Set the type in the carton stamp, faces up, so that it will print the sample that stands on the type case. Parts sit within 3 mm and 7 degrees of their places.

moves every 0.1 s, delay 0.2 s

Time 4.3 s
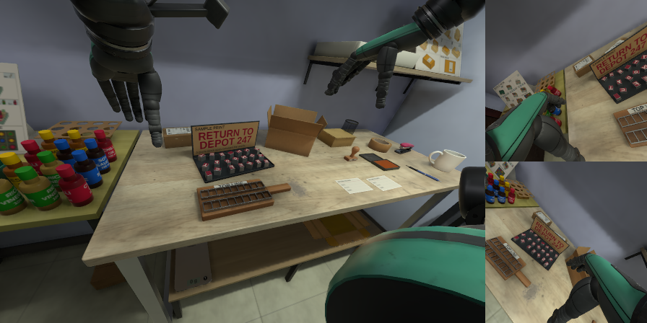C533 R564512352500600501444499583096t515488623i521606624m504606625r487607622l472604602e607533295 L461533321500600500556500417096t515512623i521394624m504394625r487393622l472396602e414504242 E465524

hold
R500497499 L500497499
R501491498e500493499 L501491499e500504504
R501484498e502485497 L501483498e502503506
R501477498501500501500e502478496 L501476498501500501500e504498505
R501475498e502476497 L501475498e505495504
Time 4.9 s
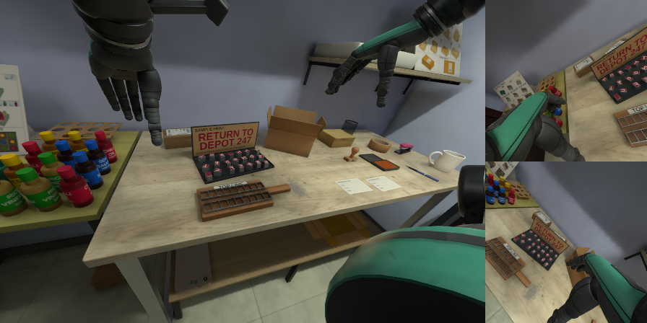C533 R564511352500600501444499583096t515488623i521606624m504606625r487607622l472604602e606533296 L460531321500600500556500417096t515512623i521394624m504394625r487393622l472396602e414507244 E465524

R500477499e501476497 L501477499e506492503
R499481501e503477496 L500481500e505490500
R499482501e503478495 L499483501e504489499
R500480500e503477496 L500482500e505488499
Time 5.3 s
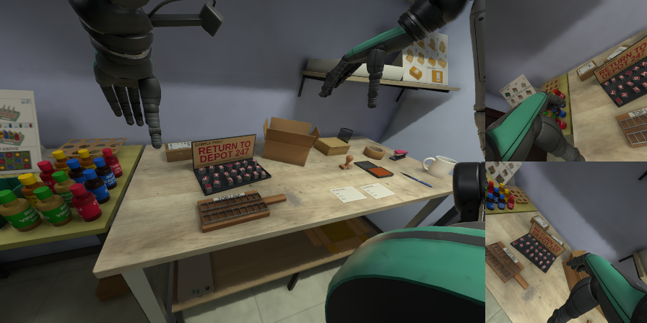C531 R561512356499600501444498583096t515488623i521606624m504606625r487607622l472604602e604533300 L457531325499600501556501417096t515512623i521394624m504394625r487393622l472396602e413514248 E465524

R500479500e502476496 L500480500e505488500
R499480500e503476496 L500480500e505487500
R499480500e503476496 L499480500e506487500
R499479500e502476496 L499480500499500500500e506488500
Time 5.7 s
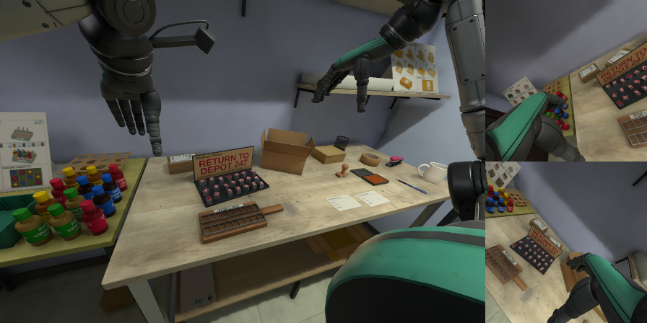C529 R558514360499600501443498582096t515488623i521606624m504606625r487607622l472604602e602534302 L455533329499600501556501417096t515512623i521394624m504394625r487393622l472396602e413519252 E465524

R499479501e502475497 L500480500e506488501
R499479501500499500500e502475497 L500480501e507490501
R499482501e503476496 L499483501e506492501
R499488501499500500500e504481495 L499489501e505497502
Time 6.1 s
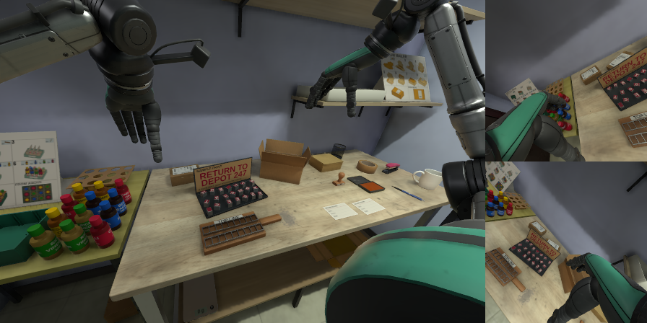C527 R555515363499600501443498582096t515488623i521606624m504606625r487607622l472604602e601535304 L452535332500600500556500417096t515512623i521394624m504394625r487393622l472396602e413524255 E465524

R498496501e503490496 Le504505503
R499500501e502497499
L499501500499500500500
L500499500
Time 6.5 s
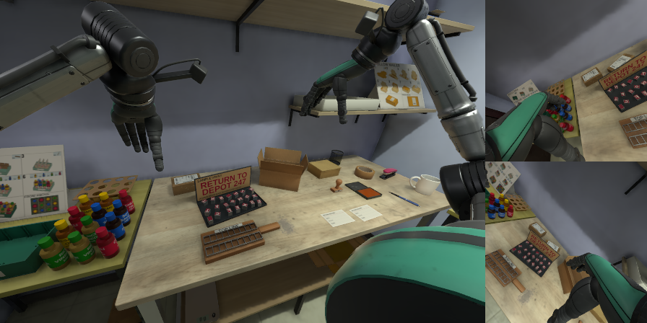C526 R553519366499600500443499582096t515488623i521606624m504606625r487607622l472604602e601535304 L450539334500600500557500418096t515512623i521394624m504394625r487393622l472396602e414532258 E465524

hold
B500499499
B505493490
B514482474
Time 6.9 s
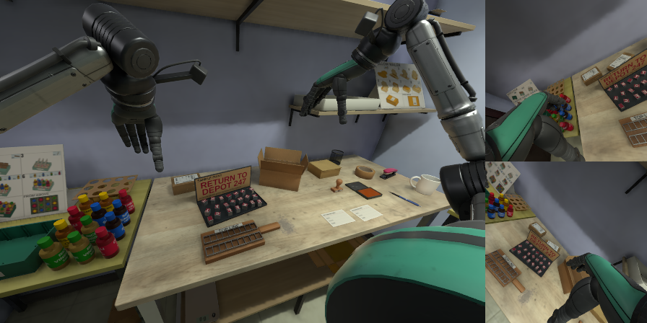C526 R553519366499600500443499582096t515488623i521606624m504606625r487607622l472604602e601535304 L451539334500600500557500418096t515512623i521394624m504394625r487393622l472396602e414531258 E465524

R502501503500500500500 L502500504500500500500 B522471459
B525465452
B523468457
L502499501 B515479472
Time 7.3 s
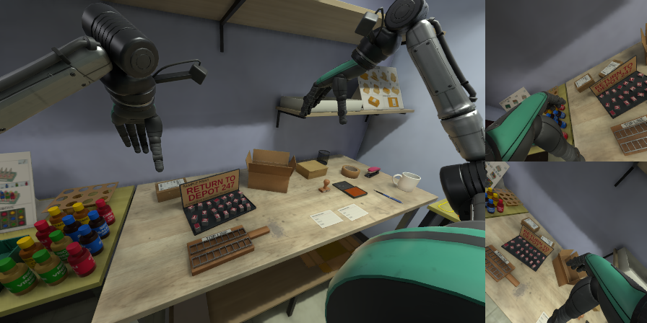C526 R553518366500600501443499582096t515488623i521606624m504606625r487607622l472604602e602535305 L451539334500600500557500418096t515512623i521394624m504394625r487393622l472396602e415531258 E465524

hold
hold
hold
hold
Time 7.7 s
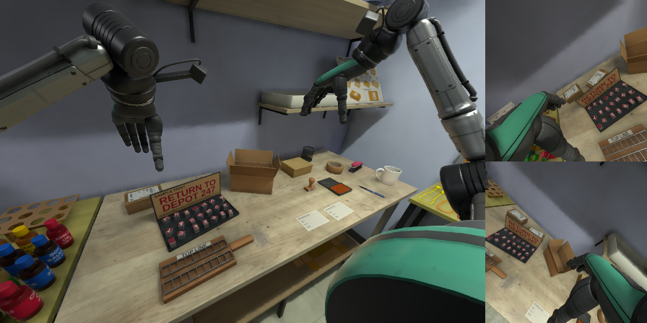C526 R553519366499600500443499582096t515488623i521606624m504606625r487607622l472604602e600535303 L450539334500600499557500418096t515512623i521394624m504394625r487393622l472396602e413531257 E465524

hold
hold
hold
hold
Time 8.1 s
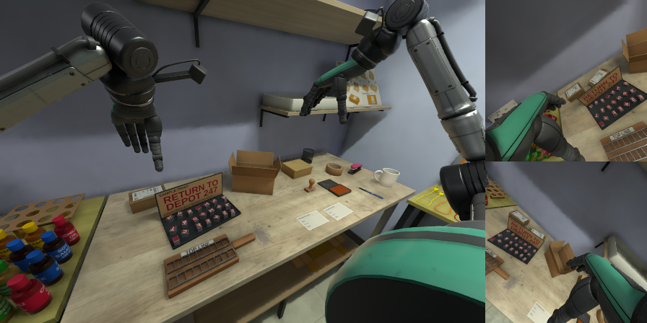C526 R553519366499600500443499582096t515488623i521606624m504606625r487607622l472604602e601535303 L450539334500600500557500418096t515512623i521394624m504394625r487393622l472396602e414531257 E465524

hold
hold
E501501
E513515
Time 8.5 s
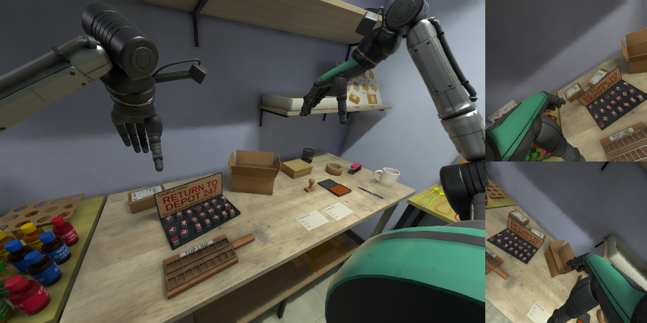C526 R553518366499600501443499582096t515488623i521606624m504606625r487607622l472604602e601535305 L450539334500600500557500418096t515512623i521394624m504394625r487393622l472396602e414531258 E465524

E532538
E549559
E551561
E536544
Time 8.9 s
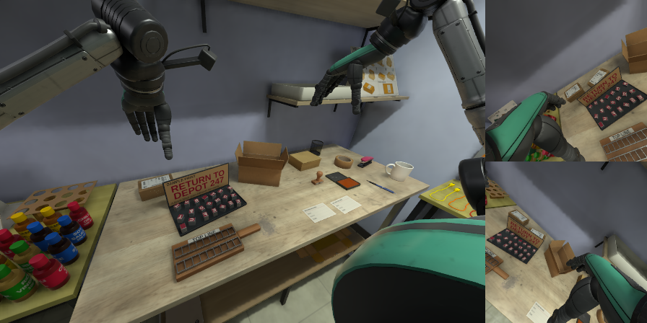C533 R566516361499600501451499587096t515488623i521606624m504606625r487607622l472604602e608533295 L461536339500600500548500413096t515512623i521394624m504394625r487393622l472396602e417529266 E471530

hold
hold
hold
hold
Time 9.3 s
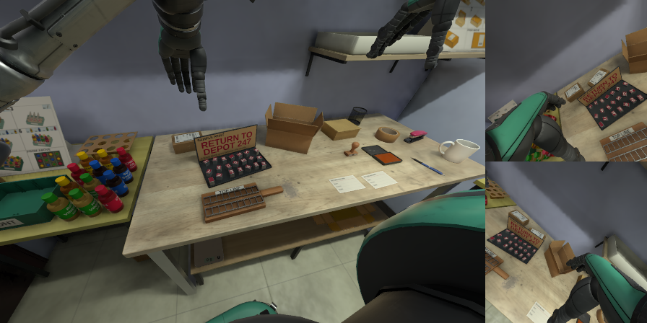C542 R582513353500600501462499592096t515488623i521606624m504606625r487607622l472604602e615529282 L475533344500600500537500407096t515512623i521394624m504394625r487393622l472396602e422525277 E478539

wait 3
Ri499500500m500491500r500498500
Ri497500500m500470494r500475500l501490505
Ri495500500m501447474r501445484l504460505
Ri495500500m502449453r502440459l507438484
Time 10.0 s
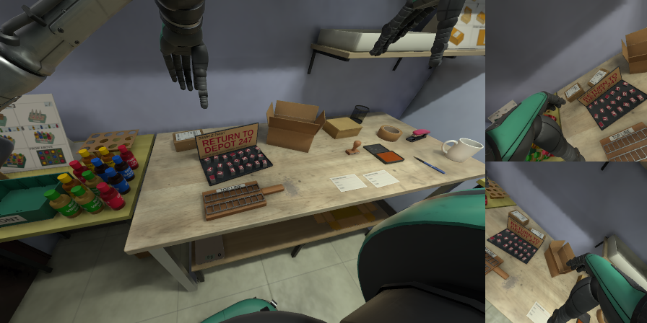C542 R582513353500600501462499593096t515488623i520606624m504595625r487600622l472603603e615529282 L475533344500600500537500407096t515512623i521394624m504394625r487393622l472396602e423525277 E478539

Rm502469457r502461446l506448457
Rr502486465l503475456
Rm501499492l500497472
Rr500500498l500500493
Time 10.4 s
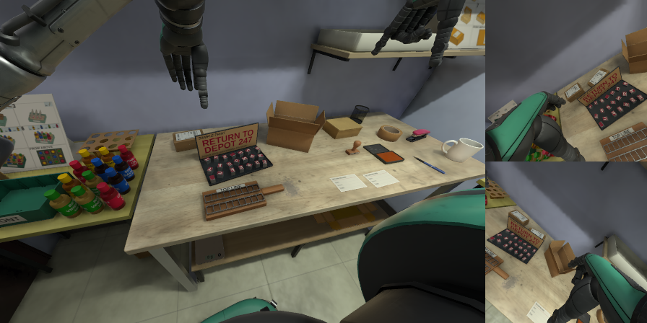C542 R582513353500600501462499593072t515488623i515605624m506544577r490540571l479538570e615529282 L475533344500600500537500407096t515512623i521394624m504394625r487393622l472396602e423525278 E478539

Rm500500499r500501496l500500496
hold
R500500500r500500498
R501501500r500500499
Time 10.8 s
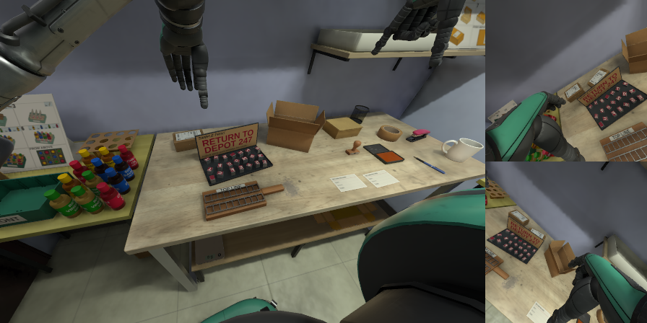C542 R582513353500600501462499593072t515488623i515605624m506544575r490540567l478539560e615529282 L475533344500600500537500407096t515512623i521394624m504394625r487393622l472396602e423525277 E478539

R503502501500501500500
R505504501500502500500
R508506502500503500500
R510508503500503500500
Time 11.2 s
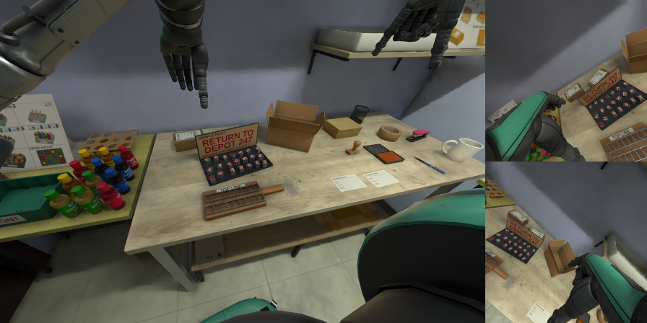C542 R583513353500600501463499593072t515488623i515605624m506544574r490540567l478539560e615529282 L475533344500600500537500407096t515512623i521394624m504394625r487393622l472396602e423525277 E478539

R512511503499503500500
R514514504499504500500
R515517505499505500500
R515520506499505500500
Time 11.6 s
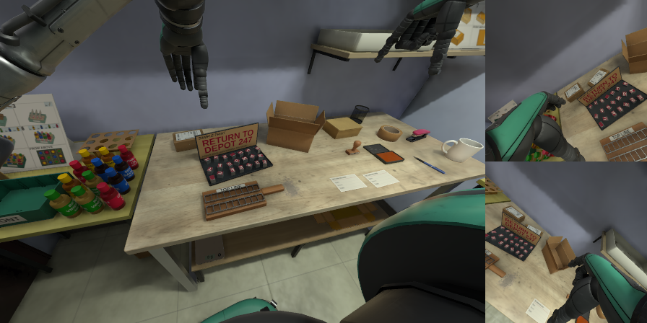C542 R588518354499600500468500595072t515488623i515605624m506544574r490540567l478539560e617532279 L475533344500600500537500407096t515512623i521394624m504394625r487393622l472396602e423525277 E478539

R514523506499504501500
R513527507498503501500
R510530508498503502500
R507533510498502502500
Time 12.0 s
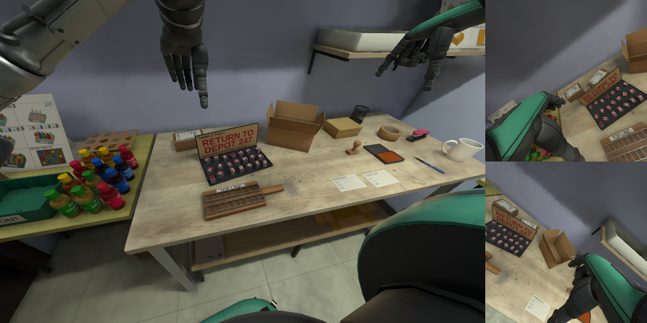C542 R594528357498600498474502596072t515488623i515605624m506544574r490540567l478539560e619535274 L475533344500600500537500407096t515512623i521394624m504394625r487393622l472396602e423525278 E478539

R502536511498501502500
R496537512498500503500
R490538513498498503500
R483537515498497503500
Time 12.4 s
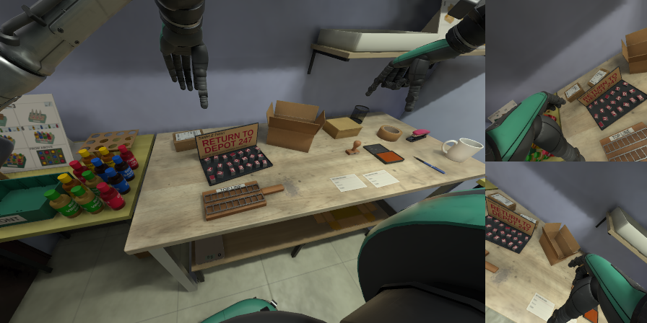C542 R595543361495600494475504597072t515488623i515605624m506544574r490540567l478539560e620537271 L475533344500600500537500407096t515512623i521394624m504394625r487393622l472396602e423525277 E478539

R476536516499496502500
R469534516499494502500
R463531516500492502500
R458526516501491502500
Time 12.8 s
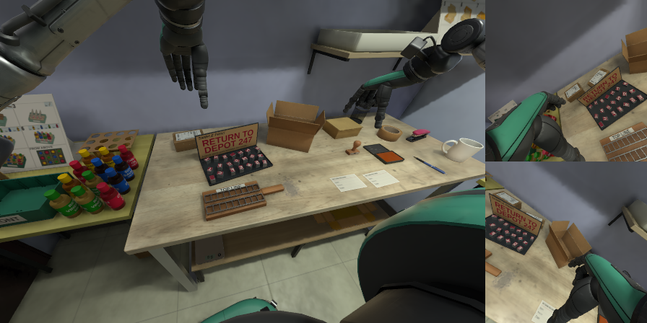C542 R586558368492599491469506595072t515488623i515605624m506544574r490540567l478539560e619538273 L475533344500600500537500407096t515512623i521394624m504394625r487393622l472396602e423525278 E478539

R454522515501491501500
R451518514502490500500
R450513512503490500500
R450509510503490499500
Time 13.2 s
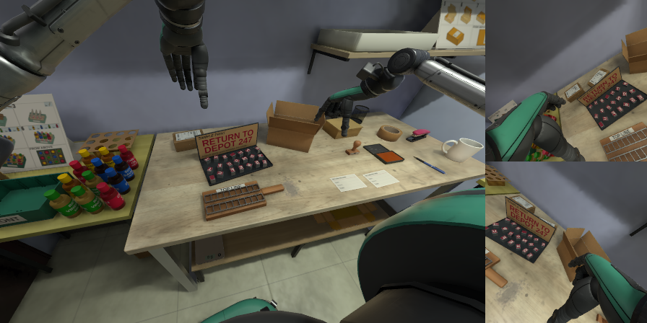C542 R567569374493599491456505590072t515488623i515605624m506544574r490540567l478539560e616535281 L475533344500600500537500407096t515512623i521394624m504394625r487393622l472396602e423525277 E478539

R452506508503490499500
R455504506504490498500
R460502504504491498500
R464500502504492498500
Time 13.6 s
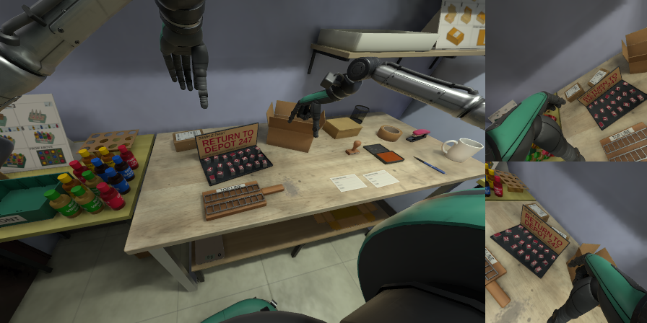C542 R547572378496600494443502582072t515488623i515605624m506544574r490540567l478539560e610532291 L475533344500600500537500407096t515512623i521394624m504394625r487393622l472396602e423525277 E478539

R469498502503493499500
R474498501503494499500
R480499501502496499500
R487499500502497499500
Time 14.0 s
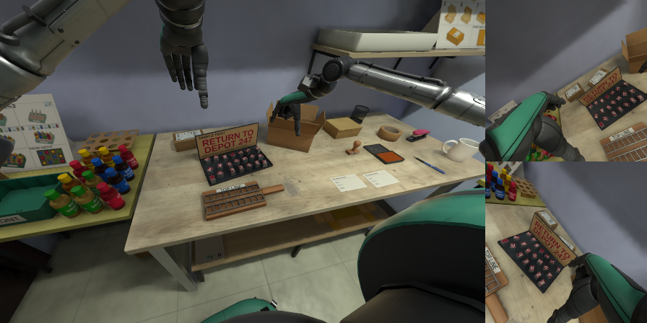C542 R534572379499600499435500576072t515488623i515605624m506544574r490540567l478539560e605529297 L475533344500600500537500407096t515512623i521394624m504394625r487393622l472396602e423525277 E478539

R493499500
hold
hold
R500499499
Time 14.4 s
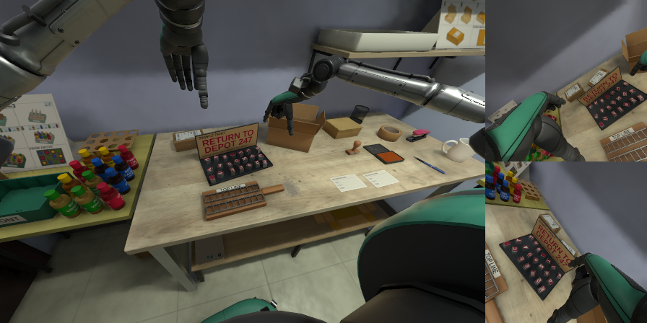C542 R530572379500600500433500574072t515488623i515605624m506544574r490540567l478539560e604528299 L475533344500600500537500407096t515512623i521394624m504394625r487393622l472396602e423525278 E478539

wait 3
Rt500505502i500489502
Rt500511502i500483502
R500500500t500511501i500484501
Rt500512500i500495500
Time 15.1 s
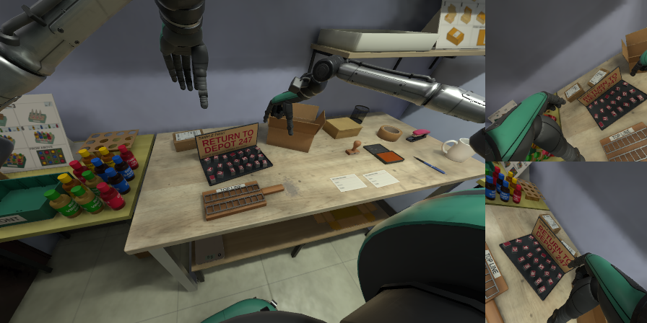C542 R530571379500600500433499574062t515493624i515595626m506544574r490540567l478539560e604528299 L475533344500600500537500407096t515512623i521394624m504394625r487393622l472396602e423525277 E478539

Rt500510500i500496500
Rt500503500i500494500r500500499
Rt500516500i501479498m500500497r500500497l501501498
Rt500502500i500500499m499500500r500500499l501500500
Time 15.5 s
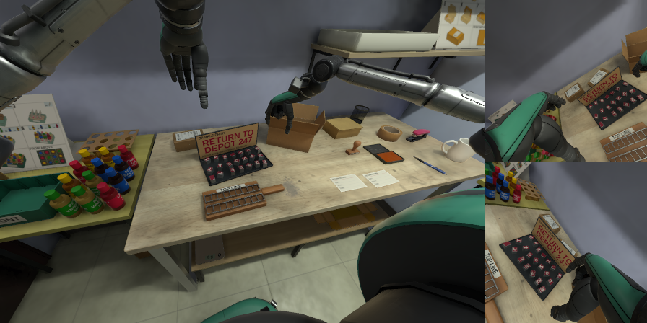C542 R530571379500600500433499574046t515505625i515588626m506544574r490540567l478539560e604528299 L475533344500600500537500407096t515512623i521394624m504394625r487393622l472396602e423525277 E478539

Ri500506500m500500501r500500501
Rl500500501
hold
hold
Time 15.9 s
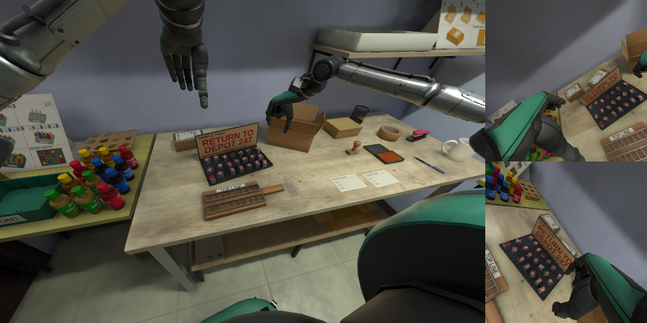C542 R530571379500600500433499574041t515508625i515585625m506543574r490540566l479539560e604528299 L475533344500600500537500407096t515512623i521394624m504394625r487393622l472396602e423525277 E478539

hold
hold
hold
Re499497500
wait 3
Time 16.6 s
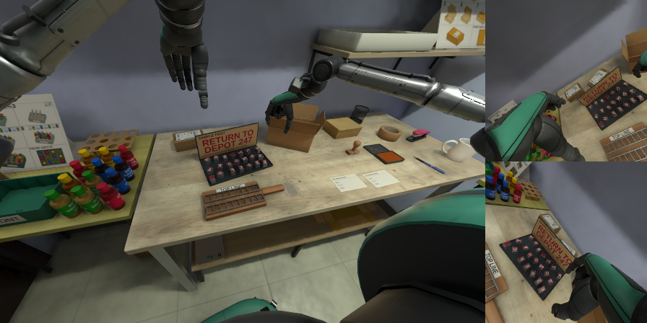C542 R530571379500600500433499574043t515507625i515586625m506544575r490540566l479539560e604527299 L475533344500600500537500407096t515512623i521394624m504394625r487393622l472396602e423525277 E478539

hold
R501500500
R503499500
R507498501501501499500
R511496502501503499500e502496496
R515496502501503498500e504494494
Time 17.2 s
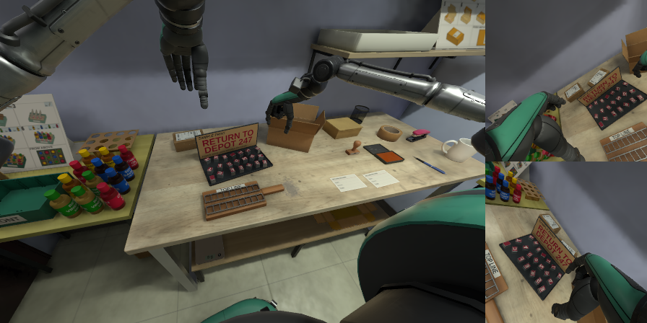C542 R531571379500600500433500574043t515507625i515586625m506544575r490540566l479539560e604528298 L475533344500600500537500407096t515512623i521394624m504394625r487393622l472396602e423525277 E478539

R518495503501504498500e505496493
R522495503501504498500e506499492
R524495502501505498500e507501491
R526495502501505498500e508501489
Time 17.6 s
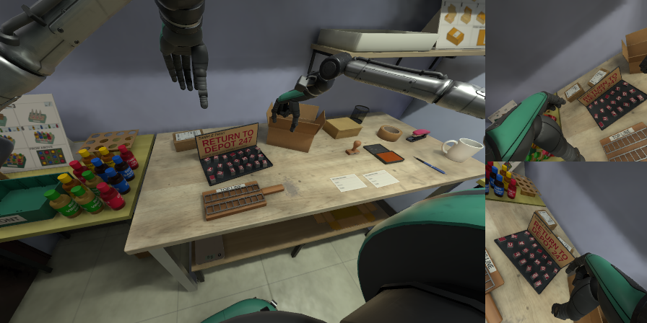C542 R538570381502600502437500578043t515507625i515586625m506544575r490540566l479539560e606526295 L475533344500600500537500407096t515512623i521394624m504394625r487393622l472396602e423525278 E478539

R528496501501506499500e508500488
R529497501501506499500e509502487
R528498500500506499500e508505488
R527500499500506500500e507508489
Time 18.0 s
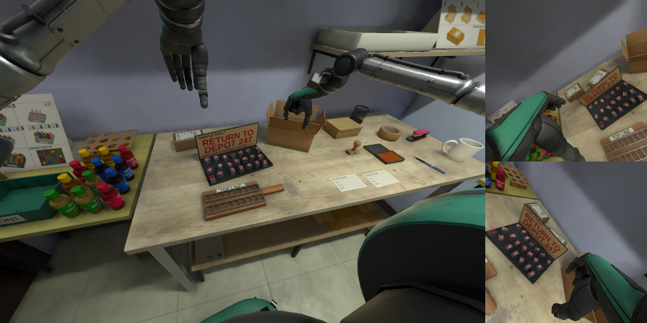C542 R548568381504600503442500582043t515507625i515586625m506544575r490540566l479539560e609526292 L475533344500600500537500407096t515512623i521394624m504394625r487393622l472396602e423525277 E478539

R525502498499505501500e507510489
R522503497499505501500e506511490
R518505496499504501500
R513507496499504502500
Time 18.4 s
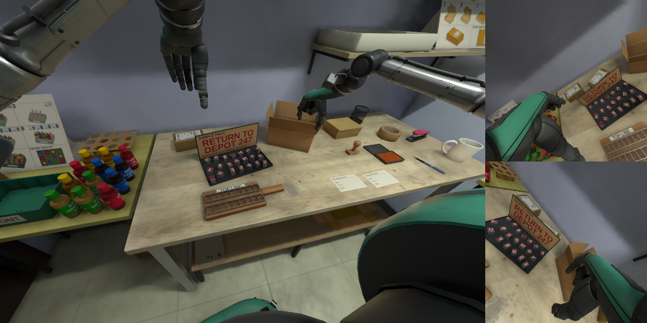C542 R560568381504600503450500587043t515507625i515586625m506544575r490540566l479539560e613531286 L475533344500600500537500407096t515512623i521394624m504394625r487393622l472396602e423525277 E478539

R508509497498503503500e503512495
R502509497498501503500e502509498
R496510498498500503500e500504500
R490508499498499503500e499497502
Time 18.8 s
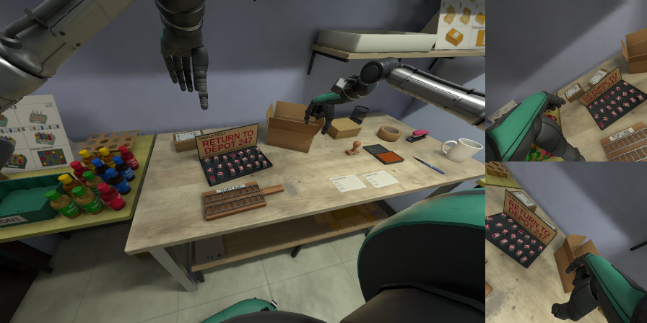C542 R565571380501600500455500589043t515507625i515586625m506544575r490540566l479539560e615536284 L475533344500600500537500407096t515512623i521394624m504394625r487393622l472396602e423525278 E478539

R485508499498498503500e497491505
R481506499499496503500
R477505500499495502500
R475503500499495501500
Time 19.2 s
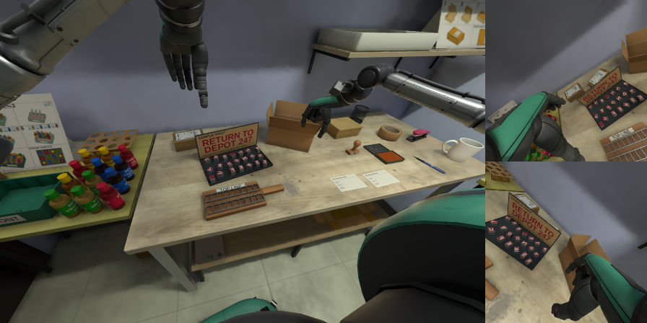C542 R560575379496600498453500588043t515507625i515586625m506544575r490540566l479539560e614533285 L475533344500600500537500407096t515512623i521394624m504394625r487393622l472396602e423525277 E478539

R473501501500495501500e488463511
R472499500500494501500
R473494501501494500500
R472495500501494500500
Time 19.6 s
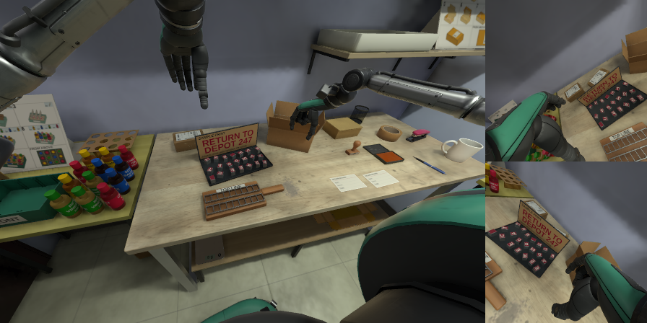C542 R550577379495600496446501584043t515507625i515586625m506544575r490540566l479539560e609521290 L475533344500600500537500407096t515512623i521394624m504394625r487393622l472396602e423525277 E478539

R474495500501494500500
R477494500502495499500
R480494499502495498500
R482493499502495499500
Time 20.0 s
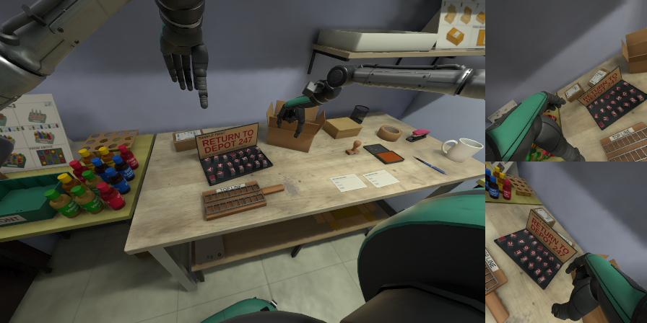C542 R539574379496600497438500579043t515507625i515586625m506544575r490540566l479539560e604514295 L475533344500600500537500407096t515512623i521394624m504394625r487393622l472396602e423525278 E478539

R484494499501496499500
R488495499501497499500
R491496499501498499500
R494497500
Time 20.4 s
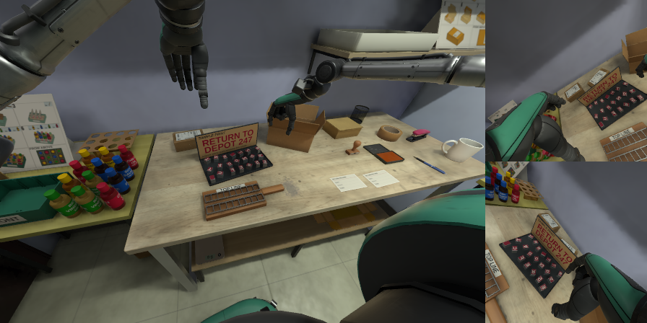C542 R532572379498600499434500575043t515507625i515586625m506544575r490540566l479539560e601511296 L475533344500600500537500407096t515512623i521394624m504394625r487393622l472396602e423525278 E478539

R497498500
hold
hold
hold
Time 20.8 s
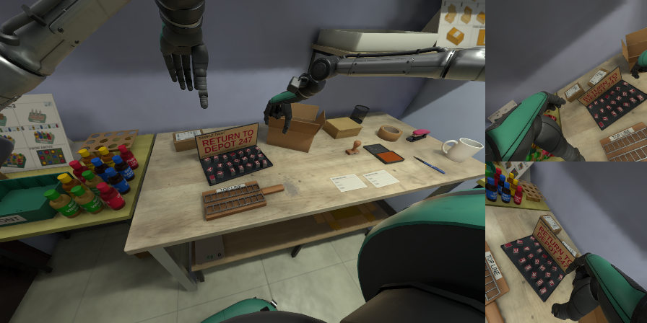C542 R529571379499600500433500574043t515507625i515586625m506544575r490540566l479539560e599509297 L475533344500600500537500407096t515512623i521394624m504394625r487393622l472396602e423525277 E478539

hold
hold
R502500500
R503501500
R503501500
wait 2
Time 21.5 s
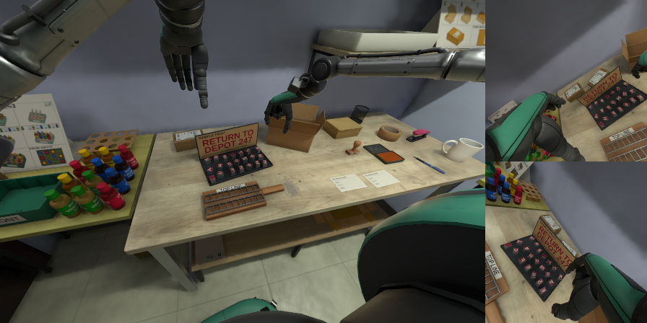C542 R530572379499600500433500574043t515507625i515586625m506544575r490540566l479539560e600510297 L475533344500600500537500407096t515512623i521394624m504394625r487393622l472396602e423525277 E478539

hold
R503501497t500504500i500494500
R506504493500500499500t500510500i500489500
R515510486500501499500t500511500i500488500
R522516479t500510500i500488500
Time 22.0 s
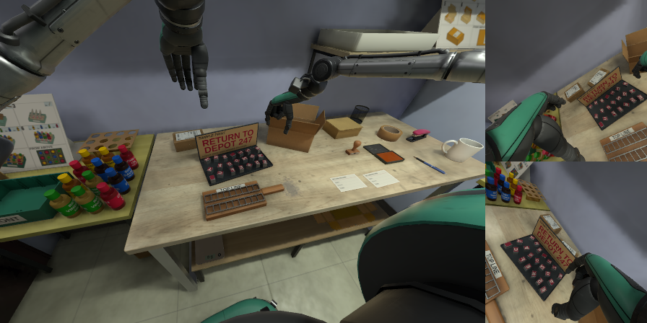C542 R531572378499600500433500574039t515509625i515583625m506544575r490540566l479539560e601511296 L475533344500600500537500407096t515512623i521394624m504394625r487393622l472396602e423525277 E478539

R524518477500502500500t500509500i500495500
R522518478500502500500t500503500
R520519479500502500500t501509498i501489498m500500498r500500499l500500499
R520522479500503499500t500502500i500498500m500500499l501500500e512591476
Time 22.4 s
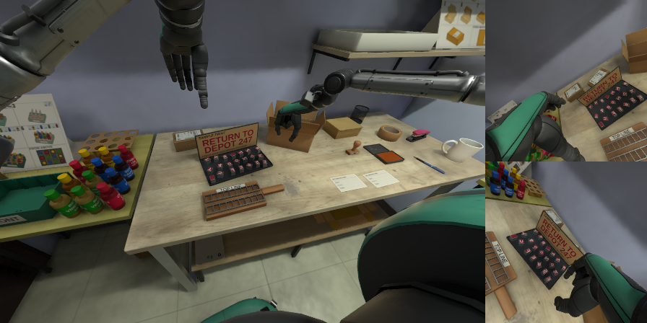C542 R540578371500600500435500576021t515522625i515571625m506544575r490540566l479539560e612524287 L475533344500600500537500407096t515512623i521394624m504394625r487393622l472396602e423525278 E478539

R522525479500505499500t500508498i500493498
R525532481500508499500t499499501i499504501m500500501l500500501
R521540485500511499500
R508543497500514498500
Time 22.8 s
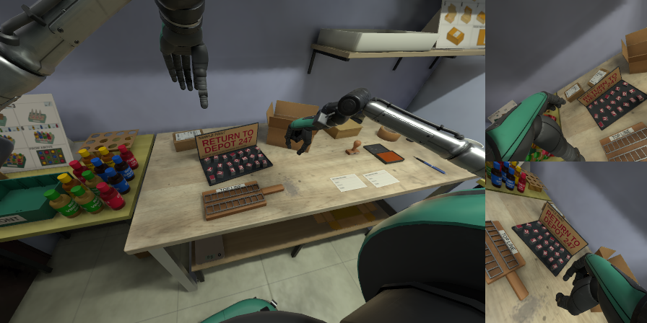C542 R548588362500600501439499579012t515527624i516565624m506543573r490540566l479539559e614559275 L475533344500600500537500407096t515512623i521394624m504394625r487393622l472396602e423525277 E478539

R492541513500517499500
R481533524500516499500e492494528
R477525529500514500500e481510532
R474518532500512500500e470529530
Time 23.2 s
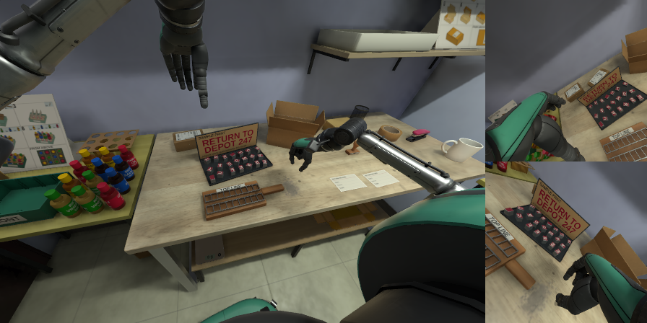C542 R549605363501600501457500590016t515525625i515569626m506543574r490540566l478539560e612562277 L475533344500600500537500407096t515512623i521394624m504394625r487393622l472396602e422525278 E478539

R469514534501511500500e459537530
R466511536501511500500
R465509536501510500500
R468508533500509500500
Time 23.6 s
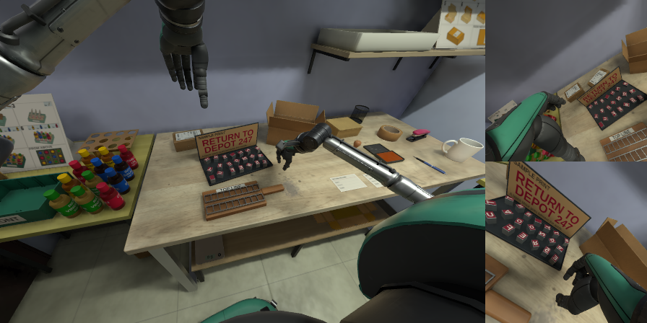C542 R538613376501600500473500596016t515525625i515569626m506543574r490540566l478539560e597575289 L475533344500600500537500407096t515512623i521394624m504394625r487393622l472396602e423525277 E478539

R476505526501507500500
R485503517501505500500
R494501508r500500501
R499500502
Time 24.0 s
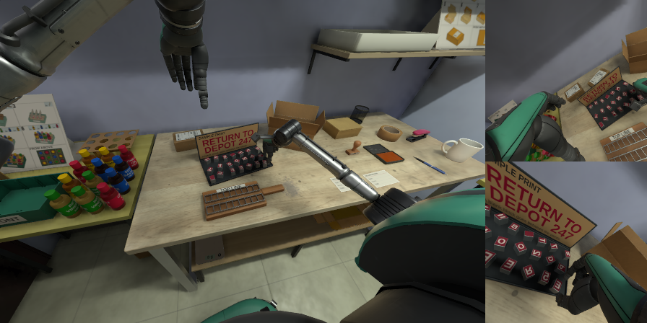C542 R527616388501600500484500599016t515525625i515569626m506543574r490540566l478539560e582580298 L475533344500600500537500407096t515512623i521394624m504394625r487393622l472396602e423525277 E478539

hold
hold
hold
R500500500
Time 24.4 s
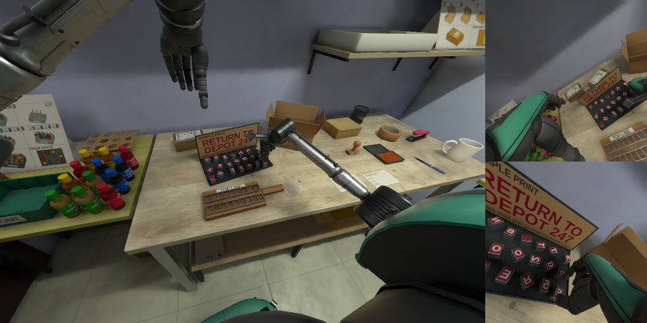C542 R526617390501600501485499599016t515525625i515569626m506543574r490540566l478539560e581580299 L475533344500600500537500407096t515512623i521394624m504394625r487393622l472396602e423525278 E478539

hold
hold
R498499500
R496498500
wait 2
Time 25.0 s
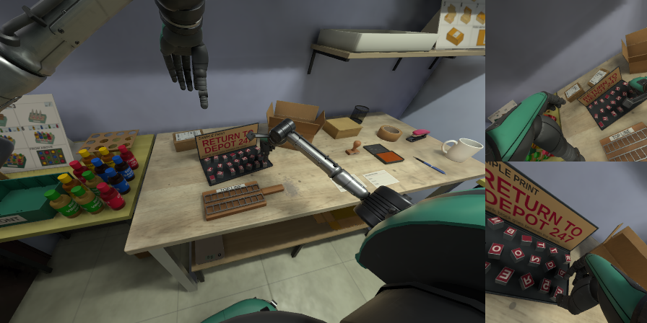C542 R525617390501600501485499599016t515525625i515569626m506543574r490540566l478539560e581581299 L475533344500600500537500407096t515512623i521394624m504394625r487393622l472396602e423525278 E478539

hold
R503503496
R506506494
R505510495
R502511498
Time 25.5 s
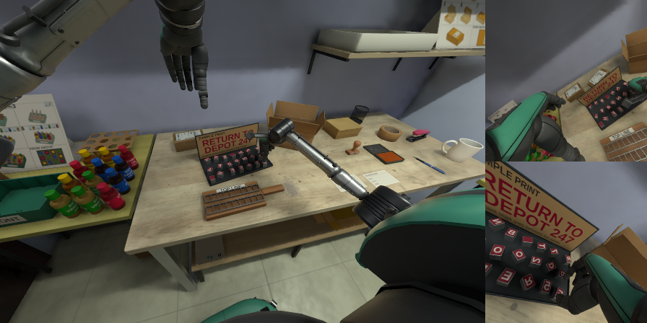C542 R526617389501600501485500599016t515525625i515569626m506543574r490540566l479539560e582581298 L475533344500600500537500407096t515512623i521394624m504394625r487393622l472396602e423525277 E478539

R500512499
R499509500t500505500i500496500
R499506500t500507500i500494500
R500503500i500494500
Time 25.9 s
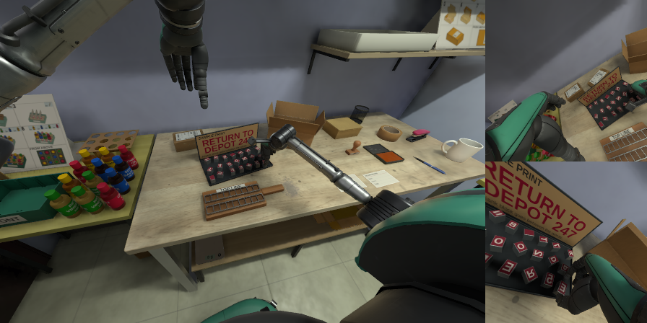C542 R527622388501600501485500599016t515525625i515569626m506543574r490540566l479539560e582582296 L475533344500600500537500407096t515512623i521394624m504394625r487393622l472396602e423525277 E478539

Rt500502500
Rt501507498i501494498m500500499r500500499l500500499
Rt501512496i502489496m500500497r500500497l501500497
Rt501516495i502485495
R500499499m500500497r500500497
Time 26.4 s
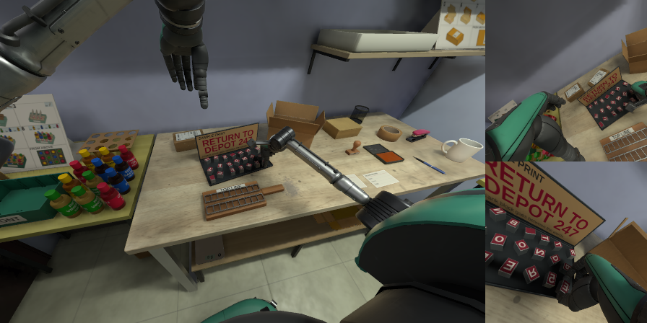C542 R526623388501600501485499599010t515529625i515565626m506544574r490540566l478539560e582582296 L475533344500600500537500407096t515512623i521394624m504394625r487393622l472396602e423525278 E478539

R499493495m500500497r500500497l501500497
R497485489m500500497r500500497
R492475474500498500500m500500497r500500497
R488471457499496500500m500500497r500500497l500500498
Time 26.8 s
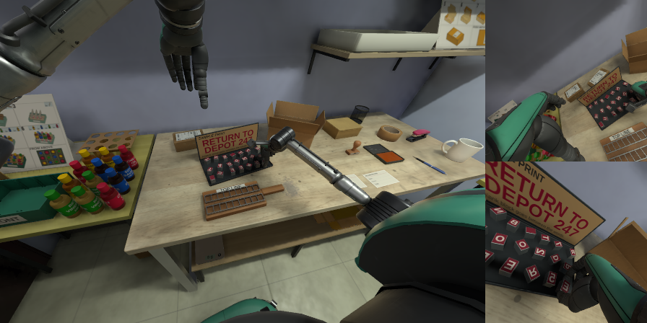C542 R526621387501600501485499599009t515530624i515564625m507544570r490540562l479539556e583582296 L475533344500600500537500407096t515512623i521394624m504394625r487393622l472396602e423525277 E478539

R485476445499495500500
R483485439499495500500m500500497r500501497l500500498
R482493437500495500500
R482497437500494500500m500500497l500501498
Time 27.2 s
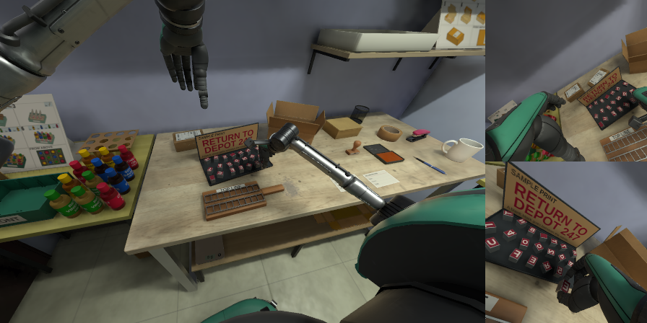C542 R521612369501600501480500598009t515530624i515564625m507544567r491540559l479539554e591581290 L475533344500600500537500407096t515512623i521394624m504394625r487393622l472396602e423525278 E478539

R483501442499495500500e512500486
R485503450499495500500m500501498r499501499l500501499
R490507466
R495510481499498500500
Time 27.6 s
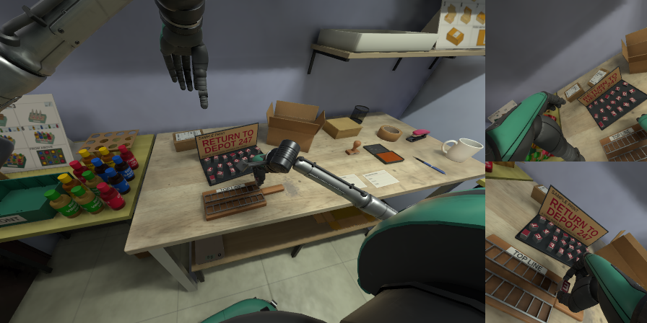C542 R514610347500600501474499596009t515530624i515564625m507544564r491540557l479540552e595581285 L475533344500600500537500407096t515512623i521394624m504394625r487393622l472396602e423525278 E478539

R498509493r500502499l500501499
R499504498
hold
hold
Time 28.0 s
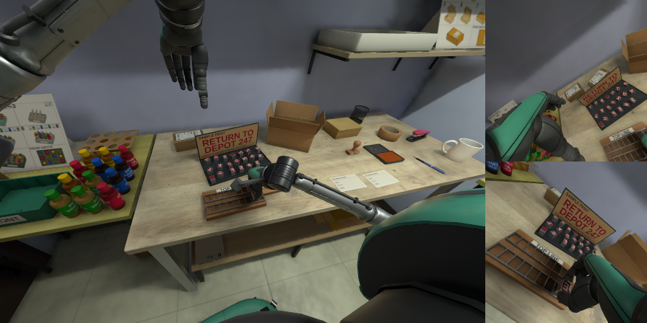C542 R511614337501600501470500596009t515530624i515564625m507545563r490542556l478541551e596582281 L475533344500600500537500407096t515512623i521394624m504394625r487393622l472396602e423525278 E478539

hold
R500501500500499500500
R500503500500498500500
R499504500500497500500
R499504500
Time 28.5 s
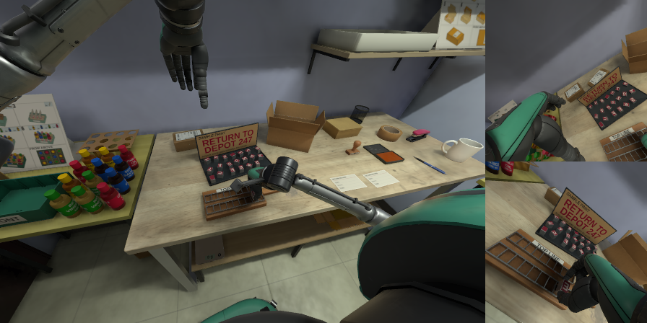C542 R511614337501600500469500595009t515530624i515564625m507545563r490543556l478541551e597582281 L475533344500600500537500407096t515512623i521394624m504394625r487393622l472396602e423525278 E478539

R500504500
R500505500
R500505499
R500500500
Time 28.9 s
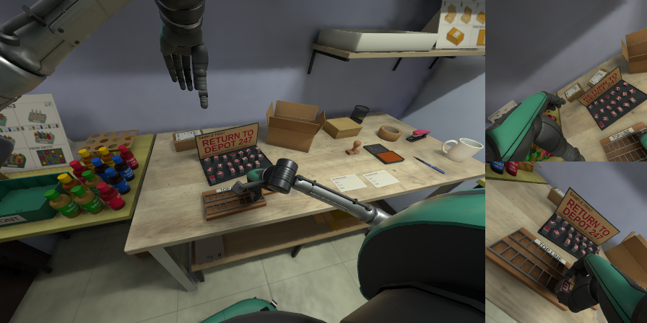C542 R511616337500600501467500594009t515530624i515564625m507545563r490543556l478541551e597582281 L475533344500600500537500407096t515512623i521394624m504394625r487393622l472396602e423525278 E478539

hold
R500499501
hold
hold
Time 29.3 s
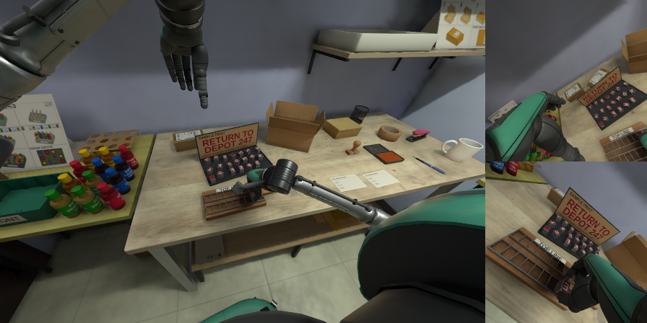C542 R511616337501600500467500594009t515530624i515564625m507545563r490543556l478541551e597582281 L475533344500600500537500407096t515512623i521394624m504394625r487393622l472396602e423525277 E478539

hold
R500498500
R500497500
R500496500
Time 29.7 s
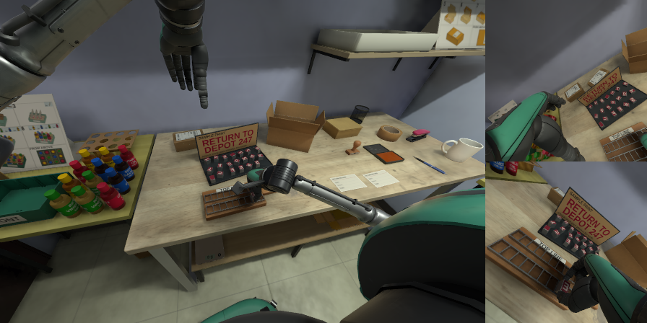C542 R511616337501600500467500595009t515530624i515564625m507545563r490543556l478541551e597582281 L475533344500600500537500407096t515512623i521394624m504394625r487393622l472396602e423525278 E478539

R500495499
hold
R500498500
hold
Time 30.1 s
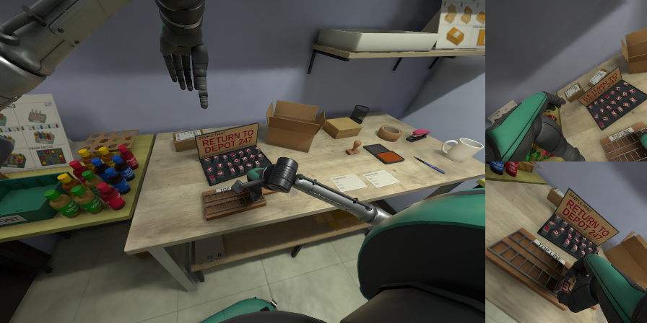C542 R511615337501600500467500595009t515530624i515564625m507545563r490543556l478541551e597582281 L475533344500600500537500407096t515512623i521394624m504394625r487393622l472396602e423525277 E478539

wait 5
R500500500
R500502500500501500500
R500504500
R500505500
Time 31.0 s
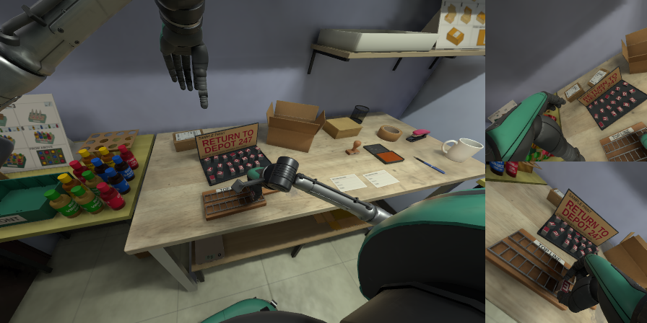C542 R511614337501600500467500595009t515530624i515564625m507545563r490543556l478541551e597582281 L475533344500600500537500407096t515512623i521394624m504394625r487393622l472396602e423525277 E478539

R500504500
R500504500
R500505500
R500505500
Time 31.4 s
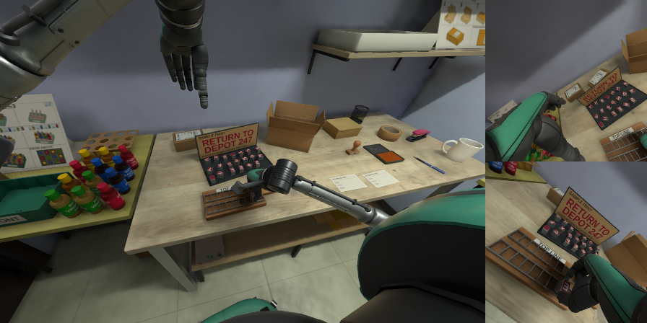C542 R511616337501600500468500595009t515530624i515564625m507545563r490543556l478541551e596582281 L475533344500600500537500407096t515512623i521394624m504394625r487393622l472396602e423525278 E478539

R500503500t501508498i501493498
R500502500t500499500i500499500
Ri500501500
Rt500499500i500502500
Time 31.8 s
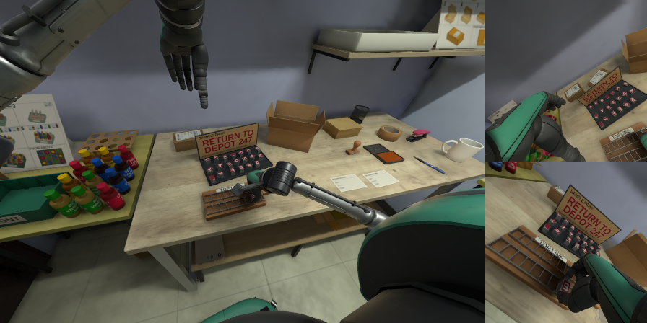C542 R511618337501600500468500595011t515529625i515565625m507545563r490543556l478541551e597583280 L475533344500600500537500407096t515512623i521394624m504394625r487393622l472396602e423525277 E478539

Rt500499500i500502500
Rt500497500i500503500
hold
R500500499t500497500i500501500m500499502r500499502l500499501
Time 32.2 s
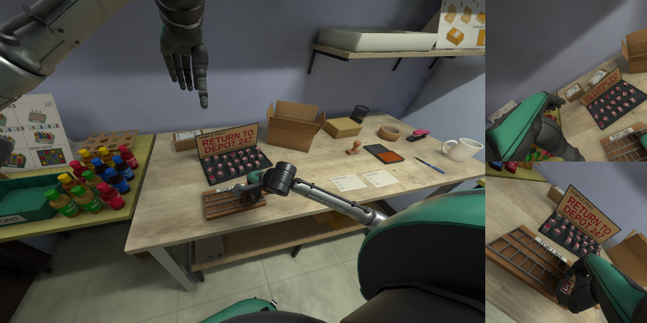C542 R511618337501600500468500595014t514527625i515567625m507545563r490543556l478541551e597583280 L475533344500600500537500407096t515512623i521394624m504394625r487393622l472396602e423525277 E478539

R500496500500499499500m500499506r500498504l501498505
R500489501t501499500l500499504
R499485508501496497500t501500500m500500506r500499506l500499503
R498485518502492495500m500500502l500499504
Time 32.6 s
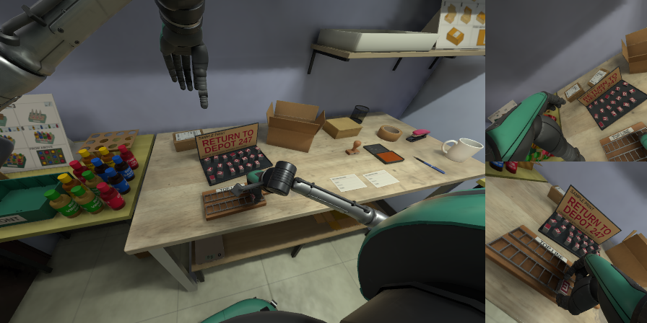C542 R511617337501600500467500595017t514525625i515569625m507544566r490541559l478540553e596583280 L475533344500600500537500407096t515512623i521394624m504394625r487393622l472396602e423525278 E478539

R496490533503489493500t500503500i500498500m499500506r500499506l501499505
R496495548504488492500t501508499i501494499m499500503r500500502l501500503
R495498558504487492500t500503500i500498500m500500504r500500502l501500502
R495500561505486492500t500507499i500494499m500500501r500500499l500501500
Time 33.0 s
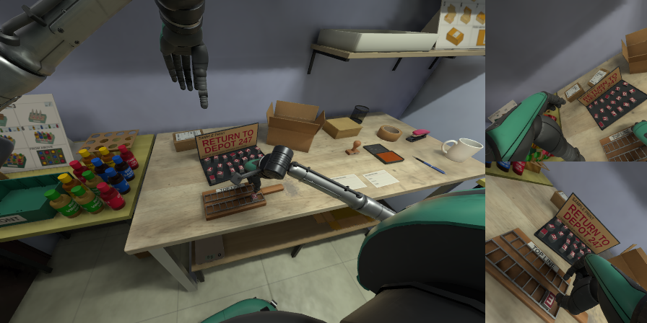C542 R510612350511599505455500589013t515527625i515567625m506543573r490540565l479539559e591581289 L475533344500600500537500407096t515512623i521394624m504394625r487393622l472396602e423525278 E478539

R495500562506486492500t499498500i499501500m500500501r500500501l500500501
R496500562507487493500
R496500562507487493500
R496500562508486493500
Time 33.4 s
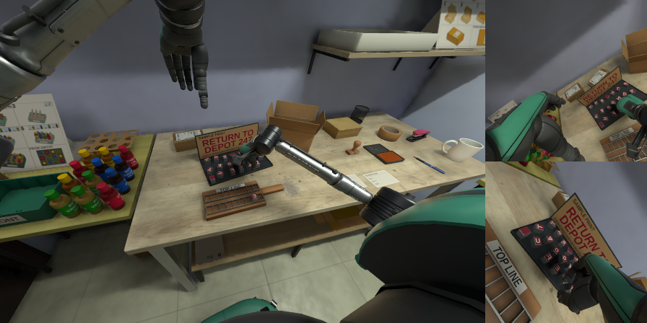C542 R509612376521597514439501579010t515529624i515565625m506543574r490540566l479539560e580579300 L475533344500600500537500407096t515512623i521394624m504394625r487393622l472396602e423525277 E478539

R496501559508486494500
R497504554507488495500
R497509541506491496500
R498514525504495498500
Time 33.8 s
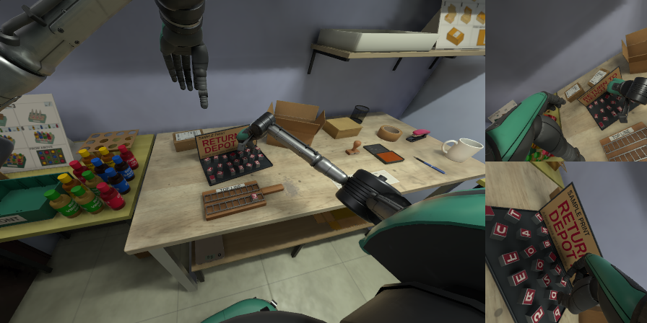C542 R508613401526593527425502566012t515528624i515566625m506543574r490540566l479539560e568575309 L475533344500600500537500407096t515512623i521394624m504394625r487393622l472396602e423525277 E478539

R499515511503497499500
hold
R501503500
hold
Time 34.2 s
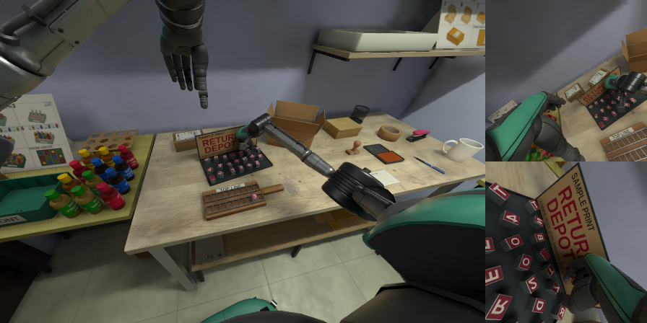C542 R508617408527591532421501562012t515528624i515566625m506543574r490540566l479539560e563574311 L475533344500600500537500407096t515512623i521394624m504394625r487393622l472396602e423525278 E478539

hold
hold
hold
R501501500
R502504500
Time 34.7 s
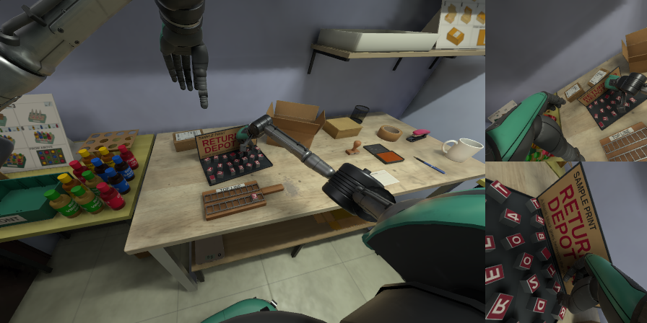C542 R508618408527591533422501562012t515528624i515566625m506543574r490540566l479539560e563574311 L475533344500600500537500407096t515512623i521394624m504394625r487393622l472396602e423525277 E478539

R501507500
R500509500
R500509499
R500508499t500503500i500499500
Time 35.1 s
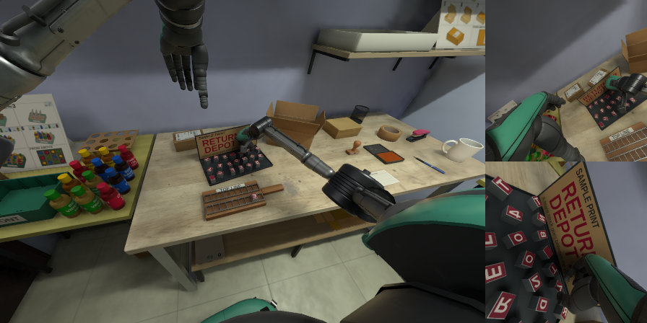C542 R508620408527591532422501562012t515528624i515566625m506543574r490540566l479539560e563575310 L475533344500600500537500407096t515512623i521394624m504394625r487393622l472396602e423525277 E478539

R500505500t500505500i500496500
R500503500
Rt500504500i500496500
Rt500501500i500499500
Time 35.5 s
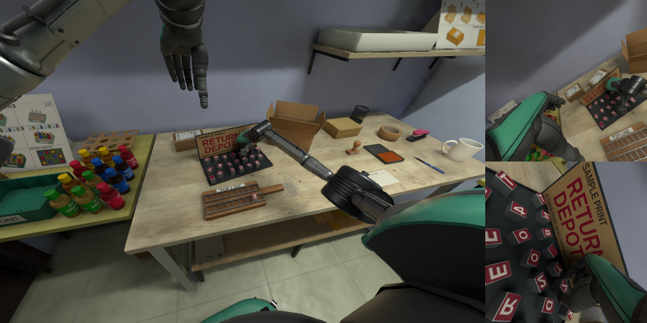C542 R508623408527591533422501562007t515531624i515564625m506543574r490540566l479539560e563576310 L475533344500600500537500407096t515512623i521394624m504394625r487393622l472396602e423525277 E478539

Rt501506498i501495498m500500499r500500499l500500499
Rt502511497i502489497m500500497r500500497l501500497
R500499500t502514496i502487496
R500493500500499500500m500500497r500500497l501501497
R500485499500497500500i502487496m500500497r500500497l501500497
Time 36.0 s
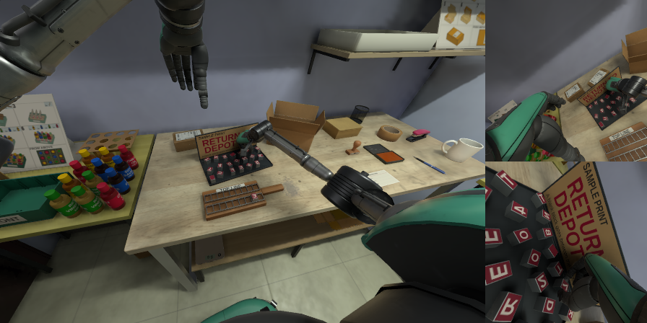C542 R508623408527591533422501562005t515533624i516562625m506543573r490540565l479539559e563576310 L475533344500600500537500407096t515512623i521394624m504394625r487393622l472396602e423525277 E478539

R499475495500493500500t501513496m500500497
R497471489500489500500m500500497r500500497l500500498
R491476475500486500500
R485486461500484500500m500500497r500501497l500500498
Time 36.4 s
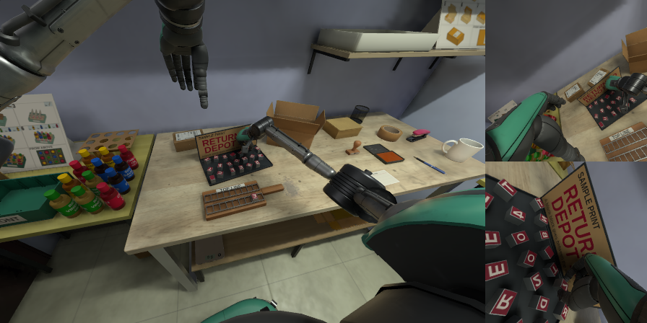C542 R508616407524591534417501556005t515533624i516562625m506544569r490540561l479539555e566574310 L475533344500600500537500407096t515512623i521394624m504394625r487393622l472396602e423525277 E478539

R481494449500483500500e526503488
R479498444499483500500m500500497l500501498
R478500441499483500500m500501497r499501498
R478501441499483500500
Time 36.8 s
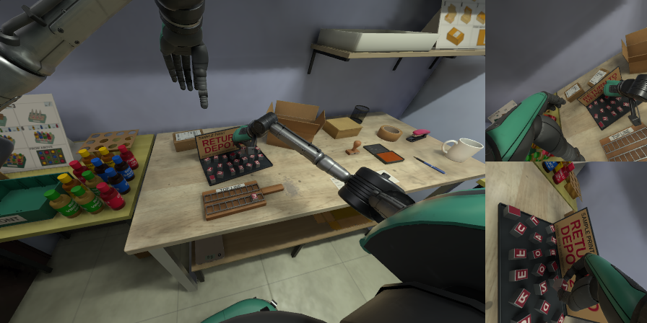C542 R501611390516590540407501536005t515533624i516562625m506544565r491541558l479539553e577575306 L475533344500600500537500407096t515512623i521394624m504394625r487393622l472396602e423525277 E478539

R478501441499483500500
R477500442499483500500t502513496r500502499l500501499
R477500442499483500500
R477501441499483500500
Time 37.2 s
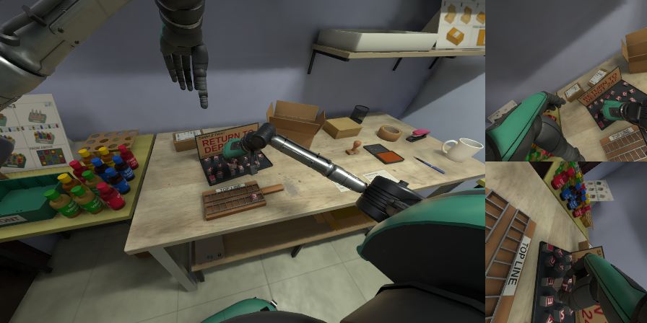C542 R491611366506591542401501513005t515533624i516562625m507545563r490542556l478540552e583576301 L475533344500600500537500407096t515512623i521394624m504394625r487393622l472396602e423525277 E478539

R478501441499483500500
R478500443499484500500
R480501448499485500500
R483503455499487500500
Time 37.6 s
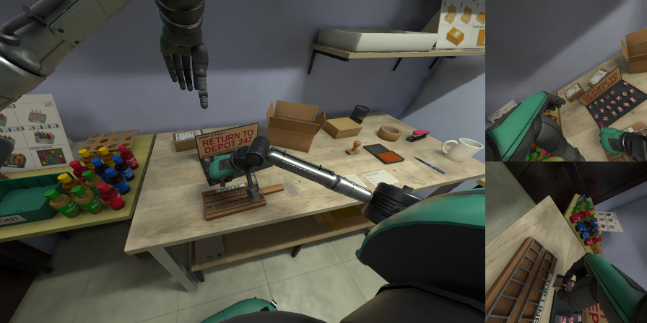C542 R481611342496591542401501488005t515533624i516562625m507545563r490543556l478541551e584578299 L475533344500600500537500407096t515512623i521394624m504394625r487393622l472396602e423525278 E478539

R488507470499491501500
R493510484500495501500
R498509494500498500500
hold
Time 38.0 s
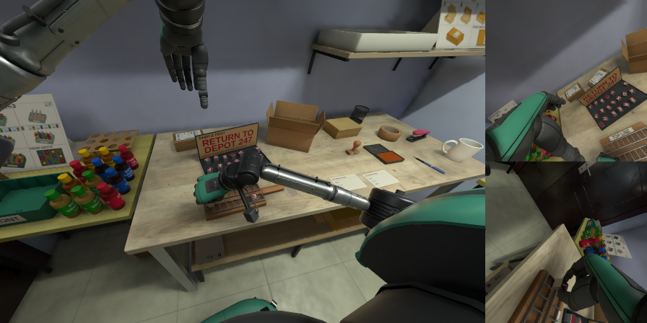C542 R474613326489591540404501473005t515533624i516562625m507545563r490543556l478541551e582581298 L475533344500600500537500407096t515512623i521394624m504394625r487393622l472396602e423525278 E478539

hold
hold
hold
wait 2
R500500500
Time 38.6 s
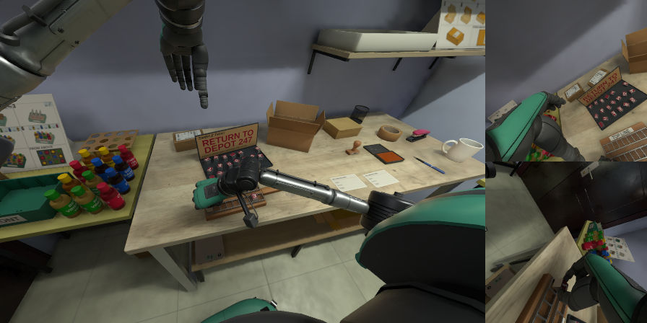C542 R474615325489591540404501472005t515533624i516562625m507545563r490543556l478541551e582581297 L475533344500600500537500407096t515512623i521394624m504394625r487393622l472396602e423525277 E478539

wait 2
R500501500
R500502500
R501504500
R501504500
R500504500
R500504500
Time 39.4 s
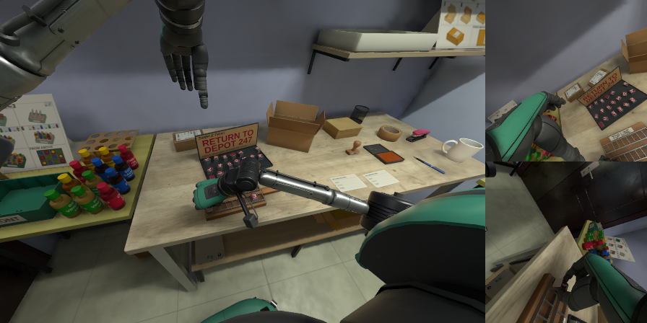C542 R474616325489591540404501472005t515533624i516562625m507545563r490543556l478541551e582581297 L475533344500600500537500407096t515512623i521394624m504394625r487393622l472396602e423525277 E478539

R500504500
R500503500
R500502500t501507498i501493498
R500502500t499500500i500499500
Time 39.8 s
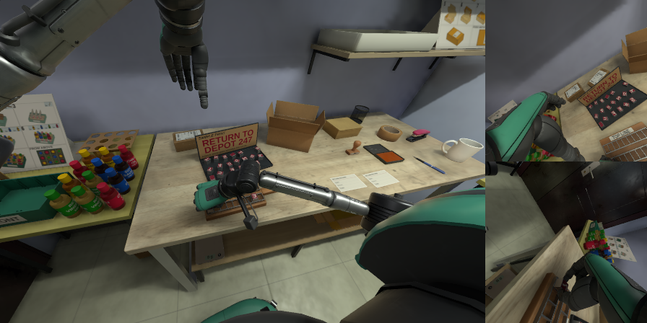C542 R474618325489591540404501472005t515533624i516562625m507545563r490543556l478541551e583582296 L475533344500600500537500407096t515512623i521394624m504394625r487393622l472396602e423525277 E478539

Rt500499500i500501500
Rt500498500i500502500
Rt500498500i500502500
Ri500502500
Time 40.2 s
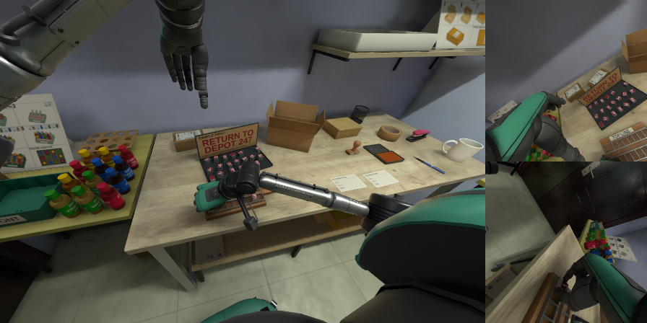C542 R474619325489591540404501472008t515531624i516563625m507545563r490543556l478541551e583582296 L475533344500600500537500407096t515512623i521394624m504394625r487393622l472396602e423525277 E478539

Rt500498500i500501500m500500501r500499501l500500501
R499496501500502500500t500498500m500499505r500498504l500499503
R499489504499504500500m500498507r500499503l501497504
R497484511497511500500i499500500m500499508r500498506l501498505
R494485520494522499500r500499504l500499503
R492490528492531499500t500497500i499503500m500501504l500500502
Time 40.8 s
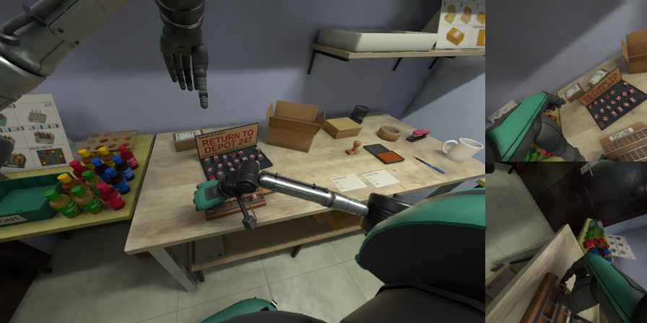C542 R474616327491591539403501476011t515528624i516565625m507543568r490542559l478539554e581582297 L475533344500600500537500407096t515512623i521394624m504394625r487393622l472396602e423525278 E478539

R491495533492536500500i500503500m500500502r500500502l500500502
R491498536491539501500t500497500m500500502r500500502l501500502
R492499537491540503500r500500502
R492499537492540504500r500500502l501500502
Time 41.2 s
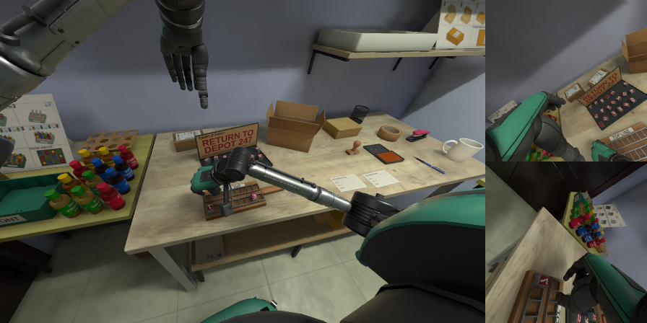C542 R472613338507595529402501520015t515526624i515568625m507543573r490540563l478539557e569586299 L475533344500600500537500407096t515512623i521394624m504394625r487393622l472396602e423525277 E478539

R493500537493540505500
R493499537494540506500l500500501
R494499537495540507500
R494500536496540508500
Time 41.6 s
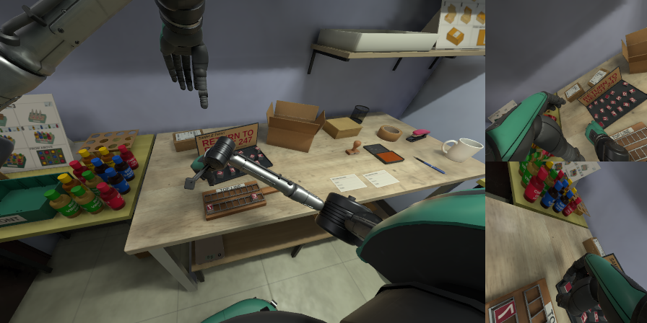C542 R469613353512599511429501570016t515525624i515569625m507543574r490540566l479539560e554589300 L475533344500600500537500407096t515512623i521394624m504394625r487393622l472396602e423525278 E478539

R494500536497540509500
R494500535498540509500e472487510
R495500535500540509500e473483512
R496500535501540509500e468483507
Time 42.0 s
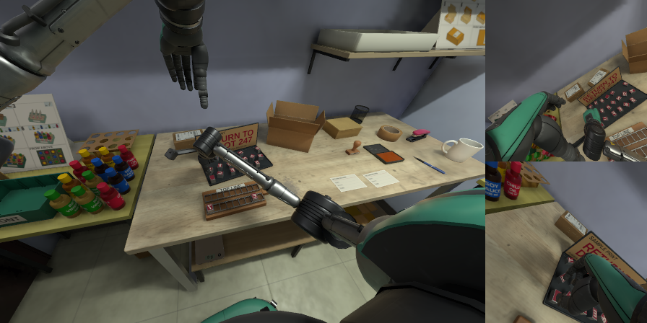C542 R466613368502600500478500598016t515525624i515569625m507543574r490540566l479539560e540586302 L475533344500600500537500407096t515512623i521394624m504394625r487393622l472396602e423525278 E478539

R495500534502539510500e463482503
R494501531504537509500e462478503
R494504528505534507500e464474504
R496508521504527505500e472474505
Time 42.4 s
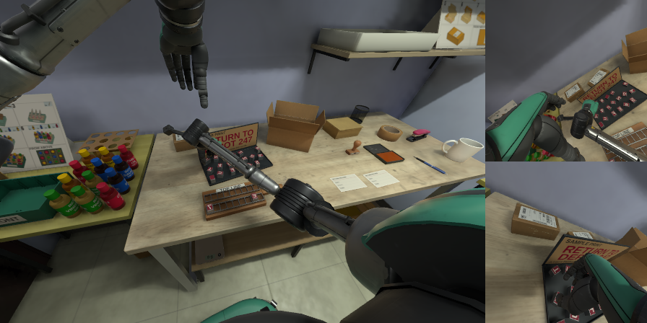C542 R464613382489599504534500594016t515525624i515569625m507543574r490540566l479539560e525578305 L475533344500600500537500407096t515512623i521394624m504394625r487393622l472396602e423525277 E478539

R498514513503516503500e484481504
R499514506502507502500e493490504
Re499496503
R501502500500501500500
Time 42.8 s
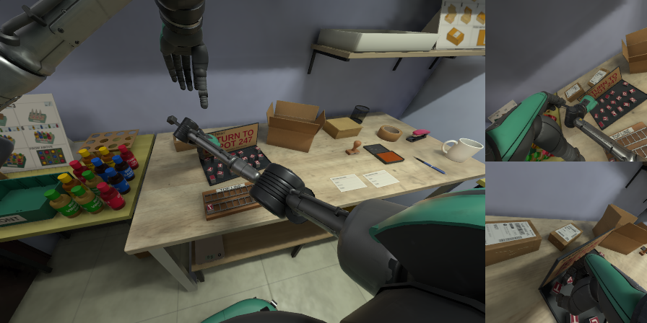C542 R462617390485598513562499578016t515525624i515569625m507543574r490540566l479539560e518570307 L475533344500600500537500407096t515512623i521394624m504394625r487393622l472396602e423525277 E478539

hold
hold
Re503498503
hold
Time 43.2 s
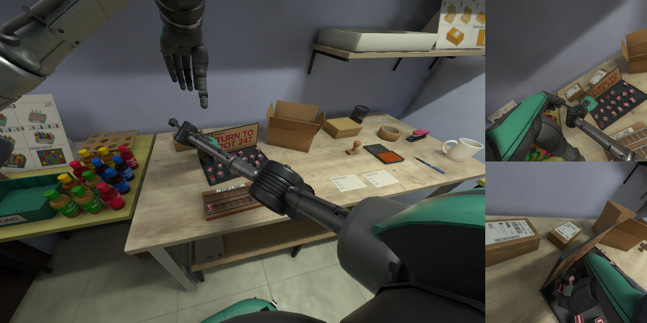C542 R462618390485598514564499577016t515525624i515569625m507543574r490540566l479539560e517569307 L475533344500600500537500407096t515512623i521394624m504394625r487393622l472396602e423525278 E478539

hold
hold
hold
R499499500
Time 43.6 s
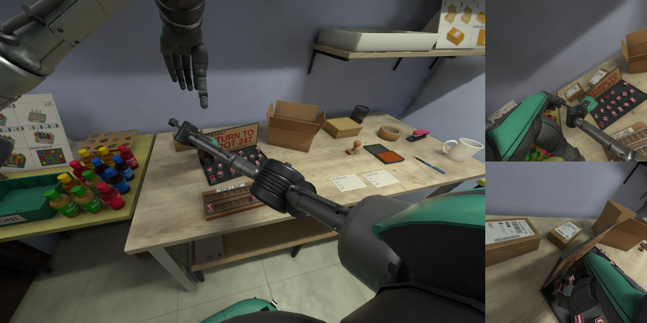C542 R462618390485598513563499577016t515525624i515569625m507543574r490540566l479539560e518569308 L475533344500600500537500407096t515512623i521394624m504394625r487393622l472396602e423525277 E478539

hold
R499499499
hold
hold
hold
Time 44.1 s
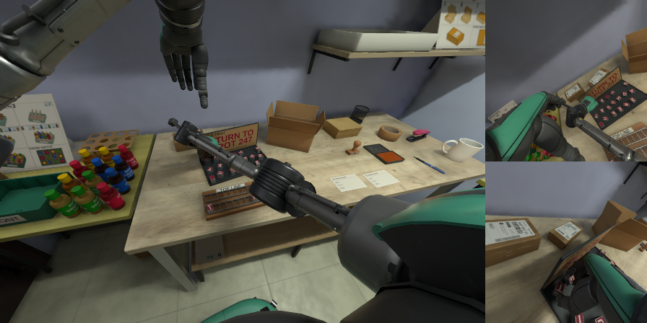C542 R462618390485598513563499577016t515525624i515569625m507543574r490540566l479539560e518568308 L475533344500600500537500407096t515512623i521394624m504394625r487393622l472396602e423525277 E478539

R501504500
R501508499
R500511499e502500499
R500511499t501503500i500497500e501499501
R501508500t500505500i500495500
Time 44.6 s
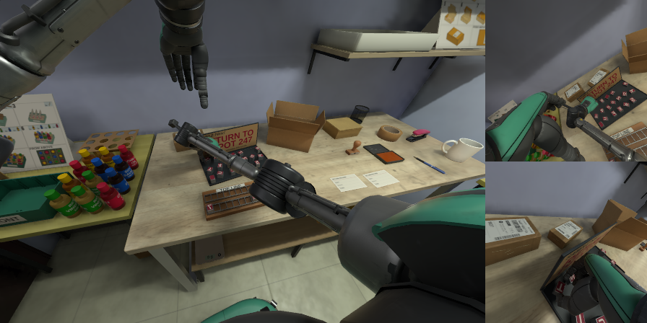C542 R462620390485598513563499577016t515525624i515569625m507543574r490540566l479539560e518569307 L475533344500600500537500407096t515512623i521394624m504394625r487393622l472396602e423525277 E478539

Ri500495500
Rt500505500i500495500
R500500500t500503499i500496499
Rt501508497i501491497m500500498r500500498l500501498
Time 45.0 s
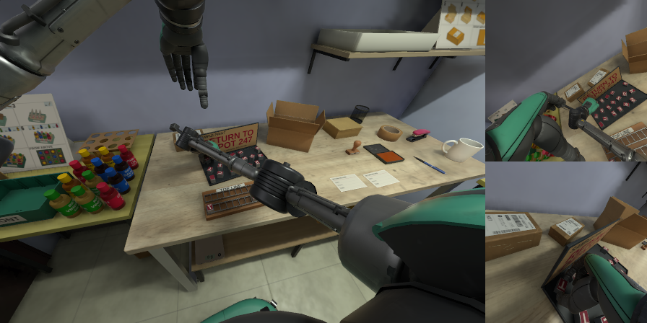C542 R462623390485598513563499577010t515529625i515565626m507543574r490540566l479539560e518569308 L475533344500600500537500407096t515512623i521394624m504394625r487393622l472396602e423525278 E478539

Rt501513496i502486496m500500497r500500497l501500497
R500499499500499500500t501514496i502487496m500500497l501500497
R500492498500497500500t501514496i502487496m500500497r500500497l501501497
R502485497500492500500m500500497r500500497l501501497
R506476493500482501500m500500497
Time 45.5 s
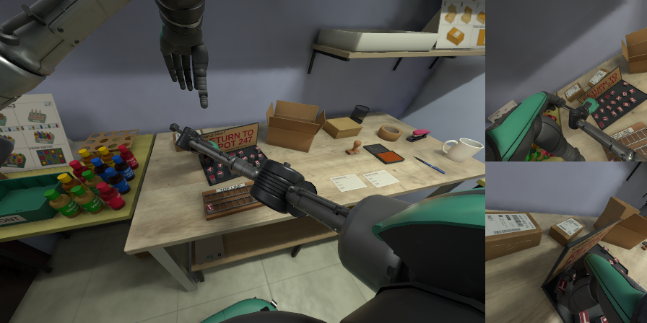C542 R462623390485598513563499578009t515529624i515564625m507543571r490540563l479539557e518569308 L475533344500600500537500407096t515512623i521394624m504394625r487393622l472396602e423525277 E478539

R510472487500472500500m500500497r500500497l500500498
R512477483500465500500
R512486482500461500500i502487496m500500497r500501497l500500498e555510503
R512494481499459500500
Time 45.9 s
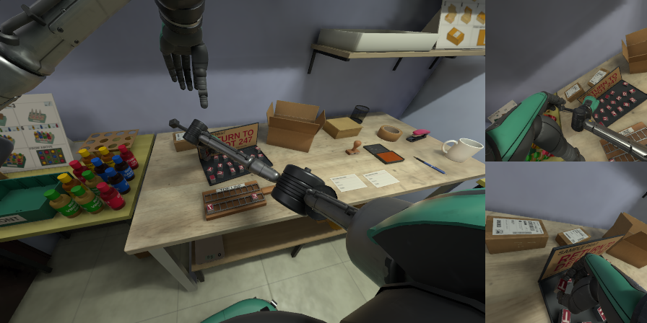C542 R465612385481598507531499595009t515529624i515564625m507543567r490540559l479540553e537576310 L475533344500600500537500407096t515512623i521394624m504394625r487393622l472396602e423525277 E478539

R512497481499458500500m500500497l500501498
R511499481499458501500m500501498r499501499
R511499482500458501500
R511500482500459501500
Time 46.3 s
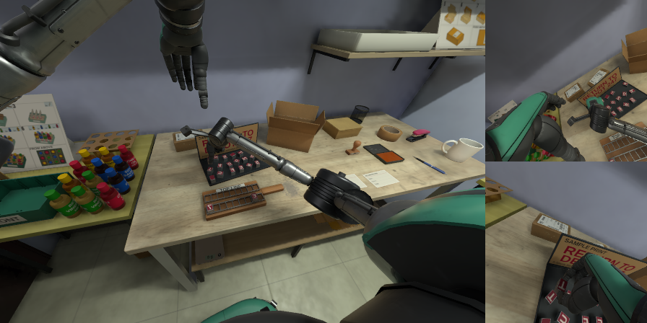C542 R470611377482598495473500596009t515529624i515564625m507544564r490541557l479541551e556578310 L475533344500600500537500407096t515512623i521394624m504394625r487393622l472396602e423525277 E478539

R511499482499459501500m500501499r500501499l500501500
R511499481499458501500
R510499482499458501500
R510499481500458501500
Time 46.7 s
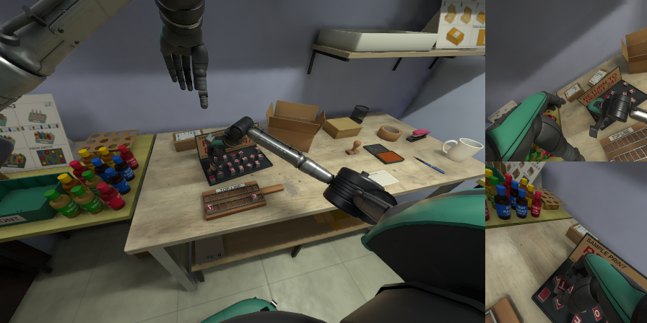C542 R475611368488598485424501565010t515529624i515564625m507545563r490542556l478542551e565575310 L475533344500600500537500407096t515512623i521394624m504394625r487393622l472396602e423525277 E478539

R510499481500459501500
R510499481499459500500
R509499480499458500500
R509499480499458500500
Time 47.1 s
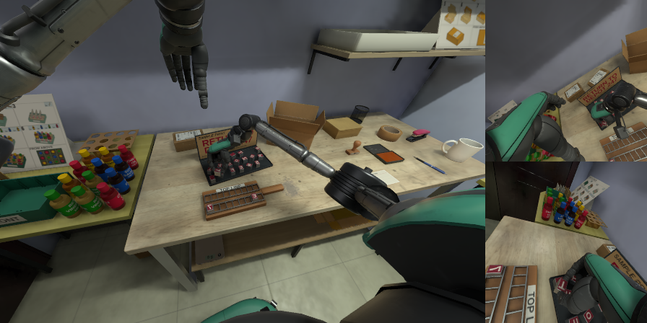C542 R479611360499598481401501512010t515529624i515564625m507545563r490543556l478542551e563573312 L475533344500600500537500407096t515512623i521394624m504394625r487393622l472396602e423525277 E478539

R509499480499459500500
R509499480499459500500
R510500479500458500500
R510499478500458500500e482490506
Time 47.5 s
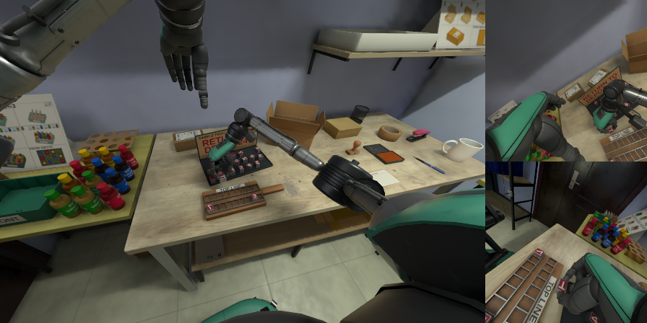C542 R484611352510598483411501455010t515529624i515564625m507545563r490543556l478542551e555570315 L475533344500600500537500407096t515512623i521394624m504394625r487393622l472396602e423525277 E478539

R510499478499459500500e485487507
R510499478499459499500e490481509
R510500478500458499500e493476511
R511499479500458499500e496473511
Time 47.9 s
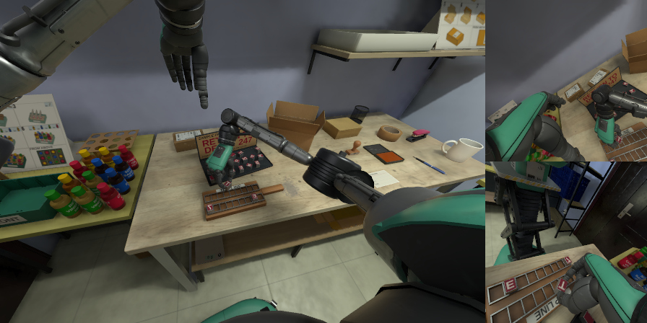C542 R488611343518598491451501413010t515529624i515564625m507545563r490543556l478542551e550565317 L475533344500600500537500407096t515512623i521394624m504394625r487393622l472396602e423525277 E478539

R512499479499460500500e497472510
R511500481499464499500e497473508
R509502483499468499500e496475506
R506508488499478500500e496484504
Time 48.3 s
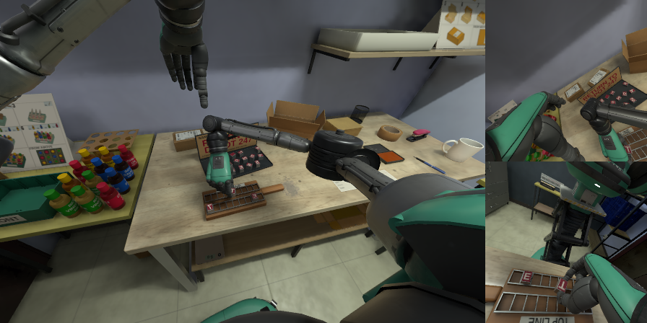C542 R493611335520598503507501400010t515529624i515564625m507545563r490543556l478542551e549554321 L475533344500600500537500407096t515512623i521394624m504394625r487393622l472396602e423525277 E478539

R503510494499489500500e497492501
R502508498500496500500e497496501
Re498495501
R500501500
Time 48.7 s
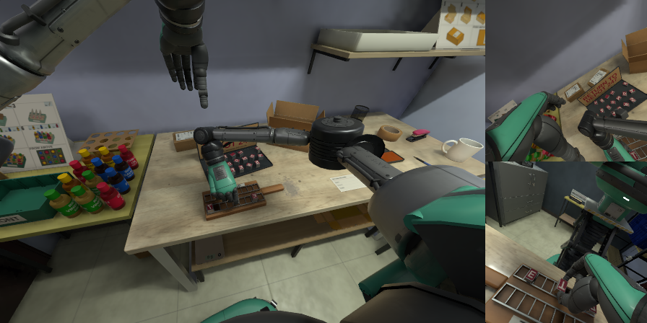C542 R494614332519598506528501404010t515529624i515564625m507545563r490543556l478542551e548549322 L475533344500600500537500407096t515512623i521394624m504394625r487393622l472396602e423525277 E478539

Re498495501
hold
hold
hold
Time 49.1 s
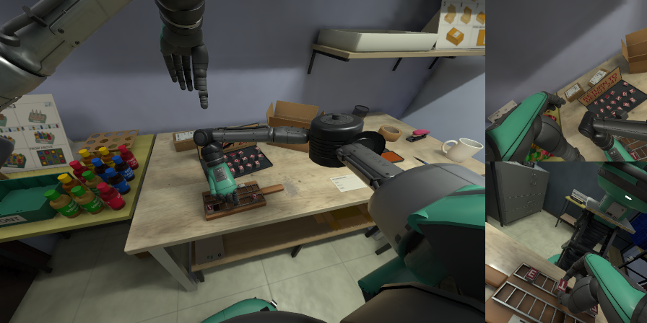C542 R494615332519598507528501404010t515529624i515564625m507545563r490543556l478542551e547548323 L475533344500600500537500407096t515512623i521394624m504394625r487393622l472396602e423525278 E478539

R501500500
R501501500
R501503500
R500504500500501500500
R500504500
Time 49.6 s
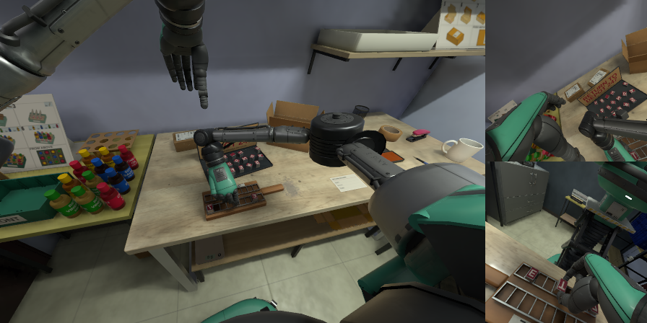C542 R494615332519598507528501404010t515529624i515564625m507545563r490543556l478542551e548548323 L475533344500600500537500407096t515512623i521394624m504394625r487393622l472396602e423525277 E478539

R500504500
R500504500
R500504500
R500504500t501510498i501490497
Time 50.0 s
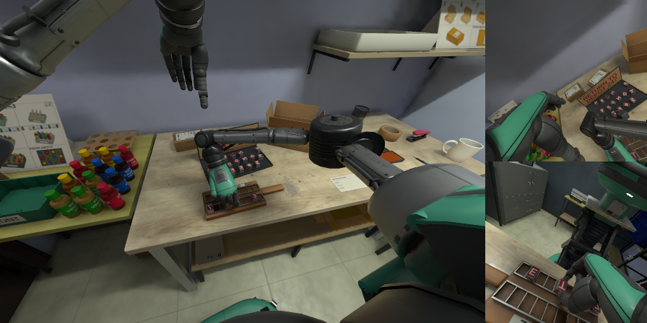C542 R494617332519598506527501404010t515529624i515564625m507545563r490543556l478542551e547549322 L475533344500600500537500407096t515512623i521394624m504394625r487393622l472396602e423525277 E478539

Rt500504499i500497499
R500501499t500499500i500501500
Rt500499500i500501500
R500500500t500498500i500501500
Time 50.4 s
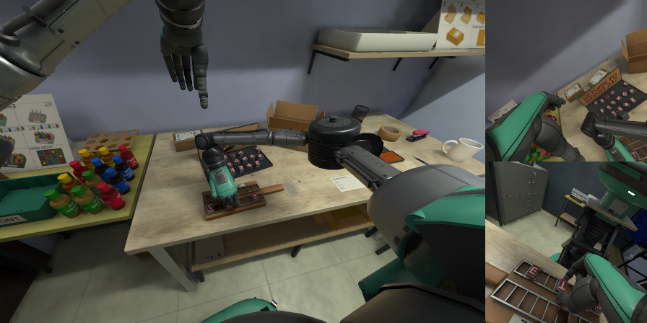C542 R494618332519598506527501404012t515528624i515565625m507545563r490543556l478542551e547549322 L475533344500600500537500407096t515512623i521394624m504394625r487393622l472396602e423525277 E478539

Rt500498500i500502500
Rt500498500
R500499500i500502500m500500501r500500501l500500501
R500492500500502501500m500499505r500500503l501498503
R500486502499507503500i500501500m500498507r500499503l501497504
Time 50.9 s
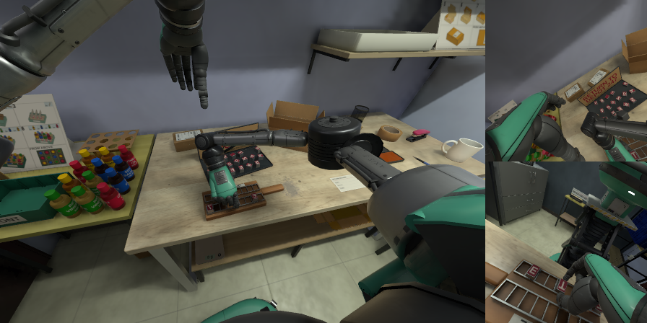C542 R494619332519598506527501404015t515526624i515567625m507545563r490543556l478542551e547549322 L475533344500600500537500407096t515512623i521394624m504394625r487393622l472396602e423525277 E478539

R498484510499516507500m499498508r500498506l501497504
R495487520498525510500t500502500i500497500m499500507r500498507l500499506e517496500
R491493532499531513500t501504499i501495499e517499499
R487498540501535516500t500502500i500498500e516503499
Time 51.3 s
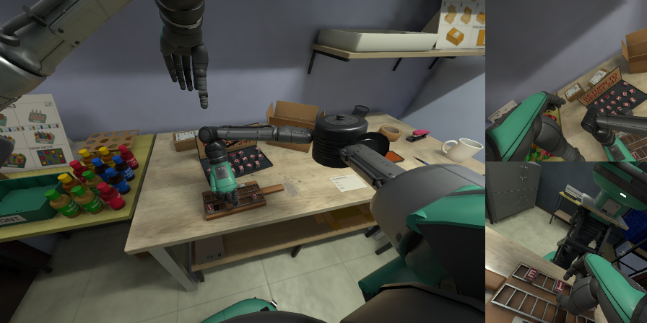C542 R494613335513599503512501401015t515525624i515569625m506543571r490541561l479539556e552548323 L475533344500600500537500407096t515512623i521394624m504394625r487393622l472396602e423525278 E478539

R485500543504537516500t500503499i500496499m500500501
R484499545506537516500t501507499i501492498m500500498r500500498l501501498
R484500544508537515500t501500500i500499500m500500501r500500501l501500500
R483501543510537514500t500503499i500496499m500500499r500500499l500500499
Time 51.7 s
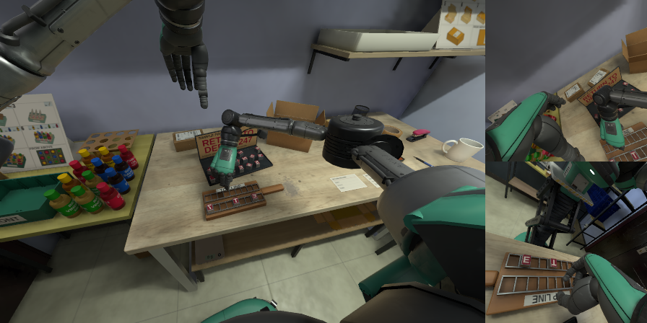C542 R488612351493600504462501408010t515529624i515564625m506544574r490540566l478539559e559549321 L475533344500600500537500407096t515512623i521394624m504394625r487393622l472396602e423525277 E478539

R483501543512538512500t500496501i499505501m500500502r500500501l500500501e519502496
R482501543513538511500i499504501m500500501r500500501e516499497
R481501543515537509500
R480502541516536507500
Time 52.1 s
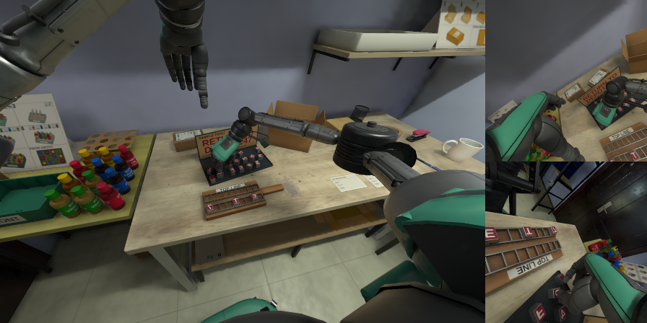C542 R481612371483595525420502441008t515530623i516562625m506544574r490540565l479539559e566551320 L475533344500600500537500407096t515512623i521394624m504394625r487393622l472396602e423525277 E478539

R481503537515533505500
R482506532513529503500
R486511522510520502500
R491514512507510501500
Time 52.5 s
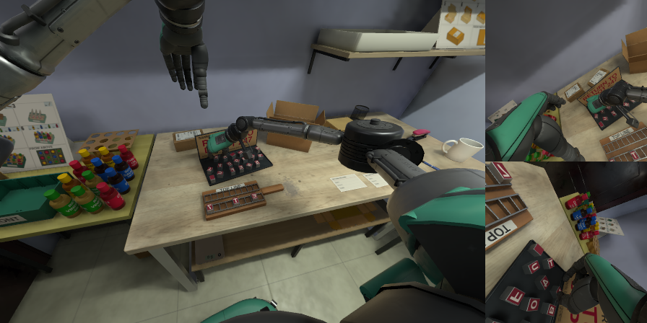C542 R474613388494587550401501486011t515528624i515565625m506544574r490540566l479539559e562549321 L475533344500600500537500407096t515512623i521394624m504394625r487393622l472396602e423525277 E478539

R497512504504504500500
hold
R500501499
R500500499500500500500
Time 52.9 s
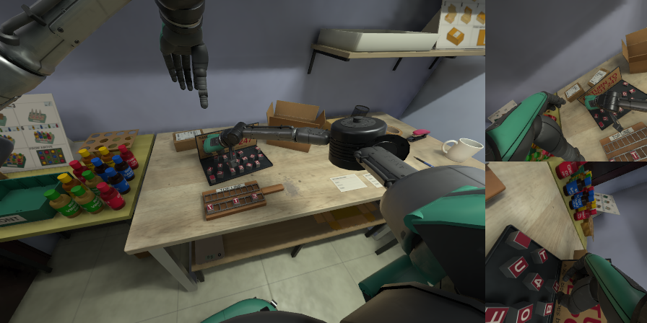C542 R471617393501582557400500500011t515528624i515565625m506544575r490540566l479539559e559549322 L475533344500600500537500407096t515512623i521394624m504394625r487393622l472396602e423525277 E478539

hold
R499500500
hold
hold
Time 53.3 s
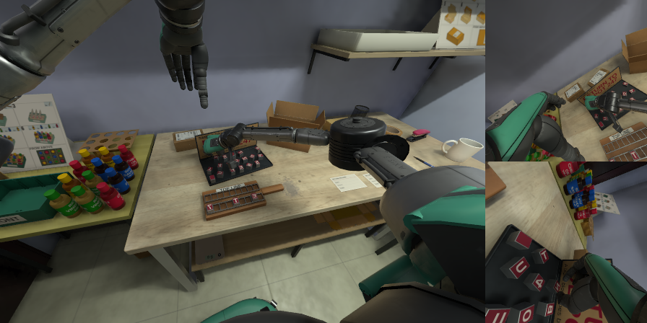C542 R471618393501582557400500500011t515528624i515565625m506544574r490540566l479539559e559549322 L475533344500600500537500407096t515512623i521394624m504394625r487393622l472396602e423525277 E478539

R500504500
R500509500
R500511499
R500510500t499502500i500497500e497502500
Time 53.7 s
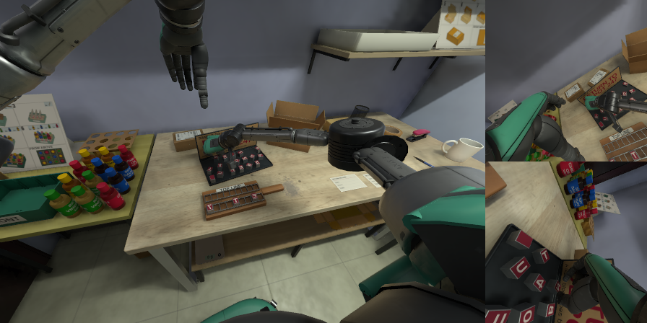C542 R471620393501582557400501500011t515528624i515565625m506544574r490540566l479539559e558550322 L475533344500600500537500407096t515512623i521394624m504394625r487393622l472396602e423525278 E478539

R500507500t500505500i501495500e497500500
R500504500i501495500
Rt500504500i500494500
Rt500502499i500496499
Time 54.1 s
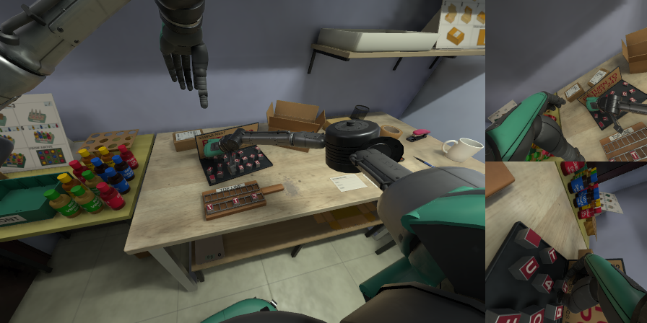C542 R471623393501582557400501500008t515531624i516563626m506544574r490540566l479539559e557551321 L475533344500600500537500407096t515512623i521394624m504394625r487393622l472396602e423525277 E478539

Rt501508498i501491497m500500498r500500498l500500498
Rt502513496i503487495m500500497r500500497
Rt502514496i502487495l501500497
Rt502515495i502486495m500500497r500500497
R501496497500499500500m500500497r500500497l501501498
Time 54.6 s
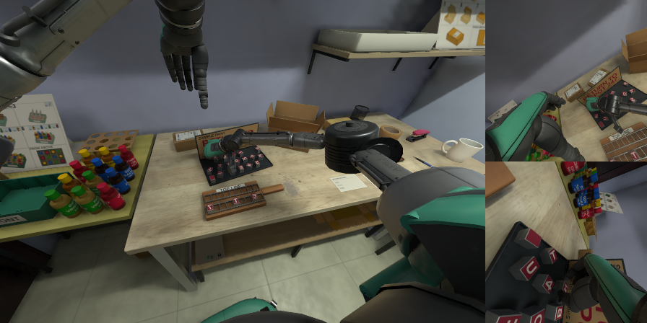C542 R471623393501582557400500500006t515531624i516560625m506544572r490540564l479539558e557551321 L475533344500600500537500407096t515512623i521394624m504394625r487393622l472396602e423525277 E478539

R503489493m500500497r500500497l500500498
R506479482500497500500t501514496m500500497r500500497l500500498
R511472464500494500500
R517473449500492500500m500500497r500501497l500501498
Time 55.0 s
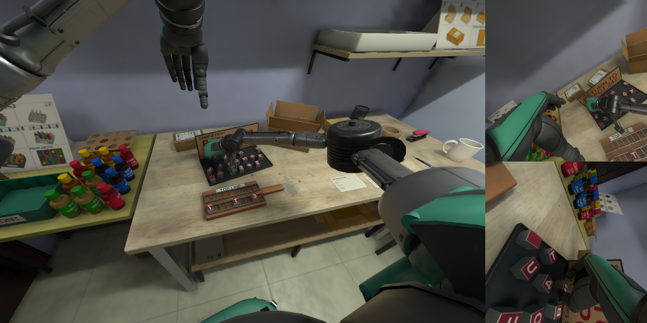C542 R472620391500582557400500499005t515532624i516560625m506544569r490540561l479540555e562549321 L475533344500600500537500407096t515512623i521394624m504394625r487393622l472396602e423525277 E478539

R521481439500491500500
R522491435499490500500t502515496m500500497l500501498
R521497434499490500500m500500497r499501498l500501498e540495481
R520500437499490500500
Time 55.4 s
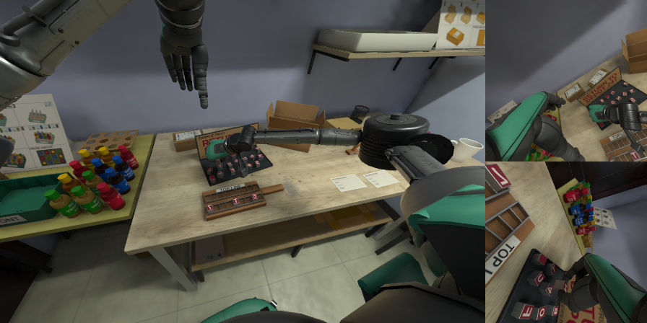C542 R478611370493582557401500488006t515531624i516560625m506544566r490541558l479541553e581545316 L475533344500600500537500407096t515512623i521394624m504394625r487393622l472396602e423525278 E478539

R518502442499491500500
R514506455499493499500m500501499r500502499
R509511472499495499500
R504512487
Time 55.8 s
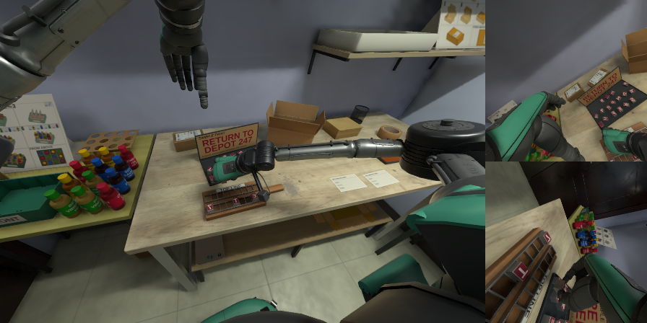C542 R485611348486582555403500476005t515532624i516560625m507544564r490541556l478541551e592544309 L475533344500600500537500407096t515512623i521394624m504394625r487393622l472396602e423525277 E478539

hold
R499502499
hold
hold
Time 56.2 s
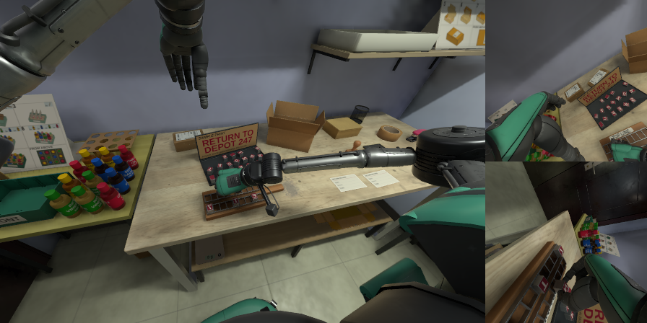C542 R487614340484583554404500472006t515532624i516560625m507545563r490543556l478541551e595546307 L475533344500600500537500407096t515512623i521394624m504394625r487393622l472396602e423525277 E478539

hold
hold
hold
hold
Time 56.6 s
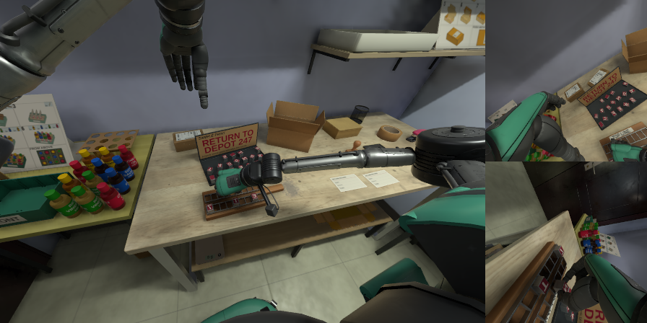C542 R487614340484583554404500472006t515532624i516560625m507545563r490543556l478541551e594546307 L475533344500600500537500407096t515512623i521394624m504394625r487393622l472396602e423525277 E478539

R500501500
R500503499500501500500
R500504499
R500504500
R500503500
R500504500
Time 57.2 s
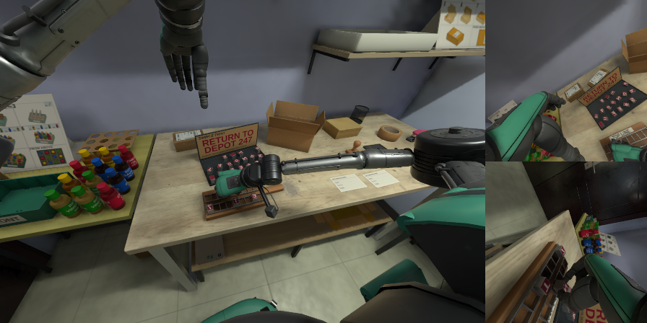C542 R487616340485583554404500472006t515532624i516560625m507545563r490543556l478541551e594546307 L475533344500600500537500407096t515512623i521394624m504394625r487393622l472396602e423525277 E478539

R500504500
R500504500
R500503500t501507498i501493498
R500502500t499500500i500499500
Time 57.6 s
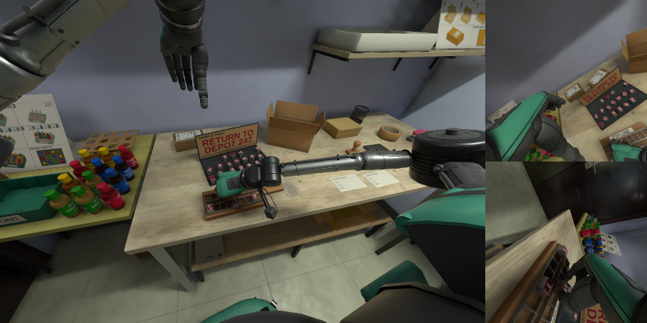C542 R487618340485583554404500472006t515532624i516560625m507545563r490543556l478541551e594547307 L475533344500600500537500407096t515512623i521394624m504394625r487393622l472396602e423525277 E478539

Rt500499500i500501500
Rt500499500i500502500
Rt501498500i500502500
Rt501498500i500502500
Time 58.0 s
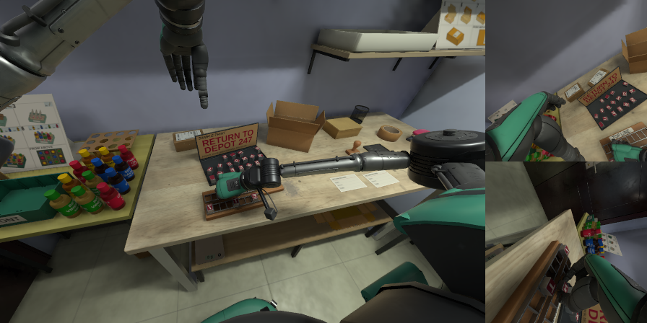C542 R487618340485583554404500472009t515530624i515562626m507545563r490543556l478541551e594548307 L475533344500600500537500407096t515512623i521394624m504394625r487393622l472396602e423525277 E478539

Rt500498500
R501496502500501500500t500499500i500502500m500501503r500499502l501498502
R501489506500502500500m500499507r500498506l501498505
R502484517499506500500m500499504r500498504l501498505
R504485532497510500500m500499506l500499503
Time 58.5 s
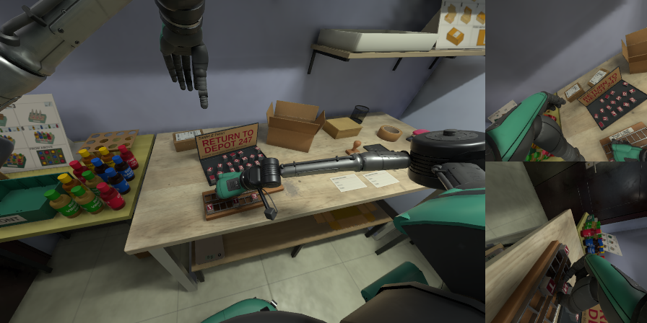C542 R487617341485583554404500473012t515528624i515565626m507545564r490542557l479540552e594547307 L475533344500600500537500407096t515512623i521394624m504394625r487393622l472396602e423525277 E478539

R505490546495514499500t500497500i500503500m500499505r500498503l500500502
R506495556494517499500r500498503l500500502e485494512
R507498560494519499500r500499503e482495513
R508499560494519500500m500500502r500500502l500500502e480496513
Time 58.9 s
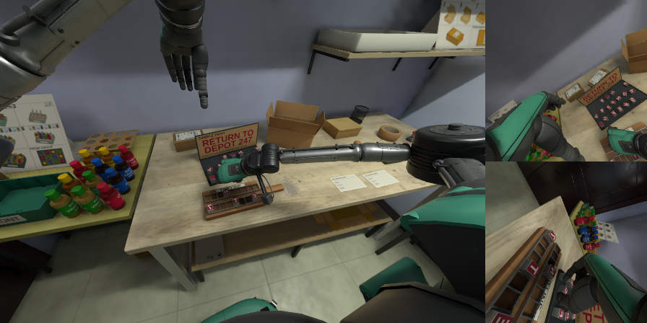C542 R489612356494586551401500489014t515526624i516567626m507543572r490540562l479539556e590544311 L475533344500600500537500407096t515512623i521394624m504394625r487393622l472396602e423525278 E478539

R508500557495518501500
R507503552496516501500r500500502l500500502
R506508540497513500500r500501501
R503514524498508500500r500501501
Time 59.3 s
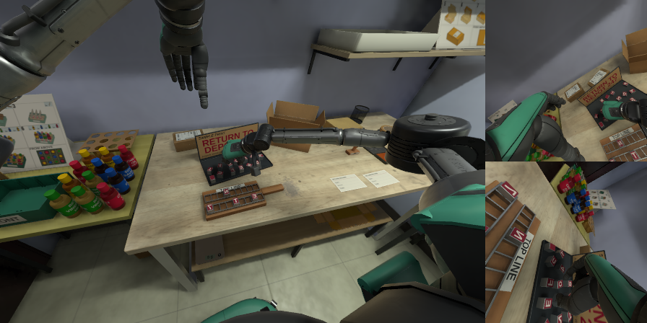C542 R493612380506590544401500515016t515525624i516568626m507543574r490539564l478539559e581544316 L475533344500600500537500407096t515512623i521394624m504394625r487393622l472396602e423525277 E478539

R501513511
R501508503
hold
hold
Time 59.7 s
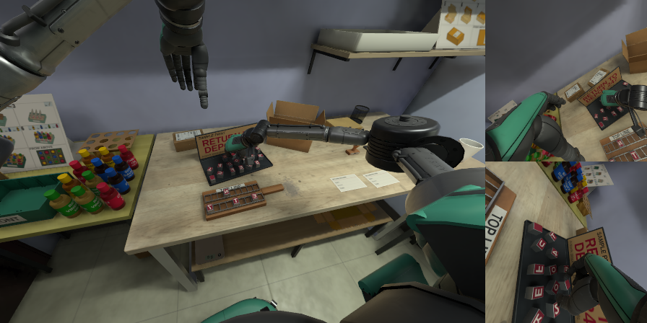C542 R495617389510591540403500525016t515525624i516568626m507543574r490540566l478539560e577546317 L475533344500600500537500407096t515512623i521394624m504394625r487393622l472396602e423525277 E478539

hold
hold
R500505500
R500509499
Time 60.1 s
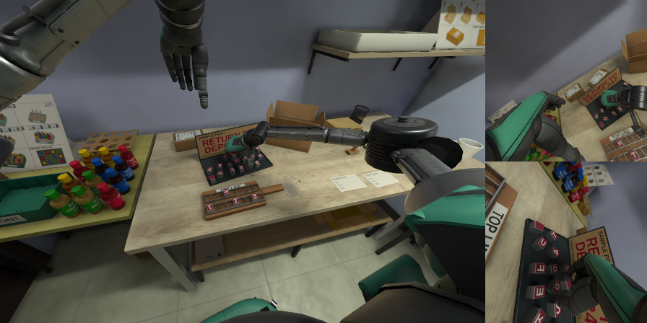C542 R495618389510591540403500525016t515525624i516568626m507543574r490540566l478539560e577546317 L475533344500600500537500407096t515512623i521394624m504394625r487393622l472396602e423525278 E478539

R500512499
R500511499t500503500i499496500
R500508500t500505500i500494500
R500503500t500505500i500494500
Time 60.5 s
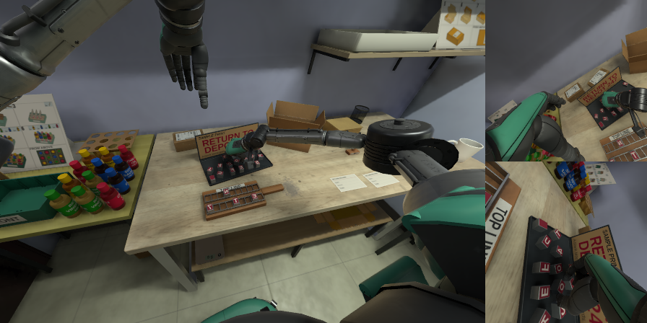C542 R495622389510591540403500525015t515525624i515568626m507543574r490540566l478539560e576548317 L475533344500600500537500407096t515512623i521394624m504394625r487393622l472396602e423525277 E478539

Rt500505500i501493500
Rt501505498i501494498l501500499
Rt501510497i501489496m500500497r500500498l501500498
Rt501515495i502485494r500500497l501500497
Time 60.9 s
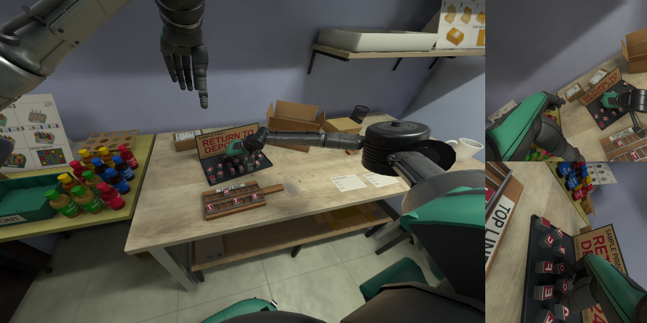C542 R495623389510591541403500525011t515528625i515564626m507543574r490540566l478539560e576549317 L475533344500600500537500407096t515512623i521394624m504394625r487393622l472396602e423525278 E478539

Rt501515496m500500497
Ri502486496m500500497r500500497l501500497
R500496500500502500500m500500497r500500497
R500489499500504500500m500500497l501501498
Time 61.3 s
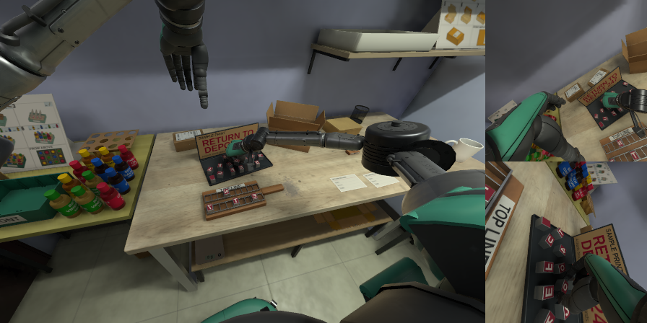C542 R495623389510591541403500525010t515528624i515563625m507544571r490540563l479539557e576549317 L475533344500600500537500407096t515512623i521394624m504394625r487393622l472396602e423525277 E478539

R500480493500508500500m500500497r500500497l500500498
R500473482500515500500
R502474468500522499500m500500497r500501497l500500498
R503481454500527499500
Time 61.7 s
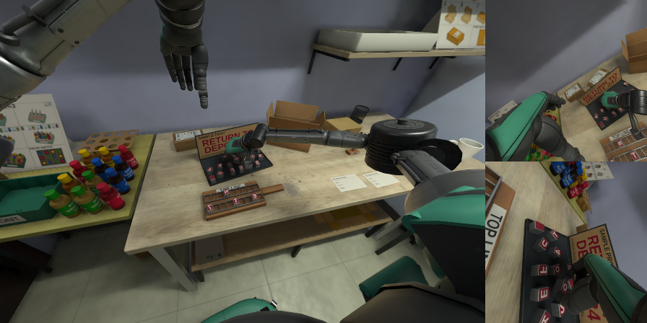C542 R495616385515591539407500536010t515528624i515563625m507544567r491540559l479539554e579547316 L475533344500600500537500407096t515512623i521394624m504394625r487393622l472396602e423525277 E478539

R505490445500529500500m500500497l500501498e508501496
R505496442500529500500
R505499441500529500500m499501498r499501499l500501499
R505500440500529499500
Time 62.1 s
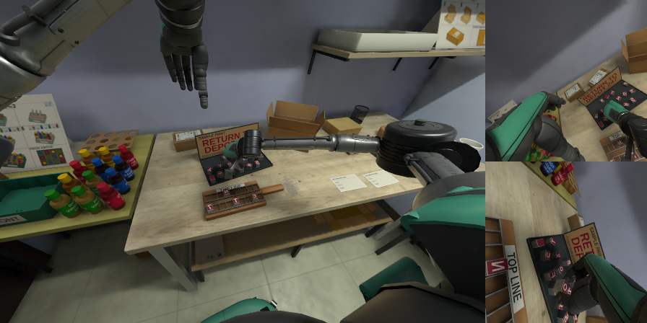C542 R497611364528591530428499569010t515528624i515563625m507544564r491541557l479540552e582547315 L475533344500600500537500407096t515512623i521394624m504394625r487393622l472396602e423525278 E478539

R506501443499528499500e480510507
R505502448499525499500r500501499l500501499
R504505460499519498500
R502510475499512498500
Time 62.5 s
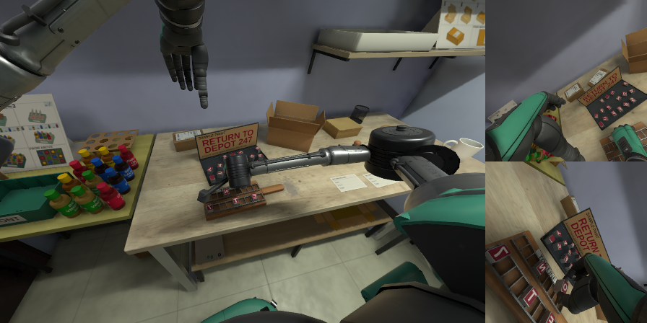C542 R499611343535592519456499590010t515528624i515563625m506545563r490542557l478541551e578551316 L475533344500600500537500407096t515512623i521394624m504394625r487393622l472396602e423525278 E478539

R502511488499506499500
R501507495
R500503498
hold
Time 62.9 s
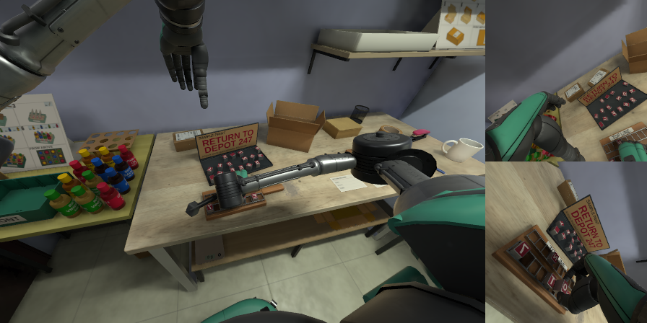C542 R500614334539591513470499595010t515528624i515563625m506545563r490542556l478542551e572555317 L475533344500600500537500407096t515512623i521394624m504394625r487393622l472396602e423525277 E478539

hold
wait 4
R500501500500501500500
R500502501500502500500
R500504501
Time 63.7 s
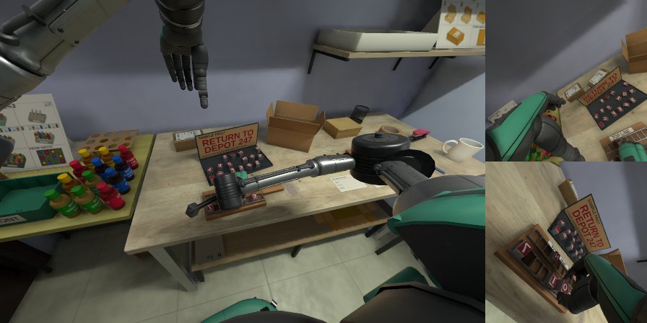C542 R500615334539591512470500595010t515528624i515563625m506545563r490542556l478542551e572556317 L475533344500600500537500407096t515512623i521394624m504394625r487393622l472396602e423525277 E478539

R500504501
R500504500
R500504500
R500504499
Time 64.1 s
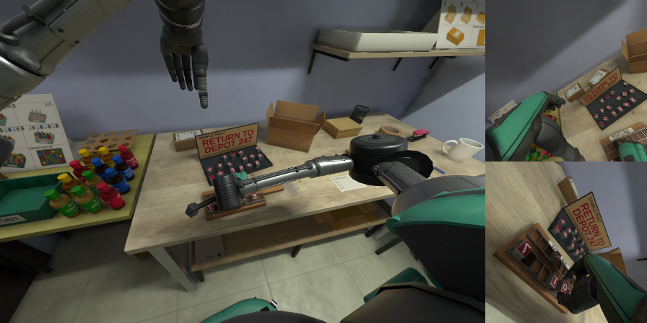C542 R500616334539591512472500596010t515528624i515563625m506545563r490542556l478542551e571556317 L475533344500600500537500407096t515512623i521394624m504394625r487393622l472396602e423525277 E478539

R500504499
R500504500t501508498i501493498
Rt501500500i500499500
R500501500t500499500i500501500
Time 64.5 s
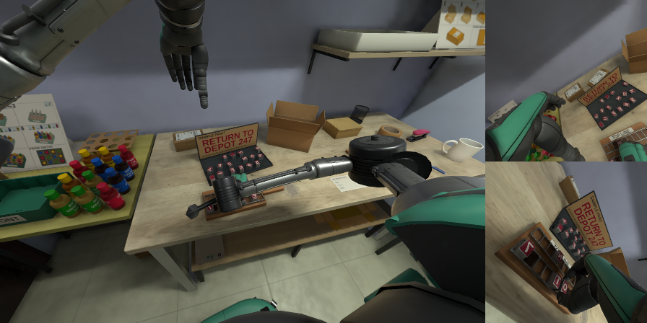C542 R500618334539591512472500596010t515528624i515563625m506545563r490542556l478542551e571557317 L475533344500600500537500407096t515512623i521394624m504394625r487393622l472396602e423525277 E478539

Rt500498500i500501500
Rt500498500i500502500
Rt500497500i500503500
hold
Rt500499500i500503500m500500502r500499502l500499501
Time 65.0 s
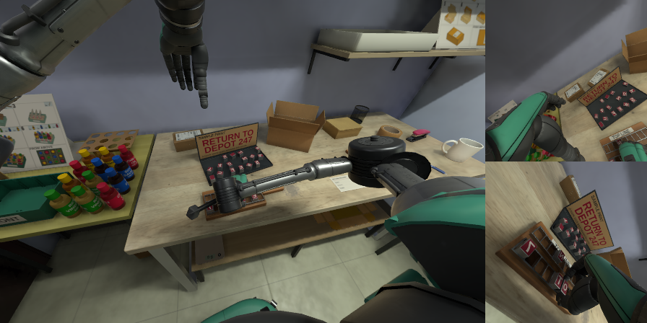C542 R500619334539591512472500596014t515526624i515565626m506545563r490542556l478542551e571557317 L475533344500600500537500407096t515512623i521394624m504394625r487393622l472396602e423525278 E478539

R500496500r500497503l501497503
R500488501500501501500t500501500m500498505r500498506l500499504
R497484506499503503500m500499507l500499503
R493484515498504506500m500500504r500500503l500500506
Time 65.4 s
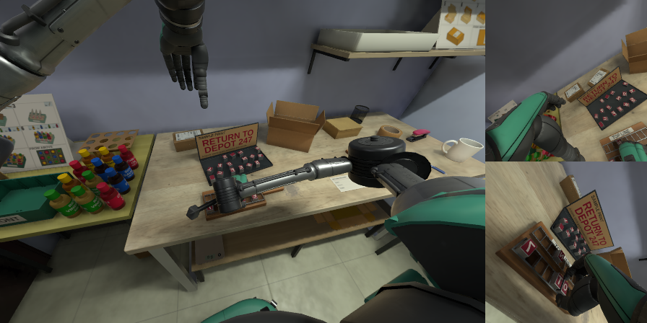C542 R500618334539591512472500596017t515524624i515569626m506545565r490540558l478539552e572557317 L475533344500600500537500407096t515512623i521394624m504394625r487393622l472396602e423525277 E478539

R487489528498506509500m500500502r500500502e499493502
R482494541498507511500m500500502r500500502e494495503
R477498548498507511500r500500502e488498504
R476500550498507512500m500500502r500500502l501500501e485501504
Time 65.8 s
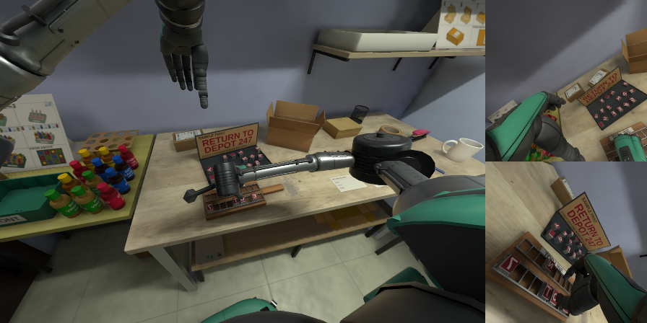C542 R497613340532594508477500597016t515525624i515569626m506543570r490540562l478539558e572555317 L475533344500600500537500407096t515512623i521394624m504394625r487393622l472396602e423525278 E478539

R475499551498508512500m500500502r500500502e482503504
R475499551499508512500m500500502e479503504
R476501548500507512500m500500502e477503504
R479503544501506511500m500501502e478503503
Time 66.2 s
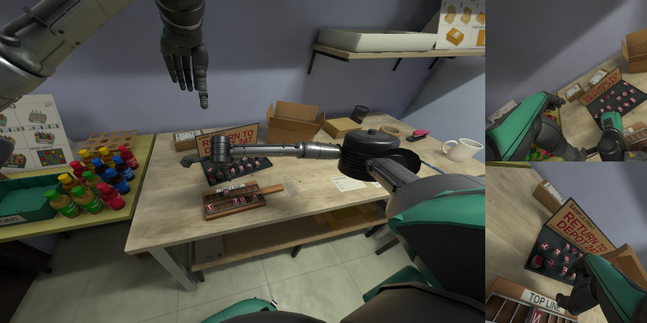C542 R486612363515599501490501599016t515525624i515569626m506543572r490540565l479539560e563555320 L475533344500600500537500407096t515512623i521394624m504394625r487393622l472396602e423525277 E478539

R484509533501505508500e481505501
R490514520501503505500
R495514509501501503500
R499508503
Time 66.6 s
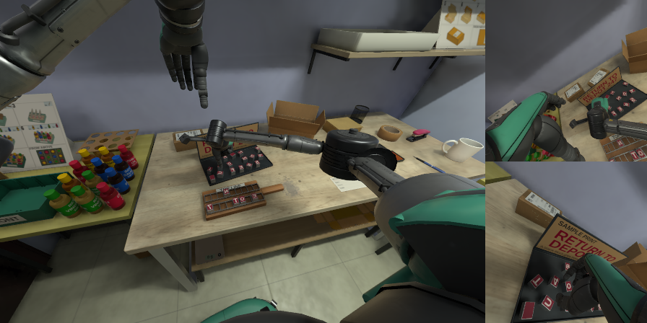C542 R478614378503600500498500600016t515525624i515569626m506543574r490540566l479539560e556556320 L475533344500600500537500407096t515512623i521394624m504394625r487393622l472396602e423525277 E478539

R499502500
hold
hold
hold
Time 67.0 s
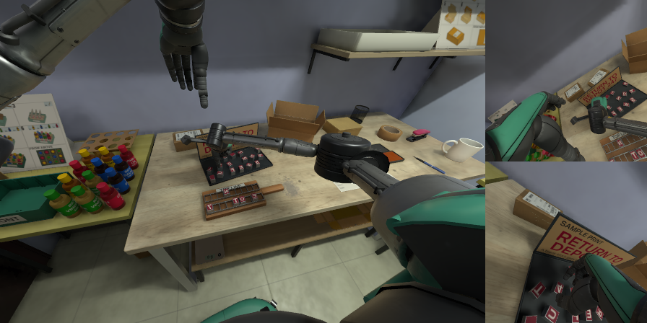C542 R477617381501600501498499600016t515525624i515569626m506544574r490540566l479539560e554558320 L475533344500600500537500407096t515512623i521394624m504394625r487393622l472396602e423525277 E478539

hold
R501504500
R501509500
R500512499
R499511499t500503500i500496500
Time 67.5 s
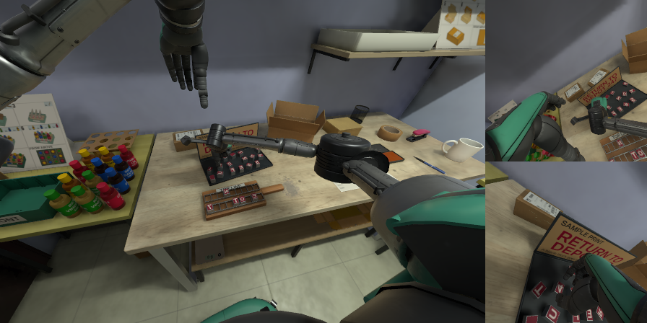C542 R477618381501600501498499600016t515525624i515569626m506544574r490540566l479539560e554558320 L475533344500600500537500407096t515512623i521394624m504394625r487393622l472396602e423525277 E478539

R500507500t500505500i500493500
R500503500
R500501500t500504500i501493499
Rt500503499
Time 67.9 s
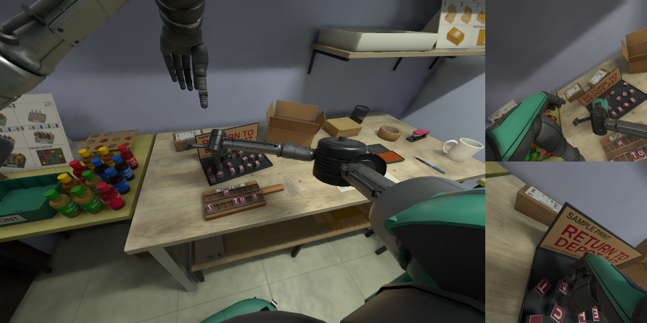C542 R477623381501600501498499600012t515528624i515565626m506544574r490540566l479539560e553560319 L475533344500600500537500407096t515512623i521394624m504394625r487393622l472396602e423525277 E478539

Rt501509498i502489497m500500497r500501498l500500498
Rt501514496i502485495r500500497
Rm500500497l501500497
Rt501516496i502484495m500500497r500500497
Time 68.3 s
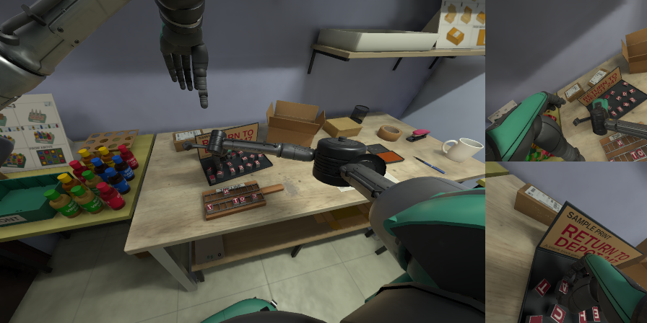C542 R477623381501600501498499600010t515529624i516563626m506544572r490540563l479539558e553560319 L475533344500600500537500407096t515512623i521394624m504394625r487393622l472396602e423525277 E478539

R500496499500499500500i502485495m500500497r500500497l501501497
R501489497500496500500m500500497
R501480493500487500500t501515496m500500497r500500497l500500498
R501473487500476500500m500500497l500500498
R501473482499466500500e533484499
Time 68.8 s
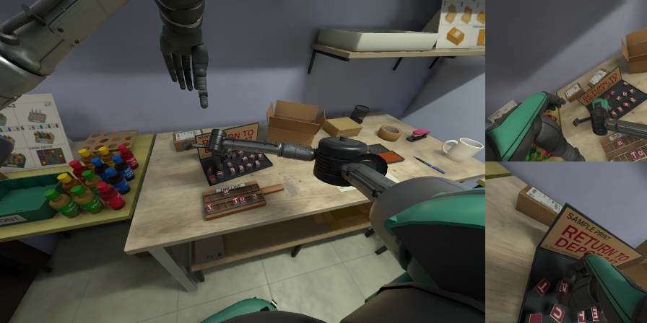C542 R477620380501600501494499600010t515529624i515563626m506544569r490540560l479540555e557559319 L475533344500600500537500407096t515512623i521394624m504394625r487393622l472396602e423525277 E478539

R502481478499460500500m500500497r500501498l500501498e533485497
R502490477499457500500e530489495
R501496476500456501500e525493495
R501499476500456501500m500501498r499501499l500501499
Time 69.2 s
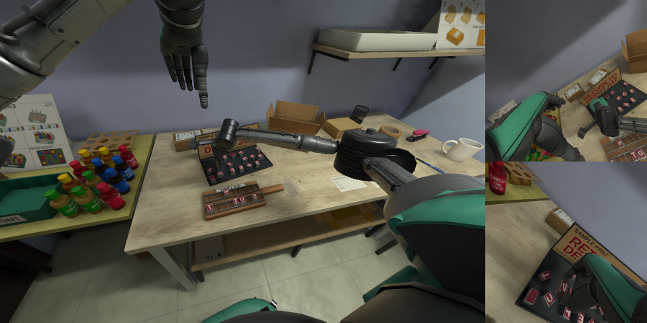C542 R477611373501600501447500585010t515529624i515563626m507544565r491540558l479540553e569553319 L475533344500600500537500407096t515512623i521394624m504394625r487393622l472396602e423525278 E478539

R502500476499456500500
R501499477499456500500
R501499477499456501500t502515495r500502499
R501500476499456501500
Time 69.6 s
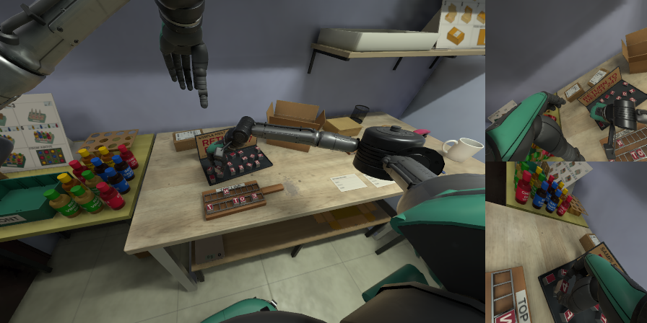C542 R478610363501600501407501538010t515529624i515563626m507545563r490541557l478541552e575552317 L475533344500600500537500407096t515512623i521394624m504394625r487393622l472396602e423525277 E478539

R501500476499456500500
R500500476499456500500
R501500476499456500500e478502505
R501500475499456500500e475500506
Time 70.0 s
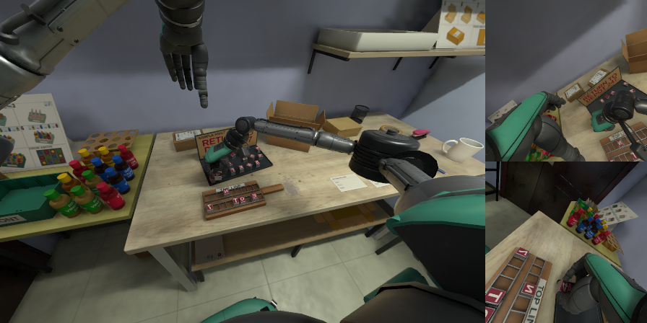C542 R478610354501600502401501485010t515529624i515563626m507545563r490543556l478542551e572554317 L475533344500600500537500407096t515512623i521394624m504394625r487393622l472396602e423525277 E478539

R501499476499456500500e473500506
R501501476499456500500e471501505
R501500476500456499500e471499504
R501499476500456499500e470498503
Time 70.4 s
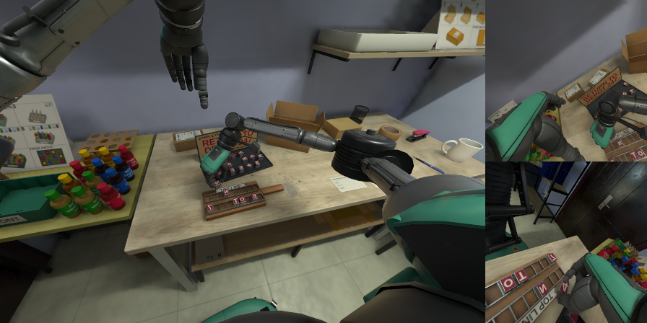C542 R479611343499600502435501424010t515529624i515563626m507545563r490543556l478542551e560555320 L475533344500600500537500407096t515512623i521394624m504394625r487393622l472396602e423525278 E478539

R501500476500456499500e471498502
R501500477500459499500e474497502
R501502479500463499500
R501505484499471499500
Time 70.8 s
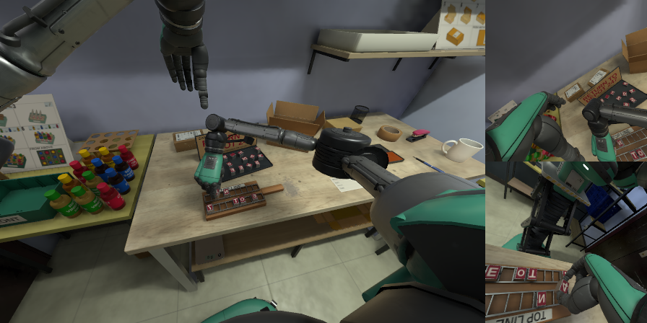C542 R479611333499600502492502400010t515529624i515563626m507545563r490543556l478542551e549555321 L475533344500600500537500407096t515512623i521394624m504394625r487393622l472396602e423525277 E478539

R501509491499482499500
R501510496500492499500
R500506498
hold
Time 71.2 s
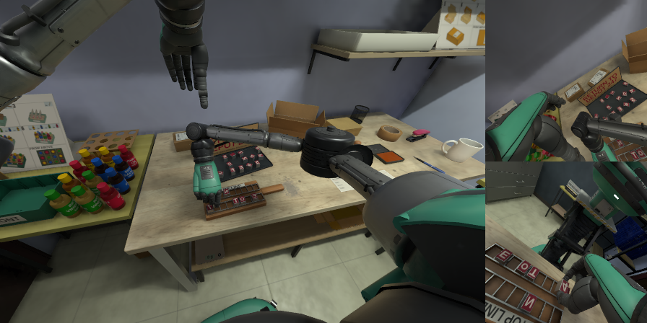C542 R480614328500600501528501404010t515529624i515563626m507545563r490543556l478542551e544555321 L475533344500600500537500407096t515512623i521394624m504394625r487393622l472396602e423525278 E478539

R500500500
hold
R500500500
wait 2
R500500500
R501502500
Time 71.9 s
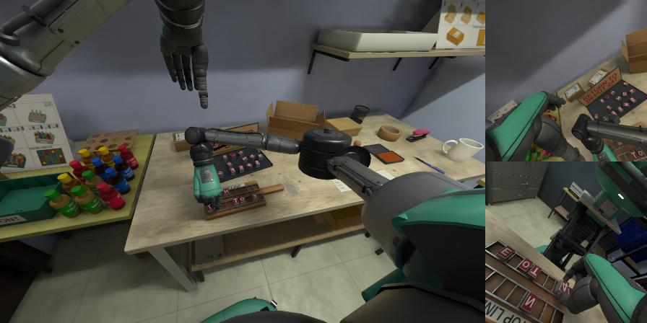C542 R479615327500600501528501404010t515529624i515563626m507545563r490543556l478542551e544556321 L475533344500600500537500407096t515512623i521394624m504394625r487393622l472396602e423525277 E478539

R501504500
R501505500
R500504500
R500504499
R500504499
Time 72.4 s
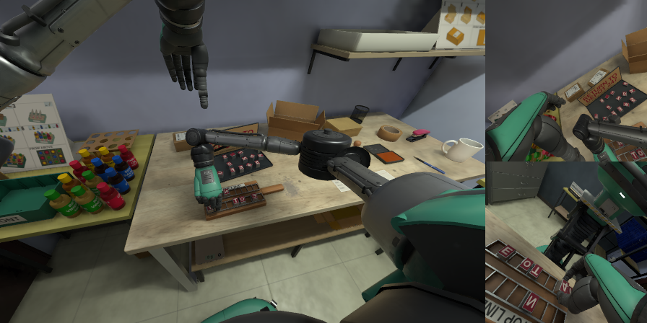C542 R480617328500600501528501404010t515529624i515563626m507545563r490543556l478542551e544556320 L475533344500600500537500407096t515512623i521394624m504394625r487393622l472396602e423525277 E478539

R500504500
R500503500t500508498i501492498
R500502500t500499500i500499500
Ri500501500
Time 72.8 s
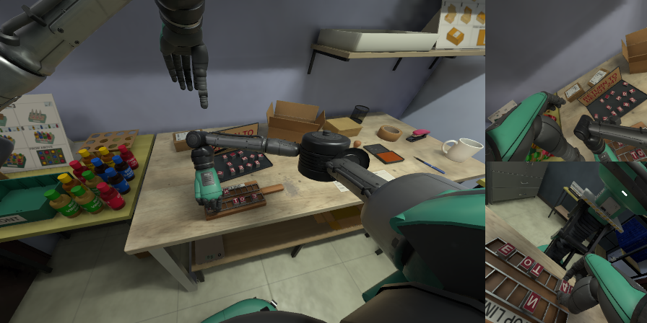C542 R480618328500600501528501404010t515529624i515563626m507545563r490543556l478542551e544557320 L475533344500600500537500407096t515512623i521394624m504394625r487393622l472396602e423525277 E478539

Rt500499500i500502500
Rt500499500i500502500
Rt500498500i500503500
Rt500497500i500503500
Rt500498500i500503500m500500502r500499502l500499502
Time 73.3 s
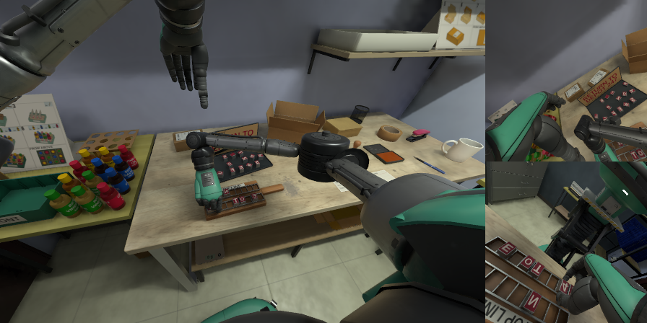C542 R480619328500600501528501404014t515526624i515566626m507545563r490543556l478542551e544557320 L475533344500600500537500407096t515512623i521394624m504394625r487393622l472396602e423525277 E478539

R500496500500501500500t500499500m500499507r500497503l500498504
R501489500500503501500t500501500m500498507r500499505l500499503
R502484507499510502500m500498505r500499503l501498503
R503485519499519503500m500499504r500500502l501498503
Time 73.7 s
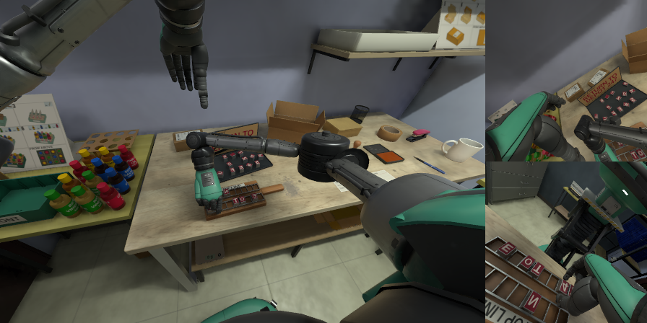C542 R480618328500600501527501404017t515524624i515569626m507544567r490541558l478540554e545557320 L475533344500600500537500407096t515512623i521394624m504394625r487393622l472396602e423525277 E478539

R505490533499527504500i500497499m500500505r500499506l501499504e517494502
R507496547500531506500t500505499i500493498m500501503r500500504e516494502
R508499557501533506500t500502500i500497499m500501502r500500504l500501502
R508500560502534506500t500502500i500498500r500500501
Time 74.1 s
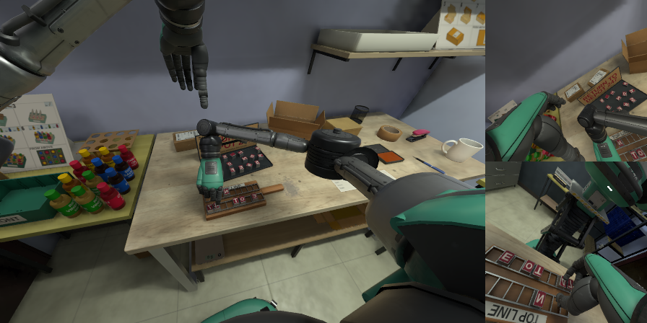C542 R481613337495600501498501400015t515525624i515568625m507543573r490540564l479538558e551555321 L475533344500600500537500407096t515512623i521394624m504394625r487393622l472396602e423525278 E478539

R508500559503534506500t501506499i501494499m500500498r500500499l500501499
R508500559503534505500t501512497i502488497m500500497r500500497l501500497
R507502557504533505500t500501500i499500500m499500501r500500501l501500500
R506504552504530504500t499495502i499507502l500500501
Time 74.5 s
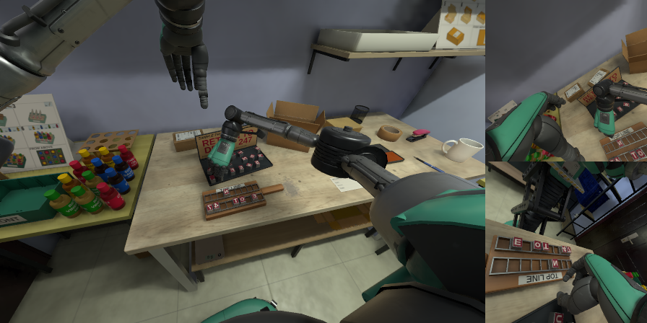C542 R485613362489599507451501413007t516531623i516562624m507543573r490540565l478539559e552555321 L475533344500600500537500407096t515512623i521394624m504394625r487393622l472396602e423525277 E478539

R505509540504522503500t499492502r500500502l500500502
R502514524503513502500m500500501
R500514511502506501500
R500508504
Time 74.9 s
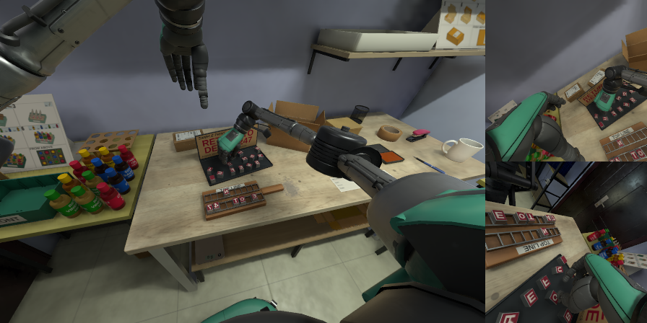C542 R488615382488598516422501437011t515529624i516565625m506544574r490540566l479539559e548555321 L475533344500600500537500407096t515512623i521394624m504394625r487393622l472396602e423525277 E478539

R499502500501501500500
hold
R500500499
hold
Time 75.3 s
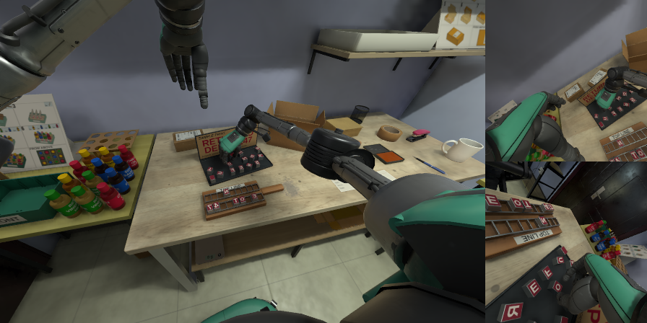C542 R488618384488598518420501440012t515528624i515566626m506543575r490540566l479539559e548556321 L475533344500600500537500407096t515512623i521394624m504394625r487393622l472396602e423525277 E478539

R500500500
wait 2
R500504500
R500509500
R500512499
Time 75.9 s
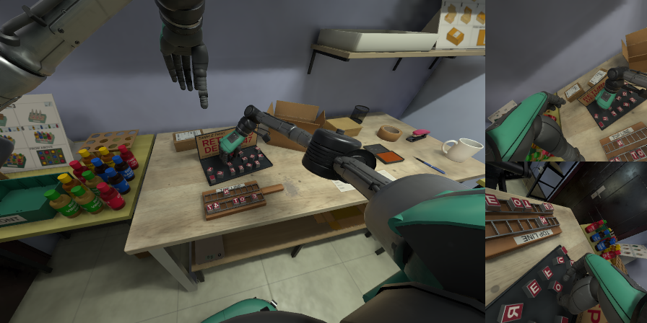C542 R488618384488598518420501440012t515528624i515566626m506543575r490540566l479539559e548556321 L475533344500600500537500407096t515512623i521394624m504394625r487393622l472396602e423525277 E478539

R500511500t500503500i500497500
R500507500t500505500i500495500
R500503500t500505500i500494500
R500501500t500504500i500494500
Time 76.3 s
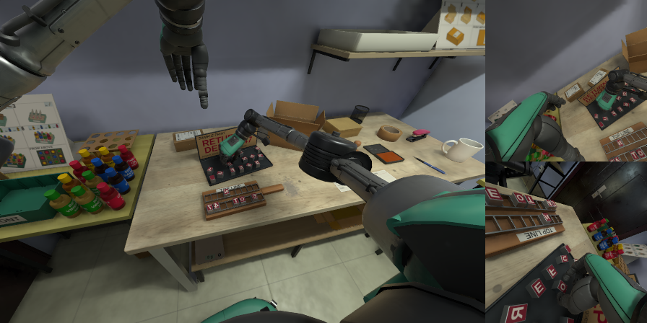C542 R488623384488598518420501440010t515529624i516564626m506543575r490540566l479539559e545558320 L475533344500600500537500407096t515512623i521394624m504394625r487393622l472396602e423525277 E478539

Rt500503499i500496499
Rt501508498i502491497m500500497r500500498l500500498
Rt501514496i502486495r500500497
Rt501514496i502486495m500500497l501500497
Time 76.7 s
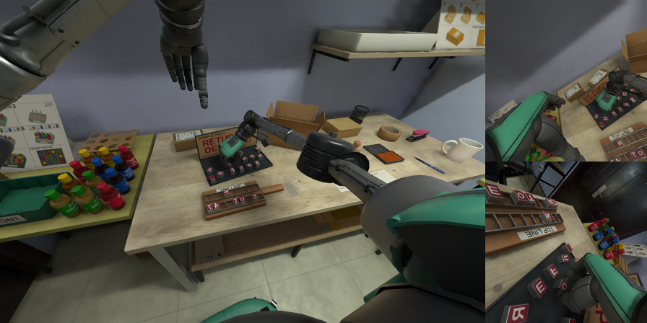C542 R488623384488598518420501440006t515531625i515561626m506543575r490540566l479539559e545558320 L475533344500600500537500407096t515512623i521394624m504394625r487393622l472396602e423525278 E478539

Rt501516495i502485495m500500497r500500497
R500496499m500500497r500500497l501501498
R500489499500501500500m500500497l500500498e511494502
R498481493500503500500m500500497r500500497l500500498
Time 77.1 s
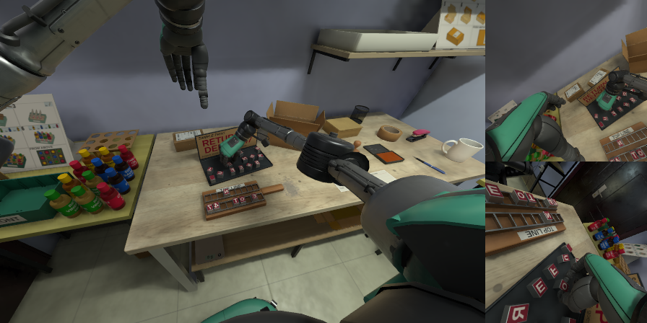C542 R488623384488598518420501440005t515532624i515560626m506544571r490540562l479539556e545558320 L475533344500600500537500407096t515512623i521394624m504394625r487393622l472396602e423525278 E478539

R494475483500506500500
R490475471500509500500m500500497r500501497l500501498
R485481457500510500500
R481488445500511500500m500500497r499501498l500501498
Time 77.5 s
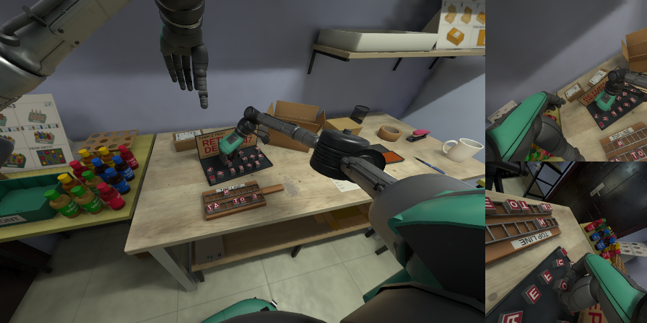C542 R486615379489598519416502445005t515532624i515560626m506544567r491540559l479539554e559556320 L475533344500600500537500407096t515512623i521394624m504394625r487393622l472396602e423525277 E478539

R478494437500512500500e534497492
R477497435499512501500e525495493
R477500438499511501500t502515496m500501498r500501499l500501499
R481502446499510501500
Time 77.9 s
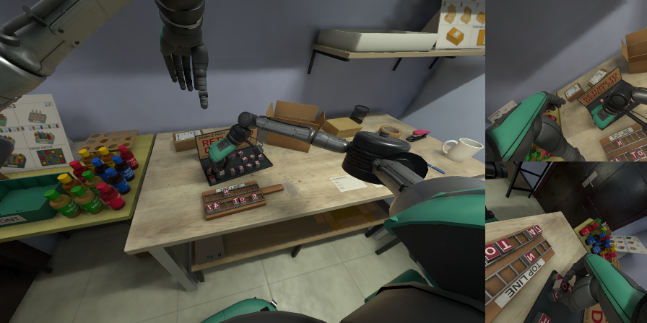C542 R478611357493597521408502460005t515532624i515561626m506544564r490541557l478541552e574554317 L475533344500600500537500407096t515512623i521394624m504394625r487393622l472396602e423525277 E478539

R487507463499507501500
R493510481499504500500t502515495r500501499
R497508493
R499504498
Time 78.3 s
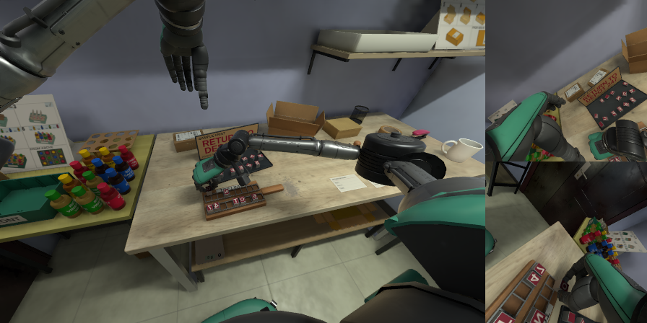C542 R471613338494597522404500471006t515532624i515561626m506545563r490542556l478542551e576555316 L475533344500600500537500407096t515512623i521394624m504394625r487393622l472396602e423525278 E478539

hold
hold
hold
R500501500
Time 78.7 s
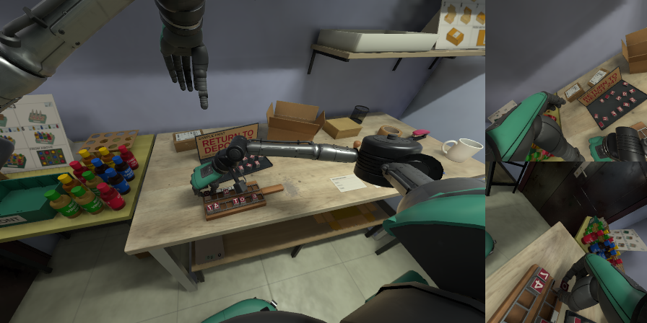C542 R470615337494598521404501472005t515532624i515561626m506545563r490543556l478542551e575556316 L475533344500600500537500407096t515512623i521394624m504394625r487393622l472396602e423525278 E478539

R501503500
R501504500
R500504500
R500504500
R500504500
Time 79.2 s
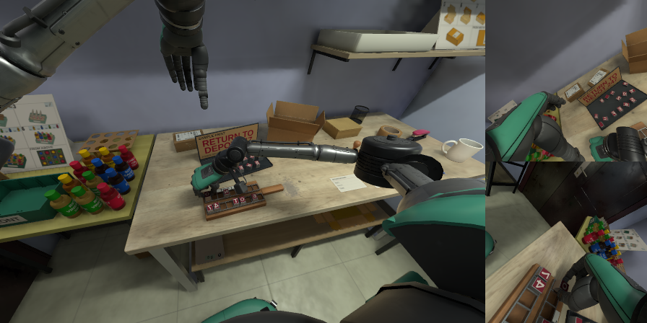C542 R471616337494598521404501472005t515532624i515561626m506545563r490543556l478542551e575556316 L475533344500600500537500407096t515512623i521394624m504394625r487393622l472396602e423525277 E478539

R500504500
R500503500
R500503500t501507498i501492498
Rt499500500i500499500
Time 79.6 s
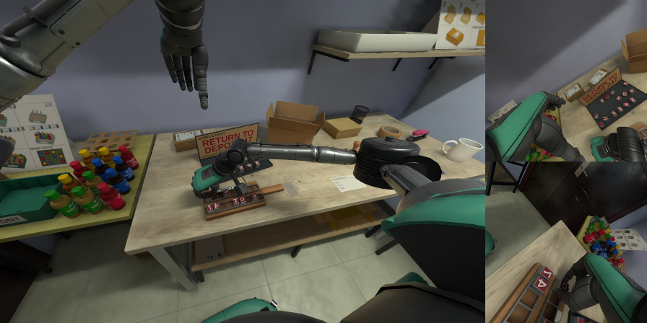C542 R471618337494598521404501472005t515532624i515561626m506545563r490543556l478542551e575557315 L475533344500600500537500407096t515512623i521394624m504394625r487393622l472396602e423525278 E478539

R500501499t500499500i500501500
Rt500499500i500502500
Rt501499500i500502500
Rt500498500i499503500
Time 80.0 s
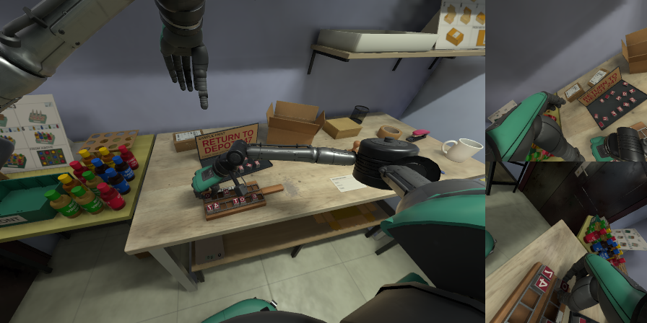C542 R471619337494598521404501472009t514530625i515562626m506545563r490543556l478542551e575557315 L475533344500600500537500407096t515512623i521394624m504394625r487393622l472396602e423525278 E478539

R500500500t500497500i499503500
Rt500498500m500500502r500499502l500499501
Rm500497504r500497503l501497503
R500496502500501500500m500500505r500498506l501498505
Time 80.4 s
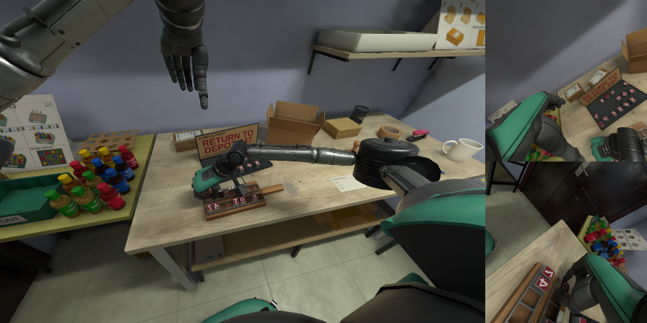C542 R471619337494598521404501472013t515528625i515566626m506545563r490542556l478541551e575557315 L475533344500600500537500407096t515512623i521394624m504394625r487393622l472396602e423525277 E478539

R501489505499502500500i500500499m500498506r500499504l500499503
R503484516498505500500m500500507r500500503l500500502
R506485530495510499500r500500502l500500502
R509489543492514499500t500497500i500502500m500501504r500500502
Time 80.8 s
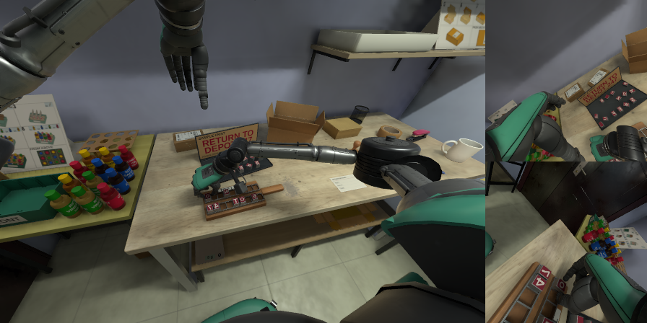C542 R471615340495598520403500475012t515528625i515566625m507543570r490540561l478539555e575556316 L475533344500600500537500407096t515512623i521394624m504394625r487393622l472396602e423525278 E478539

R511495551491517498500i500502500r500500502e490495506
R511500552491517499500r500500502l501500502e487496506
R510504548492516500500r500500502
R508507536494512500500r500500502
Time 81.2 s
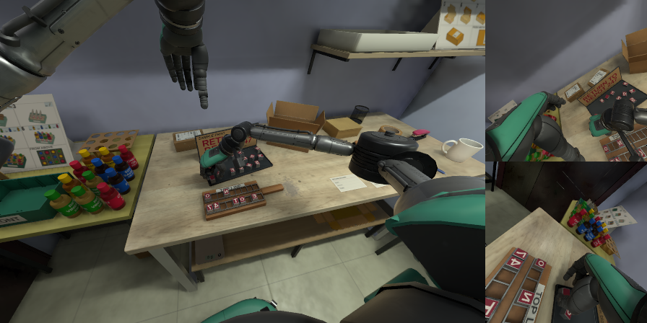C542 R476613359500600508400500498016t515525625i515569625m507543574r490540564l478539557e571554318 L475533344500600500537500407096t515512623i521394624m504394625r487393622l472396602e423525277 E478539

R505514521496508500500l500500501
R502513509
R501508503
hold
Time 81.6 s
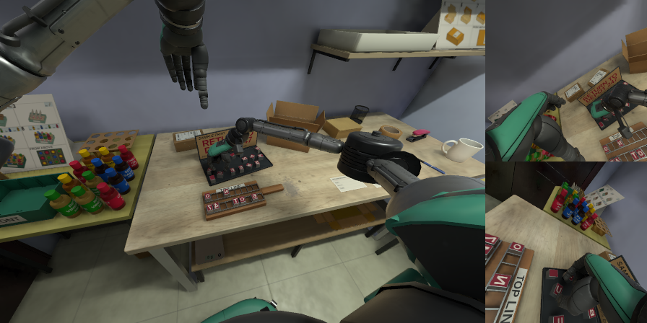C542 R478618370500600501401500510016t515525624i515569625m507543574r490540566l479539559e567556318 L475533344500600500537500407096t515512623i521394624m504394625r487393622l472396602e423525277 E478539

R500500500
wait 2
R500505500
R500509500
R500512499
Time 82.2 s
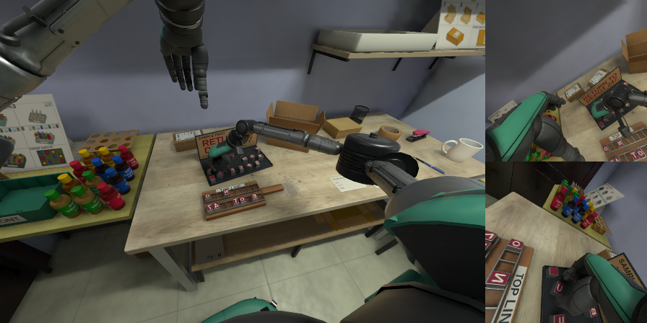C542 R479619370500600501401500510016t515525624i515569625m507543574r490540566l479539559e566557318 L475533344500600500537500407096t515512623i521394624m504394625r487393622l472396602e423525278 E478539

R500511499t500503500i500498500
R500507500t500506500i500495500
R500503500
Rt500505500i500495500
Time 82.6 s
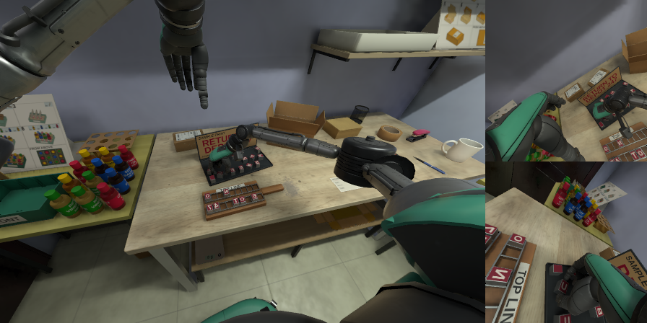C542 R479623370500600501401500510013t515527625i515567625m507543574r490540566l479539559e566559318 L475533344500600500537500407096t515512623i521394624m504394625r487393622l472396602e423525277 E478539

Rt501503499i501497499
Rt501508498i501492498m500500498r500500498l500500499
Rt502513496i502487496m500500497r500500497l501500497
Rt501514496i502486496m500500497
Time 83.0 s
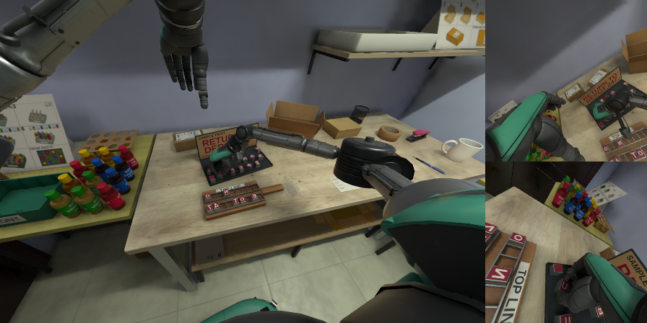C542 R479623370500600502401500510010t515529624i515565625m507544574r490540565l479539559e566559318 L475533344500600500537500407096t515512623i521394624m504394625r487393622l472396602e423525278 E478539

Rt501515496i502486496m500500497r500500497l501501497
R501496499500502500500t501514496m500500497r500500497l501501498
R502489497500505500500m500500497l500500498
R507480492500512500500m500500497r500500497l500500498
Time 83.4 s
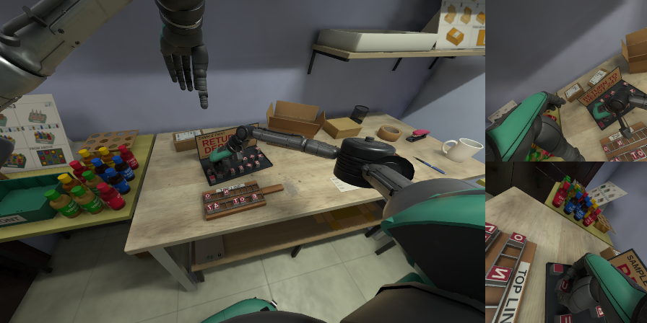C542 R479623370500600501401500510009t515530624i515564625m507544570r490540562l479540556e566559318 L475533344500600500537500407096t515512623i521394624m504394625r487393622l472396602e423525277 E478539

R513472484500523500500
R519473476500531500500m500500497r500501497l500501498
R522482472500536500500e537493485
R523491470499539500500m500500497l500501498
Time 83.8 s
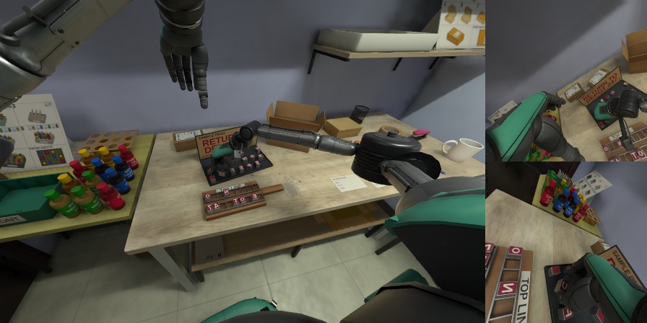C542 R483613364500600502408500539009t515530624i515564625m507544566r491540559l479540553e579553315 L475533344500600500537500407096t515512623i521394624m504394625r487393622l472396602e423525277 E478539

R522496471499542500500m500501498r499501499
R521499473500541500500
R520501474500537500500
R516504479500529500500m500501499r500501499l500501499
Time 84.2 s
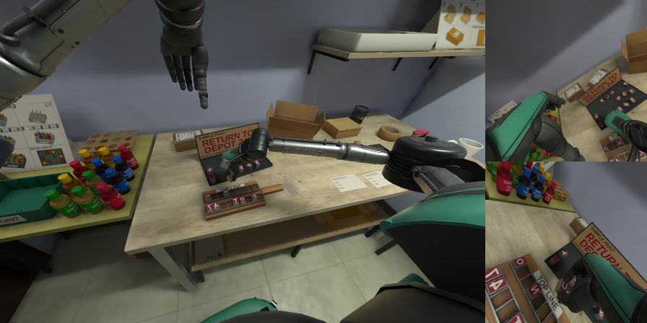C542 R493611352500600501443499582009t515530624i515564625m507545563r490541557l478541551e589554309 L475533344500600500537500407096t515512623i521394624m504394625r487393622l472396602e423525278 E478539

R510509487499518499500
R505511494499509499500
R502508498
hold
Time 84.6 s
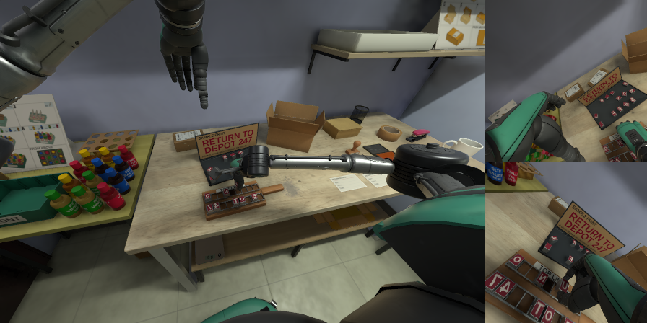C542 R497614345500600501469499595010t515530624i515564625m507546563r490542556l478542551e589556308 L475533344500600500537500407096t515512623i521394624m504394625r487393622l472396602e423525278 E478539

hold
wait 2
R500501500500501500500
R500502500500503500500
R500504499500503500500
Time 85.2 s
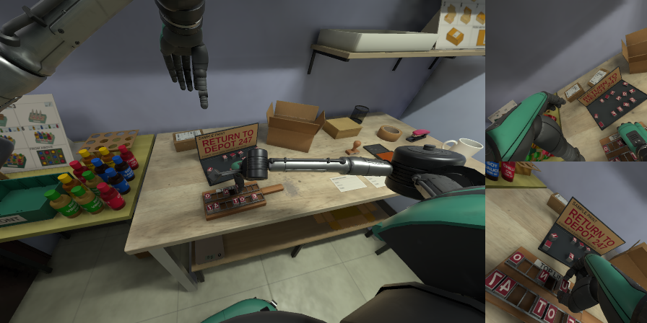C542 R498615345500600501470499595010t515530624i515564625m507546562r490542556l478542551e589557308 L475533344500600500537500407096t515512623i521394624m504394625r487393622l472396602e423525278 E478539

R500504499
R500505500
R500504500
R500504499
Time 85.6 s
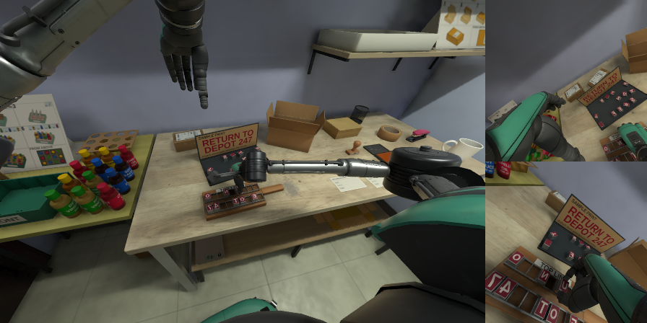C542 R498616345500600501473499596010t515530624i515564625m507546562r490542556l478542551e589558308 L475533344500600500537500407096t515512623i521394624m504394625r487393622l472396602e423525277 E478539

R500504499
R500504500t501508498i501492498
Rt500501500i500499500
R500501500t500499500i500501500
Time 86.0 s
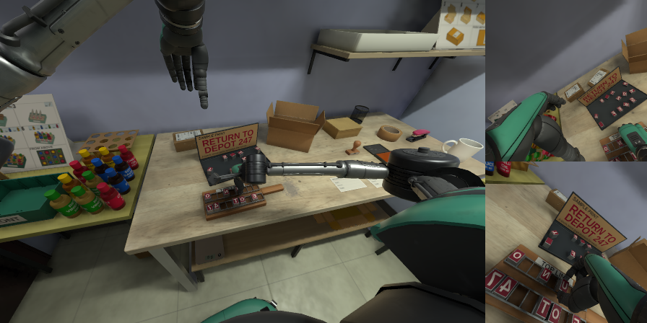C542 R498618345500600501473499596010t515530624i515565625m507546562r490542556l478542551e588558308 L475533344500600500537500407096t515512623i521394624m504394625r487393622l472396602e423525277 E478539

Rt500499500i500502500
Rt500498500i500502500
Rt500497500i500502500
Ri500502500
hold
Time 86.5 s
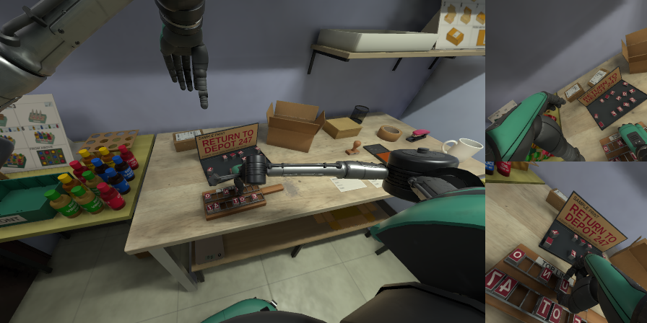C542 R498619345500600501473499596014t515527625i515567626m507546562r490542556l478542551e588559308 L475533344500600500537500407096t515512623i521394624m504394625r487393622l472396602e423525278 E478539

R500496500500501500500m500499504r500499502l500499501
R500489500500503500500m500498507r500498506l501498505
R500484506499508501500m500498507l500498504
R501485518499516503500m499498505l501498504e491496507
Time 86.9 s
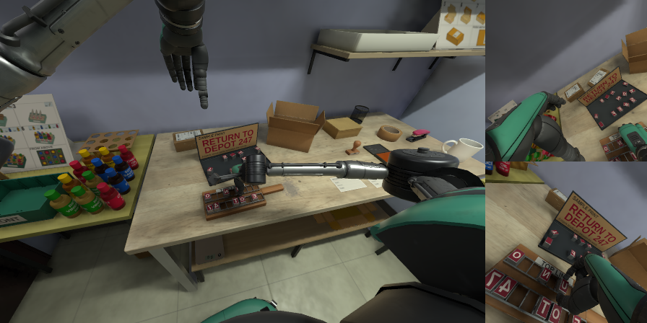C542 R498617345500600501474499597016t514526624i515569625m507544566r490541558l478541552e588558308 L475533344500600500537500407096t515512623i521394624m504394625r487393622l472396602e423525277 E478539

R501489533500524505500m499499504r500500502l500499504e485499510
R502495548500528505500m500500502r500500502e479503511
R503499558500530505500m500500502r500500502e473506512
R503499562501531506500m500501502r500500502l501500502e469506512
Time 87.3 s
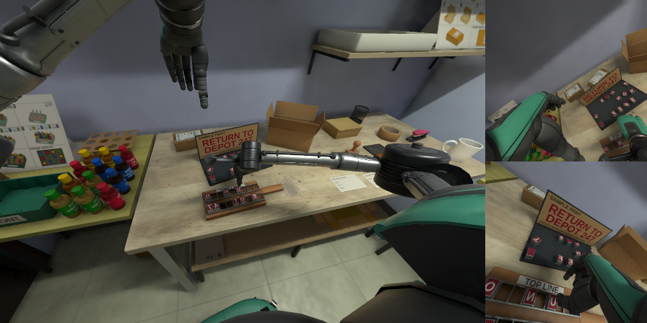C542 R498612355495600501499499600015t514526624i515569626m506542571r490540562l478539557e585557311 L475533344500600500537500407096t515512623i521394624m504394625r487393622l472396602e423525278 E478539

R502500562502531506500r500500502e464506513
R502500562503531505500r500500502e459504512
R502500560504530504500m500501501e455502511
R502503555504527504500e452499509
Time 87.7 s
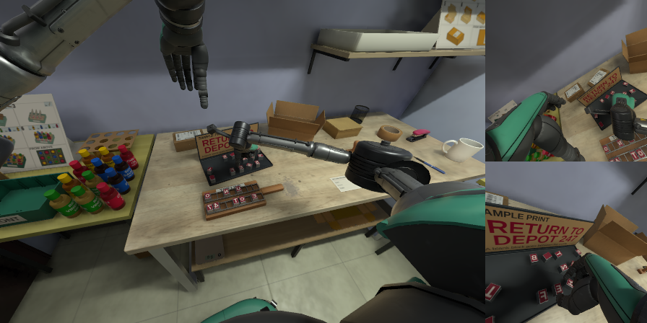C542 R499612384488599506547501588016t514526624i515569626m506543573r490540565l479539559e568560317 L475533344500600500537500407096t515512623i521394624m504394625r487393622l472396602e423525277 E478539

R502508543504521503500
R501512527503513501500
R501513513502507500500
R501508504
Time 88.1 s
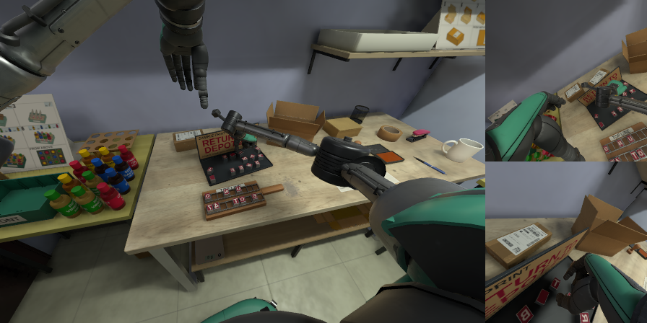C542 R500616402487598514572500570016t515526624i515569626m506544574r490540566l479539560e551560319 L475533344500600500537500407096t515512623i521394624m504394625r487393622l472396602e423525277 E478539

R501503501
hold
hold
hold
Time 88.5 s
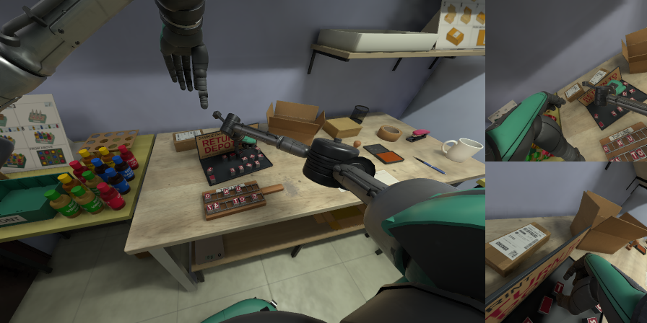C542 R500618404487598515573499568016t515526624i515569626m506544574r490540566l479539560e548561319 L475533344500600500537500407096t515512623i521394624m504394625r487393622l472396602e423525278 E478539

R500505500
R500509500
R500511499
R500511499t500503500i500497500
R500508500t500505500i500494500
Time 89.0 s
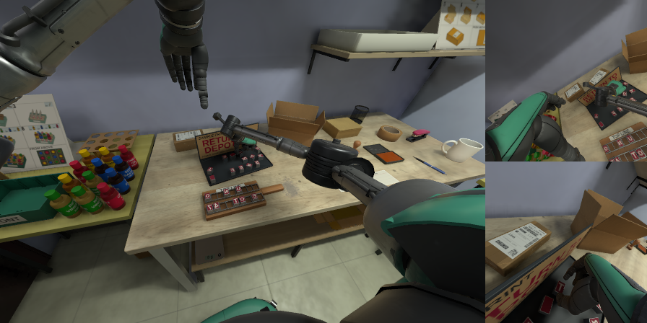C542 R500620404487598515573499568016t515526624i515569626m506544574r490540566l479539560e548562319 L475533344500600500537500407096t515512623i521394624m504394625r487393622l472396602e423525277 E478539

R500504500t500505500
R500500500501500500500t500505500i500494500
Rt501503499i501496499
Rt501508497i501490497m500500498r500500498l500501498
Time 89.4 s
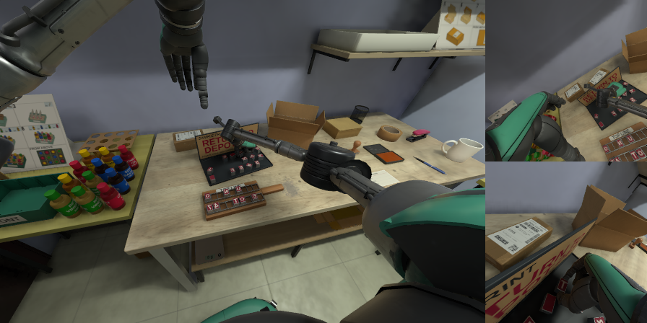C542 R500623403487598515573499568011t515529625i515566626m506544574r490540566l479539560e547563318 L475533344500600500537500407096t515512623i521394624m504394625r487393622l472396602e423525277 E478539

Rt501514495i502486495m500500497r500500497l500500497
R500499499t501515496i502486496m500500497l501500497
R501492496500498500500m500500497r500500497l501500497
R501484491500494500500m500500497r500500497
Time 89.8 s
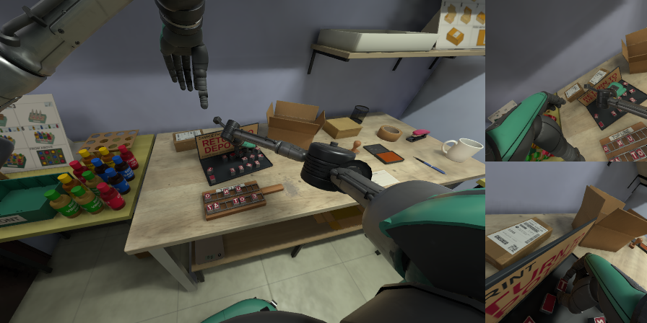C542 R500623403487598516573499568009t515529624i515564625m506544572r490540564l479539557e547563318 L475533344500600500537500407096t515512623i521394624m504394625r487393622l472396602e423525277 E478539

R502476478500486501500m500500497l500500498
R504472464500479501500i502486495m500500497r500500497l500500498e555493496
R506477452500473500500e562491490
R505486446499470499500m500500497r500501497l500501498e558491485
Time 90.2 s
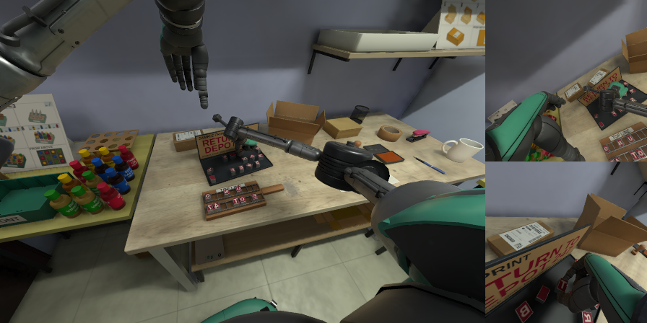C542 R501616397484598514563499578009t515530624i515564626m507544568r490540561l479539555e556562318 L475533344500600500537500407096t515512623i521394624m504394625r487393622l472396602e423525277 E478539

R505494444499468500500e553492481
R504499445499468500500i502486496m500500497l500501498e549490479
R504501445499468500500
R504501445499468500500m500501498r499501499l500501499
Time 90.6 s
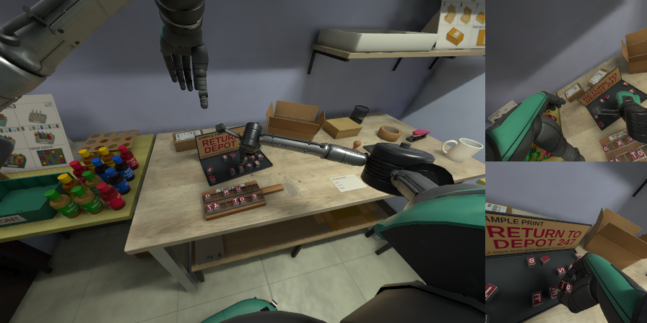C542 R502611375481598507526498597009t515530624i515564625m507544565r490541558l479540552e580559313 L475533344500600500537500407096t515512623i521394624m504394625r487393622l472396602e423525278 E478539

R504501449499471500500
R504503456499475500500
R502507471499482500500r500502499
R501511485499490501500
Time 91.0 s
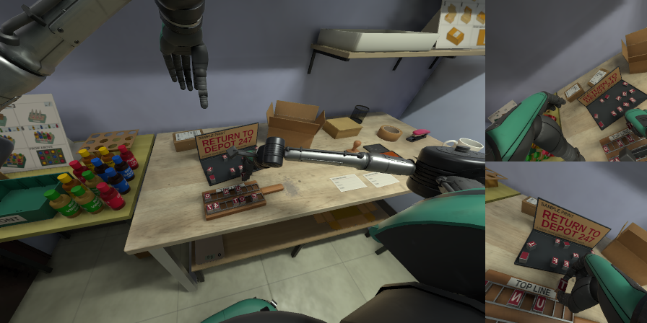C542 R504611351481598497480499598010t515530624i515564625m507545563r490541557l478541551e599553302 L475533344500600500537500407096t515512623i521394624m504394625r487393622l472396602e423525278 E478539

R500509494
R500505498499499500500
hold
hold
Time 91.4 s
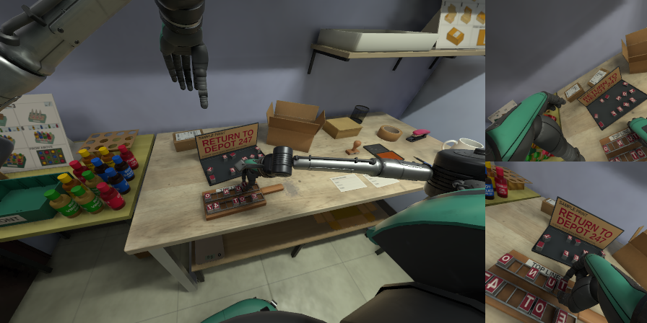C542 R504614347481598495471499596010t515530624i515564625m507545563r490543556l478541551e601552299 L475533344500600500537500407096t515512623i521394624m504394625r487393622l472396602e423525277 E478539

hold
R500500500
R499502500
R499504500500499500500
R499504499
R500504499
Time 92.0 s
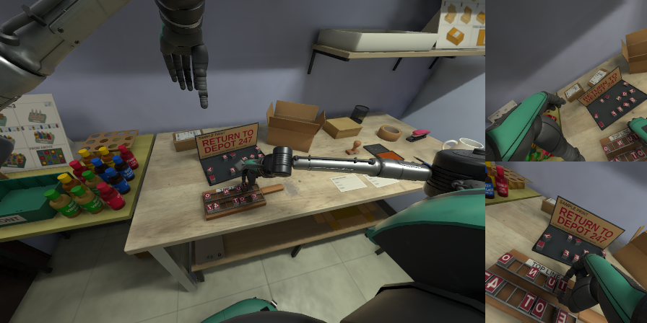C542 R504615347481598494471500596010t515530624i515564625m507545563r490543556l478541551e601553300 L475533344500600500537500407096t515512623i521394624m504394625r487393622l472396602e423525277 E478539

R500504500
R500504500
R500504500
R501503500t501507498i501493498
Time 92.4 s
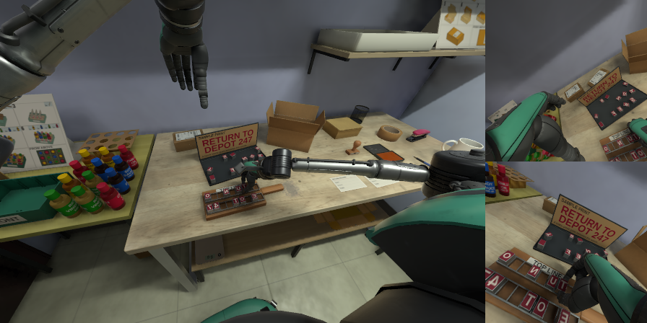C542 R504617347481598494470500595010t515530624i515564625m507545563r490543556l478541551e600553300 L475533344500600500537500407096t515512623i521394624m504394625r487393622l472396602e423525278 E478539

R500502500t500499500i500499500
R500501500i500501500
Rt500499500i500502500
Rt500499500i500502500
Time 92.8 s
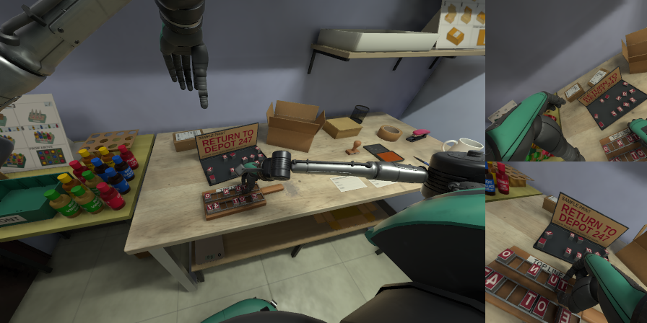C542 R504618347481598494470500595012t514528624i515565625m507545563r490543556l478541551e600554300 L475533344500600500537500407096t515512623i521394624m504394625r487393622l472396602e423525277 E478539

Rt500497500i500503500
hold
R500496500500501500500i500501500m500499502r500499502l500499502
R500489501500502499500m500499506r500497503
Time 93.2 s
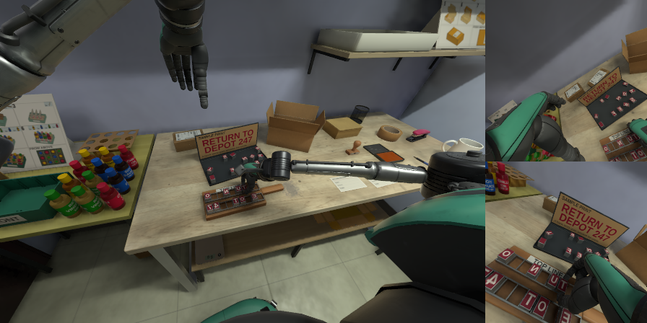C542 R504618347481598494470500595016t514526624i515568625m507545563r490543556l478541551e600554300 L475533344500600500537500407096t515512623i521394624m504394625r487393622l472396602e423525277 E478539

R501484506501506498500r500498506l501498505
R503485515501511497500r500500504l501499503
R504490529501516496500t501500500m500500502r500500503e486501513
R506495543501518495500m500500502r500500502l500500502
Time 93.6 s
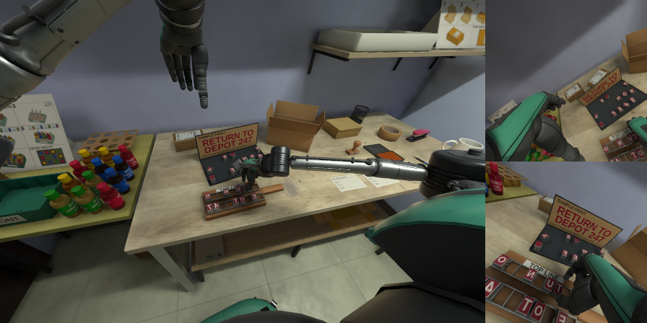C542 R504614349482598496476499597016t514525624i515568625m507544568r490540561l478540555e600553300 L475533344500600500537500407096t515512623i521394624m504394625r487393622l472396602e423525278 E478539

R508498551500519494500r500500502
R509500553500520493500m499500502r500500502
R509499554500521493500m499500502r500500502l500500502
R508499554500521494500m500500502r500500502
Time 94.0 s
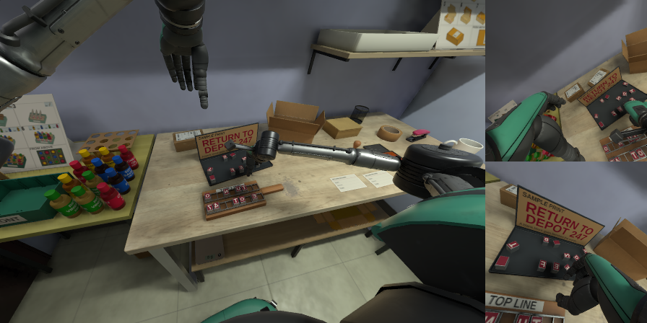C542 R508612370490600500506500600016t515525624i515568625m507544570r490541564l478539557e589556308 L475533344500600500537500407096t515512623i521394624m504394625r487393622l472396602e423525277 E478539

R508501552500519494500m500500502
R508504548499517495500m500500502r500499501l501500501e461500517
R506508537499513496500m500500502
R504514522500508497500
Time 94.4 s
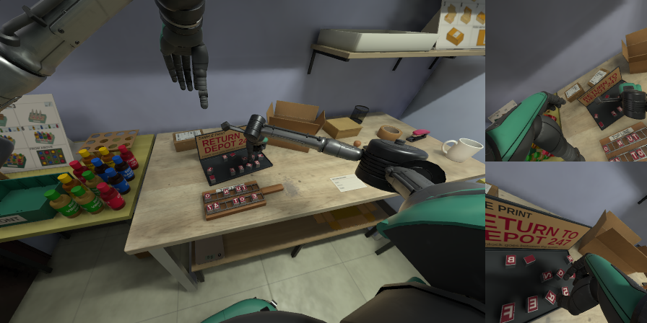C542 R512613391498600500533500595016t515525624i515568625m506543573r490541566l478539559e573557316 L475533344500600500537500407096t515512623i521394624m504394625r487393622l472396602e423525277 E478539

R502514510501504498500
R501508503
hold
hold
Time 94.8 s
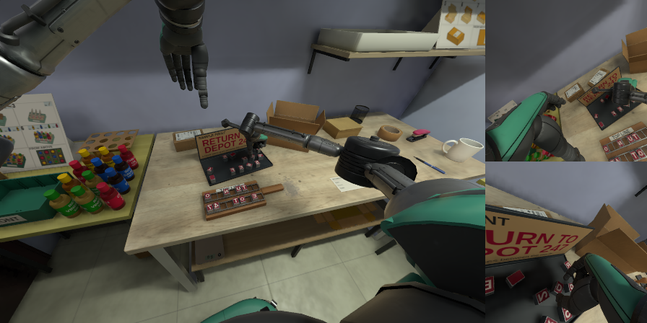C542 R514617398501600500540500592016t515525624i515568625m506543574r490540566l479539559e567559318 L475533344500600500537500407096t515512623i521394624m504394625r487393622l472396602e423525277 E478539

hold
hold
R500505500
R500509500
R500512499
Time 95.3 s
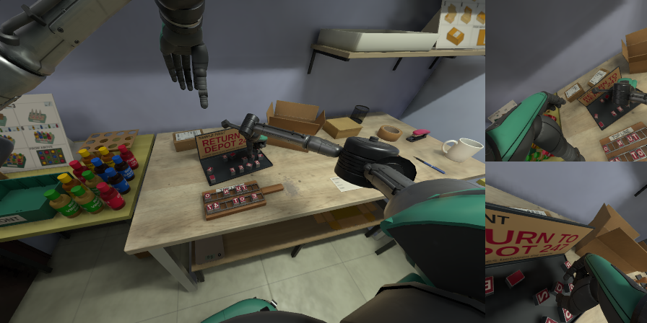C542 R514618398501600500540499592016t515525624i515568625m506543574r490540566l479539559e567559318 L475533344500600500537500407096t515512623i521394624m504394625r487393622l472396602e423525277 E478539

R500510500t500503500i500497500
R500507500t500505500i500495500
R500503500t500505500i500495500
R500501499t500505500i500494500
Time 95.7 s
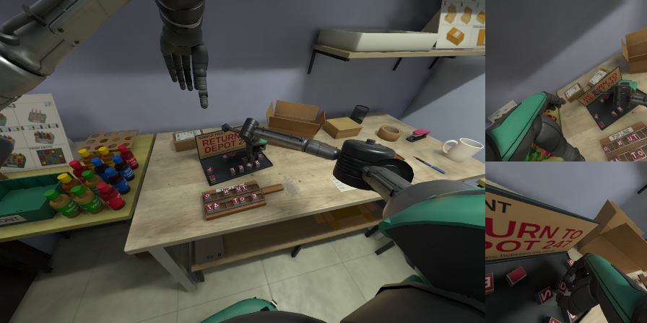C542 R514622398501600500540499592014t515526624i515567626m506543574r490540566l479539559e566561317 L475533344500600500537500407096t515512623i521394624m504394625r487393622l472396602e423525277 E478539

Rt500503499i500496499
Rt501508497i502491497m500500498r500501498l500500498
R500501500t501513496i502486495m500500497r500500497
R500499500t501514496m500500497r500500497l501500497
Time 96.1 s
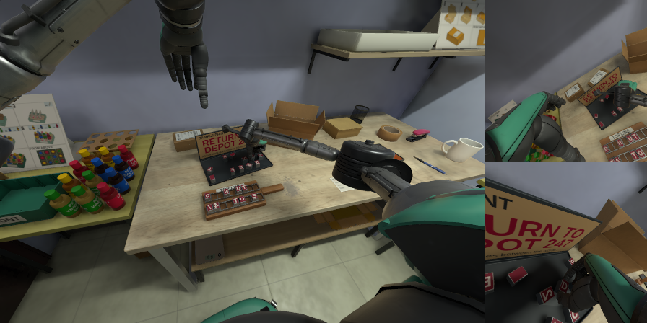C542 R514623398501600501540499592010t515529625i515565626m506543574r490540566l479539559e566561317 L475533344500600500537500407096t515512623i521394624m504394625r487393622l472396602e423525278 E478539

R500493498500497500500t501514496i502487496m500500497r500500497
R500485496500492500500m500500497r500500497l501500498
R501476491500482501500m500500497r500500497l500500498
R502471485500472501500m500500497r500500497l500500498
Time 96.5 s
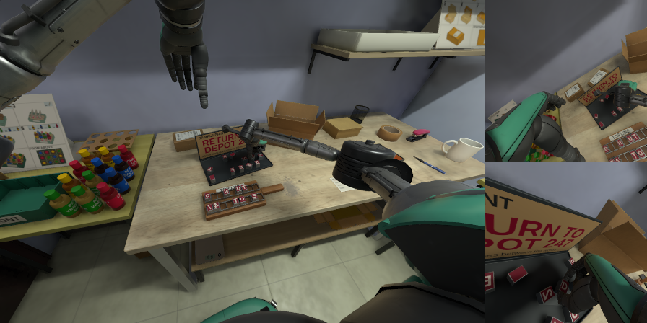C542 R514621397501600500537499593009t515529624i515563625m507544570r490540562l479539556e568560317 L475533344500600500537500407096t515512623i521394624m504394625r487393622l472396602e423525277 E478539

R502475481500465500500e541484488
R502484479500461500500m500500497r500501497l500501498e538485486
R502493478500459500500e534488485
R501498478499458501500m500500497l500501498e529490485
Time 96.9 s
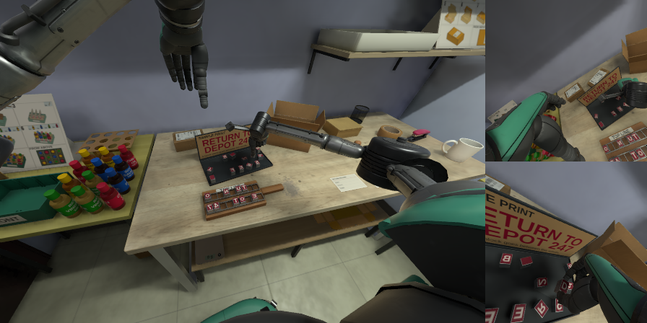C542 R514611391501600501497499600009t515529624i516563625m507544567r490540559l479539554e583554313 L475533344500600500537500407096t515512623i521394624m504394625r487393622l472396602e423525278 E478539

R501500478499458501500
R502499479500458501500m500501498r499501499l500501499
R502499478500458500500
R502499478500458500500
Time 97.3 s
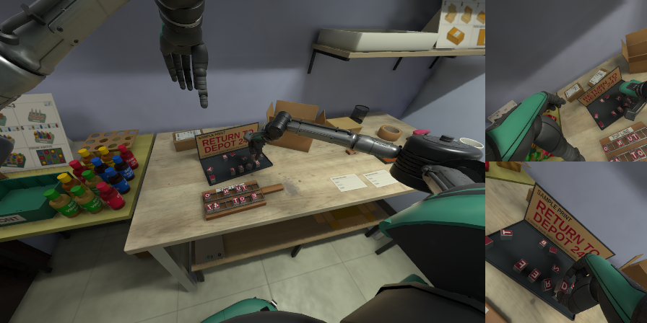C542 R515610382501600501442500581009t515529624i516563625m507544564r490541557l479541552e593551307 L475533344500600500537500407096t515512623i521394624m504394625r487393622l472396602e423525277 E478539

R501500479499458501500r500502499l500501499
R501500479499458501500
R501499479499458501500
R501500478499458500500
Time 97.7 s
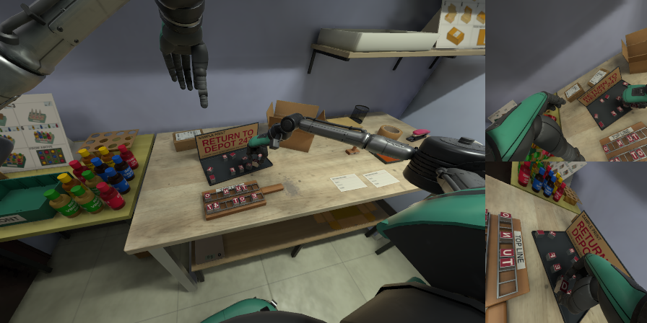C542 R516610373501600502406501535010t515529624i516563625m507545563r490542556l478542551e594551306 L475533344500600500537500407096t515512623i521394624m504394625r487393622l472396602e423525278 E478539

R501500478499458500500e486503509
R501500478500458500500
R501499478500458500500
R501500478499458500500
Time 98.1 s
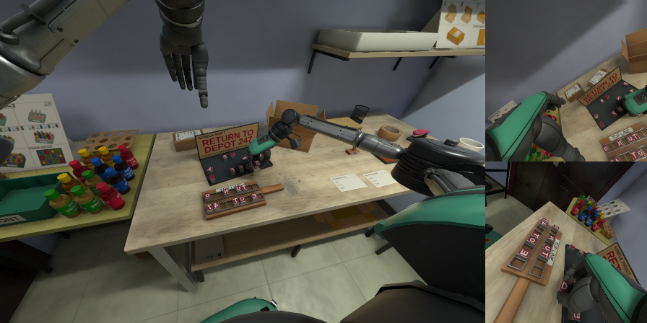C542 R516611364501600502403501476010t515529624i516563625m507545563r490543556l478542551e589553309 L475533344500600500537500407096t515512623i521394624m504394625r487393622l472396602e423525277 E478539

R501499478499458500500
R501499478499458500500
R502500478499458499500e481499510
R502500478499458499500e482497509
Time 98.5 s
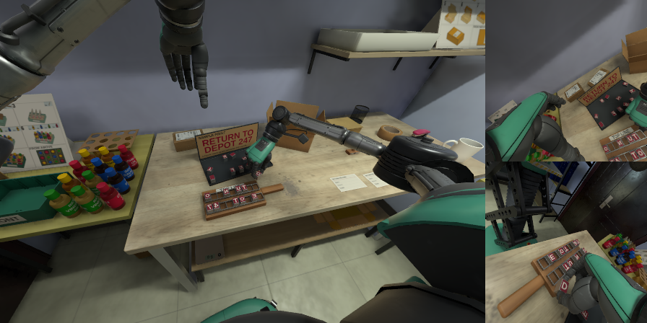C542 R517611355500600502433502426010t515529624i516563625m507545563r490543556l478542551e582555313 L475533344500600500537500407096t515512623i521394624m504394625r487393622l472396602e423525277 E478539

R501499478500458499500
R501499478500459499500
R501501480499462499500e488496506
R501503483499468499500e491488507
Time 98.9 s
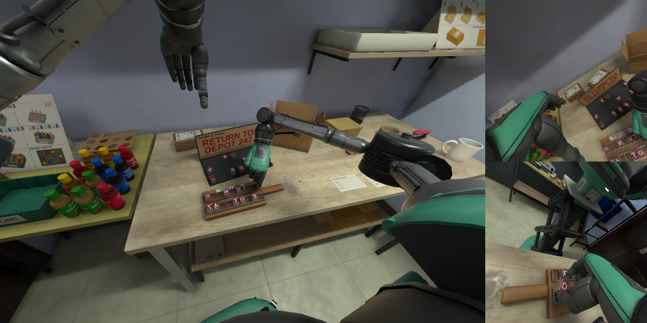C542 R517611346499600502487502401010t515529624i516563625m507545563r490543556l478542551e576554316 L475533344500600500537500407096t515512623i521394624m504394625r487393622l472396602e423525277 E478539

R501507488500478499500e494489505
R500510493500489500500e496495503
R500508497499496500500t502514496
hold
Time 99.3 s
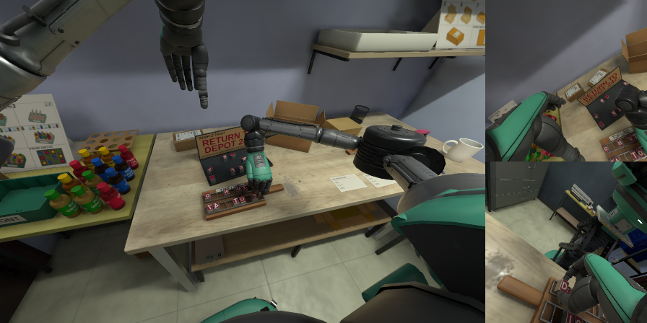C542 R517613339500600501527501404010t515529624i516563625m507545563r490543556l478542551e574551318 L475533344500600500537500407096t515512623i521394624m504394625r487393622l472396602e423525277 E478539

R500500500500500500500
R500500500
hold
hold
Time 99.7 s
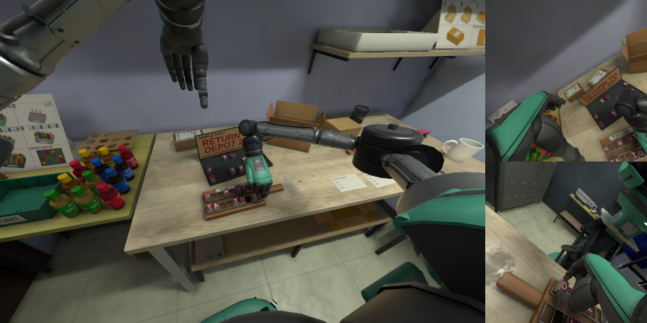C542 R517615339500600501528501404010t516529624i516563625m507545563r490543556l478542551e573551318 L475533344500600500537500407096t515512623i521394624m504394625r487393622l472396602e423525277 E478539

R500501500
R500503500
R500504500
R500504500
R500504500
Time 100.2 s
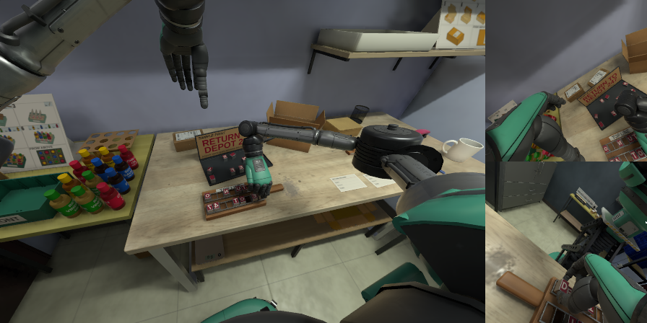C542 R517616339500600501528501404010t516529624i516563625m507545563r490543556l478542551e573551318 L475533344500600500537500407096t515512623i521394624m504394625r487393622l472396602e423525277 E478539

R500504500
R500504500
R500504500
R500503500t501507498i501493498
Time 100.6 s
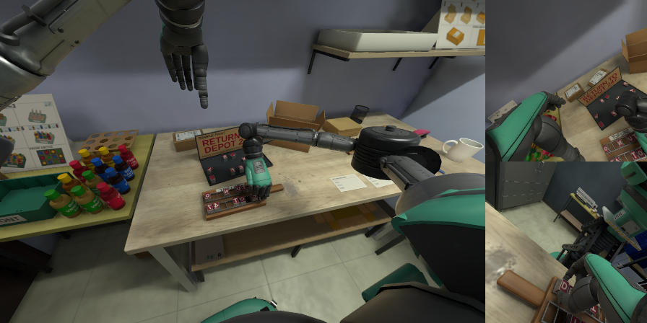C542 R517618339500600501528501404010t516529624i516564625m507545563r490543556l478542551e573552318 L475533344500600500537500407096t515512623i521394624m504394625r487393622l472396602e423525278 E478539

R500502500t501500500i500499500
Rt500499500i500501500
Rt500498500i500501500
Rt500498500i500502500
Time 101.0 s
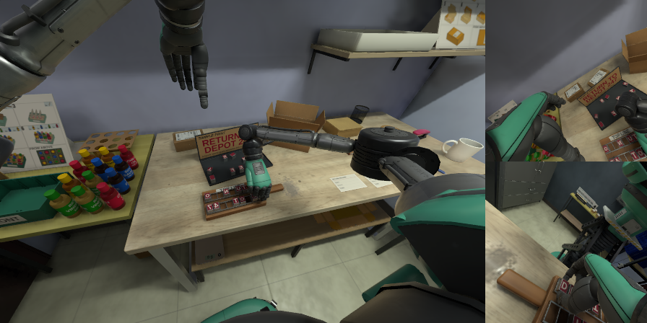C542 R517619339500600501528501404012t516528624i516565625m507545563r490543556l478542551e573553318 L475533344500600500537500407096t515512623i521394624m504394625r487393622l472396602e423525278 E478539

Ri500502500
hold
R500496500500502500500t500499500m500499504r500499502l500499501
R500489500500504501500i500501500m500499506r500498506l501498505
R501484506500511502500m500500506r500499504l500498504
R502485516500521503500m500500503r500497504l501498506
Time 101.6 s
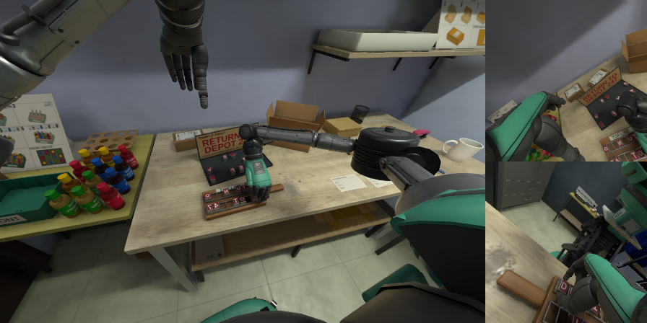C542 R517617339499600501526501403015t516526624i515568625m507544566r490542558l478541552e574552317 L475533344500600500537500407096t515512623i521394624m504394625r487393622l472396602e423525277 E478539

R504491528499529503500m500500502r500498504
R505496541500534504500t499499500m500500502l501499504e503497499
R505499549501537505500e499498501
R505500552502538505500m499500502r500500502e497499501
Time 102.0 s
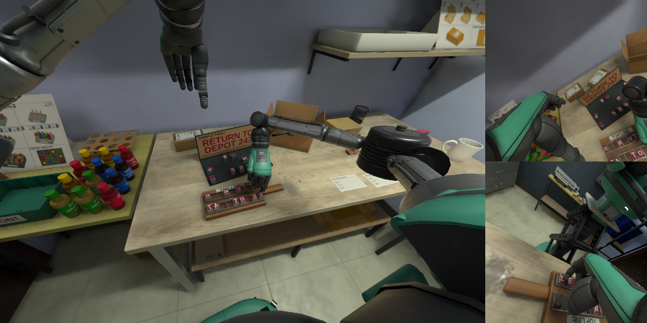C542 R518613348496600501494501400015t516526624i516568625m507544570r490539563l479539558e576551317 L475533344500600500537500407096t515512623i521394624m504394625r487393622l472396602e423525278 E478539

R505501551502538505500m499500502
R505500551503538504500i499500500m500500502r500501501
R505500551504538503500m500500502r500501501
R505500552505538503500m500500502
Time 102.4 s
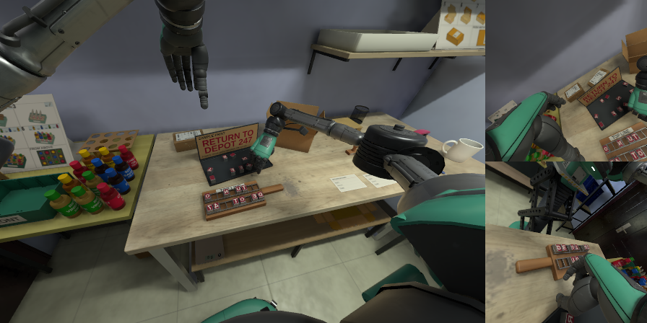C542 R521613372491599508438501422016t515525624i515568625m506544572r490539565l479539559e573551318 L475533344500600500537500407096t515512623i521394624m504394625r487393622l472396602e423525277 E478539

R504501550505536503500
R503504545505532502500
R502509534505525501500
R501514521503515500500
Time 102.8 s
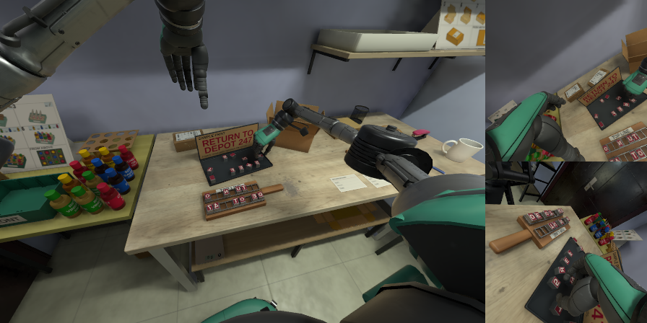C542 R524613393494598517407501463016t515525624i515569626m506543574r490540566l479539559e569552319 L475533344500600500537500407096t515512623i521394624m504394625r487393622l472396602e423525277 E478539

R500514510502507500500
R499508503
hold
R500500500
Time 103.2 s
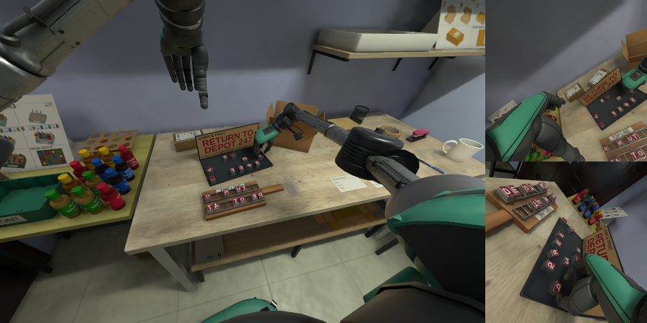C542 R524618399496598521403501477016t515525624i515569626m506543574r490540566l479539559e566554319 L475533344500600500537500407096t515512623i521394624m504394625r487393622l472396602e423525277 E478539

hold
hold
hold
R500504499
R500509499
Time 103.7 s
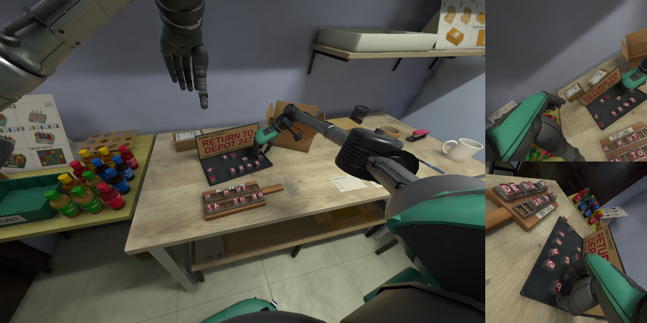C542 R524618399496598521403502476016t515525624i515569626m506543574r490540566l479539559e566554319 L475533344500600500537500407096t515512623i521394624m504394625r487393622l472396602e423525277 E478539

R499512500
R499511500t500502500i500497500
R500507500t500504500i500494500
R500503500
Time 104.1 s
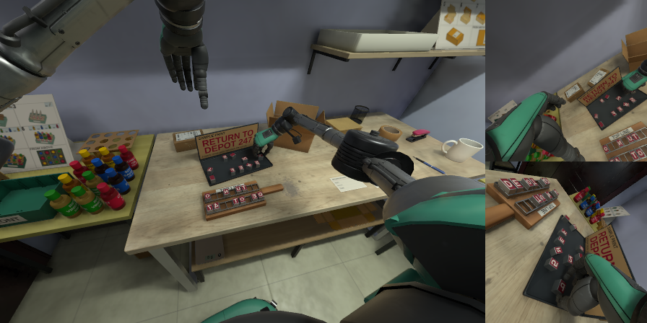C542 R524623399496598521403502476016t515525624i515568626m506543574r490540566l479539559e564556319 L475533344500600500537500407096t515512623i521394624m504394625r487393622l472396602e423525277 E478539

R500501500t500504500i500494500
Rt500501500i500496499
Rt501507498i502492497m500500498r500500498l500501499
Rt501512497i502487496m500500497r500500497l501500497
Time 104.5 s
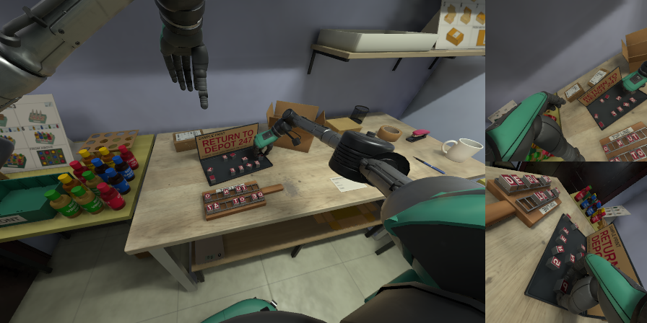C542 R524623399496598521403502476011t515528624i515564626m506544574r490540566l479539559e563556319 L475533344500600500537500407096t515512623i521394624m504394625r487393622l472396602e423525278 E478539

Rt501514496i502486496m500500497
Rt502514496m500500497r500500497l501500497
R500496499500502500500m500500497r500500497
R499489499500504500500m500500497l500500498e518493498
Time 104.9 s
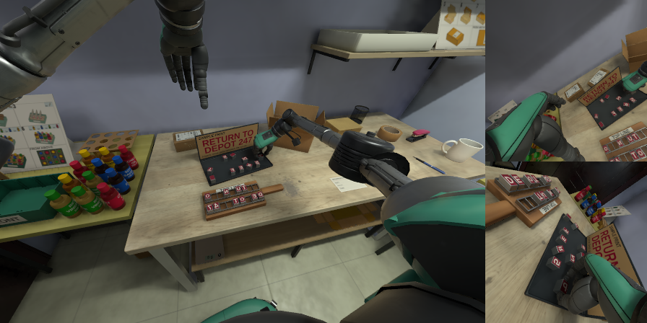C542 R524624399497598521403502476010t515528624i515562625m506544571r490540563l479539556e563556319 L475533344500600500537500407096t515512623i521394624m504394625r487393622l472396602e423525278 E478539

R499482495500509500500m500500497r500500497l500500498e532490494
R497478487500515500500
R495476480500519500500m500500497r500501497l500501498
R492482470500522500500
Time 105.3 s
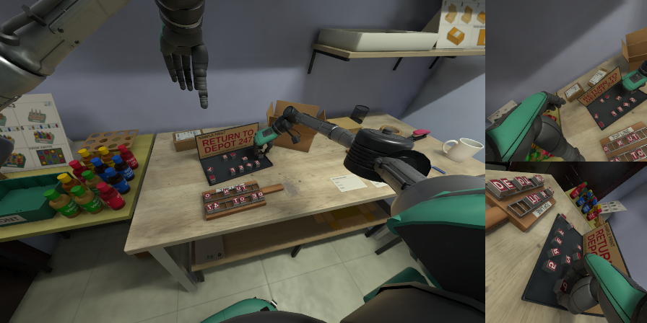C542 R523617397499598522401502489010t515529624i515563626m506544567r491540559l479539554e576553316 L475533344500600500537500407096t515512623i521394624m504394625r487393622l472396602e423525277 E478539

R488487461500525500500i502486495m500500497l500501498
R486492454500526501500m500500497r499501498
R485496452500526501500
R485499452499526501500
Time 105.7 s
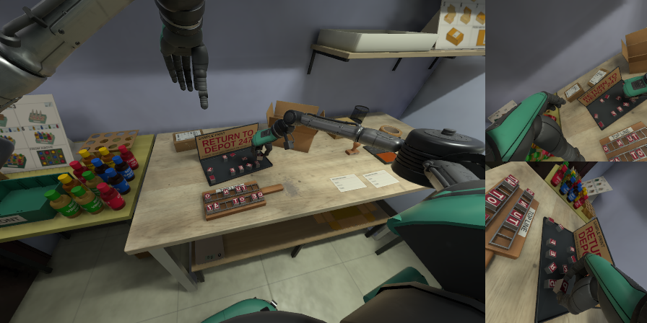C542 R520611382507597522403502523010t515528624i515563625m506544564r490541557l479540552e594547307 L475533344500600500537500407096t515512623i521394624m504394625r487393622l472396602e423525277 E478539

R485500451499527501500m500501499r500502499l500501499e514502487
R485500448499530501500e508510490
R484499445500533500500
R483498444500535500500
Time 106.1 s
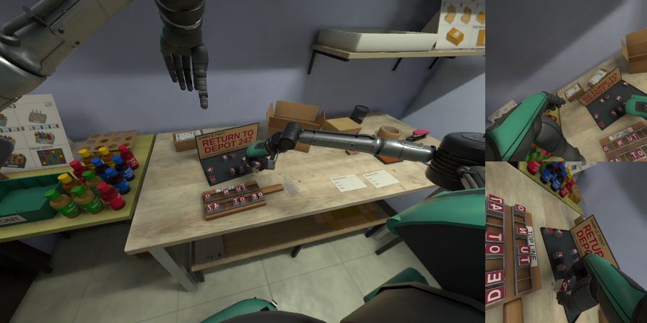C542 R513611361513598517418501558010t515528624i515562625m506545562r490543556l478541551e601547301 L475533344500600500537500407096t515512623i521394624m504394625r487393622l472396602e423525277 E478539

R484499447500534500500
R487500458500532500500
R491503471500527500500
R495508485500518499500
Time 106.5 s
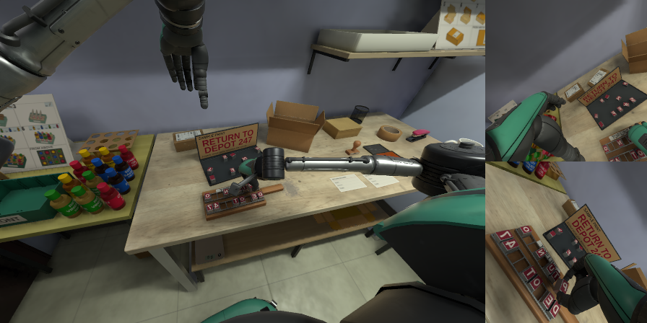C542 R507611340518598510454499589010t515528624i515562625m507545562r490543556l478541551e595554305 L475533344500600500537500407096t515512623i521394624m504394625r487393622l472396602e423525278 E478539

R498511495499509499500
R500508499499504499500
hold
hold
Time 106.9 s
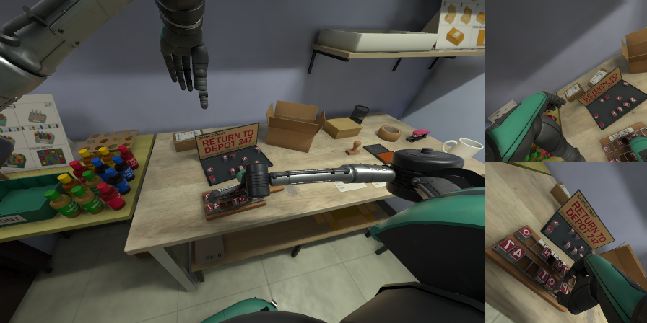C542 R506614336520598506470500595010t515528624i515562625m507545562r490543556l478541551e589559307 L475533344500600500537500407096t515512623i521394624m504394625r487393622l472396602e423525277 E478539

R500500500
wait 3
R500501500500499500500
R500503501
R501504501500499500500
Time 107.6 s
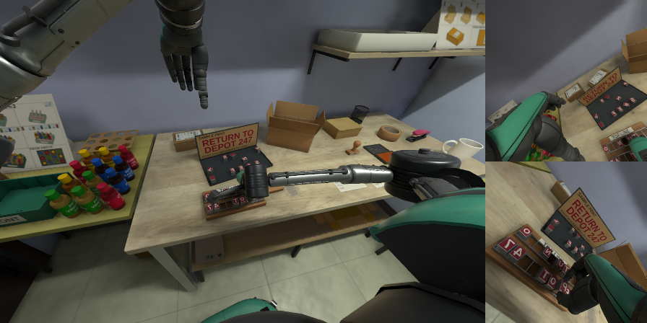C542 R506615336520598506470500595010t515528624i515562625m507545562r490543556l478541551e589559307 L475533344500600500537500407096t515512623i521394624m504394625r487393622l472396602e423525277 E478539

R500504500
R500504500
R500504500
R500504500
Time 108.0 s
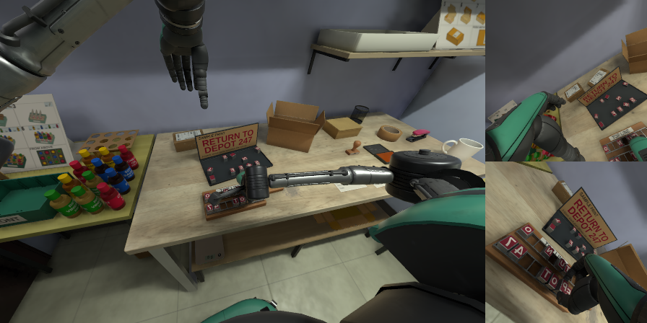C542 R506617336520598507469500595010t515528624i515562625m507545562r490543556l478541551e589559307 L475533344500600500537500407096t515512623i521394624m504394625r487393622l472396602e423525277 E478539

R500504499t500513497i502488497
R500503499t500506499i501495499
Rt500499500i500501500
R500501500
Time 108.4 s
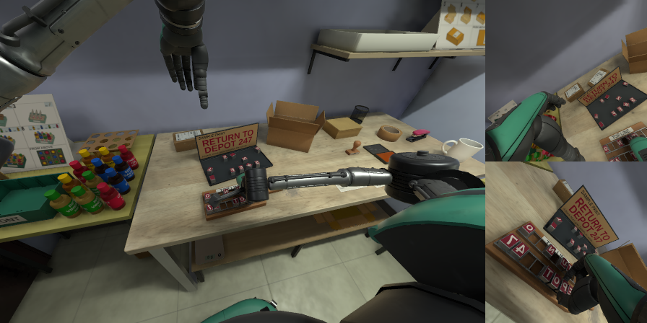C542 R506619336520598506469500595011t515529624i515563626m507545562r490543556l478541551e589560307 L475533344500600500537500407096t515512623i521394624m504394625r487393622l472396602e423525277 E478539

Rt501498500i500501500
R500500500t501498500i500502500
Rt500498500
Ri500502500
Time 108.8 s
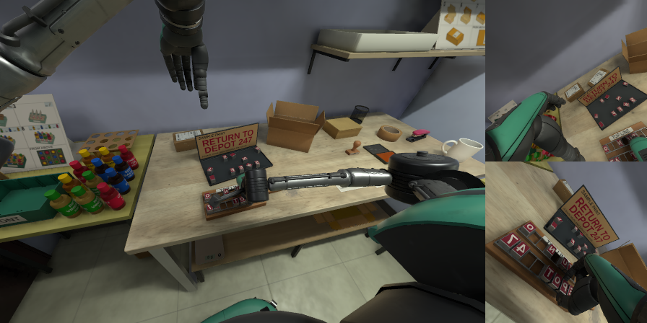C542 R506619336520598507469500595014t516526624i515565625m507545562r490543556l478541551e589560307 L475533344500600500537500407096t515512623i521394624m504394625r487393622l472396602e423525278 E478539

Rt500501500i500502500
R500495500500501500500t500501500i500501500
R500487501500503501500m500500501
R501483511500509502500i500501500m500499505r500499502l500499501
R502485523499515504500i500499500m500499512r500497510l501498509
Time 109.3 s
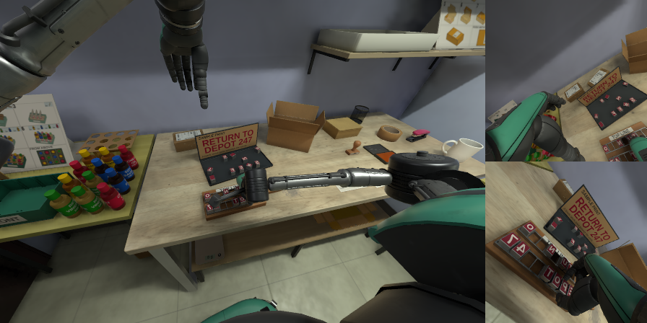C542 R506617336520598506470500595015t516526624i515567625m506545562r490543556l478541551e589559307 L475533344500600500537500407096t515512623i521394624m504394625r487393622l472396602e423525277 E478539

R503491539499520506500t500502500i500497500e491496508
R503496554499523507500t499500500i500499500
R504498563500525507500t500502500i500497499l500500502
R504499565501525507500i499500500r500500501
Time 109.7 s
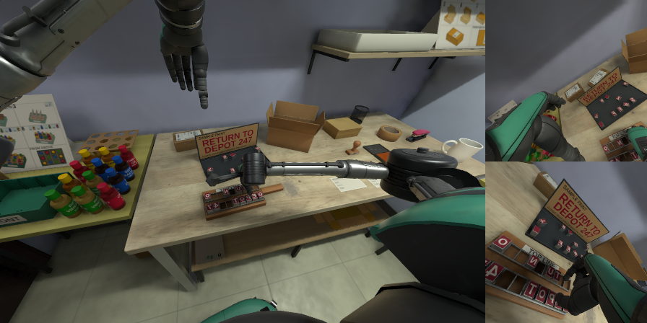C542 R507612348514599501493500600013t516526624i515566626m507544573r490540565l479539559e586558310 L475533344500600500537500407096t515512623i521394624m504394625r487393622l472396602e423525278 E478539

R504502561502524507500t500501500
R504504555503521506500i500501500e475503510
R503509539503515504500e480502507
R502514523502509502500
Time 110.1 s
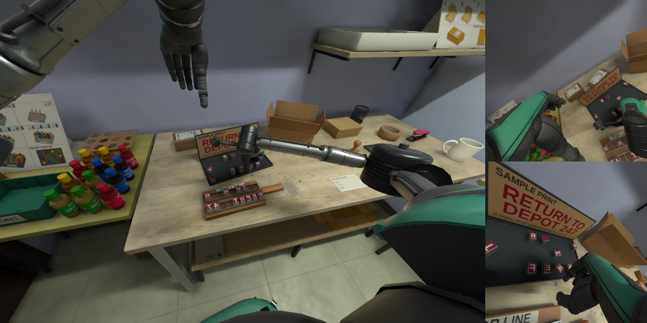C542 R509613373504600498527500596012t515528624i515566626m507544574r490540566l479539559e576560314 L475533344500600500537500407096t515512623i521394624m504394625r487393622l472396602e423525277 E478539

R501514509501504501500
R500507503
hold
hold
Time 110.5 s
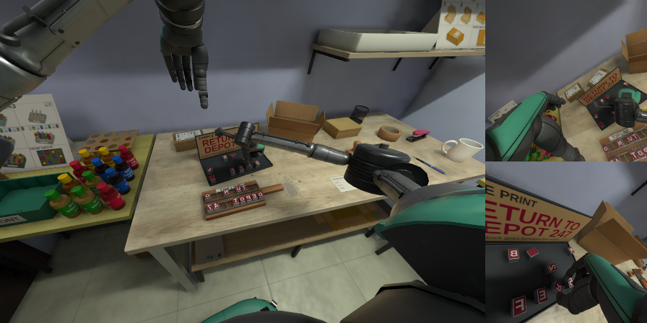C542 R509618382501600500539500592012t515528624i515566625m507544574r490540566l479539559e572562315 L475533344500600500537500407096t515512623i521394624m504394625r487393622l472396602e423525277 E478539

R500500499
hold
hold
R500504500
R500509500
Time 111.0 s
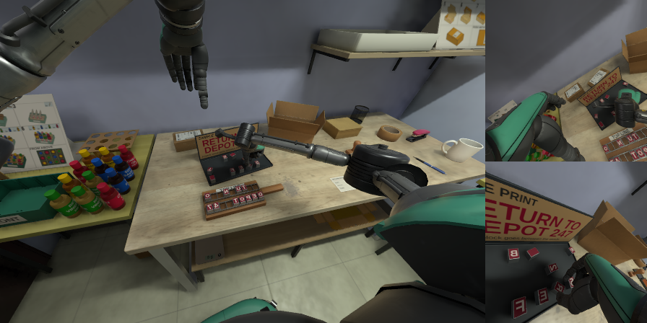C542 R509618383501600500538499592012t515528624i515566625m507544574r490540566l479539559e572562315 L475533344500600500537500407096t515512623i521394624m504394625r487393622l472396602e423525277 E478539

R500511499
R500511499t500502500i500499500
R500507500t500504500i500496500
R500504500
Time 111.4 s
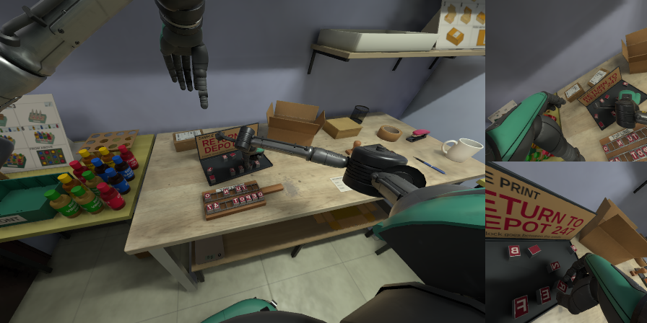C542 R509622382501600500538499592012t515528624i515565625m507544574r490540566l479539559e572563314 L475533344500600500537500407096t515512623i521394624m504394625r487393622l472396602e423525277 E478539

Rt499504500i500496500
Rt500501500i500501500
Rt500504499i500496499m500499499r500500499
Rt501509497i502490497m500500497r500500497l500500498
R500499500t501513496i502486496l501500497
R500492498500497500500m500500497r500500497
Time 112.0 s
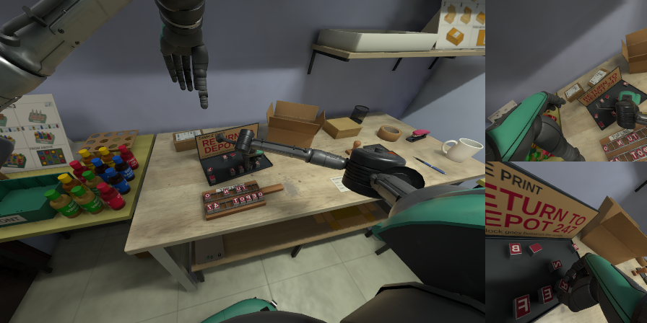C542 R509623383501600500538499592006t515532624i515563625m507544574r490540566l479539559e571564314 L475533344500600500537500407096t515512623i521394624m504394625r487393622l472396602e423525278 E478539

R501484496500493500500i502487496m500500497r500500497l501501497
R502476492500484501500t501513496m500500497r500500497
R502472487500474500500m500500497r500500497l500500498
R503476483500466500500m500500497r500500497l500500498
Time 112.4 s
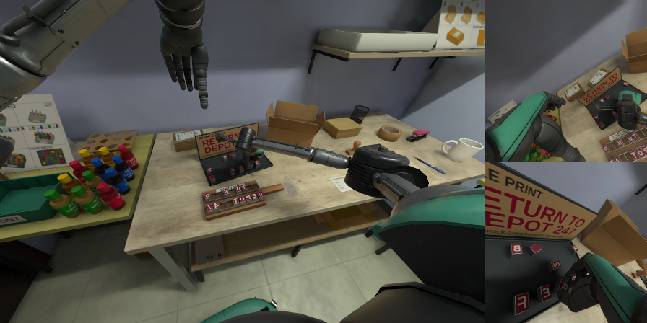C542 R510619381501600500532499595005t515532624i516561625m507544570r490540562l479540556e576561313 L475533344500600500537500407096t515512623i521394624m504394625r487393622l472396602e423525277 E478539

R503486481500462500500e537482485
R503494480500460501500m500500497r500501498l500501498e534483484
R503498480499460501500e529485484
R503500480499460500500m500500497r500501498l500501498
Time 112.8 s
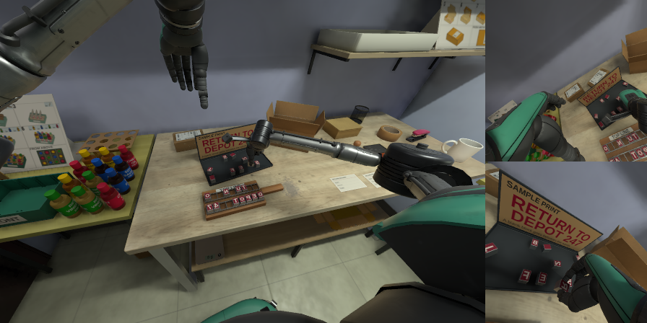C542 R510611375501600501483499599005t515532624i516561625m507544567r490540559l479540553e590554308 L475533344500600500537500407096t515512623i521394624m504394625r487393622l472396602e423525278 E478539

R503500481500460500500
R503501480500460501500
R504501480499460501500m500501499r499502499l500501499
R504500481499460500500
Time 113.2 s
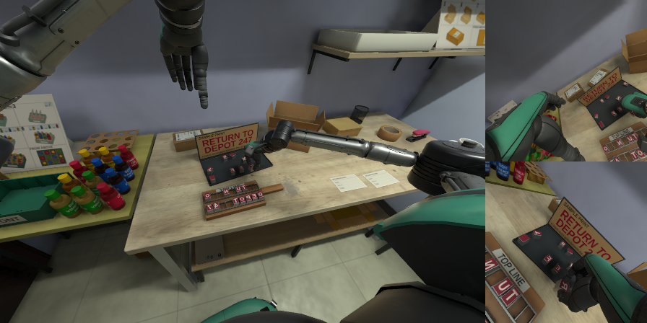C542 R512611366501600502432500574005t515532624i516561625m507544563r490541557l478541551e599550302 L475533344500600500537500407096t515512623i521394624m504394625r487393622l472396602e423525277 E478539

R503500481499460500500
R502500480499460501500
R502500481499460501500
R503501482499463500500
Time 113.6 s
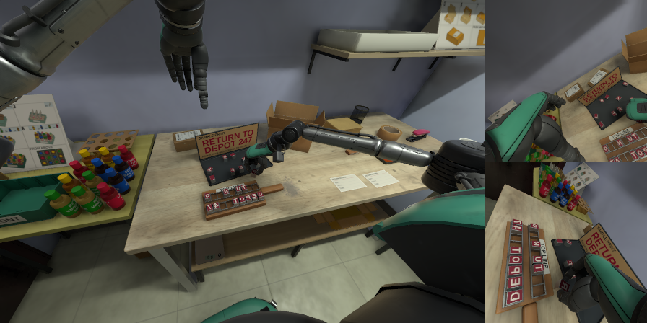C542 R513611359502600502405501532006t515532624i516561625m507545563r490543556l478542551e600549301 L475533344500600500537500407096t515512623i521394624m504394625r487393622l472396602e423525278 E478539

R502503484499469500500
R501508489499479500500e492503506
R501511495499488500500
R501509498
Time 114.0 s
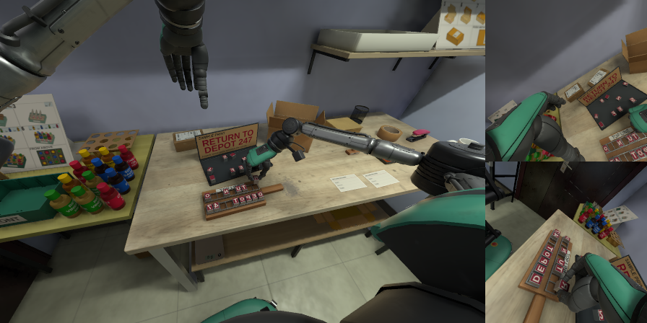C542 R514612351500600502403501478006t515532624i516561625m507545563r490543556l478542551e597552304 L475533344500600500537500407096t515512623i521394624m504394625r487393622l472396602e423525277 E478539

hold
hold
hold
hold
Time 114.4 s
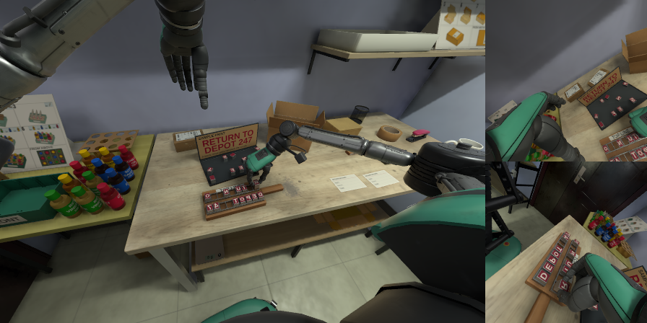C542 R514615351501600501404501471006t515532624i516561625m507545563r490543556l478542551e596553304 L475533344500600500537500407096t515512623i521394624m504394625r487393622l472396602e423525278 E478539

R499501500
R499503500500502500500
R500504500t502513496
R500504500
R500504500501501500500
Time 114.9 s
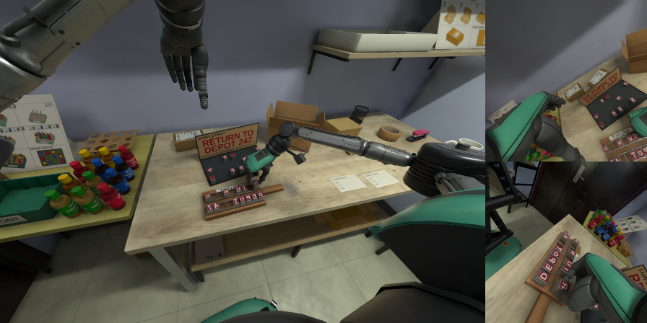C542 R514616351501600501404501473006t515532624i516561625m507545563r490543556l478542551e596553304 L475533344500600500537500407096t515512623i521394624m504394625r487393622l472396602e423525277 E478539

R500504500
R500504500500500500500
R500504500
R500503499t501506498i501494498
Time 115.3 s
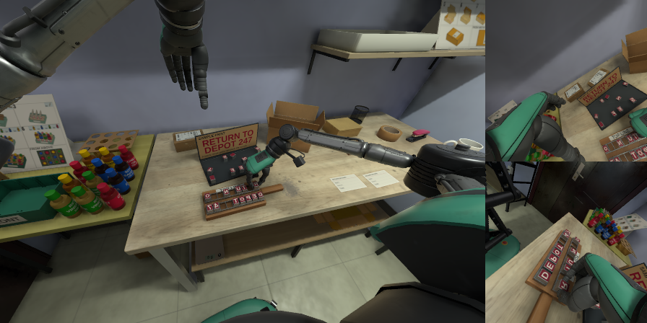C542 R514618351501600502404501474006t516532624i516561625m507545563r490543556l478542551e596553304 L475533344500600500537500407096t515512623i521394624m504394625r487393622l472396602e423525278 E478539

R500502499t499500500i500499500
Rt500499500i500501500
R500500500t500499500i500502500
Rt501498500i500502500
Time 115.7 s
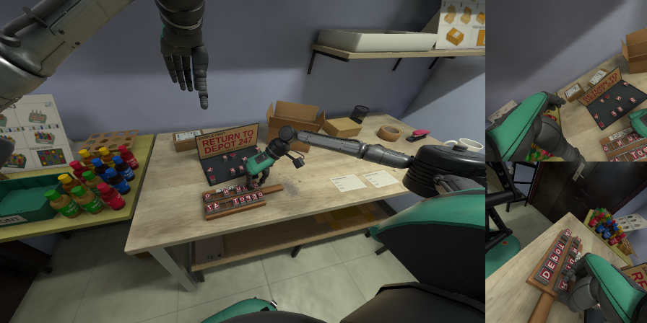C542 R514619351501600502404501473008t515531624i516562625m507545563r490543556l478542551e595554304 L475533344500600500537500407096t515512623i521394624m504394625r487393622l472396602e423525277 E478539

hold
R500500500t500499500
Ri500501500m500499504r500500503l500498503
R500499500t499499500i499501500m500498507r500499504l500499503
R500492500501502500500i499501500m500498508r500498507l501498506
R500485503501506500500m499500506l501499503
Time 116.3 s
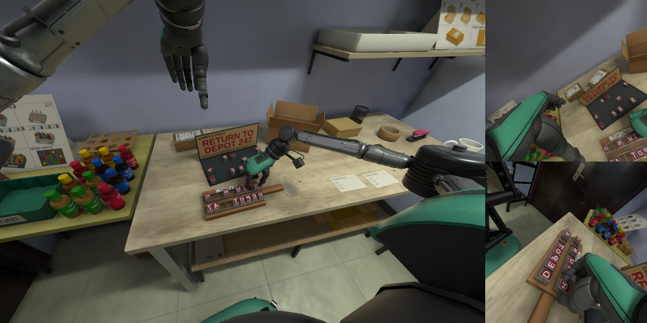C542 R514619351501600502404501473010t516529624i516564625m507544565r490542557l478541552e595554304 L475533344500600500537500407096t515512623i521394624m504394625r487393622l472396602e423525277 E478539

R502484514502514501500i500501500m499500505r500500504
R503487527504521501500t500497500i500503500m500500502r500500502l500500502
R504492544505527500500i500503500m500500502r500500502
R506497557506530500500t500497500
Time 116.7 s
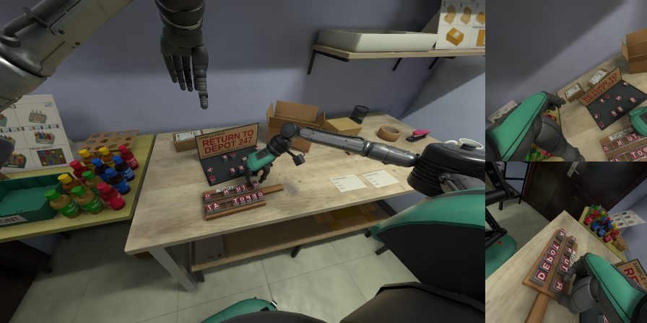C542 R515614355500600504401501487011t515528624i515566625m506543573r490541563l478540556e598552303 L475533344500600500537500407096t515512623i521394624m504394625r487393622l472396602e423525278 E478539

R506500565506531499500r500500502l500500502
R506500567506531498500e480501516
R506500568506532498500e474500519
R506500567507531497500l501499501
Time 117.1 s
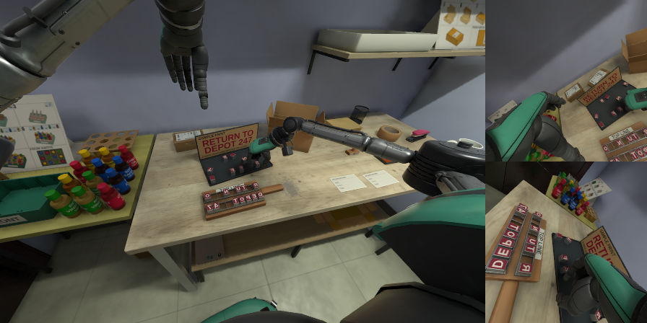C542 R517613375503599510403501524016t515525624i515568625m506543574r490541565l478540558e594552306 L475533344500600500537500407096t515512623i521394624m504394625r487393622l472396602e422525278 E478539

R505502561506529496500
R504506553505525496500
R503511537504517497500
R501515520503509498500
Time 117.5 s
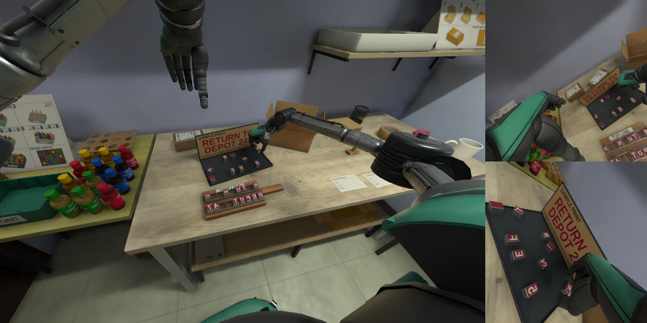C542 R520613405513598514425501566016t515525624i515568625m506543574r490541566l479539560e577553316 L475533344500600500537500407096t515512623i521394624m504394625r487393622l472396602e423525278 E478539

R501511507502504499500
R501505501
hold
R500500500500500500500
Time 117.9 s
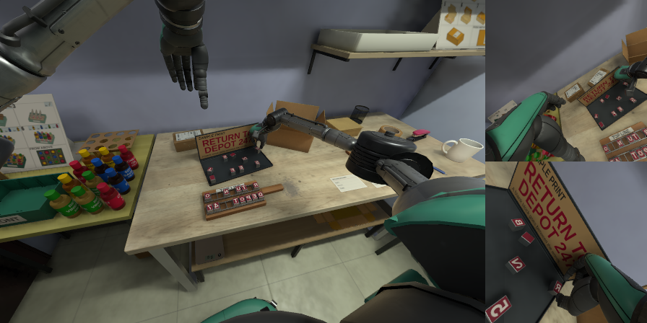C542 R521618413517597515434500575016t515525624i515568625m506543574r490541566l479539560e572555317 L475533344500600500537500407096t515512623i521394624m504394625r487393622l472396602e423525277 E478539

hold
hold
hold
hold
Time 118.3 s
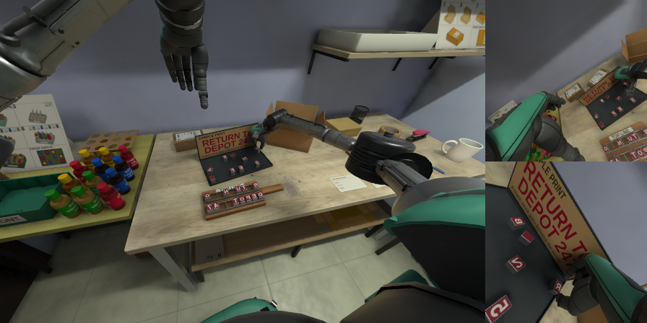C542 R521618413517597515434500575016t515525624i515568625m506543574r490541566l479539560e572555317 L475533344500600500537500407096t515512623i521394624m504394625r487393622l472396602e423525277 E478539

R500504499
R500509500
R499512500
R500512500t500502500i500497500
R500508499t500504500i500495500
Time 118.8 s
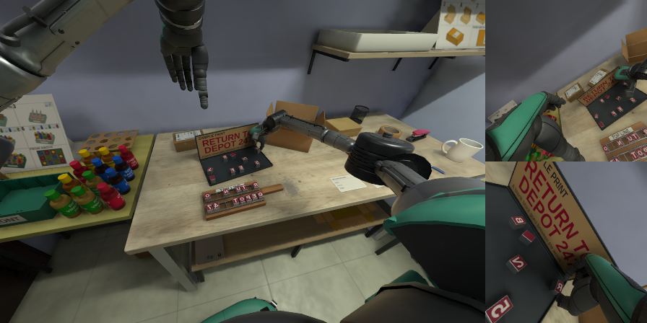C542 R521620413517597515434500575016t515525624i515568625m506543574r490541566l479539560e571556317 L475533344500600500537500407096t515512623i521394624m504394625r487393622l472396602e423525278 E478539

R500503500i500495500
R500500500t500504500i500495500
Rt500501500i500497499
Rt500507498i501492497m500500499r500500498l500501498
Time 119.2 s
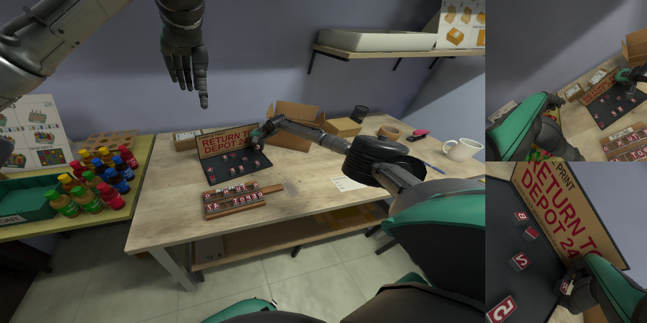C542 R521623413517597515434500575012t515528624i515565626m506543574r490541566l479539560e570557317 L475533344500600500537500407096t515512623i521394624m504394625r487393622l472396602e423525277 E478539

Rt501512497i502487496m500500497r500500497l501500497
Rt501514496i502487496l501500497
Rt501514496m500500497r500500497l501500497
R499496497i502487496m500500497r500500497
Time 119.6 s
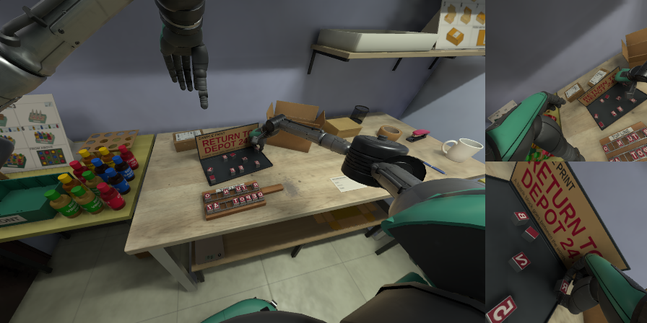C542 R521623413517597515434500575010t515528624i515563625m506543572r490541564l479539558e570557317 L475533344500600500537500407096t515512623i521394624m504394625r487393622l472396602e423525277 E478539

R497489493500501500500m500500497l500500498
R492480482500503500500m500500497r500500497l500500498
R486472467500506500500
R480473452500508500500m500500497r500501497l500501498e528487492
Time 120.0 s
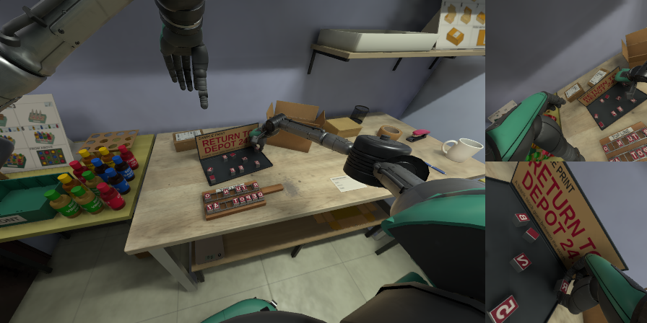C542 R520620411517597515434500575010t515529624i515563625m506544569r490540561l479539555e574556316 L475533344500600500537500407096t515512623i521394624m504394625r487393622l472396602e423525277 E478539

R477481443500509500500
R475491439499510500500m500500497r500501497l500501498
R474496438499510500500
R474499438499510500500
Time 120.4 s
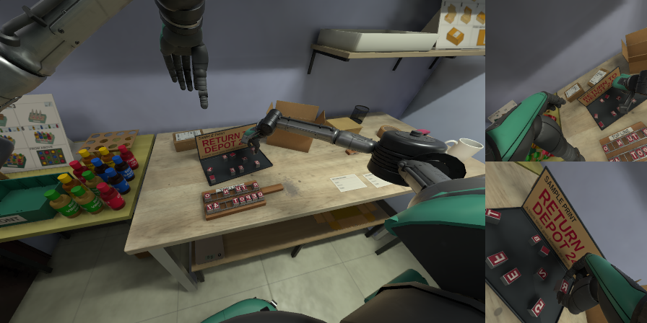C542 R512611391518597514443499582010t515529624i515563625m507544565r490541558l479540553e584552313 L475533344500600500537500407096t515512623i521394624m504394625r487393622l472396602e423525278 E478539

R475501438499510500500m500501498r500501499l500501499
R475501438499510500500
R475500439499510499500e483508506
R477500447499510499500e479508508
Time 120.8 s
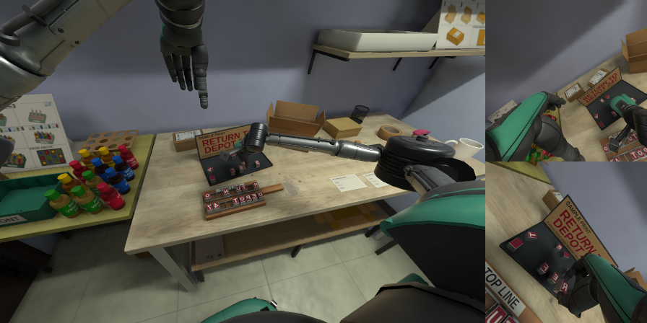C542 R501611365519598511455499590010t515529624i515563625m507544563r490542556l478541551e583556312 L475533344500600500537500407096t515512623i521394624m504394625r487393622l472396602e423525277 E478539

R482501460499509500500
R489506474499506500500
R495510488499504499500
R499511496
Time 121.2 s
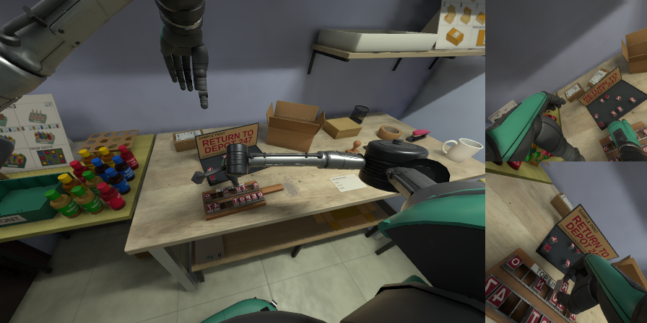C542 R493611346519598508468499595010t515529624i515563625m507545562r490542556l478541551e576559314 L475533344500600500537500407096t515512623i521394624m504394625r487393622l472396602e423525278 E478539

hold
hold
R500500500
hold
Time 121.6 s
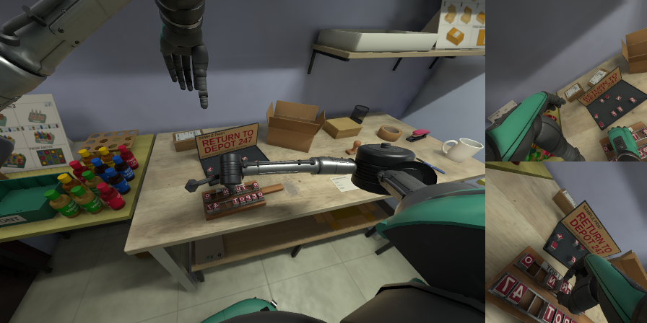C542 R492614344521598506470500595010t515529624i515563625m507545562r490542556l478541551e575561314 L475533344500600500537500407096t515512623i521394624m504394625r487393622l472396602e423525277 E478539

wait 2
R500501500500501500500
R499503500501502500500
R499504500501502500500
R500504500500502500500
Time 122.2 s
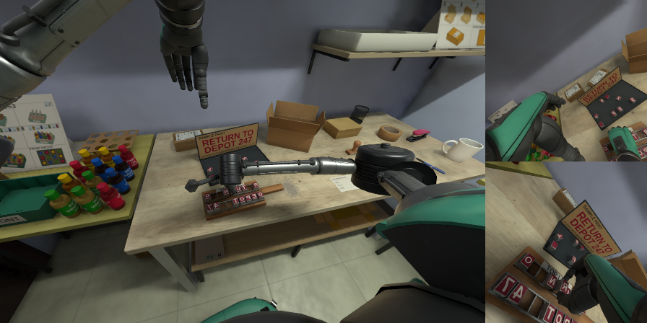C542 R492615344521598506471500596010t515529624i515563625m507545562r490542556l478541551e575561314 L475533344500600500537500407096t515512623i521394624m504394625r487393622l472396602e423525277 E478539

R500504500
R500504500
R500504500
R500503500
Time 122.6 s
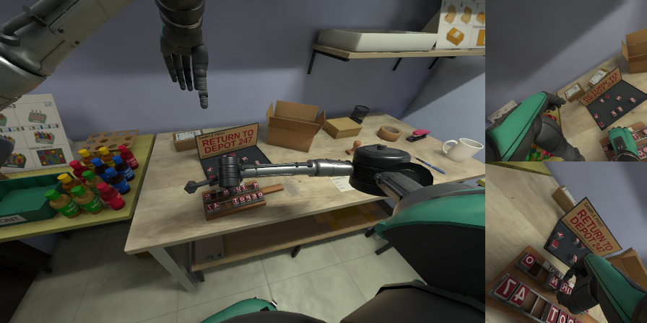C542 R492617344521598506473500596010t515529624i515563625m507545562r490542556l478541551e574562314 L475533344500600500537500407096t515512623i521394624m504394625r487393622l472396602e423525277 E478539

R500503499t501507498i501494498
Rt499500500i500499500
R500501500t500499500i500501500
Rt500498500i500501500
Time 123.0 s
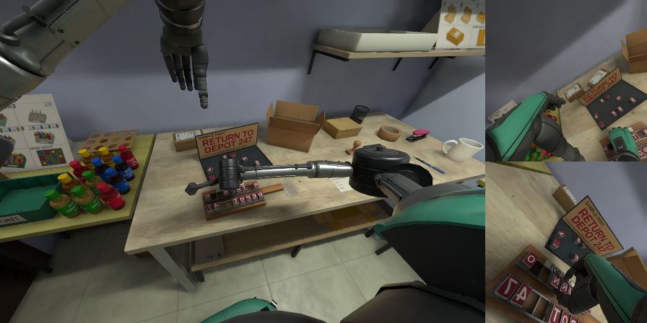C542 R492619344521598506473500596011t515528624i515564625m507545562r490542556l478541551e574562314 L475533344500600500537500407096t515512623i521394624m504394625r487393622l472396602e423525277 E478539

Rt500498500i500502500
Ri500502500
hold
R500496500500500501500i500502500m500499504r500498502l500499501
R500489500i500502500m500499506r500498506l501498505
R502484508499499503500m500501507l500499504
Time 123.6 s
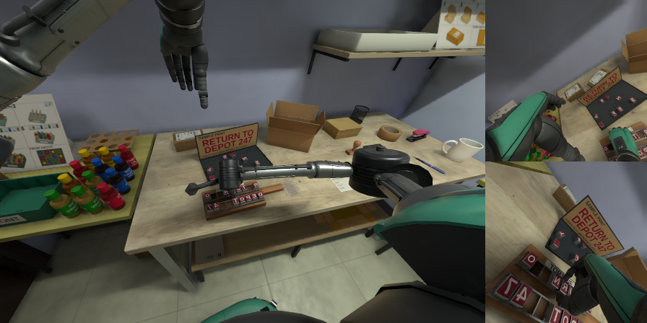C542 R492619344521598506473500596015t515525624i515566625m507545562r490542556l478541551e574562314 L475533344500600500537500407096t515512623i521394624m504394625r487393622l472396602e423525277 E478539

R506484521498498505500m500500503l501498504
R511489538498497507500m500500502r500500502l500499504
R514495553498497509500m500500502r500500502e519487496
R516500561497497509500r500500502l500501503
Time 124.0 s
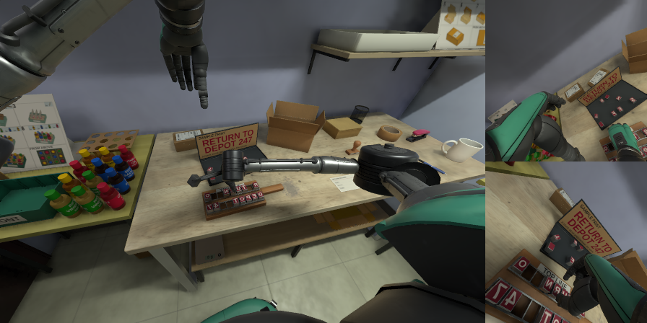C542 R493613350515599505471500596016t515525624i515568625m507544569r490540562l479539556e579559313 L475533344500600500537500407096t515512623i521394624m504394625r487393622l472396602e423525278 E478539

R515503560497497509500m500500502r500500502l501500502
R511508547498497507500m500500502r500500502
R507514528m499500502
R503514512500499502500m499500502
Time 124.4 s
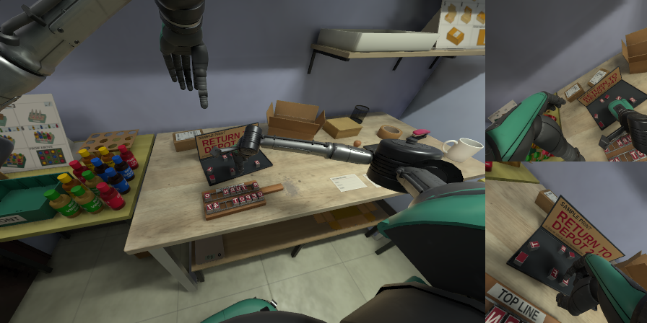C542 R499613373503600501467500594016t515525624i515569625m507544571r490540565l479539559e582556312 L475533344500600500537500407096t515512623i521394624m504394625r487393622l472396602e423525277 E478539

R501508503
Rm500500502
R500500500
hold
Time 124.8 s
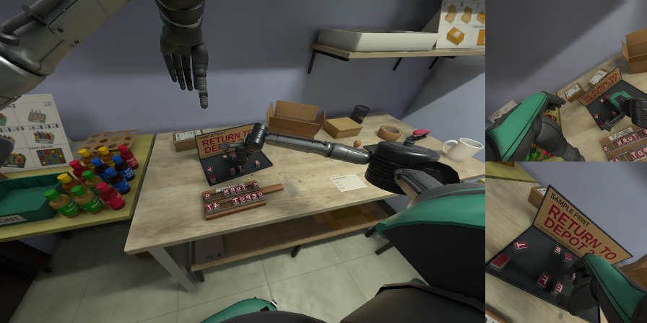C542 R500617378501600500465500594016t515525624i515569625m506544573r490540565l479539560e581557312 L475533344500600500537500407096t515512623i521394624m504394625r487393622l472396602e423525277 E478539

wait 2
R500505499
R500509499
R500512500
R500511500t501502500i500498500
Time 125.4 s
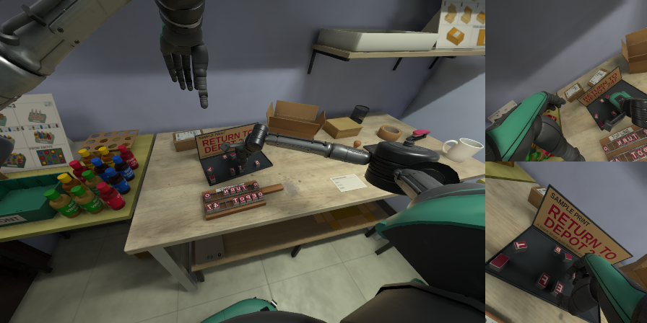C542 R500619378501600501465500594016t515525624i515569625m506544574r490540565l479539560e581558312 L475533344500600500537500407096t515512623i521394624m504394625r487393622l472396602e423525278 E478539

R500507500t501504500i500496500
R500503500t500504500
Rt500504500i500495500
Rt500499500i500499500
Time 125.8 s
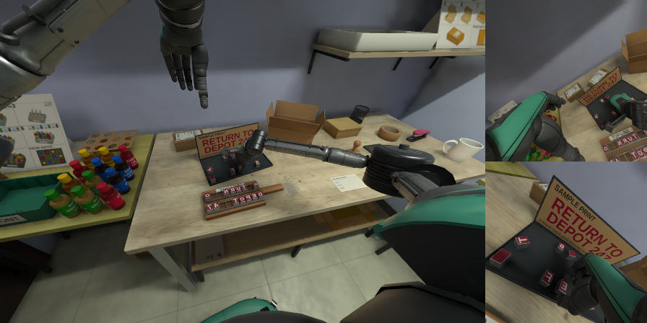C542 R500623378501600501465500594014t515527624i516567625m506544574r490540565l479539560e581559312 L475533344500600500537500407096t515512623i521394624m504394625r487393622l472396602e423525277 E478539

Rt500504499i500495499m500500499l500501499
Rt501510498i501490497m500500497r500500497l500500498
Rt502514496i502486496l501500497
Rt501513496i502487496m500500497l501500497
R501496498t501514496i502486496m500500497r500500497
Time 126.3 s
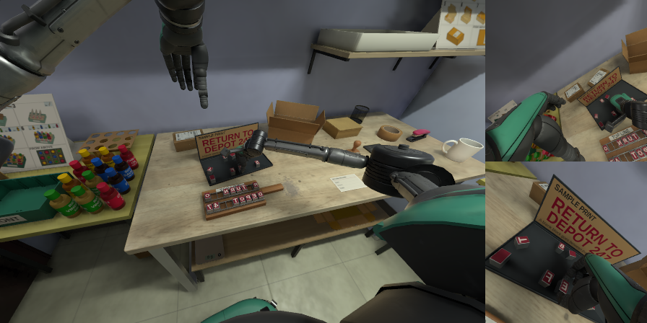C542 R500623378501600501465500594010t515529624i515564625m506544573r490540564l479539558e581560312 L475533344500600500537500407096t515512623i521394624m504394625r487393622l472396602e423525277 E478539

R502490495500501500500m500500497l500500497
R504480486m500500497r500500497
R507472473500501500500m500500497r500500497l500500498e520486493
R510473462500502500500m500500497l500501498e525485490
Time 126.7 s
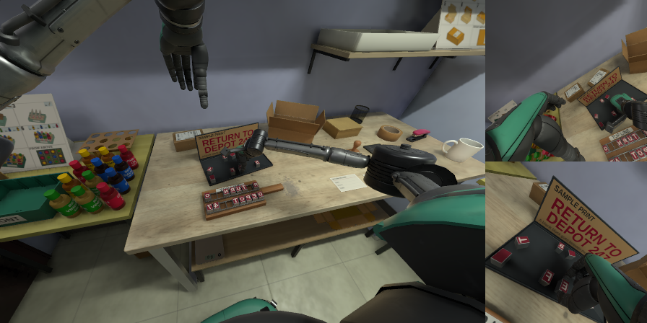C542 R501620377501600501466500594009t515530624i515564625m506544569r491540561l479539555e583558311 L475533344500600500537500407096t515512623i521394624m504394625r487393622l472396602e423525277 E478539

R513481455500502500500e526488487
R513491453500502500500m500500497r499501498l500501498e524492485
R512497457
R509503467499501500500
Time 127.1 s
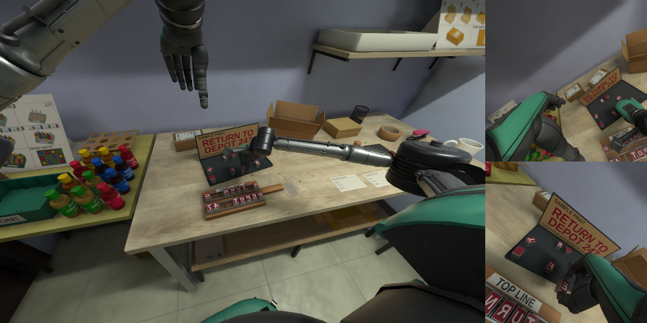C542 R505611361500600501468499595009t515530624i515564625m506544566r491540558l479540553e593553306 L475533344500600500537500407096t515512623i521394624m504394625r487393622l472396602e423525278 E478539

R506511480m500501498r500502499l500501499
R502511491
R500506497
R500502499
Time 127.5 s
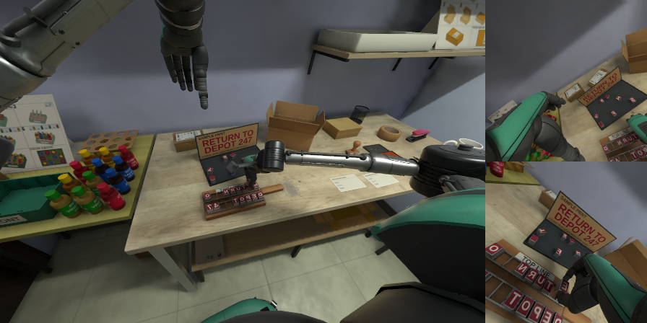C542 R508614349500600501470499595010t515530624i515564625m506545563r490542556l478541551e597553303 L475533344500600500537500407096t515512623i521394624m504394625r487393622l472396602e423525278 E478539

hold
hold
hold
hold
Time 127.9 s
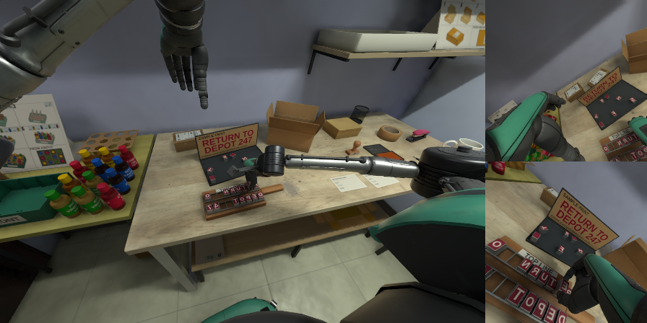C542 R508615349500600501470500595010t515530624i515564625m506545562r490542556l478541551e597553303 L475533344500600500537500407096t515512623i521394624m504394625r487393622l472396602e423525278 E478539

hold
R500501499
R500503499500501500500
R500504499
R500504500
R500504500
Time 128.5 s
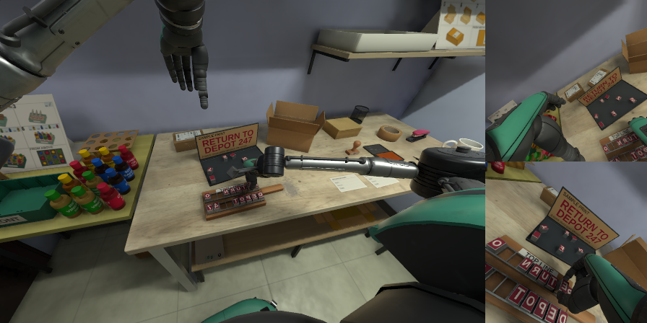C542 R508616349500600501470500595010t515530624i515564625m506545562r490542556l478541551e597554303 L475533344500600500537500407096t515512623i521394624m504394625r487393622l472396602e423525278 E478539

R500504500
R500504500
R500504500t501510497i502490497
Rt500504499i500496499
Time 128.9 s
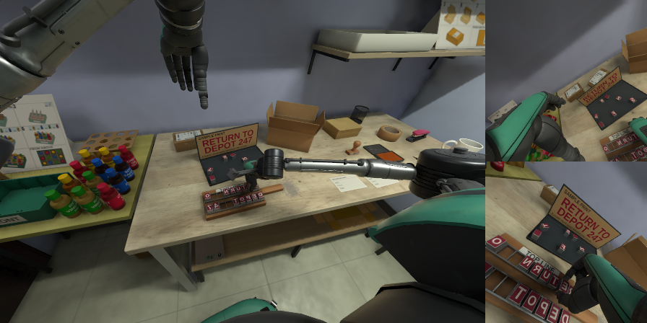C542 R508618349500600500470500595010t515530624i515564625m506545562r490542556l478541551e597554303 L475533344500600500537500407096t515512623i521394624m504394625r487393622l472396602e423525277 E478539

R500501500t500499500i500501500
Rt500499500i500501500
Rt500498500i500502500
Rt500498500i500502500
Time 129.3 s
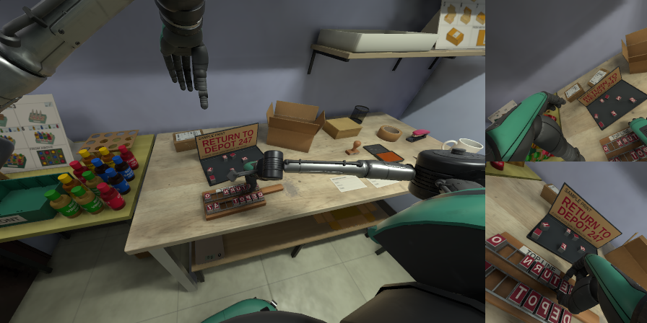C542 R508618349500600501470500595013t515528624i515566625m506545562r490542556l478541551e597555303 L475533344500600500537500407096t515512623i521394624m504394625r487393622l472396602e423525278 E478539

Rt500498500i500502500
R500499500i500502500m500499502r500499502l500499501
R500493500500502500500m500499507r500499504l500499503
R499486502500505501500t500499500m500499508
R496484511500512502500m500499507r500499506l501499506
R492487523499519504500m500499504r500499505
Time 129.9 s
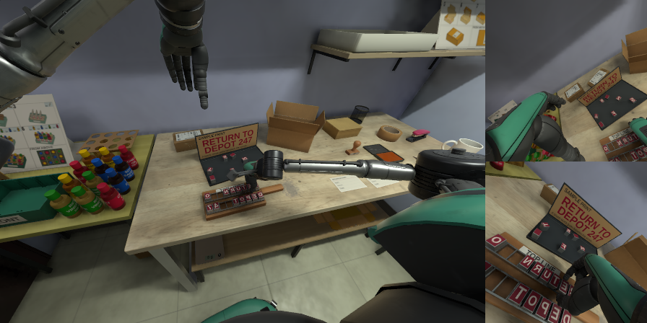C542 R508617349500600500472500596015t515526624i515568625m506544567r490541559l478540553e597554303 L475533344500600500537500407096t515512623i521394624m504394625r487393622l472396602e423525277 E478539

R487493537499525505500m500500503r500499505l500500503
R483498548500528505500m500500502r500500502l500500502e462512522
R481499554501529506500m500501502r500500502e455511523
R481499555502530506500e451510521
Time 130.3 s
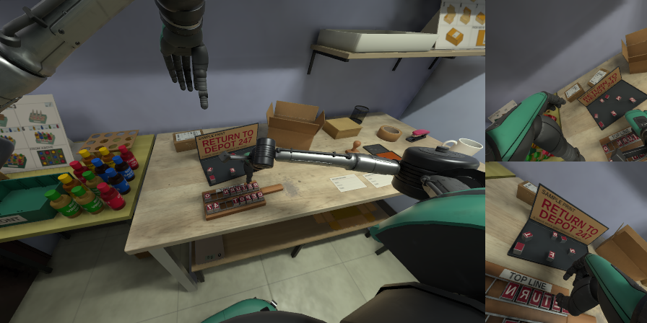C542 R504613360494600500501500600016t515525624i515569626m506543572r490540565l478540558e586558310 L475533344500600500537500407096t515512623i521394624m504394625r487393622l472396602e422525278 E478539

R481500555503530505500e446508518
R481500554503529505500l500500501
R482502549503527504500
R484506543504523504500
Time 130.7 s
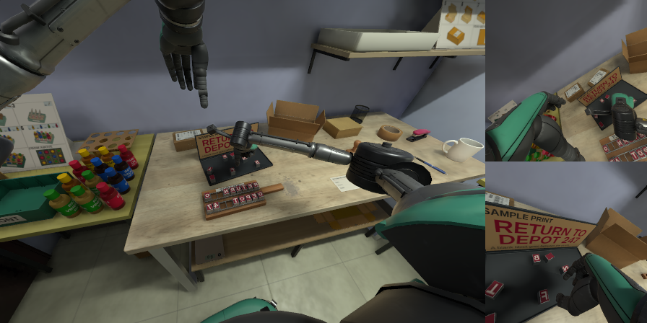C542 R496612383487599506542500591016t515525624i515569626m506544574r490540566l479539559e564561317 L475533344500600500537500407096t515512623i521394624m504394625r487393622l472396602e423525277 E478539

R489511529503516502500
R495514516503509501500
R499511506
hold
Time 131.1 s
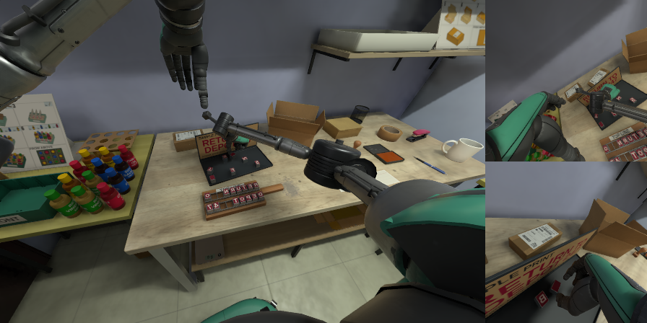C542 R491616399486598513566500575016t515525624i515569626m506544574r490540566l478539560e546562318 L475533344500600500537500407096t515512623i521394624m504394625r487393622l472396602e423525277 E478539

R500500500
R500500500500500500500
hold
hold
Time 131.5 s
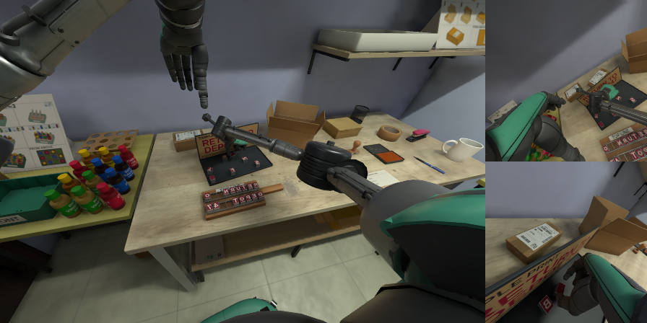C542 R491618400486598515567499574016t515525624i515569626m506544574r490540566l478539560e545562318 L475533344500600500537500407096t515512623i521394624m504394625r487393622l472396602e423525278 E478539

hold
R500504499
R500509499
R500512500
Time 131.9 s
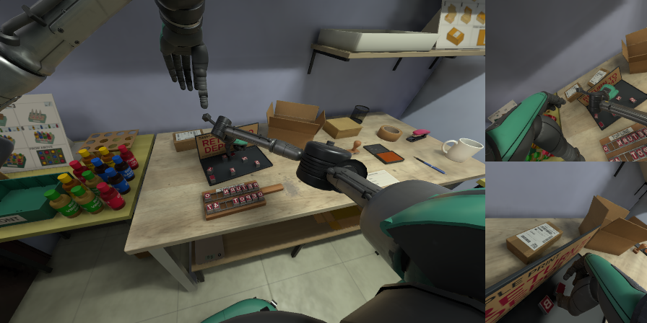C542 R491618400486598515567499574016t515525624i515569626m506544574r490540566l478539560e545562318 L475533344500600500537500407096t515512623i521394624m504394625r487393622l472396602e423525277 E478539

R500510500t500502500i499497500
R500507500t500504500i500495500
R500504500i500495500
Rt500503501i500494500
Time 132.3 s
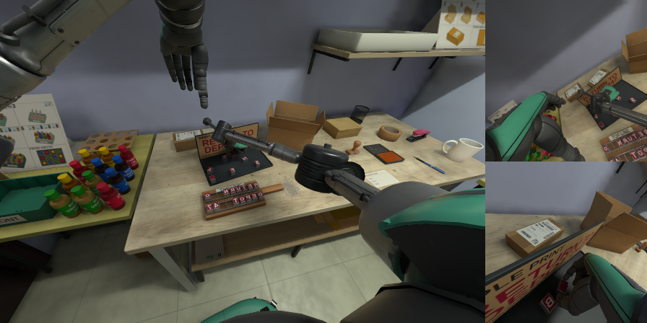C542 R491622400486598514567499574015t515526624i515568626m506544574r490540566l478539560e544564318 L475533344500600500537500407096t515512623i521394624m504394625r487393622l472396602e423525277 E478539

Rt500501500i500497499
Rt501506499i501492498m500500499r500500498l501500499
Rt501512496i502488496m500500497r500500497l501500497
Rt501514496i502487496
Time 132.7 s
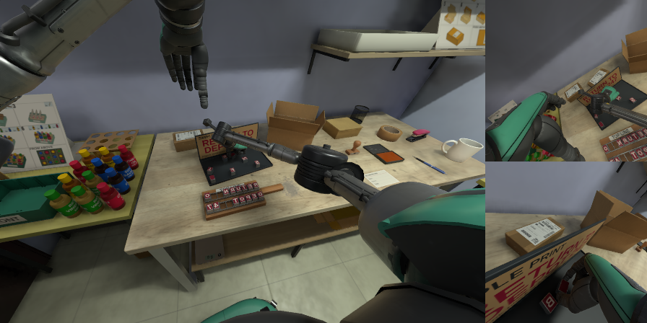C542 R491623400486598515567499574011t515528625i515564625m507544574r490540566l479539560e544564317 L475533344500600500537500407096t515512623i521394624m504394625r487393622l472396602e423525278 E478539

Rt501515496i502485496m500500497r500500497l501500497
R500496497500499500500m500500497r500500497l500500498
R500489493500497500500m500500497l500500498
R501480483500493500500m500500497r500500497l500500498e526495503
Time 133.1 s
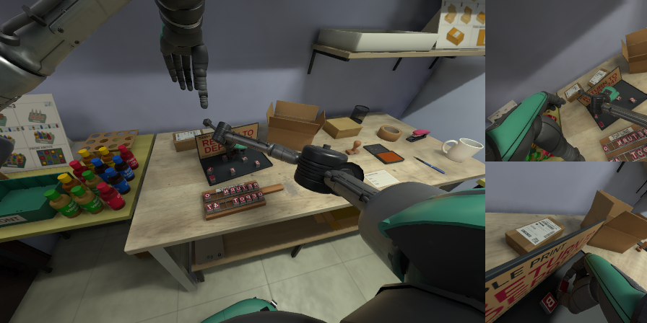C542 R491623400486598514567499574010t515529624i515563626m507544570r490540562l479539556e544564317 L475533344500600500537500407096t515512623i521394624m504394625r487393622l472396602e423525277 E478539

R501473467500487500500e541494501
R501474452500482500500m500500497r500500497l500501498e550496497
R502481443500478500500e551498493
R502490439499476500500m500500497r500501498l500501498e547499489
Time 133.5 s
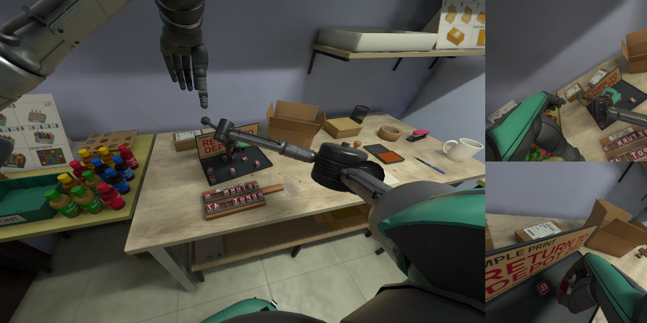C542 R490613387483598512554498584010t515529624i515563626m507544567r491540559l479540554e559563317 L475533344500600500537500407096t515512623i521394624m504394625r487393622l472396602e423525277 E478539

R501496439499475500500e542498487
R500499439499475500500m500501498l500501498e538496487
R500501438499475500500m500501498r499501499
R500500439499475500500
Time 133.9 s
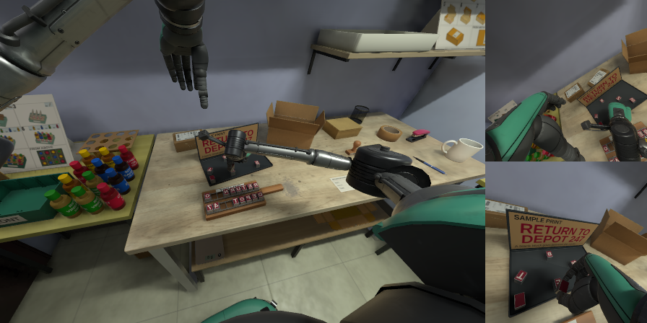C542 R490611362480598506522498598010t515529624i515563626m507544564r491541557l479541552e577562313 L475533344500600500537500407096t515512623i521394624m504394625r487393622l472396602e423525278 E478539

R500499441499475500500
R500500448499476500500r500502499
R500502459499478500500
R500506474499483500500
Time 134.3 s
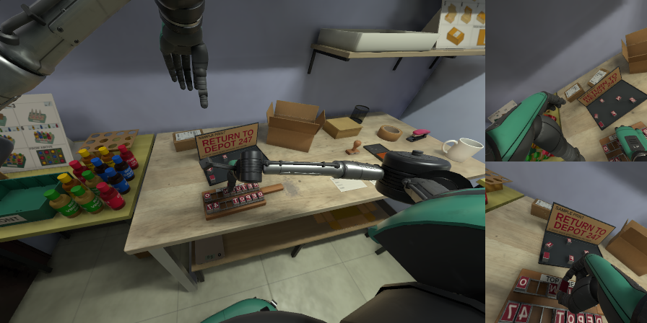C542 R490611338480598499487499599010t515529624i515563626m507545562r490542556l478541551e589560307 L475533344500600500537500407096t515512623i521394624m504394625r487393622l472396602e423525278 E478539

R500510489499490500500
R500510497500495500500e502497499
R500506500e501497500
hold
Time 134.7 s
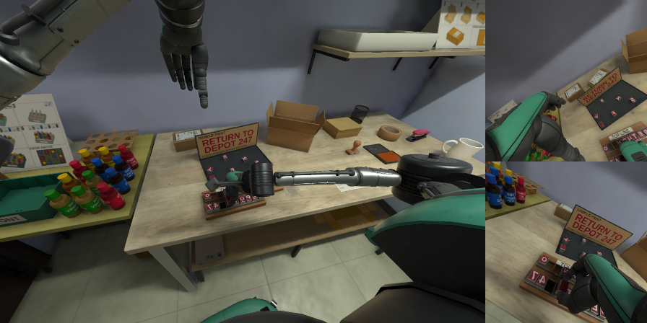C542 R490614331481598495471499596010t515529624i515563626m507545562r490543556l478541551e592559305 L475533344500600500537500407096t515512623i521394624m504394625r487393622l472396602e423525277 E478539

hold
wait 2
R500500500
R499502500
R499504500
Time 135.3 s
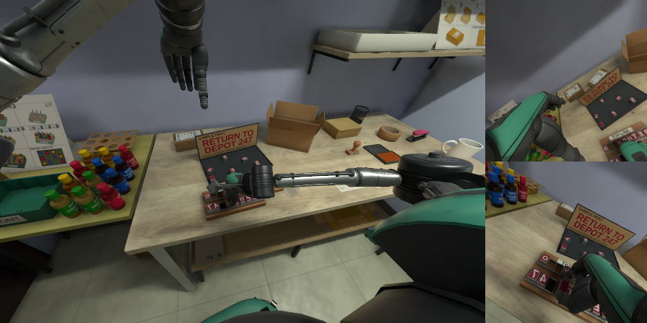C542 R490615331481598495470499595010t515529624i515563626m507545562r490543556l478541551e592559305 L475533344500600500537500407096t515512623i521394624m504394625r487393622l472396602e423525277 E478539

R499504500
R500504500
R500504500
R501504500
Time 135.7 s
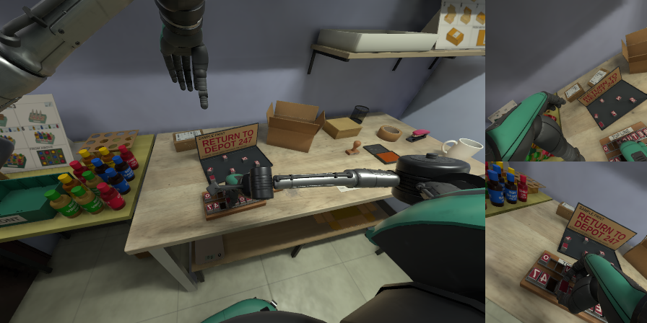C542 R490616331481598495470499595010t515529624i515563626m507545562r490543556l478541551e592560305 L475533344500600500537500407096t515512623i521394624m504394625r487393622l472396602e423525277 E478539

R500504500
R500503500t501511497i502489497
R500502500t500504499i500496499
R500501500t500499500i500501500
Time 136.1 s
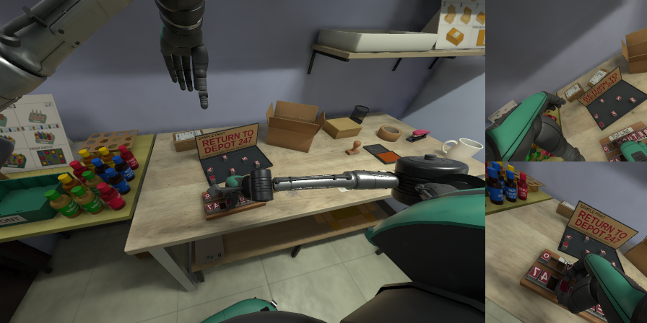C542 R490618331481598495470499595010t515529624i515563626m507545562r490543556l478541551e592561305 L475533344500600500537500407096t515512623i521394624m504394625r487393622l472396602e423525277 E478539

Rt500499500i500501500
Rt500498500i500502500
Rt500498500i500502500
Rt500496500i500504500
Rt500497500
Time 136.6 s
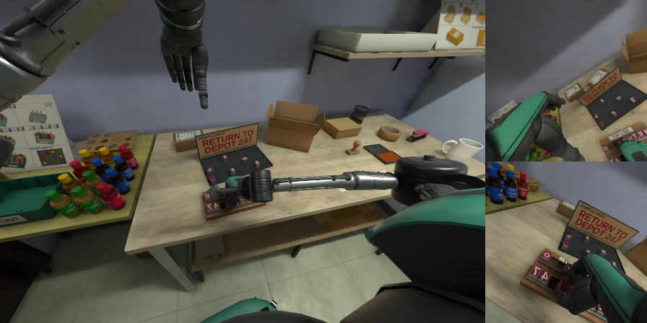C542 R490619331481598495470499595014t515526624i515565626m507545562r490543556l478541551e592561305 L475533344500600500537500407096t515512623i521394624m504394625r487393622l472396602e423525278 E478539

Rt500499500i500503500m500499503r500499502l500499501
R500499500m500499506r500497503l500498505
R500493500500502500500r500499505l500499504
R501486502500506499500m499500506r500499503l500499503
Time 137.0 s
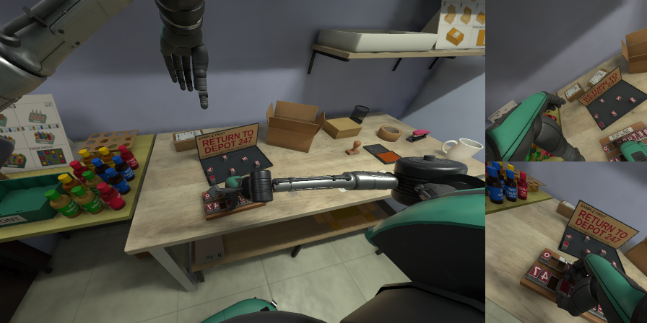C542 R490619331481598495470499595018t515524624i515569626m507544565r490542558l478540552e592561305 L475533344500600500537500407096t515512623i521394624m504394625r487393622l472396602e423525278 E478539

R502484511500513498500t500501500i500499499m499500506r500501505l501499504
R504487522500521497500r500499505l501499504
R507492536500527496500m500500503r500499505l501500504
R509497546500530495500r500500502
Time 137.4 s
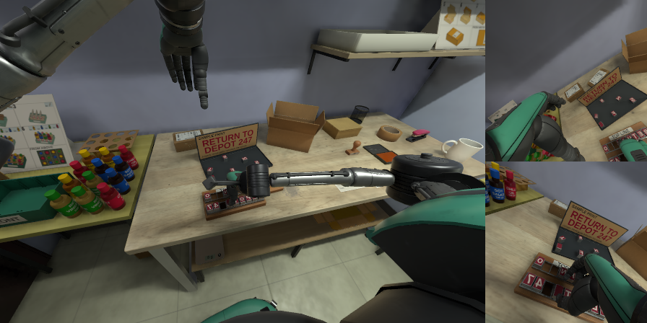C542 R491614334482598497483500599017t515524624i515569625m506544572r490541562l478539557e590560306 L475533344500600500537500407096t515512623i521394624m504394625r487393622l472396602e423525278 E478539

R511499553500531495500m500500501r500500501e470503515
R511500554499531494500e467502516
R511499556499531495500e464501515
R511499556498532495500
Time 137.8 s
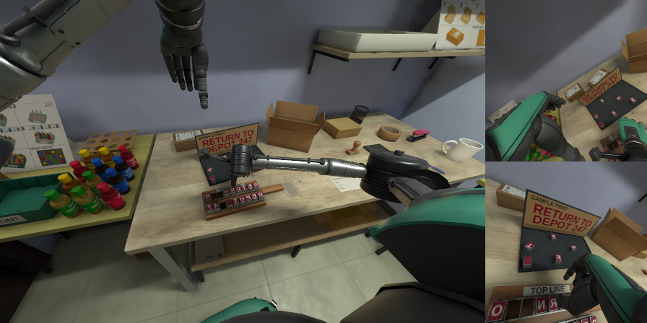C542 R496612357490599503531500595016t515525624i515569625m506543574r490540566l479539560e577563313 L475533344500600500537500407096t515512623i521394624m504394625r487393622l472396602e423525277 E478539

R511499556498532495500
R511501555498531496500
R510503551498528497500
R509505544498524497500
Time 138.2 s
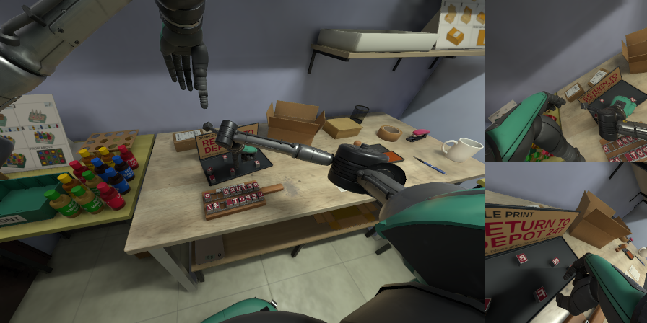C542 R501612380497600503570500572016t515525624i515569625m506543574r490540566l479539560e559562318 L475533344500600500537500407096t515512623i521394624m504394625r487393622l472396602e423525277 E478539

R507511529499517498500
R504515515500509499500
R502511506
R501504502501501499500
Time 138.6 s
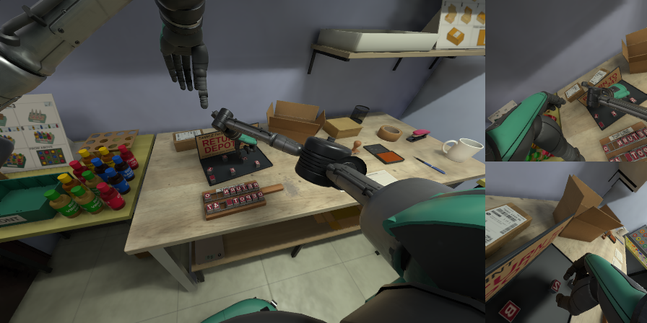C542 R504617393500600500586500551016t515525624i515569625m506543574r490540566l479539560e542560319 L475533344500600500537500407096t515512623i521394624m504394625r487393622l472396602e423525277 E478539

R500501500
R500500500500500500500
R500500500
hold
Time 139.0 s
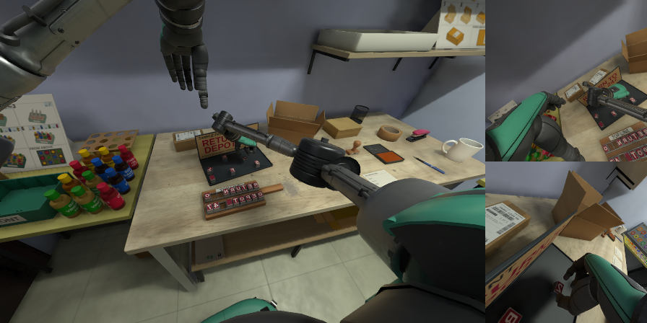C542 R505618393501600500586499551016t515525624i515569625m506543574r490540566l479539560e541560319 L475533344500600500537500407096t515512623i521394624m504394625r487393622l472396602e423525278 E478539

hold
R500504499
R500509499
R500512500
R500511500t501503500i500499500
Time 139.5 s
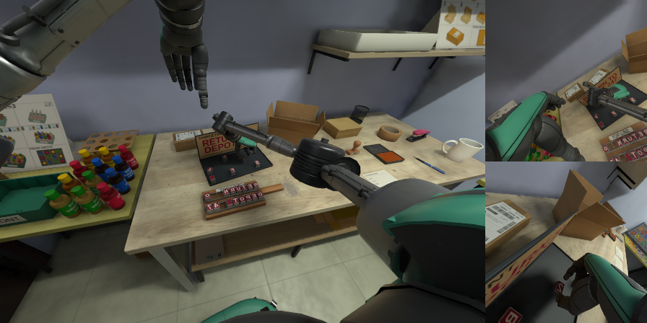C542 R505619393501600500586499551016t515525624i515569625m506543574r490540566l479539560e541561319 L475533344500600500537500407096t515512623i521394624m504394625r487393622l472396602e423525278 E478539

R500507500t501505500i500496500
R500503500t500505500
R500501500t500504500i500496500
Rt500499500i500501500
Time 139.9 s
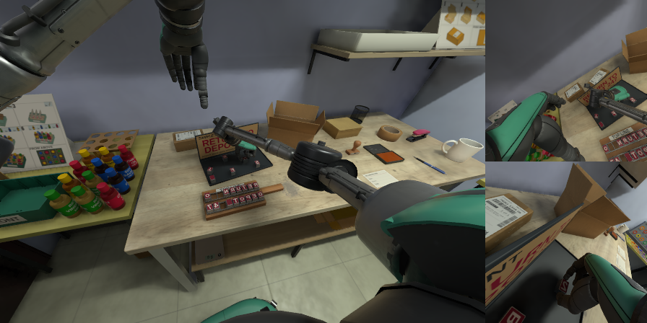C542 R505623393501600500586499551011t515528624i515567625m506543574r490540566l479539560e539562318 L475533344500600500537500407096t515512623i521394624m504394625r487393622l472396602e423525277 E478539

Rt500505499i500496499l500500499
Rt501510497i501490497m500500497r500500497l500500497
Rt501514496i502486496
Rm500500497r500500497
R500496497500499500500m500500497r500500497l501501498
R498489493500497500500m500500497l501501498
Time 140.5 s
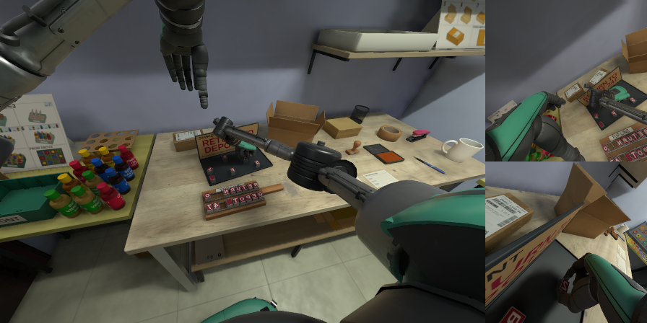C542 R505623393501600500586499551009t515531624i516565625m506544571r490540563l479539557e539562318 L475533344500600500537500407096t515512623i521394624m504394625r487393622l472396602e423525277 E478539

R495480484500491500500m500500497r500500497l501501498e526497504
R491473471500483500500m500500497r500500497l500500498e538497503
R488474457500477500500e544499500
R485481448500472500500m500500497r500501497l500500498
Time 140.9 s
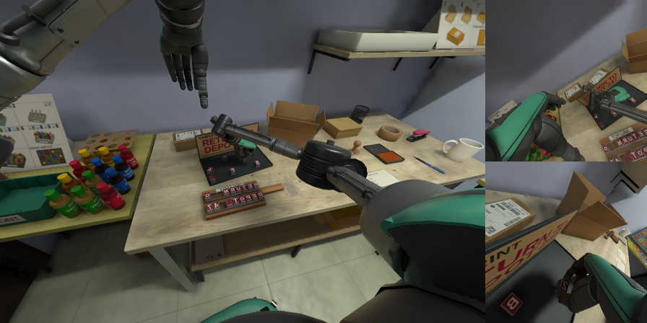C542 R502616387501600501579499561009t515531624i516565625m506544567r490540560l479540554e549562319 L475533344500600500537500407096t515512623i521394624m504394625r487393622l472396602e423525277 E478539

R484491443499470500500
R483496442499469500500
R483499442499468500500m500501498r499501499l500501499
R483500442499468500500e522499494
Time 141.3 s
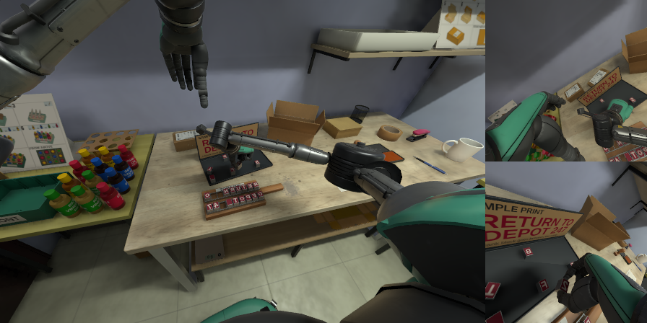C542 R495611365500600501548499588009t515531624i516565625m506544565r491541557l479540552e565563317 L475533344500600500537500407096t515512623i521394624m504394625r487393622l472396602e423525278 E478539

R483500443499468500500e518498495
R483500443499468500500r500501499l500501499e514499495
R485500449499470500500e512500495
R488501461500473500500e512498496
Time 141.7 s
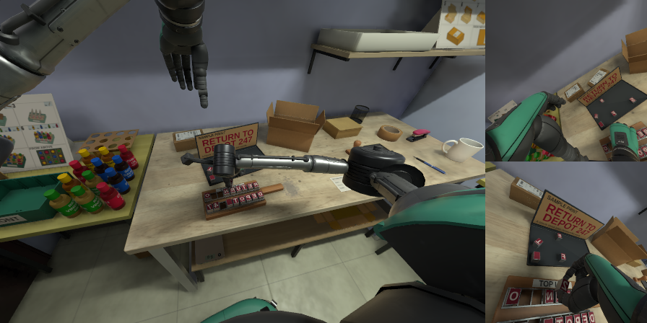C542 R488611341501600501504499600009t515531624i516565625m506545563r490542556l478541552e572563314 L475533344500600500537500407096t515512623i521394624m504394625r487393622l472396602e423525278 E478539

R492504475500478500500
R496509488499486500500
R499510497499493501500
R500507500
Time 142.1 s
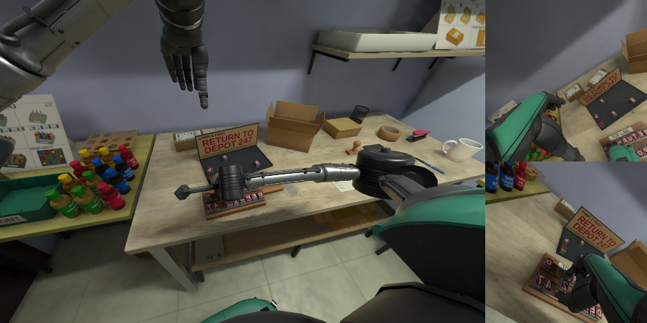C542 R485612330501600501474499597009t515531624i516565625m506545563r490542556l478542551e576563313 L475533344500600500537500407096t515512623i521394624m504394625r487393622l472396602e423525278 E478539

hold
hold
hold
hold
R500501500
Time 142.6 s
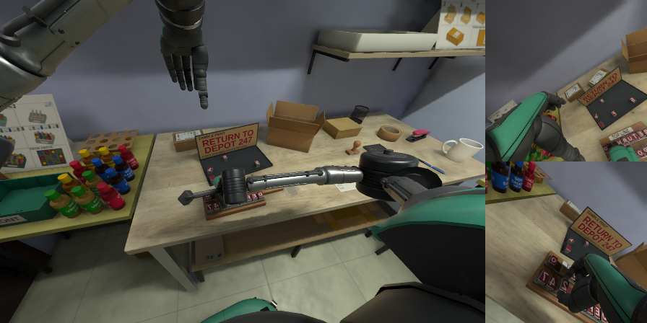C542 R484615329500600501470499596009t515531624i516565625m506545563r490542556l478542551e577563312 L475533344500600500537500407096t515512623i521394624m504394625r487393622l472396602e423525278 E478539

R500503499
R500504499
R500504499
R500504500
R500504500
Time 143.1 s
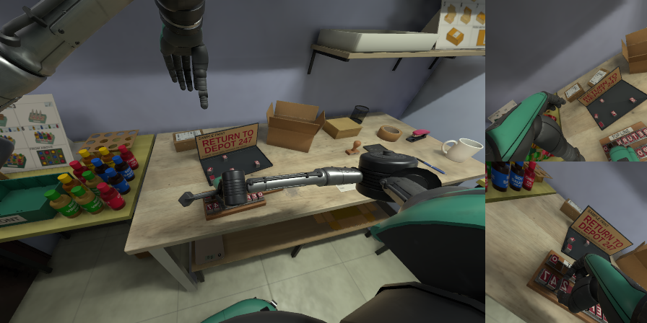C542 R484616329500600500470500596009t515531624i516565625m506545563r490542556l478542551e577564312 L475533344500600500537500407096t515512623i521394624m504394625r487393622l472396602e423525277 E478539

R500503500
R500503500
R500503500t501507498i501493498
R500502500t500501500i500499500
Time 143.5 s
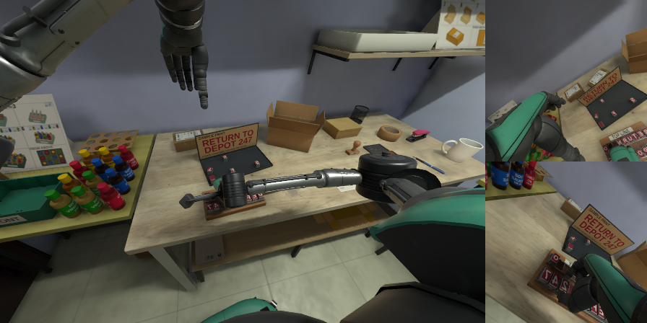C542 R485618329500600501471499596009t515531624i516565625m506545563r490542556l478542551e577564311 L475533344500600500537500407096t515512623i521394624m504394625r487393622l472396602e423525277 E478539

R500501499t500499500i500501500
Rt500498500i500502500
hold
R500500500
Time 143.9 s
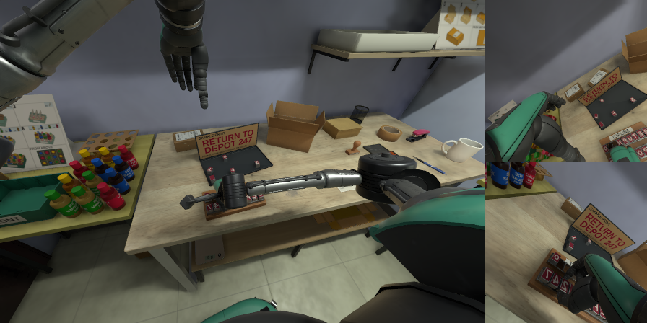C542 R485619329500600501471499596012t515529624i516567625m506545563r490542556l478542551e577565311 L475533344500600500537500407096t515512623i521394624m504394625r487393622l472396602e423525278 E478539

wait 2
R500492500
R499485502
R496483510500498500500t500498500m500500502r500499502l500499501
R492487520500497499500t500497500m500499505r500500503l501498503
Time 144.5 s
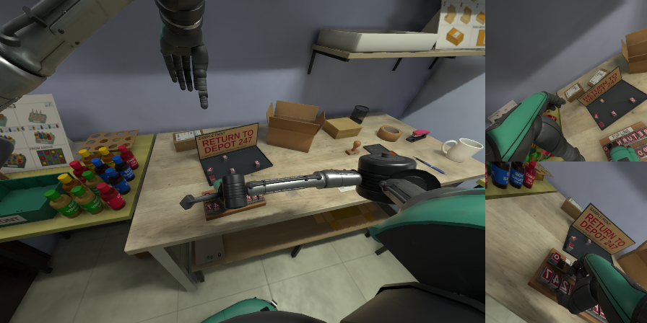C542 R484617329500600501470499596013t515528624i516567625m506545563r490542556l478542551e577564312 L475533344500600500537500407096t515512623i521394624m504394625r487393622l472396602e423525277 E478539

R487492532500496499500m500498507r500499504l501497504e490492508
R482497541500495500500i499501500m500499507r500499507l501499505e486493509
R480500546500495501500m500500505r500499505l500499503e484495508
R481500547500495501500m500501503r500500503e481497507
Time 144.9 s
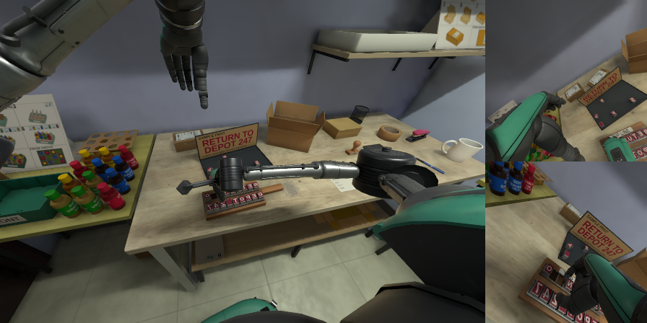C542 R480612339501600500466500594015t515526624i516568625m506543569r490542560l479539554e573561315 L475533344500600500537500407096t515512623i521394624m504394625r487393622l472396602e423525278 E478539

R483502544501496500500m500500502r500500502l500500502e480498507
R485505537501497500500m500500502r500500502e481500505
R489511525501498500500e486503502
R494514514501498501500r500499501l500500502e492504500
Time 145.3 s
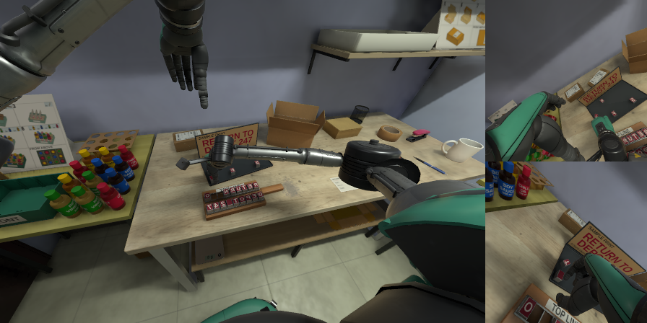C542 R473613358501600500460500592016t515525624i515569625m506543573r490541564l478539558e565560317 L475533344500600500537500407096t515512623i521394624m504394625r487393622l472396602e423525278 E478539

R498513504
R500505501
hold
Rl501500500
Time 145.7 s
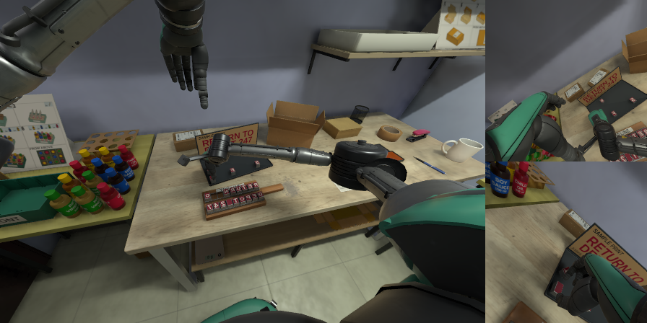C542 R471618363501600501458499591016t515525624i515569625m506543574r490540566l478539560e563561317 L475533344500600500537500407096t515512623i521394624m504394625r487393622l472396602e423525277 E478539

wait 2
R500504500
R500509500
R500512500
R500511500t500502500i500499500
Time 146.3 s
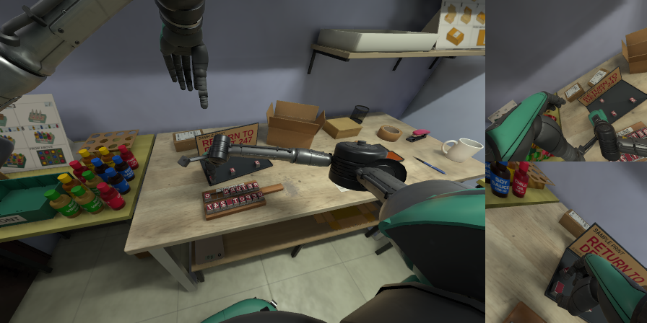C542 R471619363500600501458499591016t515525624i515569625m506543574r490540566l479539560e563562317 L475533344500600500537500407096t515512623i521394624m504394625r487393622l472396602e423525277 E478539

R500508499t500504500i500497500
hold
R500501500t500503500i500496500
Rt500503500i500496500
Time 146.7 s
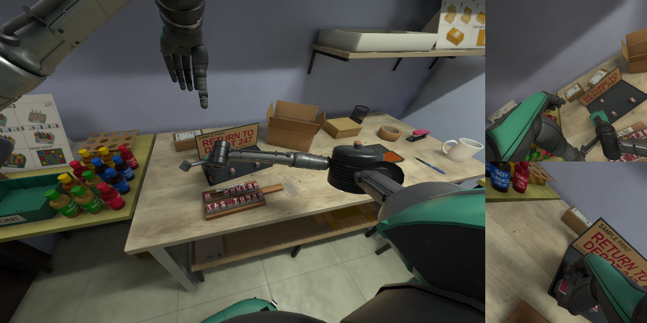C542 R471623363501600501458499591014t515527624i515568625m506543574r490540566l479539560e563563317 L475533344500600500537500407096t515512623i521394624m504394625r487393622l472396602e423525277 E478539

Rt500499500i500501500
Rt500504499i501496499l500500499
Rt501510497i502491497m500500497r500500497l500500497
Rt501514496i502487496
Rm500500497r500500497
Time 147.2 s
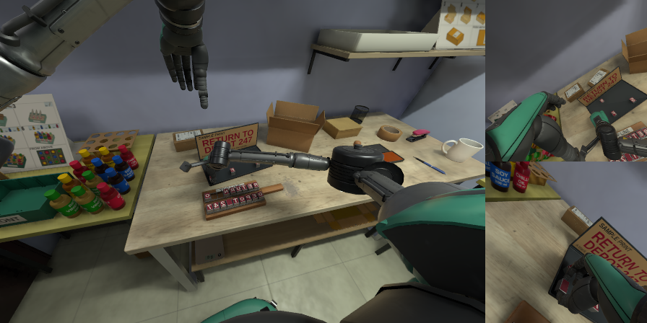C542 R471623363500600501458499591011t515529624i515566625m506543574r490540566l479539560e563564317 L475533344500600500537500407096t515512623i521394624m504394625r487393622l472396602e423525278 E478539

Rm500500497r500500497l501501498
Rm500500497l501501498
Rm500500497r500500497l501501498
Rm500500497r500500497l500500498
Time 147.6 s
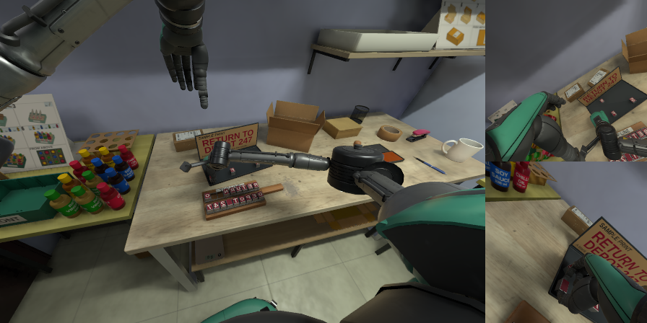C542 R471623363500600501458499591009t515530624i516565625m507543569r490540561l479540556e563564317 L475533344500600500537500407096t515512623i521394624m504394625r487393622l472396602e423525277 E478539

R500498499
R501492497500501500500m500500497r500501498l500500498
R503485493
R507476484500503500500
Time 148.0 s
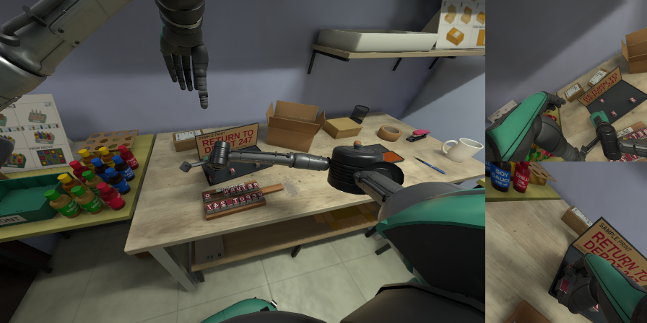C542 R471622363500600501459499591009t515530624i516565625m507543566r491540558l479540553e563563317 L475533344500600500537500407096t515512623i521394624m504394625r487393622l472396602e423525277 E478539

R512472475500504500500m500501498r499501499l500501498
R515477468500505500500
R517486465499506499500e516495497
R516495466499506499500t502512497m500501499r500501499e514497497
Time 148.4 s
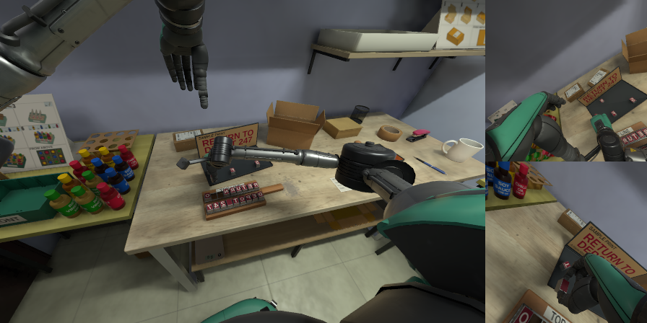C542 R474613355500600502462499593009t515530624i516565625m507544564r490541557l479541552e567561316 L475533344500600500537500407096t515512623i521394624m504394625r487393622l472396602e423525277 E478539

R514501471499505500500
R509508480499503500500
R505511489
R502509495500501499500
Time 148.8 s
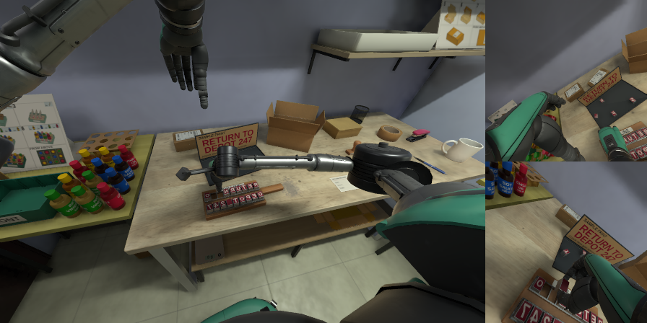C542 R480612342500600501470499595010t516530624i516565625m507545562r490542556l478541551e574561314 L475533344500600500537500407096t515512623i521394624m504394625r487393622l472396602e423525278 E478539

hold
hold
R500500500
hold
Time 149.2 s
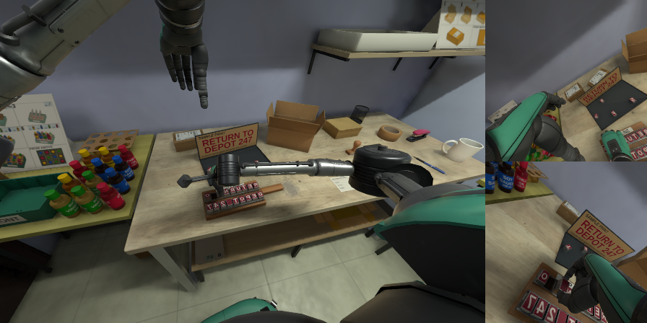C542 R481615340501600501471499596010t516530624i516565625m507545562r490542556l478541551e574562314 L475533344500600500537500407096t515512623i521394624m504394625r487393622l472396602e423525277 E478539

hold
R500501500
R500503499500499500500
R501504499
R501504499
R500504500
R500504500
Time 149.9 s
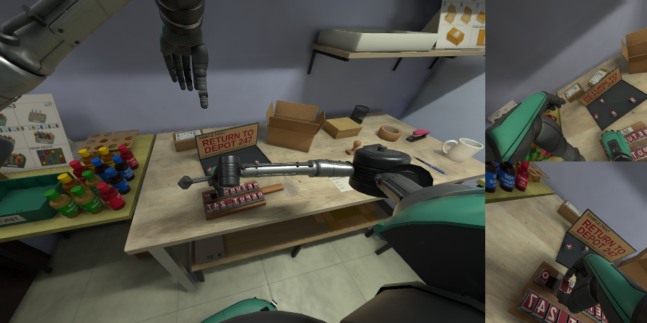C542 R481616340501600501470500595010t516530624i516565625m507545562r490542556l478541551e574563314 L475533344500600500537500407096t515512623i521394624m504394625r487393622l472396602e423525277 E478539

R500504500
R500504500
R500503500t501506499i501494499
R500502500t500501500i500499500
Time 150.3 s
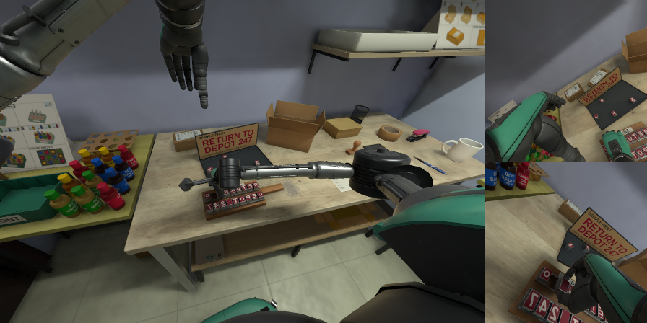C542 R481618340501600501470500595010t516530624i516565625m507545562r490542556l478541551e574563313 L475533344500600500537500407096t515512623i521394624m504394625r487393622l472396602e423525277 E478539

Rt500499500i500501500
Rt500498500i500502500
hold
hold
hold
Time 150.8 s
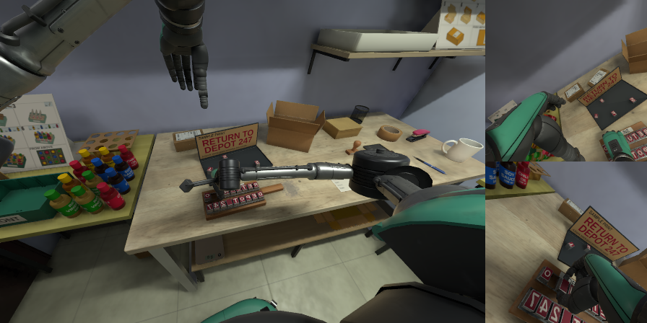C542 R481619340501600501470500595013t516528624i516567625m507545562r490542556l478541551e574564313 L475533344500600500537500407096t515512623i521394624m504394625r487393622l472396602e423525277 E478539

R500492500500501500500
R499485502500503500500
R495483510500508500500t500498500m500499502r500500501l500499501
R491487519500513500500m500499505r500499504l500499503
R486492532500517500500m500498507l500499503e471498509
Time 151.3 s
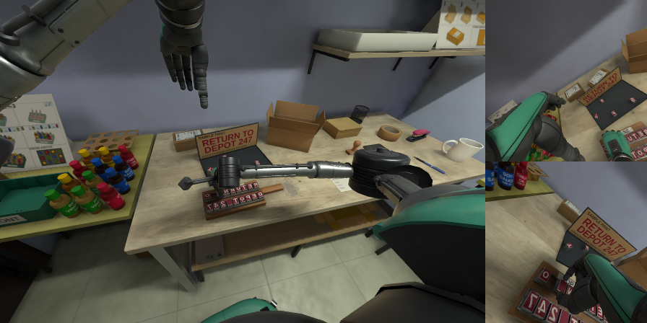C542 R481615341500600501473499596014t516528624i516567625m507545562r490542556l478541551e572563314 L475533344500600500537500407096t515512623i521394624m504394625r487393622l472396602e423525278 E478539

R482497542500519500500t500499500i500501500m500499507r500499507l501499506e464498510
R480499547500519500500i499501500m500500506
R480501547500519500500m500500502r500500504l500500503
R481502544501518500500t500499500m500500502r500500502l500500502
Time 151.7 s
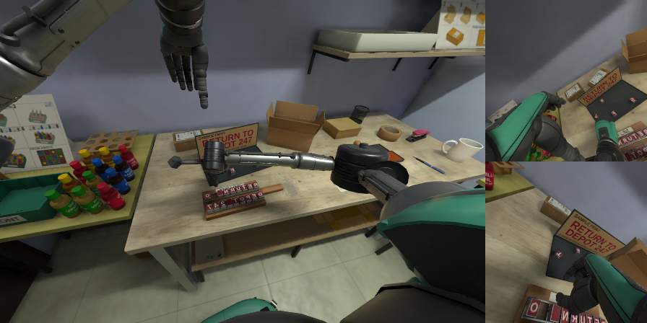C542 R476612353500600500494500600014t515526624i516568625m507543569r490541561l478540555e562562317 L475533344500600500537500407096t515512623i521394624m504394625r487393622l472396602e423525278 E478539

R484505538501515500500m499500502
R489511526501510500500
R494514514501506500500r500500501l500500501
R498511505
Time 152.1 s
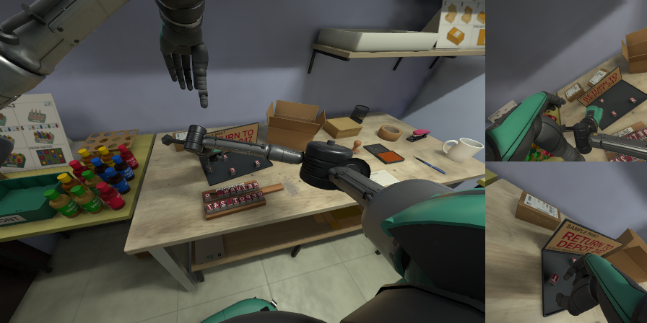C542 R468614373501600499521500598015t515525624i515569625m506543573r490540565l479539559e542562318 L475533344500600500537500407096t515512623i521394624m504394625r487393622l472396602e423525277 E478539

R500505502
hold
hold
R500500499
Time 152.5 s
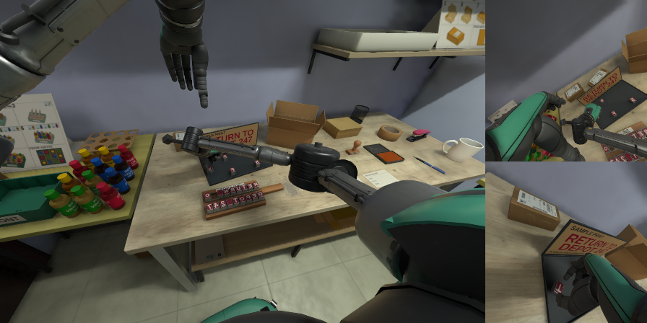C542 R467618375501600500524500597016t515525624i515569625m506543573r490540566l478539559e539563317 L475533344500600500537500407096t515512623i521394624m504394625r487393622l472396602e423525277 E478539

hold
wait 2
R500504500
R500509500
R500512499e499501499
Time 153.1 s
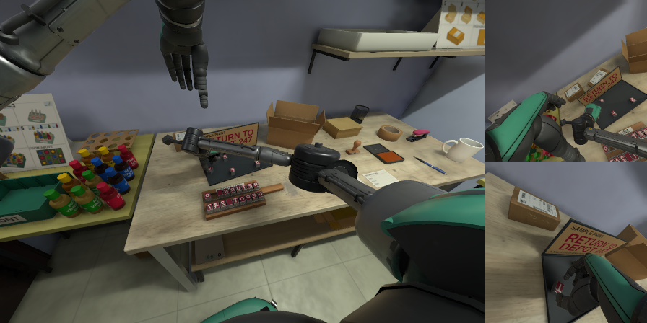C542 R467618375501600500524499597016t515525624i515569625m506543573r490540566l478539559e540564317 L475533344500600500537500407096t515512623i521394624m504394625r487393622l472396602e423525277 E478539

R500511499t500502500i500499500
R500506500t500504500i500496500
R500504500
Rt500504500i500496500
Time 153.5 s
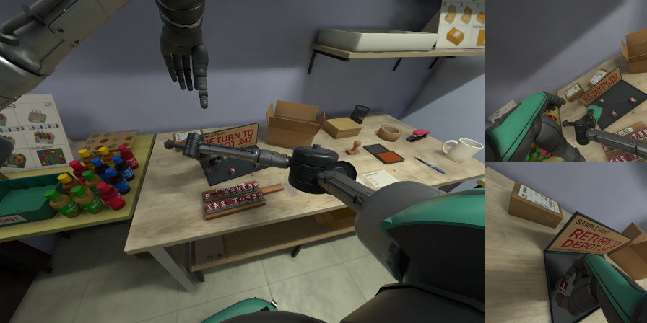C542 R467623375501600500524500597015t515526624i515569625m506543573r490540566l478539559e539564317 L475533344500600500537500407096t515512623i521394624m504394625r487393622l472396602e423525277 E478539

Rt499503500i500496500
Rt500501500i501498500
Rt500507498i501493498m500500499r500500498l501500499
R500499500t501512496i502488496m501500497r500500497l501500497
R500493499500497500500t501513496i501487496
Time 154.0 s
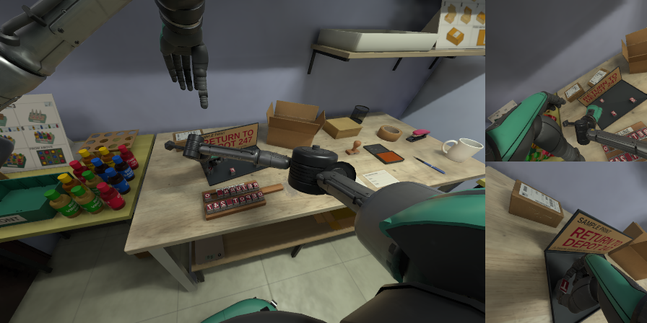C542 R467623375501600500524499597011t515529624i515566626m506543573r490540566l478539559e539565317 L475533344500600500537500407096t515512623i521394624m504394625r487393622l472396602e423525278 E478539

R500484497500492500500t501513496i501487496m500500497r500500497
R502475493500482500500m500500497r500500497l500500498
R503472490500471500500m500500497l500500498
R504477488500463500500m500500497r500500497l501501498
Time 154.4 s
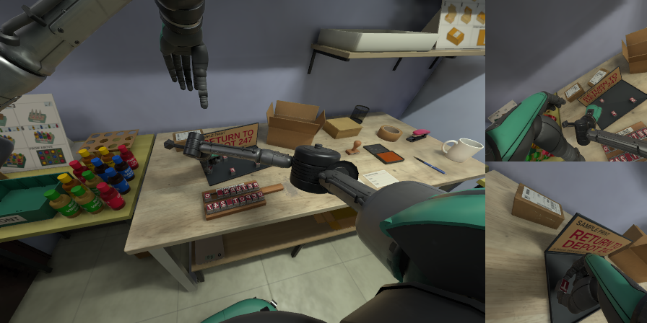C542 R467619374501600500516499599009t515530624i515564625m507543570r490540563l479540557e544563318 L475533344500600500537500407096t515512623i521394624m504394625r487393622l472396602e423525277 E478539

R504486486500459500500m500500497l501501498e542490501
R504494485500457500500m500500497r500501497l500501498e538490499
R504498485499457501500e534492497
R504500486499457501500m500501498r500501498l500500498e527493497
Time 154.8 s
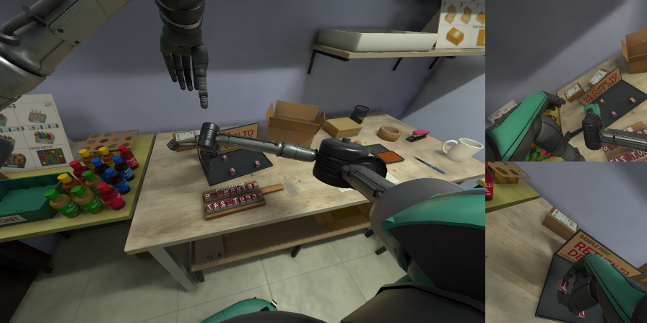C542 R468611369501600501463499593009t515530624i515564625m507543566r490540560l479540554e560559319 L475533344500600500537500407096t515512623i521394624m504394625r487393622l472396602e423525277 E478539

R504500486499457500500
R504500486500457500500m500501498r499501498l500501498
R504500486499457501500
R504500486499457501500
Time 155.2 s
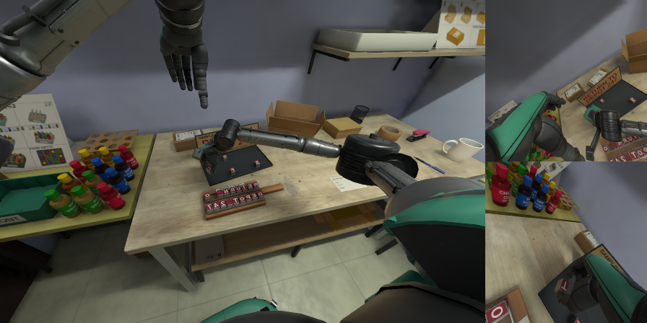C542 R470611363501600501416500555009t515530624i515564625m507544564r490541557l479541552e568556318 L475533344500600500537500407096t515512623i521394624m504394625r487393622l472396602e423525277 E478539

R504500486499457500500
R503500485499457500500
R502500485499457501500
R503500485500457500500
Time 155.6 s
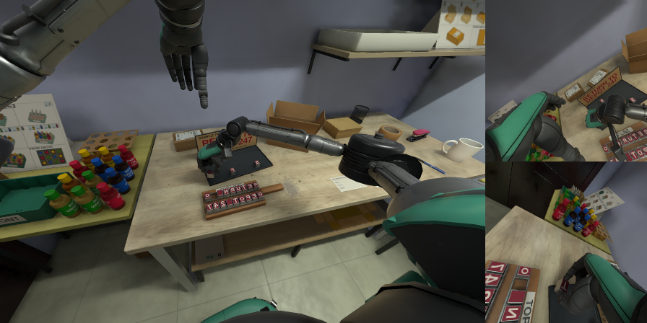C542 R472611357501600502400501497009t515530624i515564625m507544563r490542556l478542551e566558318 L475533344500600500537500407096t515512623i521394624m504394625r487393622l472396602e423525277 E478539

R504500485500457500500e472498505
R504499486500457500500e469495505
R503499486500457500500e467495504
R503500485500457499500e466495503
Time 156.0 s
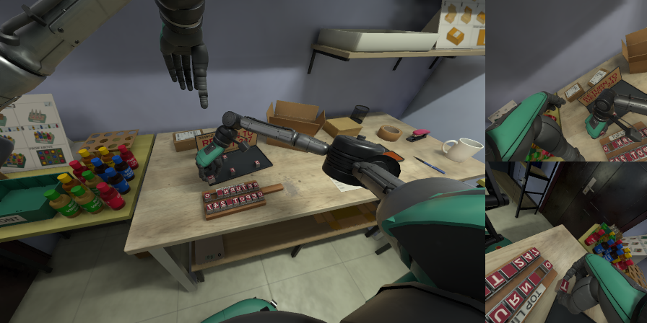C542 R473611352500600502416501446009t515530624i515564625m507544563r490542556l478542551e559558319 L475533344500600500537500407096t515512623i521394624m504394625r487393622l472396602e423525277 E478539

R504500485500457499500e466494502
R504500486500457499500e468493500
R504500486500457499500
R504501487500461499500
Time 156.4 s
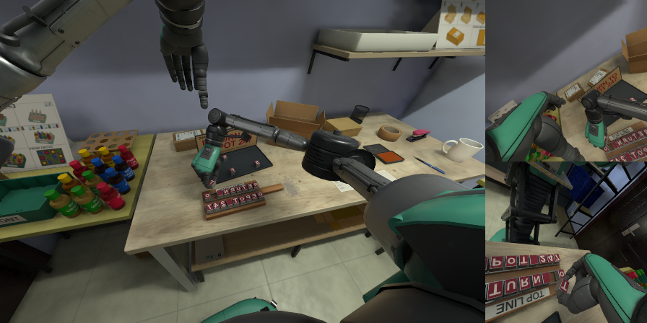C542 R474611345499600501470501405009t515530624i515564625m507544563r490542556l478542551e543556320 L475533344500600500537500407096t515512623i521394624m504394625r487393622l472396602e423525277 E478539

R503503488500466499500
R502508492501477499500
R501510496501488499500
R501508499
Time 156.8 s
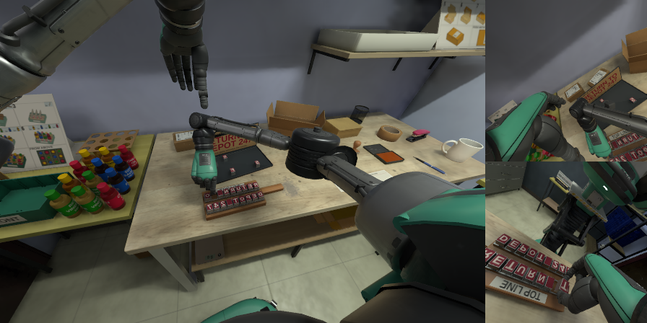C542 R476612339499600501522501403009t515530624i515564625m507544563r490542556l478542551e535555319 L475533344500600500537500407096t515512623i521394624m504394625r487393622l472396602e423525278 E478539

R500504500500499500500
R500501500
hold
hold
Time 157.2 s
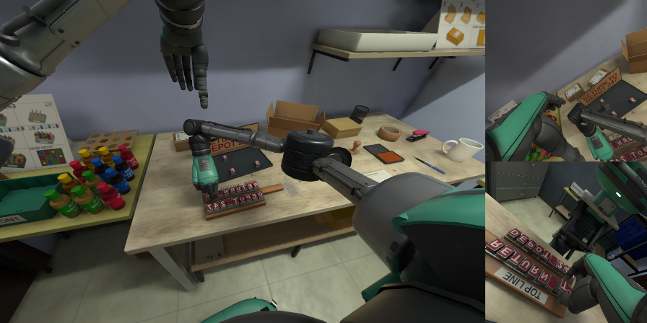C542 R476615339500600501528501404009t515530624i515564625m507544563r490542556l478542551e534556319 L475533344500600500537500407096t515512623i521394624m504394625r487393622l472396602e423525277 E478539

R500501500
R500503500
R500504500
R500504500
R500504500
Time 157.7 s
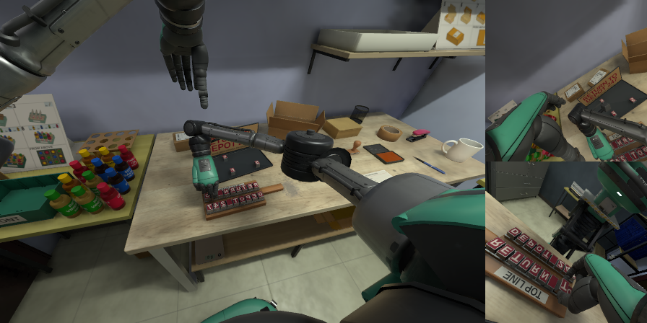C542 R476616339500600501528501404009t515530624i515564625m507544563r490542556l478542551e534556319 L475533344500600500537500407096t515512623i521394624m504394625r487393622l472396602e423525277 E478539

R500504500
R500504500
R500503500
R500503500t501506499i501493499
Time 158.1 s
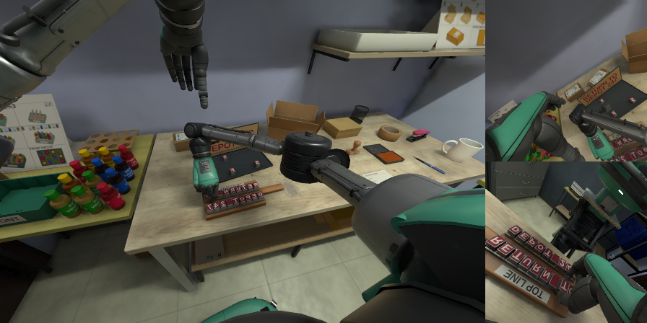C542 R476618339500600501528501404009t515530624i515564625m507544563r490542556l478542551e533557318 L475533344500600500537500407096t515512623i521394624m504394625r487393622l472396602e423525277 E478539

Rt500499500i500499500
R500501500i500501500
Rt500499500i500502500
Rt500499500
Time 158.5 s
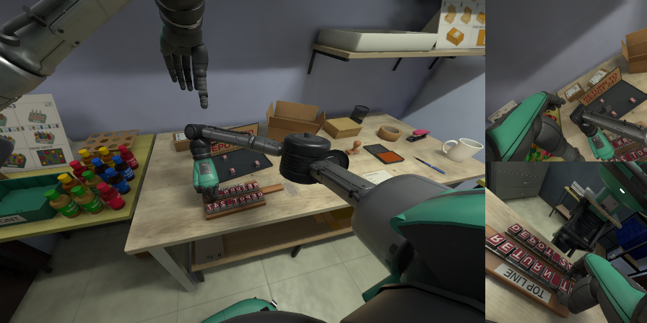C542 R476619339500600501528501404012t515528624i515566625m507544563r490542556l478542551e533557318 L475533344500600500537500407096t515512623i521394624m504394625r487393622l472396602e423525278 E478539

hold
Ri500501500
R501497500500501500500
R501491500500502500500
R502480505500507500500t500499500m500499503r500499502l500499501
R504468513500514500500t500498500m500499506r501497503l501497503e511486506
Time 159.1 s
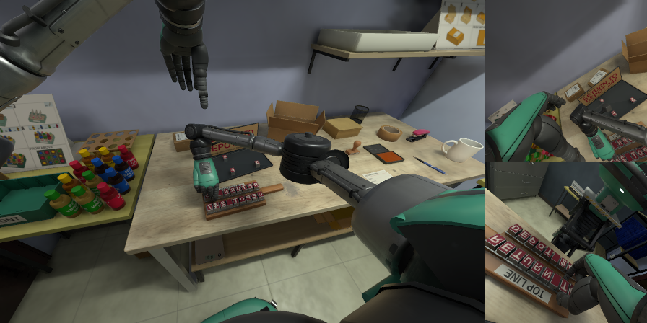C542 R476618339500600501527501404014t515527624i515567625m507544563r490542556l478542551e534557319 L475533344500600500537500407096t515512623i521394624m504394625r487393622l472396602e423525277 E478539

R508458525500519500500t500494500i500505500r500499506l501498505e511480507
R512452536500522500500t500488500i500511500m500501505e507476507
R514455542500524500500t500484500i500516500m500500503r500500503l500500502e501476505
R514465544500525500500t500483500i500517500m499500505r500500502l500500503
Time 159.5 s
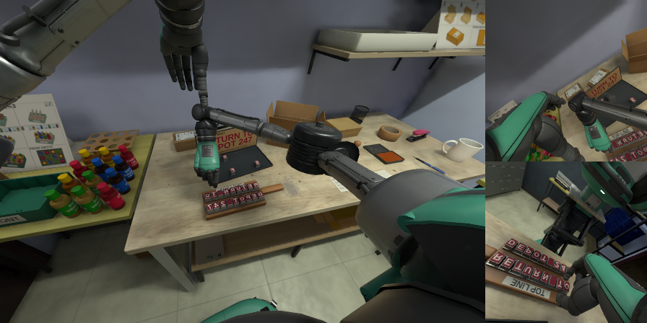C542 R479601349500600501502501400021t515522624i515572625m507544569r490540561l479539555e537549321 L475533344500600500537500407096t515512623i521394624m504394625r487393622l472396602e423525278 E478539

R512477538500524500500r500500502
R509489529500521500500m500500503r500500502l500500503
R506496519500516499500r500500502
R503499509501510499500m500500501r500500502
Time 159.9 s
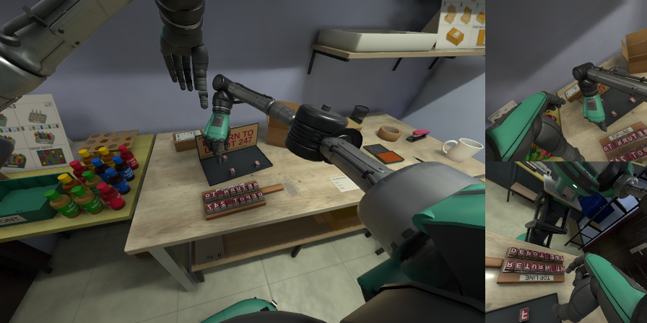C542 R484591365500600501469500405046t515505624i515589625m506543573r490540564l478539558e535543322 L475533344500600500537500407096t515512623i521394624m504394625r487393622l472396602e423525277 E478539

hold
hold
R500500500500500501500
hold
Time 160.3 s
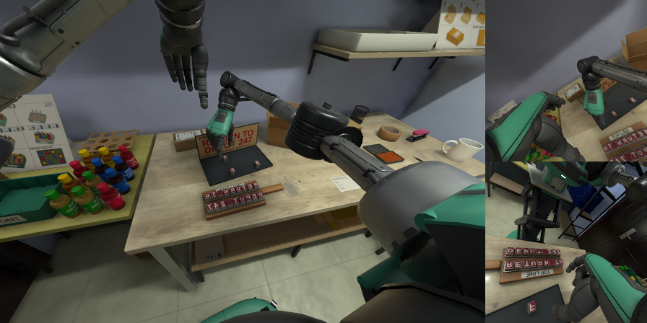C542 R485591367501600501460501408047t515504624i515589625m506543574r490540566l478539559e535542322 L475533344500600500537500407096t515512623i521394624m504394625r487393622l472396602e423525277 E478539

R500500500500500500500
hold
hold
hold
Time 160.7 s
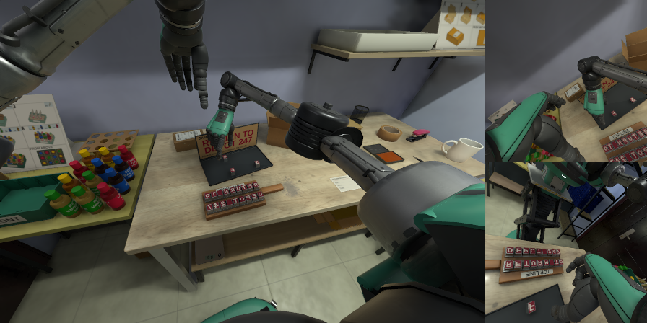C542 R485591367500600501460501408047t515504624i515589625m506543574r490540566l478539559e535542322 L475533344500600500537500407096t515512623i521394624m504394625r487393622l472396602e423525277 E478539

hold
hold
hold
hold
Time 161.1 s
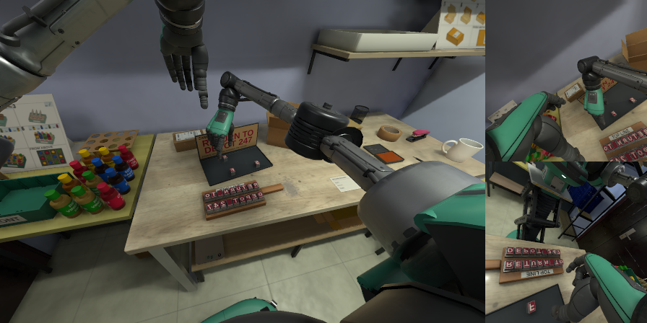C542 R485591367500600501460501408047t515504624i515589625m506543574r490540566l478539559e535542322 L475533344500600500537500407096t515512623i521394624m504394625r487393622l472396602e423525277 E478539

hold
hold
hold
hold
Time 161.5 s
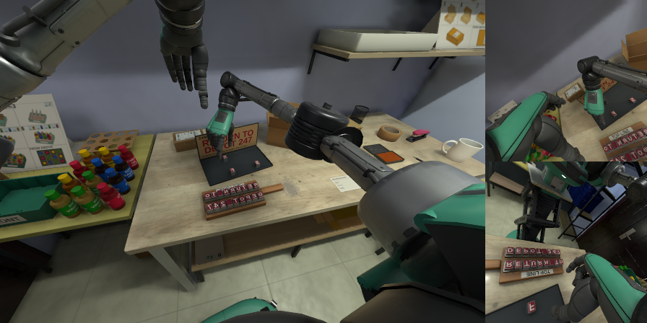C542 R485591367500600501460501408047t515504624i515589625m506543574r490540566l478539559e535542322 L475533344500600500537500407096t515512623i521394624m504394625r487393622l472396602e423525277 E478539

done
